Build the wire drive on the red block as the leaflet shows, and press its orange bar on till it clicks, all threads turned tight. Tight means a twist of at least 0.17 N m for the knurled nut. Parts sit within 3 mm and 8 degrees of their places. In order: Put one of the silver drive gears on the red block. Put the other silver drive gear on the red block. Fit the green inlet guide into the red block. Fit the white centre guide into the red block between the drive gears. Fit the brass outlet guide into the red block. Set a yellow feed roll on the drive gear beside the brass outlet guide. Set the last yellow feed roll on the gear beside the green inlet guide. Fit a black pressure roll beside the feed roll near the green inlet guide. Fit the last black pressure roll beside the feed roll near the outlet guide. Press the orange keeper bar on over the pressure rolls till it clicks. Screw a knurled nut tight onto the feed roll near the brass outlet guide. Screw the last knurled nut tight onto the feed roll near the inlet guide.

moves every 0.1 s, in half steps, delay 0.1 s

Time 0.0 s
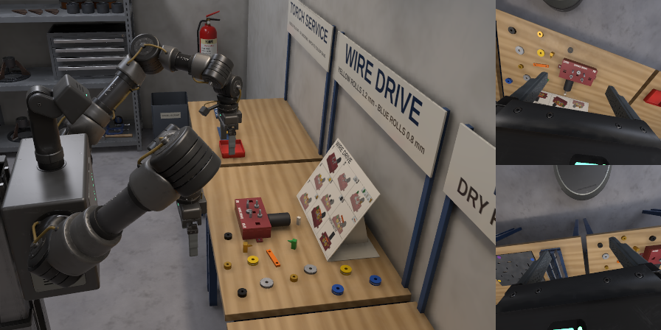C529 R464701506500600500475500597110e471610446 L486691623500600500475500597110e423615631

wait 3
Re507496505 Le501496506
R500502500e510492507 L500502500e503492509
Re513488509 Le504488512
Re515490510 Le505488511
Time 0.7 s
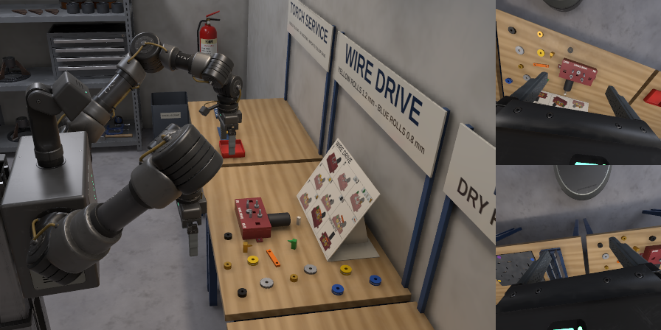C529 R464701506500600500475500597110e473608448 L486691624500600500474500597110e424614633

Re515488510 Le504486512
Re518486513 Le505484513
Re520484514 Le507482515
Re521484515 Le507480515
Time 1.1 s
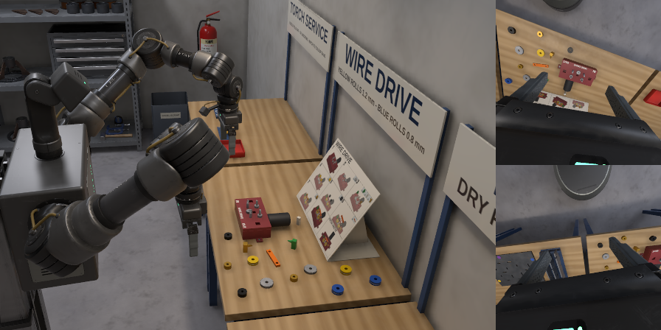C529 R464701506500600500475500597110e476606450 L486691623500600500474500597110e425610635

Re521484515 Le507480515
Re522484518 Le508480513
Re522486518 Le508480513
Re522486518 Le508480513
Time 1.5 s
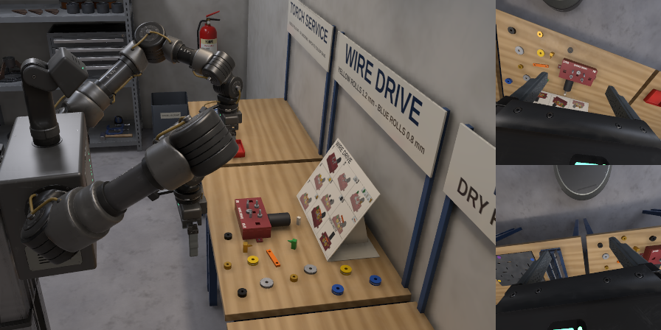C529 R465701506500600500475500597110e480603453 L486691623500600500475500597110e426606638

Re520486516 Le509480511
Re520488516 Le509480511
Re520490516 Le510480510
Re519490515 Le509480508
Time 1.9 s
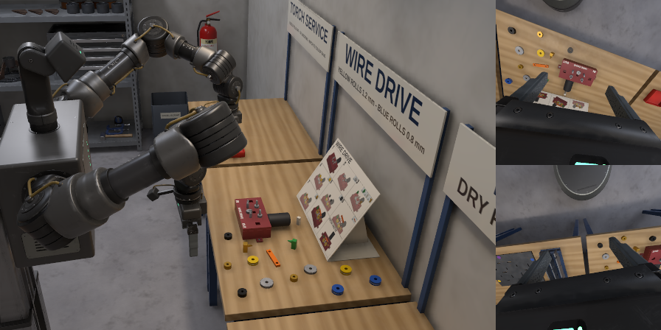C529 R464701506500600500475500597110e484600457 L486691624500600500475500597110e428602640

Re516490516 Le509482508
R500498500e517490514 Le509482508
Re515490513 Le510480507
Re514494512 L500498500e508482506
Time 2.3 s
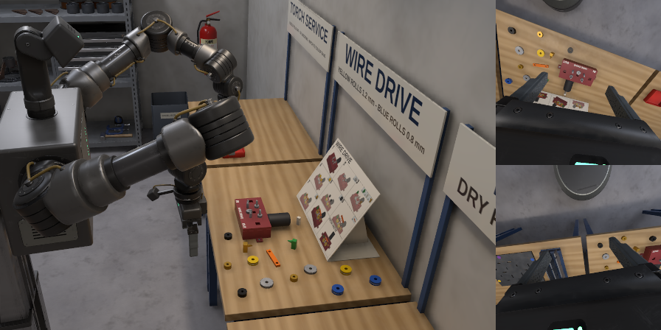C529 R465701506500600500475500597110e488598460 L486691624500600500475500597110e430599641

R498500499e510496510 Le505488503
Re505496506 Le503490502
Re505496503 Le503494502
hold
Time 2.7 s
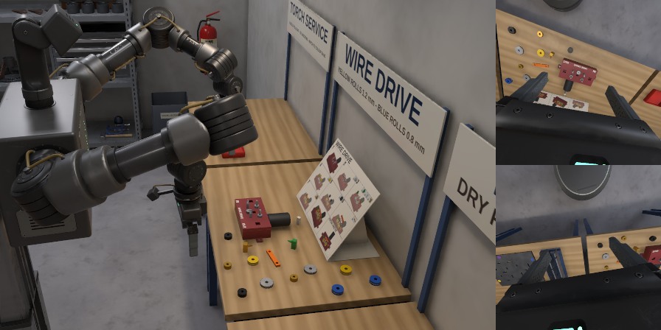C529 R464701506500600500475500597110e489598462 L486691624500600500475500597110e431597641

hold
hold
L500496500
hold
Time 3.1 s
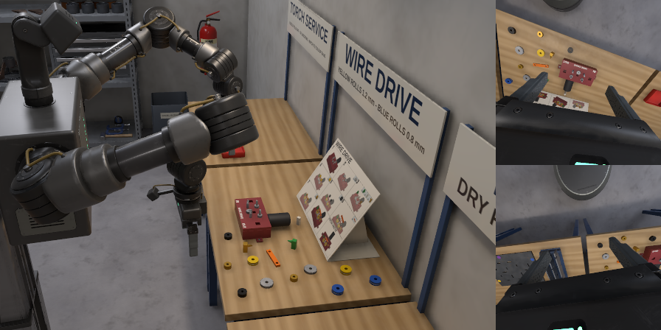C529 R464701506500600500475500597110e489598462 L486691624500600500475500597110e431597642

hold
hold
B500500501
B501500506
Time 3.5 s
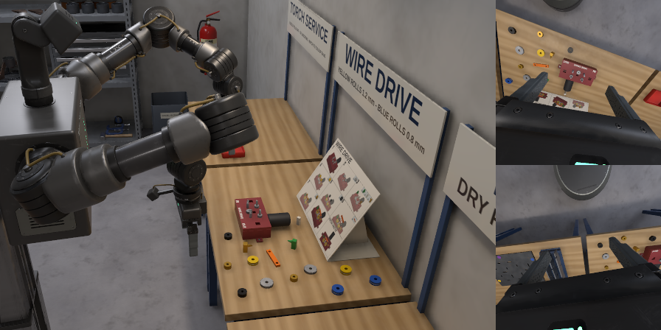C529 R464701506500600500475500597110e489597462 L486691624500600500474500597110e431596642

B502500515
B503500526
R499498504 L498502503 B504500536
L497502505 B505500545
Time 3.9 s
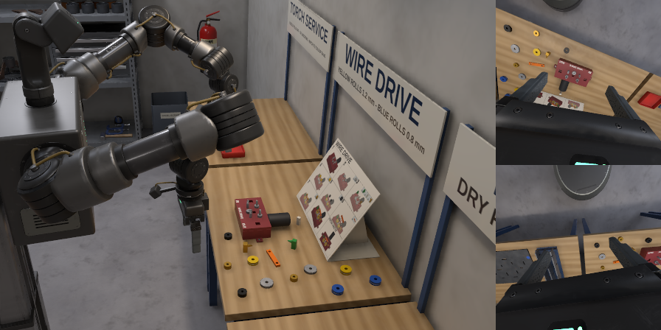C529 R466701512500600500469500595110e493597470 L480691631500600500468500595110e424596646

L497500505 B507500553
B508500560
B508500567
B509501573
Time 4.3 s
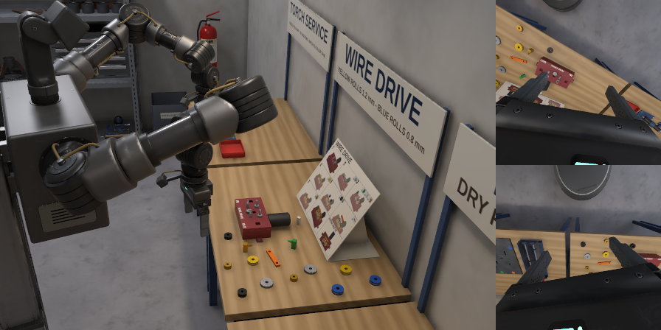C529 R467701530500600500453500588110e502597493 L461691649500600500453500588110e404596654

R499500502500498500500 L497500500 B510501578
B510501581
B510501583
B511501586
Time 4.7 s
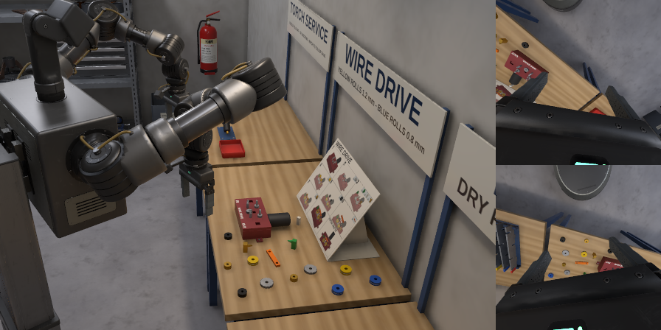C529 R465701554500600500434500575110e507597525 L431691669500600500434500575110e374597661

L498498499 B511501586
B510501584
B510501583
B510501579
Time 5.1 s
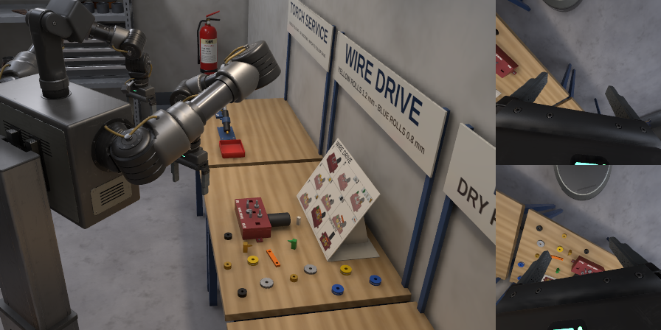C529 R456701578500600500417500556110e504597560 L395691681500600500418500557110e342596659

B509501575
B508501569
B508501563
L502498497 B507501556
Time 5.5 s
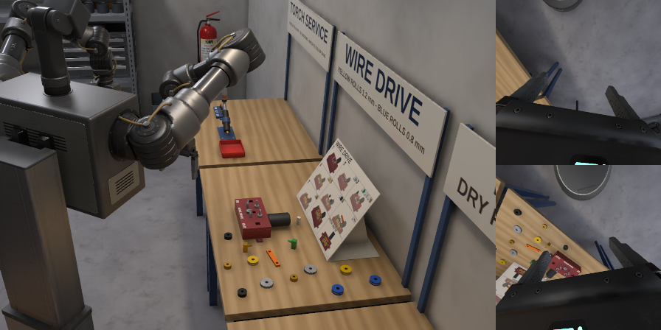C529 R444701596500600500408500539110e495597588 L364691684500600500408500539110e317596652

B506501548
R501500498 B505501539
B504500529
R502500497 L503498500 B502500519
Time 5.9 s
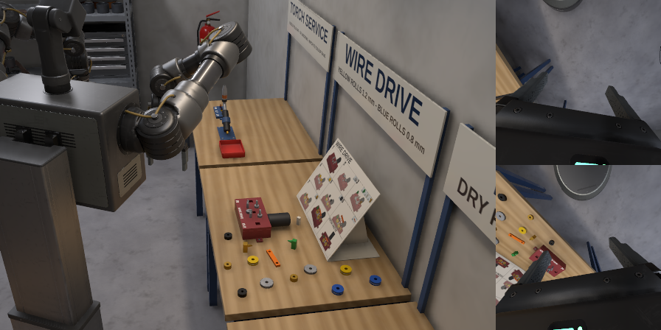C529 R436701605500600500404500527110e487597603 L346691683500600500404500528110e303596646

L506498499 B501500510
R505498496500502500500 B503500499
B509500486
B518500471
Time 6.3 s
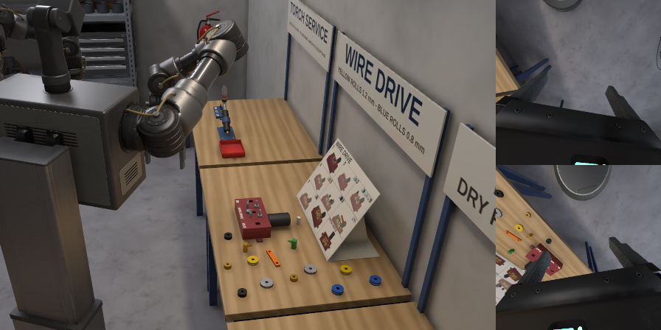C529 R436701606500600500404500528110e487597605 L346691684500600500404500527110e303596647

L505502506 B528499456
L509504508 B536498443
L511504508 B542498434
R509504501 B546497429
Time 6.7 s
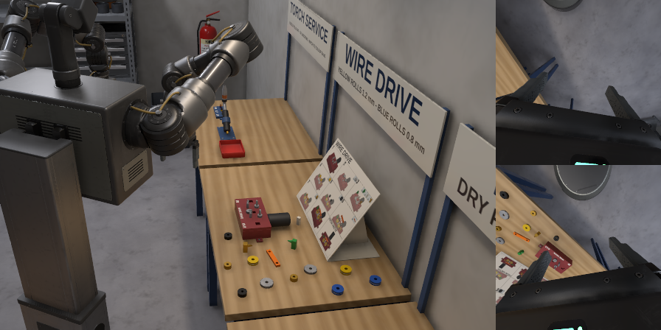C529 R452701611500600500409500541110e502597602 L374691701500600500409500541110e326597670

L504498498 B550497422
B552496419
B553496419
B551496420
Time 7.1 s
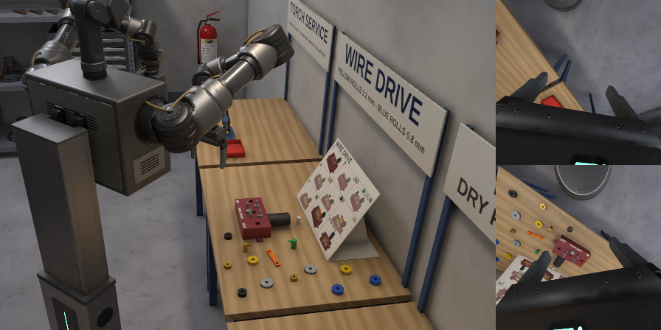C529 R476701612500600500420500561110e524597592 L421691717500600500420500560110e368597698

L503500500 B548496427
B543497434
B537498445
L493496495 B529498457
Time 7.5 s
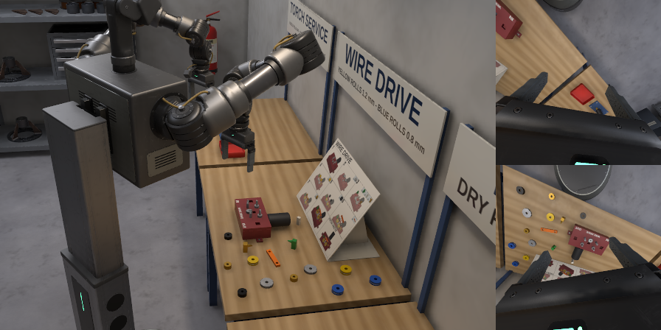C529 R499701609499600500434500575110e540597580 L465692723499600500433500575110e407597714

R491496499 L490496498 B521499468
B512499482
hold
L493498500
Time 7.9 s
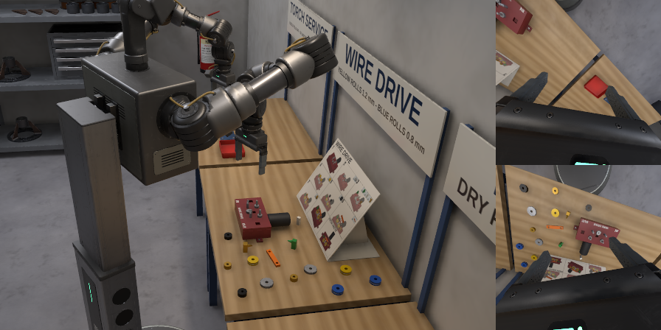C529 R505701607499600500439500579110e545597576 L478691723500600500438500579110e421597718

R496498499
hold
hold
hold
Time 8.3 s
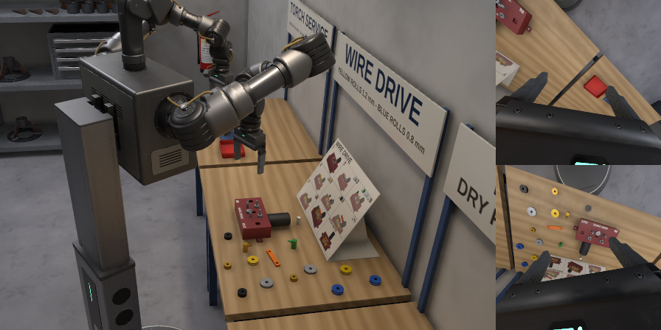C529 R504701607500600500438500579110e545597576 L477691723500600500438500579110e420597718

R502504501500500500460
R498512499500500500460
R497532498500502500460
R499554494500506500460
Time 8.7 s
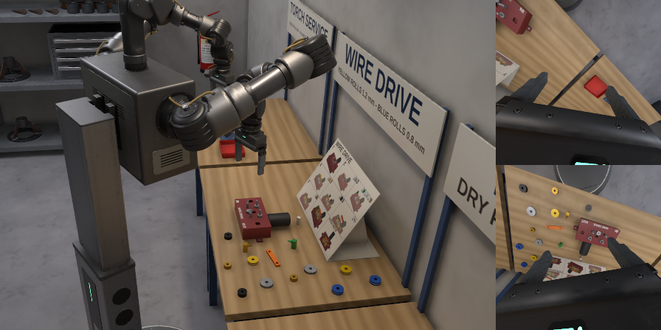C529 R504704607500600500439500579090e545600577 L477691723500600500438500579110e420597718

R508580479500522500467
R515598454500544500500
R523610418500568500500e543602462
R528612390502584501500e553628420
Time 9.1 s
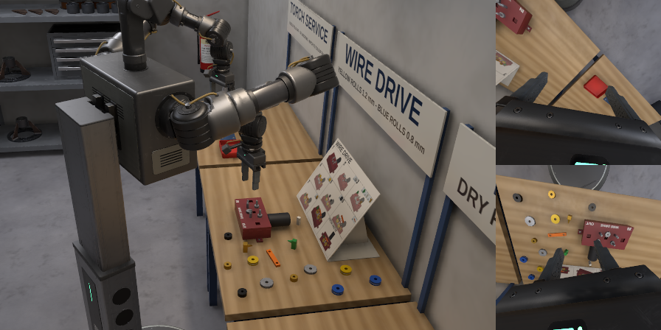C529 R507722599499600499463500593057e551618576 L477691724500600500438500579110e420597718

R531612375503590500500e556648371
R531614368500592500500e547654335
R534612370500592500500e520640310
R533612372500592500500e496614302
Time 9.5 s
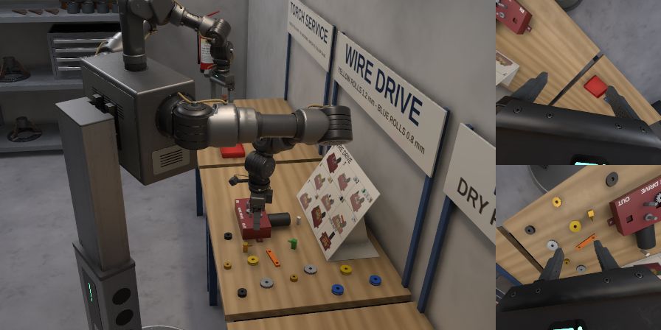C529 R513745574499600500525500597057e560646545 L477691723500600500438500579110e420597718

R529612381498590499500
R525604401500582497500
R519588435501558498500
R511570464501534498500
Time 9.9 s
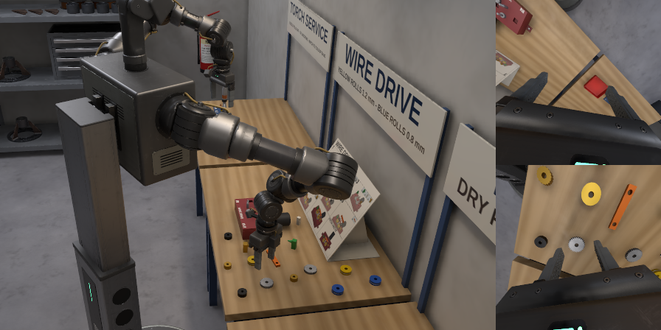C529 R519766553500600500572500569057e555661516 L477691723500600500438500579110e420597718

R505544489500514500500
R501524498
hold
hold
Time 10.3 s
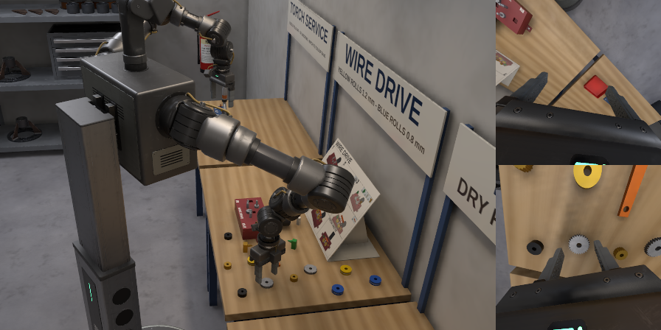C529 R519773551500600499576501564057e554665514 L477691723500600500438500579110e420597718

hold
hold
hold
R502510501
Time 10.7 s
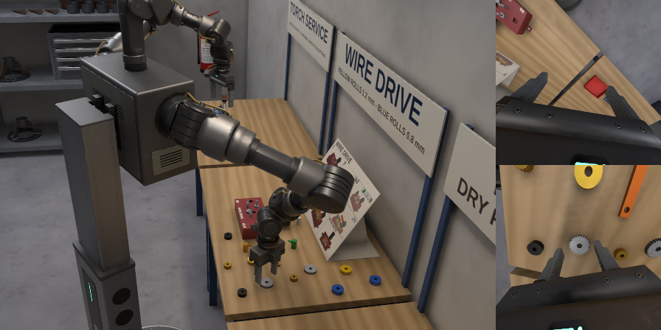C529 R519772551500600500576500565057e554665514 L477691723500600500438500579110e420597718

R503522500
R502528497
R501526498
R500516500
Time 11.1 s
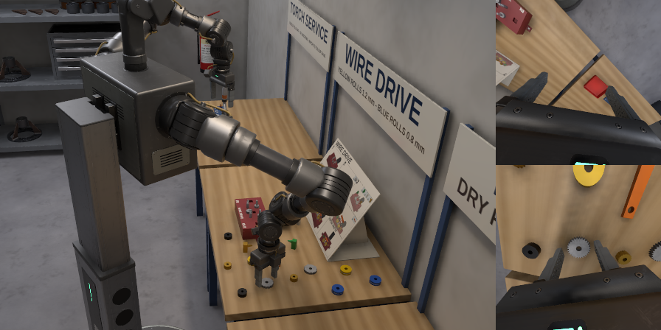C529 R520777551500600499576500565057e553667514 L477691723500600500438500579110e420597718

hold
hold
hold
R501500498500500500460
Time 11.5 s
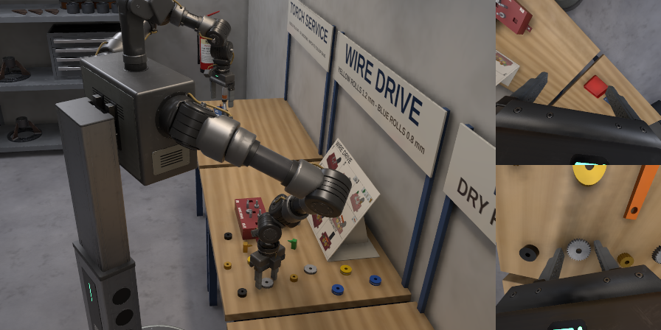C529 R519778551500600500576500565057e552668514 L477691723500600500438500579110e420597718

R501500498500500500460
R500500500500500500460
R500500500500500500460
R500500500500500500490
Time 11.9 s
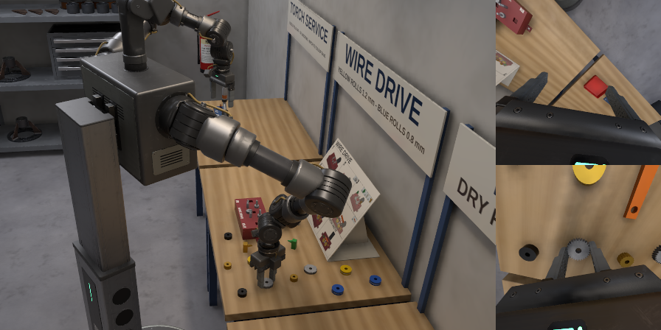C529 R520778551500600500576500565040e552668514 L477691723500600500438500579110e420597718

R500500500500502500490
R499496504500500500490
R498492510
R496478534
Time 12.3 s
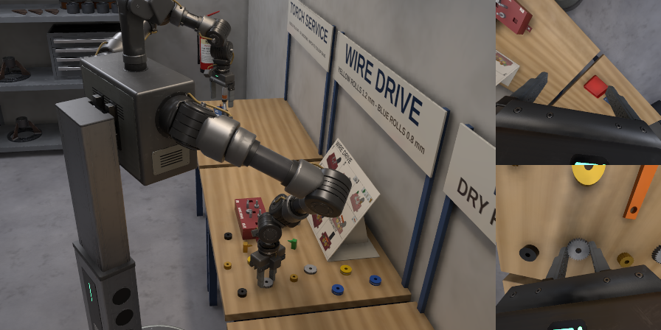C529 R520777552500600500576500565039e553668515 L477691723500600500438500579110e420597718

R489458565500496500500e519486567
R483434598500494500500e525476608
R481416618500494500500e523462638
R480408630500496500500
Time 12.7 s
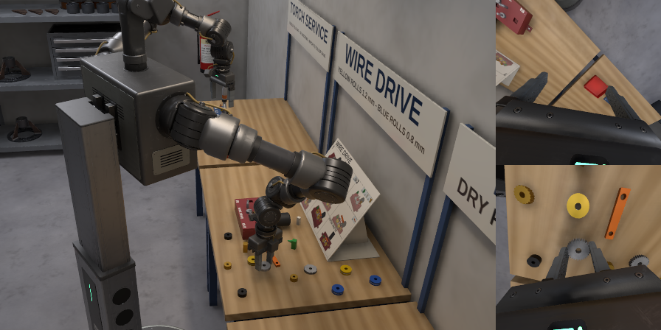C529 R517766569500600501574500567039e557663533 L477691723500600500438500579110e420597718

R479410632498494499500
R479426632498494499500
R479446632500494500500
R479470629500496500500
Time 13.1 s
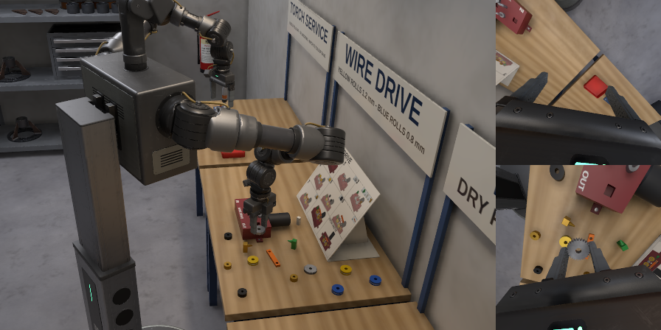C529 R513751595500600500572500570039e555654562 L477691723500600500438500579110e420597718

R477486630500494500500
R479502624501494498500e451498605
R481518611503494500500e452506586
R486528583
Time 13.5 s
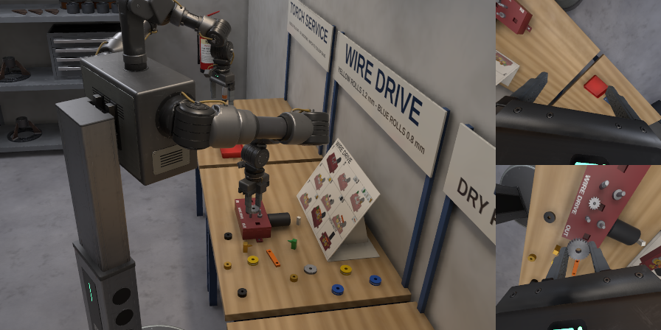C529 R508751620500600500569500572039e546653583 L477691723500600500438500579110e420596718

R492530550
R497522522500498500500
hold
hold
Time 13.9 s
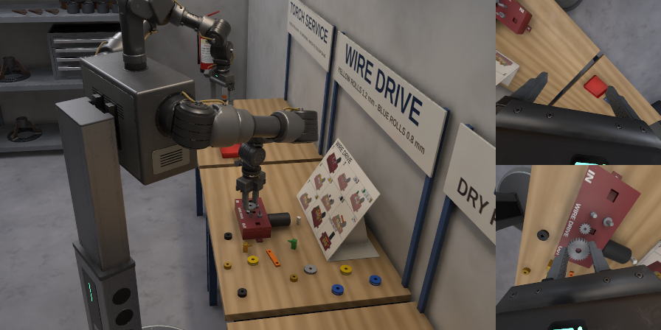C529 R507755627500600500568500573039e542656588 L477691723500600500438500579110e420597718

R501500498
hold
hold
hold
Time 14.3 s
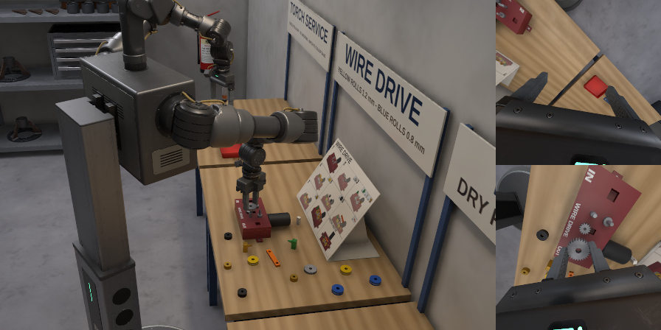C529 R507755627500600500568500573039e542656588 L477691723500600500438500579110e420597718

R501502498
R501508498
R500516500
R500522500
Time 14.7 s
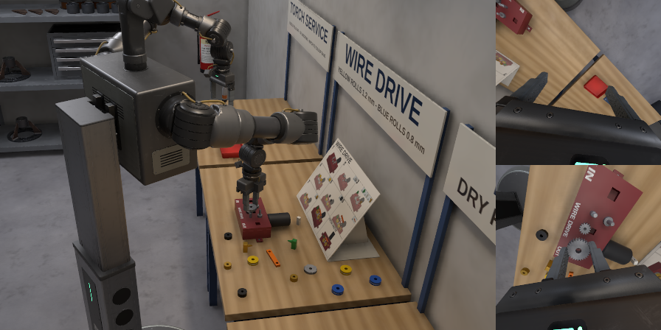C529 R508757627500600500568500573039e542657587 L477691723500600500438500579110e420597718

R500528500
R498532499
R498532499
R500526500
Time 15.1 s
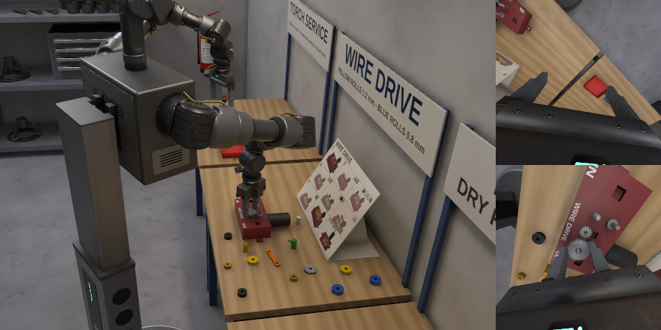C529 R507763627500600500568500573039e540662587 L477691723500600500438500579110e420597718

R500520500
R500512500
hold
R500502500
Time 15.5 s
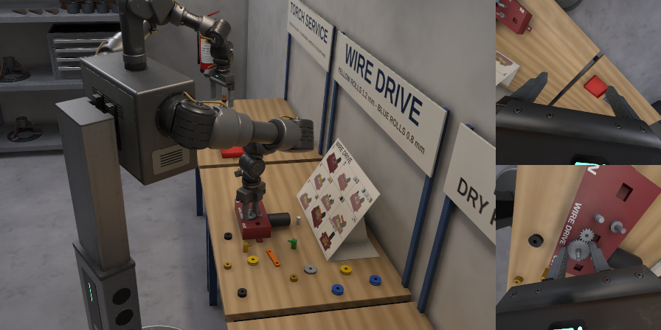C529 R507766627500600500568500573039e540663587 L477691723500600500438500579110e420597718

hold
hold
R500502500500500500518
hold
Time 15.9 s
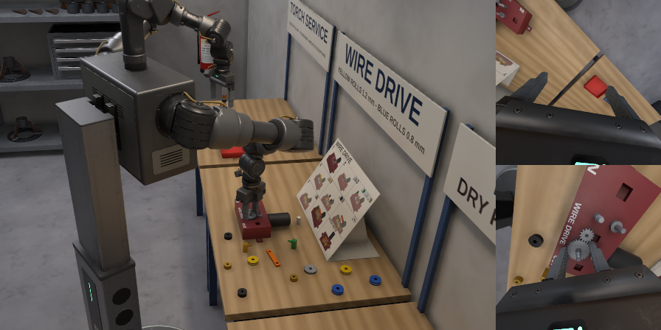C529 R507766627500600500568500573039e540663587 L477691723500600500438500579110e420597718

hold
hold
hold
hold
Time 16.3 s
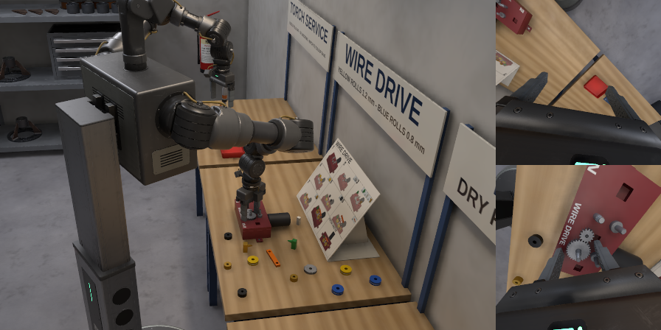C529 R507766627500600500568500573057e540664587 L477691723500600500438500579110e420597718

R500492500
R500480500
R502460497500502500500
R507438490500506500500
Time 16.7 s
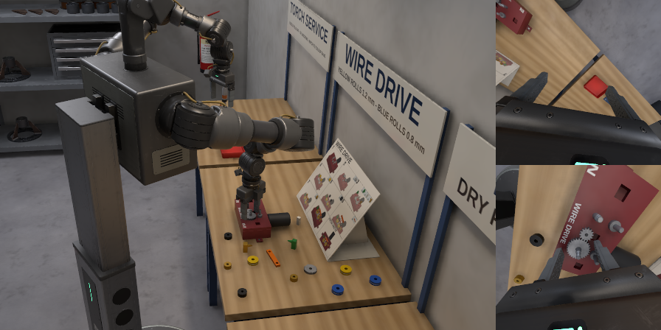C529 R508762627500600500568500573057e541661587 L477691723500600500438500579110e420597718

R521440473500514500500
R543460449500524500500
R563484424500532500500
R577498407500536500500
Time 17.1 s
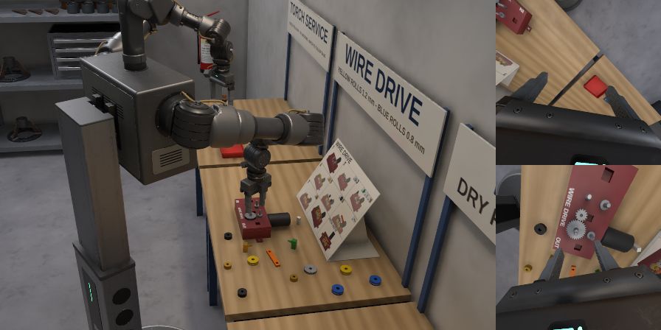C529 R515753618500600500578500562057e549655577 L477691723500600500438500579110e420597718

R582506399500538500500
R585514396500540500500
R584528397500540500500
R584542397500538500500e519508382
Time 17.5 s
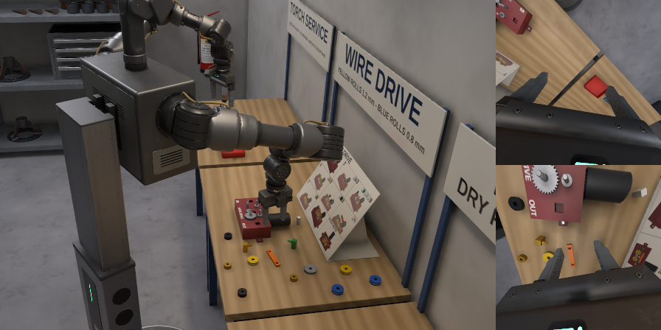C529 R532756598500600500592500539057e557655552 L477691723500600500438500579110e420597718

R582554399500538500500
R584560397500538500500
R579558404500538500500
R571548415500536500500
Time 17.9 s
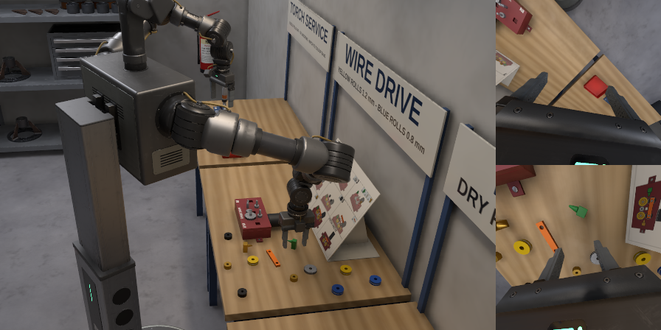C529 R548767578500600500599500514057e558659532 L477691723500600500438500579110e420597718

R555534436500530500500
R533518460500520500500
R514508483
hold
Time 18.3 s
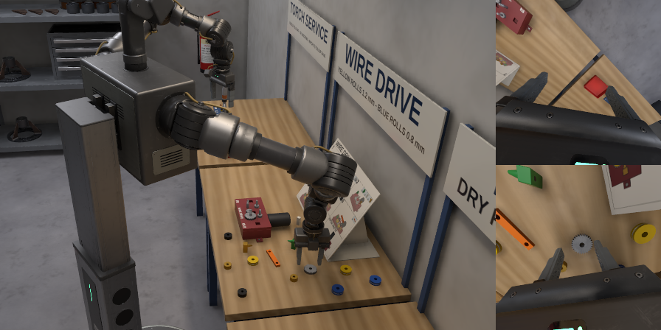C529 R556772568499600500600501498057e557660524 L477691723500600500438500579110e420597718

hold
hold
hold
R503510500
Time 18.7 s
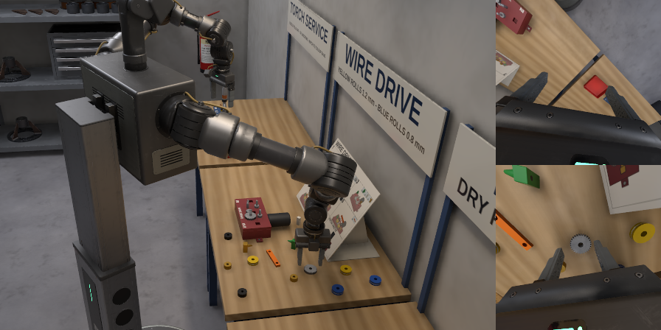C529 R556772568500600500600500499057e557660524 L477691723500600500438500579110e420597718

R506522499
R504530498
R503528500
R500518500
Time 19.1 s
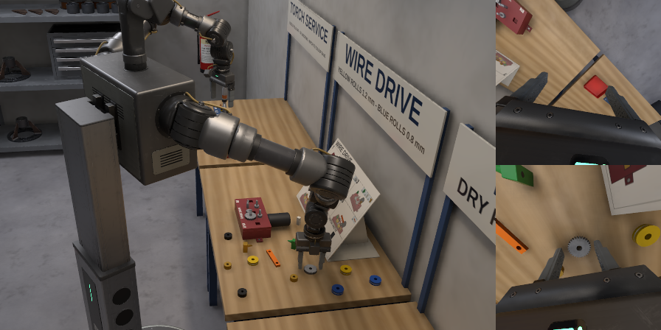C529 R557777568500600500600500499057e556663525 L477691723500600500438500579110e420597718

R498508499
R500500500501502498500
hold
hold
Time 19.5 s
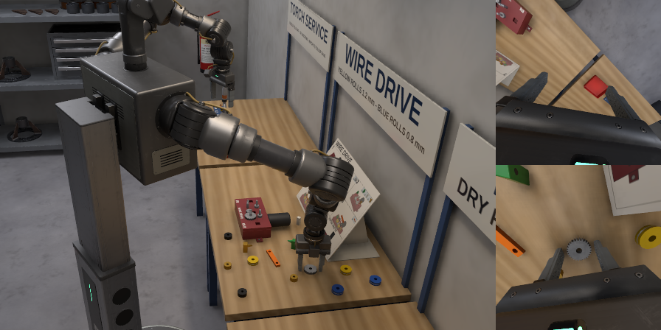C529 R557778568500600500600500498057e556664525 L477691723500600500438500579110e420597718

R500500500500500500460
R500500500500500500460
R500500500500500500460
R500500500500500500460
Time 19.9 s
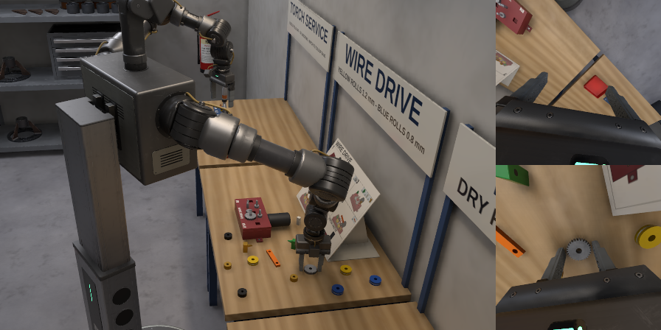C529 R557778568500600500600500498040e556664525 L477691723500600500438500579110e420597718

R498500499500500500460
hold
R498494503
R494482508500502500500
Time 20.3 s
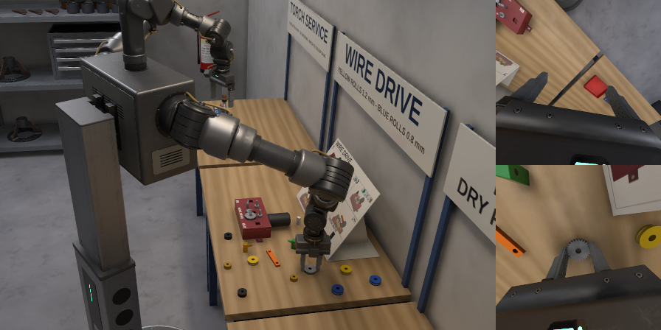C529 R557778568500600500600500498040e556664525 L477691723500600500438500579110e420597718

R482456529500506500500
R462426554500512500500e515462527
R446404582500516500500
R431396598499518502500
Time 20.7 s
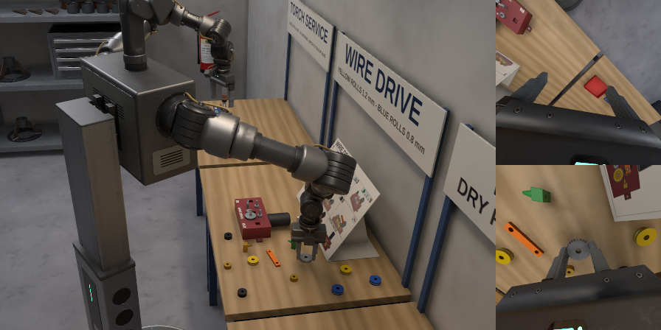C529 R551766577500600501600500491040e558658530 L478691723500600500438500579110e420597718

R425410611499520502500
R421440613499520502500
R422470612498518499500
R423490610500518500500
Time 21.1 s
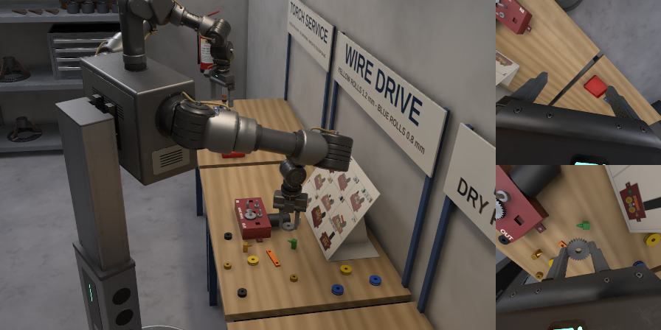C529 R535753599500600500597500478040e558655551 L477691723500600500438500579110e420597718

R423496610500520500500
R422500609500520500500
R422498612500520500500e448504624
R423500610500518500500e440488624
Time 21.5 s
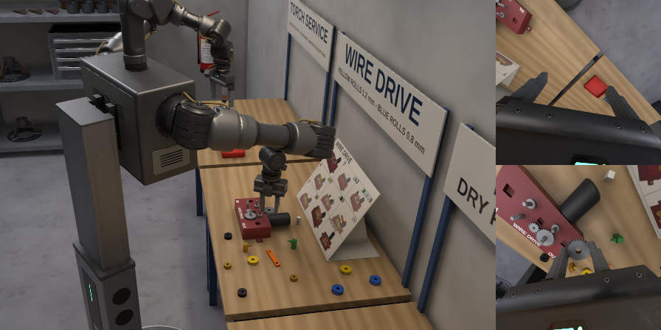C529 R520752622500600500593500464040e549658575 L477691723500600500438500579110e420597718

R430500605501518498500e436488614
R435504594501518498500
R451510571502516501500
R470516543502510501500
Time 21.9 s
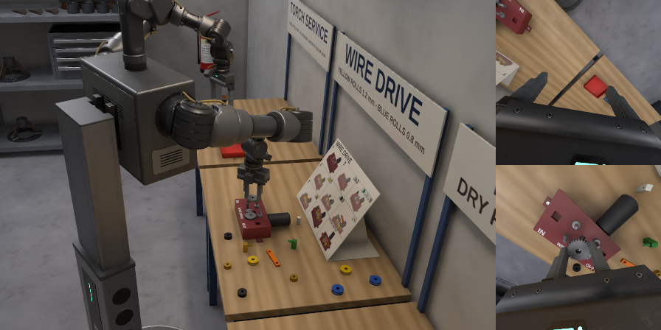C529 R507753641500600500588500453040e536658595 L477691723500600500438500579110e420597718

R489518516
hold
R500502500
hold
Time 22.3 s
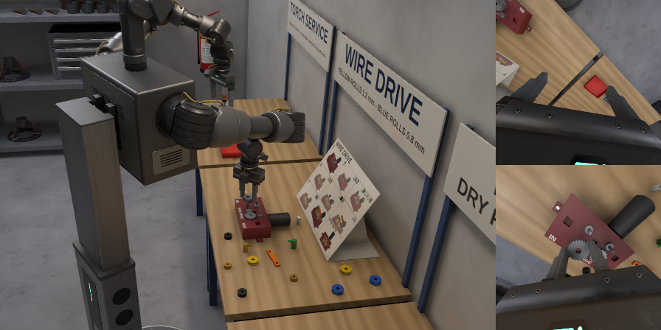C529 R506756643500600500588500452040e534660596 L478691723500600500438500579110e420597718

hold
hold
R500502497
R500504497
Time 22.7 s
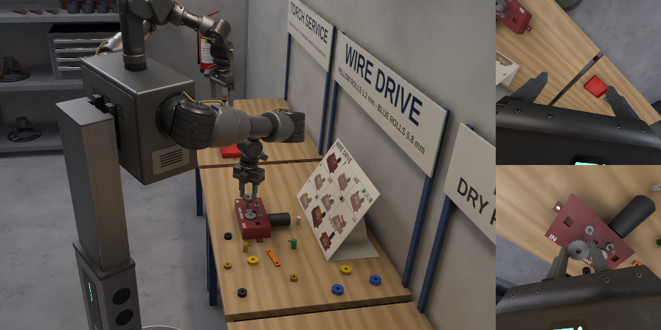C529 R505756643500600500588500452040e534660596 L477691723500600500438500579110e420597718

R498508499
R498514499
R498522499
R500528500
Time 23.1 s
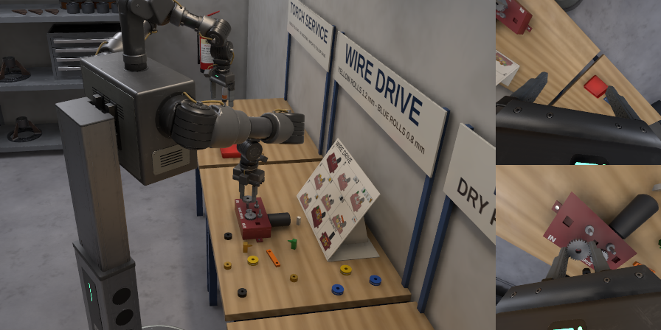C529 R505759642500600500588500452040e533662596 L477691723500600500438500579110e420597718

R499530502
R500532500
R498528499
R500520500
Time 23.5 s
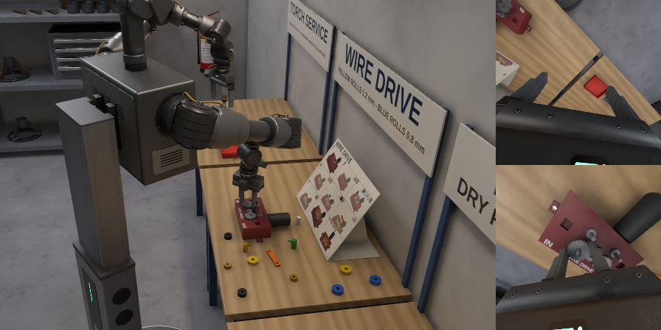C529 R505765643500600500588500452040e531666596 L477691723500600500438500579110e420597718

R500510500
hold
hold
hold
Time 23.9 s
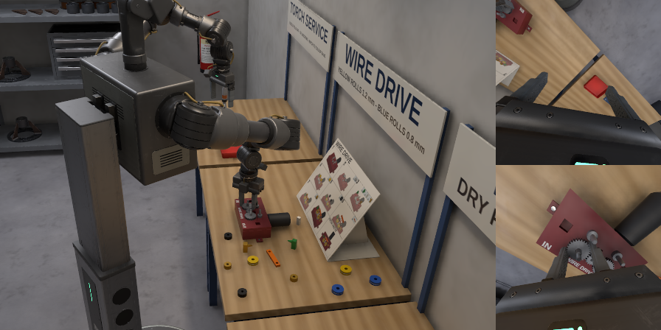C529 R505766643500600500588500452040e531667597 L477691723500600500438500579110e420597718

R501502498500500500510
R501502498500500500507
hold
hold
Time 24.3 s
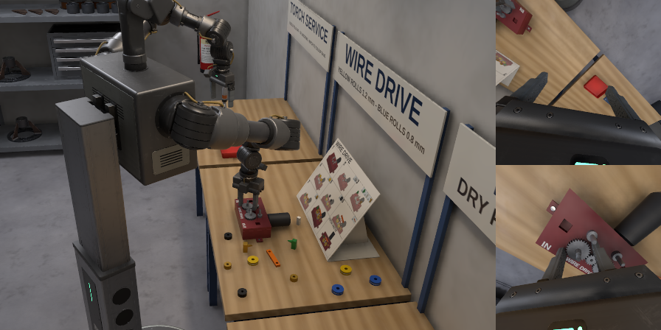C529 R505766643500600500588500452046e531667596 L477691723500600500438500579110e420597718

R500492500
R498480499
R500460500500502500500
R501438498
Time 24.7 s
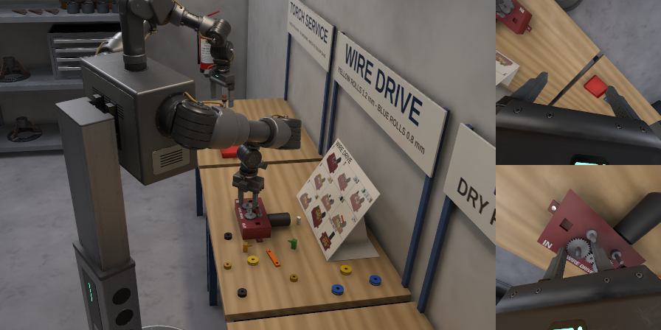C529 R505763642500600500587500451047e532665596 L477691723500600500438500579110e420597718

R510438490500514500500
R524460473500532500500
R547486447500556500500e545492449
R568498423499576502500e559486426
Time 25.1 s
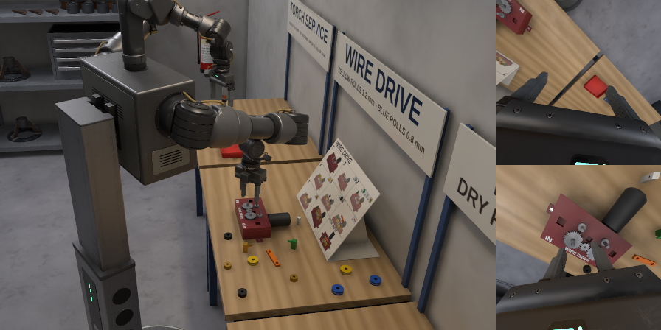C529 R510754638500600501576500435047e539660591 L477691723500600500438500579110e420597718

R586508404499590502500e566494402
R591516398500592500500
R590530395500592500500
R593540394500592500500
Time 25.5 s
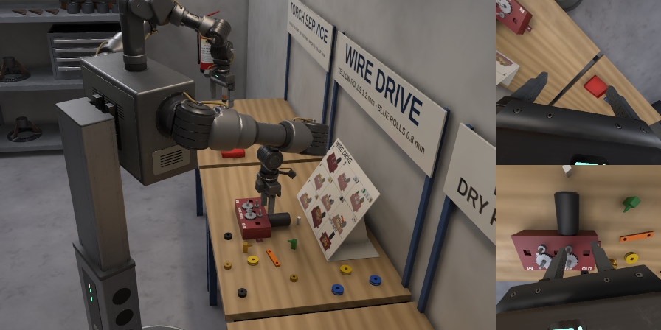C529 R527757618500600500523500403047e551661569 L477691723500600500438500579110e420597718

R587546400500590500500
R579544411500588500500
R558534433500572500500
R536520462500546500500
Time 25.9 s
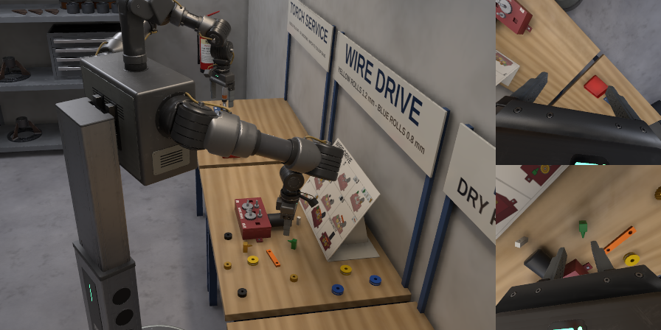C529 R543765600500600500465500407047e555666548 L477691723500600500438500579110e420597718

R517508483500522500500
R505502496500508500500
hold
hold
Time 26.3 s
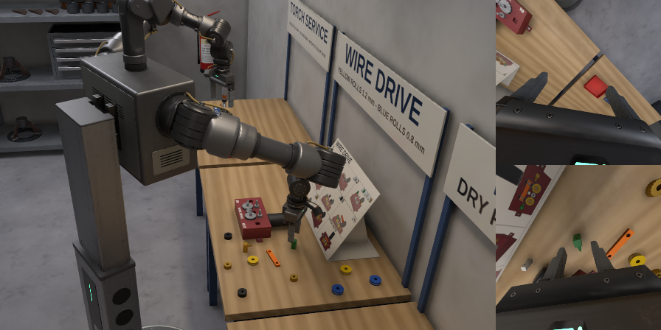C529 R545767598500600500455500411047e555667546 L477691723500600500438500579110e420597718

hold
R504506498500498500485
R507514497500496500500
R504530498500496500500
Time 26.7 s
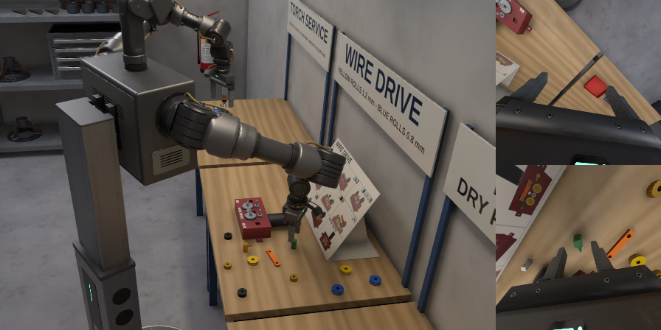C529 R546768598500600500456500410037e554668546 L477691723500600500438500579110e420597718

R501542498
R500542500
R500528500
R500512500
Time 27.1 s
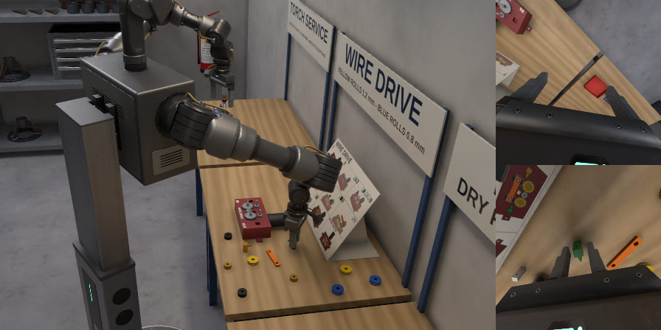C529 R546775598500600500457500410032e552672547 L477691723500600500438500579110e420597718

hold
hold
hold
R500500500
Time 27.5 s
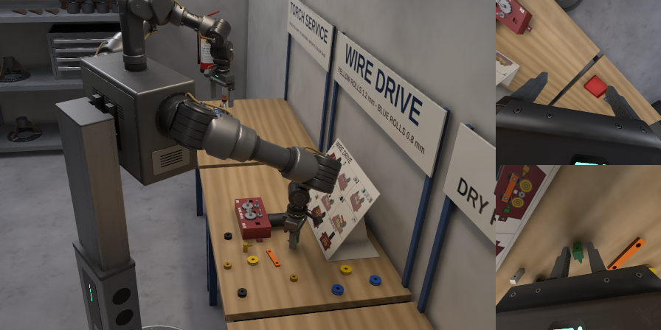C529 R546776597500600500457500410032e552672547 L477691723500600500438500579110e420597718

R500500500500500500468
hold
hold
hold
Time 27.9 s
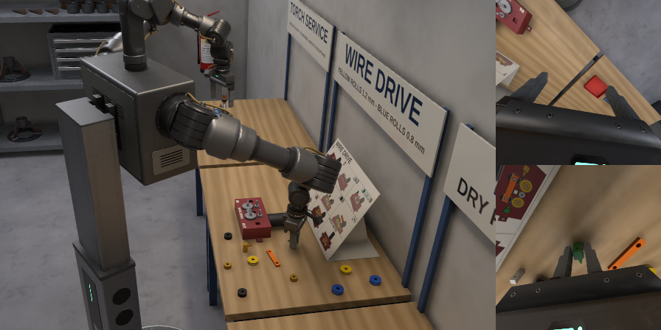C529 R546776597500600500457500410015e552672547 L477691723500600500438500579110e420597718

hold
hold
R498496503500494500500
R493488510500486500500
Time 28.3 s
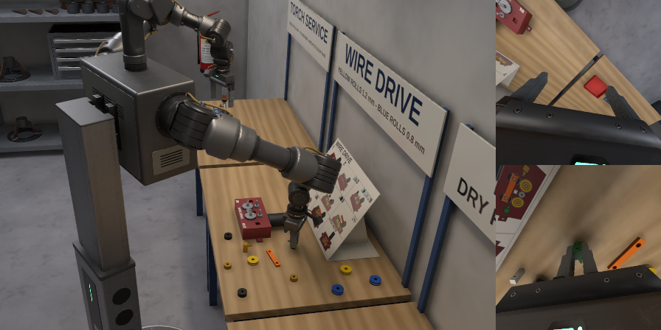C529 R546775598500600500458500409015e552672547 L477691723500600500438500579110e420597718

R481466528500462500500
R466434552500434500500
R450402579500410500500
R435382596498398499500
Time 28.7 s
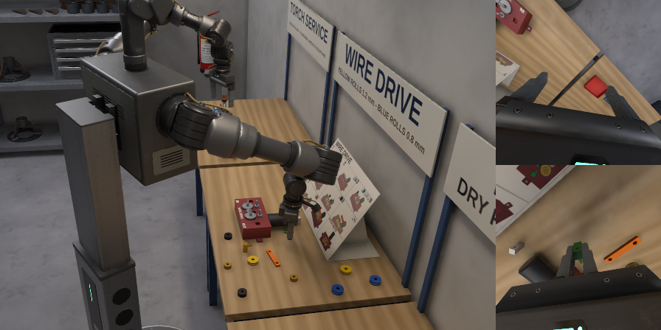C529 R540764607500600501497501400015e554665555 L478691723500600500438500579110e420597718

R430390605498392499500
R428414606498392499500
R427448608499392502500e457450621
R428478606499392502500
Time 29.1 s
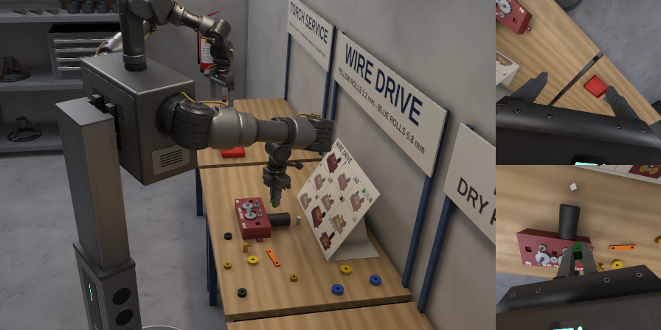C529 R526746628500600500566500425015e549652579 L477691723500600500438500579110e420597718

R430504607502392501500
R431532603502392501500
R440554590502402501500
R453572567501416498500
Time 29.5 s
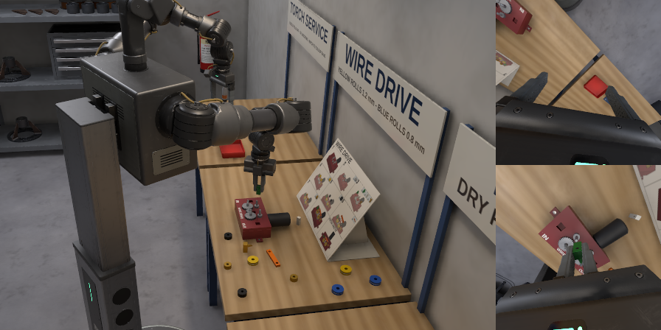C529 R512751648499600499599501488015e533652600 L477691723500600500438500579110e420597718

R471570541503442500500
R487550518503470500500
R499526504
hold
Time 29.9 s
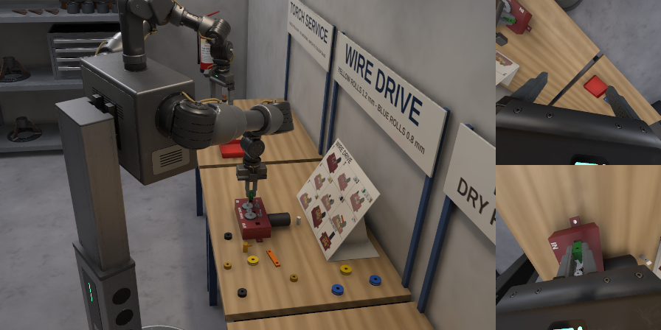C529 R508761654500600500599500515015e525658606 L477691723500600500438500579110e420597718

R501502498500500500500
hold
hold
R498502499
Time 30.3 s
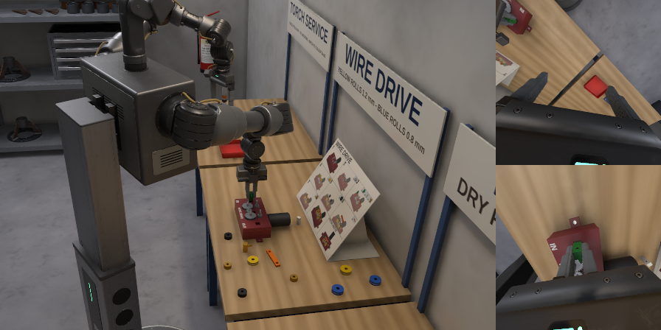C529 R508762654500600500599500516015e524658606 L477691723500600500438500579110e420597718

R500504497
R500510497
R500514497
R498518499
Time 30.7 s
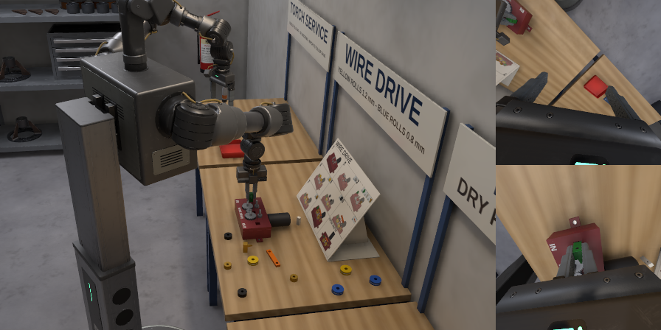C529 R508763654500600500599500515015e524659606 L477691723500600500438500579110e420597718

R500520500
hold
hold
hold
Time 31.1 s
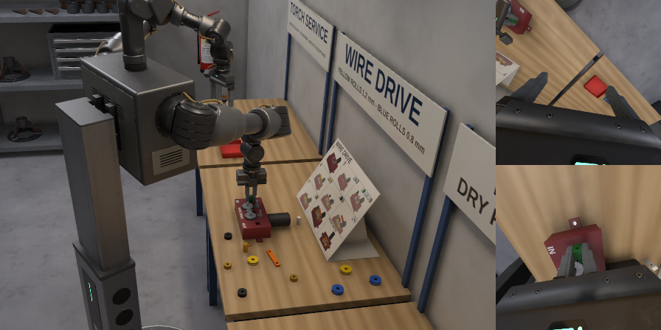C529 R508766654500600500599500515015e523661606 L477691723500600500438500579110e420597718

R500502500500500500513
hold
hold
hold
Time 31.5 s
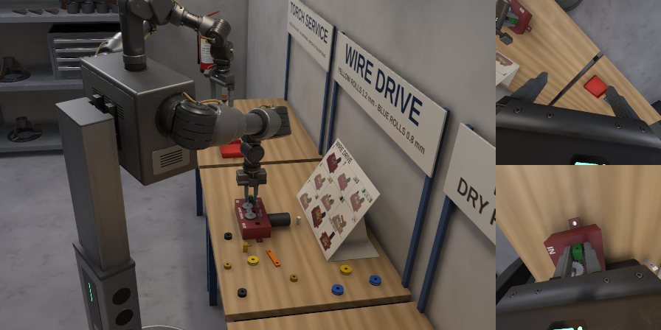C529 R508766654500600500599500515028e523661606 L477691723500600500438500579110e420597718

R498498499
R498488499
R501472498
R508442499500506500500
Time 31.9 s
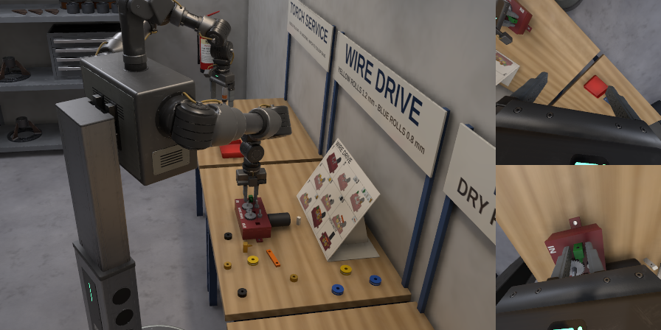C529 R508764654500600500599500515028e524660606 L477691723500600500438500579110e420597718

R518422491500514500500
R545428480500530500500
R573452465500544500500
R598478454499556502500
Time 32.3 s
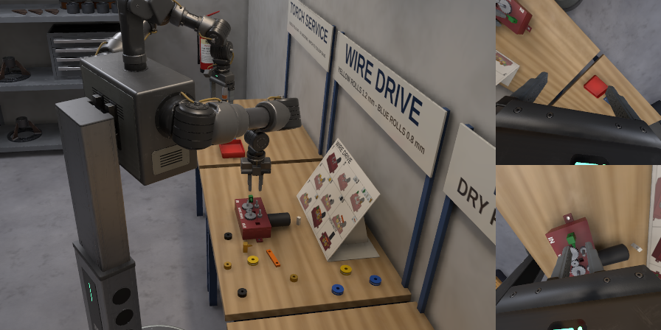C529 R516751650500600500600500497028e533651600 L477691723500600500438500579110e420597718

R613496450499562502500
R618514446499564502500
R617530447500562500500
R604548453500558500500
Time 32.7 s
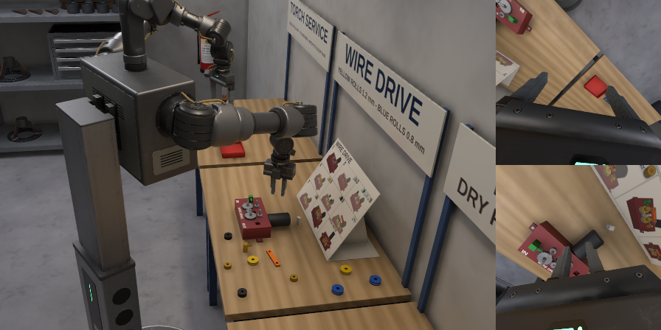C529 R539752640499600500590501455028e543653587 L478691723500600500438500579110e420597718

R589562460500554500500
R560564473501540498500
R533556484500524497500
R511538495
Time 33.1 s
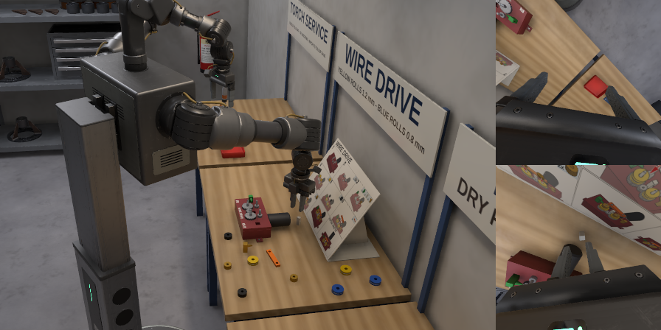C529 R553764634500600500573500431028e543662583 L478691723500600500438500579110e420597718

R503520500
R500506503
hold
hold
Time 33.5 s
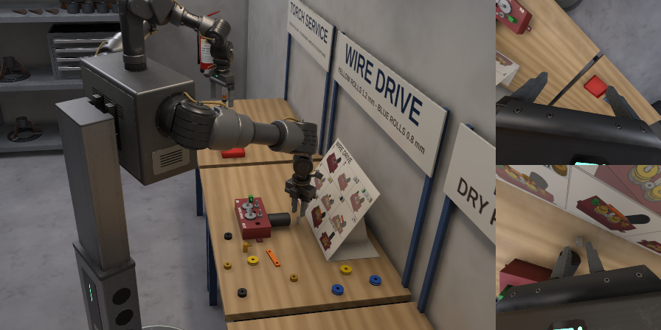C529 R553767634500600500572500431028e542664584 L477691723500600500438500579110e420597718

R498500499
hold
hold
R500500500500508500500
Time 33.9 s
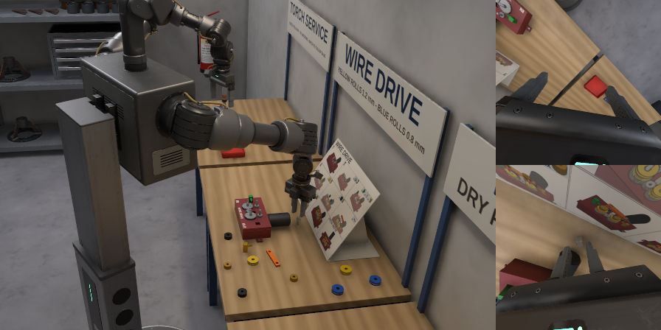C529 R553767634500600500572500431028e542664584 L477691723500600500438500579110e420597718

R503502500500514500500
R506510499500520500500
R506516499500520500500
R503524500500514500500
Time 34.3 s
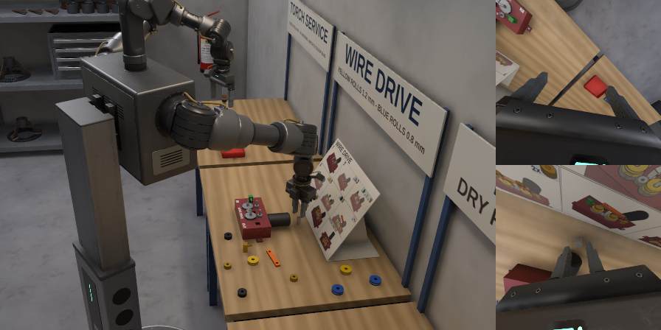C529 R554769634500600500564500423028e541666585 L477691723500600500438500579110e420597718

R502528501
R500524500500502500500
R500514500
hold
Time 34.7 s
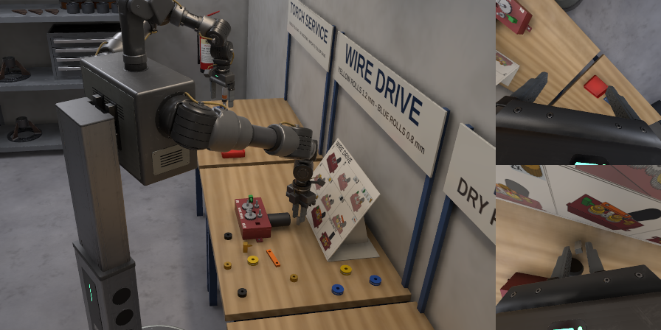C529 R554773634500600500561500421028e538669586 L477691723500600500438500579110e420597718

hold
hold
R500500500500500500472
hold
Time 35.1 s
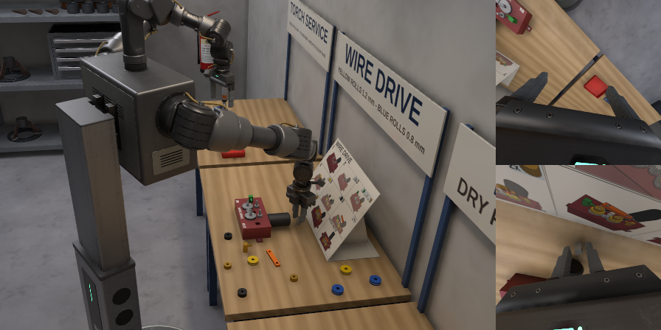C529 R554773634500600500561500421028e538669586 L477691723500600500438500579110e420597718

hold
hold
hold
hold
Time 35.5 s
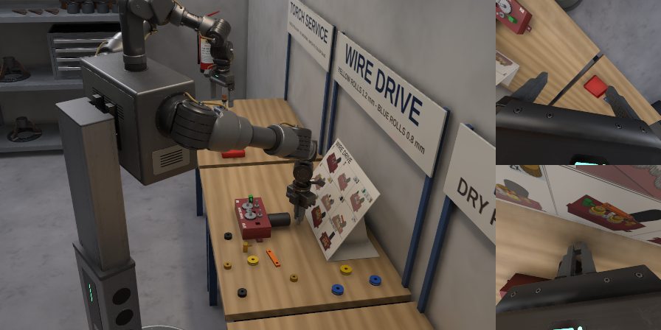C529 R554773634500600500561500421012e538669586 L477691723500600500438500579110e420597718

R498496499
R498492499
R500474500
R500452500
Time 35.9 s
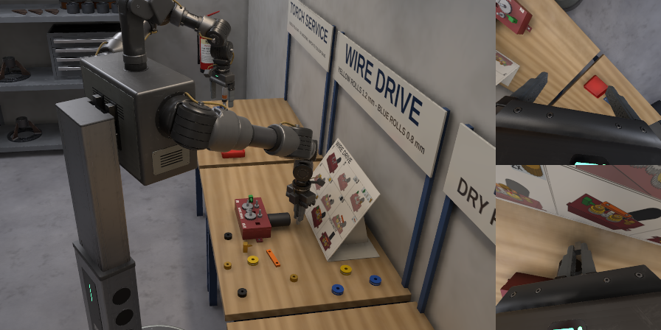C529 R554772634500600500561500421012e539668585 L477691723500600500438500579110e420597718

R487430501500506500500e534450480
R467418499500514500500e536446476
R436420501500524500500
R406436503499532502500
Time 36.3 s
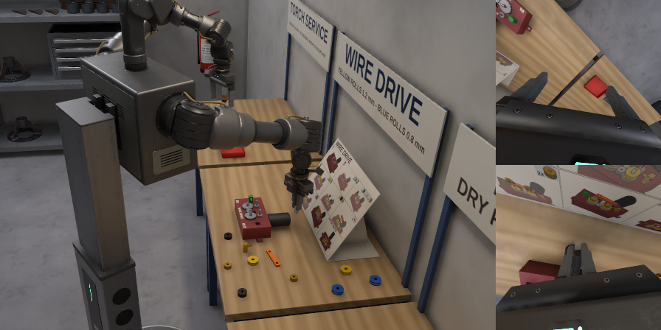C529 R548756634501600500554500416012e546658581 L477691723500600500438500579110e420597718

R383460504499536502500
R372480506499538502500e486494527
R376502506499538502500e476490544
R388518507499536502500e470506543
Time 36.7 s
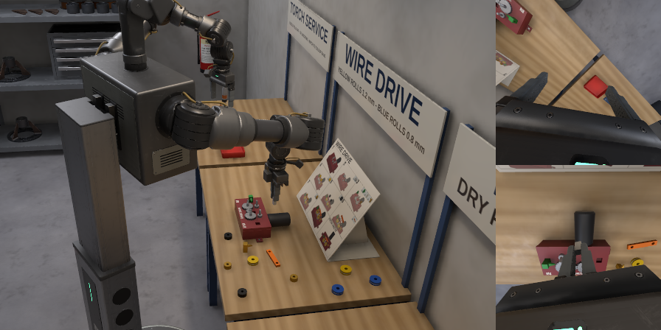C529 R524751635500600500531500405012e544657584 L477691723500600500438500579110e420597718

R413530503499530502500e469530530
R447530499500520500500
R477522498500512500500
R493512500
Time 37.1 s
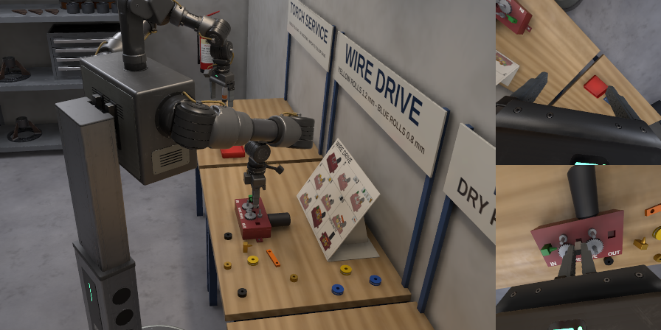C529 R511757635500600500516500401012e539662589 L477691723500600500438500579110e420597718

hold
R500500500
hold
R500500500502500501500
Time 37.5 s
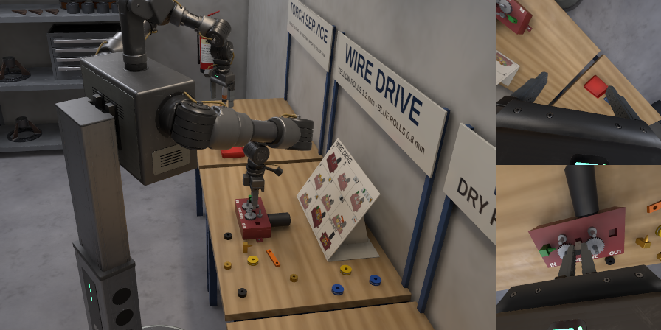C529 R511757636500600500515500401012e539662589 L477691723500600500438500579110e420597718

R503504500507498507500
R504508498513498516500
R502514497513500516500
R501516498510500514500
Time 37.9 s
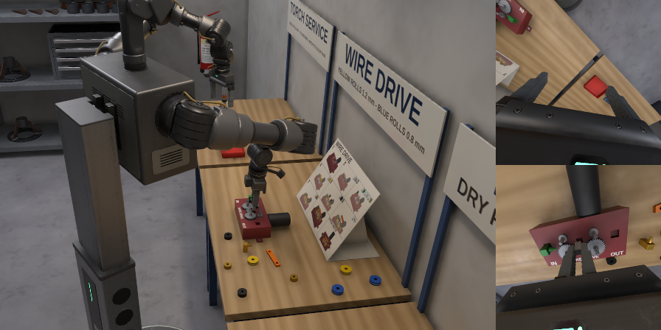C529 R512759635492599506515507401012e543664582 L477691723500600500438500579110e420597718

R500512500
R500508500
R501506498
R506504495
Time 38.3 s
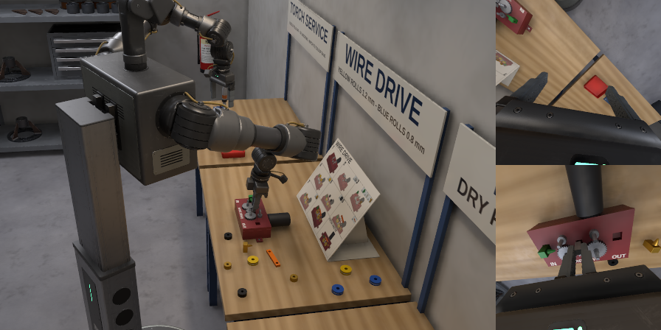C529 R512761635489599508516510402012e543666580 L477691723500600500438500579110e420597718

R507500493
R507500493
R504504498496500495500
R499508502491500489500
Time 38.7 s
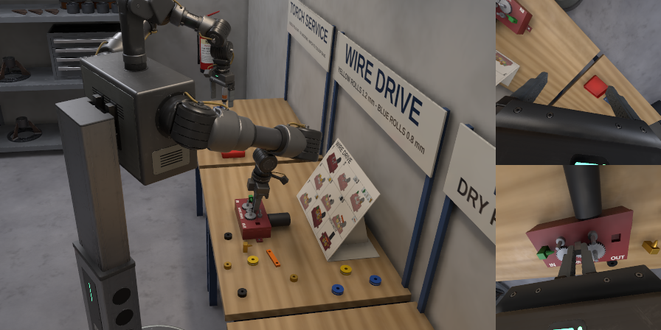C529 R512761635488599508516510402012e544666580 L477691723500600500438500579110e420597718

R496514502488500482500
R495516504488500482500
R495510504492500487500
hold
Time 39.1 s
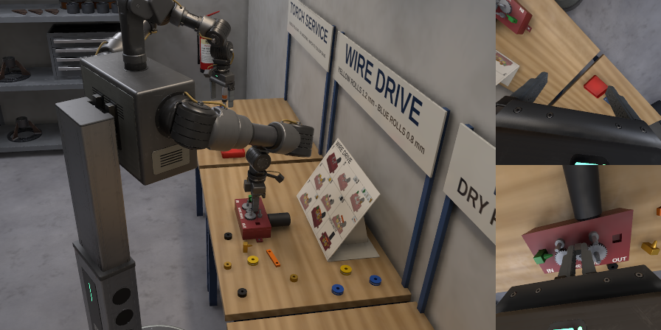C529 R512764635500600500516500401012e538667588 L477691723500600500438500579110e420597718

R500502500
hold
hold
R500502500500500500519
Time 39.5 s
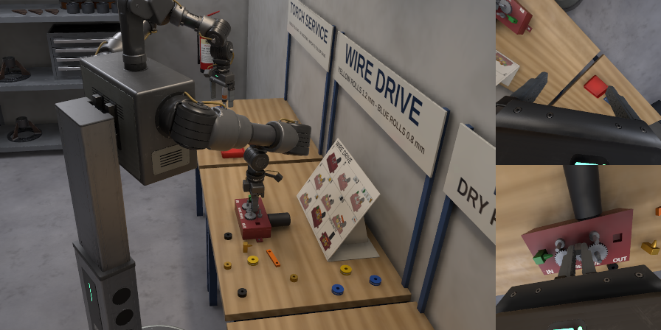C529 R511764635500600500516500401012e538667588 L477691723500600500438500579110e420597718

hold
hold
hold
R500492500
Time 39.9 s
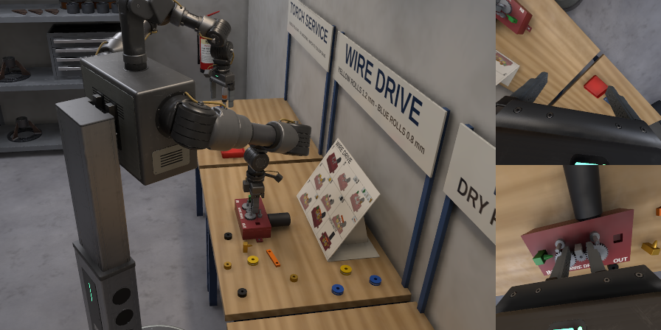C529 R512764635500600500516500401031e537667588 L477691723500600500438500579110e420597718

R500480500
R500460500
R500438497e518454503
R498438486500502500500e523444499
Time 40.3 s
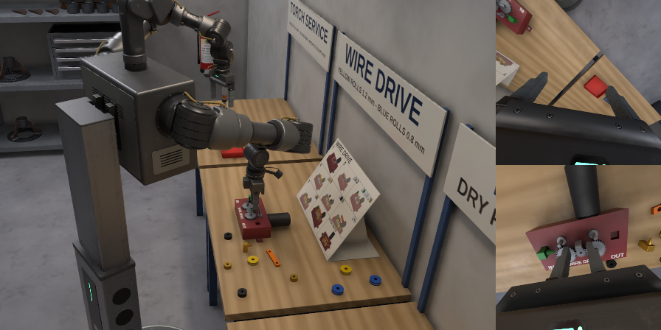C529 R511757635500600500516500401031e540662588 L477691723500600500438500579110e420597718

R492460465500504500500e524454490
R484488435499508502500e526490467
R479504405499510502500e531512446
R476522381500512500500e532528430
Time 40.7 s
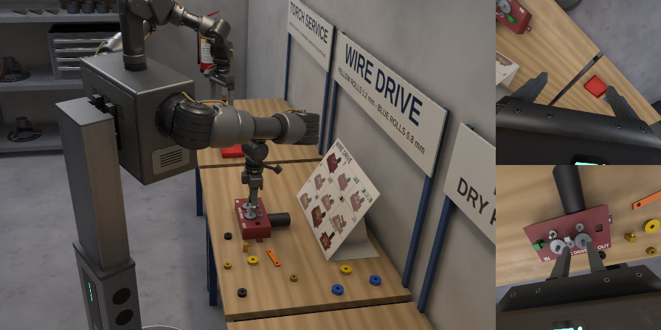C529 R509752624500600500511500401031e545658583 L477691723500600500438500579110e420597718

R473544371500510500500
R472558376499510502500
R473562388499510502500
R479550417500510500500
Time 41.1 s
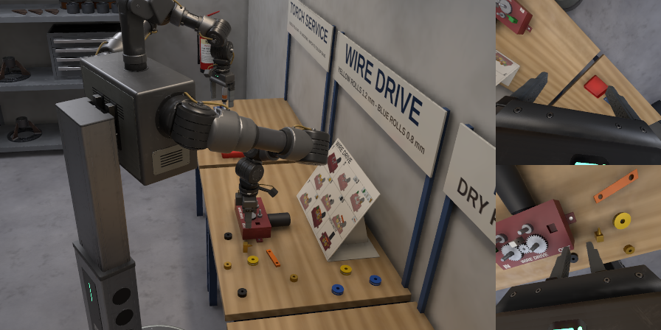C529 R504762600500600500504500400031e549668567 L477691723500600500438500579110e420597718

R487534449
R496516478500504500500
R499506492
hold
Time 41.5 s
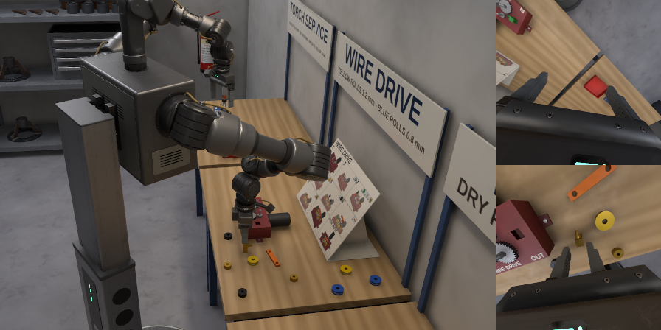C529 R502767593500600500500500400031e549672562 L477691723500600500438500579110e420597718

hold
hold
R504504501
R508514499500502500500
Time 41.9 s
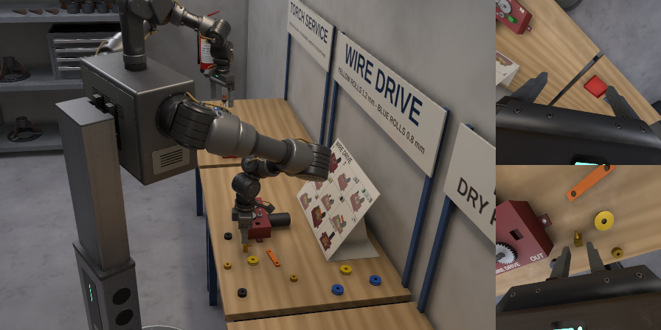C529 R502767593500600500501500400031e549672562 L477691723500600500438500579110e420597718

R507530497
R502544497
R498540499
R500528500
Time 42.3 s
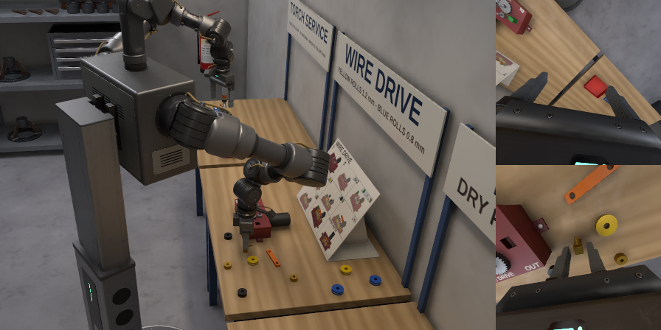C529 R503774592500600500500500400031e547677559 L477691723500600500438500579110e420597718

R499512502
hold
hold
R500500500
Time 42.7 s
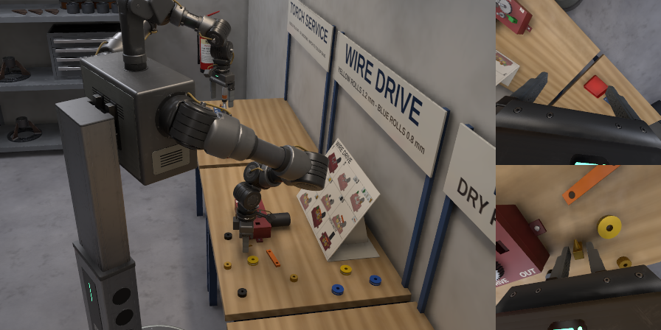C529 R503776592500600500500500400031e547678559 L477691723500600500438500579110e420597718

hold
R500500500500500500469
hold
hold
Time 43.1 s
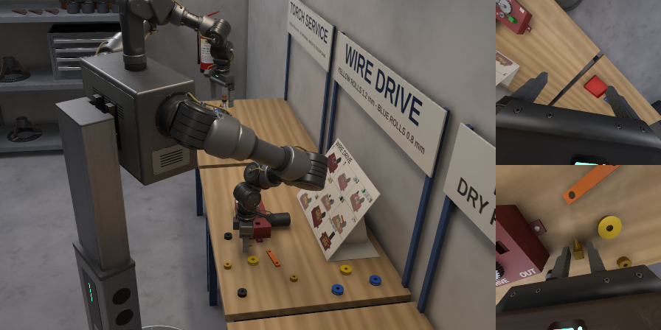C529 R503776592500600500500500400030e547678559 L477691723500600500438500579110e420597718

hold
hold
hold
R500498500
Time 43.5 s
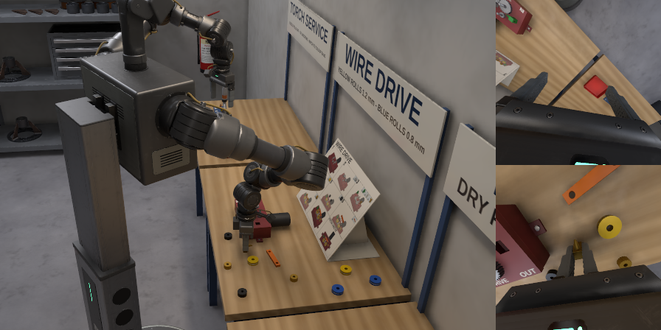C529 R503776592500600500500500400015e547678559 L477691723500600500438500579110e420597718

R500494500500498500500
R504482505500484500500
R507464515500462500500
R514448529498436499500e515446542
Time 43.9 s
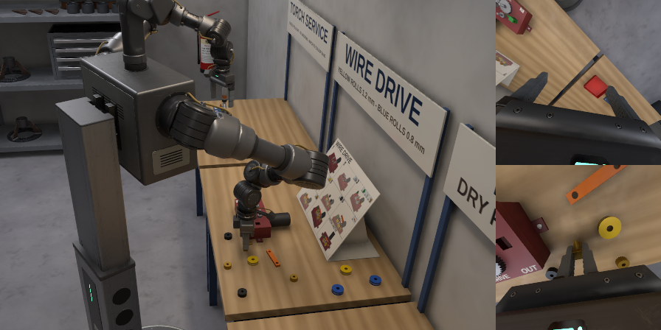C529 R504772594500600500511501401015e548675560 L477691723500600500438500579110e420597718

R517438541498414499500e515432552
R525438552500400500500e511428551
R526446554500396500500
R527464555500396500500
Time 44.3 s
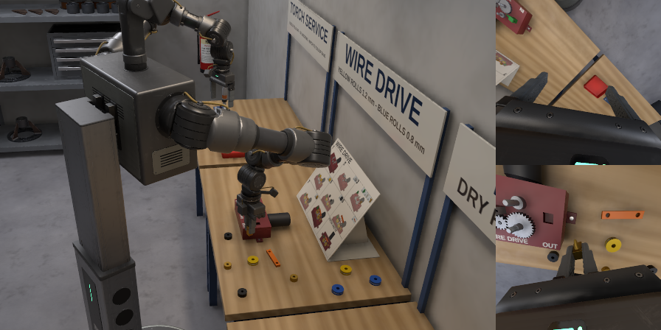C529 R508761603500600500569500427015e550661570 L477691723500600500438500579110e420597718

R526482557500396500500
R526494554500396500500
R522502549500402500500e488474538
R518510537500418500500e487484532
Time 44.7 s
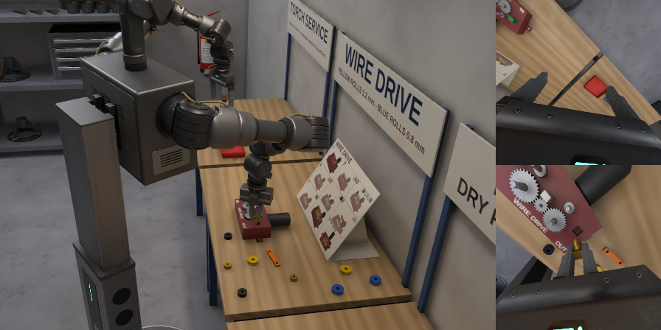C529 R513759614500600499599500489015e548655578 L477691723500600500438500579110e420596718

R510518521500446500500e491496520
R504518508503472500500
R500510503
R500502500500498500500
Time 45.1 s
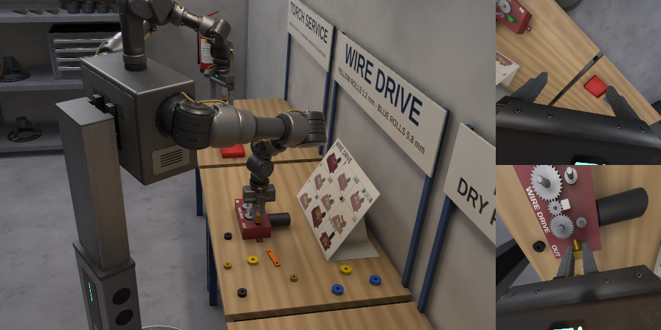C529 R514762617500600500599500515015e547655581 L477691723500600500438500579110e420597718

hold
hold
R500500500
hold
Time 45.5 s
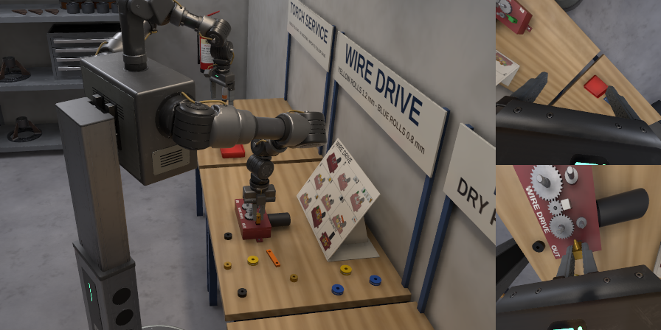C529 R514762617500600500599500515015e547655581 L477691723500600500438500579110e420597718

hold
R500502497500498500500
R498506499
R500512500
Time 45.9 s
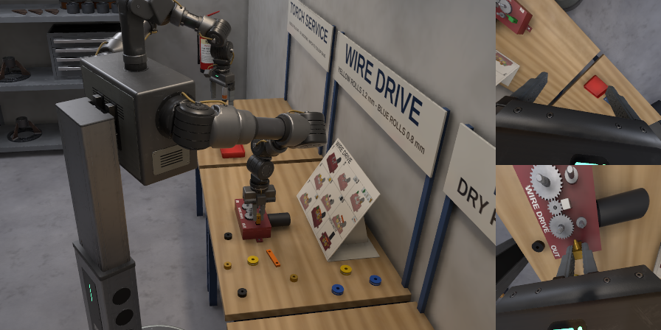C529 R514762617500600500599500516015e547656581 L477691723500600500438500579110e420597718

R500516500
R500520500
R500516500
R500508500
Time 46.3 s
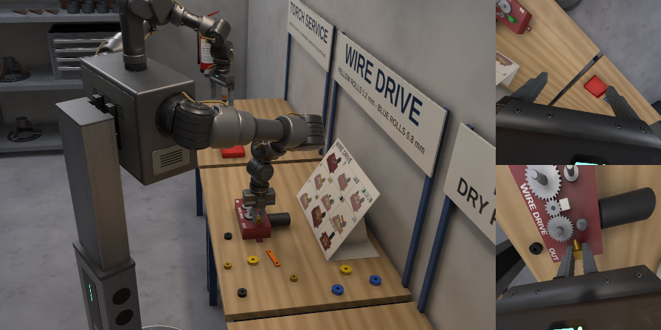C529 R514766617500600499599500516015e546658581 L477691723500600500438500579110e420597718

hold
hold
hold
R500504500500500500539
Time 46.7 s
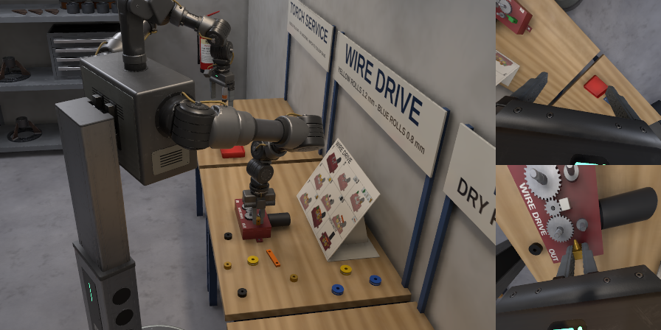C529 R514766617500600499599500516015e546658581 L477691723500600500438500579110e420597718

hold
hold
hold
hold
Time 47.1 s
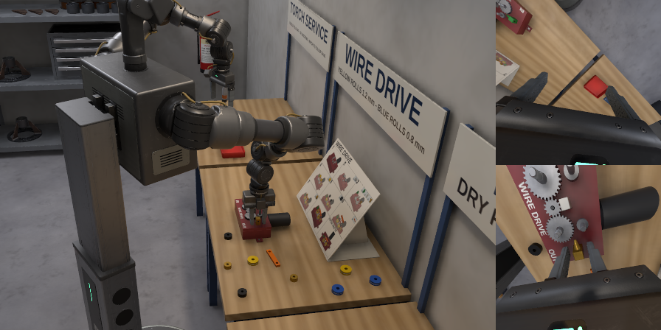C529 R514766617500600499599500516048e546659581 L477691723500600500438500579110e420597718

hold
hold
hold
R499492494500506500500
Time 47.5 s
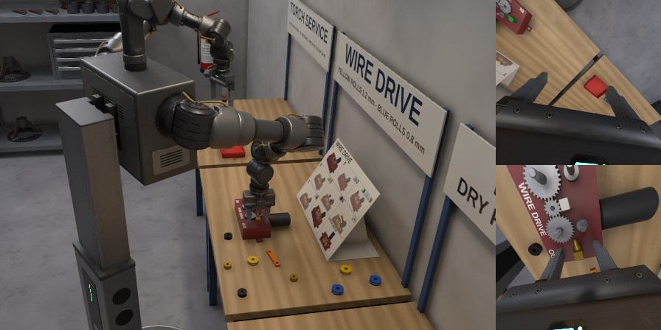C529 R514766617500600499599500516054e546659581 L477691723500600500438500579110e420597718

R499482487500514500500
R495478465500534500500
R489486432500560500500
R484500396500582500500
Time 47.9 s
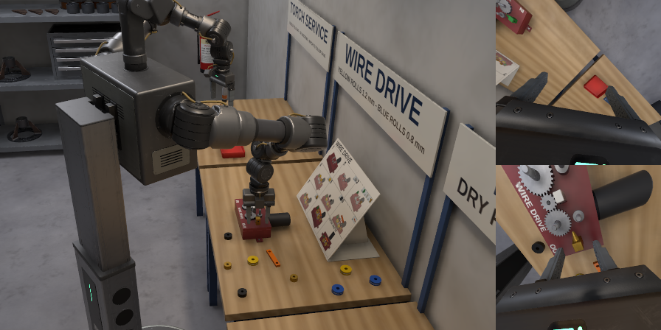C529 R513763610500600499600500493054e549658575 L477691724500600500438500579110e420597718

R480512374502594501500e528534400
R479526369502596501500e520542394
R482538383500592500500e509548399
R485540409498576499500e501546418
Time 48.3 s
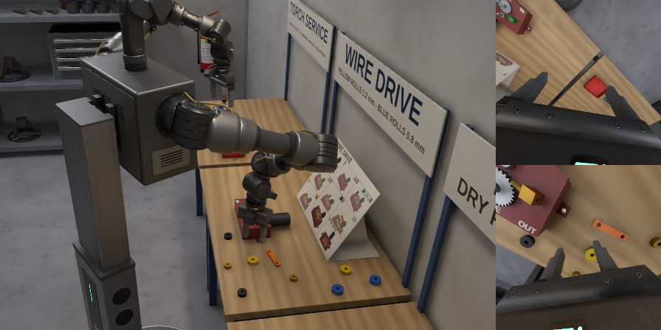C529 R510767586500600500576500435054e553666555 L477691723500600500438500579110e420597718

R490528444500552500500e496530446
R496514475500526500500
R500506493500510500500
R500502500
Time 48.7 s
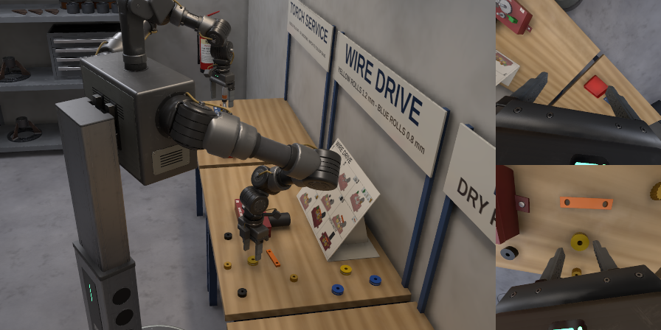C529 R508771578500600500558500418054e553670547 L477691723500600500438500579110e420597718

hold
hold
R503504500
R506508499
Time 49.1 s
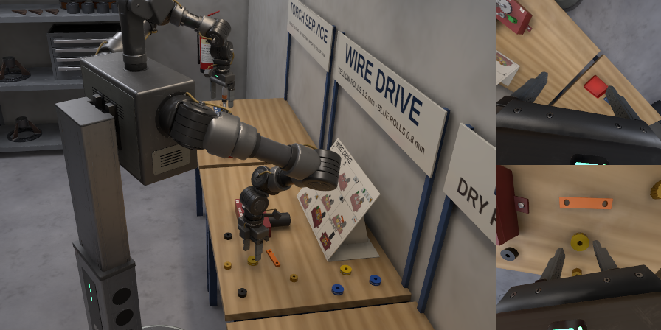C529 R509771578500600500558500418054e553670547 L477691723500600500438500579110e420597718

R505522496
R504534498
R501532498
R500522500
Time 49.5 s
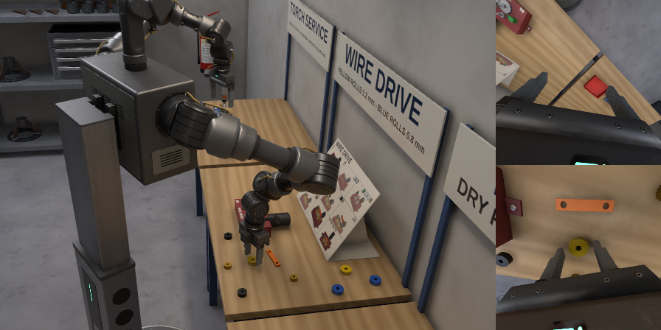C529 R509777578500600500558500418054e552673546 L477691723500600500438500579110e420597718

hold
hold
hold
R500500500500500500460
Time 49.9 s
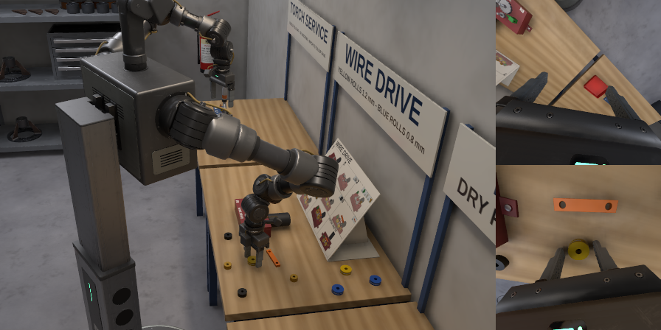C529 R509778578500600500558500418054e551674546 L477691723500600500438500579110e420597718

R500500500500500500460
R500500500500500500460
R500500500500500500460
R500500500500500500490
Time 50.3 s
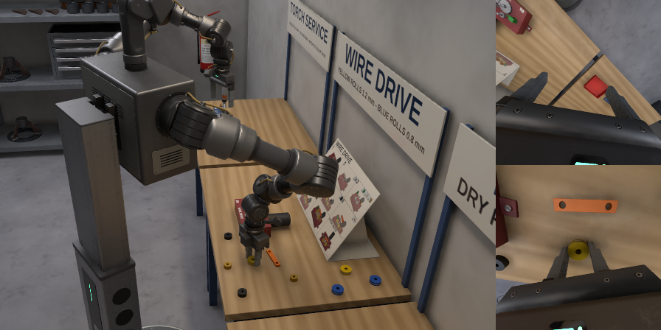C529 R509778578500600500558500418037e551674546 L477691723500600500438500579110e420597718

R500500500500500500490
R499498502500500500490
R500492507500502500500
R499480519500506500500
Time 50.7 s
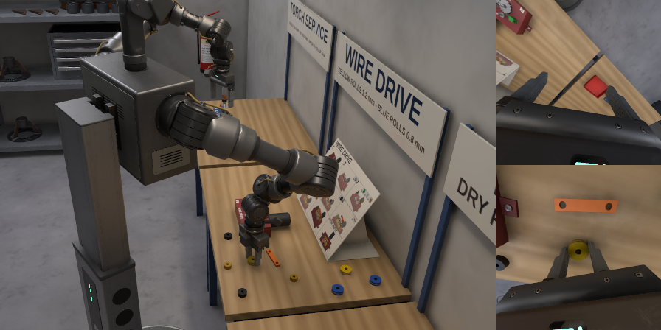C529 R509778578500600500557500418037e551674546 L477691723500600500438500579110e420597718

R498452548500512500500
R496422580500518500500
R497400610500524500500e502434606
R496396624498526499500e494426617
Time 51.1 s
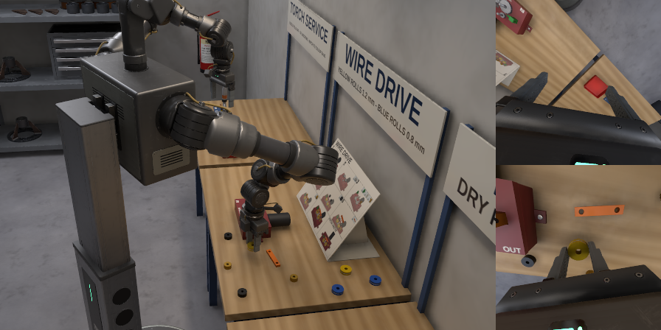C529 R509765592500600501547501412037e552666559 L477691723500600500438500579110e420597718

R496416631498526499500e482436614
R494446627500526500500e470460599
R495476616500526500500e464484583
R497498595500522500500e463498567
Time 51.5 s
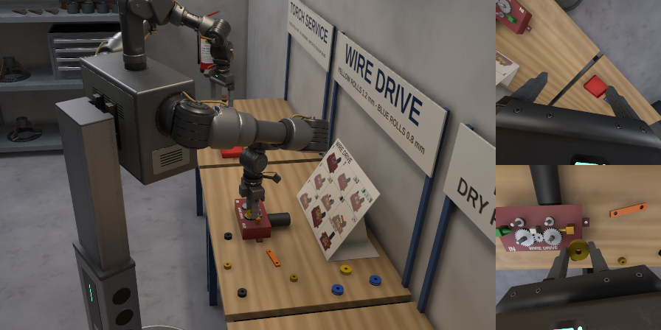C529 R508752618500600500530500405037e547657580 L477691723500600500438500579110e420597718

R499514565500516500500
R498520538503510500500
R500516514
hold
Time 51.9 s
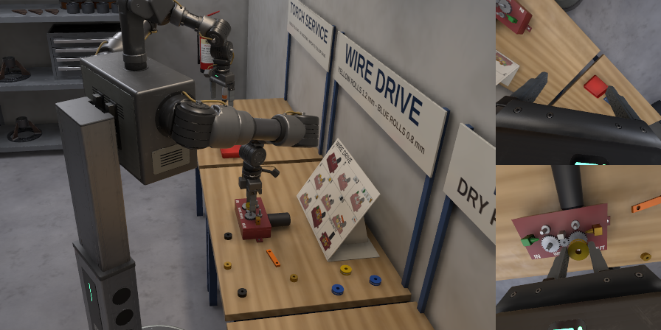C529 R508755627500600500523500403037e542659586 L477691723500600500438500579110e420596718

R501500498500500500500
hold
hold
R500500500
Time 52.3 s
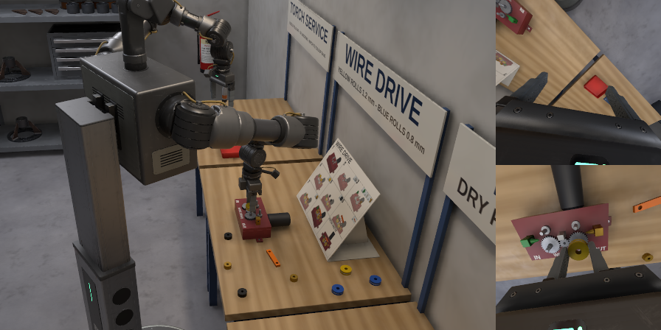C529 R508756627500600500523500403037e542659586 L477691723500600500438500579110e420596718

R501502498
R501508498
R501514498
R500522500
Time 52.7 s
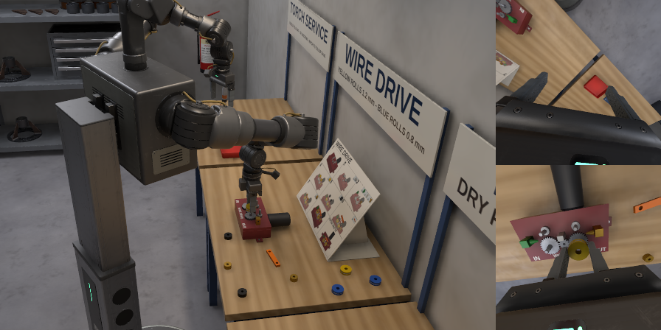C529 R508757627500600500523500403037e542660585 L477691723500600500438500579110e420596718

R498530499
R498532499
R500526500
R500514500
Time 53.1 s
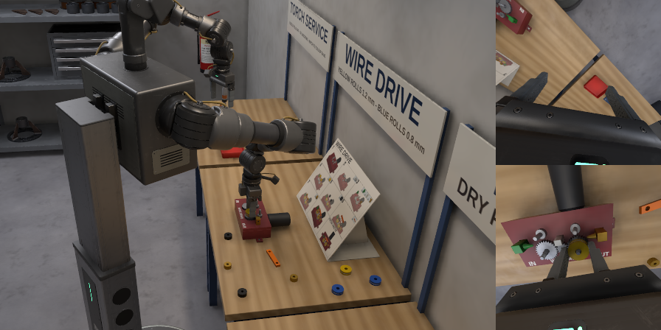C529 R508763627500600500523500403037e541664585 L477691723500600500438500579110e420596718

hold
hold
R500502500500500500511
hold
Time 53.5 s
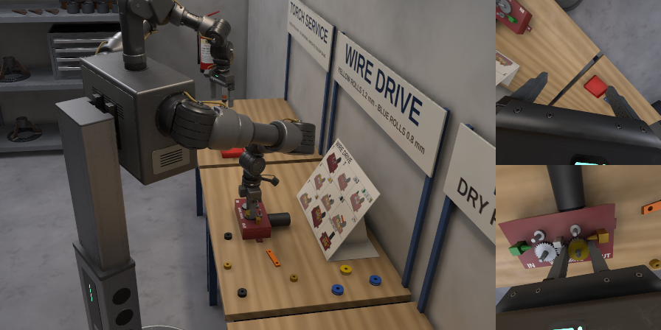C529 R508764627500600500523500403037e541665585 L477691723500600500438500579110e420596718

hold
hold
R500496500
R500486500
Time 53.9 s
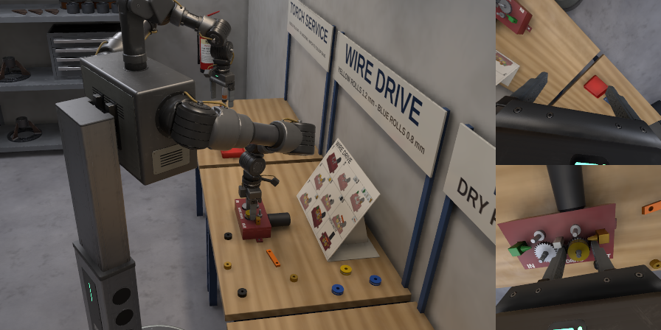C529 R508764627500600500523500403048e541665585 L477691723500600500438500579110e420597718

R501472498
R504450491500494500500
R511436481500486500500
R525446457500470500500
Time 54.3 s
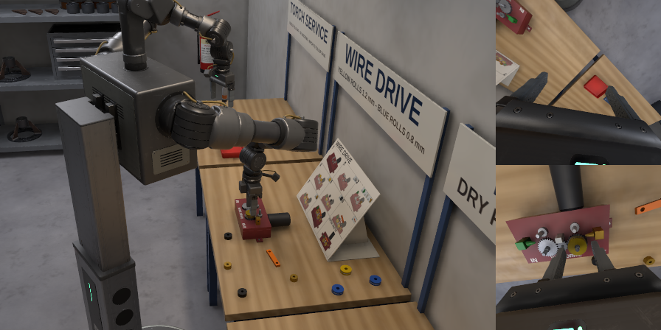C529 R509755625500600500527500404048e544659584 L477691723500600500438500579110e420596718

R540472428500454500500
R557492404499442502500e551472413
R568498392499438502500e552468397
R576502387500438500500
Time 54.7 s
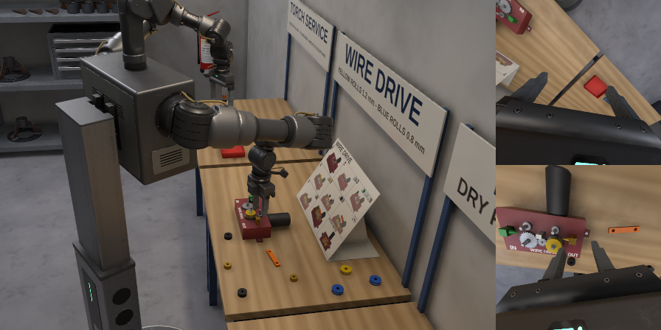C529 R519751608500600500559500419048e554652568 L477691723500600500438500579110e420597718

R579506390500438500500
R583514395500436500500
R588522398500436500500
R595532403500436500500
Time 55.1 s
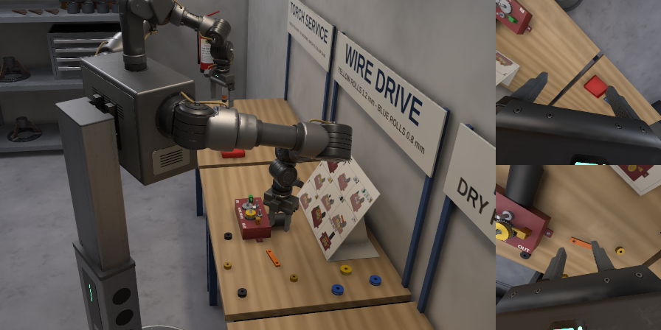C529 R536754587500600501588500452048e560649543 L477691723500600500438500579110e420597718

R602540410500436500500e502494409
R608546422500436500500e497504424
R617546433500436500500e494512442
R621546448498436499500e493520471
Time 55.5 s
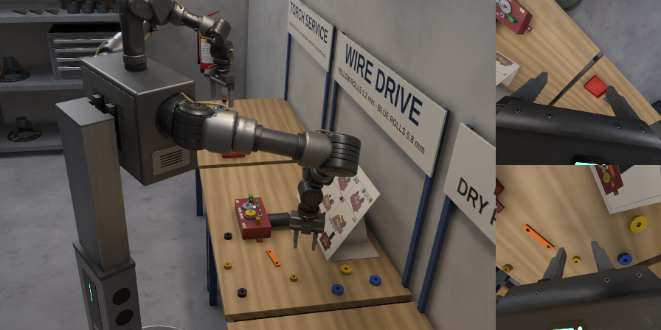C529 R557762571499600500600501493048e560650527 L477691723500600500438500579110e420597718

R626544466500436500500e494528501
R617538489501438498500
R600530504501444498500
R566516510500458497500
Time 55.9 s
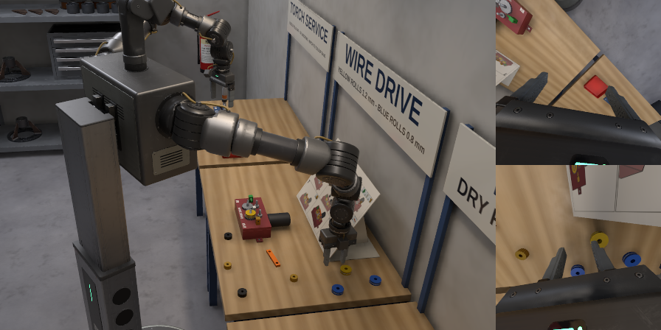C529 R581770566499600500594500534048e559655531 L478691723500600500438500579110e420597718

R538508509498474499500
R512502504500488500500
hold
R500500497
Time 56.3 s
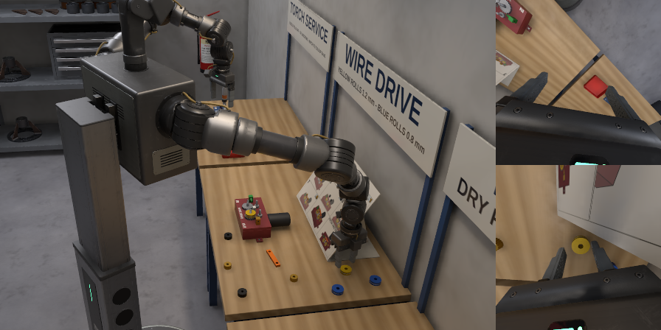C529 R586771567499600500589500546048e559656535 L477691723500600500438500579110e420597718

hold
hold
R499502502500500500506
R500508500
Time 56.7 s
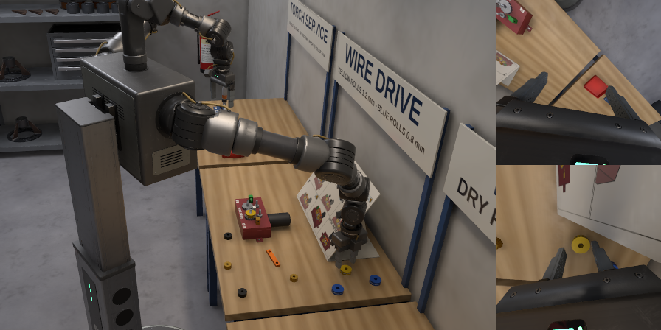C529 R586771567500600500589500546048e559656535 L477691723500600500438500579110e420597718

R504522498
R509534497
R508532499
R503522500
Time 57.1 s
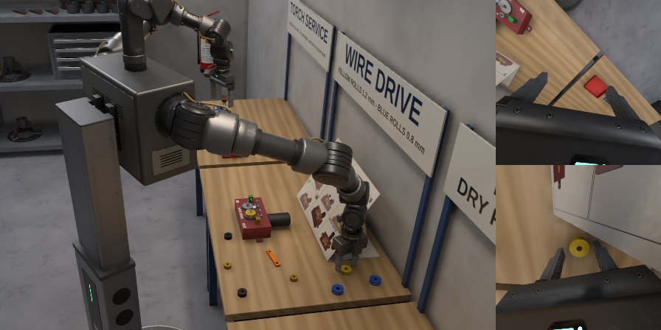C529 R587777567499600500589501546054e558661538 L477691723500600500438500579110e420597718

R500510500
hold
hold
hold
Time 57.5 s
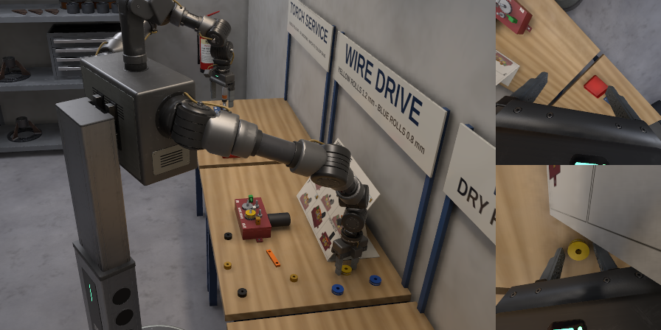C529 R587778567499600500589500546054e557662538 L477691723500600500438500579110e420597718

hold
R500500500498500499460
R500500500498500499460
R499500502500500500460
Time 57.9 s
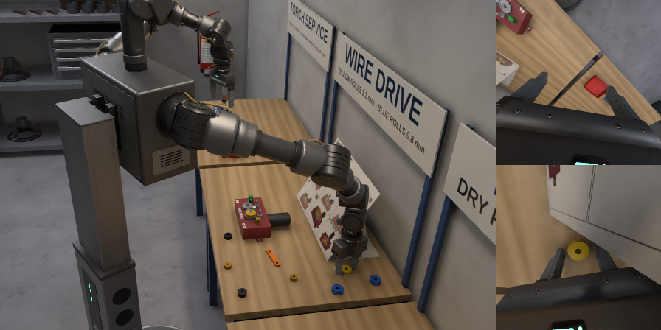C529 R587778567500600499589500546039e557662539 L477691723500600500438500579110e420597718

R500498500500500500461
hold
hold
R496494499500504500500
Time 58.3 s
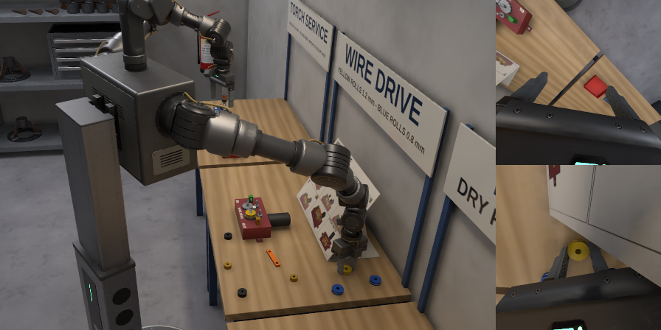C529 R587778567500600499589500546037e557662539 L477691723500600500438500579110e420597718

R488482499500508500500
R466456500500520500500
R434426500500536500500
R404402511503548500500
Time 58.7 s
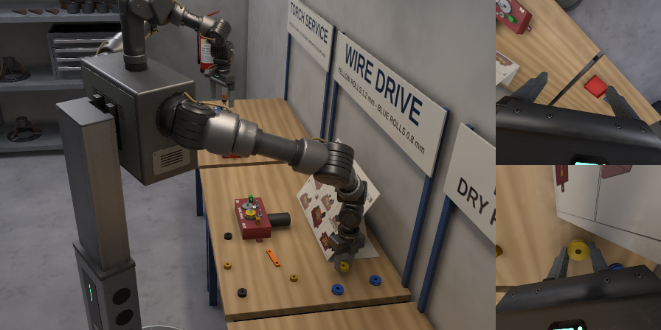C529 R581771567500600499594500533037e559655531 L478691723500600500438500579110e420597718

R385396525502554501500
R377412544500558500500
R379440562499560502500
R387472575499558502500e504506564
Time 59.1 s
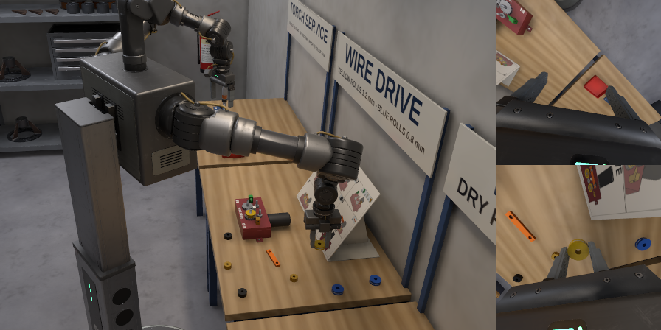C529 R557753574501600501600499495037e560648525 L477691723500600500438500579110e420597718

R395490585499558502500e502516589
R400498591500558500500e495526606
R404500599500560500500e487532613
R412500602500560500500e479532617
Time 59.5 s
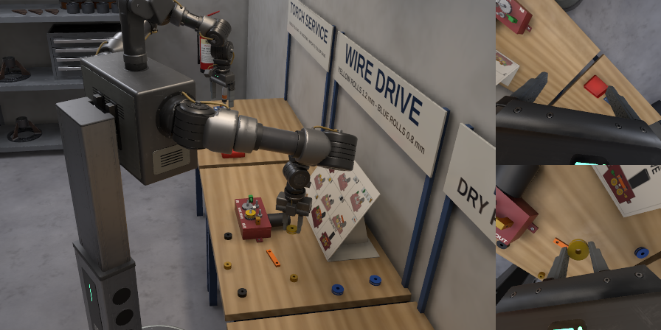C529 R537752592501600500590499456037e559653545 L477691723500600500438500579110e420597718

R416498607502560501500e470524623
R421500610502560501500e461524622
R424498613500560500500e453520623
R428498613500558500500e445502628
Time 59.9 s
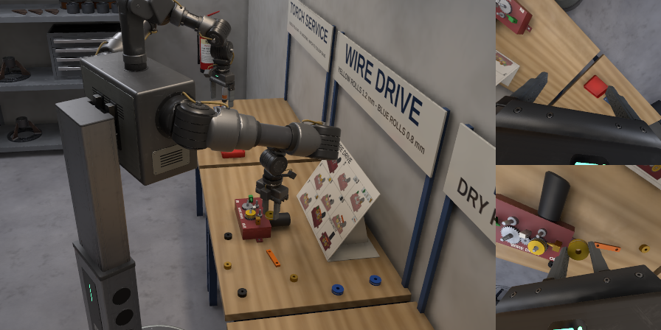C529 R521752614500600500564500424037e552658569 L477691723500600500438500579110e420597718

R432498616500558500500e437502622
R439500611501558498500e434506605
R446504599500556500500e434506591
R461510573501544498500e446498570
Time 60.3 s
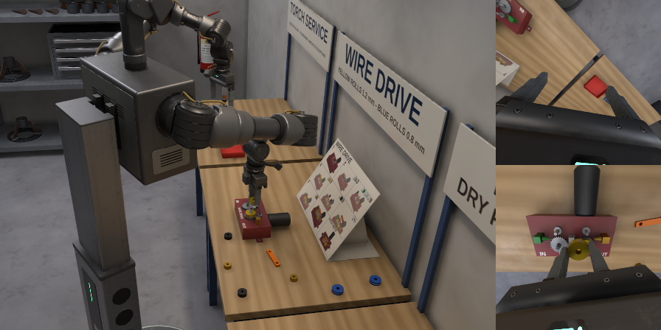C529 R508753636500600499530499405037e539658591 L477691723500600500438500579110e420596718

R478518546503530500500e463506543
R491518520502516501500e481512516
R498510506e494506505
hold
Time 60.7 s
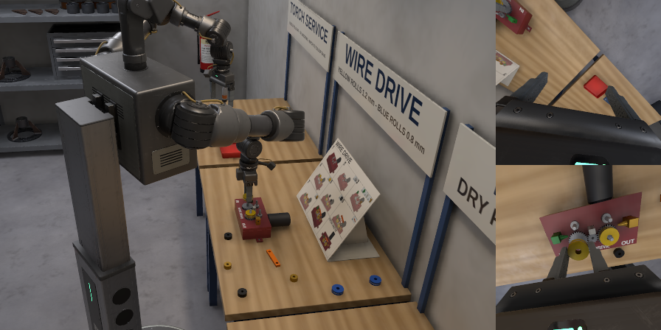C529 R505756643500600500515500401037e533659597 L477691723500600500438500579110e420597718

hold
hold
R498500499
R500502497
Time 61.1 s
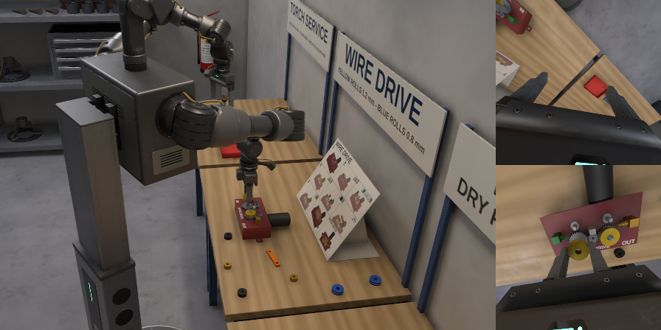C529 R505756643500600500516500401037e534659597 L477691723500600500438500579110e420597718

R500508497
R500514497
R498524499
R500530500
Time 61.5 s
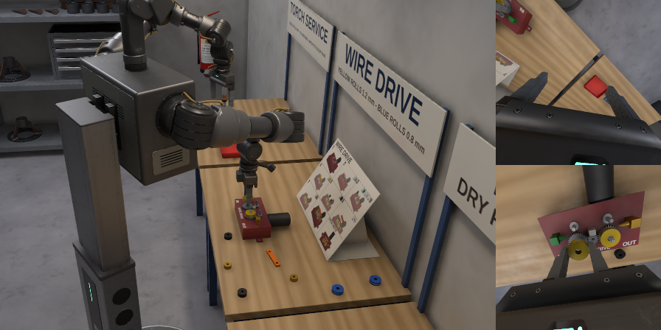C529 R505759642500600500516500401037e533661597 L477691723500600500438500579110e420597718

R500532500
R500526500
R500514500
hold
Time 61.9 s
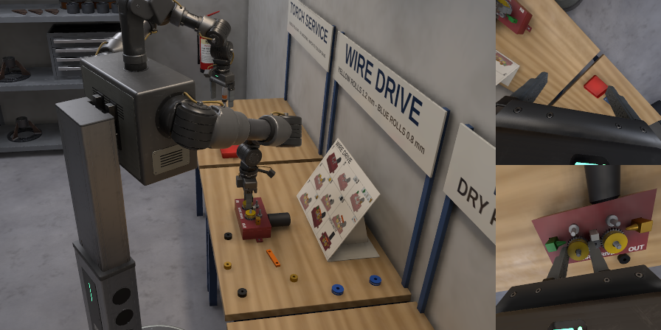C529 R505764643500600500516500401037e531664597 L477691723500600500438500579110e420597718

hold
hold
R501502498500500500510 L500500500500500500460
R501502498500500500509 L500500500500500500460
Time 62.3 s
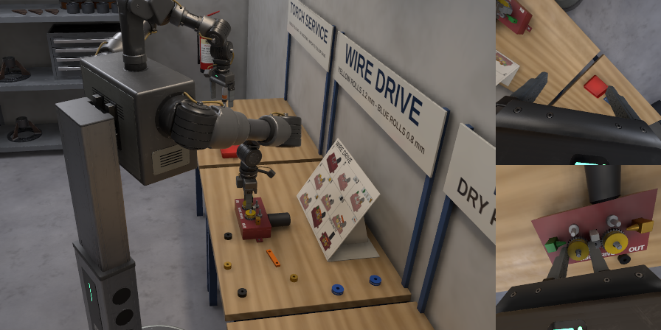C529 R505764643500600500516500401037e531664597 L477691723500600500438500579109e420597718

L500500500500500500460
L500500500500500500460
L500500500500500500466
hold
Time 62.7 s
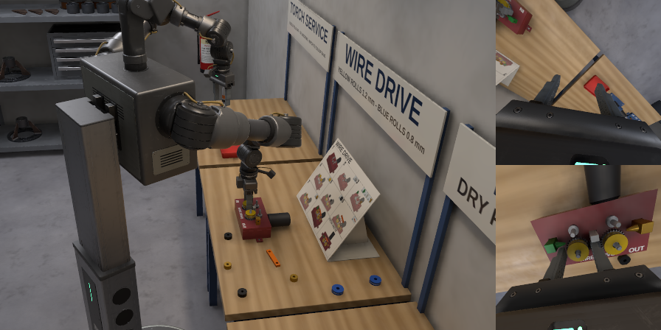C529 R505764642500600500516500401046e531665597 L477691723500600500438500579052e420597718

hold
hold
R500492500 L499500494
R500480500 L501500488500504500500
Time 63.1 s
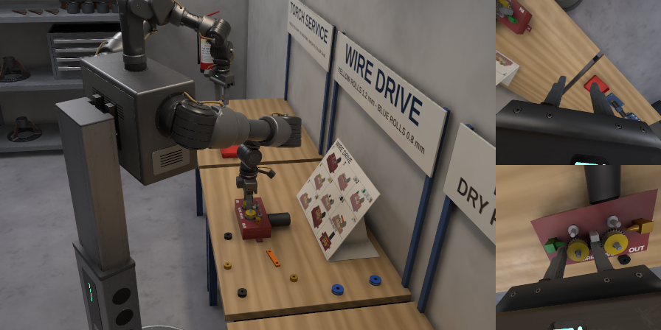C529 R505764642500600500516500401046e532664597 L477691723500600500438500579046e420597718

R498460496 L502510465500510500500e501520508
R498440489 L505524433500518500500e511540512
R498438467 L508546401500522500500e527548507
R497460434 L512568382500526500500e549544493
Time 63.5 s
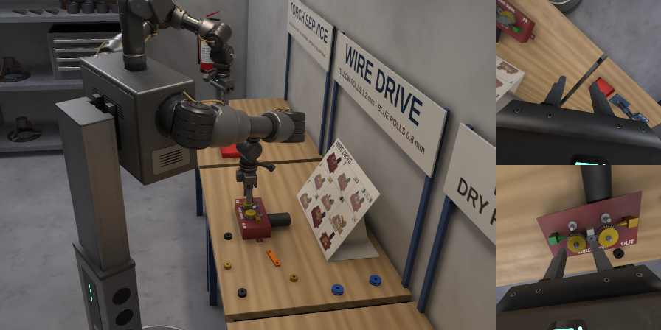C529 R505753640500600500516500401046e536658595 L478696712500600500447500585046e422602720

R497484403500500500500e545484449 L514586368500528500500
R496498380e547482443 L514594361500528500500
R495500370e546490434 L514598361500528500500
R492504368e541506426 L510600366500526500500
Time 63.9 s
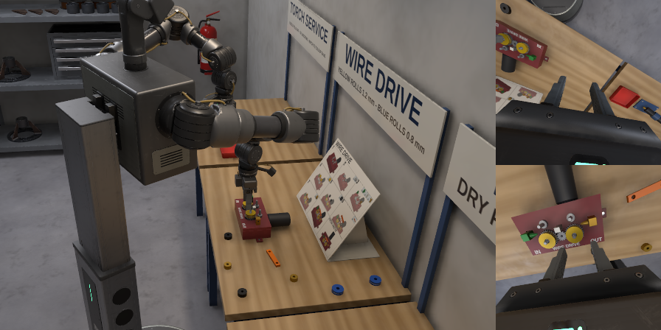C529 R504752618501600501516501401046e545655583 L481714685500600501464499593046e438613714

R492508368 L510600366498526499500
R490518367 L510600366498528499500
R492528368 L513600365498528499500
R492538368 L513600365500528500500e576610412
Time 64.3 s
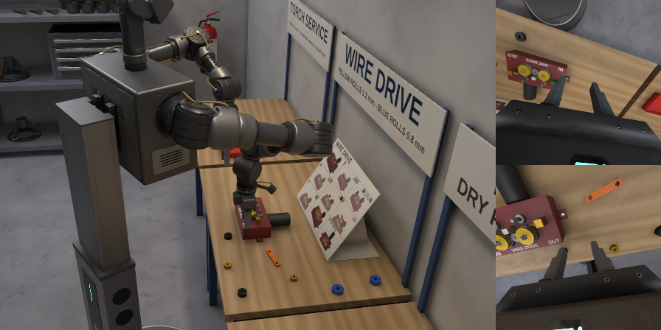C529 R502755592500600500516500401046e552660566 L484735658500600500482500598046e457631701

R493544366e513556380 L512600364500528500500
R492546365 L512600364500528500500e554614394
R490546367 L512598367500526500500e538620390
R492546368 L511598369500526500500e519626392
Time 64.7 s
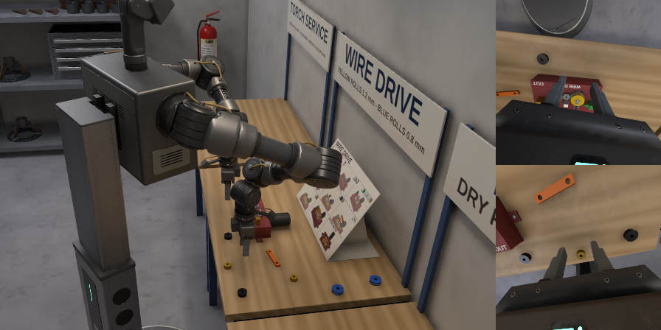C529 R501764565500600500516500401046e554671540 L486755631499600500501500600046e468654680

R492542375 L507586388500524497500e505610401
R494532389 L505572416500522497500e496588419
R495522416 L504550449500514497500e492556448
R497512452 L503530478500508500500
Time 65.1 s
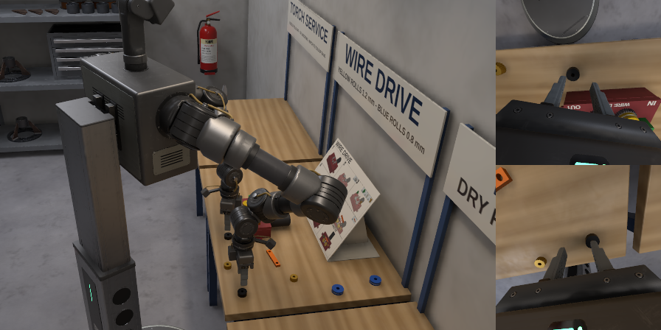C529 R500771542500600500516500401046e549673509 L488770613500600500516500599046e469672663

R499506480 L501512496
R500500497
hold
hold
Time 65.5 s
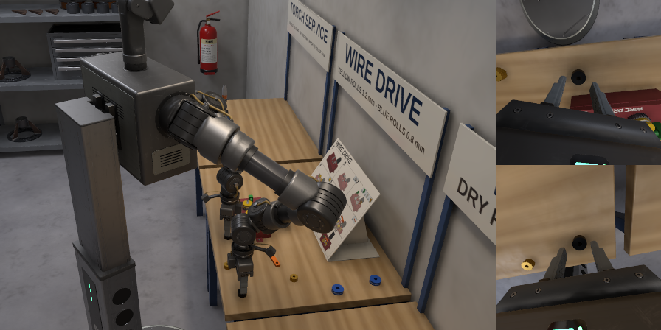C529 R500771540500600500516500401046e547672504 L488771612499600500517500598046e469673661

L500500500
hold
hold
R499500502 L499500502
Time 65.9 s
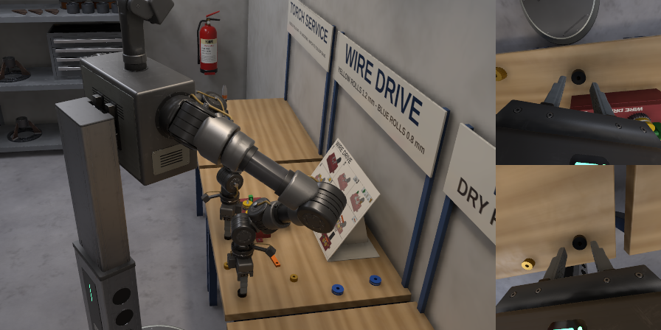C529 R500771540500600500516500401046e547672504 L488771612500600500517500599046e469673661

L499500502
L499500502
hold
hold
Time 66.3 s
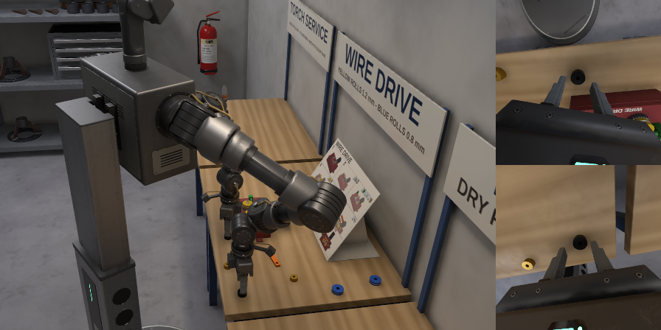C529 R500771540500600500516500401046e547672504 L488772612499600500517500599046e468673662

R499500502 L500502500
L500508500
L498520499e488522499
L498532499e481538496
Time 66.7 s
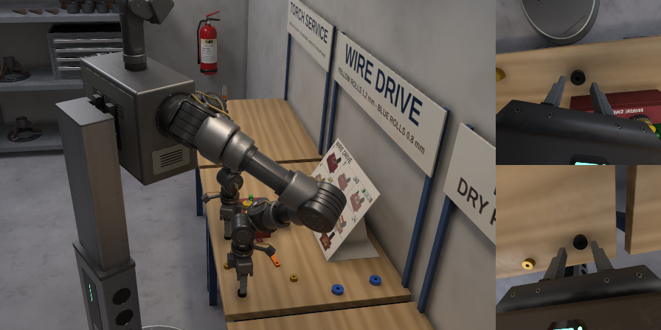C529 R500771540500600500516500401046e547672504 L488773612499600500517500599046e468675661

L498530499
L500522500
L500510500
hold
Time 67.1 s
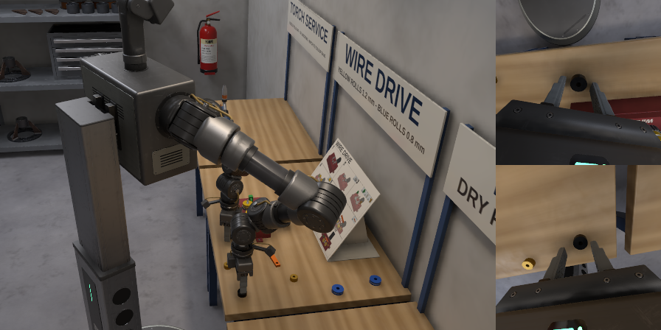C529 R500771540500600500516500401046e547672504 L488778612499600500517500599046e466679660

hold
L500500500498500499460
L500500500498500499460
L500500500500500500460
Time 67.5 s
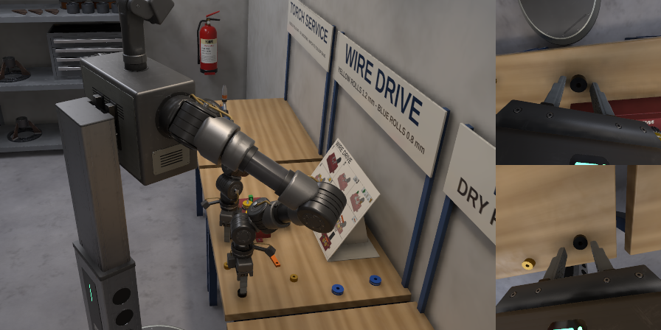C529 R500771540500600500516500401046e547672504 L488778612500600500517500599035e465680661

L500500500500500500465
hold
hold
L500498500
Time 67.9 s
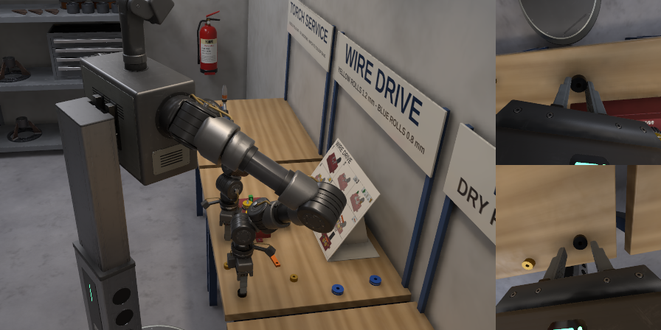C529 R500771540500600500516500401046e547672504 L488778612500600500517500599028e465680661

L499490502
L502476504500498500500
L515442517500494500500
L530410533500488500500
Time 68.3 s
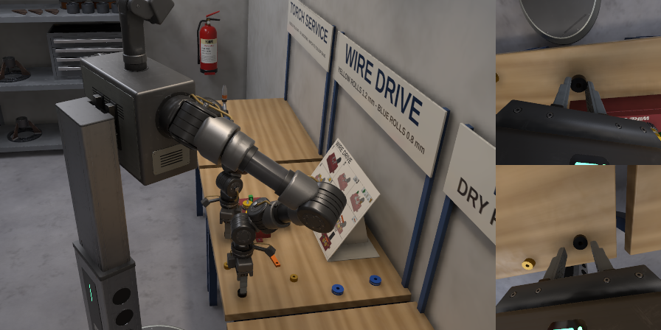C529 R500771540500600500516500401046e547672504 L489773613500600500516500599028e466677663

L553390561502482501500
L568392581502476501500e521404554
L580418595500474500500e518404547
L580454595499476502500e509434533
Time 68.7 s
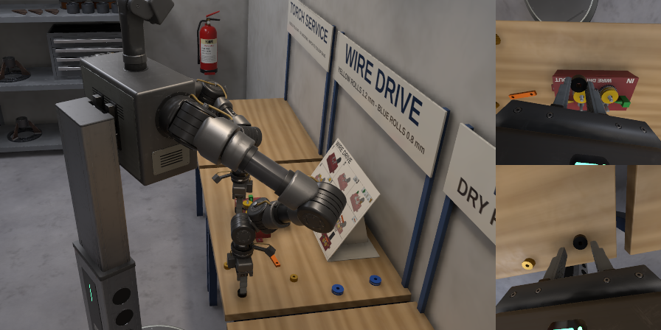C529 R500771540500600500516500401046e547672504 L501753628500600500501500600028e470660673

L575492589499476502500e499478516
L564518576500478500500e497506500
L542530551501484498500e500520490
L522530528501490498500e497524491
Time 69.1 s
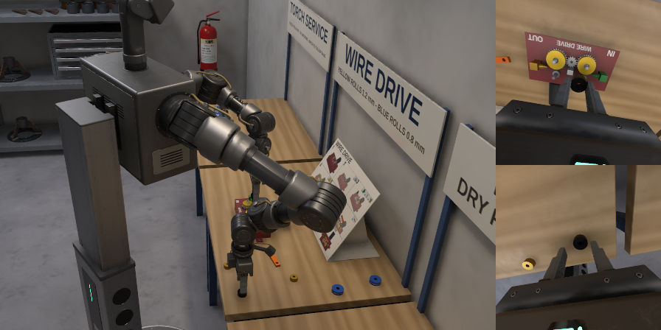C529 R500771540500600500516500401046e547672504 L514754643499600499486500599028e470658674

L509518508e497516493
Le501506496
hold
hold
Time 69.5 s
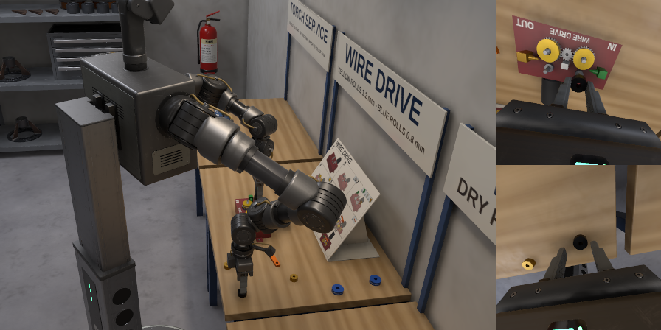C529 R500771540500600500516500401046e547672504 L515756644499600500484500599028e470660673

hold
hold
R500504500 L496502499
R501508498 L493504500
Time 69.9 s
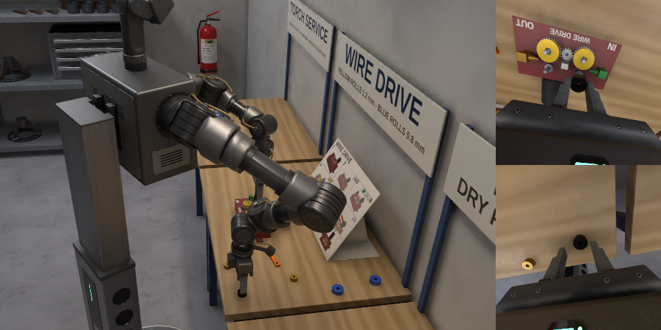C529 R500772540500600500516500401046e547672504 L515757644499600500484500599028e470660673

R505522496 L496508499
R508532496 L498512499
R505532496 L500520500
R503522500 L500526500
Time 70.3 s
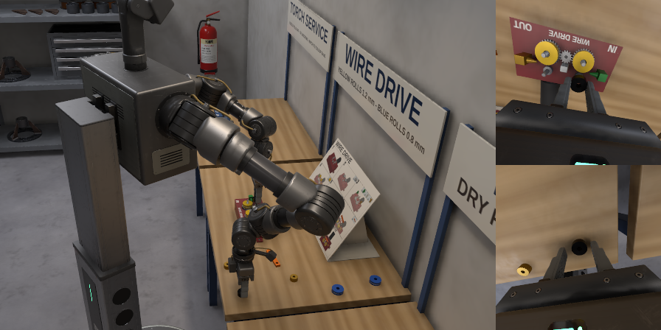C529 R501777539500600500516500401046e546674503 L514759644499600500484500599028e469662673

R500512500 L500528500
L497524500
L499512502
hold
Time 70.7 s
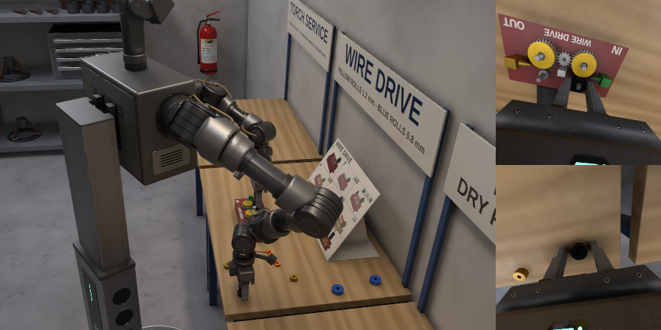C529 R501778539500600500516500401046e545675502 L514763644499600500484500599027e469665671

L500502500
hold
hold
R500498500500500500460 L500502500500500500513
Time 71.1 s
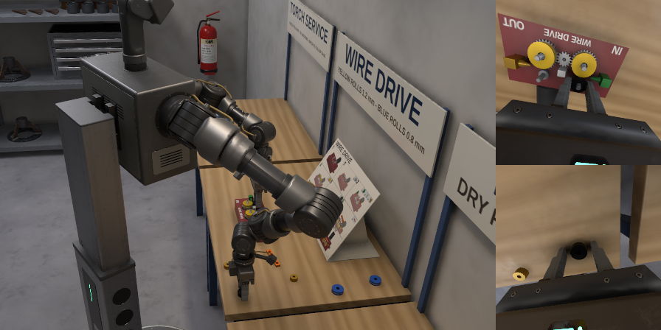C529 R501778539500600500516500401046e545675502 L514763644499600500484500599027e469665671

R500498500500500500460
R500500500500500500460
R499500502500500500471
hold
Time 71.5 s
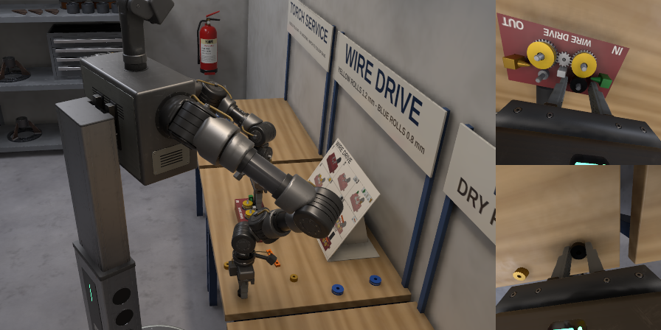C529 R501778539500600500516500401027e545675502 L514764644499600500484500599040e469665671

hold
R502498504 L500492500
R502494511 L500480500
R506480533 L500460500
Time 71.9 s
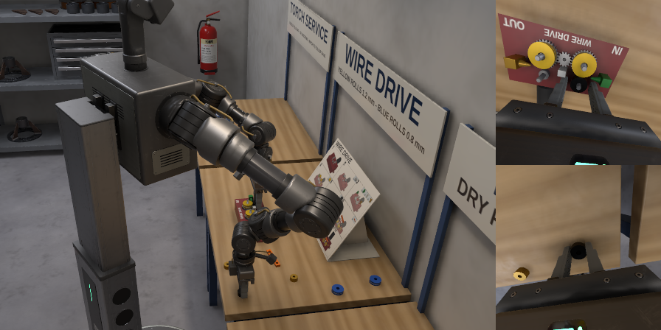C529 R501778540500600500516500401027e546675503 L514762644499600500484500599040e469664672

R510460566 L499442502
R519438596e543482627 L499446504
R523422618e548466662 L499466509
R526414628e541448672 L491488523
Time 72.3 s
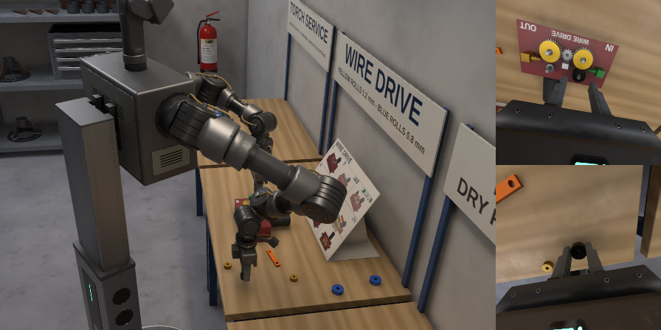C529 R504767557500600501516501401027e553672524 L514753644500600500484500599040e469658676

R527410633e530432667 L485498550
R525418632e515426647 L474500582e470488564
R522432632 L465500610e456484581
R522452632 L458498627e444484590
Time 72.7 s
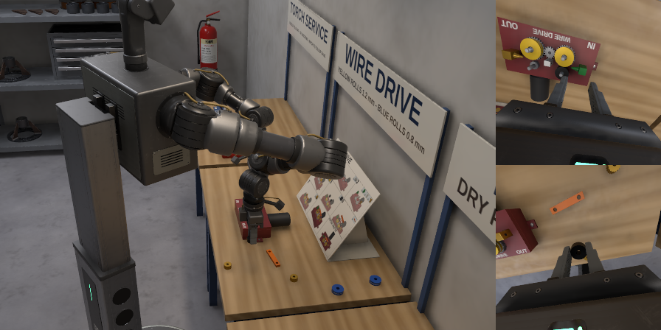C529 R509751583500600500516500401027e556658554 L510752659499600500484500599040e464656687

R524474634 L457500636e439488587
R523490631 L459500632e438486579
R523500631 L461500626e440486568
R522514625 L465500610501500498500e450488555
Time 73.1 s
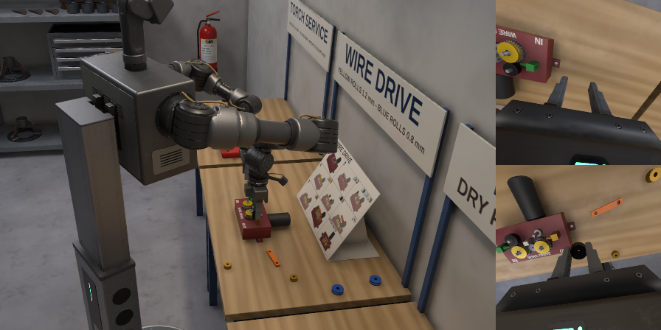C529 R514748610500600500516500401027e552653571 L501752685499600500484500599040e451654703

R520536611 L473500584
R515544584 L483500552
R509540550 L493498524
R505526521
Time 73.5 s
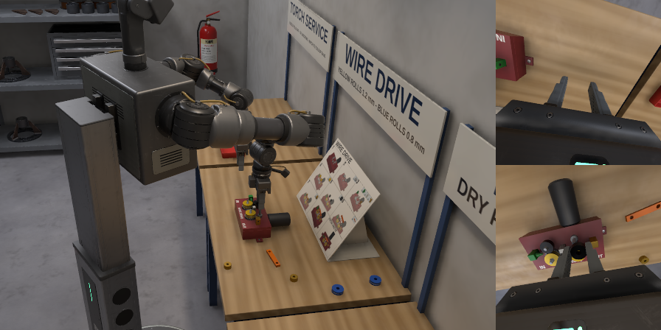C529 R516755628500600500516500401027e545657583 L497752698500600500484500599040e446652709

L501498498
hold
hold
hold
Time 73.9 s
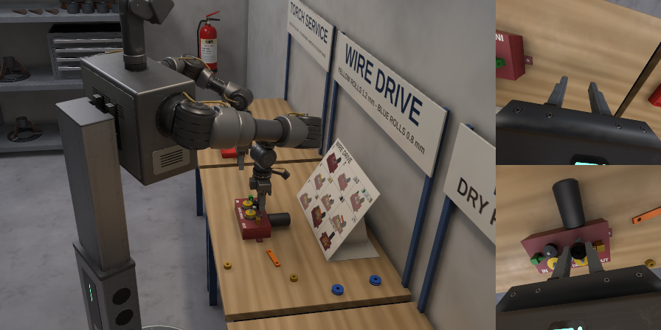C529 R517757628500600500516500401027e545658583 L497752698500600500484500599040e446652709

R500502500
R500504497
R500510497
R498514499
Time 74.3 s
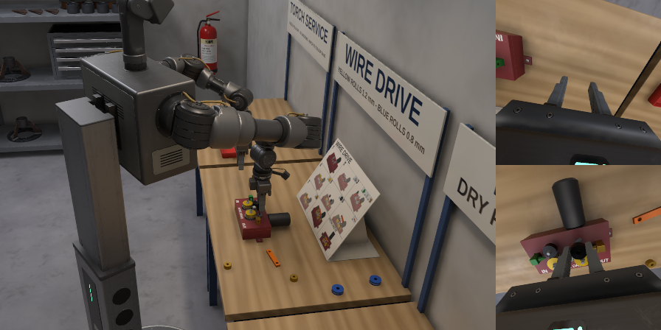C529 R517758628500600500516500401027e545659583 L497752698500600500484500599040e446652709

R500522500
R500526500
R500526500
R500522500
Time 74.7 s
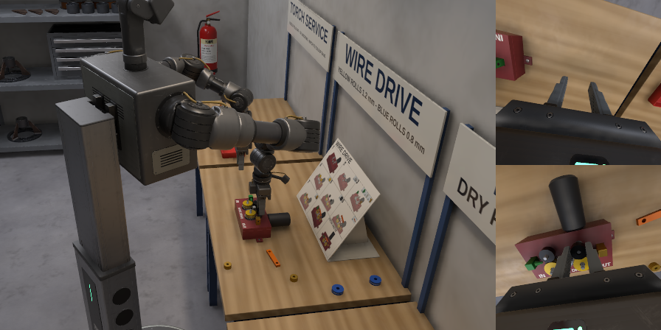C529 R517762628500600500516500401027e543662583 L497752698500600500484500599040e446652709

R500514500
hold
hold
hold
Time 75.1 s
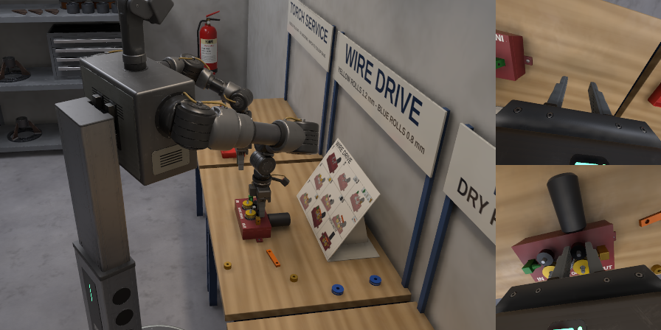C529 R517764628500600500516500401027e543663583 L497752698500600500484500599040e446652709

R500504500500500500510
R500504500500500500509
hold
hold
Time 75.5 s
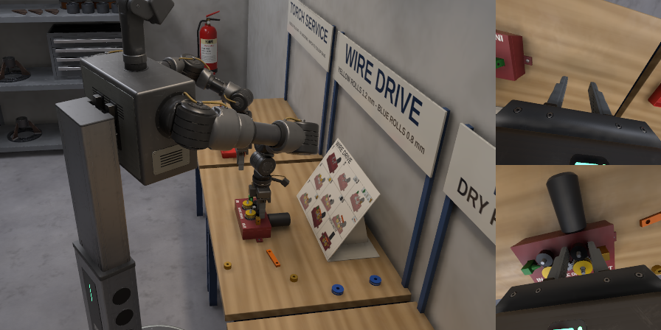C529 R517764628500600500516500401036e543663583 L497752698500600500484500599040e446652709

R498496499
R498486499
R500472500
R503458500500502500500
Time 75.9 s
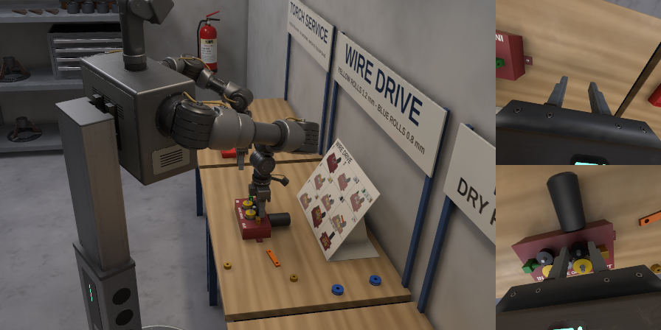C529 R517762628500600500516500401036e543662583 L497752698500600500484500599040e446652709

R502454494500506500500
R504468473500526500500
R507488451500550500500e524498458
R516510414500578500500
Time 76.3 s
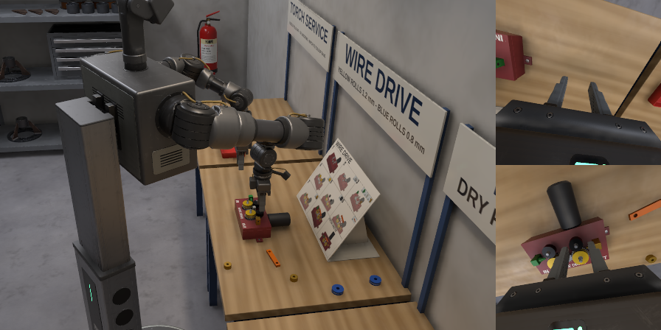C529 R518755624500600500499500400036e547659578 L497752698500600500484500599040e446652709

R523524387500594500500
R527546367499604502500
R527562363499606502500
R524566375500602500500e510544370
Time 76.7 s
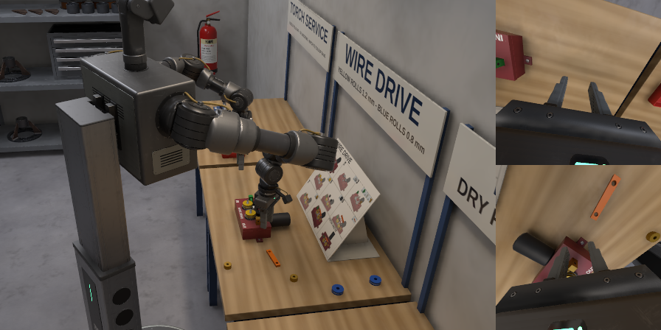C529 R523763599500600500436500423036e553667555 L497752698500600500484500599040e446652709

R518558393500594500500
R512538430500566500500
R506522460500540500500
R504508488500518500500
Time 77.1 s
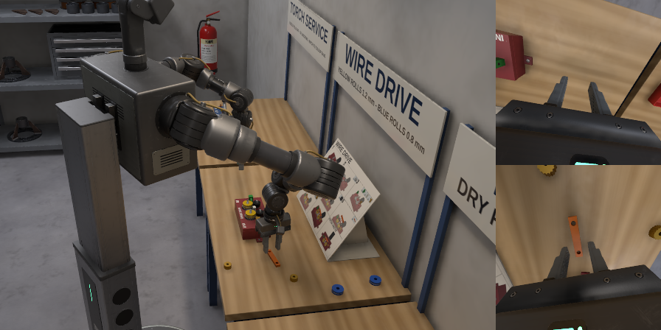C529 R526772583500600500407500463036e553672537 L497752698500600500484500599040e446652709

hold
hold
hold
hold
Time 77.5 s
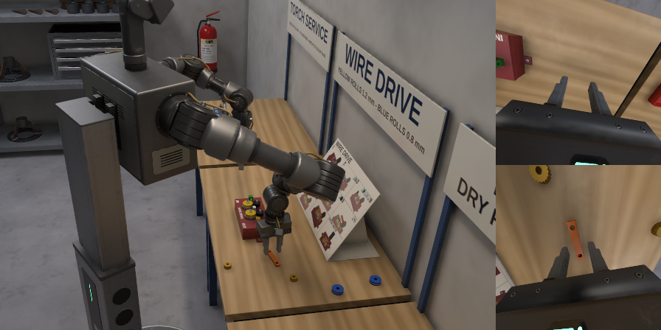C529 R526772583500600500406500466036e553672537 L497752698500600500484500599040e446652709

R502512497500498500496
R506524495
R506530495
R504526498
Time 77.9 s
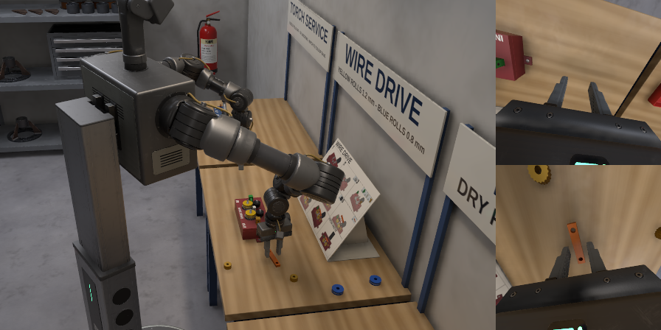C529 R527776582500600500406500465032e552674536 L497752698500600500484500599040e446652709

R500518500
hold
hold
hold
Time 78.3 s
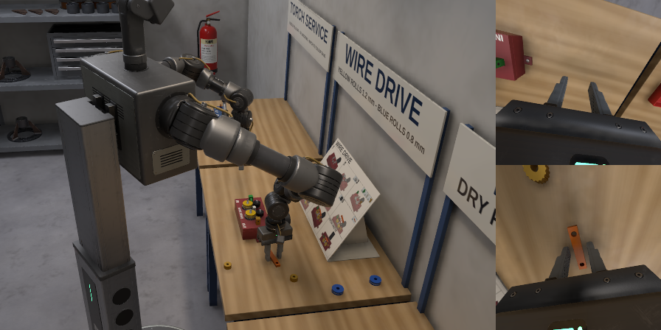C529 R527778582500600500406500465032e551676536 L497752698500600500484500599040e446652709

hold
hold
R500500500500500500468
hold
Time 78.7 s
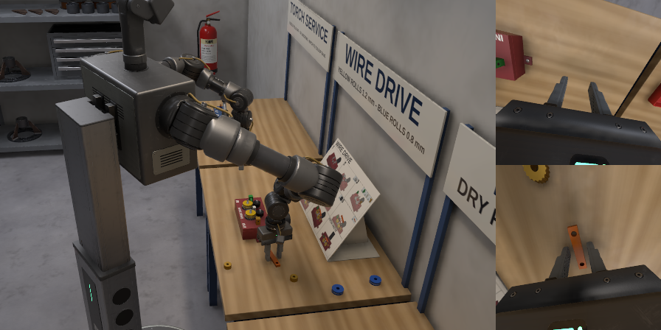C529 R527778582500600500406500465032e551676536 L497752698500600500484500599040e446652709

hold
hold
hold
hold
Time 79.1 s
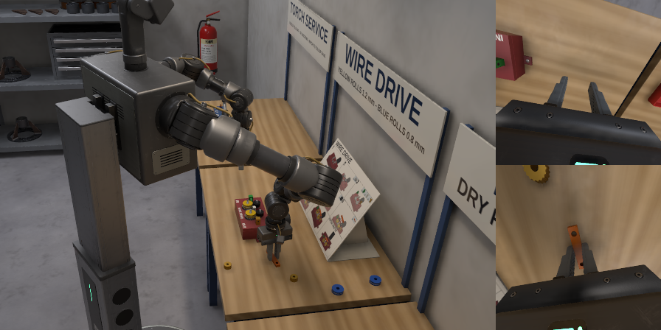C529 R527778582500600500406500465015e551676536 L497752698500600500484500599040e446652709

R499496502
R499490502
R498470513500502500500
R493444531500504500500
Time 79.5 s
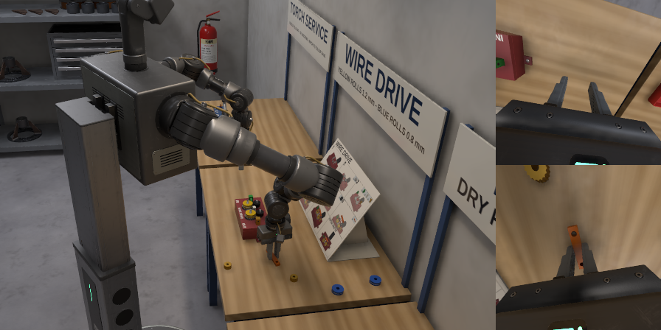C529 R527776583500600500406500466015e552674537 L497752698500600500484500599040e446652709

R487418561500508500500e515458562
R480400591500510500500e513446597
R477402613498512499500e506432628
R474418625498512499500e494422645
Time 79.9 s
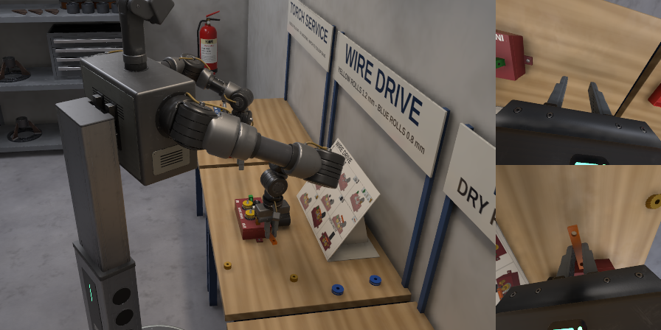C529 R523758599500600501404500472015e554664553 L497752698500600500484500599040e446652709

R472444627498512499500e478436640
R472472627500512500500e461466626
R474496618500512500500
R477516603500510500500
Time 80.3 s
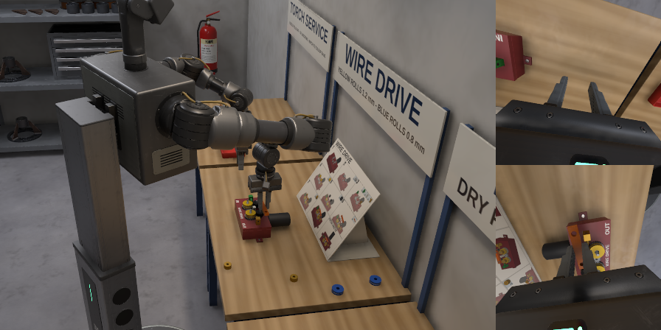C529 R518751624500600499402500480015e548656579 L497752698500600500484500599040e446652709

R481526580502508501500
R490530549502506501500
R497524522
hold
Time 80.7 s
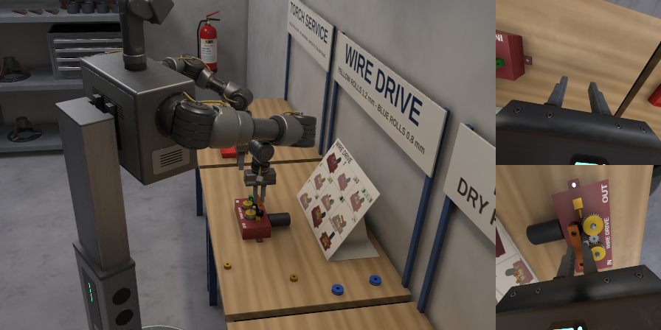C529 R515756636500600499401500484015e540660588 L497752698500600500484500599040e446652709

hold
hold
hold
R498502499
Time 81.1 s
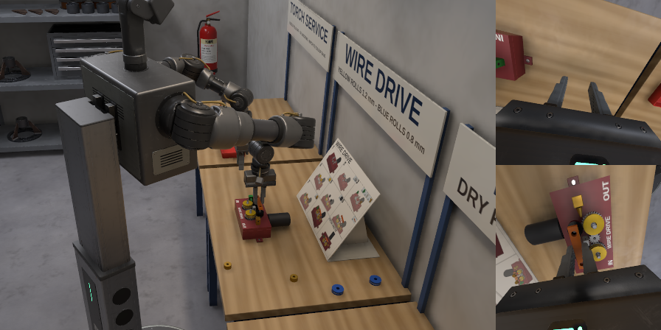C529 R515757636500600500401500484015e540660588 L497752698500600500484500599040e446652709

R498504499500502500500
R500508497
R500514500
R500520500
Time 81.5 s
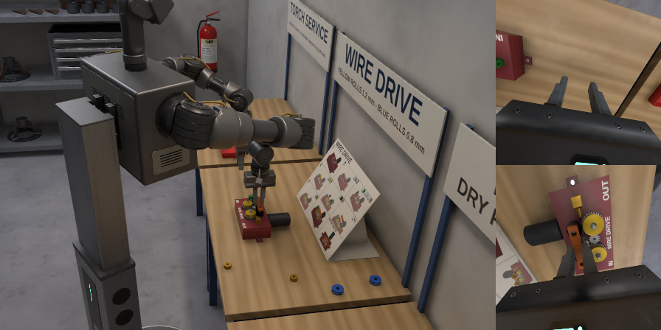C529 R515758636500600500401500485015e540662588 L497752698500600500484500599040e446652709

R500524500
R500522500
R500522500
R500522500
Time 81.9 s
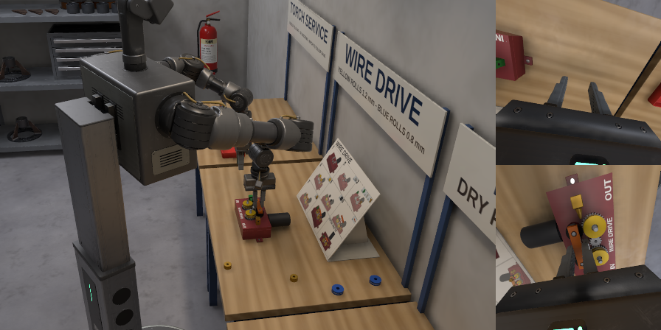C529 R515760636500600500401500485015e539663588 L497752697500600500484500599040e446652709

hold
hold
R500512500
R500504500500500500500
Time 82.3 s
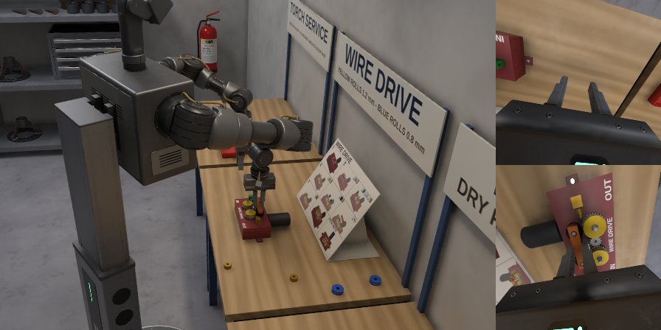C529 R515760636500600500401500485015e539663588 L497752697500600500484500599040e446653709

R500500500
R500496500
hold
hold
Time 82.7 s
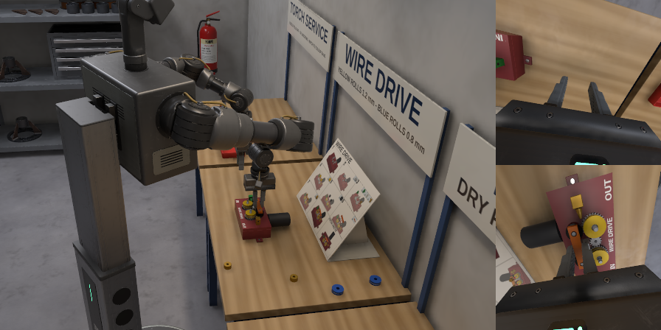C529 R515760636500600500401500485015e539663588 L497752698500600500484500599040e446653709

R500496500500500500525
hold
hold
hold
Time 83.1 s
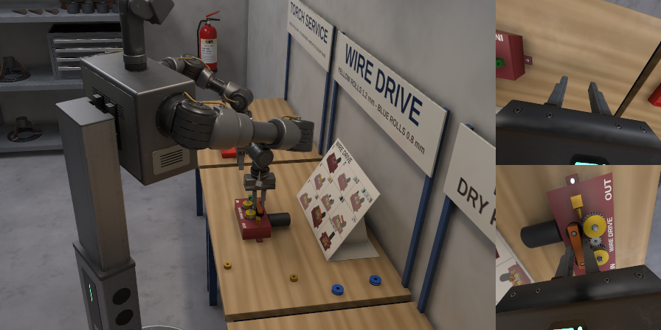C529 R515760636500600500401500485033e539663588 L497752698500600500484500599040e446652709

hold
hold
R500498500
R500486500500498500500
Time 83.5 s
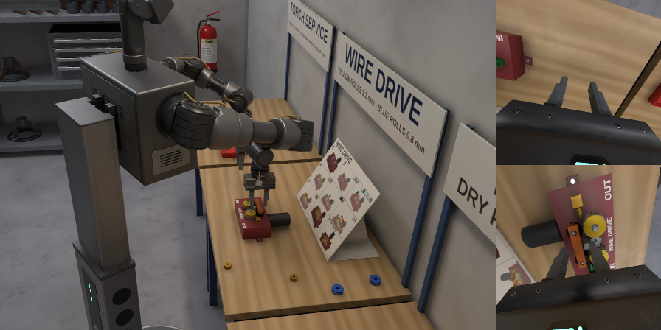C529 R515760636500600500401500485040e540663588 L497752698500600500484500599040e446652709

R501474496500494500500
R506470477500474500500
R515474454500452500500e532464471
R526486421500426500500
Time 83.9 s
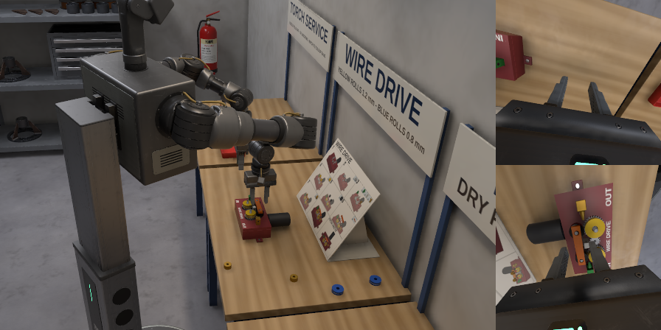C529 R516755632500600500405500469040e543658585 L497752698500600500484500599040e446652709

R536494396500410500500
R540502379500402500500
R541506375500400500500
R539516374500398500500
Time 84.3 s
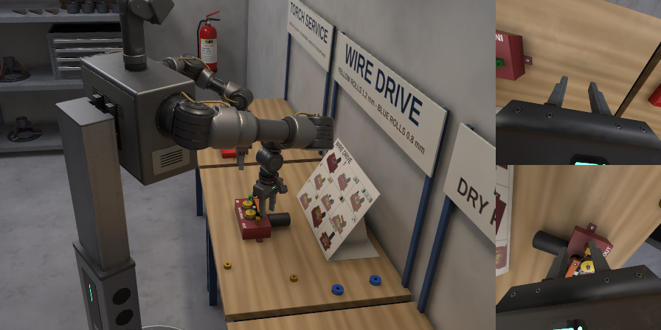C529 R524754609500600500443501418040e554653567 L497752698500600500484500599040e446652709

R539528374500398500500e533486394
R538538375497400500500e524498392
R541544375498398499500e514516378
R541548375500398500500e505522370
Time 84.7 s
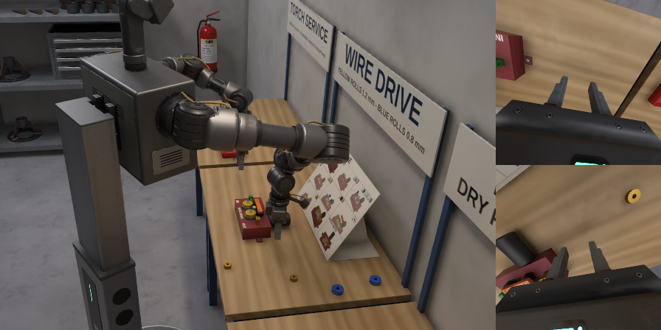C529 R532761584500600500510500401040e559653545 L497752698500600500484500599040e446652709

R539550374500398500500e499514375
R536542386500402500500e489518380
R530532404500410500500e482520390
R521518439500434500500e485512426
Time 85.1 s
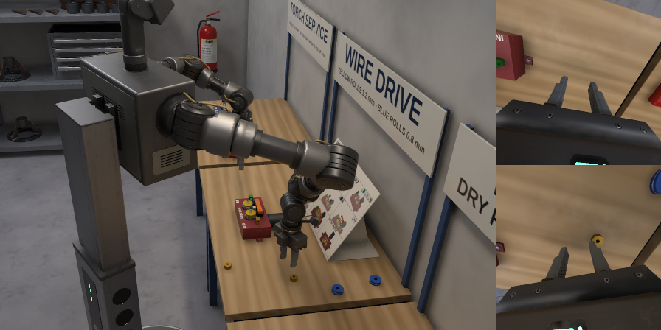C529 R539770561500600500569500428040e557657520 L497752698500600500484500599040e446652709

R511510466500458500500
R505504489
R502500497500494500500
hold
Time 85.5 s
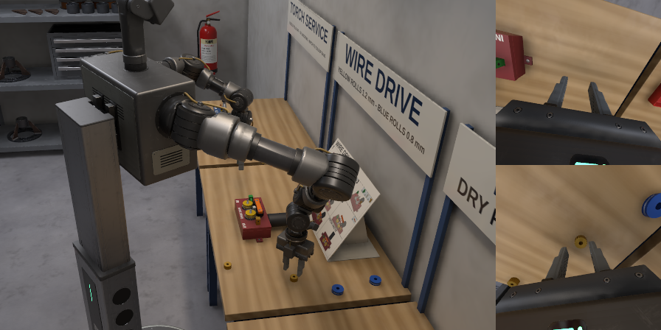C529 R541771557500600500582500442040e556657515 L497752698500600500484500599040e446653709

hold
hold
R499504502
R500508503
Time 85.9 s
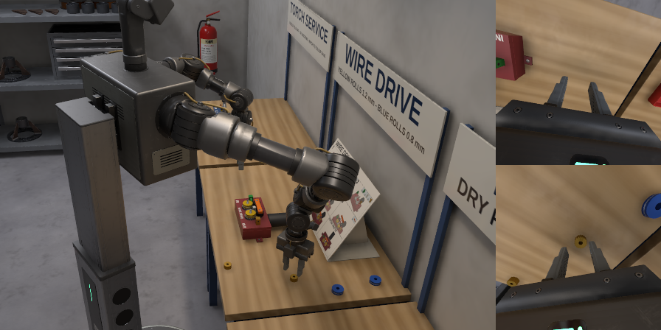C529 R541771557500600500582500442040e556657516 L497752698500600500484500599040e446652709

R506522499
R509532497
R505532496
R503522500
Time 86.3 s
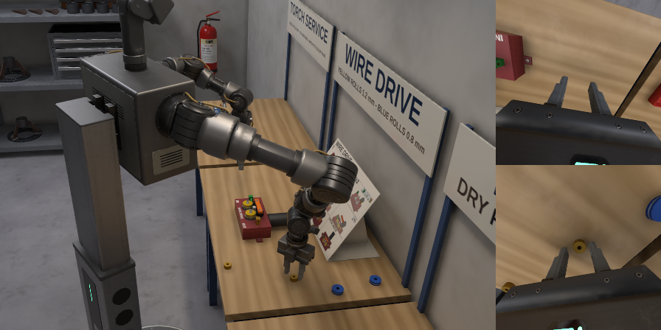C529 R542776557500600500582500442040e556660517 L497752698500600500484500599040e446653709

hold
hold
hold
R500500500500500500460
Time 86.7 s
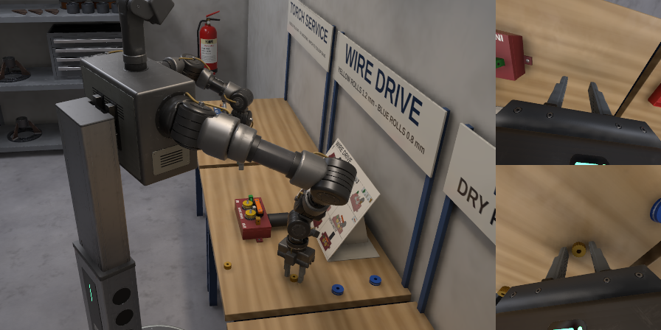C529 R542778557500600500582500442040e556661517 L497752698500600500484500599040e446653709

hold
hold
hold
hold
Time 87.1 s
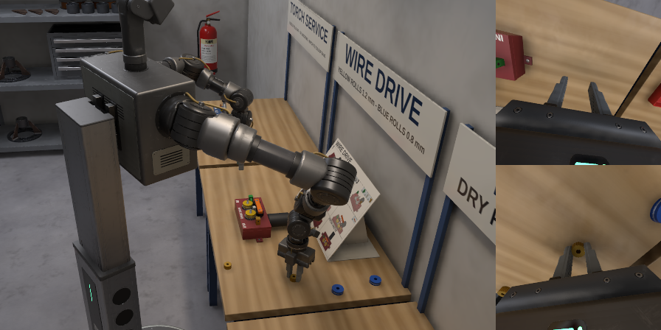C529 R542778557500600500582500442023e556661517 L497752698500600500484500599040e446653709

hold
R498496503500496500500
R493490510500486500500
R484474530500464500500e504496515
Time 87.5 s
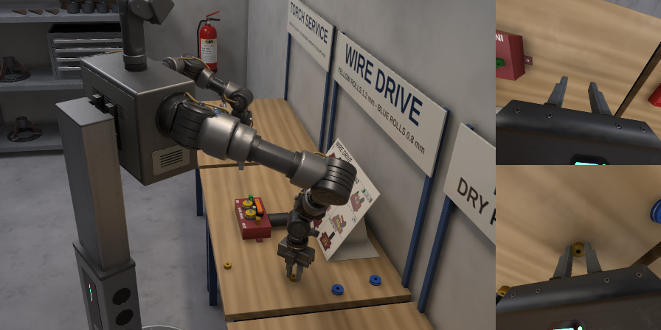C529 R542777557500600500584500445023e556661518 L497752698500600500484500599040e446653709

R470448560500436500500e511484540
R457422590500414500500
R448398610498400499500
R444394619498396499500
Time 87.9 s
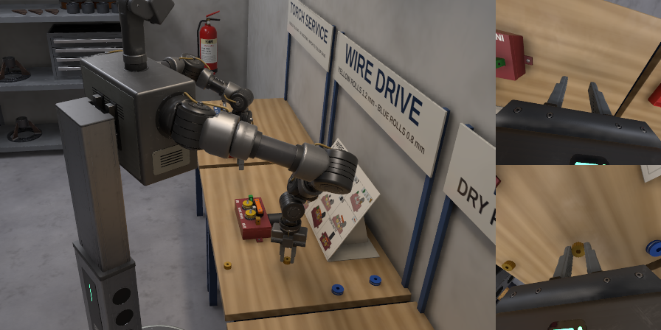C529 R534763573500600500600500496023e559655531 L497752697500600500484500599040e446652709

R441400623500396500500
R439422623500396500500
R440450621498396499500e477460652
R440476621500394500500e463472647
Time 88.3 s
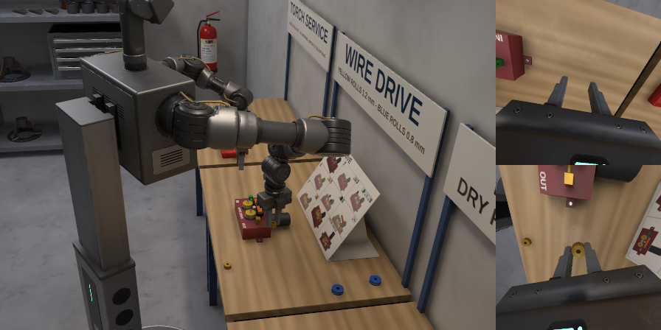C529 R523747597501600500577499563023e558646560 L497752698500600500484500599040e446652709

R440494621499394502500
R442514615499398502500
R450536604500404500500
R463546577503420500500
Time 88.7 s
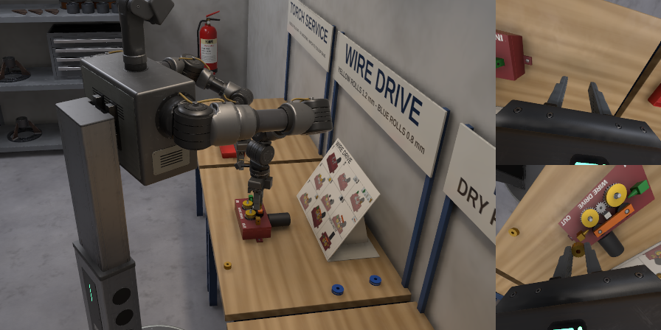C529 R511749620500600499517501598023e547646585 L497752698500600500484500599040e446653709

R478540546503446500500
R492522519502472501500
R497510505500490500500
hold
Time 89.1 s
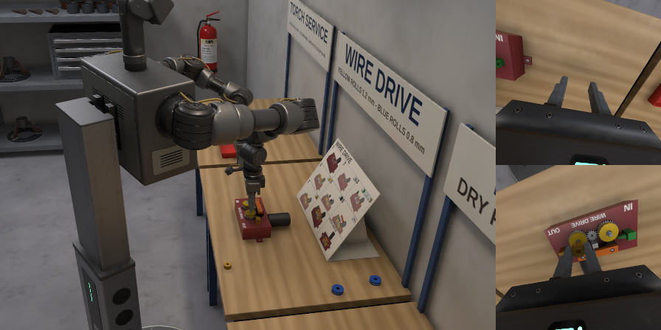C529 R508755627500600500491500600023e542649591 L497752698500600500484500599040e446653709

hold
hold
hold
hold
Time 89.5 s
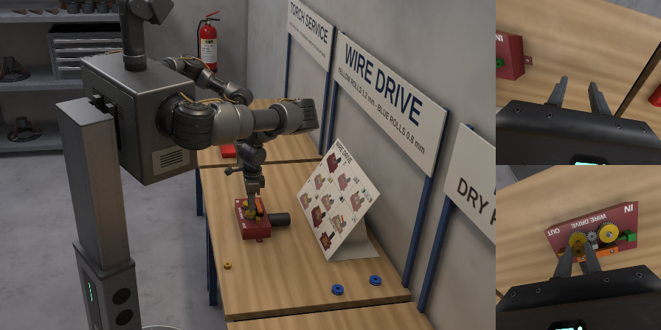C529 R508755627500600500491500600023e542649591 L497752698500600500484500599040e446653709

R502500497
hold
hold
hold
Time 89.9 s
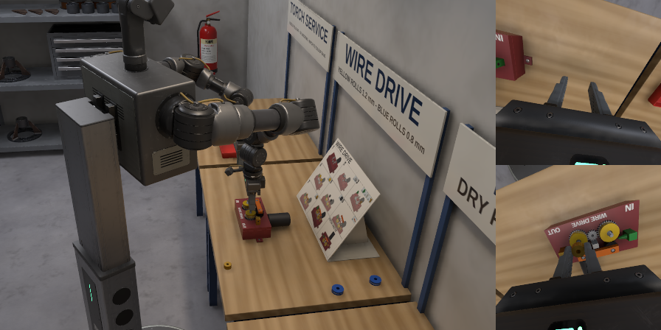C529 R508755627500600500491500600023e542649591 L497752698500600500484500599040e446653709

R497500500
R496502502
R497508500
R498514499
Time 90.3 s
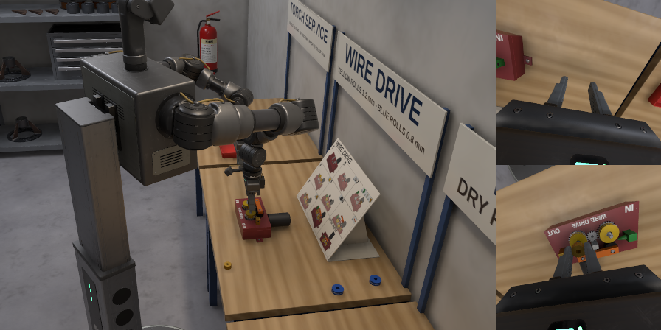C529 R508756627500600500491500600023e541650591 L497752698500600500484500599040e446653709

R498516499
R500516500
R500512500
hold
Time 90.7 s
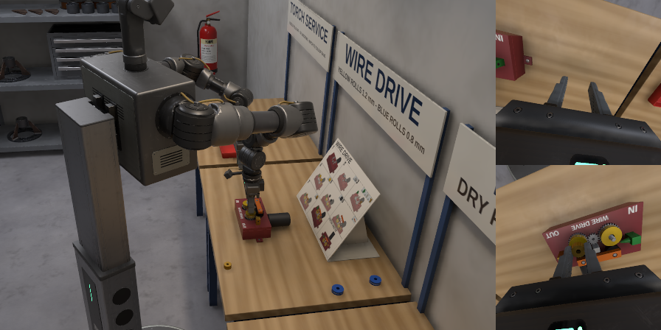C529 R508759627500600500491500600023e541652592 L497752698500600500484500599040e446653709

hold
R500502500500548500500
R500500500500596500500
R500500500502624501500
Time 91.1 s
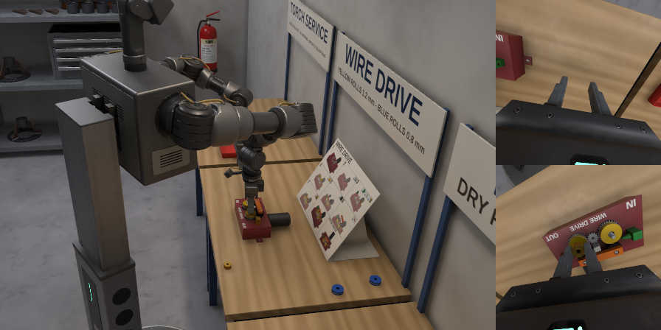C529 R508759627500600500522500598023e541654590 L497752698500600500484500599040e446653709

R500500500502626501500
R500500500500628500500
R500500500500628500500
R500500500500626500500
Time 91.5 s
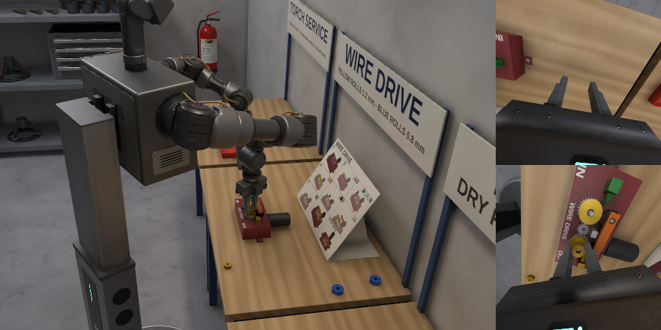C529 R508759627500600500589500546023e542661586 L497752698500600500484500599040e446653709

R500500500500626500500
R500500500500626500500e499514492
R500500500500626500500e498502499
R500500500500628500500
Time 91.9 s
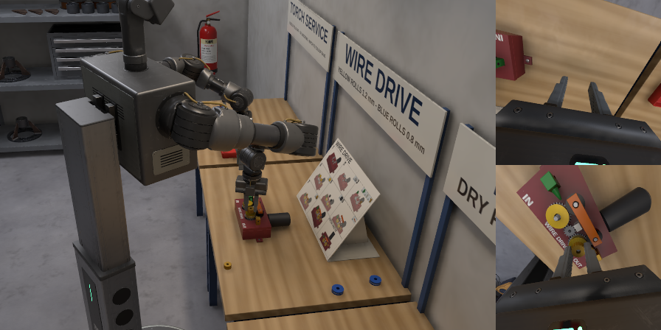C529 R508759627500600500592500461023e542664584 L497752698500600500484500599040e446652709

R500500500500626500500e500500500
R498500499500628500500e500500500
R498500499500626500500e499496504
R498500499500626500500e500502500
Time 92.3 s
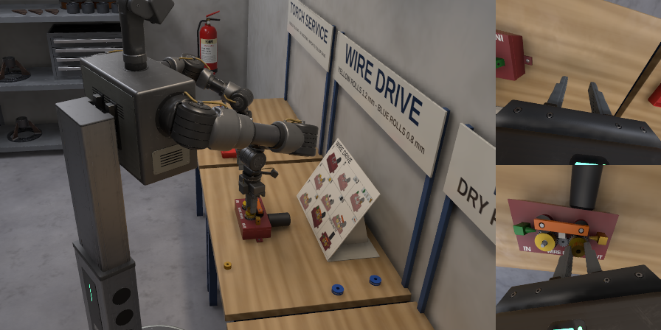C529 R508759627500600500530500405023e542665583 L497752698500600500484500599040e446652709

R498500499500626500500e499496504
R498500499500626500500e500500500
R498500499500626500500e499498502
R497500500500626500500e498504499
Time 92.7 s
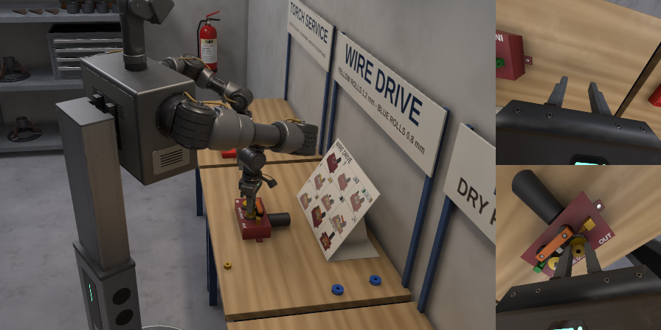C529 R508759627500600500447500415023e542664584 L497752698500600500484500599040e446652709

R499500502500628500500e499500502
R499500502500628500500e500504500
R499500502500626500500e500496503
R499500502500628500500
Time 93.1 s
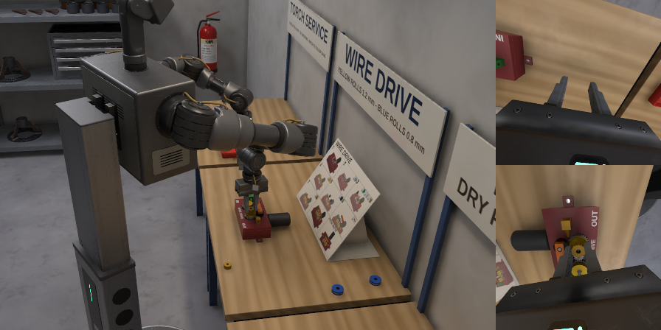C529 R508759626500600500401500487023e542665584 L497752698500600500484500599040e446653709

R499500502500618500500e499514492
R499500502500578500500
hold
hold
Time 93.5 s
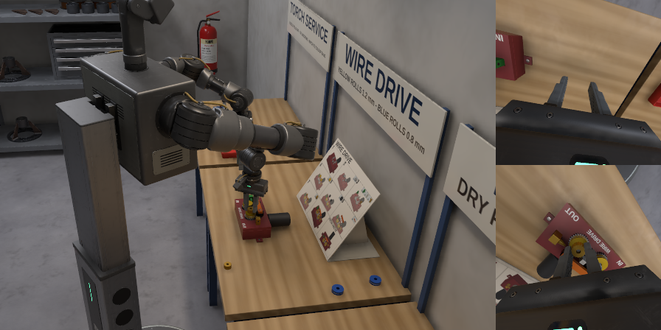C529 R508759626500600500409500542023e541667583 L497752698500600500484500599040e446652709

R499500502500500500500
hold
hold
R499500502500500500510
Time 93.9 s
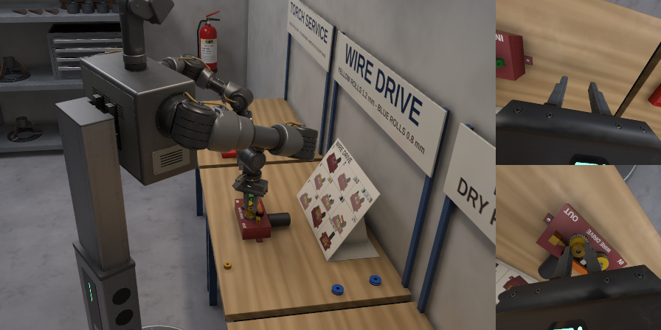C529 R508759626500600500409500542023e541667583 L497752698500600500484500599040e446652709

R499500502501500498506
hold
R500500500
R501498498500474500500
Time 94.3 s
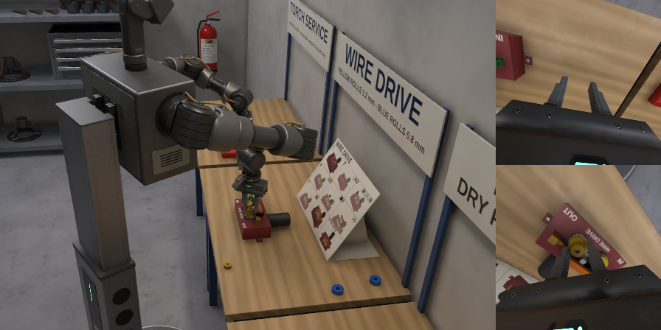C529 R507759627500600500410500543029e541667583 L497752698500600500484500599040e446652709

R501494498500428500500
R501492498500390500500e505468513
R500494500500374500500e503466517
R500496500500372500500
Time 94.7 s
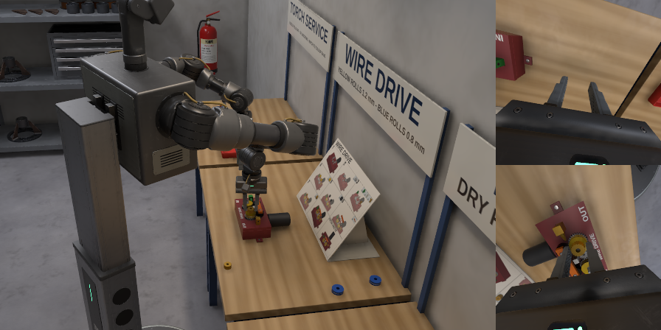C529 R508758627500600500402500481029e542662585 L497752698500600500484500599040e446652709

R500498500500374500500e499468519
R500500500498374499500
R500498500498374499500
R498498499500374500500
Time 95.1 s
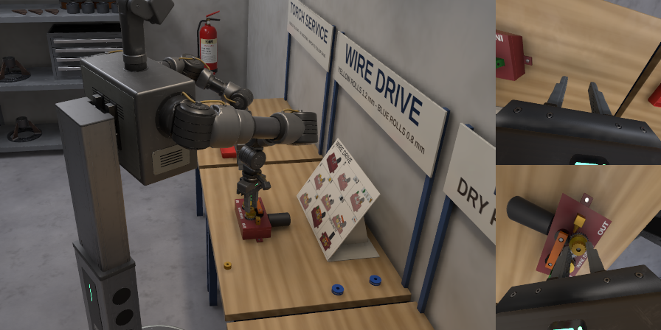C529 R508758627501600500452500412029e542656589 L497752698500600500484500599040e446653709

R500500500500374500500e495470518
R500500500500374500500
R500500500500374500500
R500500500500374500500e499482509
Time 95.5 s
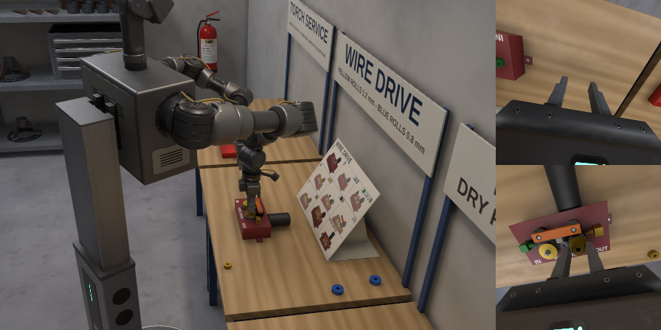C529 R508758627500600500537500407029e541650592 L497752698500600500484500599040e446652708

R501500498500374500500
R500498500500374500500e499500502
R500498500500374500500e500498500
R498500499500374500500e502502497
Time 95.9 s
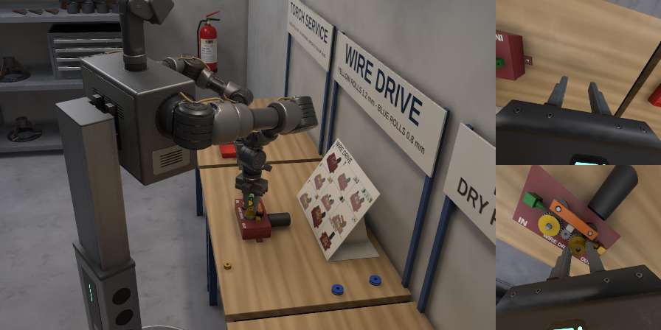C529 R508758627500600500595500468029e540649593 L497752698500600500484500599040e446652709

R500500500500372500500e501502498
R500500500500374500500e501500498
R500500500500374500500e502502497
R500500500500374500500e499500502
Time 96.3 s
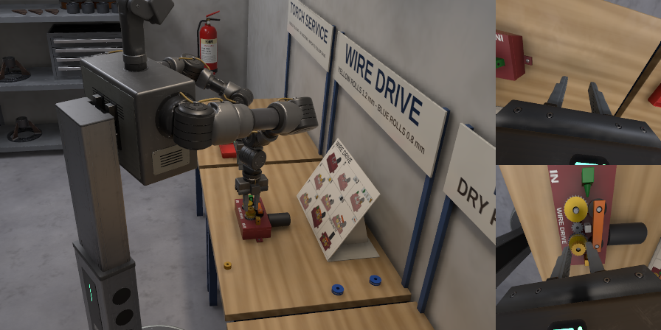C529 R508758627500600500585500552029e541649593 L497752698500600500484500599040e446652709

R498502499500374500500e497508500
R500502500500372500500
R498506499500374500500e500502500
R500504500500400500500
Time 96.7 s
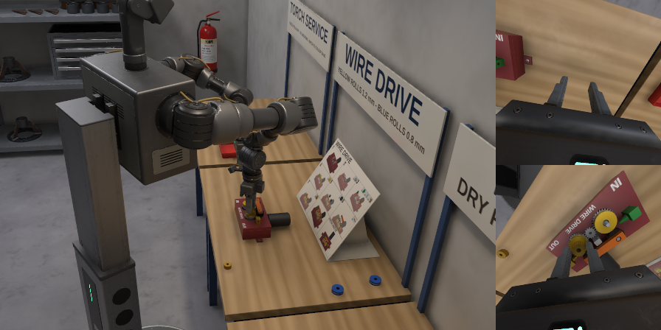C529 R508758627500600500515500599029e540649593 L497752698500600500484500599040e446652709

R500504500500446500500
R502500501
hold
hold
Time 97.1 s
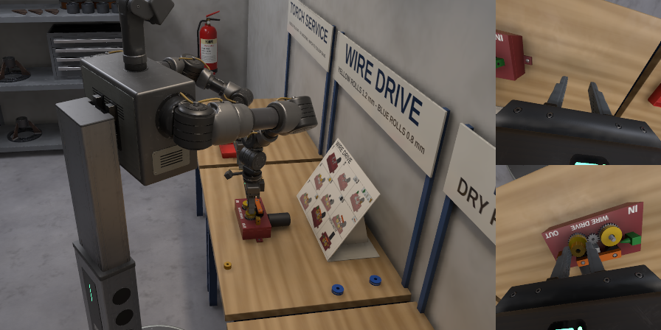C529 R508759627500600500491500600029e540649593 L497752698500600500484500599040e446653709

R498500499500500500471
hold
hold
hold
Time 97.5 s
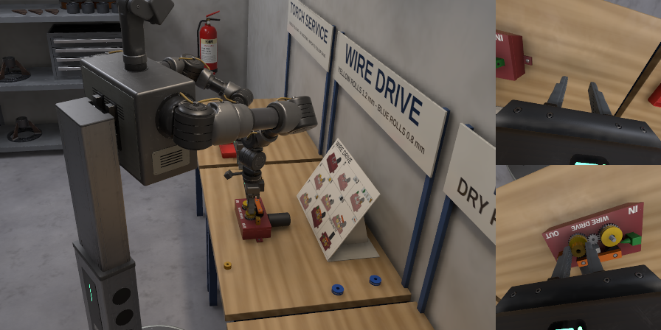C529 R508759627500600500491500600023e540649594 L497752698500600500484500599040e446653709

hold
hold
R500500500500526500500
R500500500500574500500
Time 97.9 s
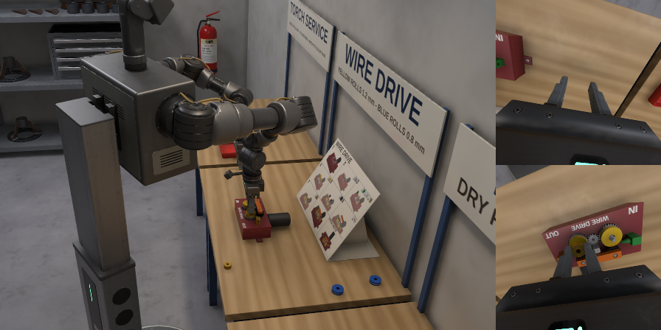C529 R508759627500600500496500600023e540649593 L497752698500600500484500599040e446653709

R500500500500610500500
R500500500500624500500
R500500500500628500500
R500500500500626500500
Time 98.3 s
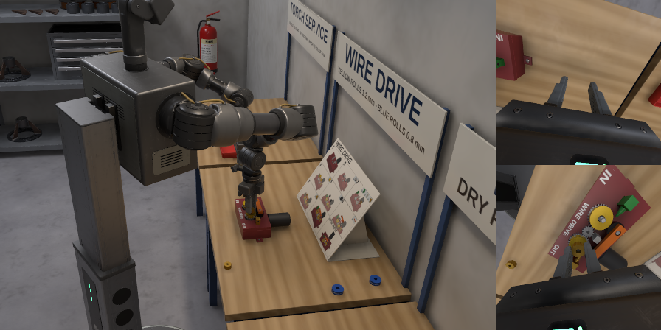C529 R508759627500600500569500572023e541655589 L497752698500600500484500599040e446653709

R500500500500626500500
R500500500500626500500
R500498500500628500500
R500498500500626500500
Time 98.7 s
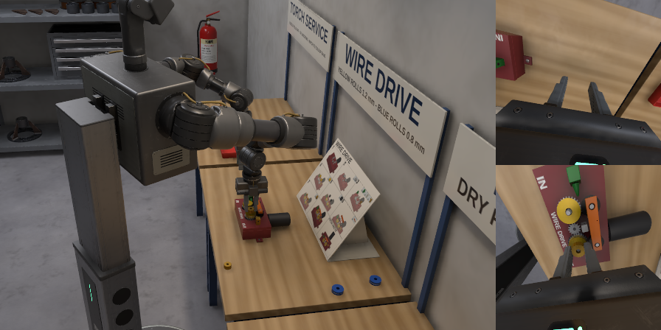C529 R508759627500600500600500493023e542662585 L497752698500600500484500599040e446653709

R500498500500626500500e499520487
R500498500500626500500e500504497
R500498500500628500500e500500500
R498498499500626500500e500496503
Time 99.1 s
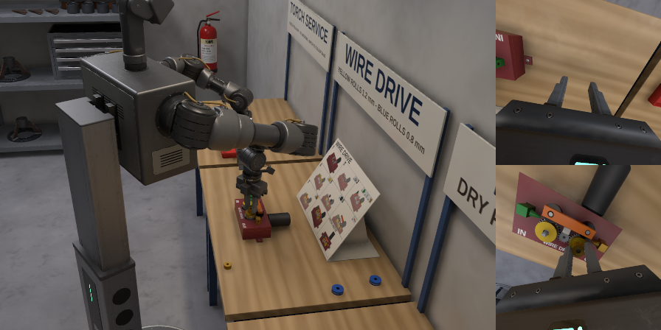C529 R508759627500600500559500419023e542664584 L497752698500600500484500599040e446653709

R498498499500626500500e500500500
R498498499500626500500e499498502
R498498499500626500500e498504499
R500500500500626500500e500496503
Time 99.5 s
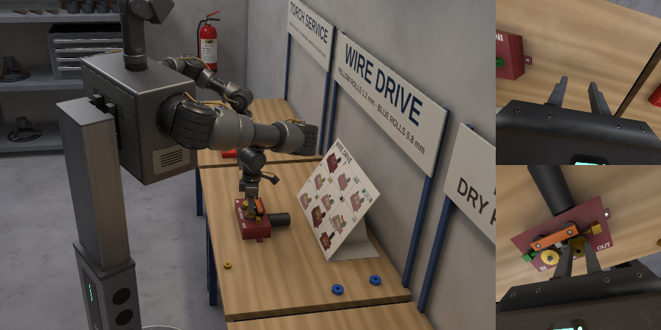C529 R508759627500600500476500403023e542665584 L497752698500600500484500599040e446652709

R499500502500626500500
R499500502500628500500e499498502
R499500502500628500500
R499500502500628500500e500494503
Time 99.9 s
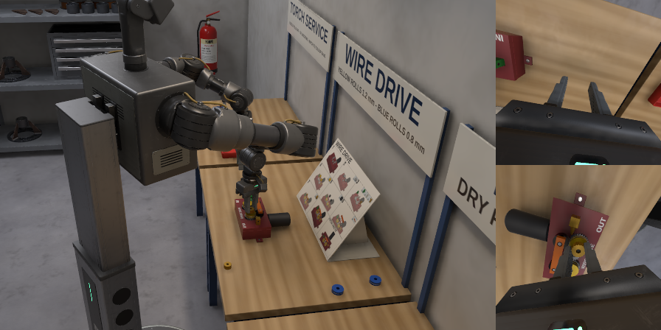C529 R508759626500600500410500456023e542665584 L497752698500600500484500599040e446652709

R499498502500626500500e501502498
R499498502500626500500e502492504
R499498502500602500500
R500498500501554498500
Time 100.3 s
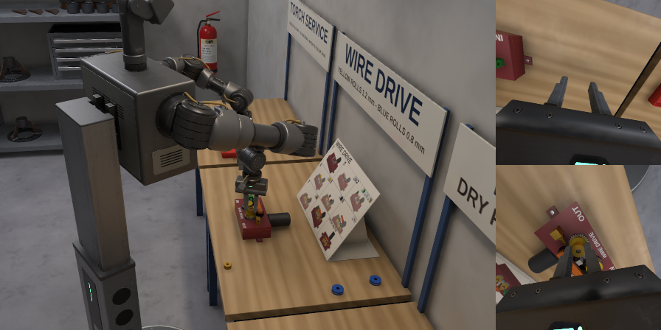C529 R508759626500600500407500536023e542665584 L497752698500600500484500599040e446653709

hold
R500498500500502500500
hold
hold
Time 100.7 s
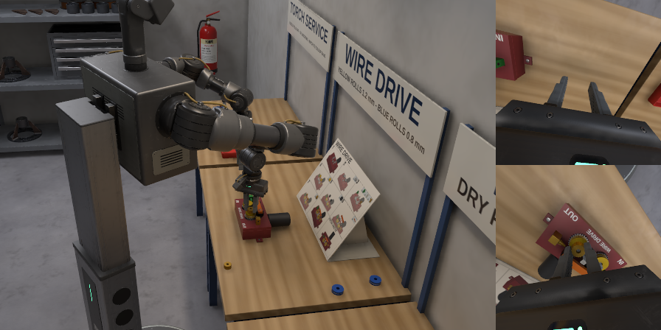C529 R508759626500600500410500543023e542665583 L497752698500600500484500599040e446653709

hold
hold
R499498502
hold
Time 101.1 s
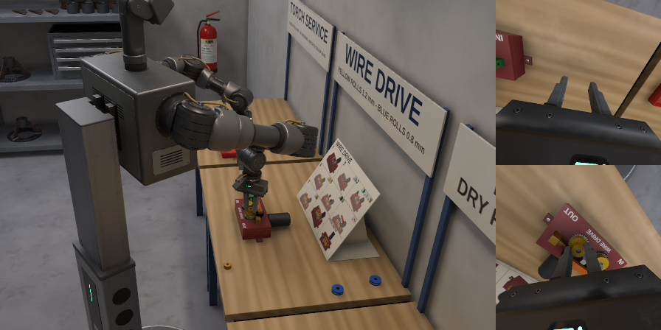C529 R508759626500600500409500543023e542665583 L497752698500600500484500599040e446653709

hold
R499498502500500500510
R499498502500500500506
hold
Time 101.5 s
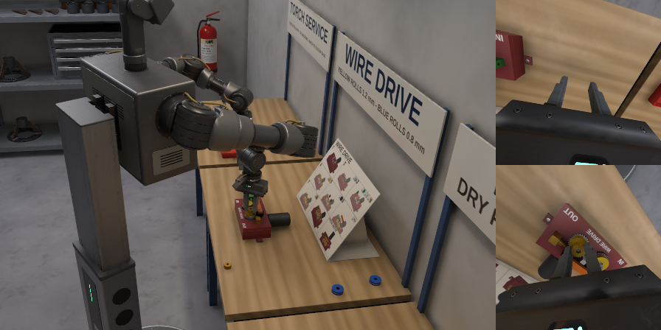C529 R508759627500600500410500543027e542665583 L497752698500600500484500599040e446653709

hold
R500498500500474500500e500488507
R501496498500428500500
R500494500500390500500e503464517
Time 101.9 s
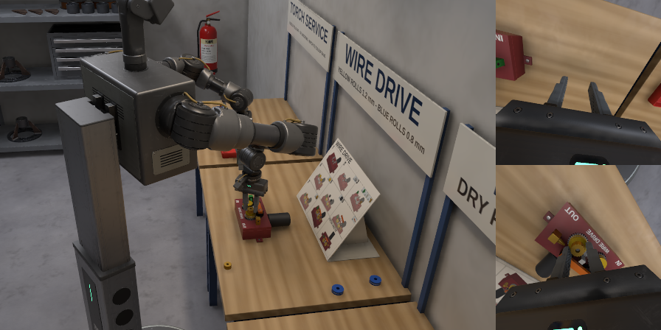C529 R508758627500600500403500523029e542663585 L497752698500600500484500599040e446652709

R498496499500376500500
R500496500500374500500
R500498500500374500500
R498498499500372500500e496468519
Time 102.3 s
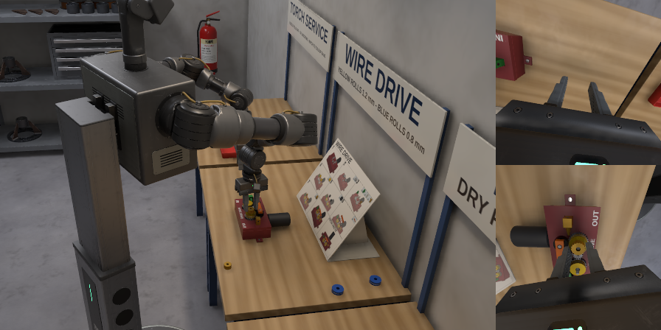C529 R508758627500600500419500441029e542657588 L497752698500600500484500599040e446653709

R500500500500372500500
R501500498500374500500e495462521
R501500498500374500500
R500498500500374500500e498480510
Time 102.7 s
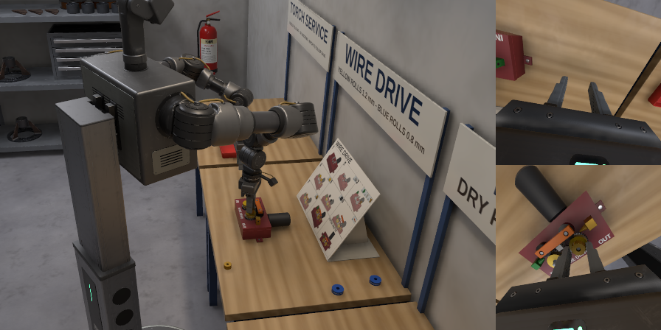C529 R508758627500600500494500400029e541650592 L497752698500600500484500599040e446653709

R498500499500374500500
R500500500500374500500e499498502
R500498500500372500500e499496502
R498500499500374500500e503502495
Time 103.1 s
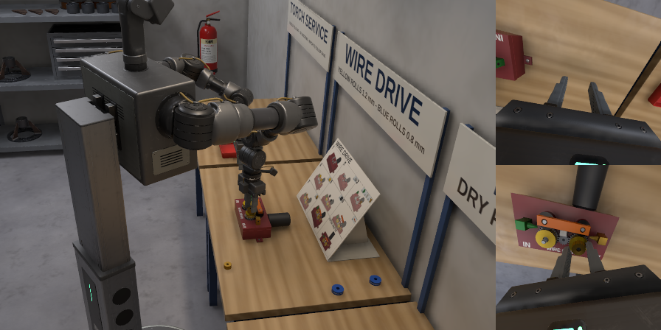C529 R508758627500600500572500431029e540649593 L497752698500600500484500599040e446652709

R500500500500372500500e501500498
R500500500500374500500e501502498
R500500500500374500500e501502498
R498500499500374500500e500500500
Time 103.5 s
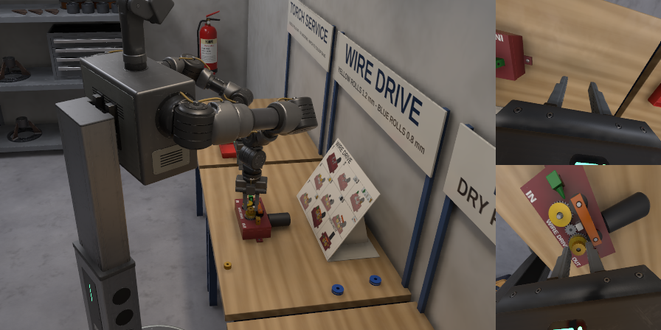C529 R508758627500600500599500511029e540649593 L497752698500600500484500599040e446653709

R500500500500374500500e502500497
R500500500500374500500
R500502500500374500500e500502500
R500502500500372500500e500502500
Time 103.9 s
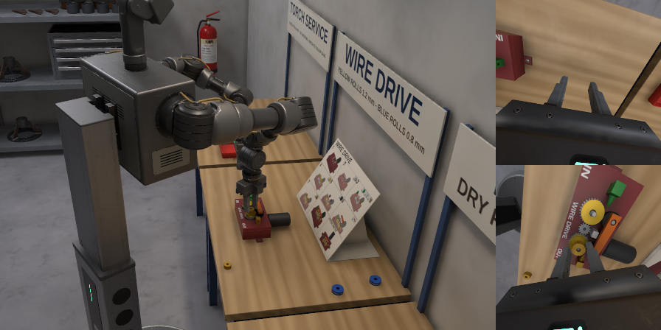C529 R508758627500600500556500583029e540648593 L497752698500600500484500599040e446653709

R498506499500374500500e500510497
R500504500500400500500
R500502500500446500500
hold
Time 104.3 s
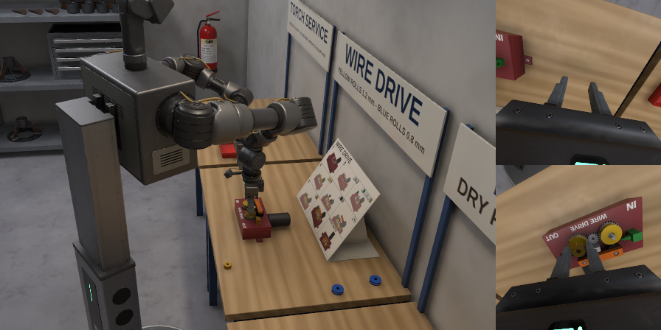C529 R508759627500600500492500600029e540649594 L497752698500600500484500599040e446652709

hold
hold
hold
hold
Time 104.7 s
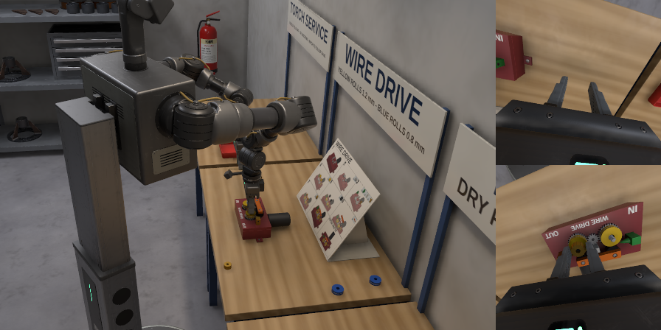C529 R508759627500600500491500600029e540649594 L497752698500600500484500599040e446652709

R501502498
hold
hold
hold
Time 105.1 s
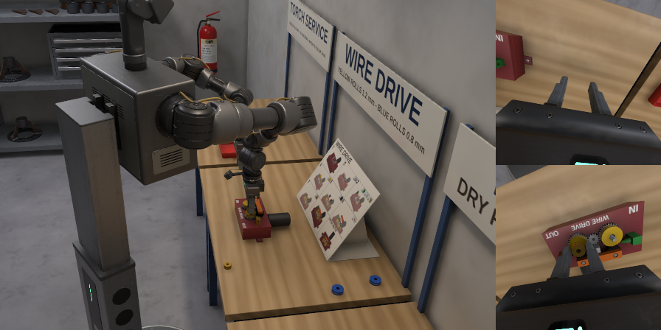C529 R508759627500600500492500600029e540649593 L497752698500600500484500599040e446652709

R498500499500500500471
hold
hold
hold
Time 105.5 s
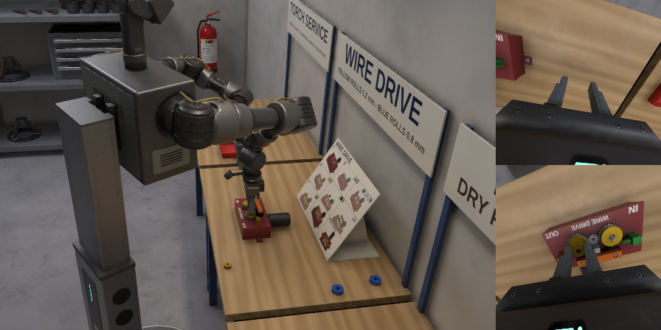C529 R508759627500600500492500600023e540649593 L497752698500600500484500599040e446652709

R500500500500508500500
R500500500500548500500
R500500500500592500500
R500500500500618500500
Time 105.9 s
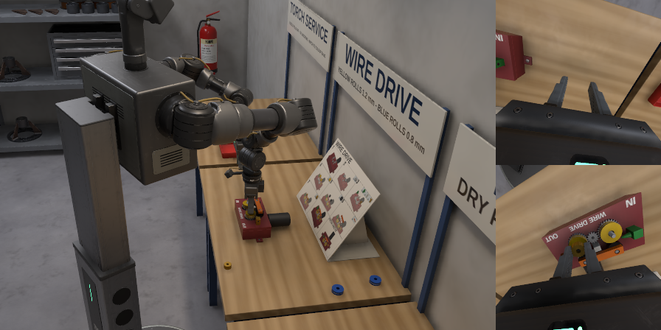C529 R508759627500600500522500598023e540651592 L497752698500600500484500599040e446652709

R500500500500626500500
R500500500500628500500
R500500500500626500500
R500500500500626500500
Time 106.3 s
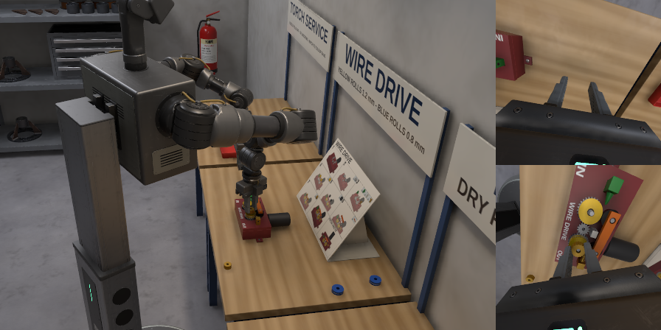C529 R508759627500600500589500546023e542658588 L497752698500600500484500599040e446652709

R500500500500626500500
R500500500500628500500
R500500500500626500500
R500500500501626498500e500512493
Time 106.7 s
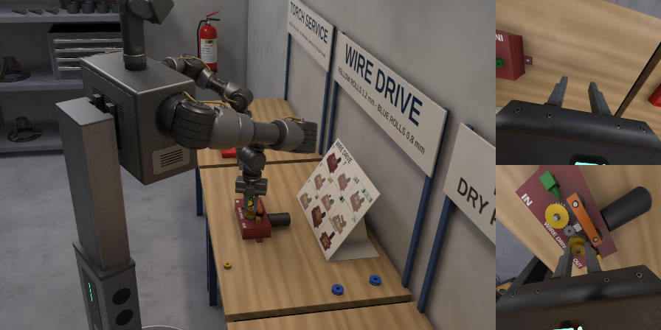C529 R508759627500600500592500461023e542665584 L497752698500600500484500599040e446652709

R500500500501626498500e501502498
R500500500500626500500e500496503
R500500500500628500500e500500500
R500500500500626500500e500496503
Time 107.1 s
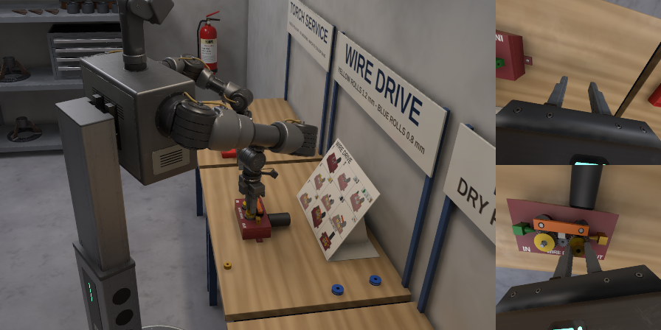C529 R508759627500600500529500404023e542665584 L497752698500600500484500599040e446652709

R500500500500626500500e500502500
R500500500500626500500e499500502
R500500500500626500500e498502499
R500500500500626500500e500494503
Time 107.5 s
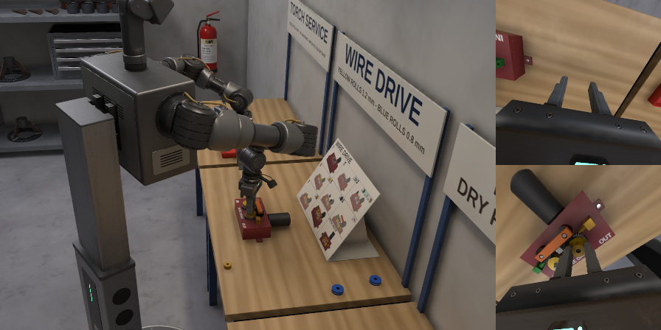C529 R508759627500600500446500416023e542665584 L497752698500600500484500599040e446652709

R500500500500628500500e500502500
R500500500500626500500e500496503
R500500500500628500500e498504499
R500500500500626500500e498504499
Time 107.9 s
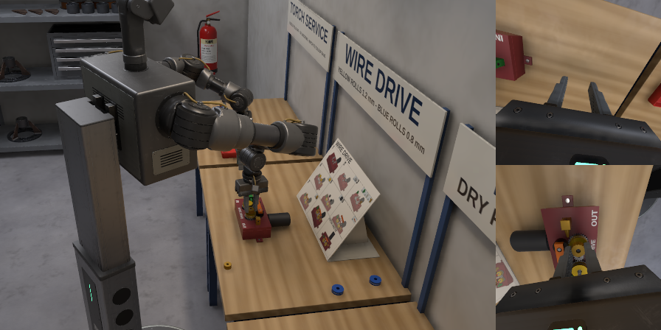C529 R508759627500600500401500487023e542664584 L497752698500600500484500599040e446652709

R500500500500618500500e500502500
R500498500500576500500
R500498500500534500500
hold
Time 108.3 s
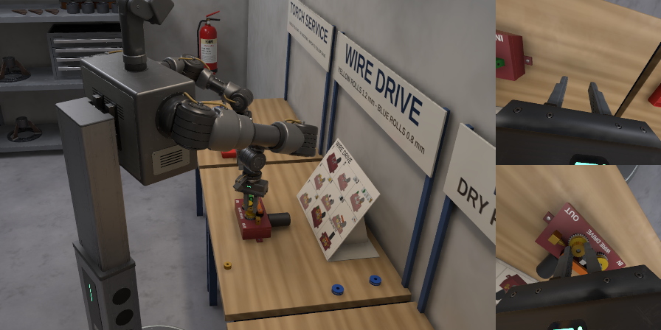C529 R508759627500600500409500542023e542665584 L497752698500600500484500599040e446653709

hold
hold
hold
hold
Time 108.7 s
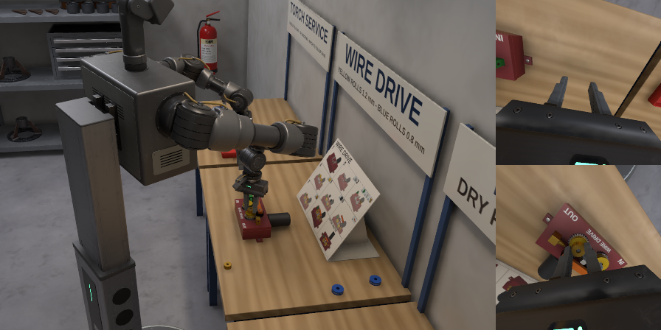C529 R508759627500600500409500543023e542665583 L497752698500600500484500599040e446653709

R499498502
hold
hold
R499498502500500500510
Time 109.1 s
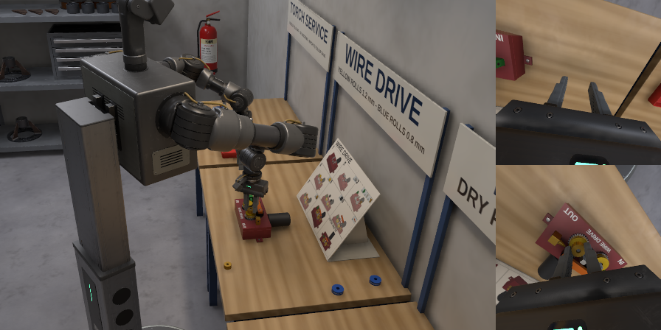C529 R508759627500600500409500542023e542665584 L497752698500600500484500599040e446653709

R499498502500500500506
hold
hold
R498498499500474500500
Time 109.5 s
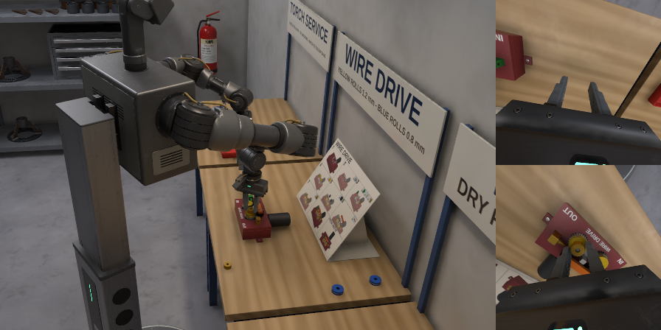C529 R508759627500600500409500542029e542665584 L497752698500600500484500599040e446653709

R500496497500428500500
R501494498500390500500e501468516
R501496498500374500500
R500496500500374500500
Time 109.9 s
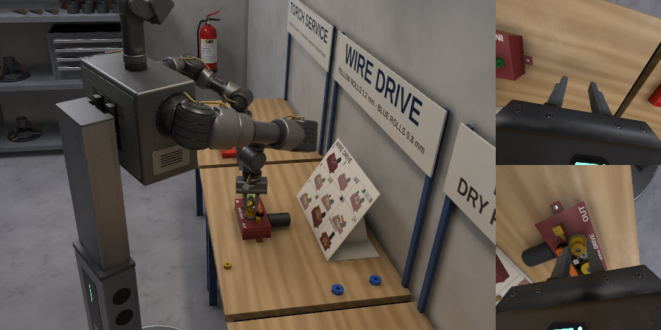C529 R508758627500600500402500480029e542660586 L497752698500600500484500599040e446652709

R498498499500374500500e498468520
R500498500500374500500
R500500500500374500500
R500500500500374500500e493468520
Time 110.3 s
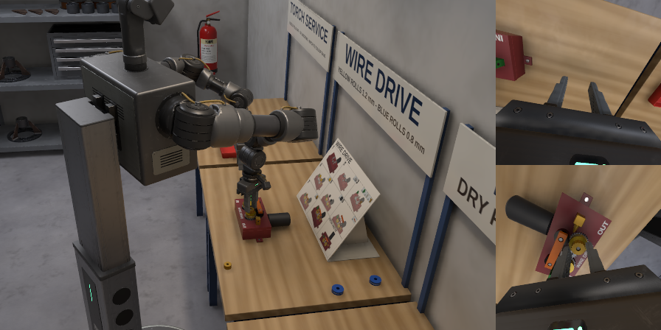C529 R507758627500600500452500412029e541654590 L497752698500600500484500599040e446653709

R501500498501374498500
R500500500500374500500
R498500499500374500500e497488508
R500498500500372500500e501500498
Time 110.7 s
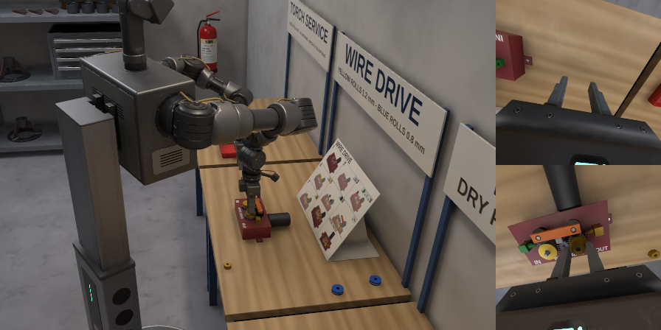C529 R508758627500600500536500407029e540649593 L497752698500600500484500599040e446653709

R500500497500372500500
R501500498500372500500e501502498
R500500500500374500500e501502498
R497500500500374500500e503504495
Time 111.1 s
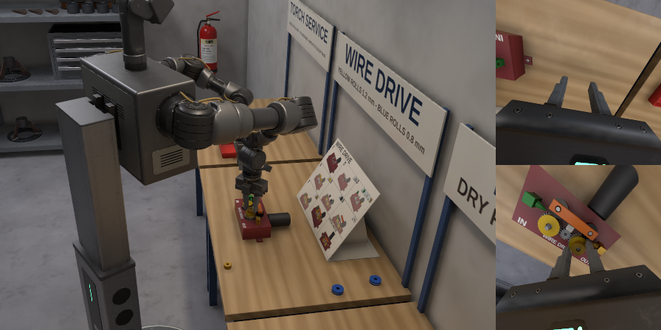C529 R508758627500600500595500468029e540649593 L497752698500600500484500599040e446653709

R500498500500374500500e498498503
R500500500500374500500e499498502
R500500500500374500500e501500498
R500500500500374500500e500500500
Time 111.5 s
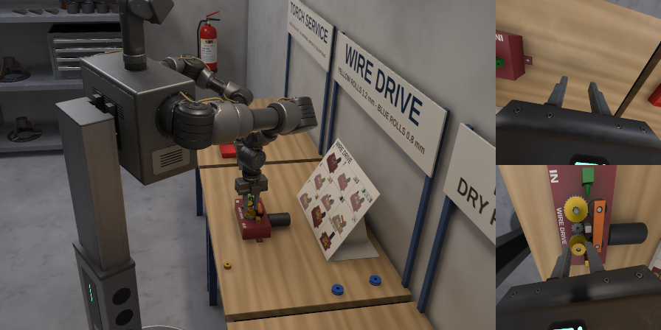C529 R508758627500600500585500552029e540649593 L497752698500600500484500599040e446652709

R500502500500374500500e501502498
R500504500500374500500e499500502
R498506499500372500500e497508500
R500504500500398500500
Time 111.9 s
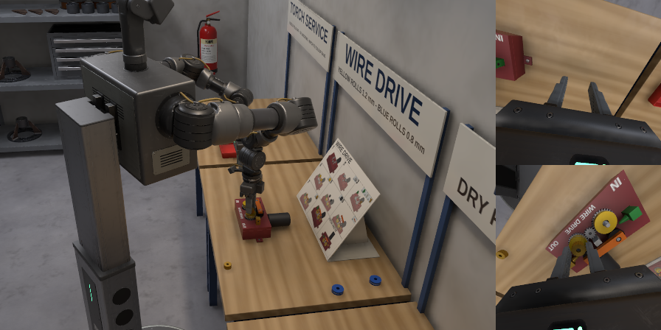C529 R508759627500600500515500599029e540649593 L497752698500600500484500599040e446652709

R500502500500446500500
R500500500500484500500
hold
hold
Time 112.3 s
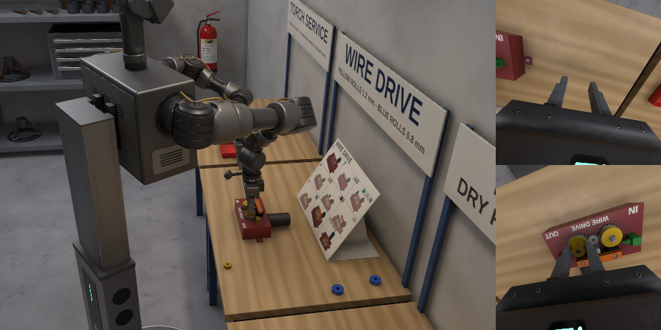C529 R507759627500600500491500600029e540649594 L497752698500600500484500599040e446652708

hold
hold
hold
hold
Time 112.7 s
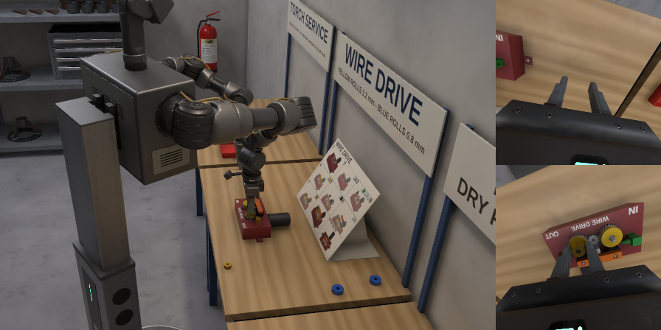C529 R507759627500600500491500600029e540649594 L497752698500600500484500599040e446652709

R500502500
hold
hold
hold
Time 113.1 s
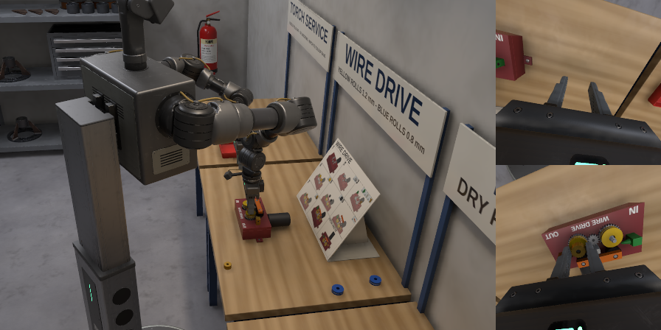C529 R507759627500600500491500600029e540649594 L497752698500600500484500599040e446652709

R501498498500500500471
hold
hold
R500500500
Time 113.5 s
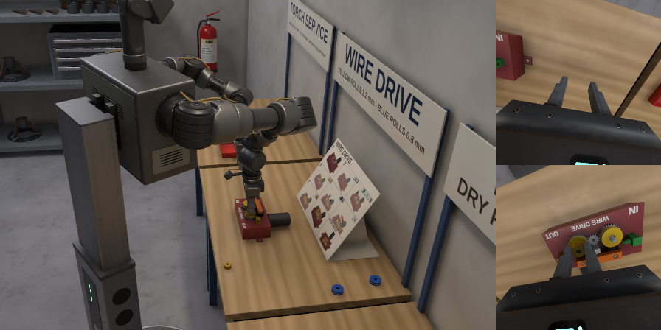C529 R508759627500600500491500600023e540649593 L497752698500600500484500599040e446652709

R500500500500508500500
R500500500500548500500
R500500500500594500500
R500500500500620500500
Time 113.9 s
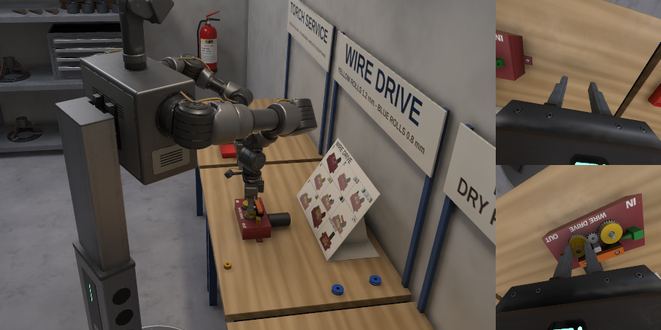C529 R508759627500600500522500597023e540652592 L497752698500600500484500599040e446652709

R500500500500624500500
R500500500500626500500
R500500500500626500500
R500500500500628500500
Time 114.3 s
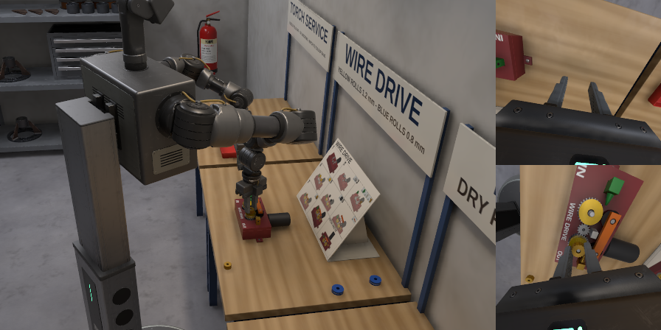C529 R508759627500600500588500547023e541658588 L497752698500600500484500599040e446652709

R500500500500628500500
R498500499500626500500
R498500499500626500500
R498500499500626500500e502508494
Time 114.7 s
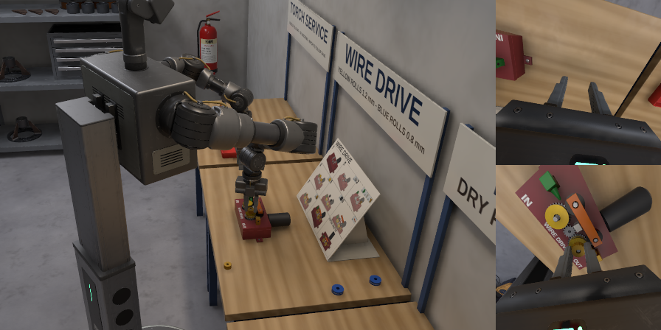C529 R508759627500600500592500461023e541665584 L497752698500600500484500599040e446652709

R498500499500626500500
R498500499500624500500e502496501
R497500500500626500500e500500500
R497500500500626500500e500494503
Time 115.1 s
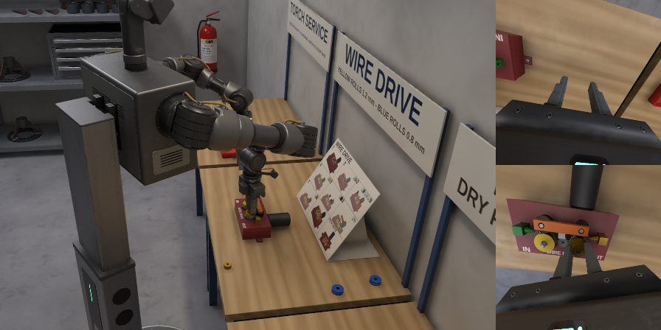C529 R508759627500600500530500405023e542665584 L497752698500600500484500599040e446652709

R497500500500626500500e500500500
R497500500500626500500e499500502
R497500500500628500500e498504499
R497500500500626500500e499500502
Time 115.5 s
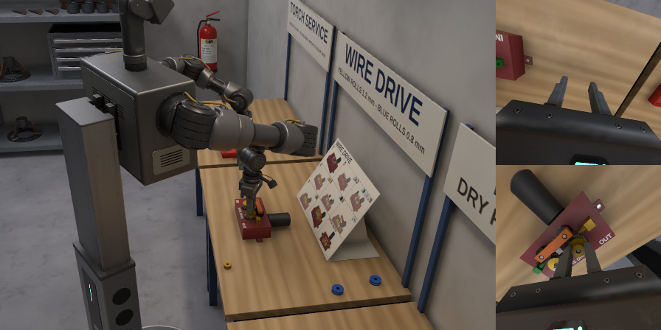C529 R508759626500600500446500416023e542665584 L497752698500600500484500599040e446653709

R497500500500628500500e500502500
R499500502500626500500e500498503
R499500502500626500500e500502500
R499500502500626500500e499498502
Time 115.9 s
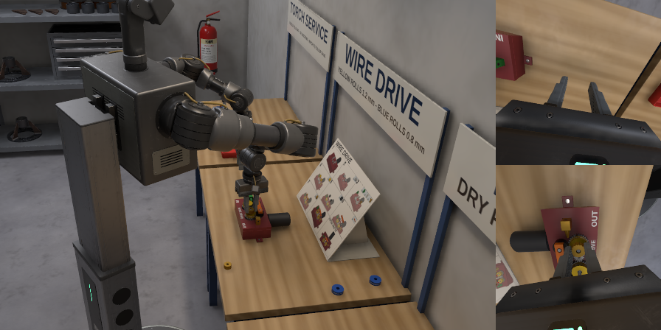C529 R508759626500600500401500487023e542665584 L497752698500600500484500599040e446653709

R499500502500620500500e499500502
R499500502500578500500
R499500502500534500500
hold
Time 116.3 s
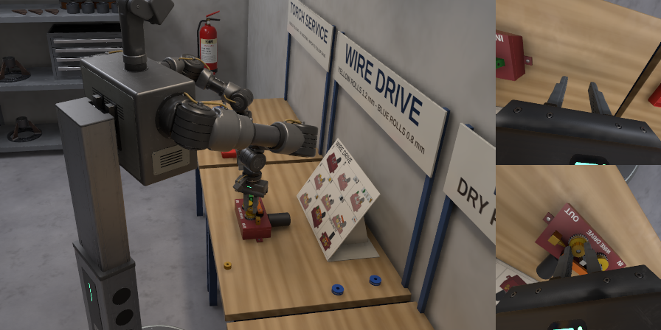C529 R508759626500600500409500542023e542665583 L497752698500600500484500599040e446653709

hold
R499500502500498500510
R499500502500498500506
hold
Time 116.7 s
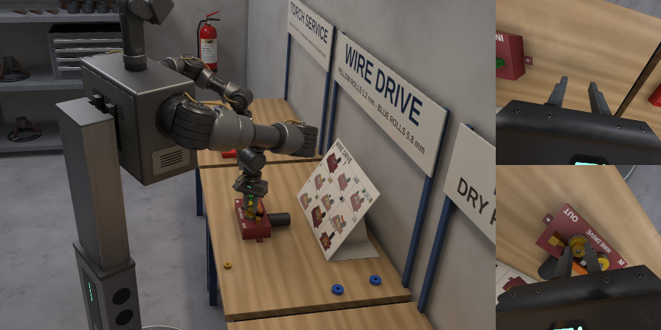C529 R508759626500600500409500542027e542665583 L497752698500600500484500599040e446653709

hold
R500498500501492498500
R501496498501452498500
R501494498500406500500
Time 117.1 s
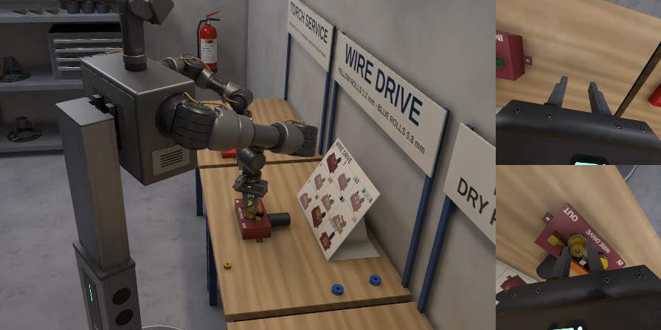C529 R507759627500600501405500532029e542665584 L497752698500600500484500599040e446653709

R500494500498380499500e500468517
R500496500498374499500
R499498502500374500500e498466520
R500500500500374500500
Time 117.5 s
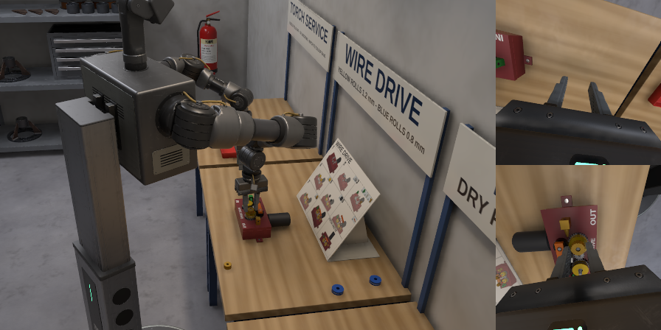C529 R508759627500600500414500450029e542658587 L497752698500600500484500599040e446653709

R500498500500374500500
R500498500500374500500e495466521
R500500497500374500500
R500500500500374500500
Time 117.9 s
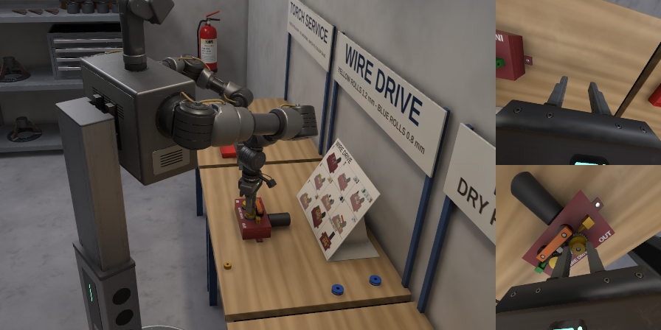C529 R508758627500600500483500402029e541652591 L497752698500600500484500599040e446653709

R500500500500374500500e495486511
R500500500500374500500e495494507
R501500498500374500500e499498502
R500500500500374500500e500502500
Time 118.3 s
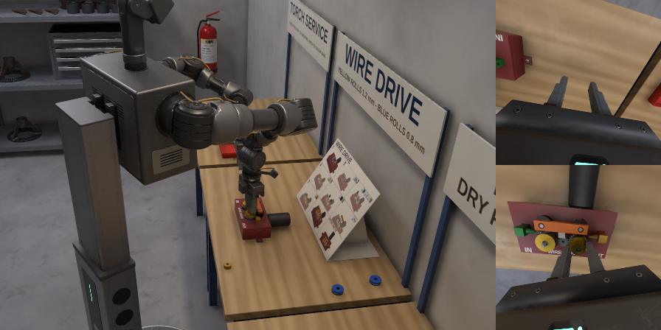C529 R508758627500600500564500423029e540650593 L497752698500600500484500599040e446652709

R500500500500374500500e499500502
R500498500500372500500e501502498
R500498500500372500500
R498500499500372500500e500500500
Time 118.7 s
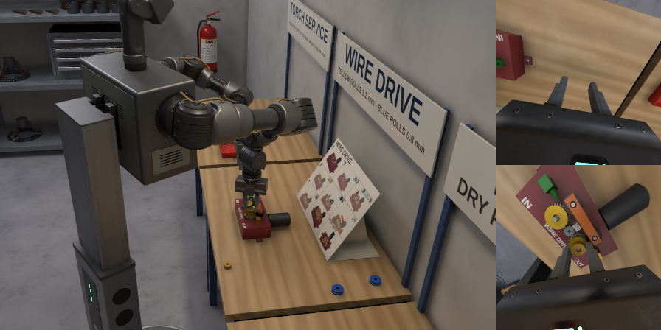C529 R508758627500600500600500500029e540649593 L497752698500600500484500599040e446653709

R500500500500372500500e499498502
R498502499500374500500e503504495
R500500500500374500500e500502500
R500502500500374500500e501500498
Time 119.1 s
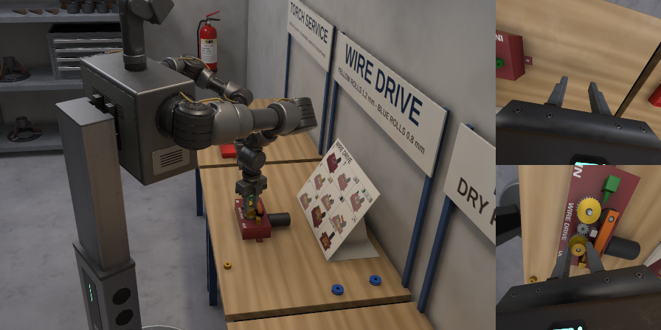C529 R508759627500600500565500576029e540650593 L497752698500600500484500599040e446653709

R500504500500372500500e497506500
R500506500500380500500
R500504500500422500500e498500503
R500500500500468500500
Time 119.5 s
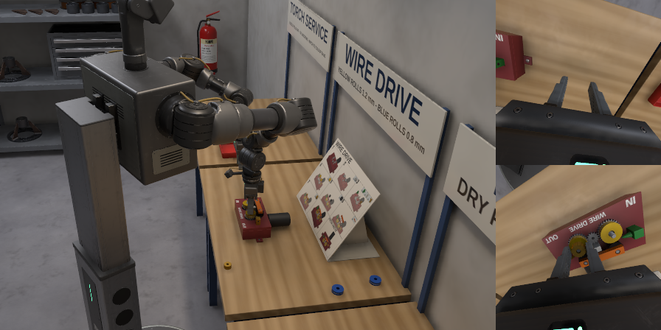C529 R508759627500600500494500600029e540649594 L497752698500600500484500599040e446653709

hold
hold
hold
R500500500500500500471
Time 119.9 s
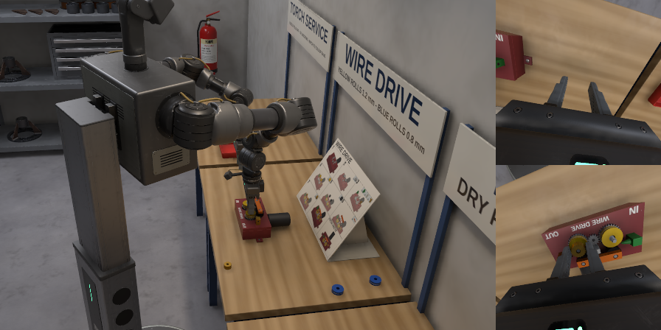C529 R508759627500600500491500600029e540650593 L497752698500600500484500599040e446653709

hold
hold
hold
R500500500
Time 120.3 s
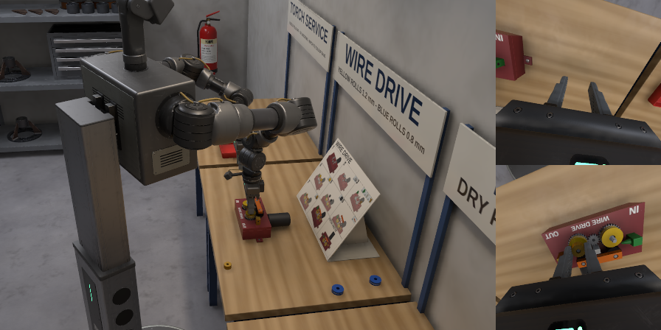C529 R508759627500600500491500600023e540650593 L497752698500600500484500599040e446653709

hold
R500500500500526500500
R500500500500570500500
R500500500500606500500
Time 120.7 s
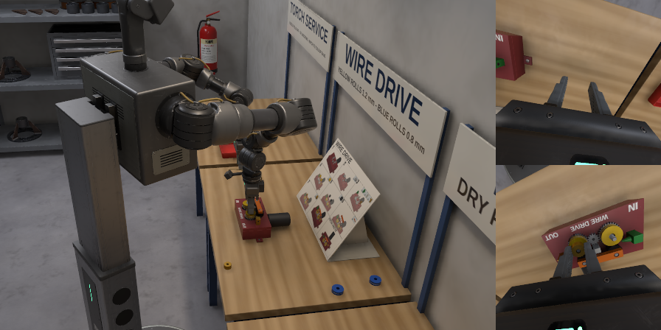C529 R508759627500600500511500599023e540651592 L497752698500600500484500599040e446653709

R500500500500620500500
R500500500500622500500
R500500500500620500500
R500500500500622500500
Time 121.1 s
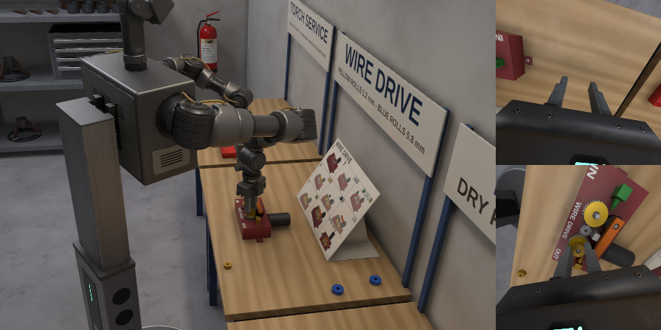C529 R508759627500600500581500559023e541658588 L497752698500600500484500599040e446653709

R500500500500622500500
R500500500500620500500
R498500499500620500500
R498500499500622500500
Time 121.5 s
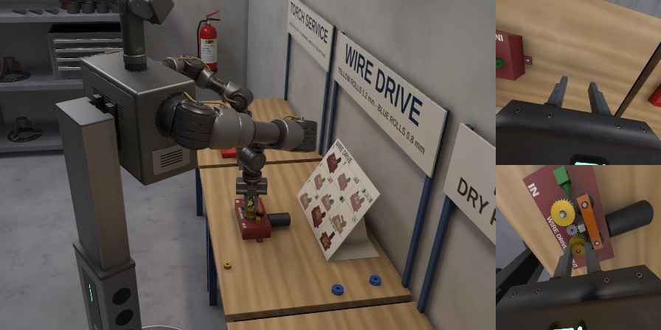C529 R508759627500600500598500480023e542664584 L497752698500600500484500599040e446653709

R498500499500622500500e498510496
R498500499500622500500e499500502
R498500499500620500500e499494504
R497500500500622500500e500502500
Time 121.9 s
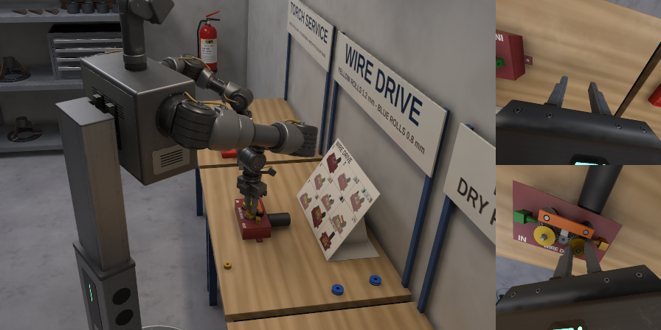C529 R508760627500600500550500413023e542665584 L497752698500600500484500599040e446653709

R497500500500620500500e499502502
R497500500500622500500e499502502
R497500500500620500500e499500502
R497500500500622500500e499500502
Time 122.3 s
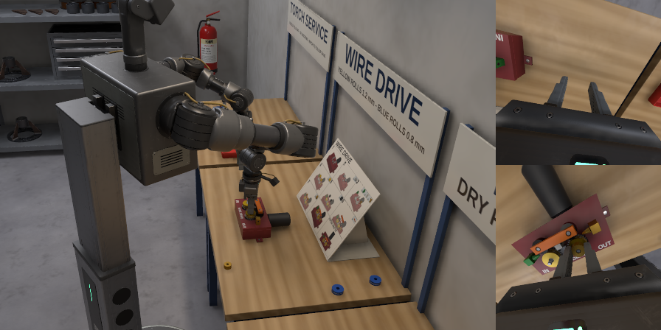C529 R508760627500600500469500405023e542665584 L497752698500600500484500599040e446653709

R497500500500622500500e499500502
R499500502500622500500e499498502
R499500502500622500500e499498502
R499500502500622500500e499498502
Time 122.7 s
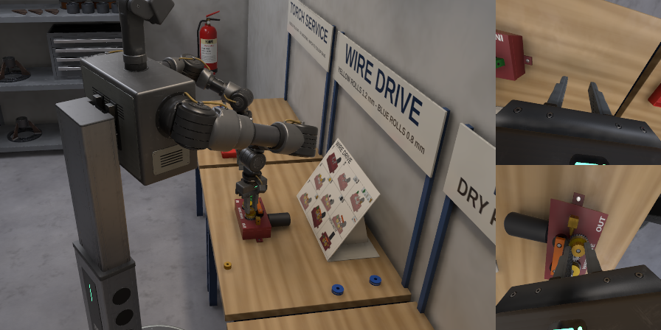C529 R508760627500600500409500458024e541665584 L497752698500600500484500599040e446652709

R500500500500624500500
R498500499500598500500e500506497
R498500499500554500500
R498500499500518500500
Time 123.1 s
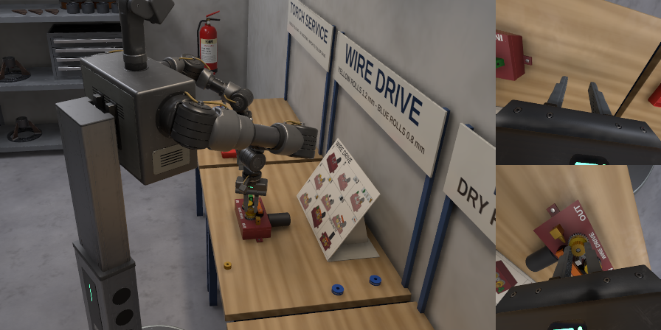C529 R508760627500600500402500521023e541666584 L497752698500600500484500599040e446653709

hold
hold
R498500499500530500500
R498500499500554500500
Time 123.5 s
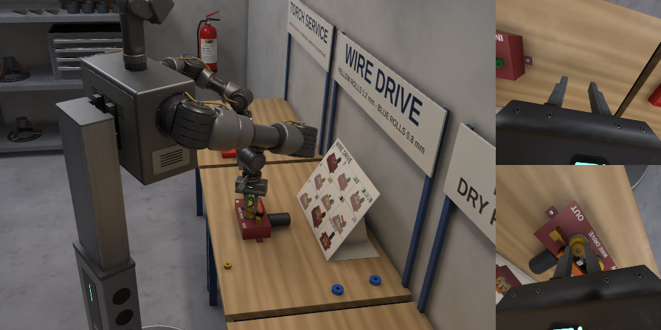C529 R508760627500600500404500528023e541666583 L497752698500600500484500599040e446653709

R498500499500546500500
hold
hold
hold
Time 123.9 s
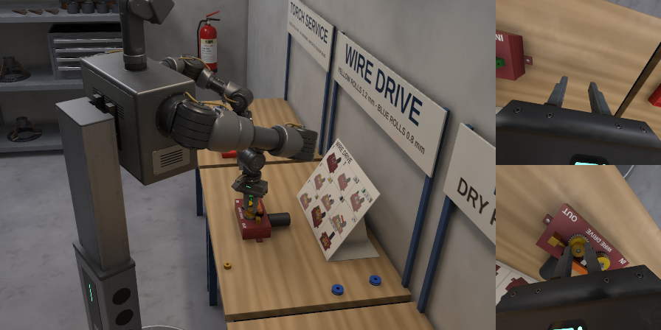C529 R508760627500600500411500546023e541668583 L497752698500600500484500599040e446653709

R499500502500504500510
R499500502500504500506
hold
hold
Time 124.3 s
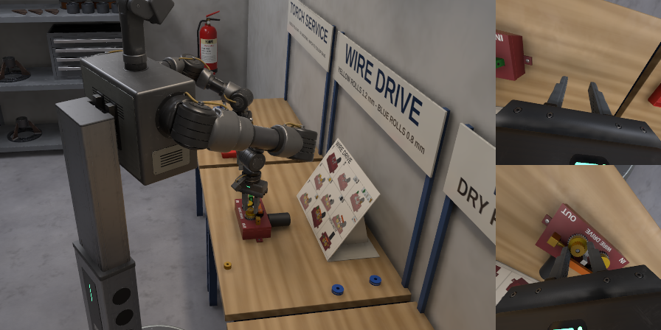C529 R507760627500600500412500547029e541668583 L497752698500600500484500599040e446653709

hold
hold
R501492498e505484503
R500478500e510464510
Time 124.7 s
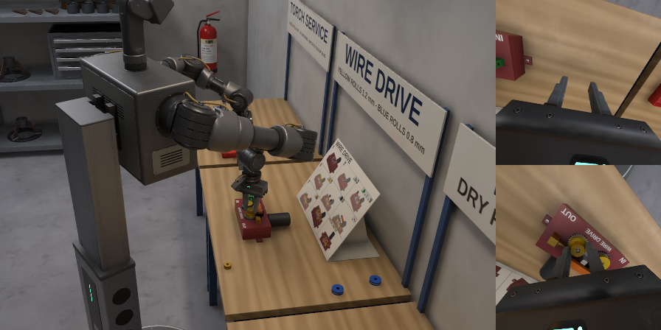C529 R508759627500600500412500547029e541667583 L497752698500600500484500599040e446653709

R500470497500494500500e512458511
R495472489500486500500e510470502
R487480469500464500500e514478490
R480490442500434500500
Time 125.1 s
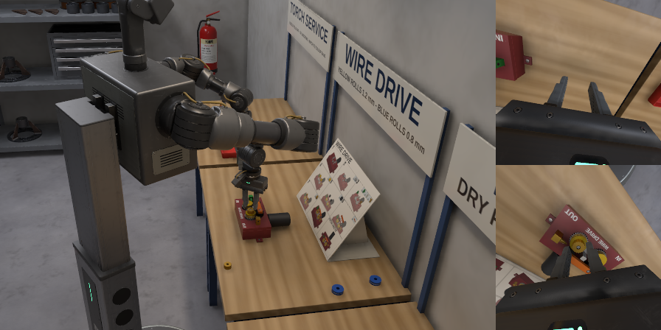C529 R507754624500600500407500537029e543660584 L497752698500600500484500599040e446652709

R469502415500410500500
R463508396500398500500
R457520387499394502500
R455536383497392500500e508532464
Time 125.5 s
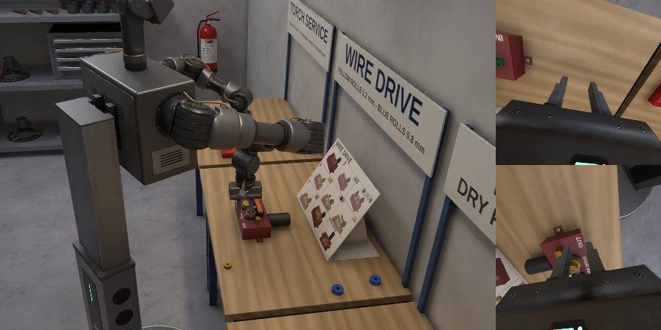C529 R500755605500600500404500471029e547662576 L497752698500600500484500599040e446653709

R456550384500394500500e498554454
R456558384500392500500e496568443
R457556390500394500500
R464546402500398500500
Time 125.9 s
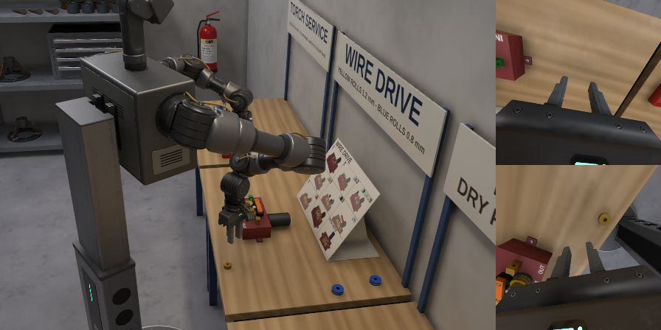C529 R491766582500600500448500414029e546674566 L497752698500600500484500599040e446653709

R472532425500418500500
R482520456500446500500e494532464
R492510480498472499500e495520479
Re499508492
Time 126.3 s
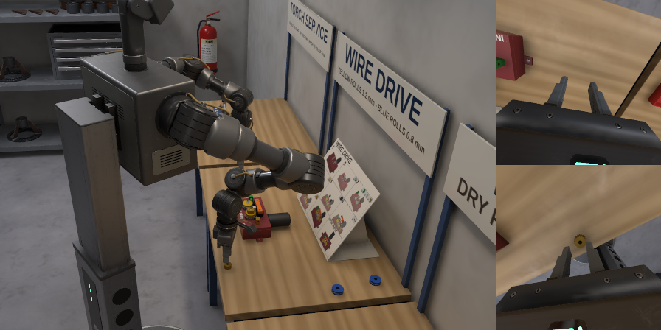C529 R487771571500600500488500401029e545681559 L497752698500600500484500599040e446653709

R500500500500496500500
R500500500
hold
hold
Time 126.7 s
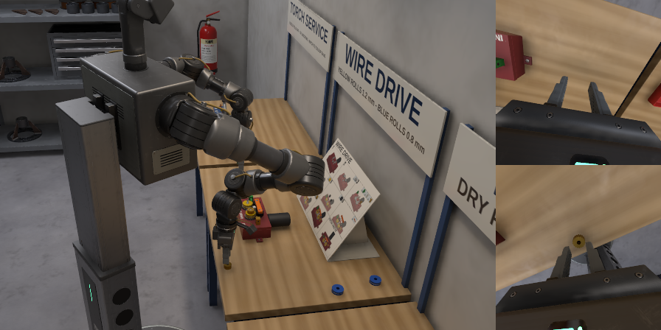C529 R487771571500600500490500400029e545681558 L497752698500600500484500599040e446653709

R500500500500502500511
hold
hold
hold
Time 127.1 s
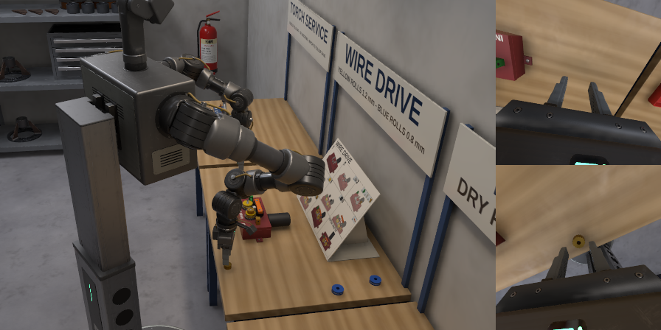C529 R487771571500600500489500401040e545681558 L497752698500600500484500599040e446653709

hold
R504502498
R505508496
R505520496
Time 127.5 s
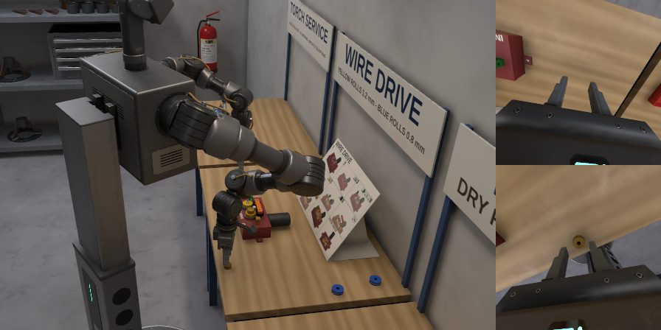C529 R488772571500600500489500401040e545681556 L497752698500600500484500599040e446652709

R501532498
R501530498
R500522500
hold
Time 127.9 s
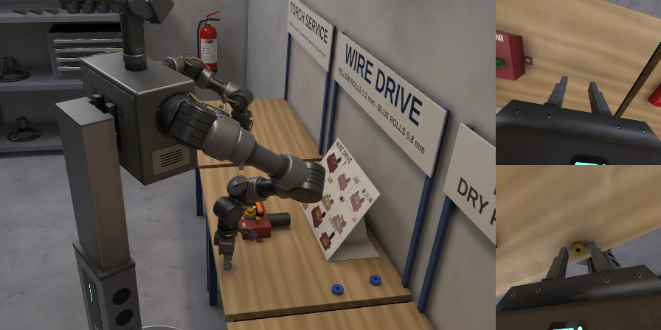C529 R488777571500600500489500401040e545684553 L497752698500600500484500599040e446652709

hold
R502500501
hold
hold
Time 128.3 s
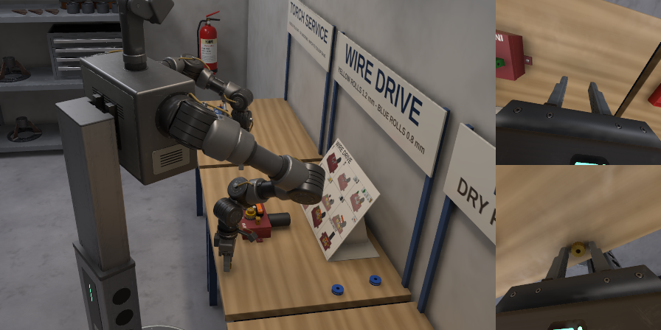C529 R488778571500600500489500401040e544684552 L497752698500600500484500599040e446653709

R500500500500500500460
hold
hold
hold
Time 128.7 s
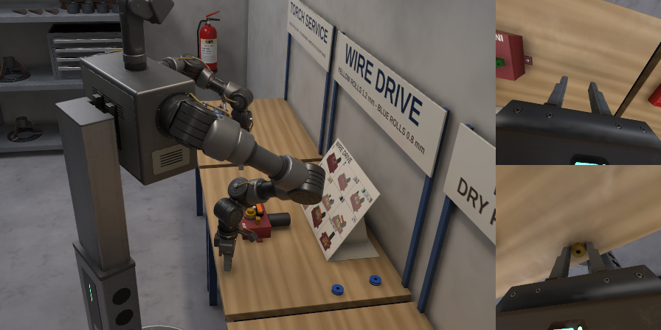C529 R488778571500600500489500401024e544684552 L497752698500600500484500599040e446653709

hold
hold
R500498500500498500500
R499496502
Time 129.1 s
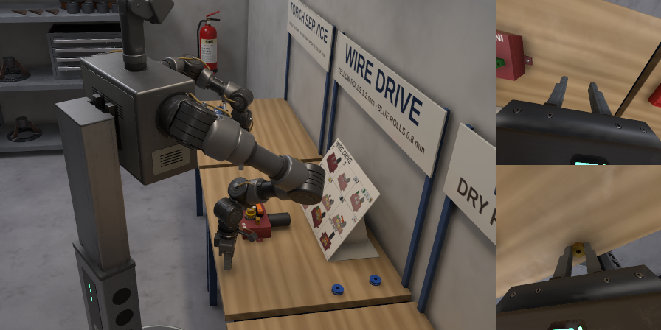C529 R488778571500600500490500401023e544684552 L497752698500600500484500599040e446653709

R501488508500484500500
R504478522500462500500
R510466541500434500500e507460563
R514458564500412500500
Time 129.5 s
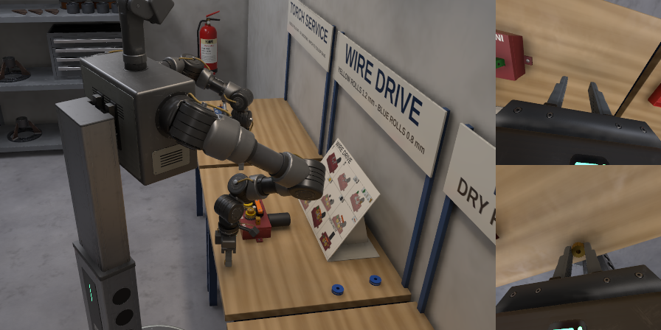C529 R489774575500600500514500401023e545680558 L497752698500600500484500599040e446653709

R520452577498398499500
R519450584498394499500
R521450585500392500500
R521450585500392500500
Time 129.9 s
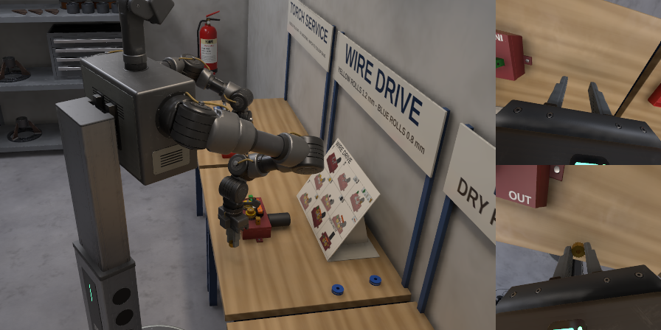C529 R493764591500600500576500435023e546668574 L497752698500600500484500599040e446653709

R522450584500394500500e495428560
R522450588500392500500e492424560
R522456588500392500500e488434552
R520466587500392500500e484444547
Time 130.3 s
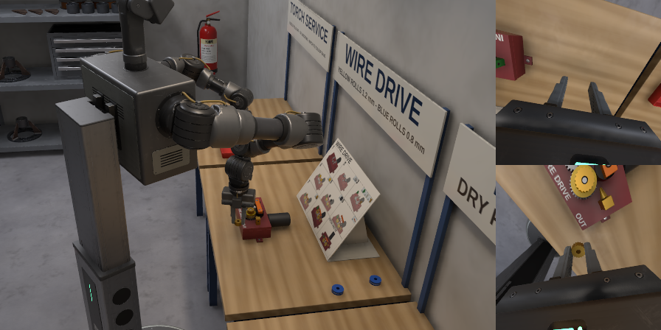C529 R497755609500600500600500504023e544654586 L497752698500600500484500599040e446653709

R521478585502394501500e482450543
R521488585502392501500e477460543
R521494585500392500500e471468545
R520498587500392500500e463472550
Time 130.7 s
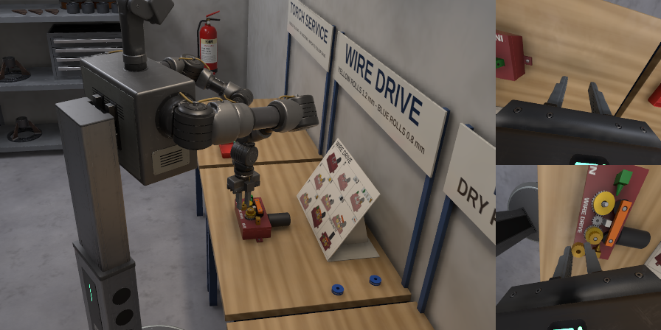C529 R501751626500600500571500570023e539645595 L497752698500600500484500599040e446653709

R521500583500394500500e465478544
R517504573503398500500e469498534
R513510555503416500500e476506524
R507520532500444500500
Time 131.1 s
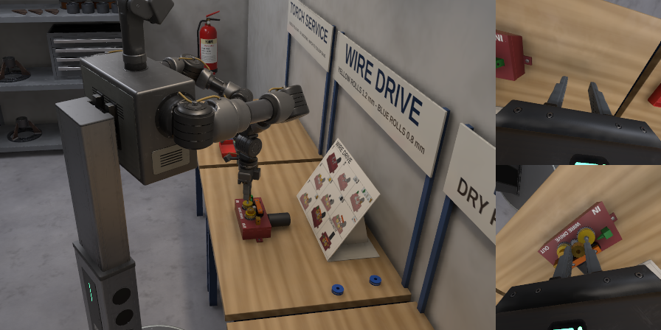C529 R505752641500600500512500599023e533644602 L497752698500600500484500599040e446653709

R505518513500470500500
hold
R500502500
hold
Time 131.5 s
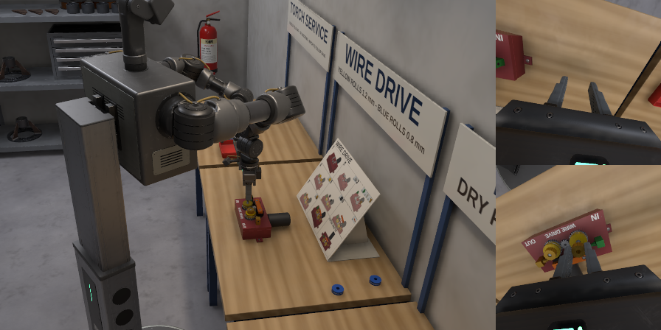C529 R505755643500600500498500600023e531645604 L497752698500600500484500599040e446653709

hold
R498500499
R497502500
R497508500
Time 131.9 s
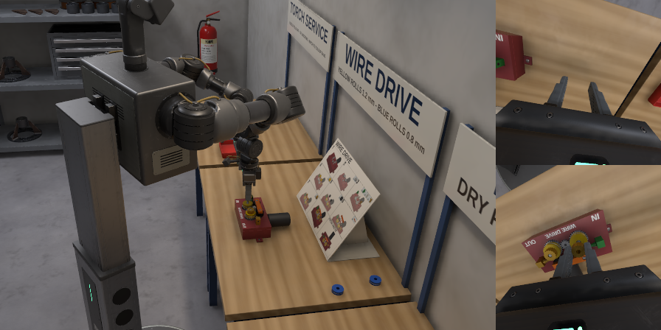C529 R505755642500600500499500600023e531645604 L497752698500600500484500599040e446653709

R498514499
R498518499
R500518500
hold
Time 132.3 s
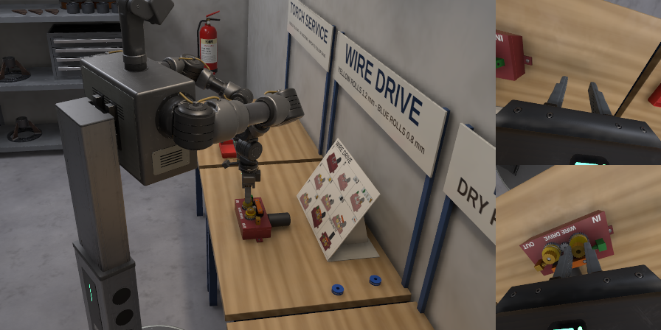C529 R505758643500600500499500600023e530648604 L497752698500600500484500599040e446653709

hold
hold
R500502500500548500500
R502502501500596500500
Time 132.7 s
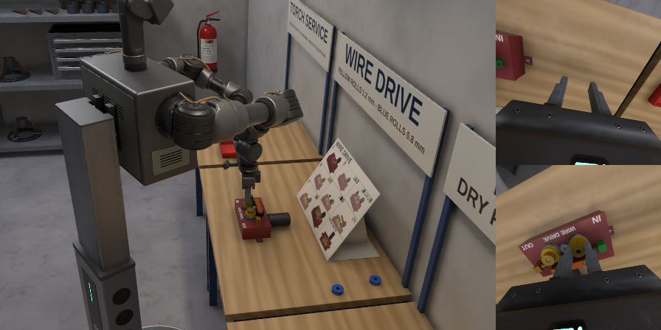C529 R505758643500600500508500600023e530648604 L497752698500600500484500599040e446653709

R502502501500624500500
R502502501500628500500
R502502501500628500500
R502502501500628500500
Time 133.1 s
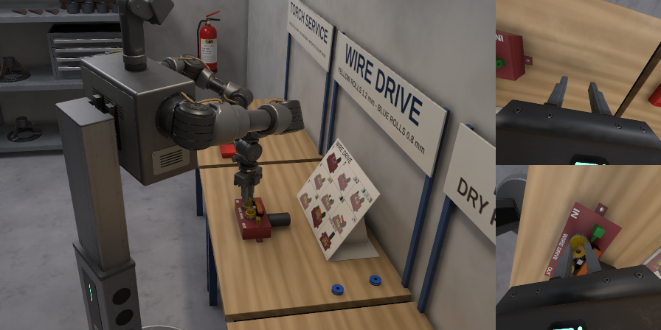C529 R505759643500600500580500560023e532656600 L497752698500600500484500599040e446653709

R503502500500630500500
R503502500500630500500
R503502500500628500500
R501502498500626500500e499526487
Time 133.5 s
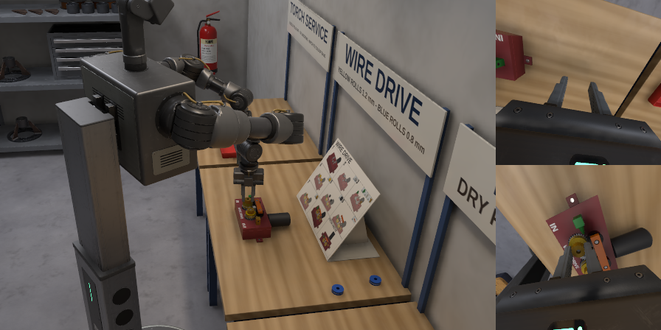C529 R505759643500600500597500476023e533663596 L497752698500600500484500599040e446653709

R501502498500628500500e499514494
R501502498500628500500e500504497
R501502498500628500500e500506497
R501502498500626500500e500500500
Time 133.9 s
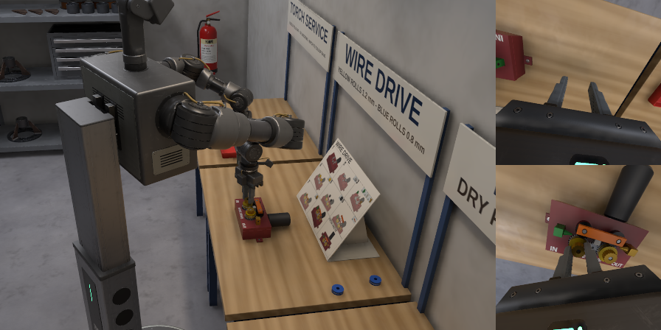C529 R506759643500600500543500410023e533665595 L497752698500600500484500599040e446652709

R500502497500626500500e500500500
R500502497500626500500e500502500
R500502497500628500500e500502500
R498502499500626500500e500502500
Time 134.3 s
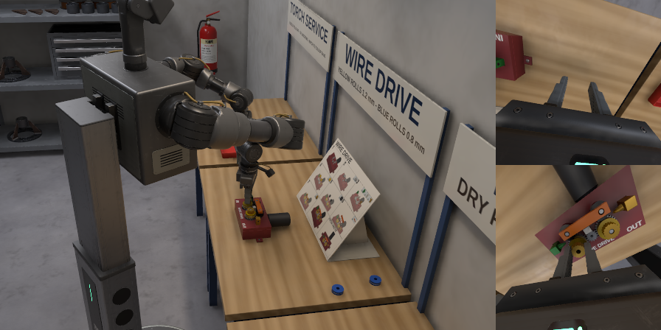C529 R506759642500600500460500409023e533665595 L497752698500600500484500599040e446653709

R498502499500628500500e499500502
R498502499500626500500e499500502
R498502499500626500500e498506499
R498502499500626500500e498504499
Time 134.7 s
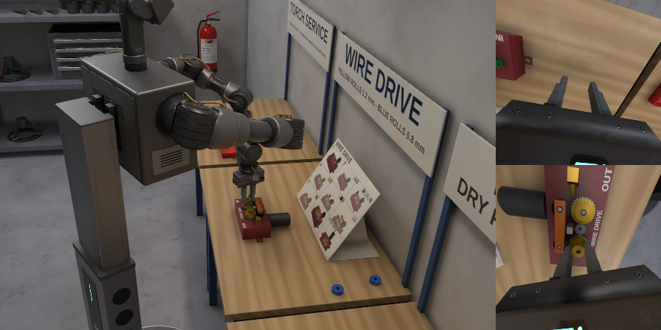C529 R505759642500600500404500472023e533665595 L497752698500600500484500599040e446653709

R497502500500628500500e498508496
R499502502500620500500
R499502502500580500500
hold
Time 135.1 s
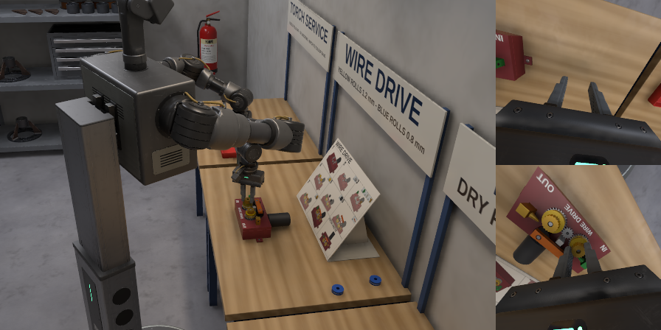C529 R505759642500600500411500546023e532668594 L497752698500600500484500599040e446653709

hold
hold
R500502500500500500510
R500502500500500500506
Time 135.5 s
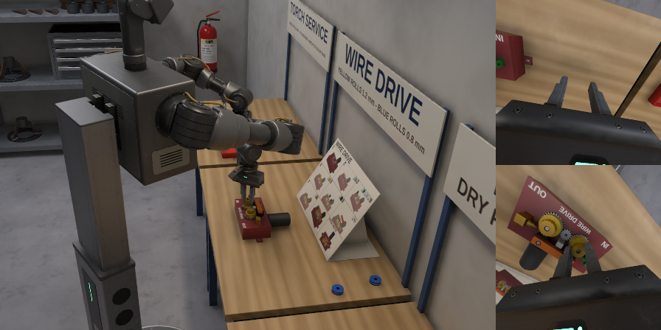C529 R505759642500600500413500549023e532668594 L497752698500600500484500599040e446653709

hold
hold
R500498500500472500500e504472512
R500494500500426500500
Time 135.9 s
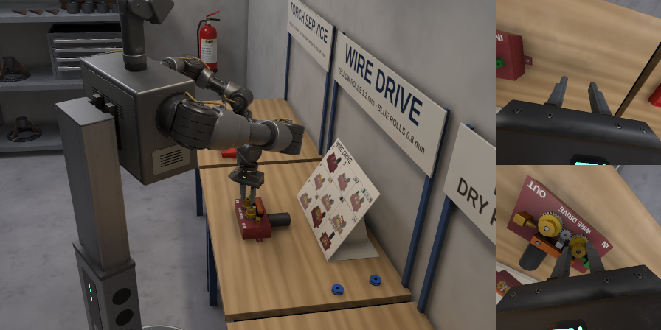C529 R505759642500600500410500544029e533667594 L497752698500600500484500599040e446653709

R502490501500390500500e505450521
R500492500500378500500e502464514
R502494501500374500500
R500498500500374500500
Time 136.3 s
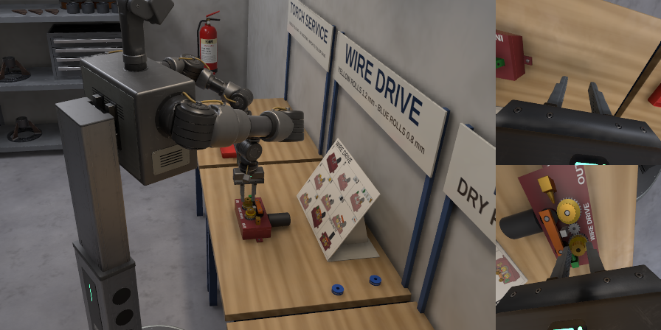C529 R505758642500600500406500466029e533658598 L497752698500600500484500599040e446652709

R500500500500372500500
R500500500500374500500
R500500500500372500500e492460521
R500500500500374500500
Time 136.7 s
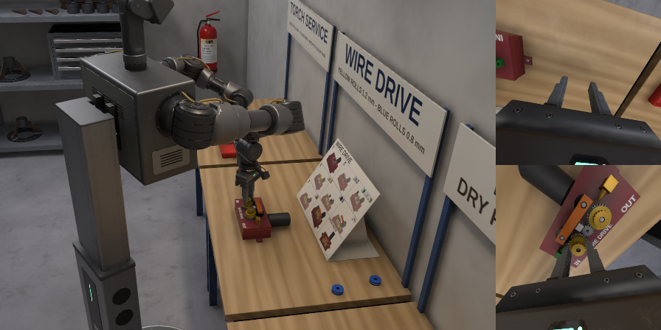C529 R505758643500600500466500406029e532652601 L497752698500600500484500599040e446653709

R500500500500374500500e495478511
R498498499500374500500e498494503
R500500497500374500500e501500498
R501500498500374500500e501504498
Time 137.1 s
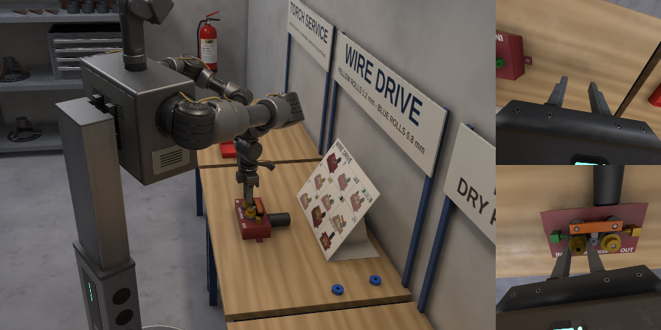C529 R505758642500600500550500413029e531649603 L497752698500600500484500599040e446653709

R500500500500374500500e500502500
R500500500500374500500e500502500
R500500500500372500500e501504498
R500500500500374500500e502506497
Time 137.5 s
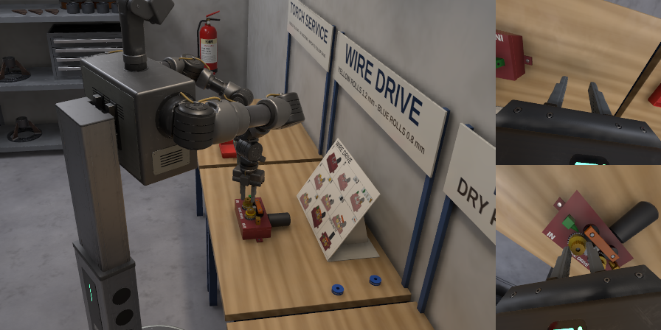C529 R505758642500600500598500482029e531650603 L497752698500600500484500599040e446653709

R500498500500374500500e500500500
R500500500500374500500e499498502
R500500500500374500500e500500500
R500502500500374500500e500500500
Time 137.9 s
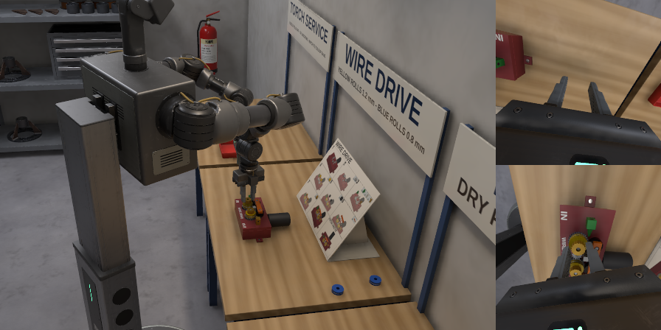C529 R505758642500600500577500564029e531650603 L497752698500600500484500599040e446653709

R500502500500374500500e499498502
R500504500500374500500e497506500
R500504500500400500500
R500504500500446500500
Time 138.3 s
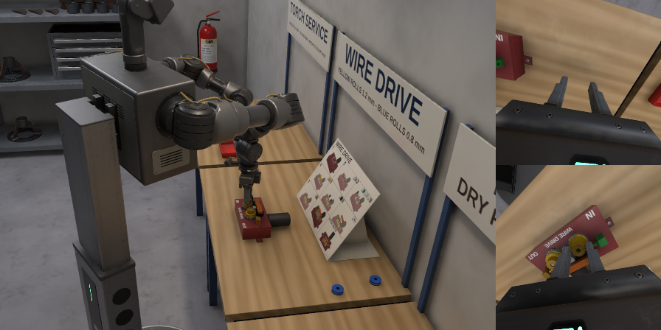C529 R505758643500600500506500600029e531650603 L497752698500600500484500599040e446652708

R500502500500482500500
hold
hold
R501500498500502500471
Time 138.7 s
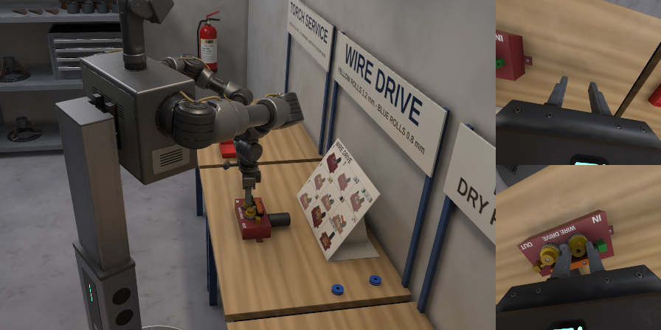C529 R505759643500600500498500600029e531649603 L497752698500600500484500599040e446652708

hold
hold
R498500499
R498500499500508500500
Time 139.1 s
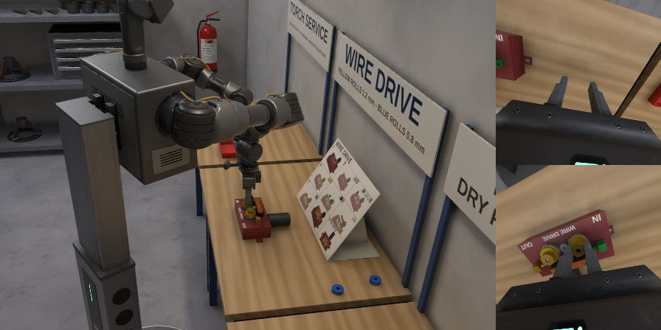C529 R505759643500600500498500600023e531649603 L497752698500600500484500599040e446652708

R498500499500548500500
R498500499500594500500
R498500499500620500500
R498500499500626500500
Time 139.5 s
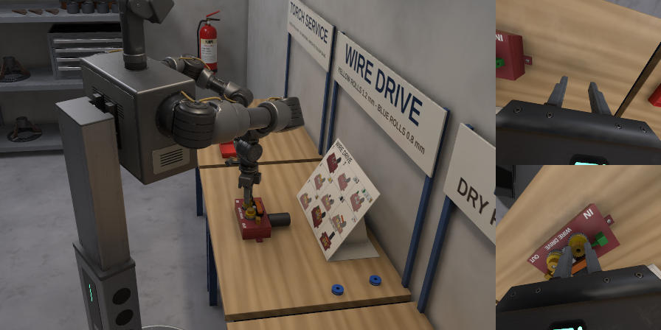C529 R505759642500600500549500587023e532654601 L497752698500600500484500599040e446652708

R500500500500626500500
R500500500500626500500
R499500502500626500500
R499500502500626500500
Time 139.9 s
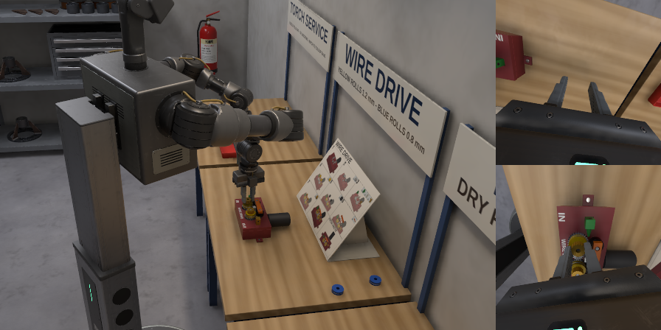C529 R505759642500600500598500520023e533661597 L497752698500600500484500599040e446652708

R500500500500628500500e502526487
R500500500500628500500e501516491
R500500500501626498500e501502498
R502500501501626498500e500498500
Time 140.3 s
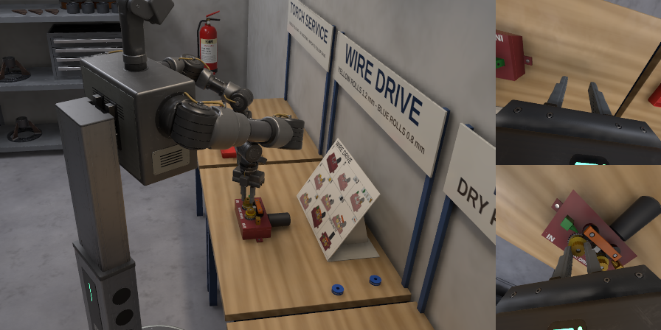C529 R505759642500600500577500437023e533665595 L497752698500600500484500599040e446652709

R502500501500626500500e500498500
R502500501500628500500e500498500
R502500501500626500500e501502498
R502500501500626500500e500502500
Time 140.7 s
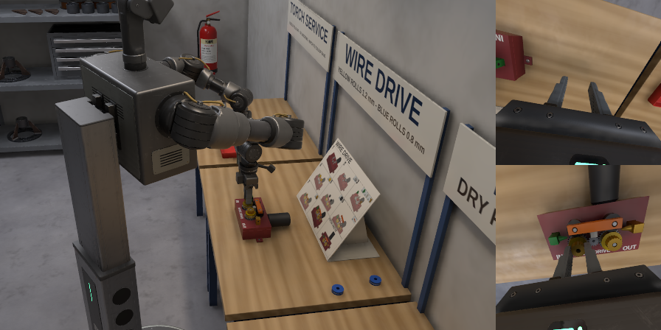C529 R505759642500600500501500400023e533665595 L497752698500600500484500599040e446653709

R503500500500626500500e502498501
R501500498500626500500e500500500
R501500498500626500500e500500500
R501500498500626500500e498504499
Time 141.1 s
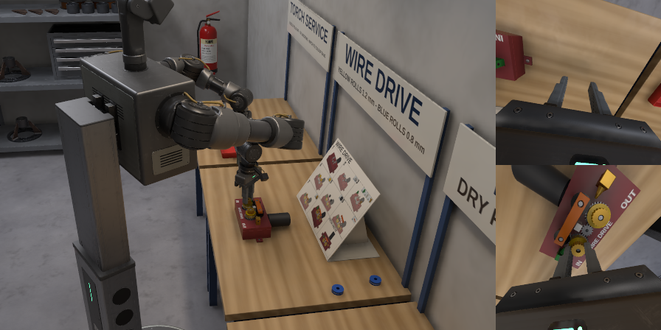C529 R505759643500600500425500434023e533665595 L497752698500600500484500599040e446652709

R501500498500628500500e500496503
R501500498500628500500e500496503
R501500498500628500500e500502500
R501500498500620500500
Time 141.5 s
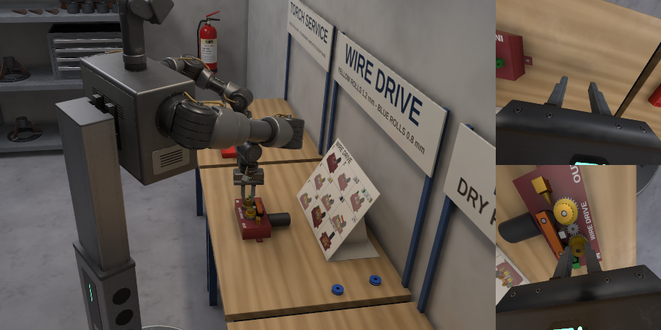C529 R505759643500600500401500516023e533665595 L497752698500600500484500599040e446653709

R501498498500578500500
R500498500500532500500
hold
R500498500500500500500
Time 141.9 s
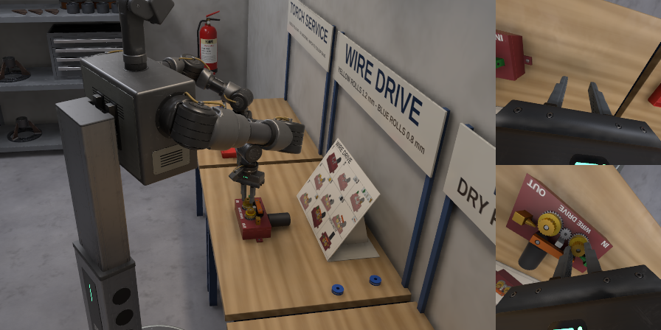C529 R505759643500600500413500548023e533667594 L497752698500600500484500599040e446653709

hold
R500498500500500500510
R500498500500500500506
hold
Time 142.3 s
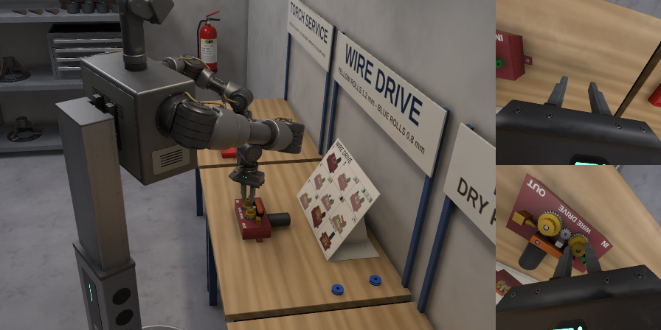C529 R505759643500600500413500549031e533667594 L497752698500600500484500599040e446653709

R498500499
R498500499500474500500
R498496499500428500500
R500494500500390500500e504464515
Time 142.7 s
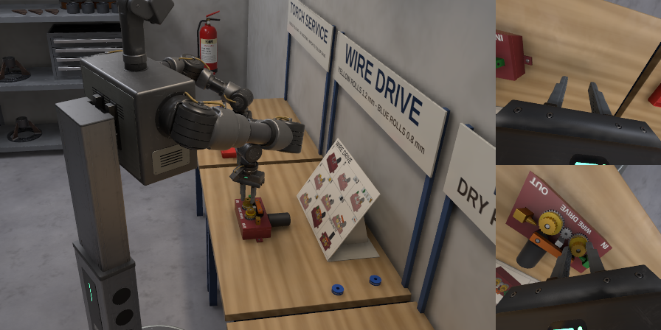C529 R505759642500600500404500530029e533666595 L497752698500600500484500599040e446653709

R500494500500376500500
R501496498500374500500
R498498499500372500500e497464518
R498500499500372500500
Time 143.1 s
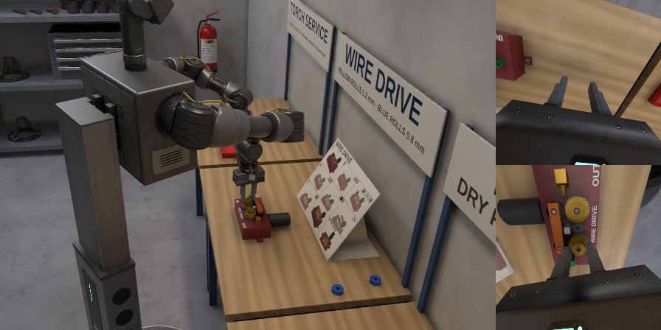C529 R505758642500600500415500447029e533658598 L497752698500600500484500599040e446653709

R500500500500374500500
R500500500500376500500e492462521
R500500500500374500500
R500498500500374500500e494478513
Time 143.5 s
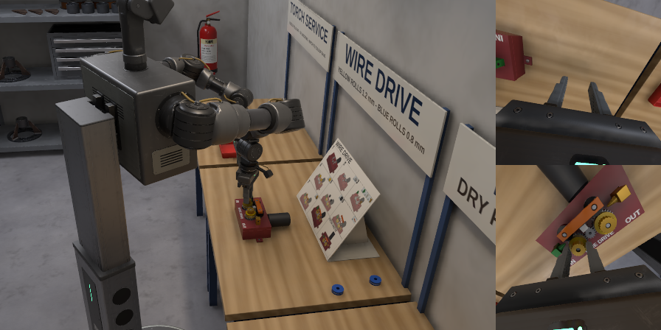C529 R505758643500600500487500401029e532651602 L497752698500600500484500599040e446653709

R500498500500374500500e499496502
R501500498500374500500e500500500
R501502498500374500500e499498502
R500500500500374500500e500500500
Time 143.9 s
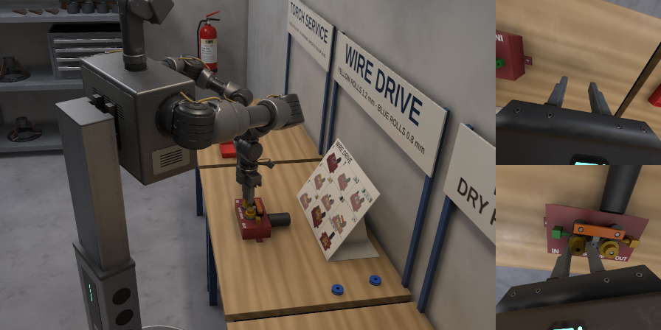C529 R505758642500600500567500426029e531650603 L497752698500600500484500599040e446653709

R500498500500372500500e501500498
R500500500500374500500e500498500
R500500500500374500500e500498500
R500500500500374500500e501500498
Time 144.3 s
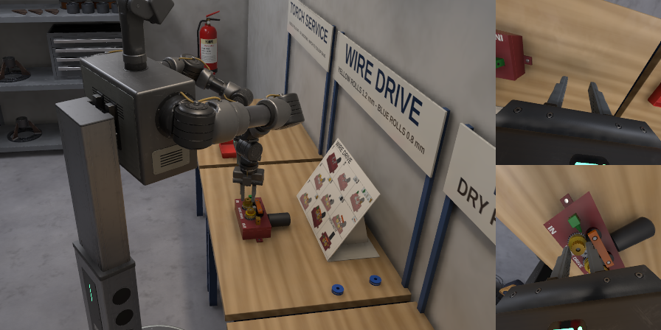C529 R505758642500600500600500504029e531650603 L497752698500600500484500599040e446653709

R500498500500374500500e501498498
R500500500500374500500e500500500
R500502500500374500500e500502500
R500504500500372500500e500502500
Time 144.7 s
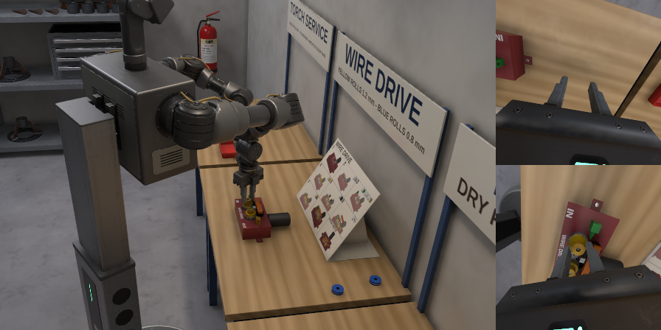C529 R505758642500600500561500579029e531650603 L497752698500600500484500599040e446653709

R500504500499374502500e499498502
R498504499499400502500
R500502500500448500500
hold
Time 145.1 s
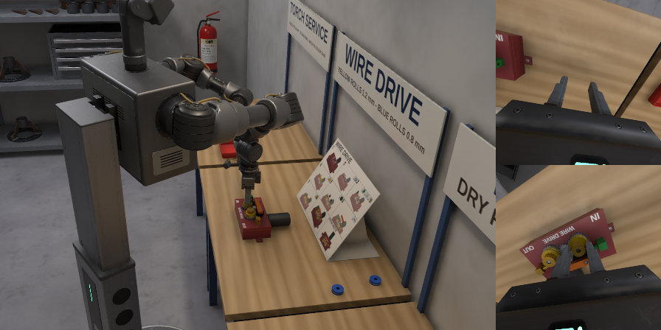C529 R505759643500600500499500600029e530649604 L497752698500600500484500599040e445653709

R498500499500498500500
hold
R498500499500500500471
R500500500
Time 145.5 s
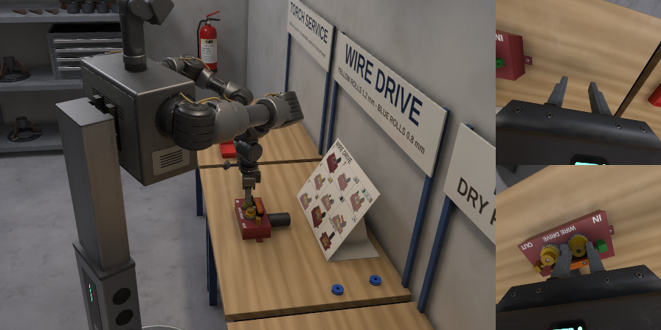C529 R505759642500600500498500600029e530649604 L497752698500600500484500599040e445653709

hold
hold
R501500498500508500500
R500500500500548500500
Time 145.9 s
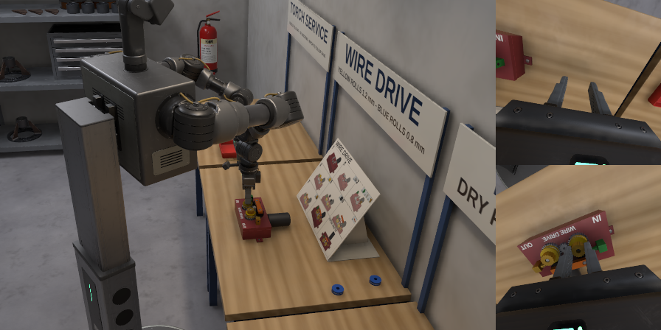C529 R505759643500600500500500600023e530649604 L497752698500600500484500599040e445653709

R500500500500594500500
R500500500500620500500
R500500500500626500500
R500500500500626500500
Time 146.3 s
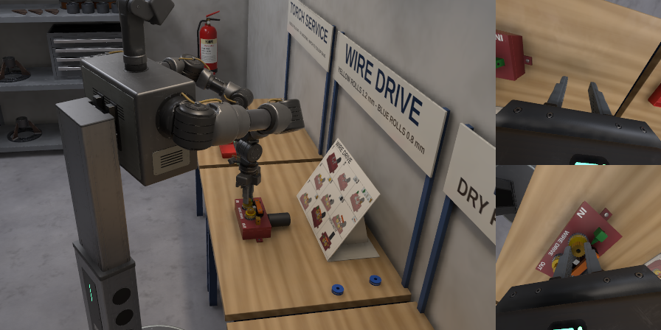C529 R505759643500600500567500575023e532655600 L497752698500600500484500599040e445653709

R500500500500626500500
R500500500500626500500
R500500500500626500500
R500500500501626498500
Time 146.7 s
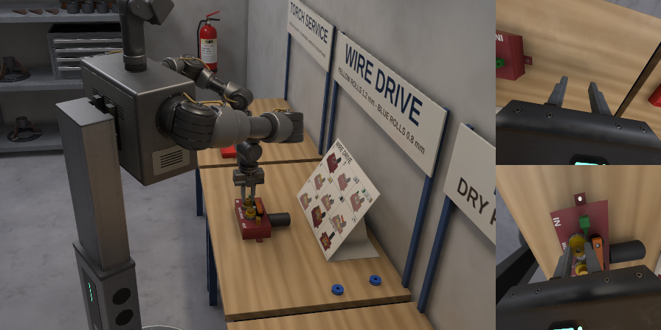C529 R505759642500600500600500497023e533663596 L497752698500600500484500599040e445653709

R500500500501626498500e500516490
R500500500500626500500e500502497
R500500500500626500500e498502499
R500500500500626500500e500500500
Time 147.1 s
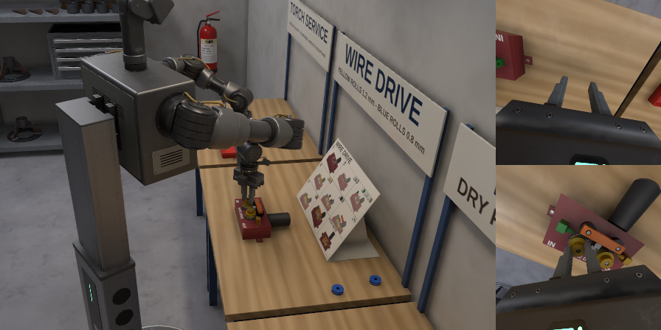C529 R505759642500600500562500421023e533665595 L497752698500600500484500599040e446653709

R500500500500624500500e500500500
R500500500500626500500e501500498
R500500500500628500500e500500500
R500500500500628500500e500502500
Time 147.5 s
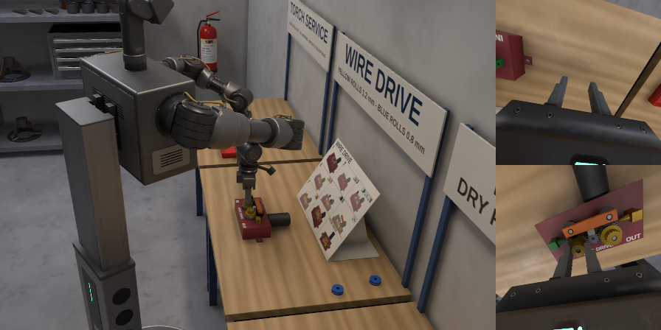C529 R505759642500600500480500402023e533665595 L497752698500600500484500599040e446653709

R500500500500628500500e500500500
R500500500500626500500e499500502
R500500500500624500500e499500502
R500500500500626500500e500496503
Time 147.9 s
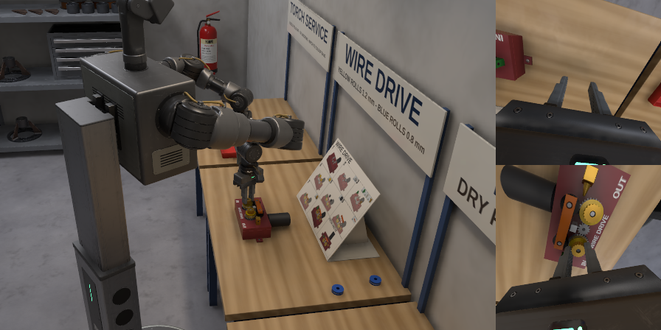C529 R505759642500600500412500452023e533665595 L497752698500600500484500599040e446653709

R500500500500628500500
R500500500500626500500e500500500
R500500500500618500500
R500500500500578500500
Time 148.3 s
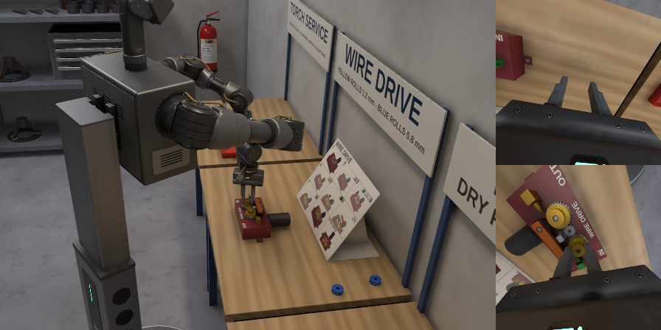C529 R505759642500600500406500535023e533666595 L497752698500600500484500599040e446653709

R500500500500534500500
hold
hold
R500500500500500500510
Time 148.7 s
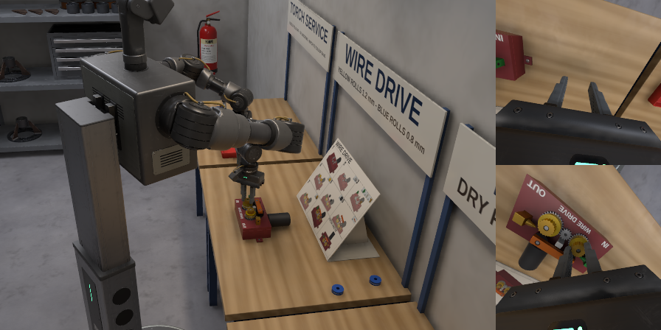C529 R505759642500600500413500549023e533667594 L497752698500600500484500599040e446653709

R500500500500500500506
hold
hold
R500498500500492500500
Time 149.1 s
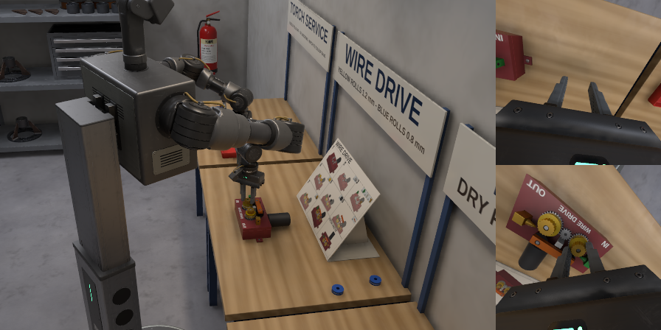C529 R505759642500600500413500549029e533667594 L497752698500600500484500599040e446653709

R500496500500452500500e501482508
R500494500500406500500
R498494499500378500500
R498496499500374500500e501464516
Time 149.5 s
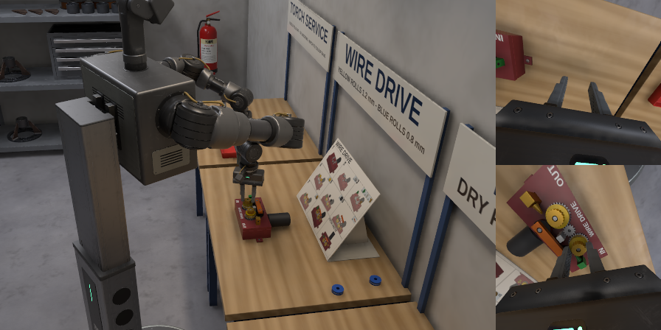C529 R505758642500600500400500498029e533663596 L497752698500600500484500599040e446653709

R498498499500374500500
R500498500500376500500e495462521
R501500498500376500500
R500500500500374500500
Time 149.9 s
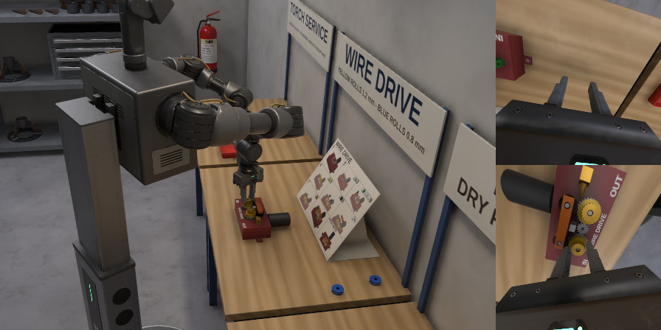C529 R505758642500600500437500422029e533655600 L497752698500600500484500599040e446652708

R498500499500374500500e491464520
R500498500500372500500e493472517
R501498498500372500500e497488508
R500500500500374500500e499500502
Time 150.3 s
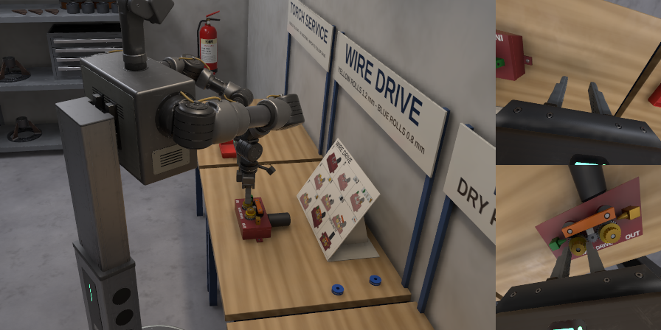C529 R505758642500600500519500402029e531650603 L497752698500600500484500599040e446653709

R502500501500374500500e500498500
R500502500500374500500e500500500
R500500500500374500500e500498500
R500498500500374500500e500498500
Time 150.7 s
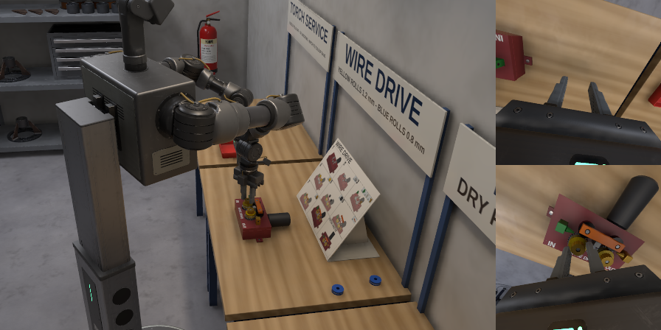C529 R505758642500600500587500451029e531650603 L497752698500600500484500599040e446653709

R500500500500374500500e501500498
R500500500500374500500e500500500
R501500498500374500500e500496500
R500500500500372500500e500500500
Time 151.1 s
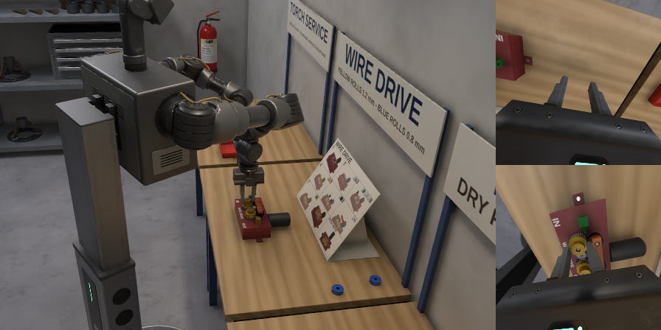C529 R505758642500600500594500535029e531650603 L497752698500600500484500599040e446653709

R500500500500372500500e502506497
R500502500500372500500e501504498
R500504500500374500500e500500500
R498506499500382500500
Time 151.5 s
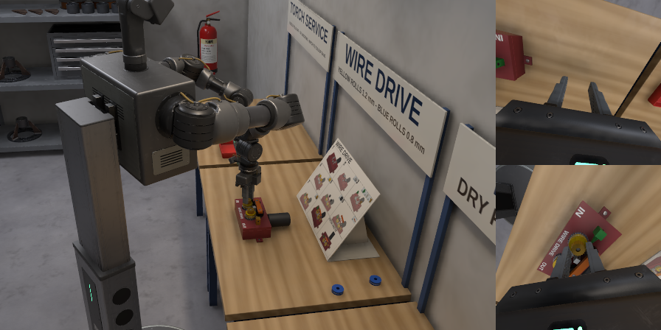C529 R505759642500600500532500595029e531650603 L497752698500600500484500599040e445653709

R500504500500422500500
R500500500500466500500
hold
hold
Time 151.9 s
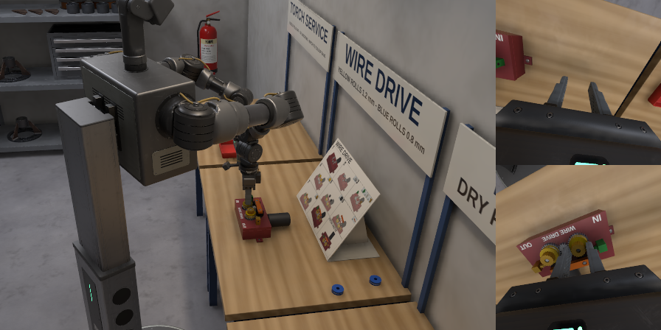C529 R505759643500600500498500600029e530649604 L497752698500600500484500599040e445653709

hold
R500500500500500500471
hold
hold
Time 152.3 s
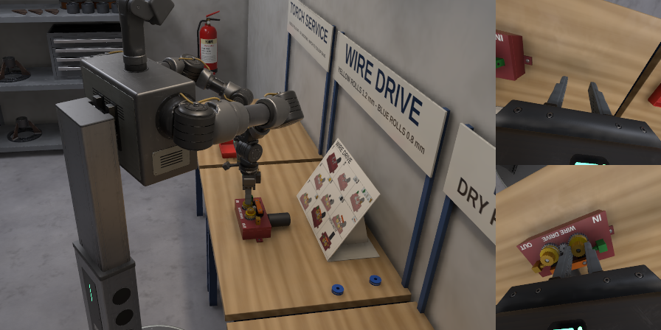C529 R505759643500600500498500600023e530649604 L497752698500600500484500599040e445653709

hold
R498500499500526500500
R498500499500574500500
R498500499500610500500
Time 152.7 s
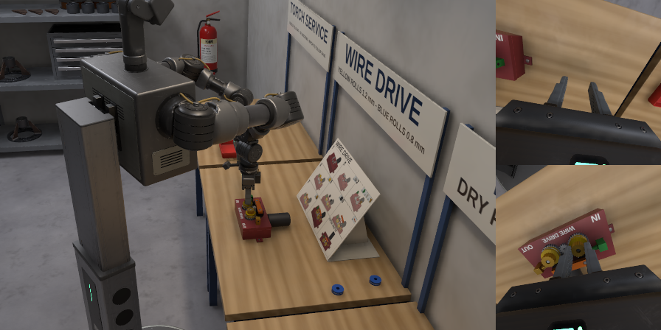C529 R505759643500600500518500598023e531650603 L497752698500600500484500599040e445653709

R498500499500626500500
R500500500500626500500
R500500500502626501500
R500500500502626501500
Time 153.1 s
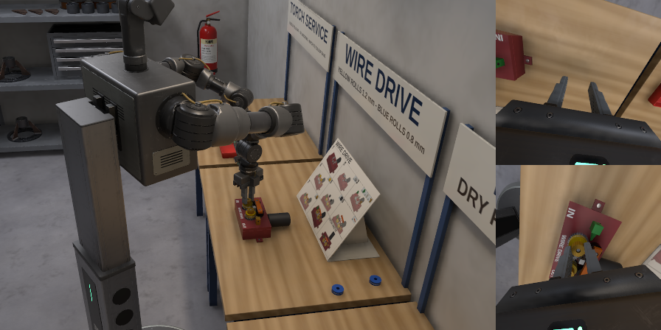C529 R505759642500600500587500550023e533658599 L497752698500600500484500599040e445653709

R500500500502628501500
R500500500500628500500
R500500500500626500500
R500500500500626500500e499514492
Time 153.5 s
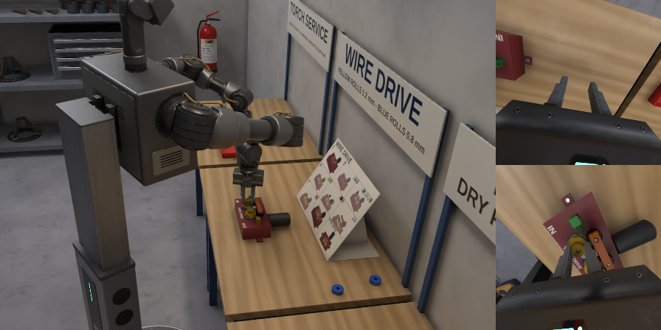C529 R505759642500600500594500465023e533665595 L497752698500600500484500599040e445653709

R500500500500626500500e500502497
R500500500500626500500e500498500
R500500500500626500500e500498500
R500500500500626500500e501500498
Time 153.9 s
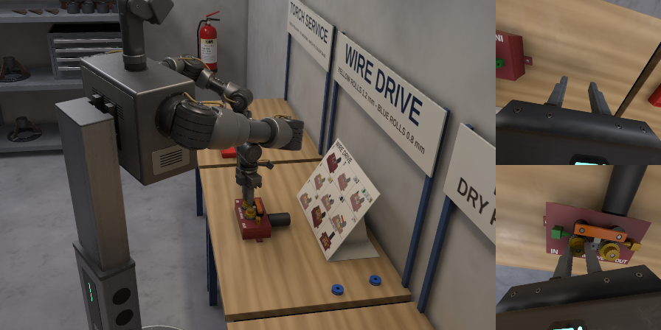C529 R505759642500600500533500406023e533665595 L497752698500600500484500599040e446653709

R500500500500626500500e500500500
R500500500500626500500e501502498
R500500500500626500500e500504497
R501500498500628500500e500500500
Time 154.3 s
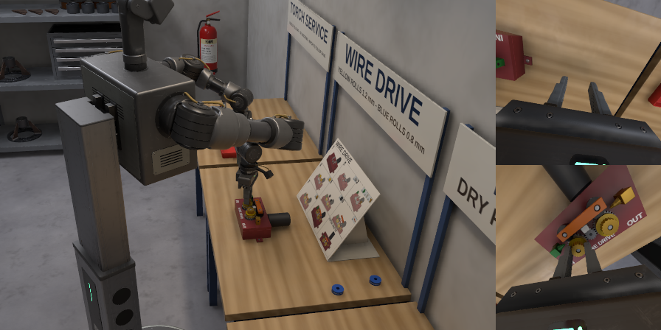C529 R505759642500600500450500414023e533666595 L497752698500600500484500599040e446653709

R501500498500626500500e500500500
R501500498500626500500e502496501
R501500498500626500500e500500500
R501500498500626500500e500500500
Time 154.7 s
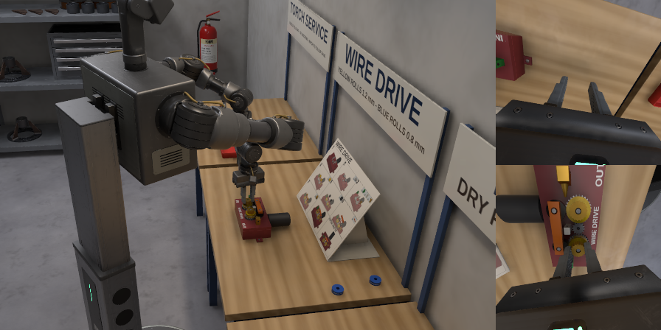C529 R505759643500600500401500483023e533665595 L497752698500600500484500599040e446653709

R501500498500626500500e499500502
R500500500500602500500
R500500500500554500500
hold
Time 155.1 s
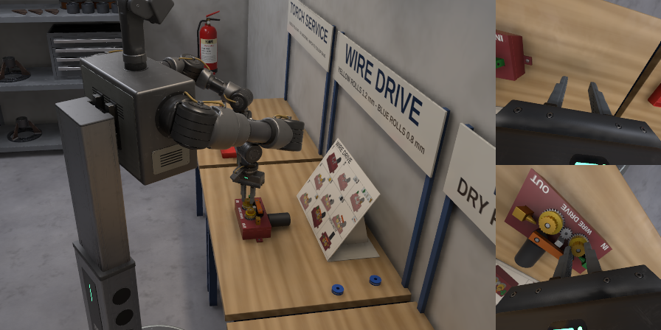C529 R505760643500600500412500548023e533666594 L497752698500600500484500599040e446653709

hold
hold
R500500500500500500510
R500500500500500500506
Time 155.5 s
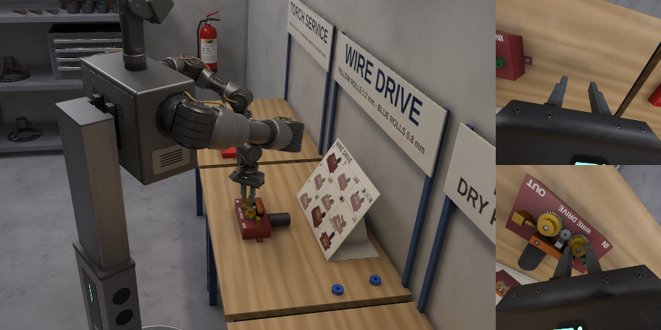C529 R505760643500600500412500548025e533666594 L497752698500600500484500599040e446653709

hold
hold
hold
hold
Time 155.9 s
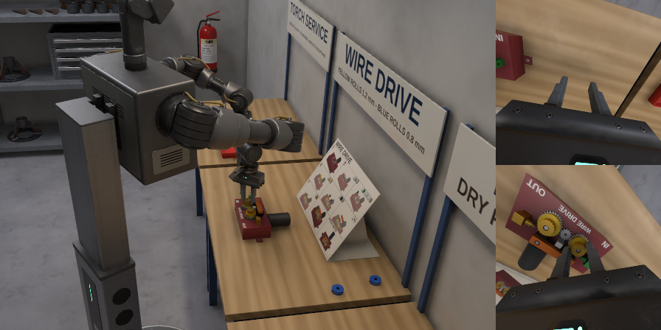C529 R505760643500600500412500548029e533666594 L497752698500600500484500599040e446653709

R498498499500474500500
R498494499500428500500
R500494500500390500500e503464517
R501494498500376500500
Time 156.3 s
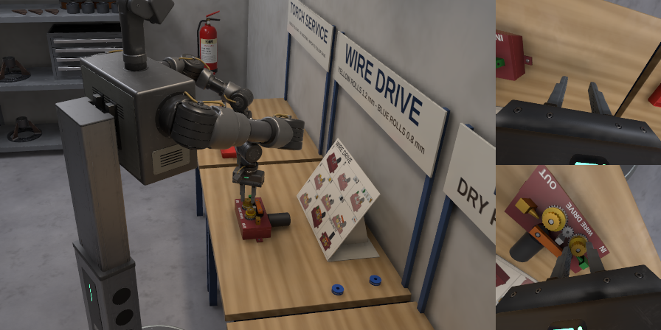C529 R505759642500600500400500509029e533663596 L497752698500600500484500599040e446653709

R500496500500374500500
R498498499500374500500e496462519
R500500500500374500500
R501500498500374500500
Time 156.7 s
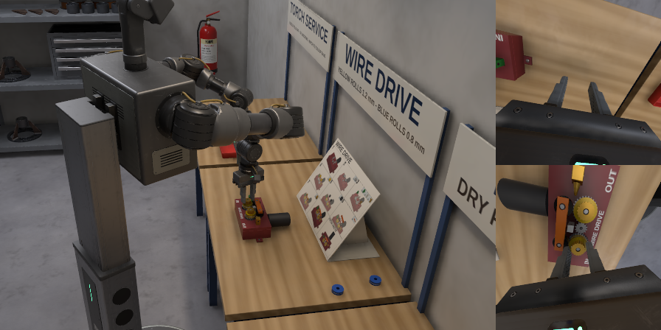C529 R505758643500600500429500429029e532655600 L497752698500600500484500599040e446653709

R498500499500374500500
R500498500500376500500
R500500500500374500500e495480511
R500500500500374500500e498494503
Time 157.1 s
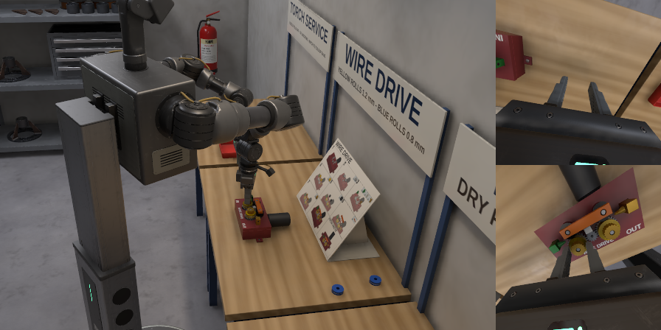C529 R505758643500600500508500400029e531650603 L497752698500600500484500599040e446653709

R501500498500372500500e501502498
R501498498500374500500e503504495
R501500498500372500500e501502498
R500500500500374500500e500500500
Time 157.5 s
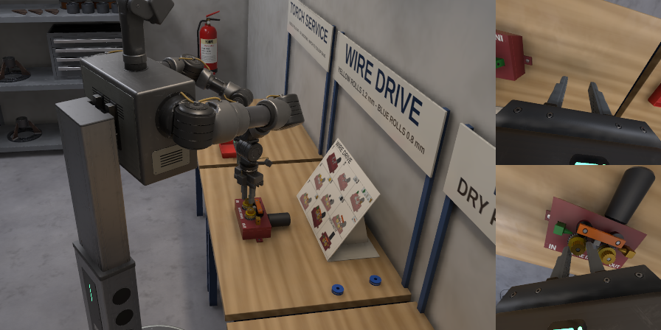C529 R505758642500600500582500442029e531650603 L497752698500600500484500599040e446653709

R499500502500374500500e500498500
R500500500500374500500e501502498
R500498500500372500500e500498500
R500500500500374500500e501498498
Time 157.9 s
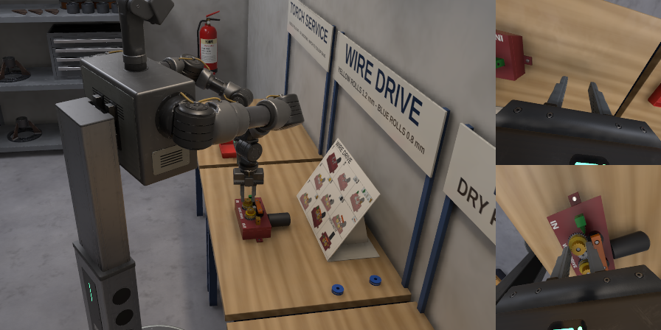C529 R505758642500600500597500525029e531650603 L497752698500600500484500599040e446653709

R498502499500374500500e500500500
R500502500500374500500e500500500
R500502500500372500500e500498500
R500504500499374502500
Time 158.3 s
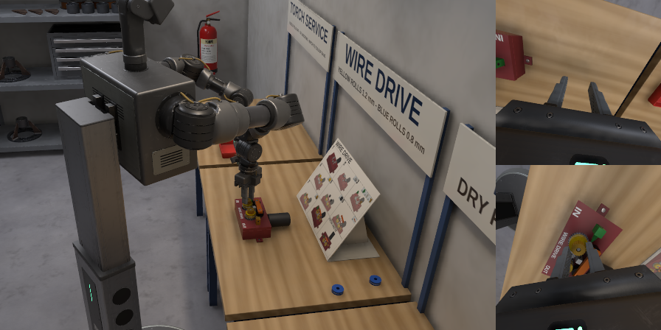C529 R505759642500600500542500591029e531650603 L497752698500600500484500599040e446653709

R500504500499400502500
R500502500500446500500
hold
hold
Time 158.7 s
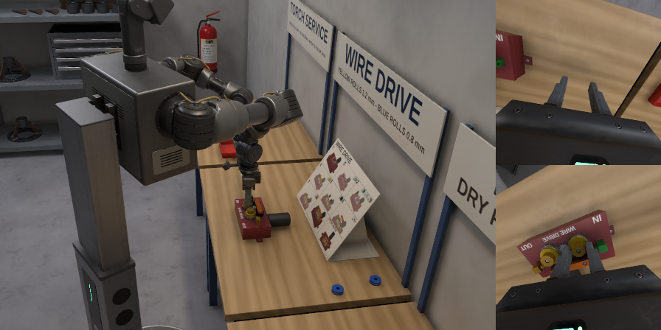C529 R505759642500600500498500600029e530648605 L497752698500600500484500599040e446653709

hold
R500500500500500500471
R500500500
R500500500
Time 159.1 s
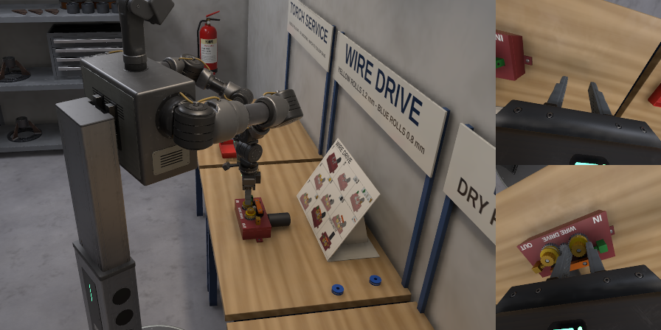C529 R505759643500600500498500600024e530648605 L497752698500600500484500599040e446653709

hold
hold
hold
R501500498500526500500
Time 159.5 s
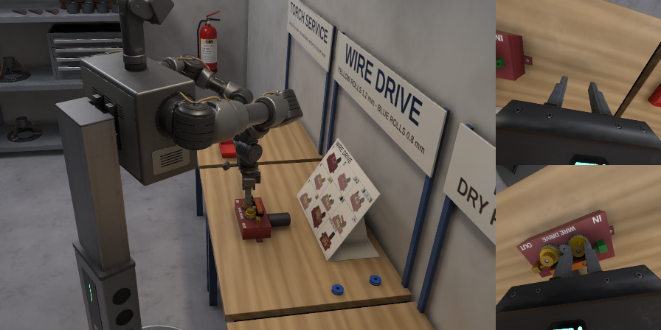C529 R505759643500600500498500600023e530648605 L497752698500600500484500599040e446653709

R501500498500570500500
R500500500500606500500
R500500500500620500500
R500500500500622500500
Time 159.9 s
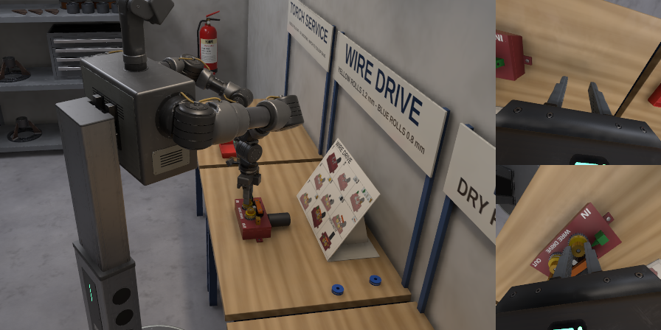C529 R505759643500600500556500583023e531653602 L497752698500600500484500599040e445653709

R500500500500620500500
R500500500500622500500
R500500500500622500500
R500500500500620500500
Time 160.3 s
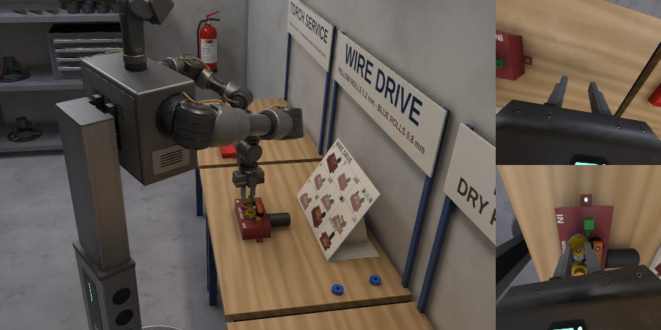C529 R505760642500600500599500514023e532660598 L497752698500600500484500599040e446653709

R500500500500620500500
R500500500501620498500
R500500500501622498500e500516490
R500500500501622498500e500502497
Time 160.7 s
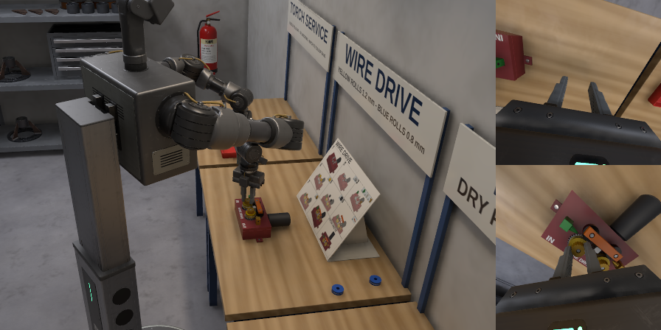C529 R505760642500600500577500436023e532666595 L497752698500600500484500599040e446653709

R500500500500622500500e500498500
R500500500500622500500e502496501
R500500500500622500500e501502498
R500500500500620500500e500500500
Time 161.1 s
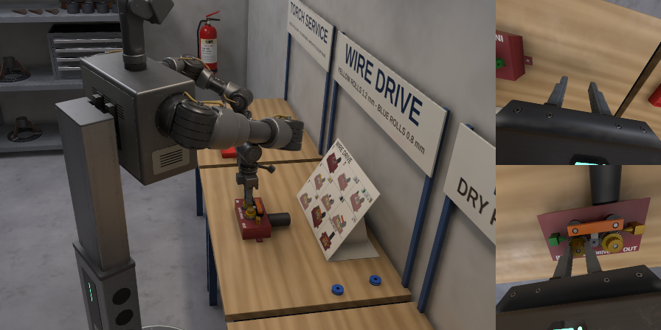C529 R505760642500600500503500400023e533666595 L497752698500600500484500599040e446653709

R500500500500620500500e500500500
R500500500500622500500e500500500
R500500500500622500500e500500500
R500500500500620500500e501500498
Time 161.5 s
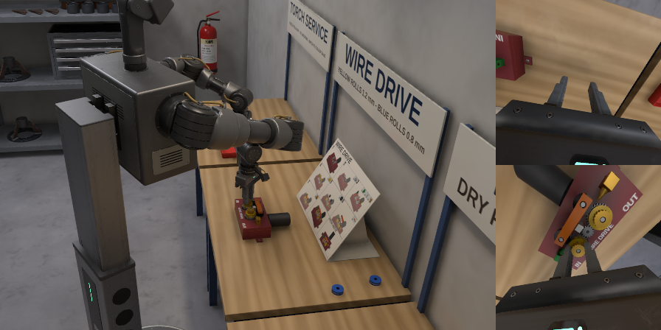C529 R505760642500600500428500431023e532666595 L497752698500600500484500599040e446653709

R500500500500620500500e500498500
R500500500500622500500e500500500
R500500500500626500500e500502500
R500500500500600500500
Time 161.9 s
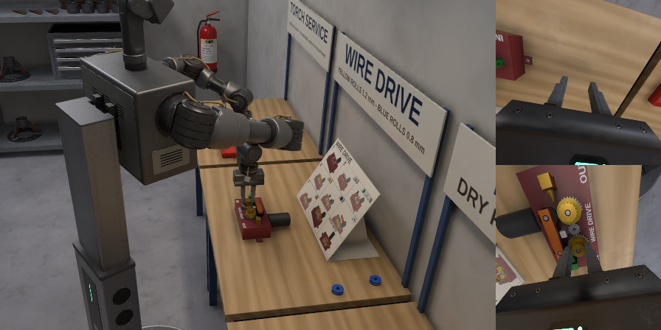C529 R505760642500600500400500506024e533666595 L497752698500600500484500599040e446653709

R500500500500554500500
hold
hold
hold
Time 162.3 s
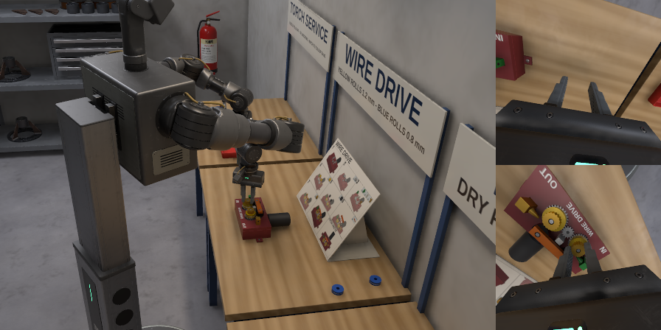C529 R505760642500600500404500528023e532667595 L497752698500600500484500599040e446653709

R500500500500502500510
R500500500500502500506
hold
hold
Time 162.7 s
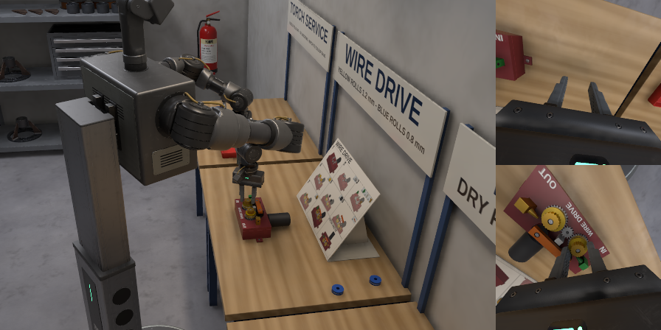C529 R505760643500600500404500529031e532667594 L497752698500600500484500599040e446653709

R501494498
R501486498e505482503
R501462498e513454509
R502432497e521418515
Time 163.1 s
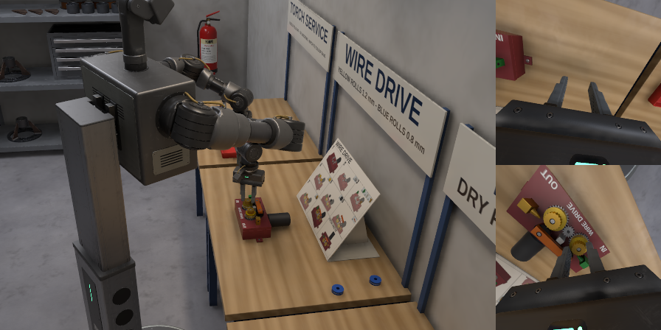C529 R505757642500600500404500529029e534663595 L497752698500600500484500599040e446653709

R506408492e527410507
R513402482e531400497
R513420482e526420491
R508450489
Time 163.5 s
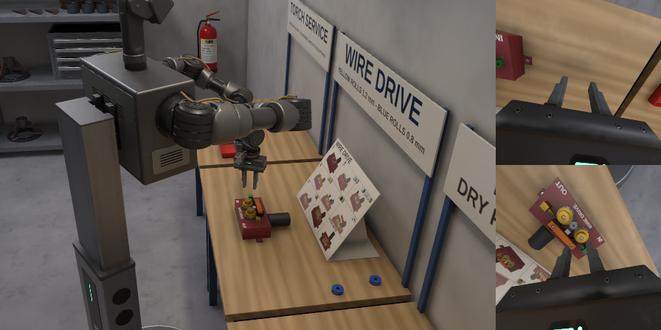C529 R507739640500600500404500529029e539645595 L497752698500600500484500599040e446653709

R502476497
hold
hold
hold
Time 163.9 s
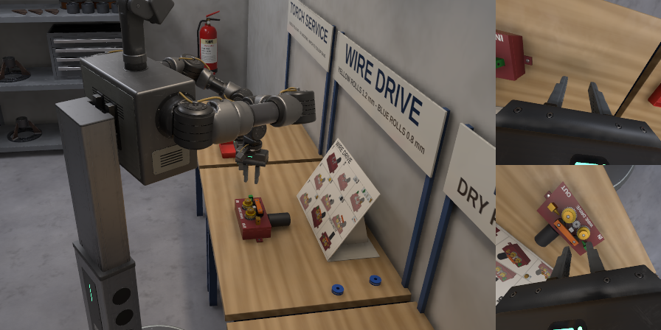C529 R508736640500600500404500529029e540643595 L497752698500600500484500599040e446653709

hold
R500500497
hold
hold
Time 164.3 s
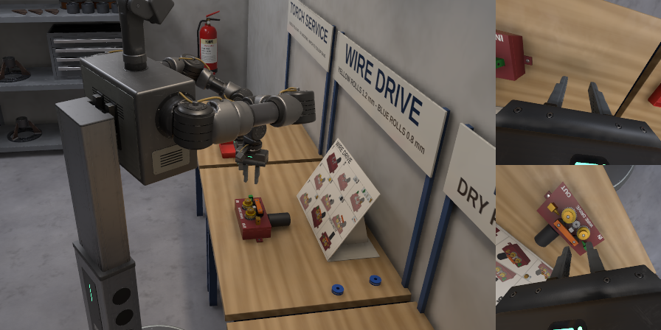C529 R508736639500600500404500529029e540643595 L497752698500600500484500599040e446653709

hold
hold
hold
hold
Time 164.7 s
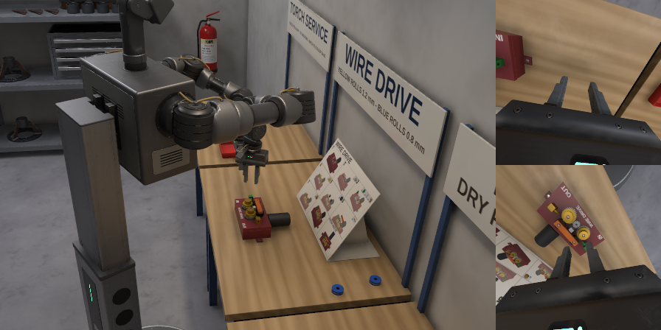C529 R508736639500600500404500529029e540643595 L497752698500600500484500599040e446653709

hold
hold
hold
hold
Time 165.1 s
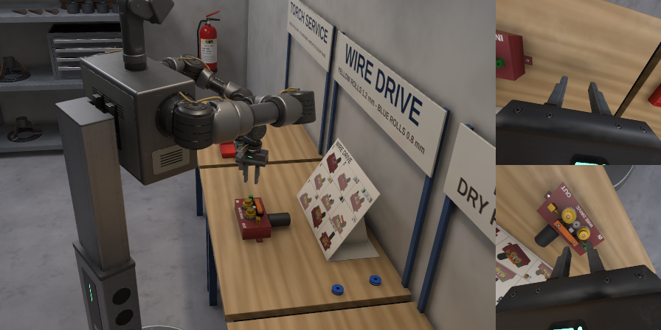C529 R508736639500600500404500529029e540643595 L497752698500600500484500599040e446653709

hold
hold
hold
hold
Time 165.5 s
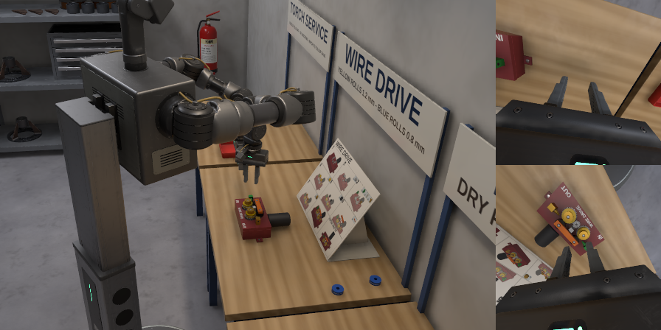C529 R508736639500600500404500529029e540643595 L497752698500600500484500599040e446653709

done
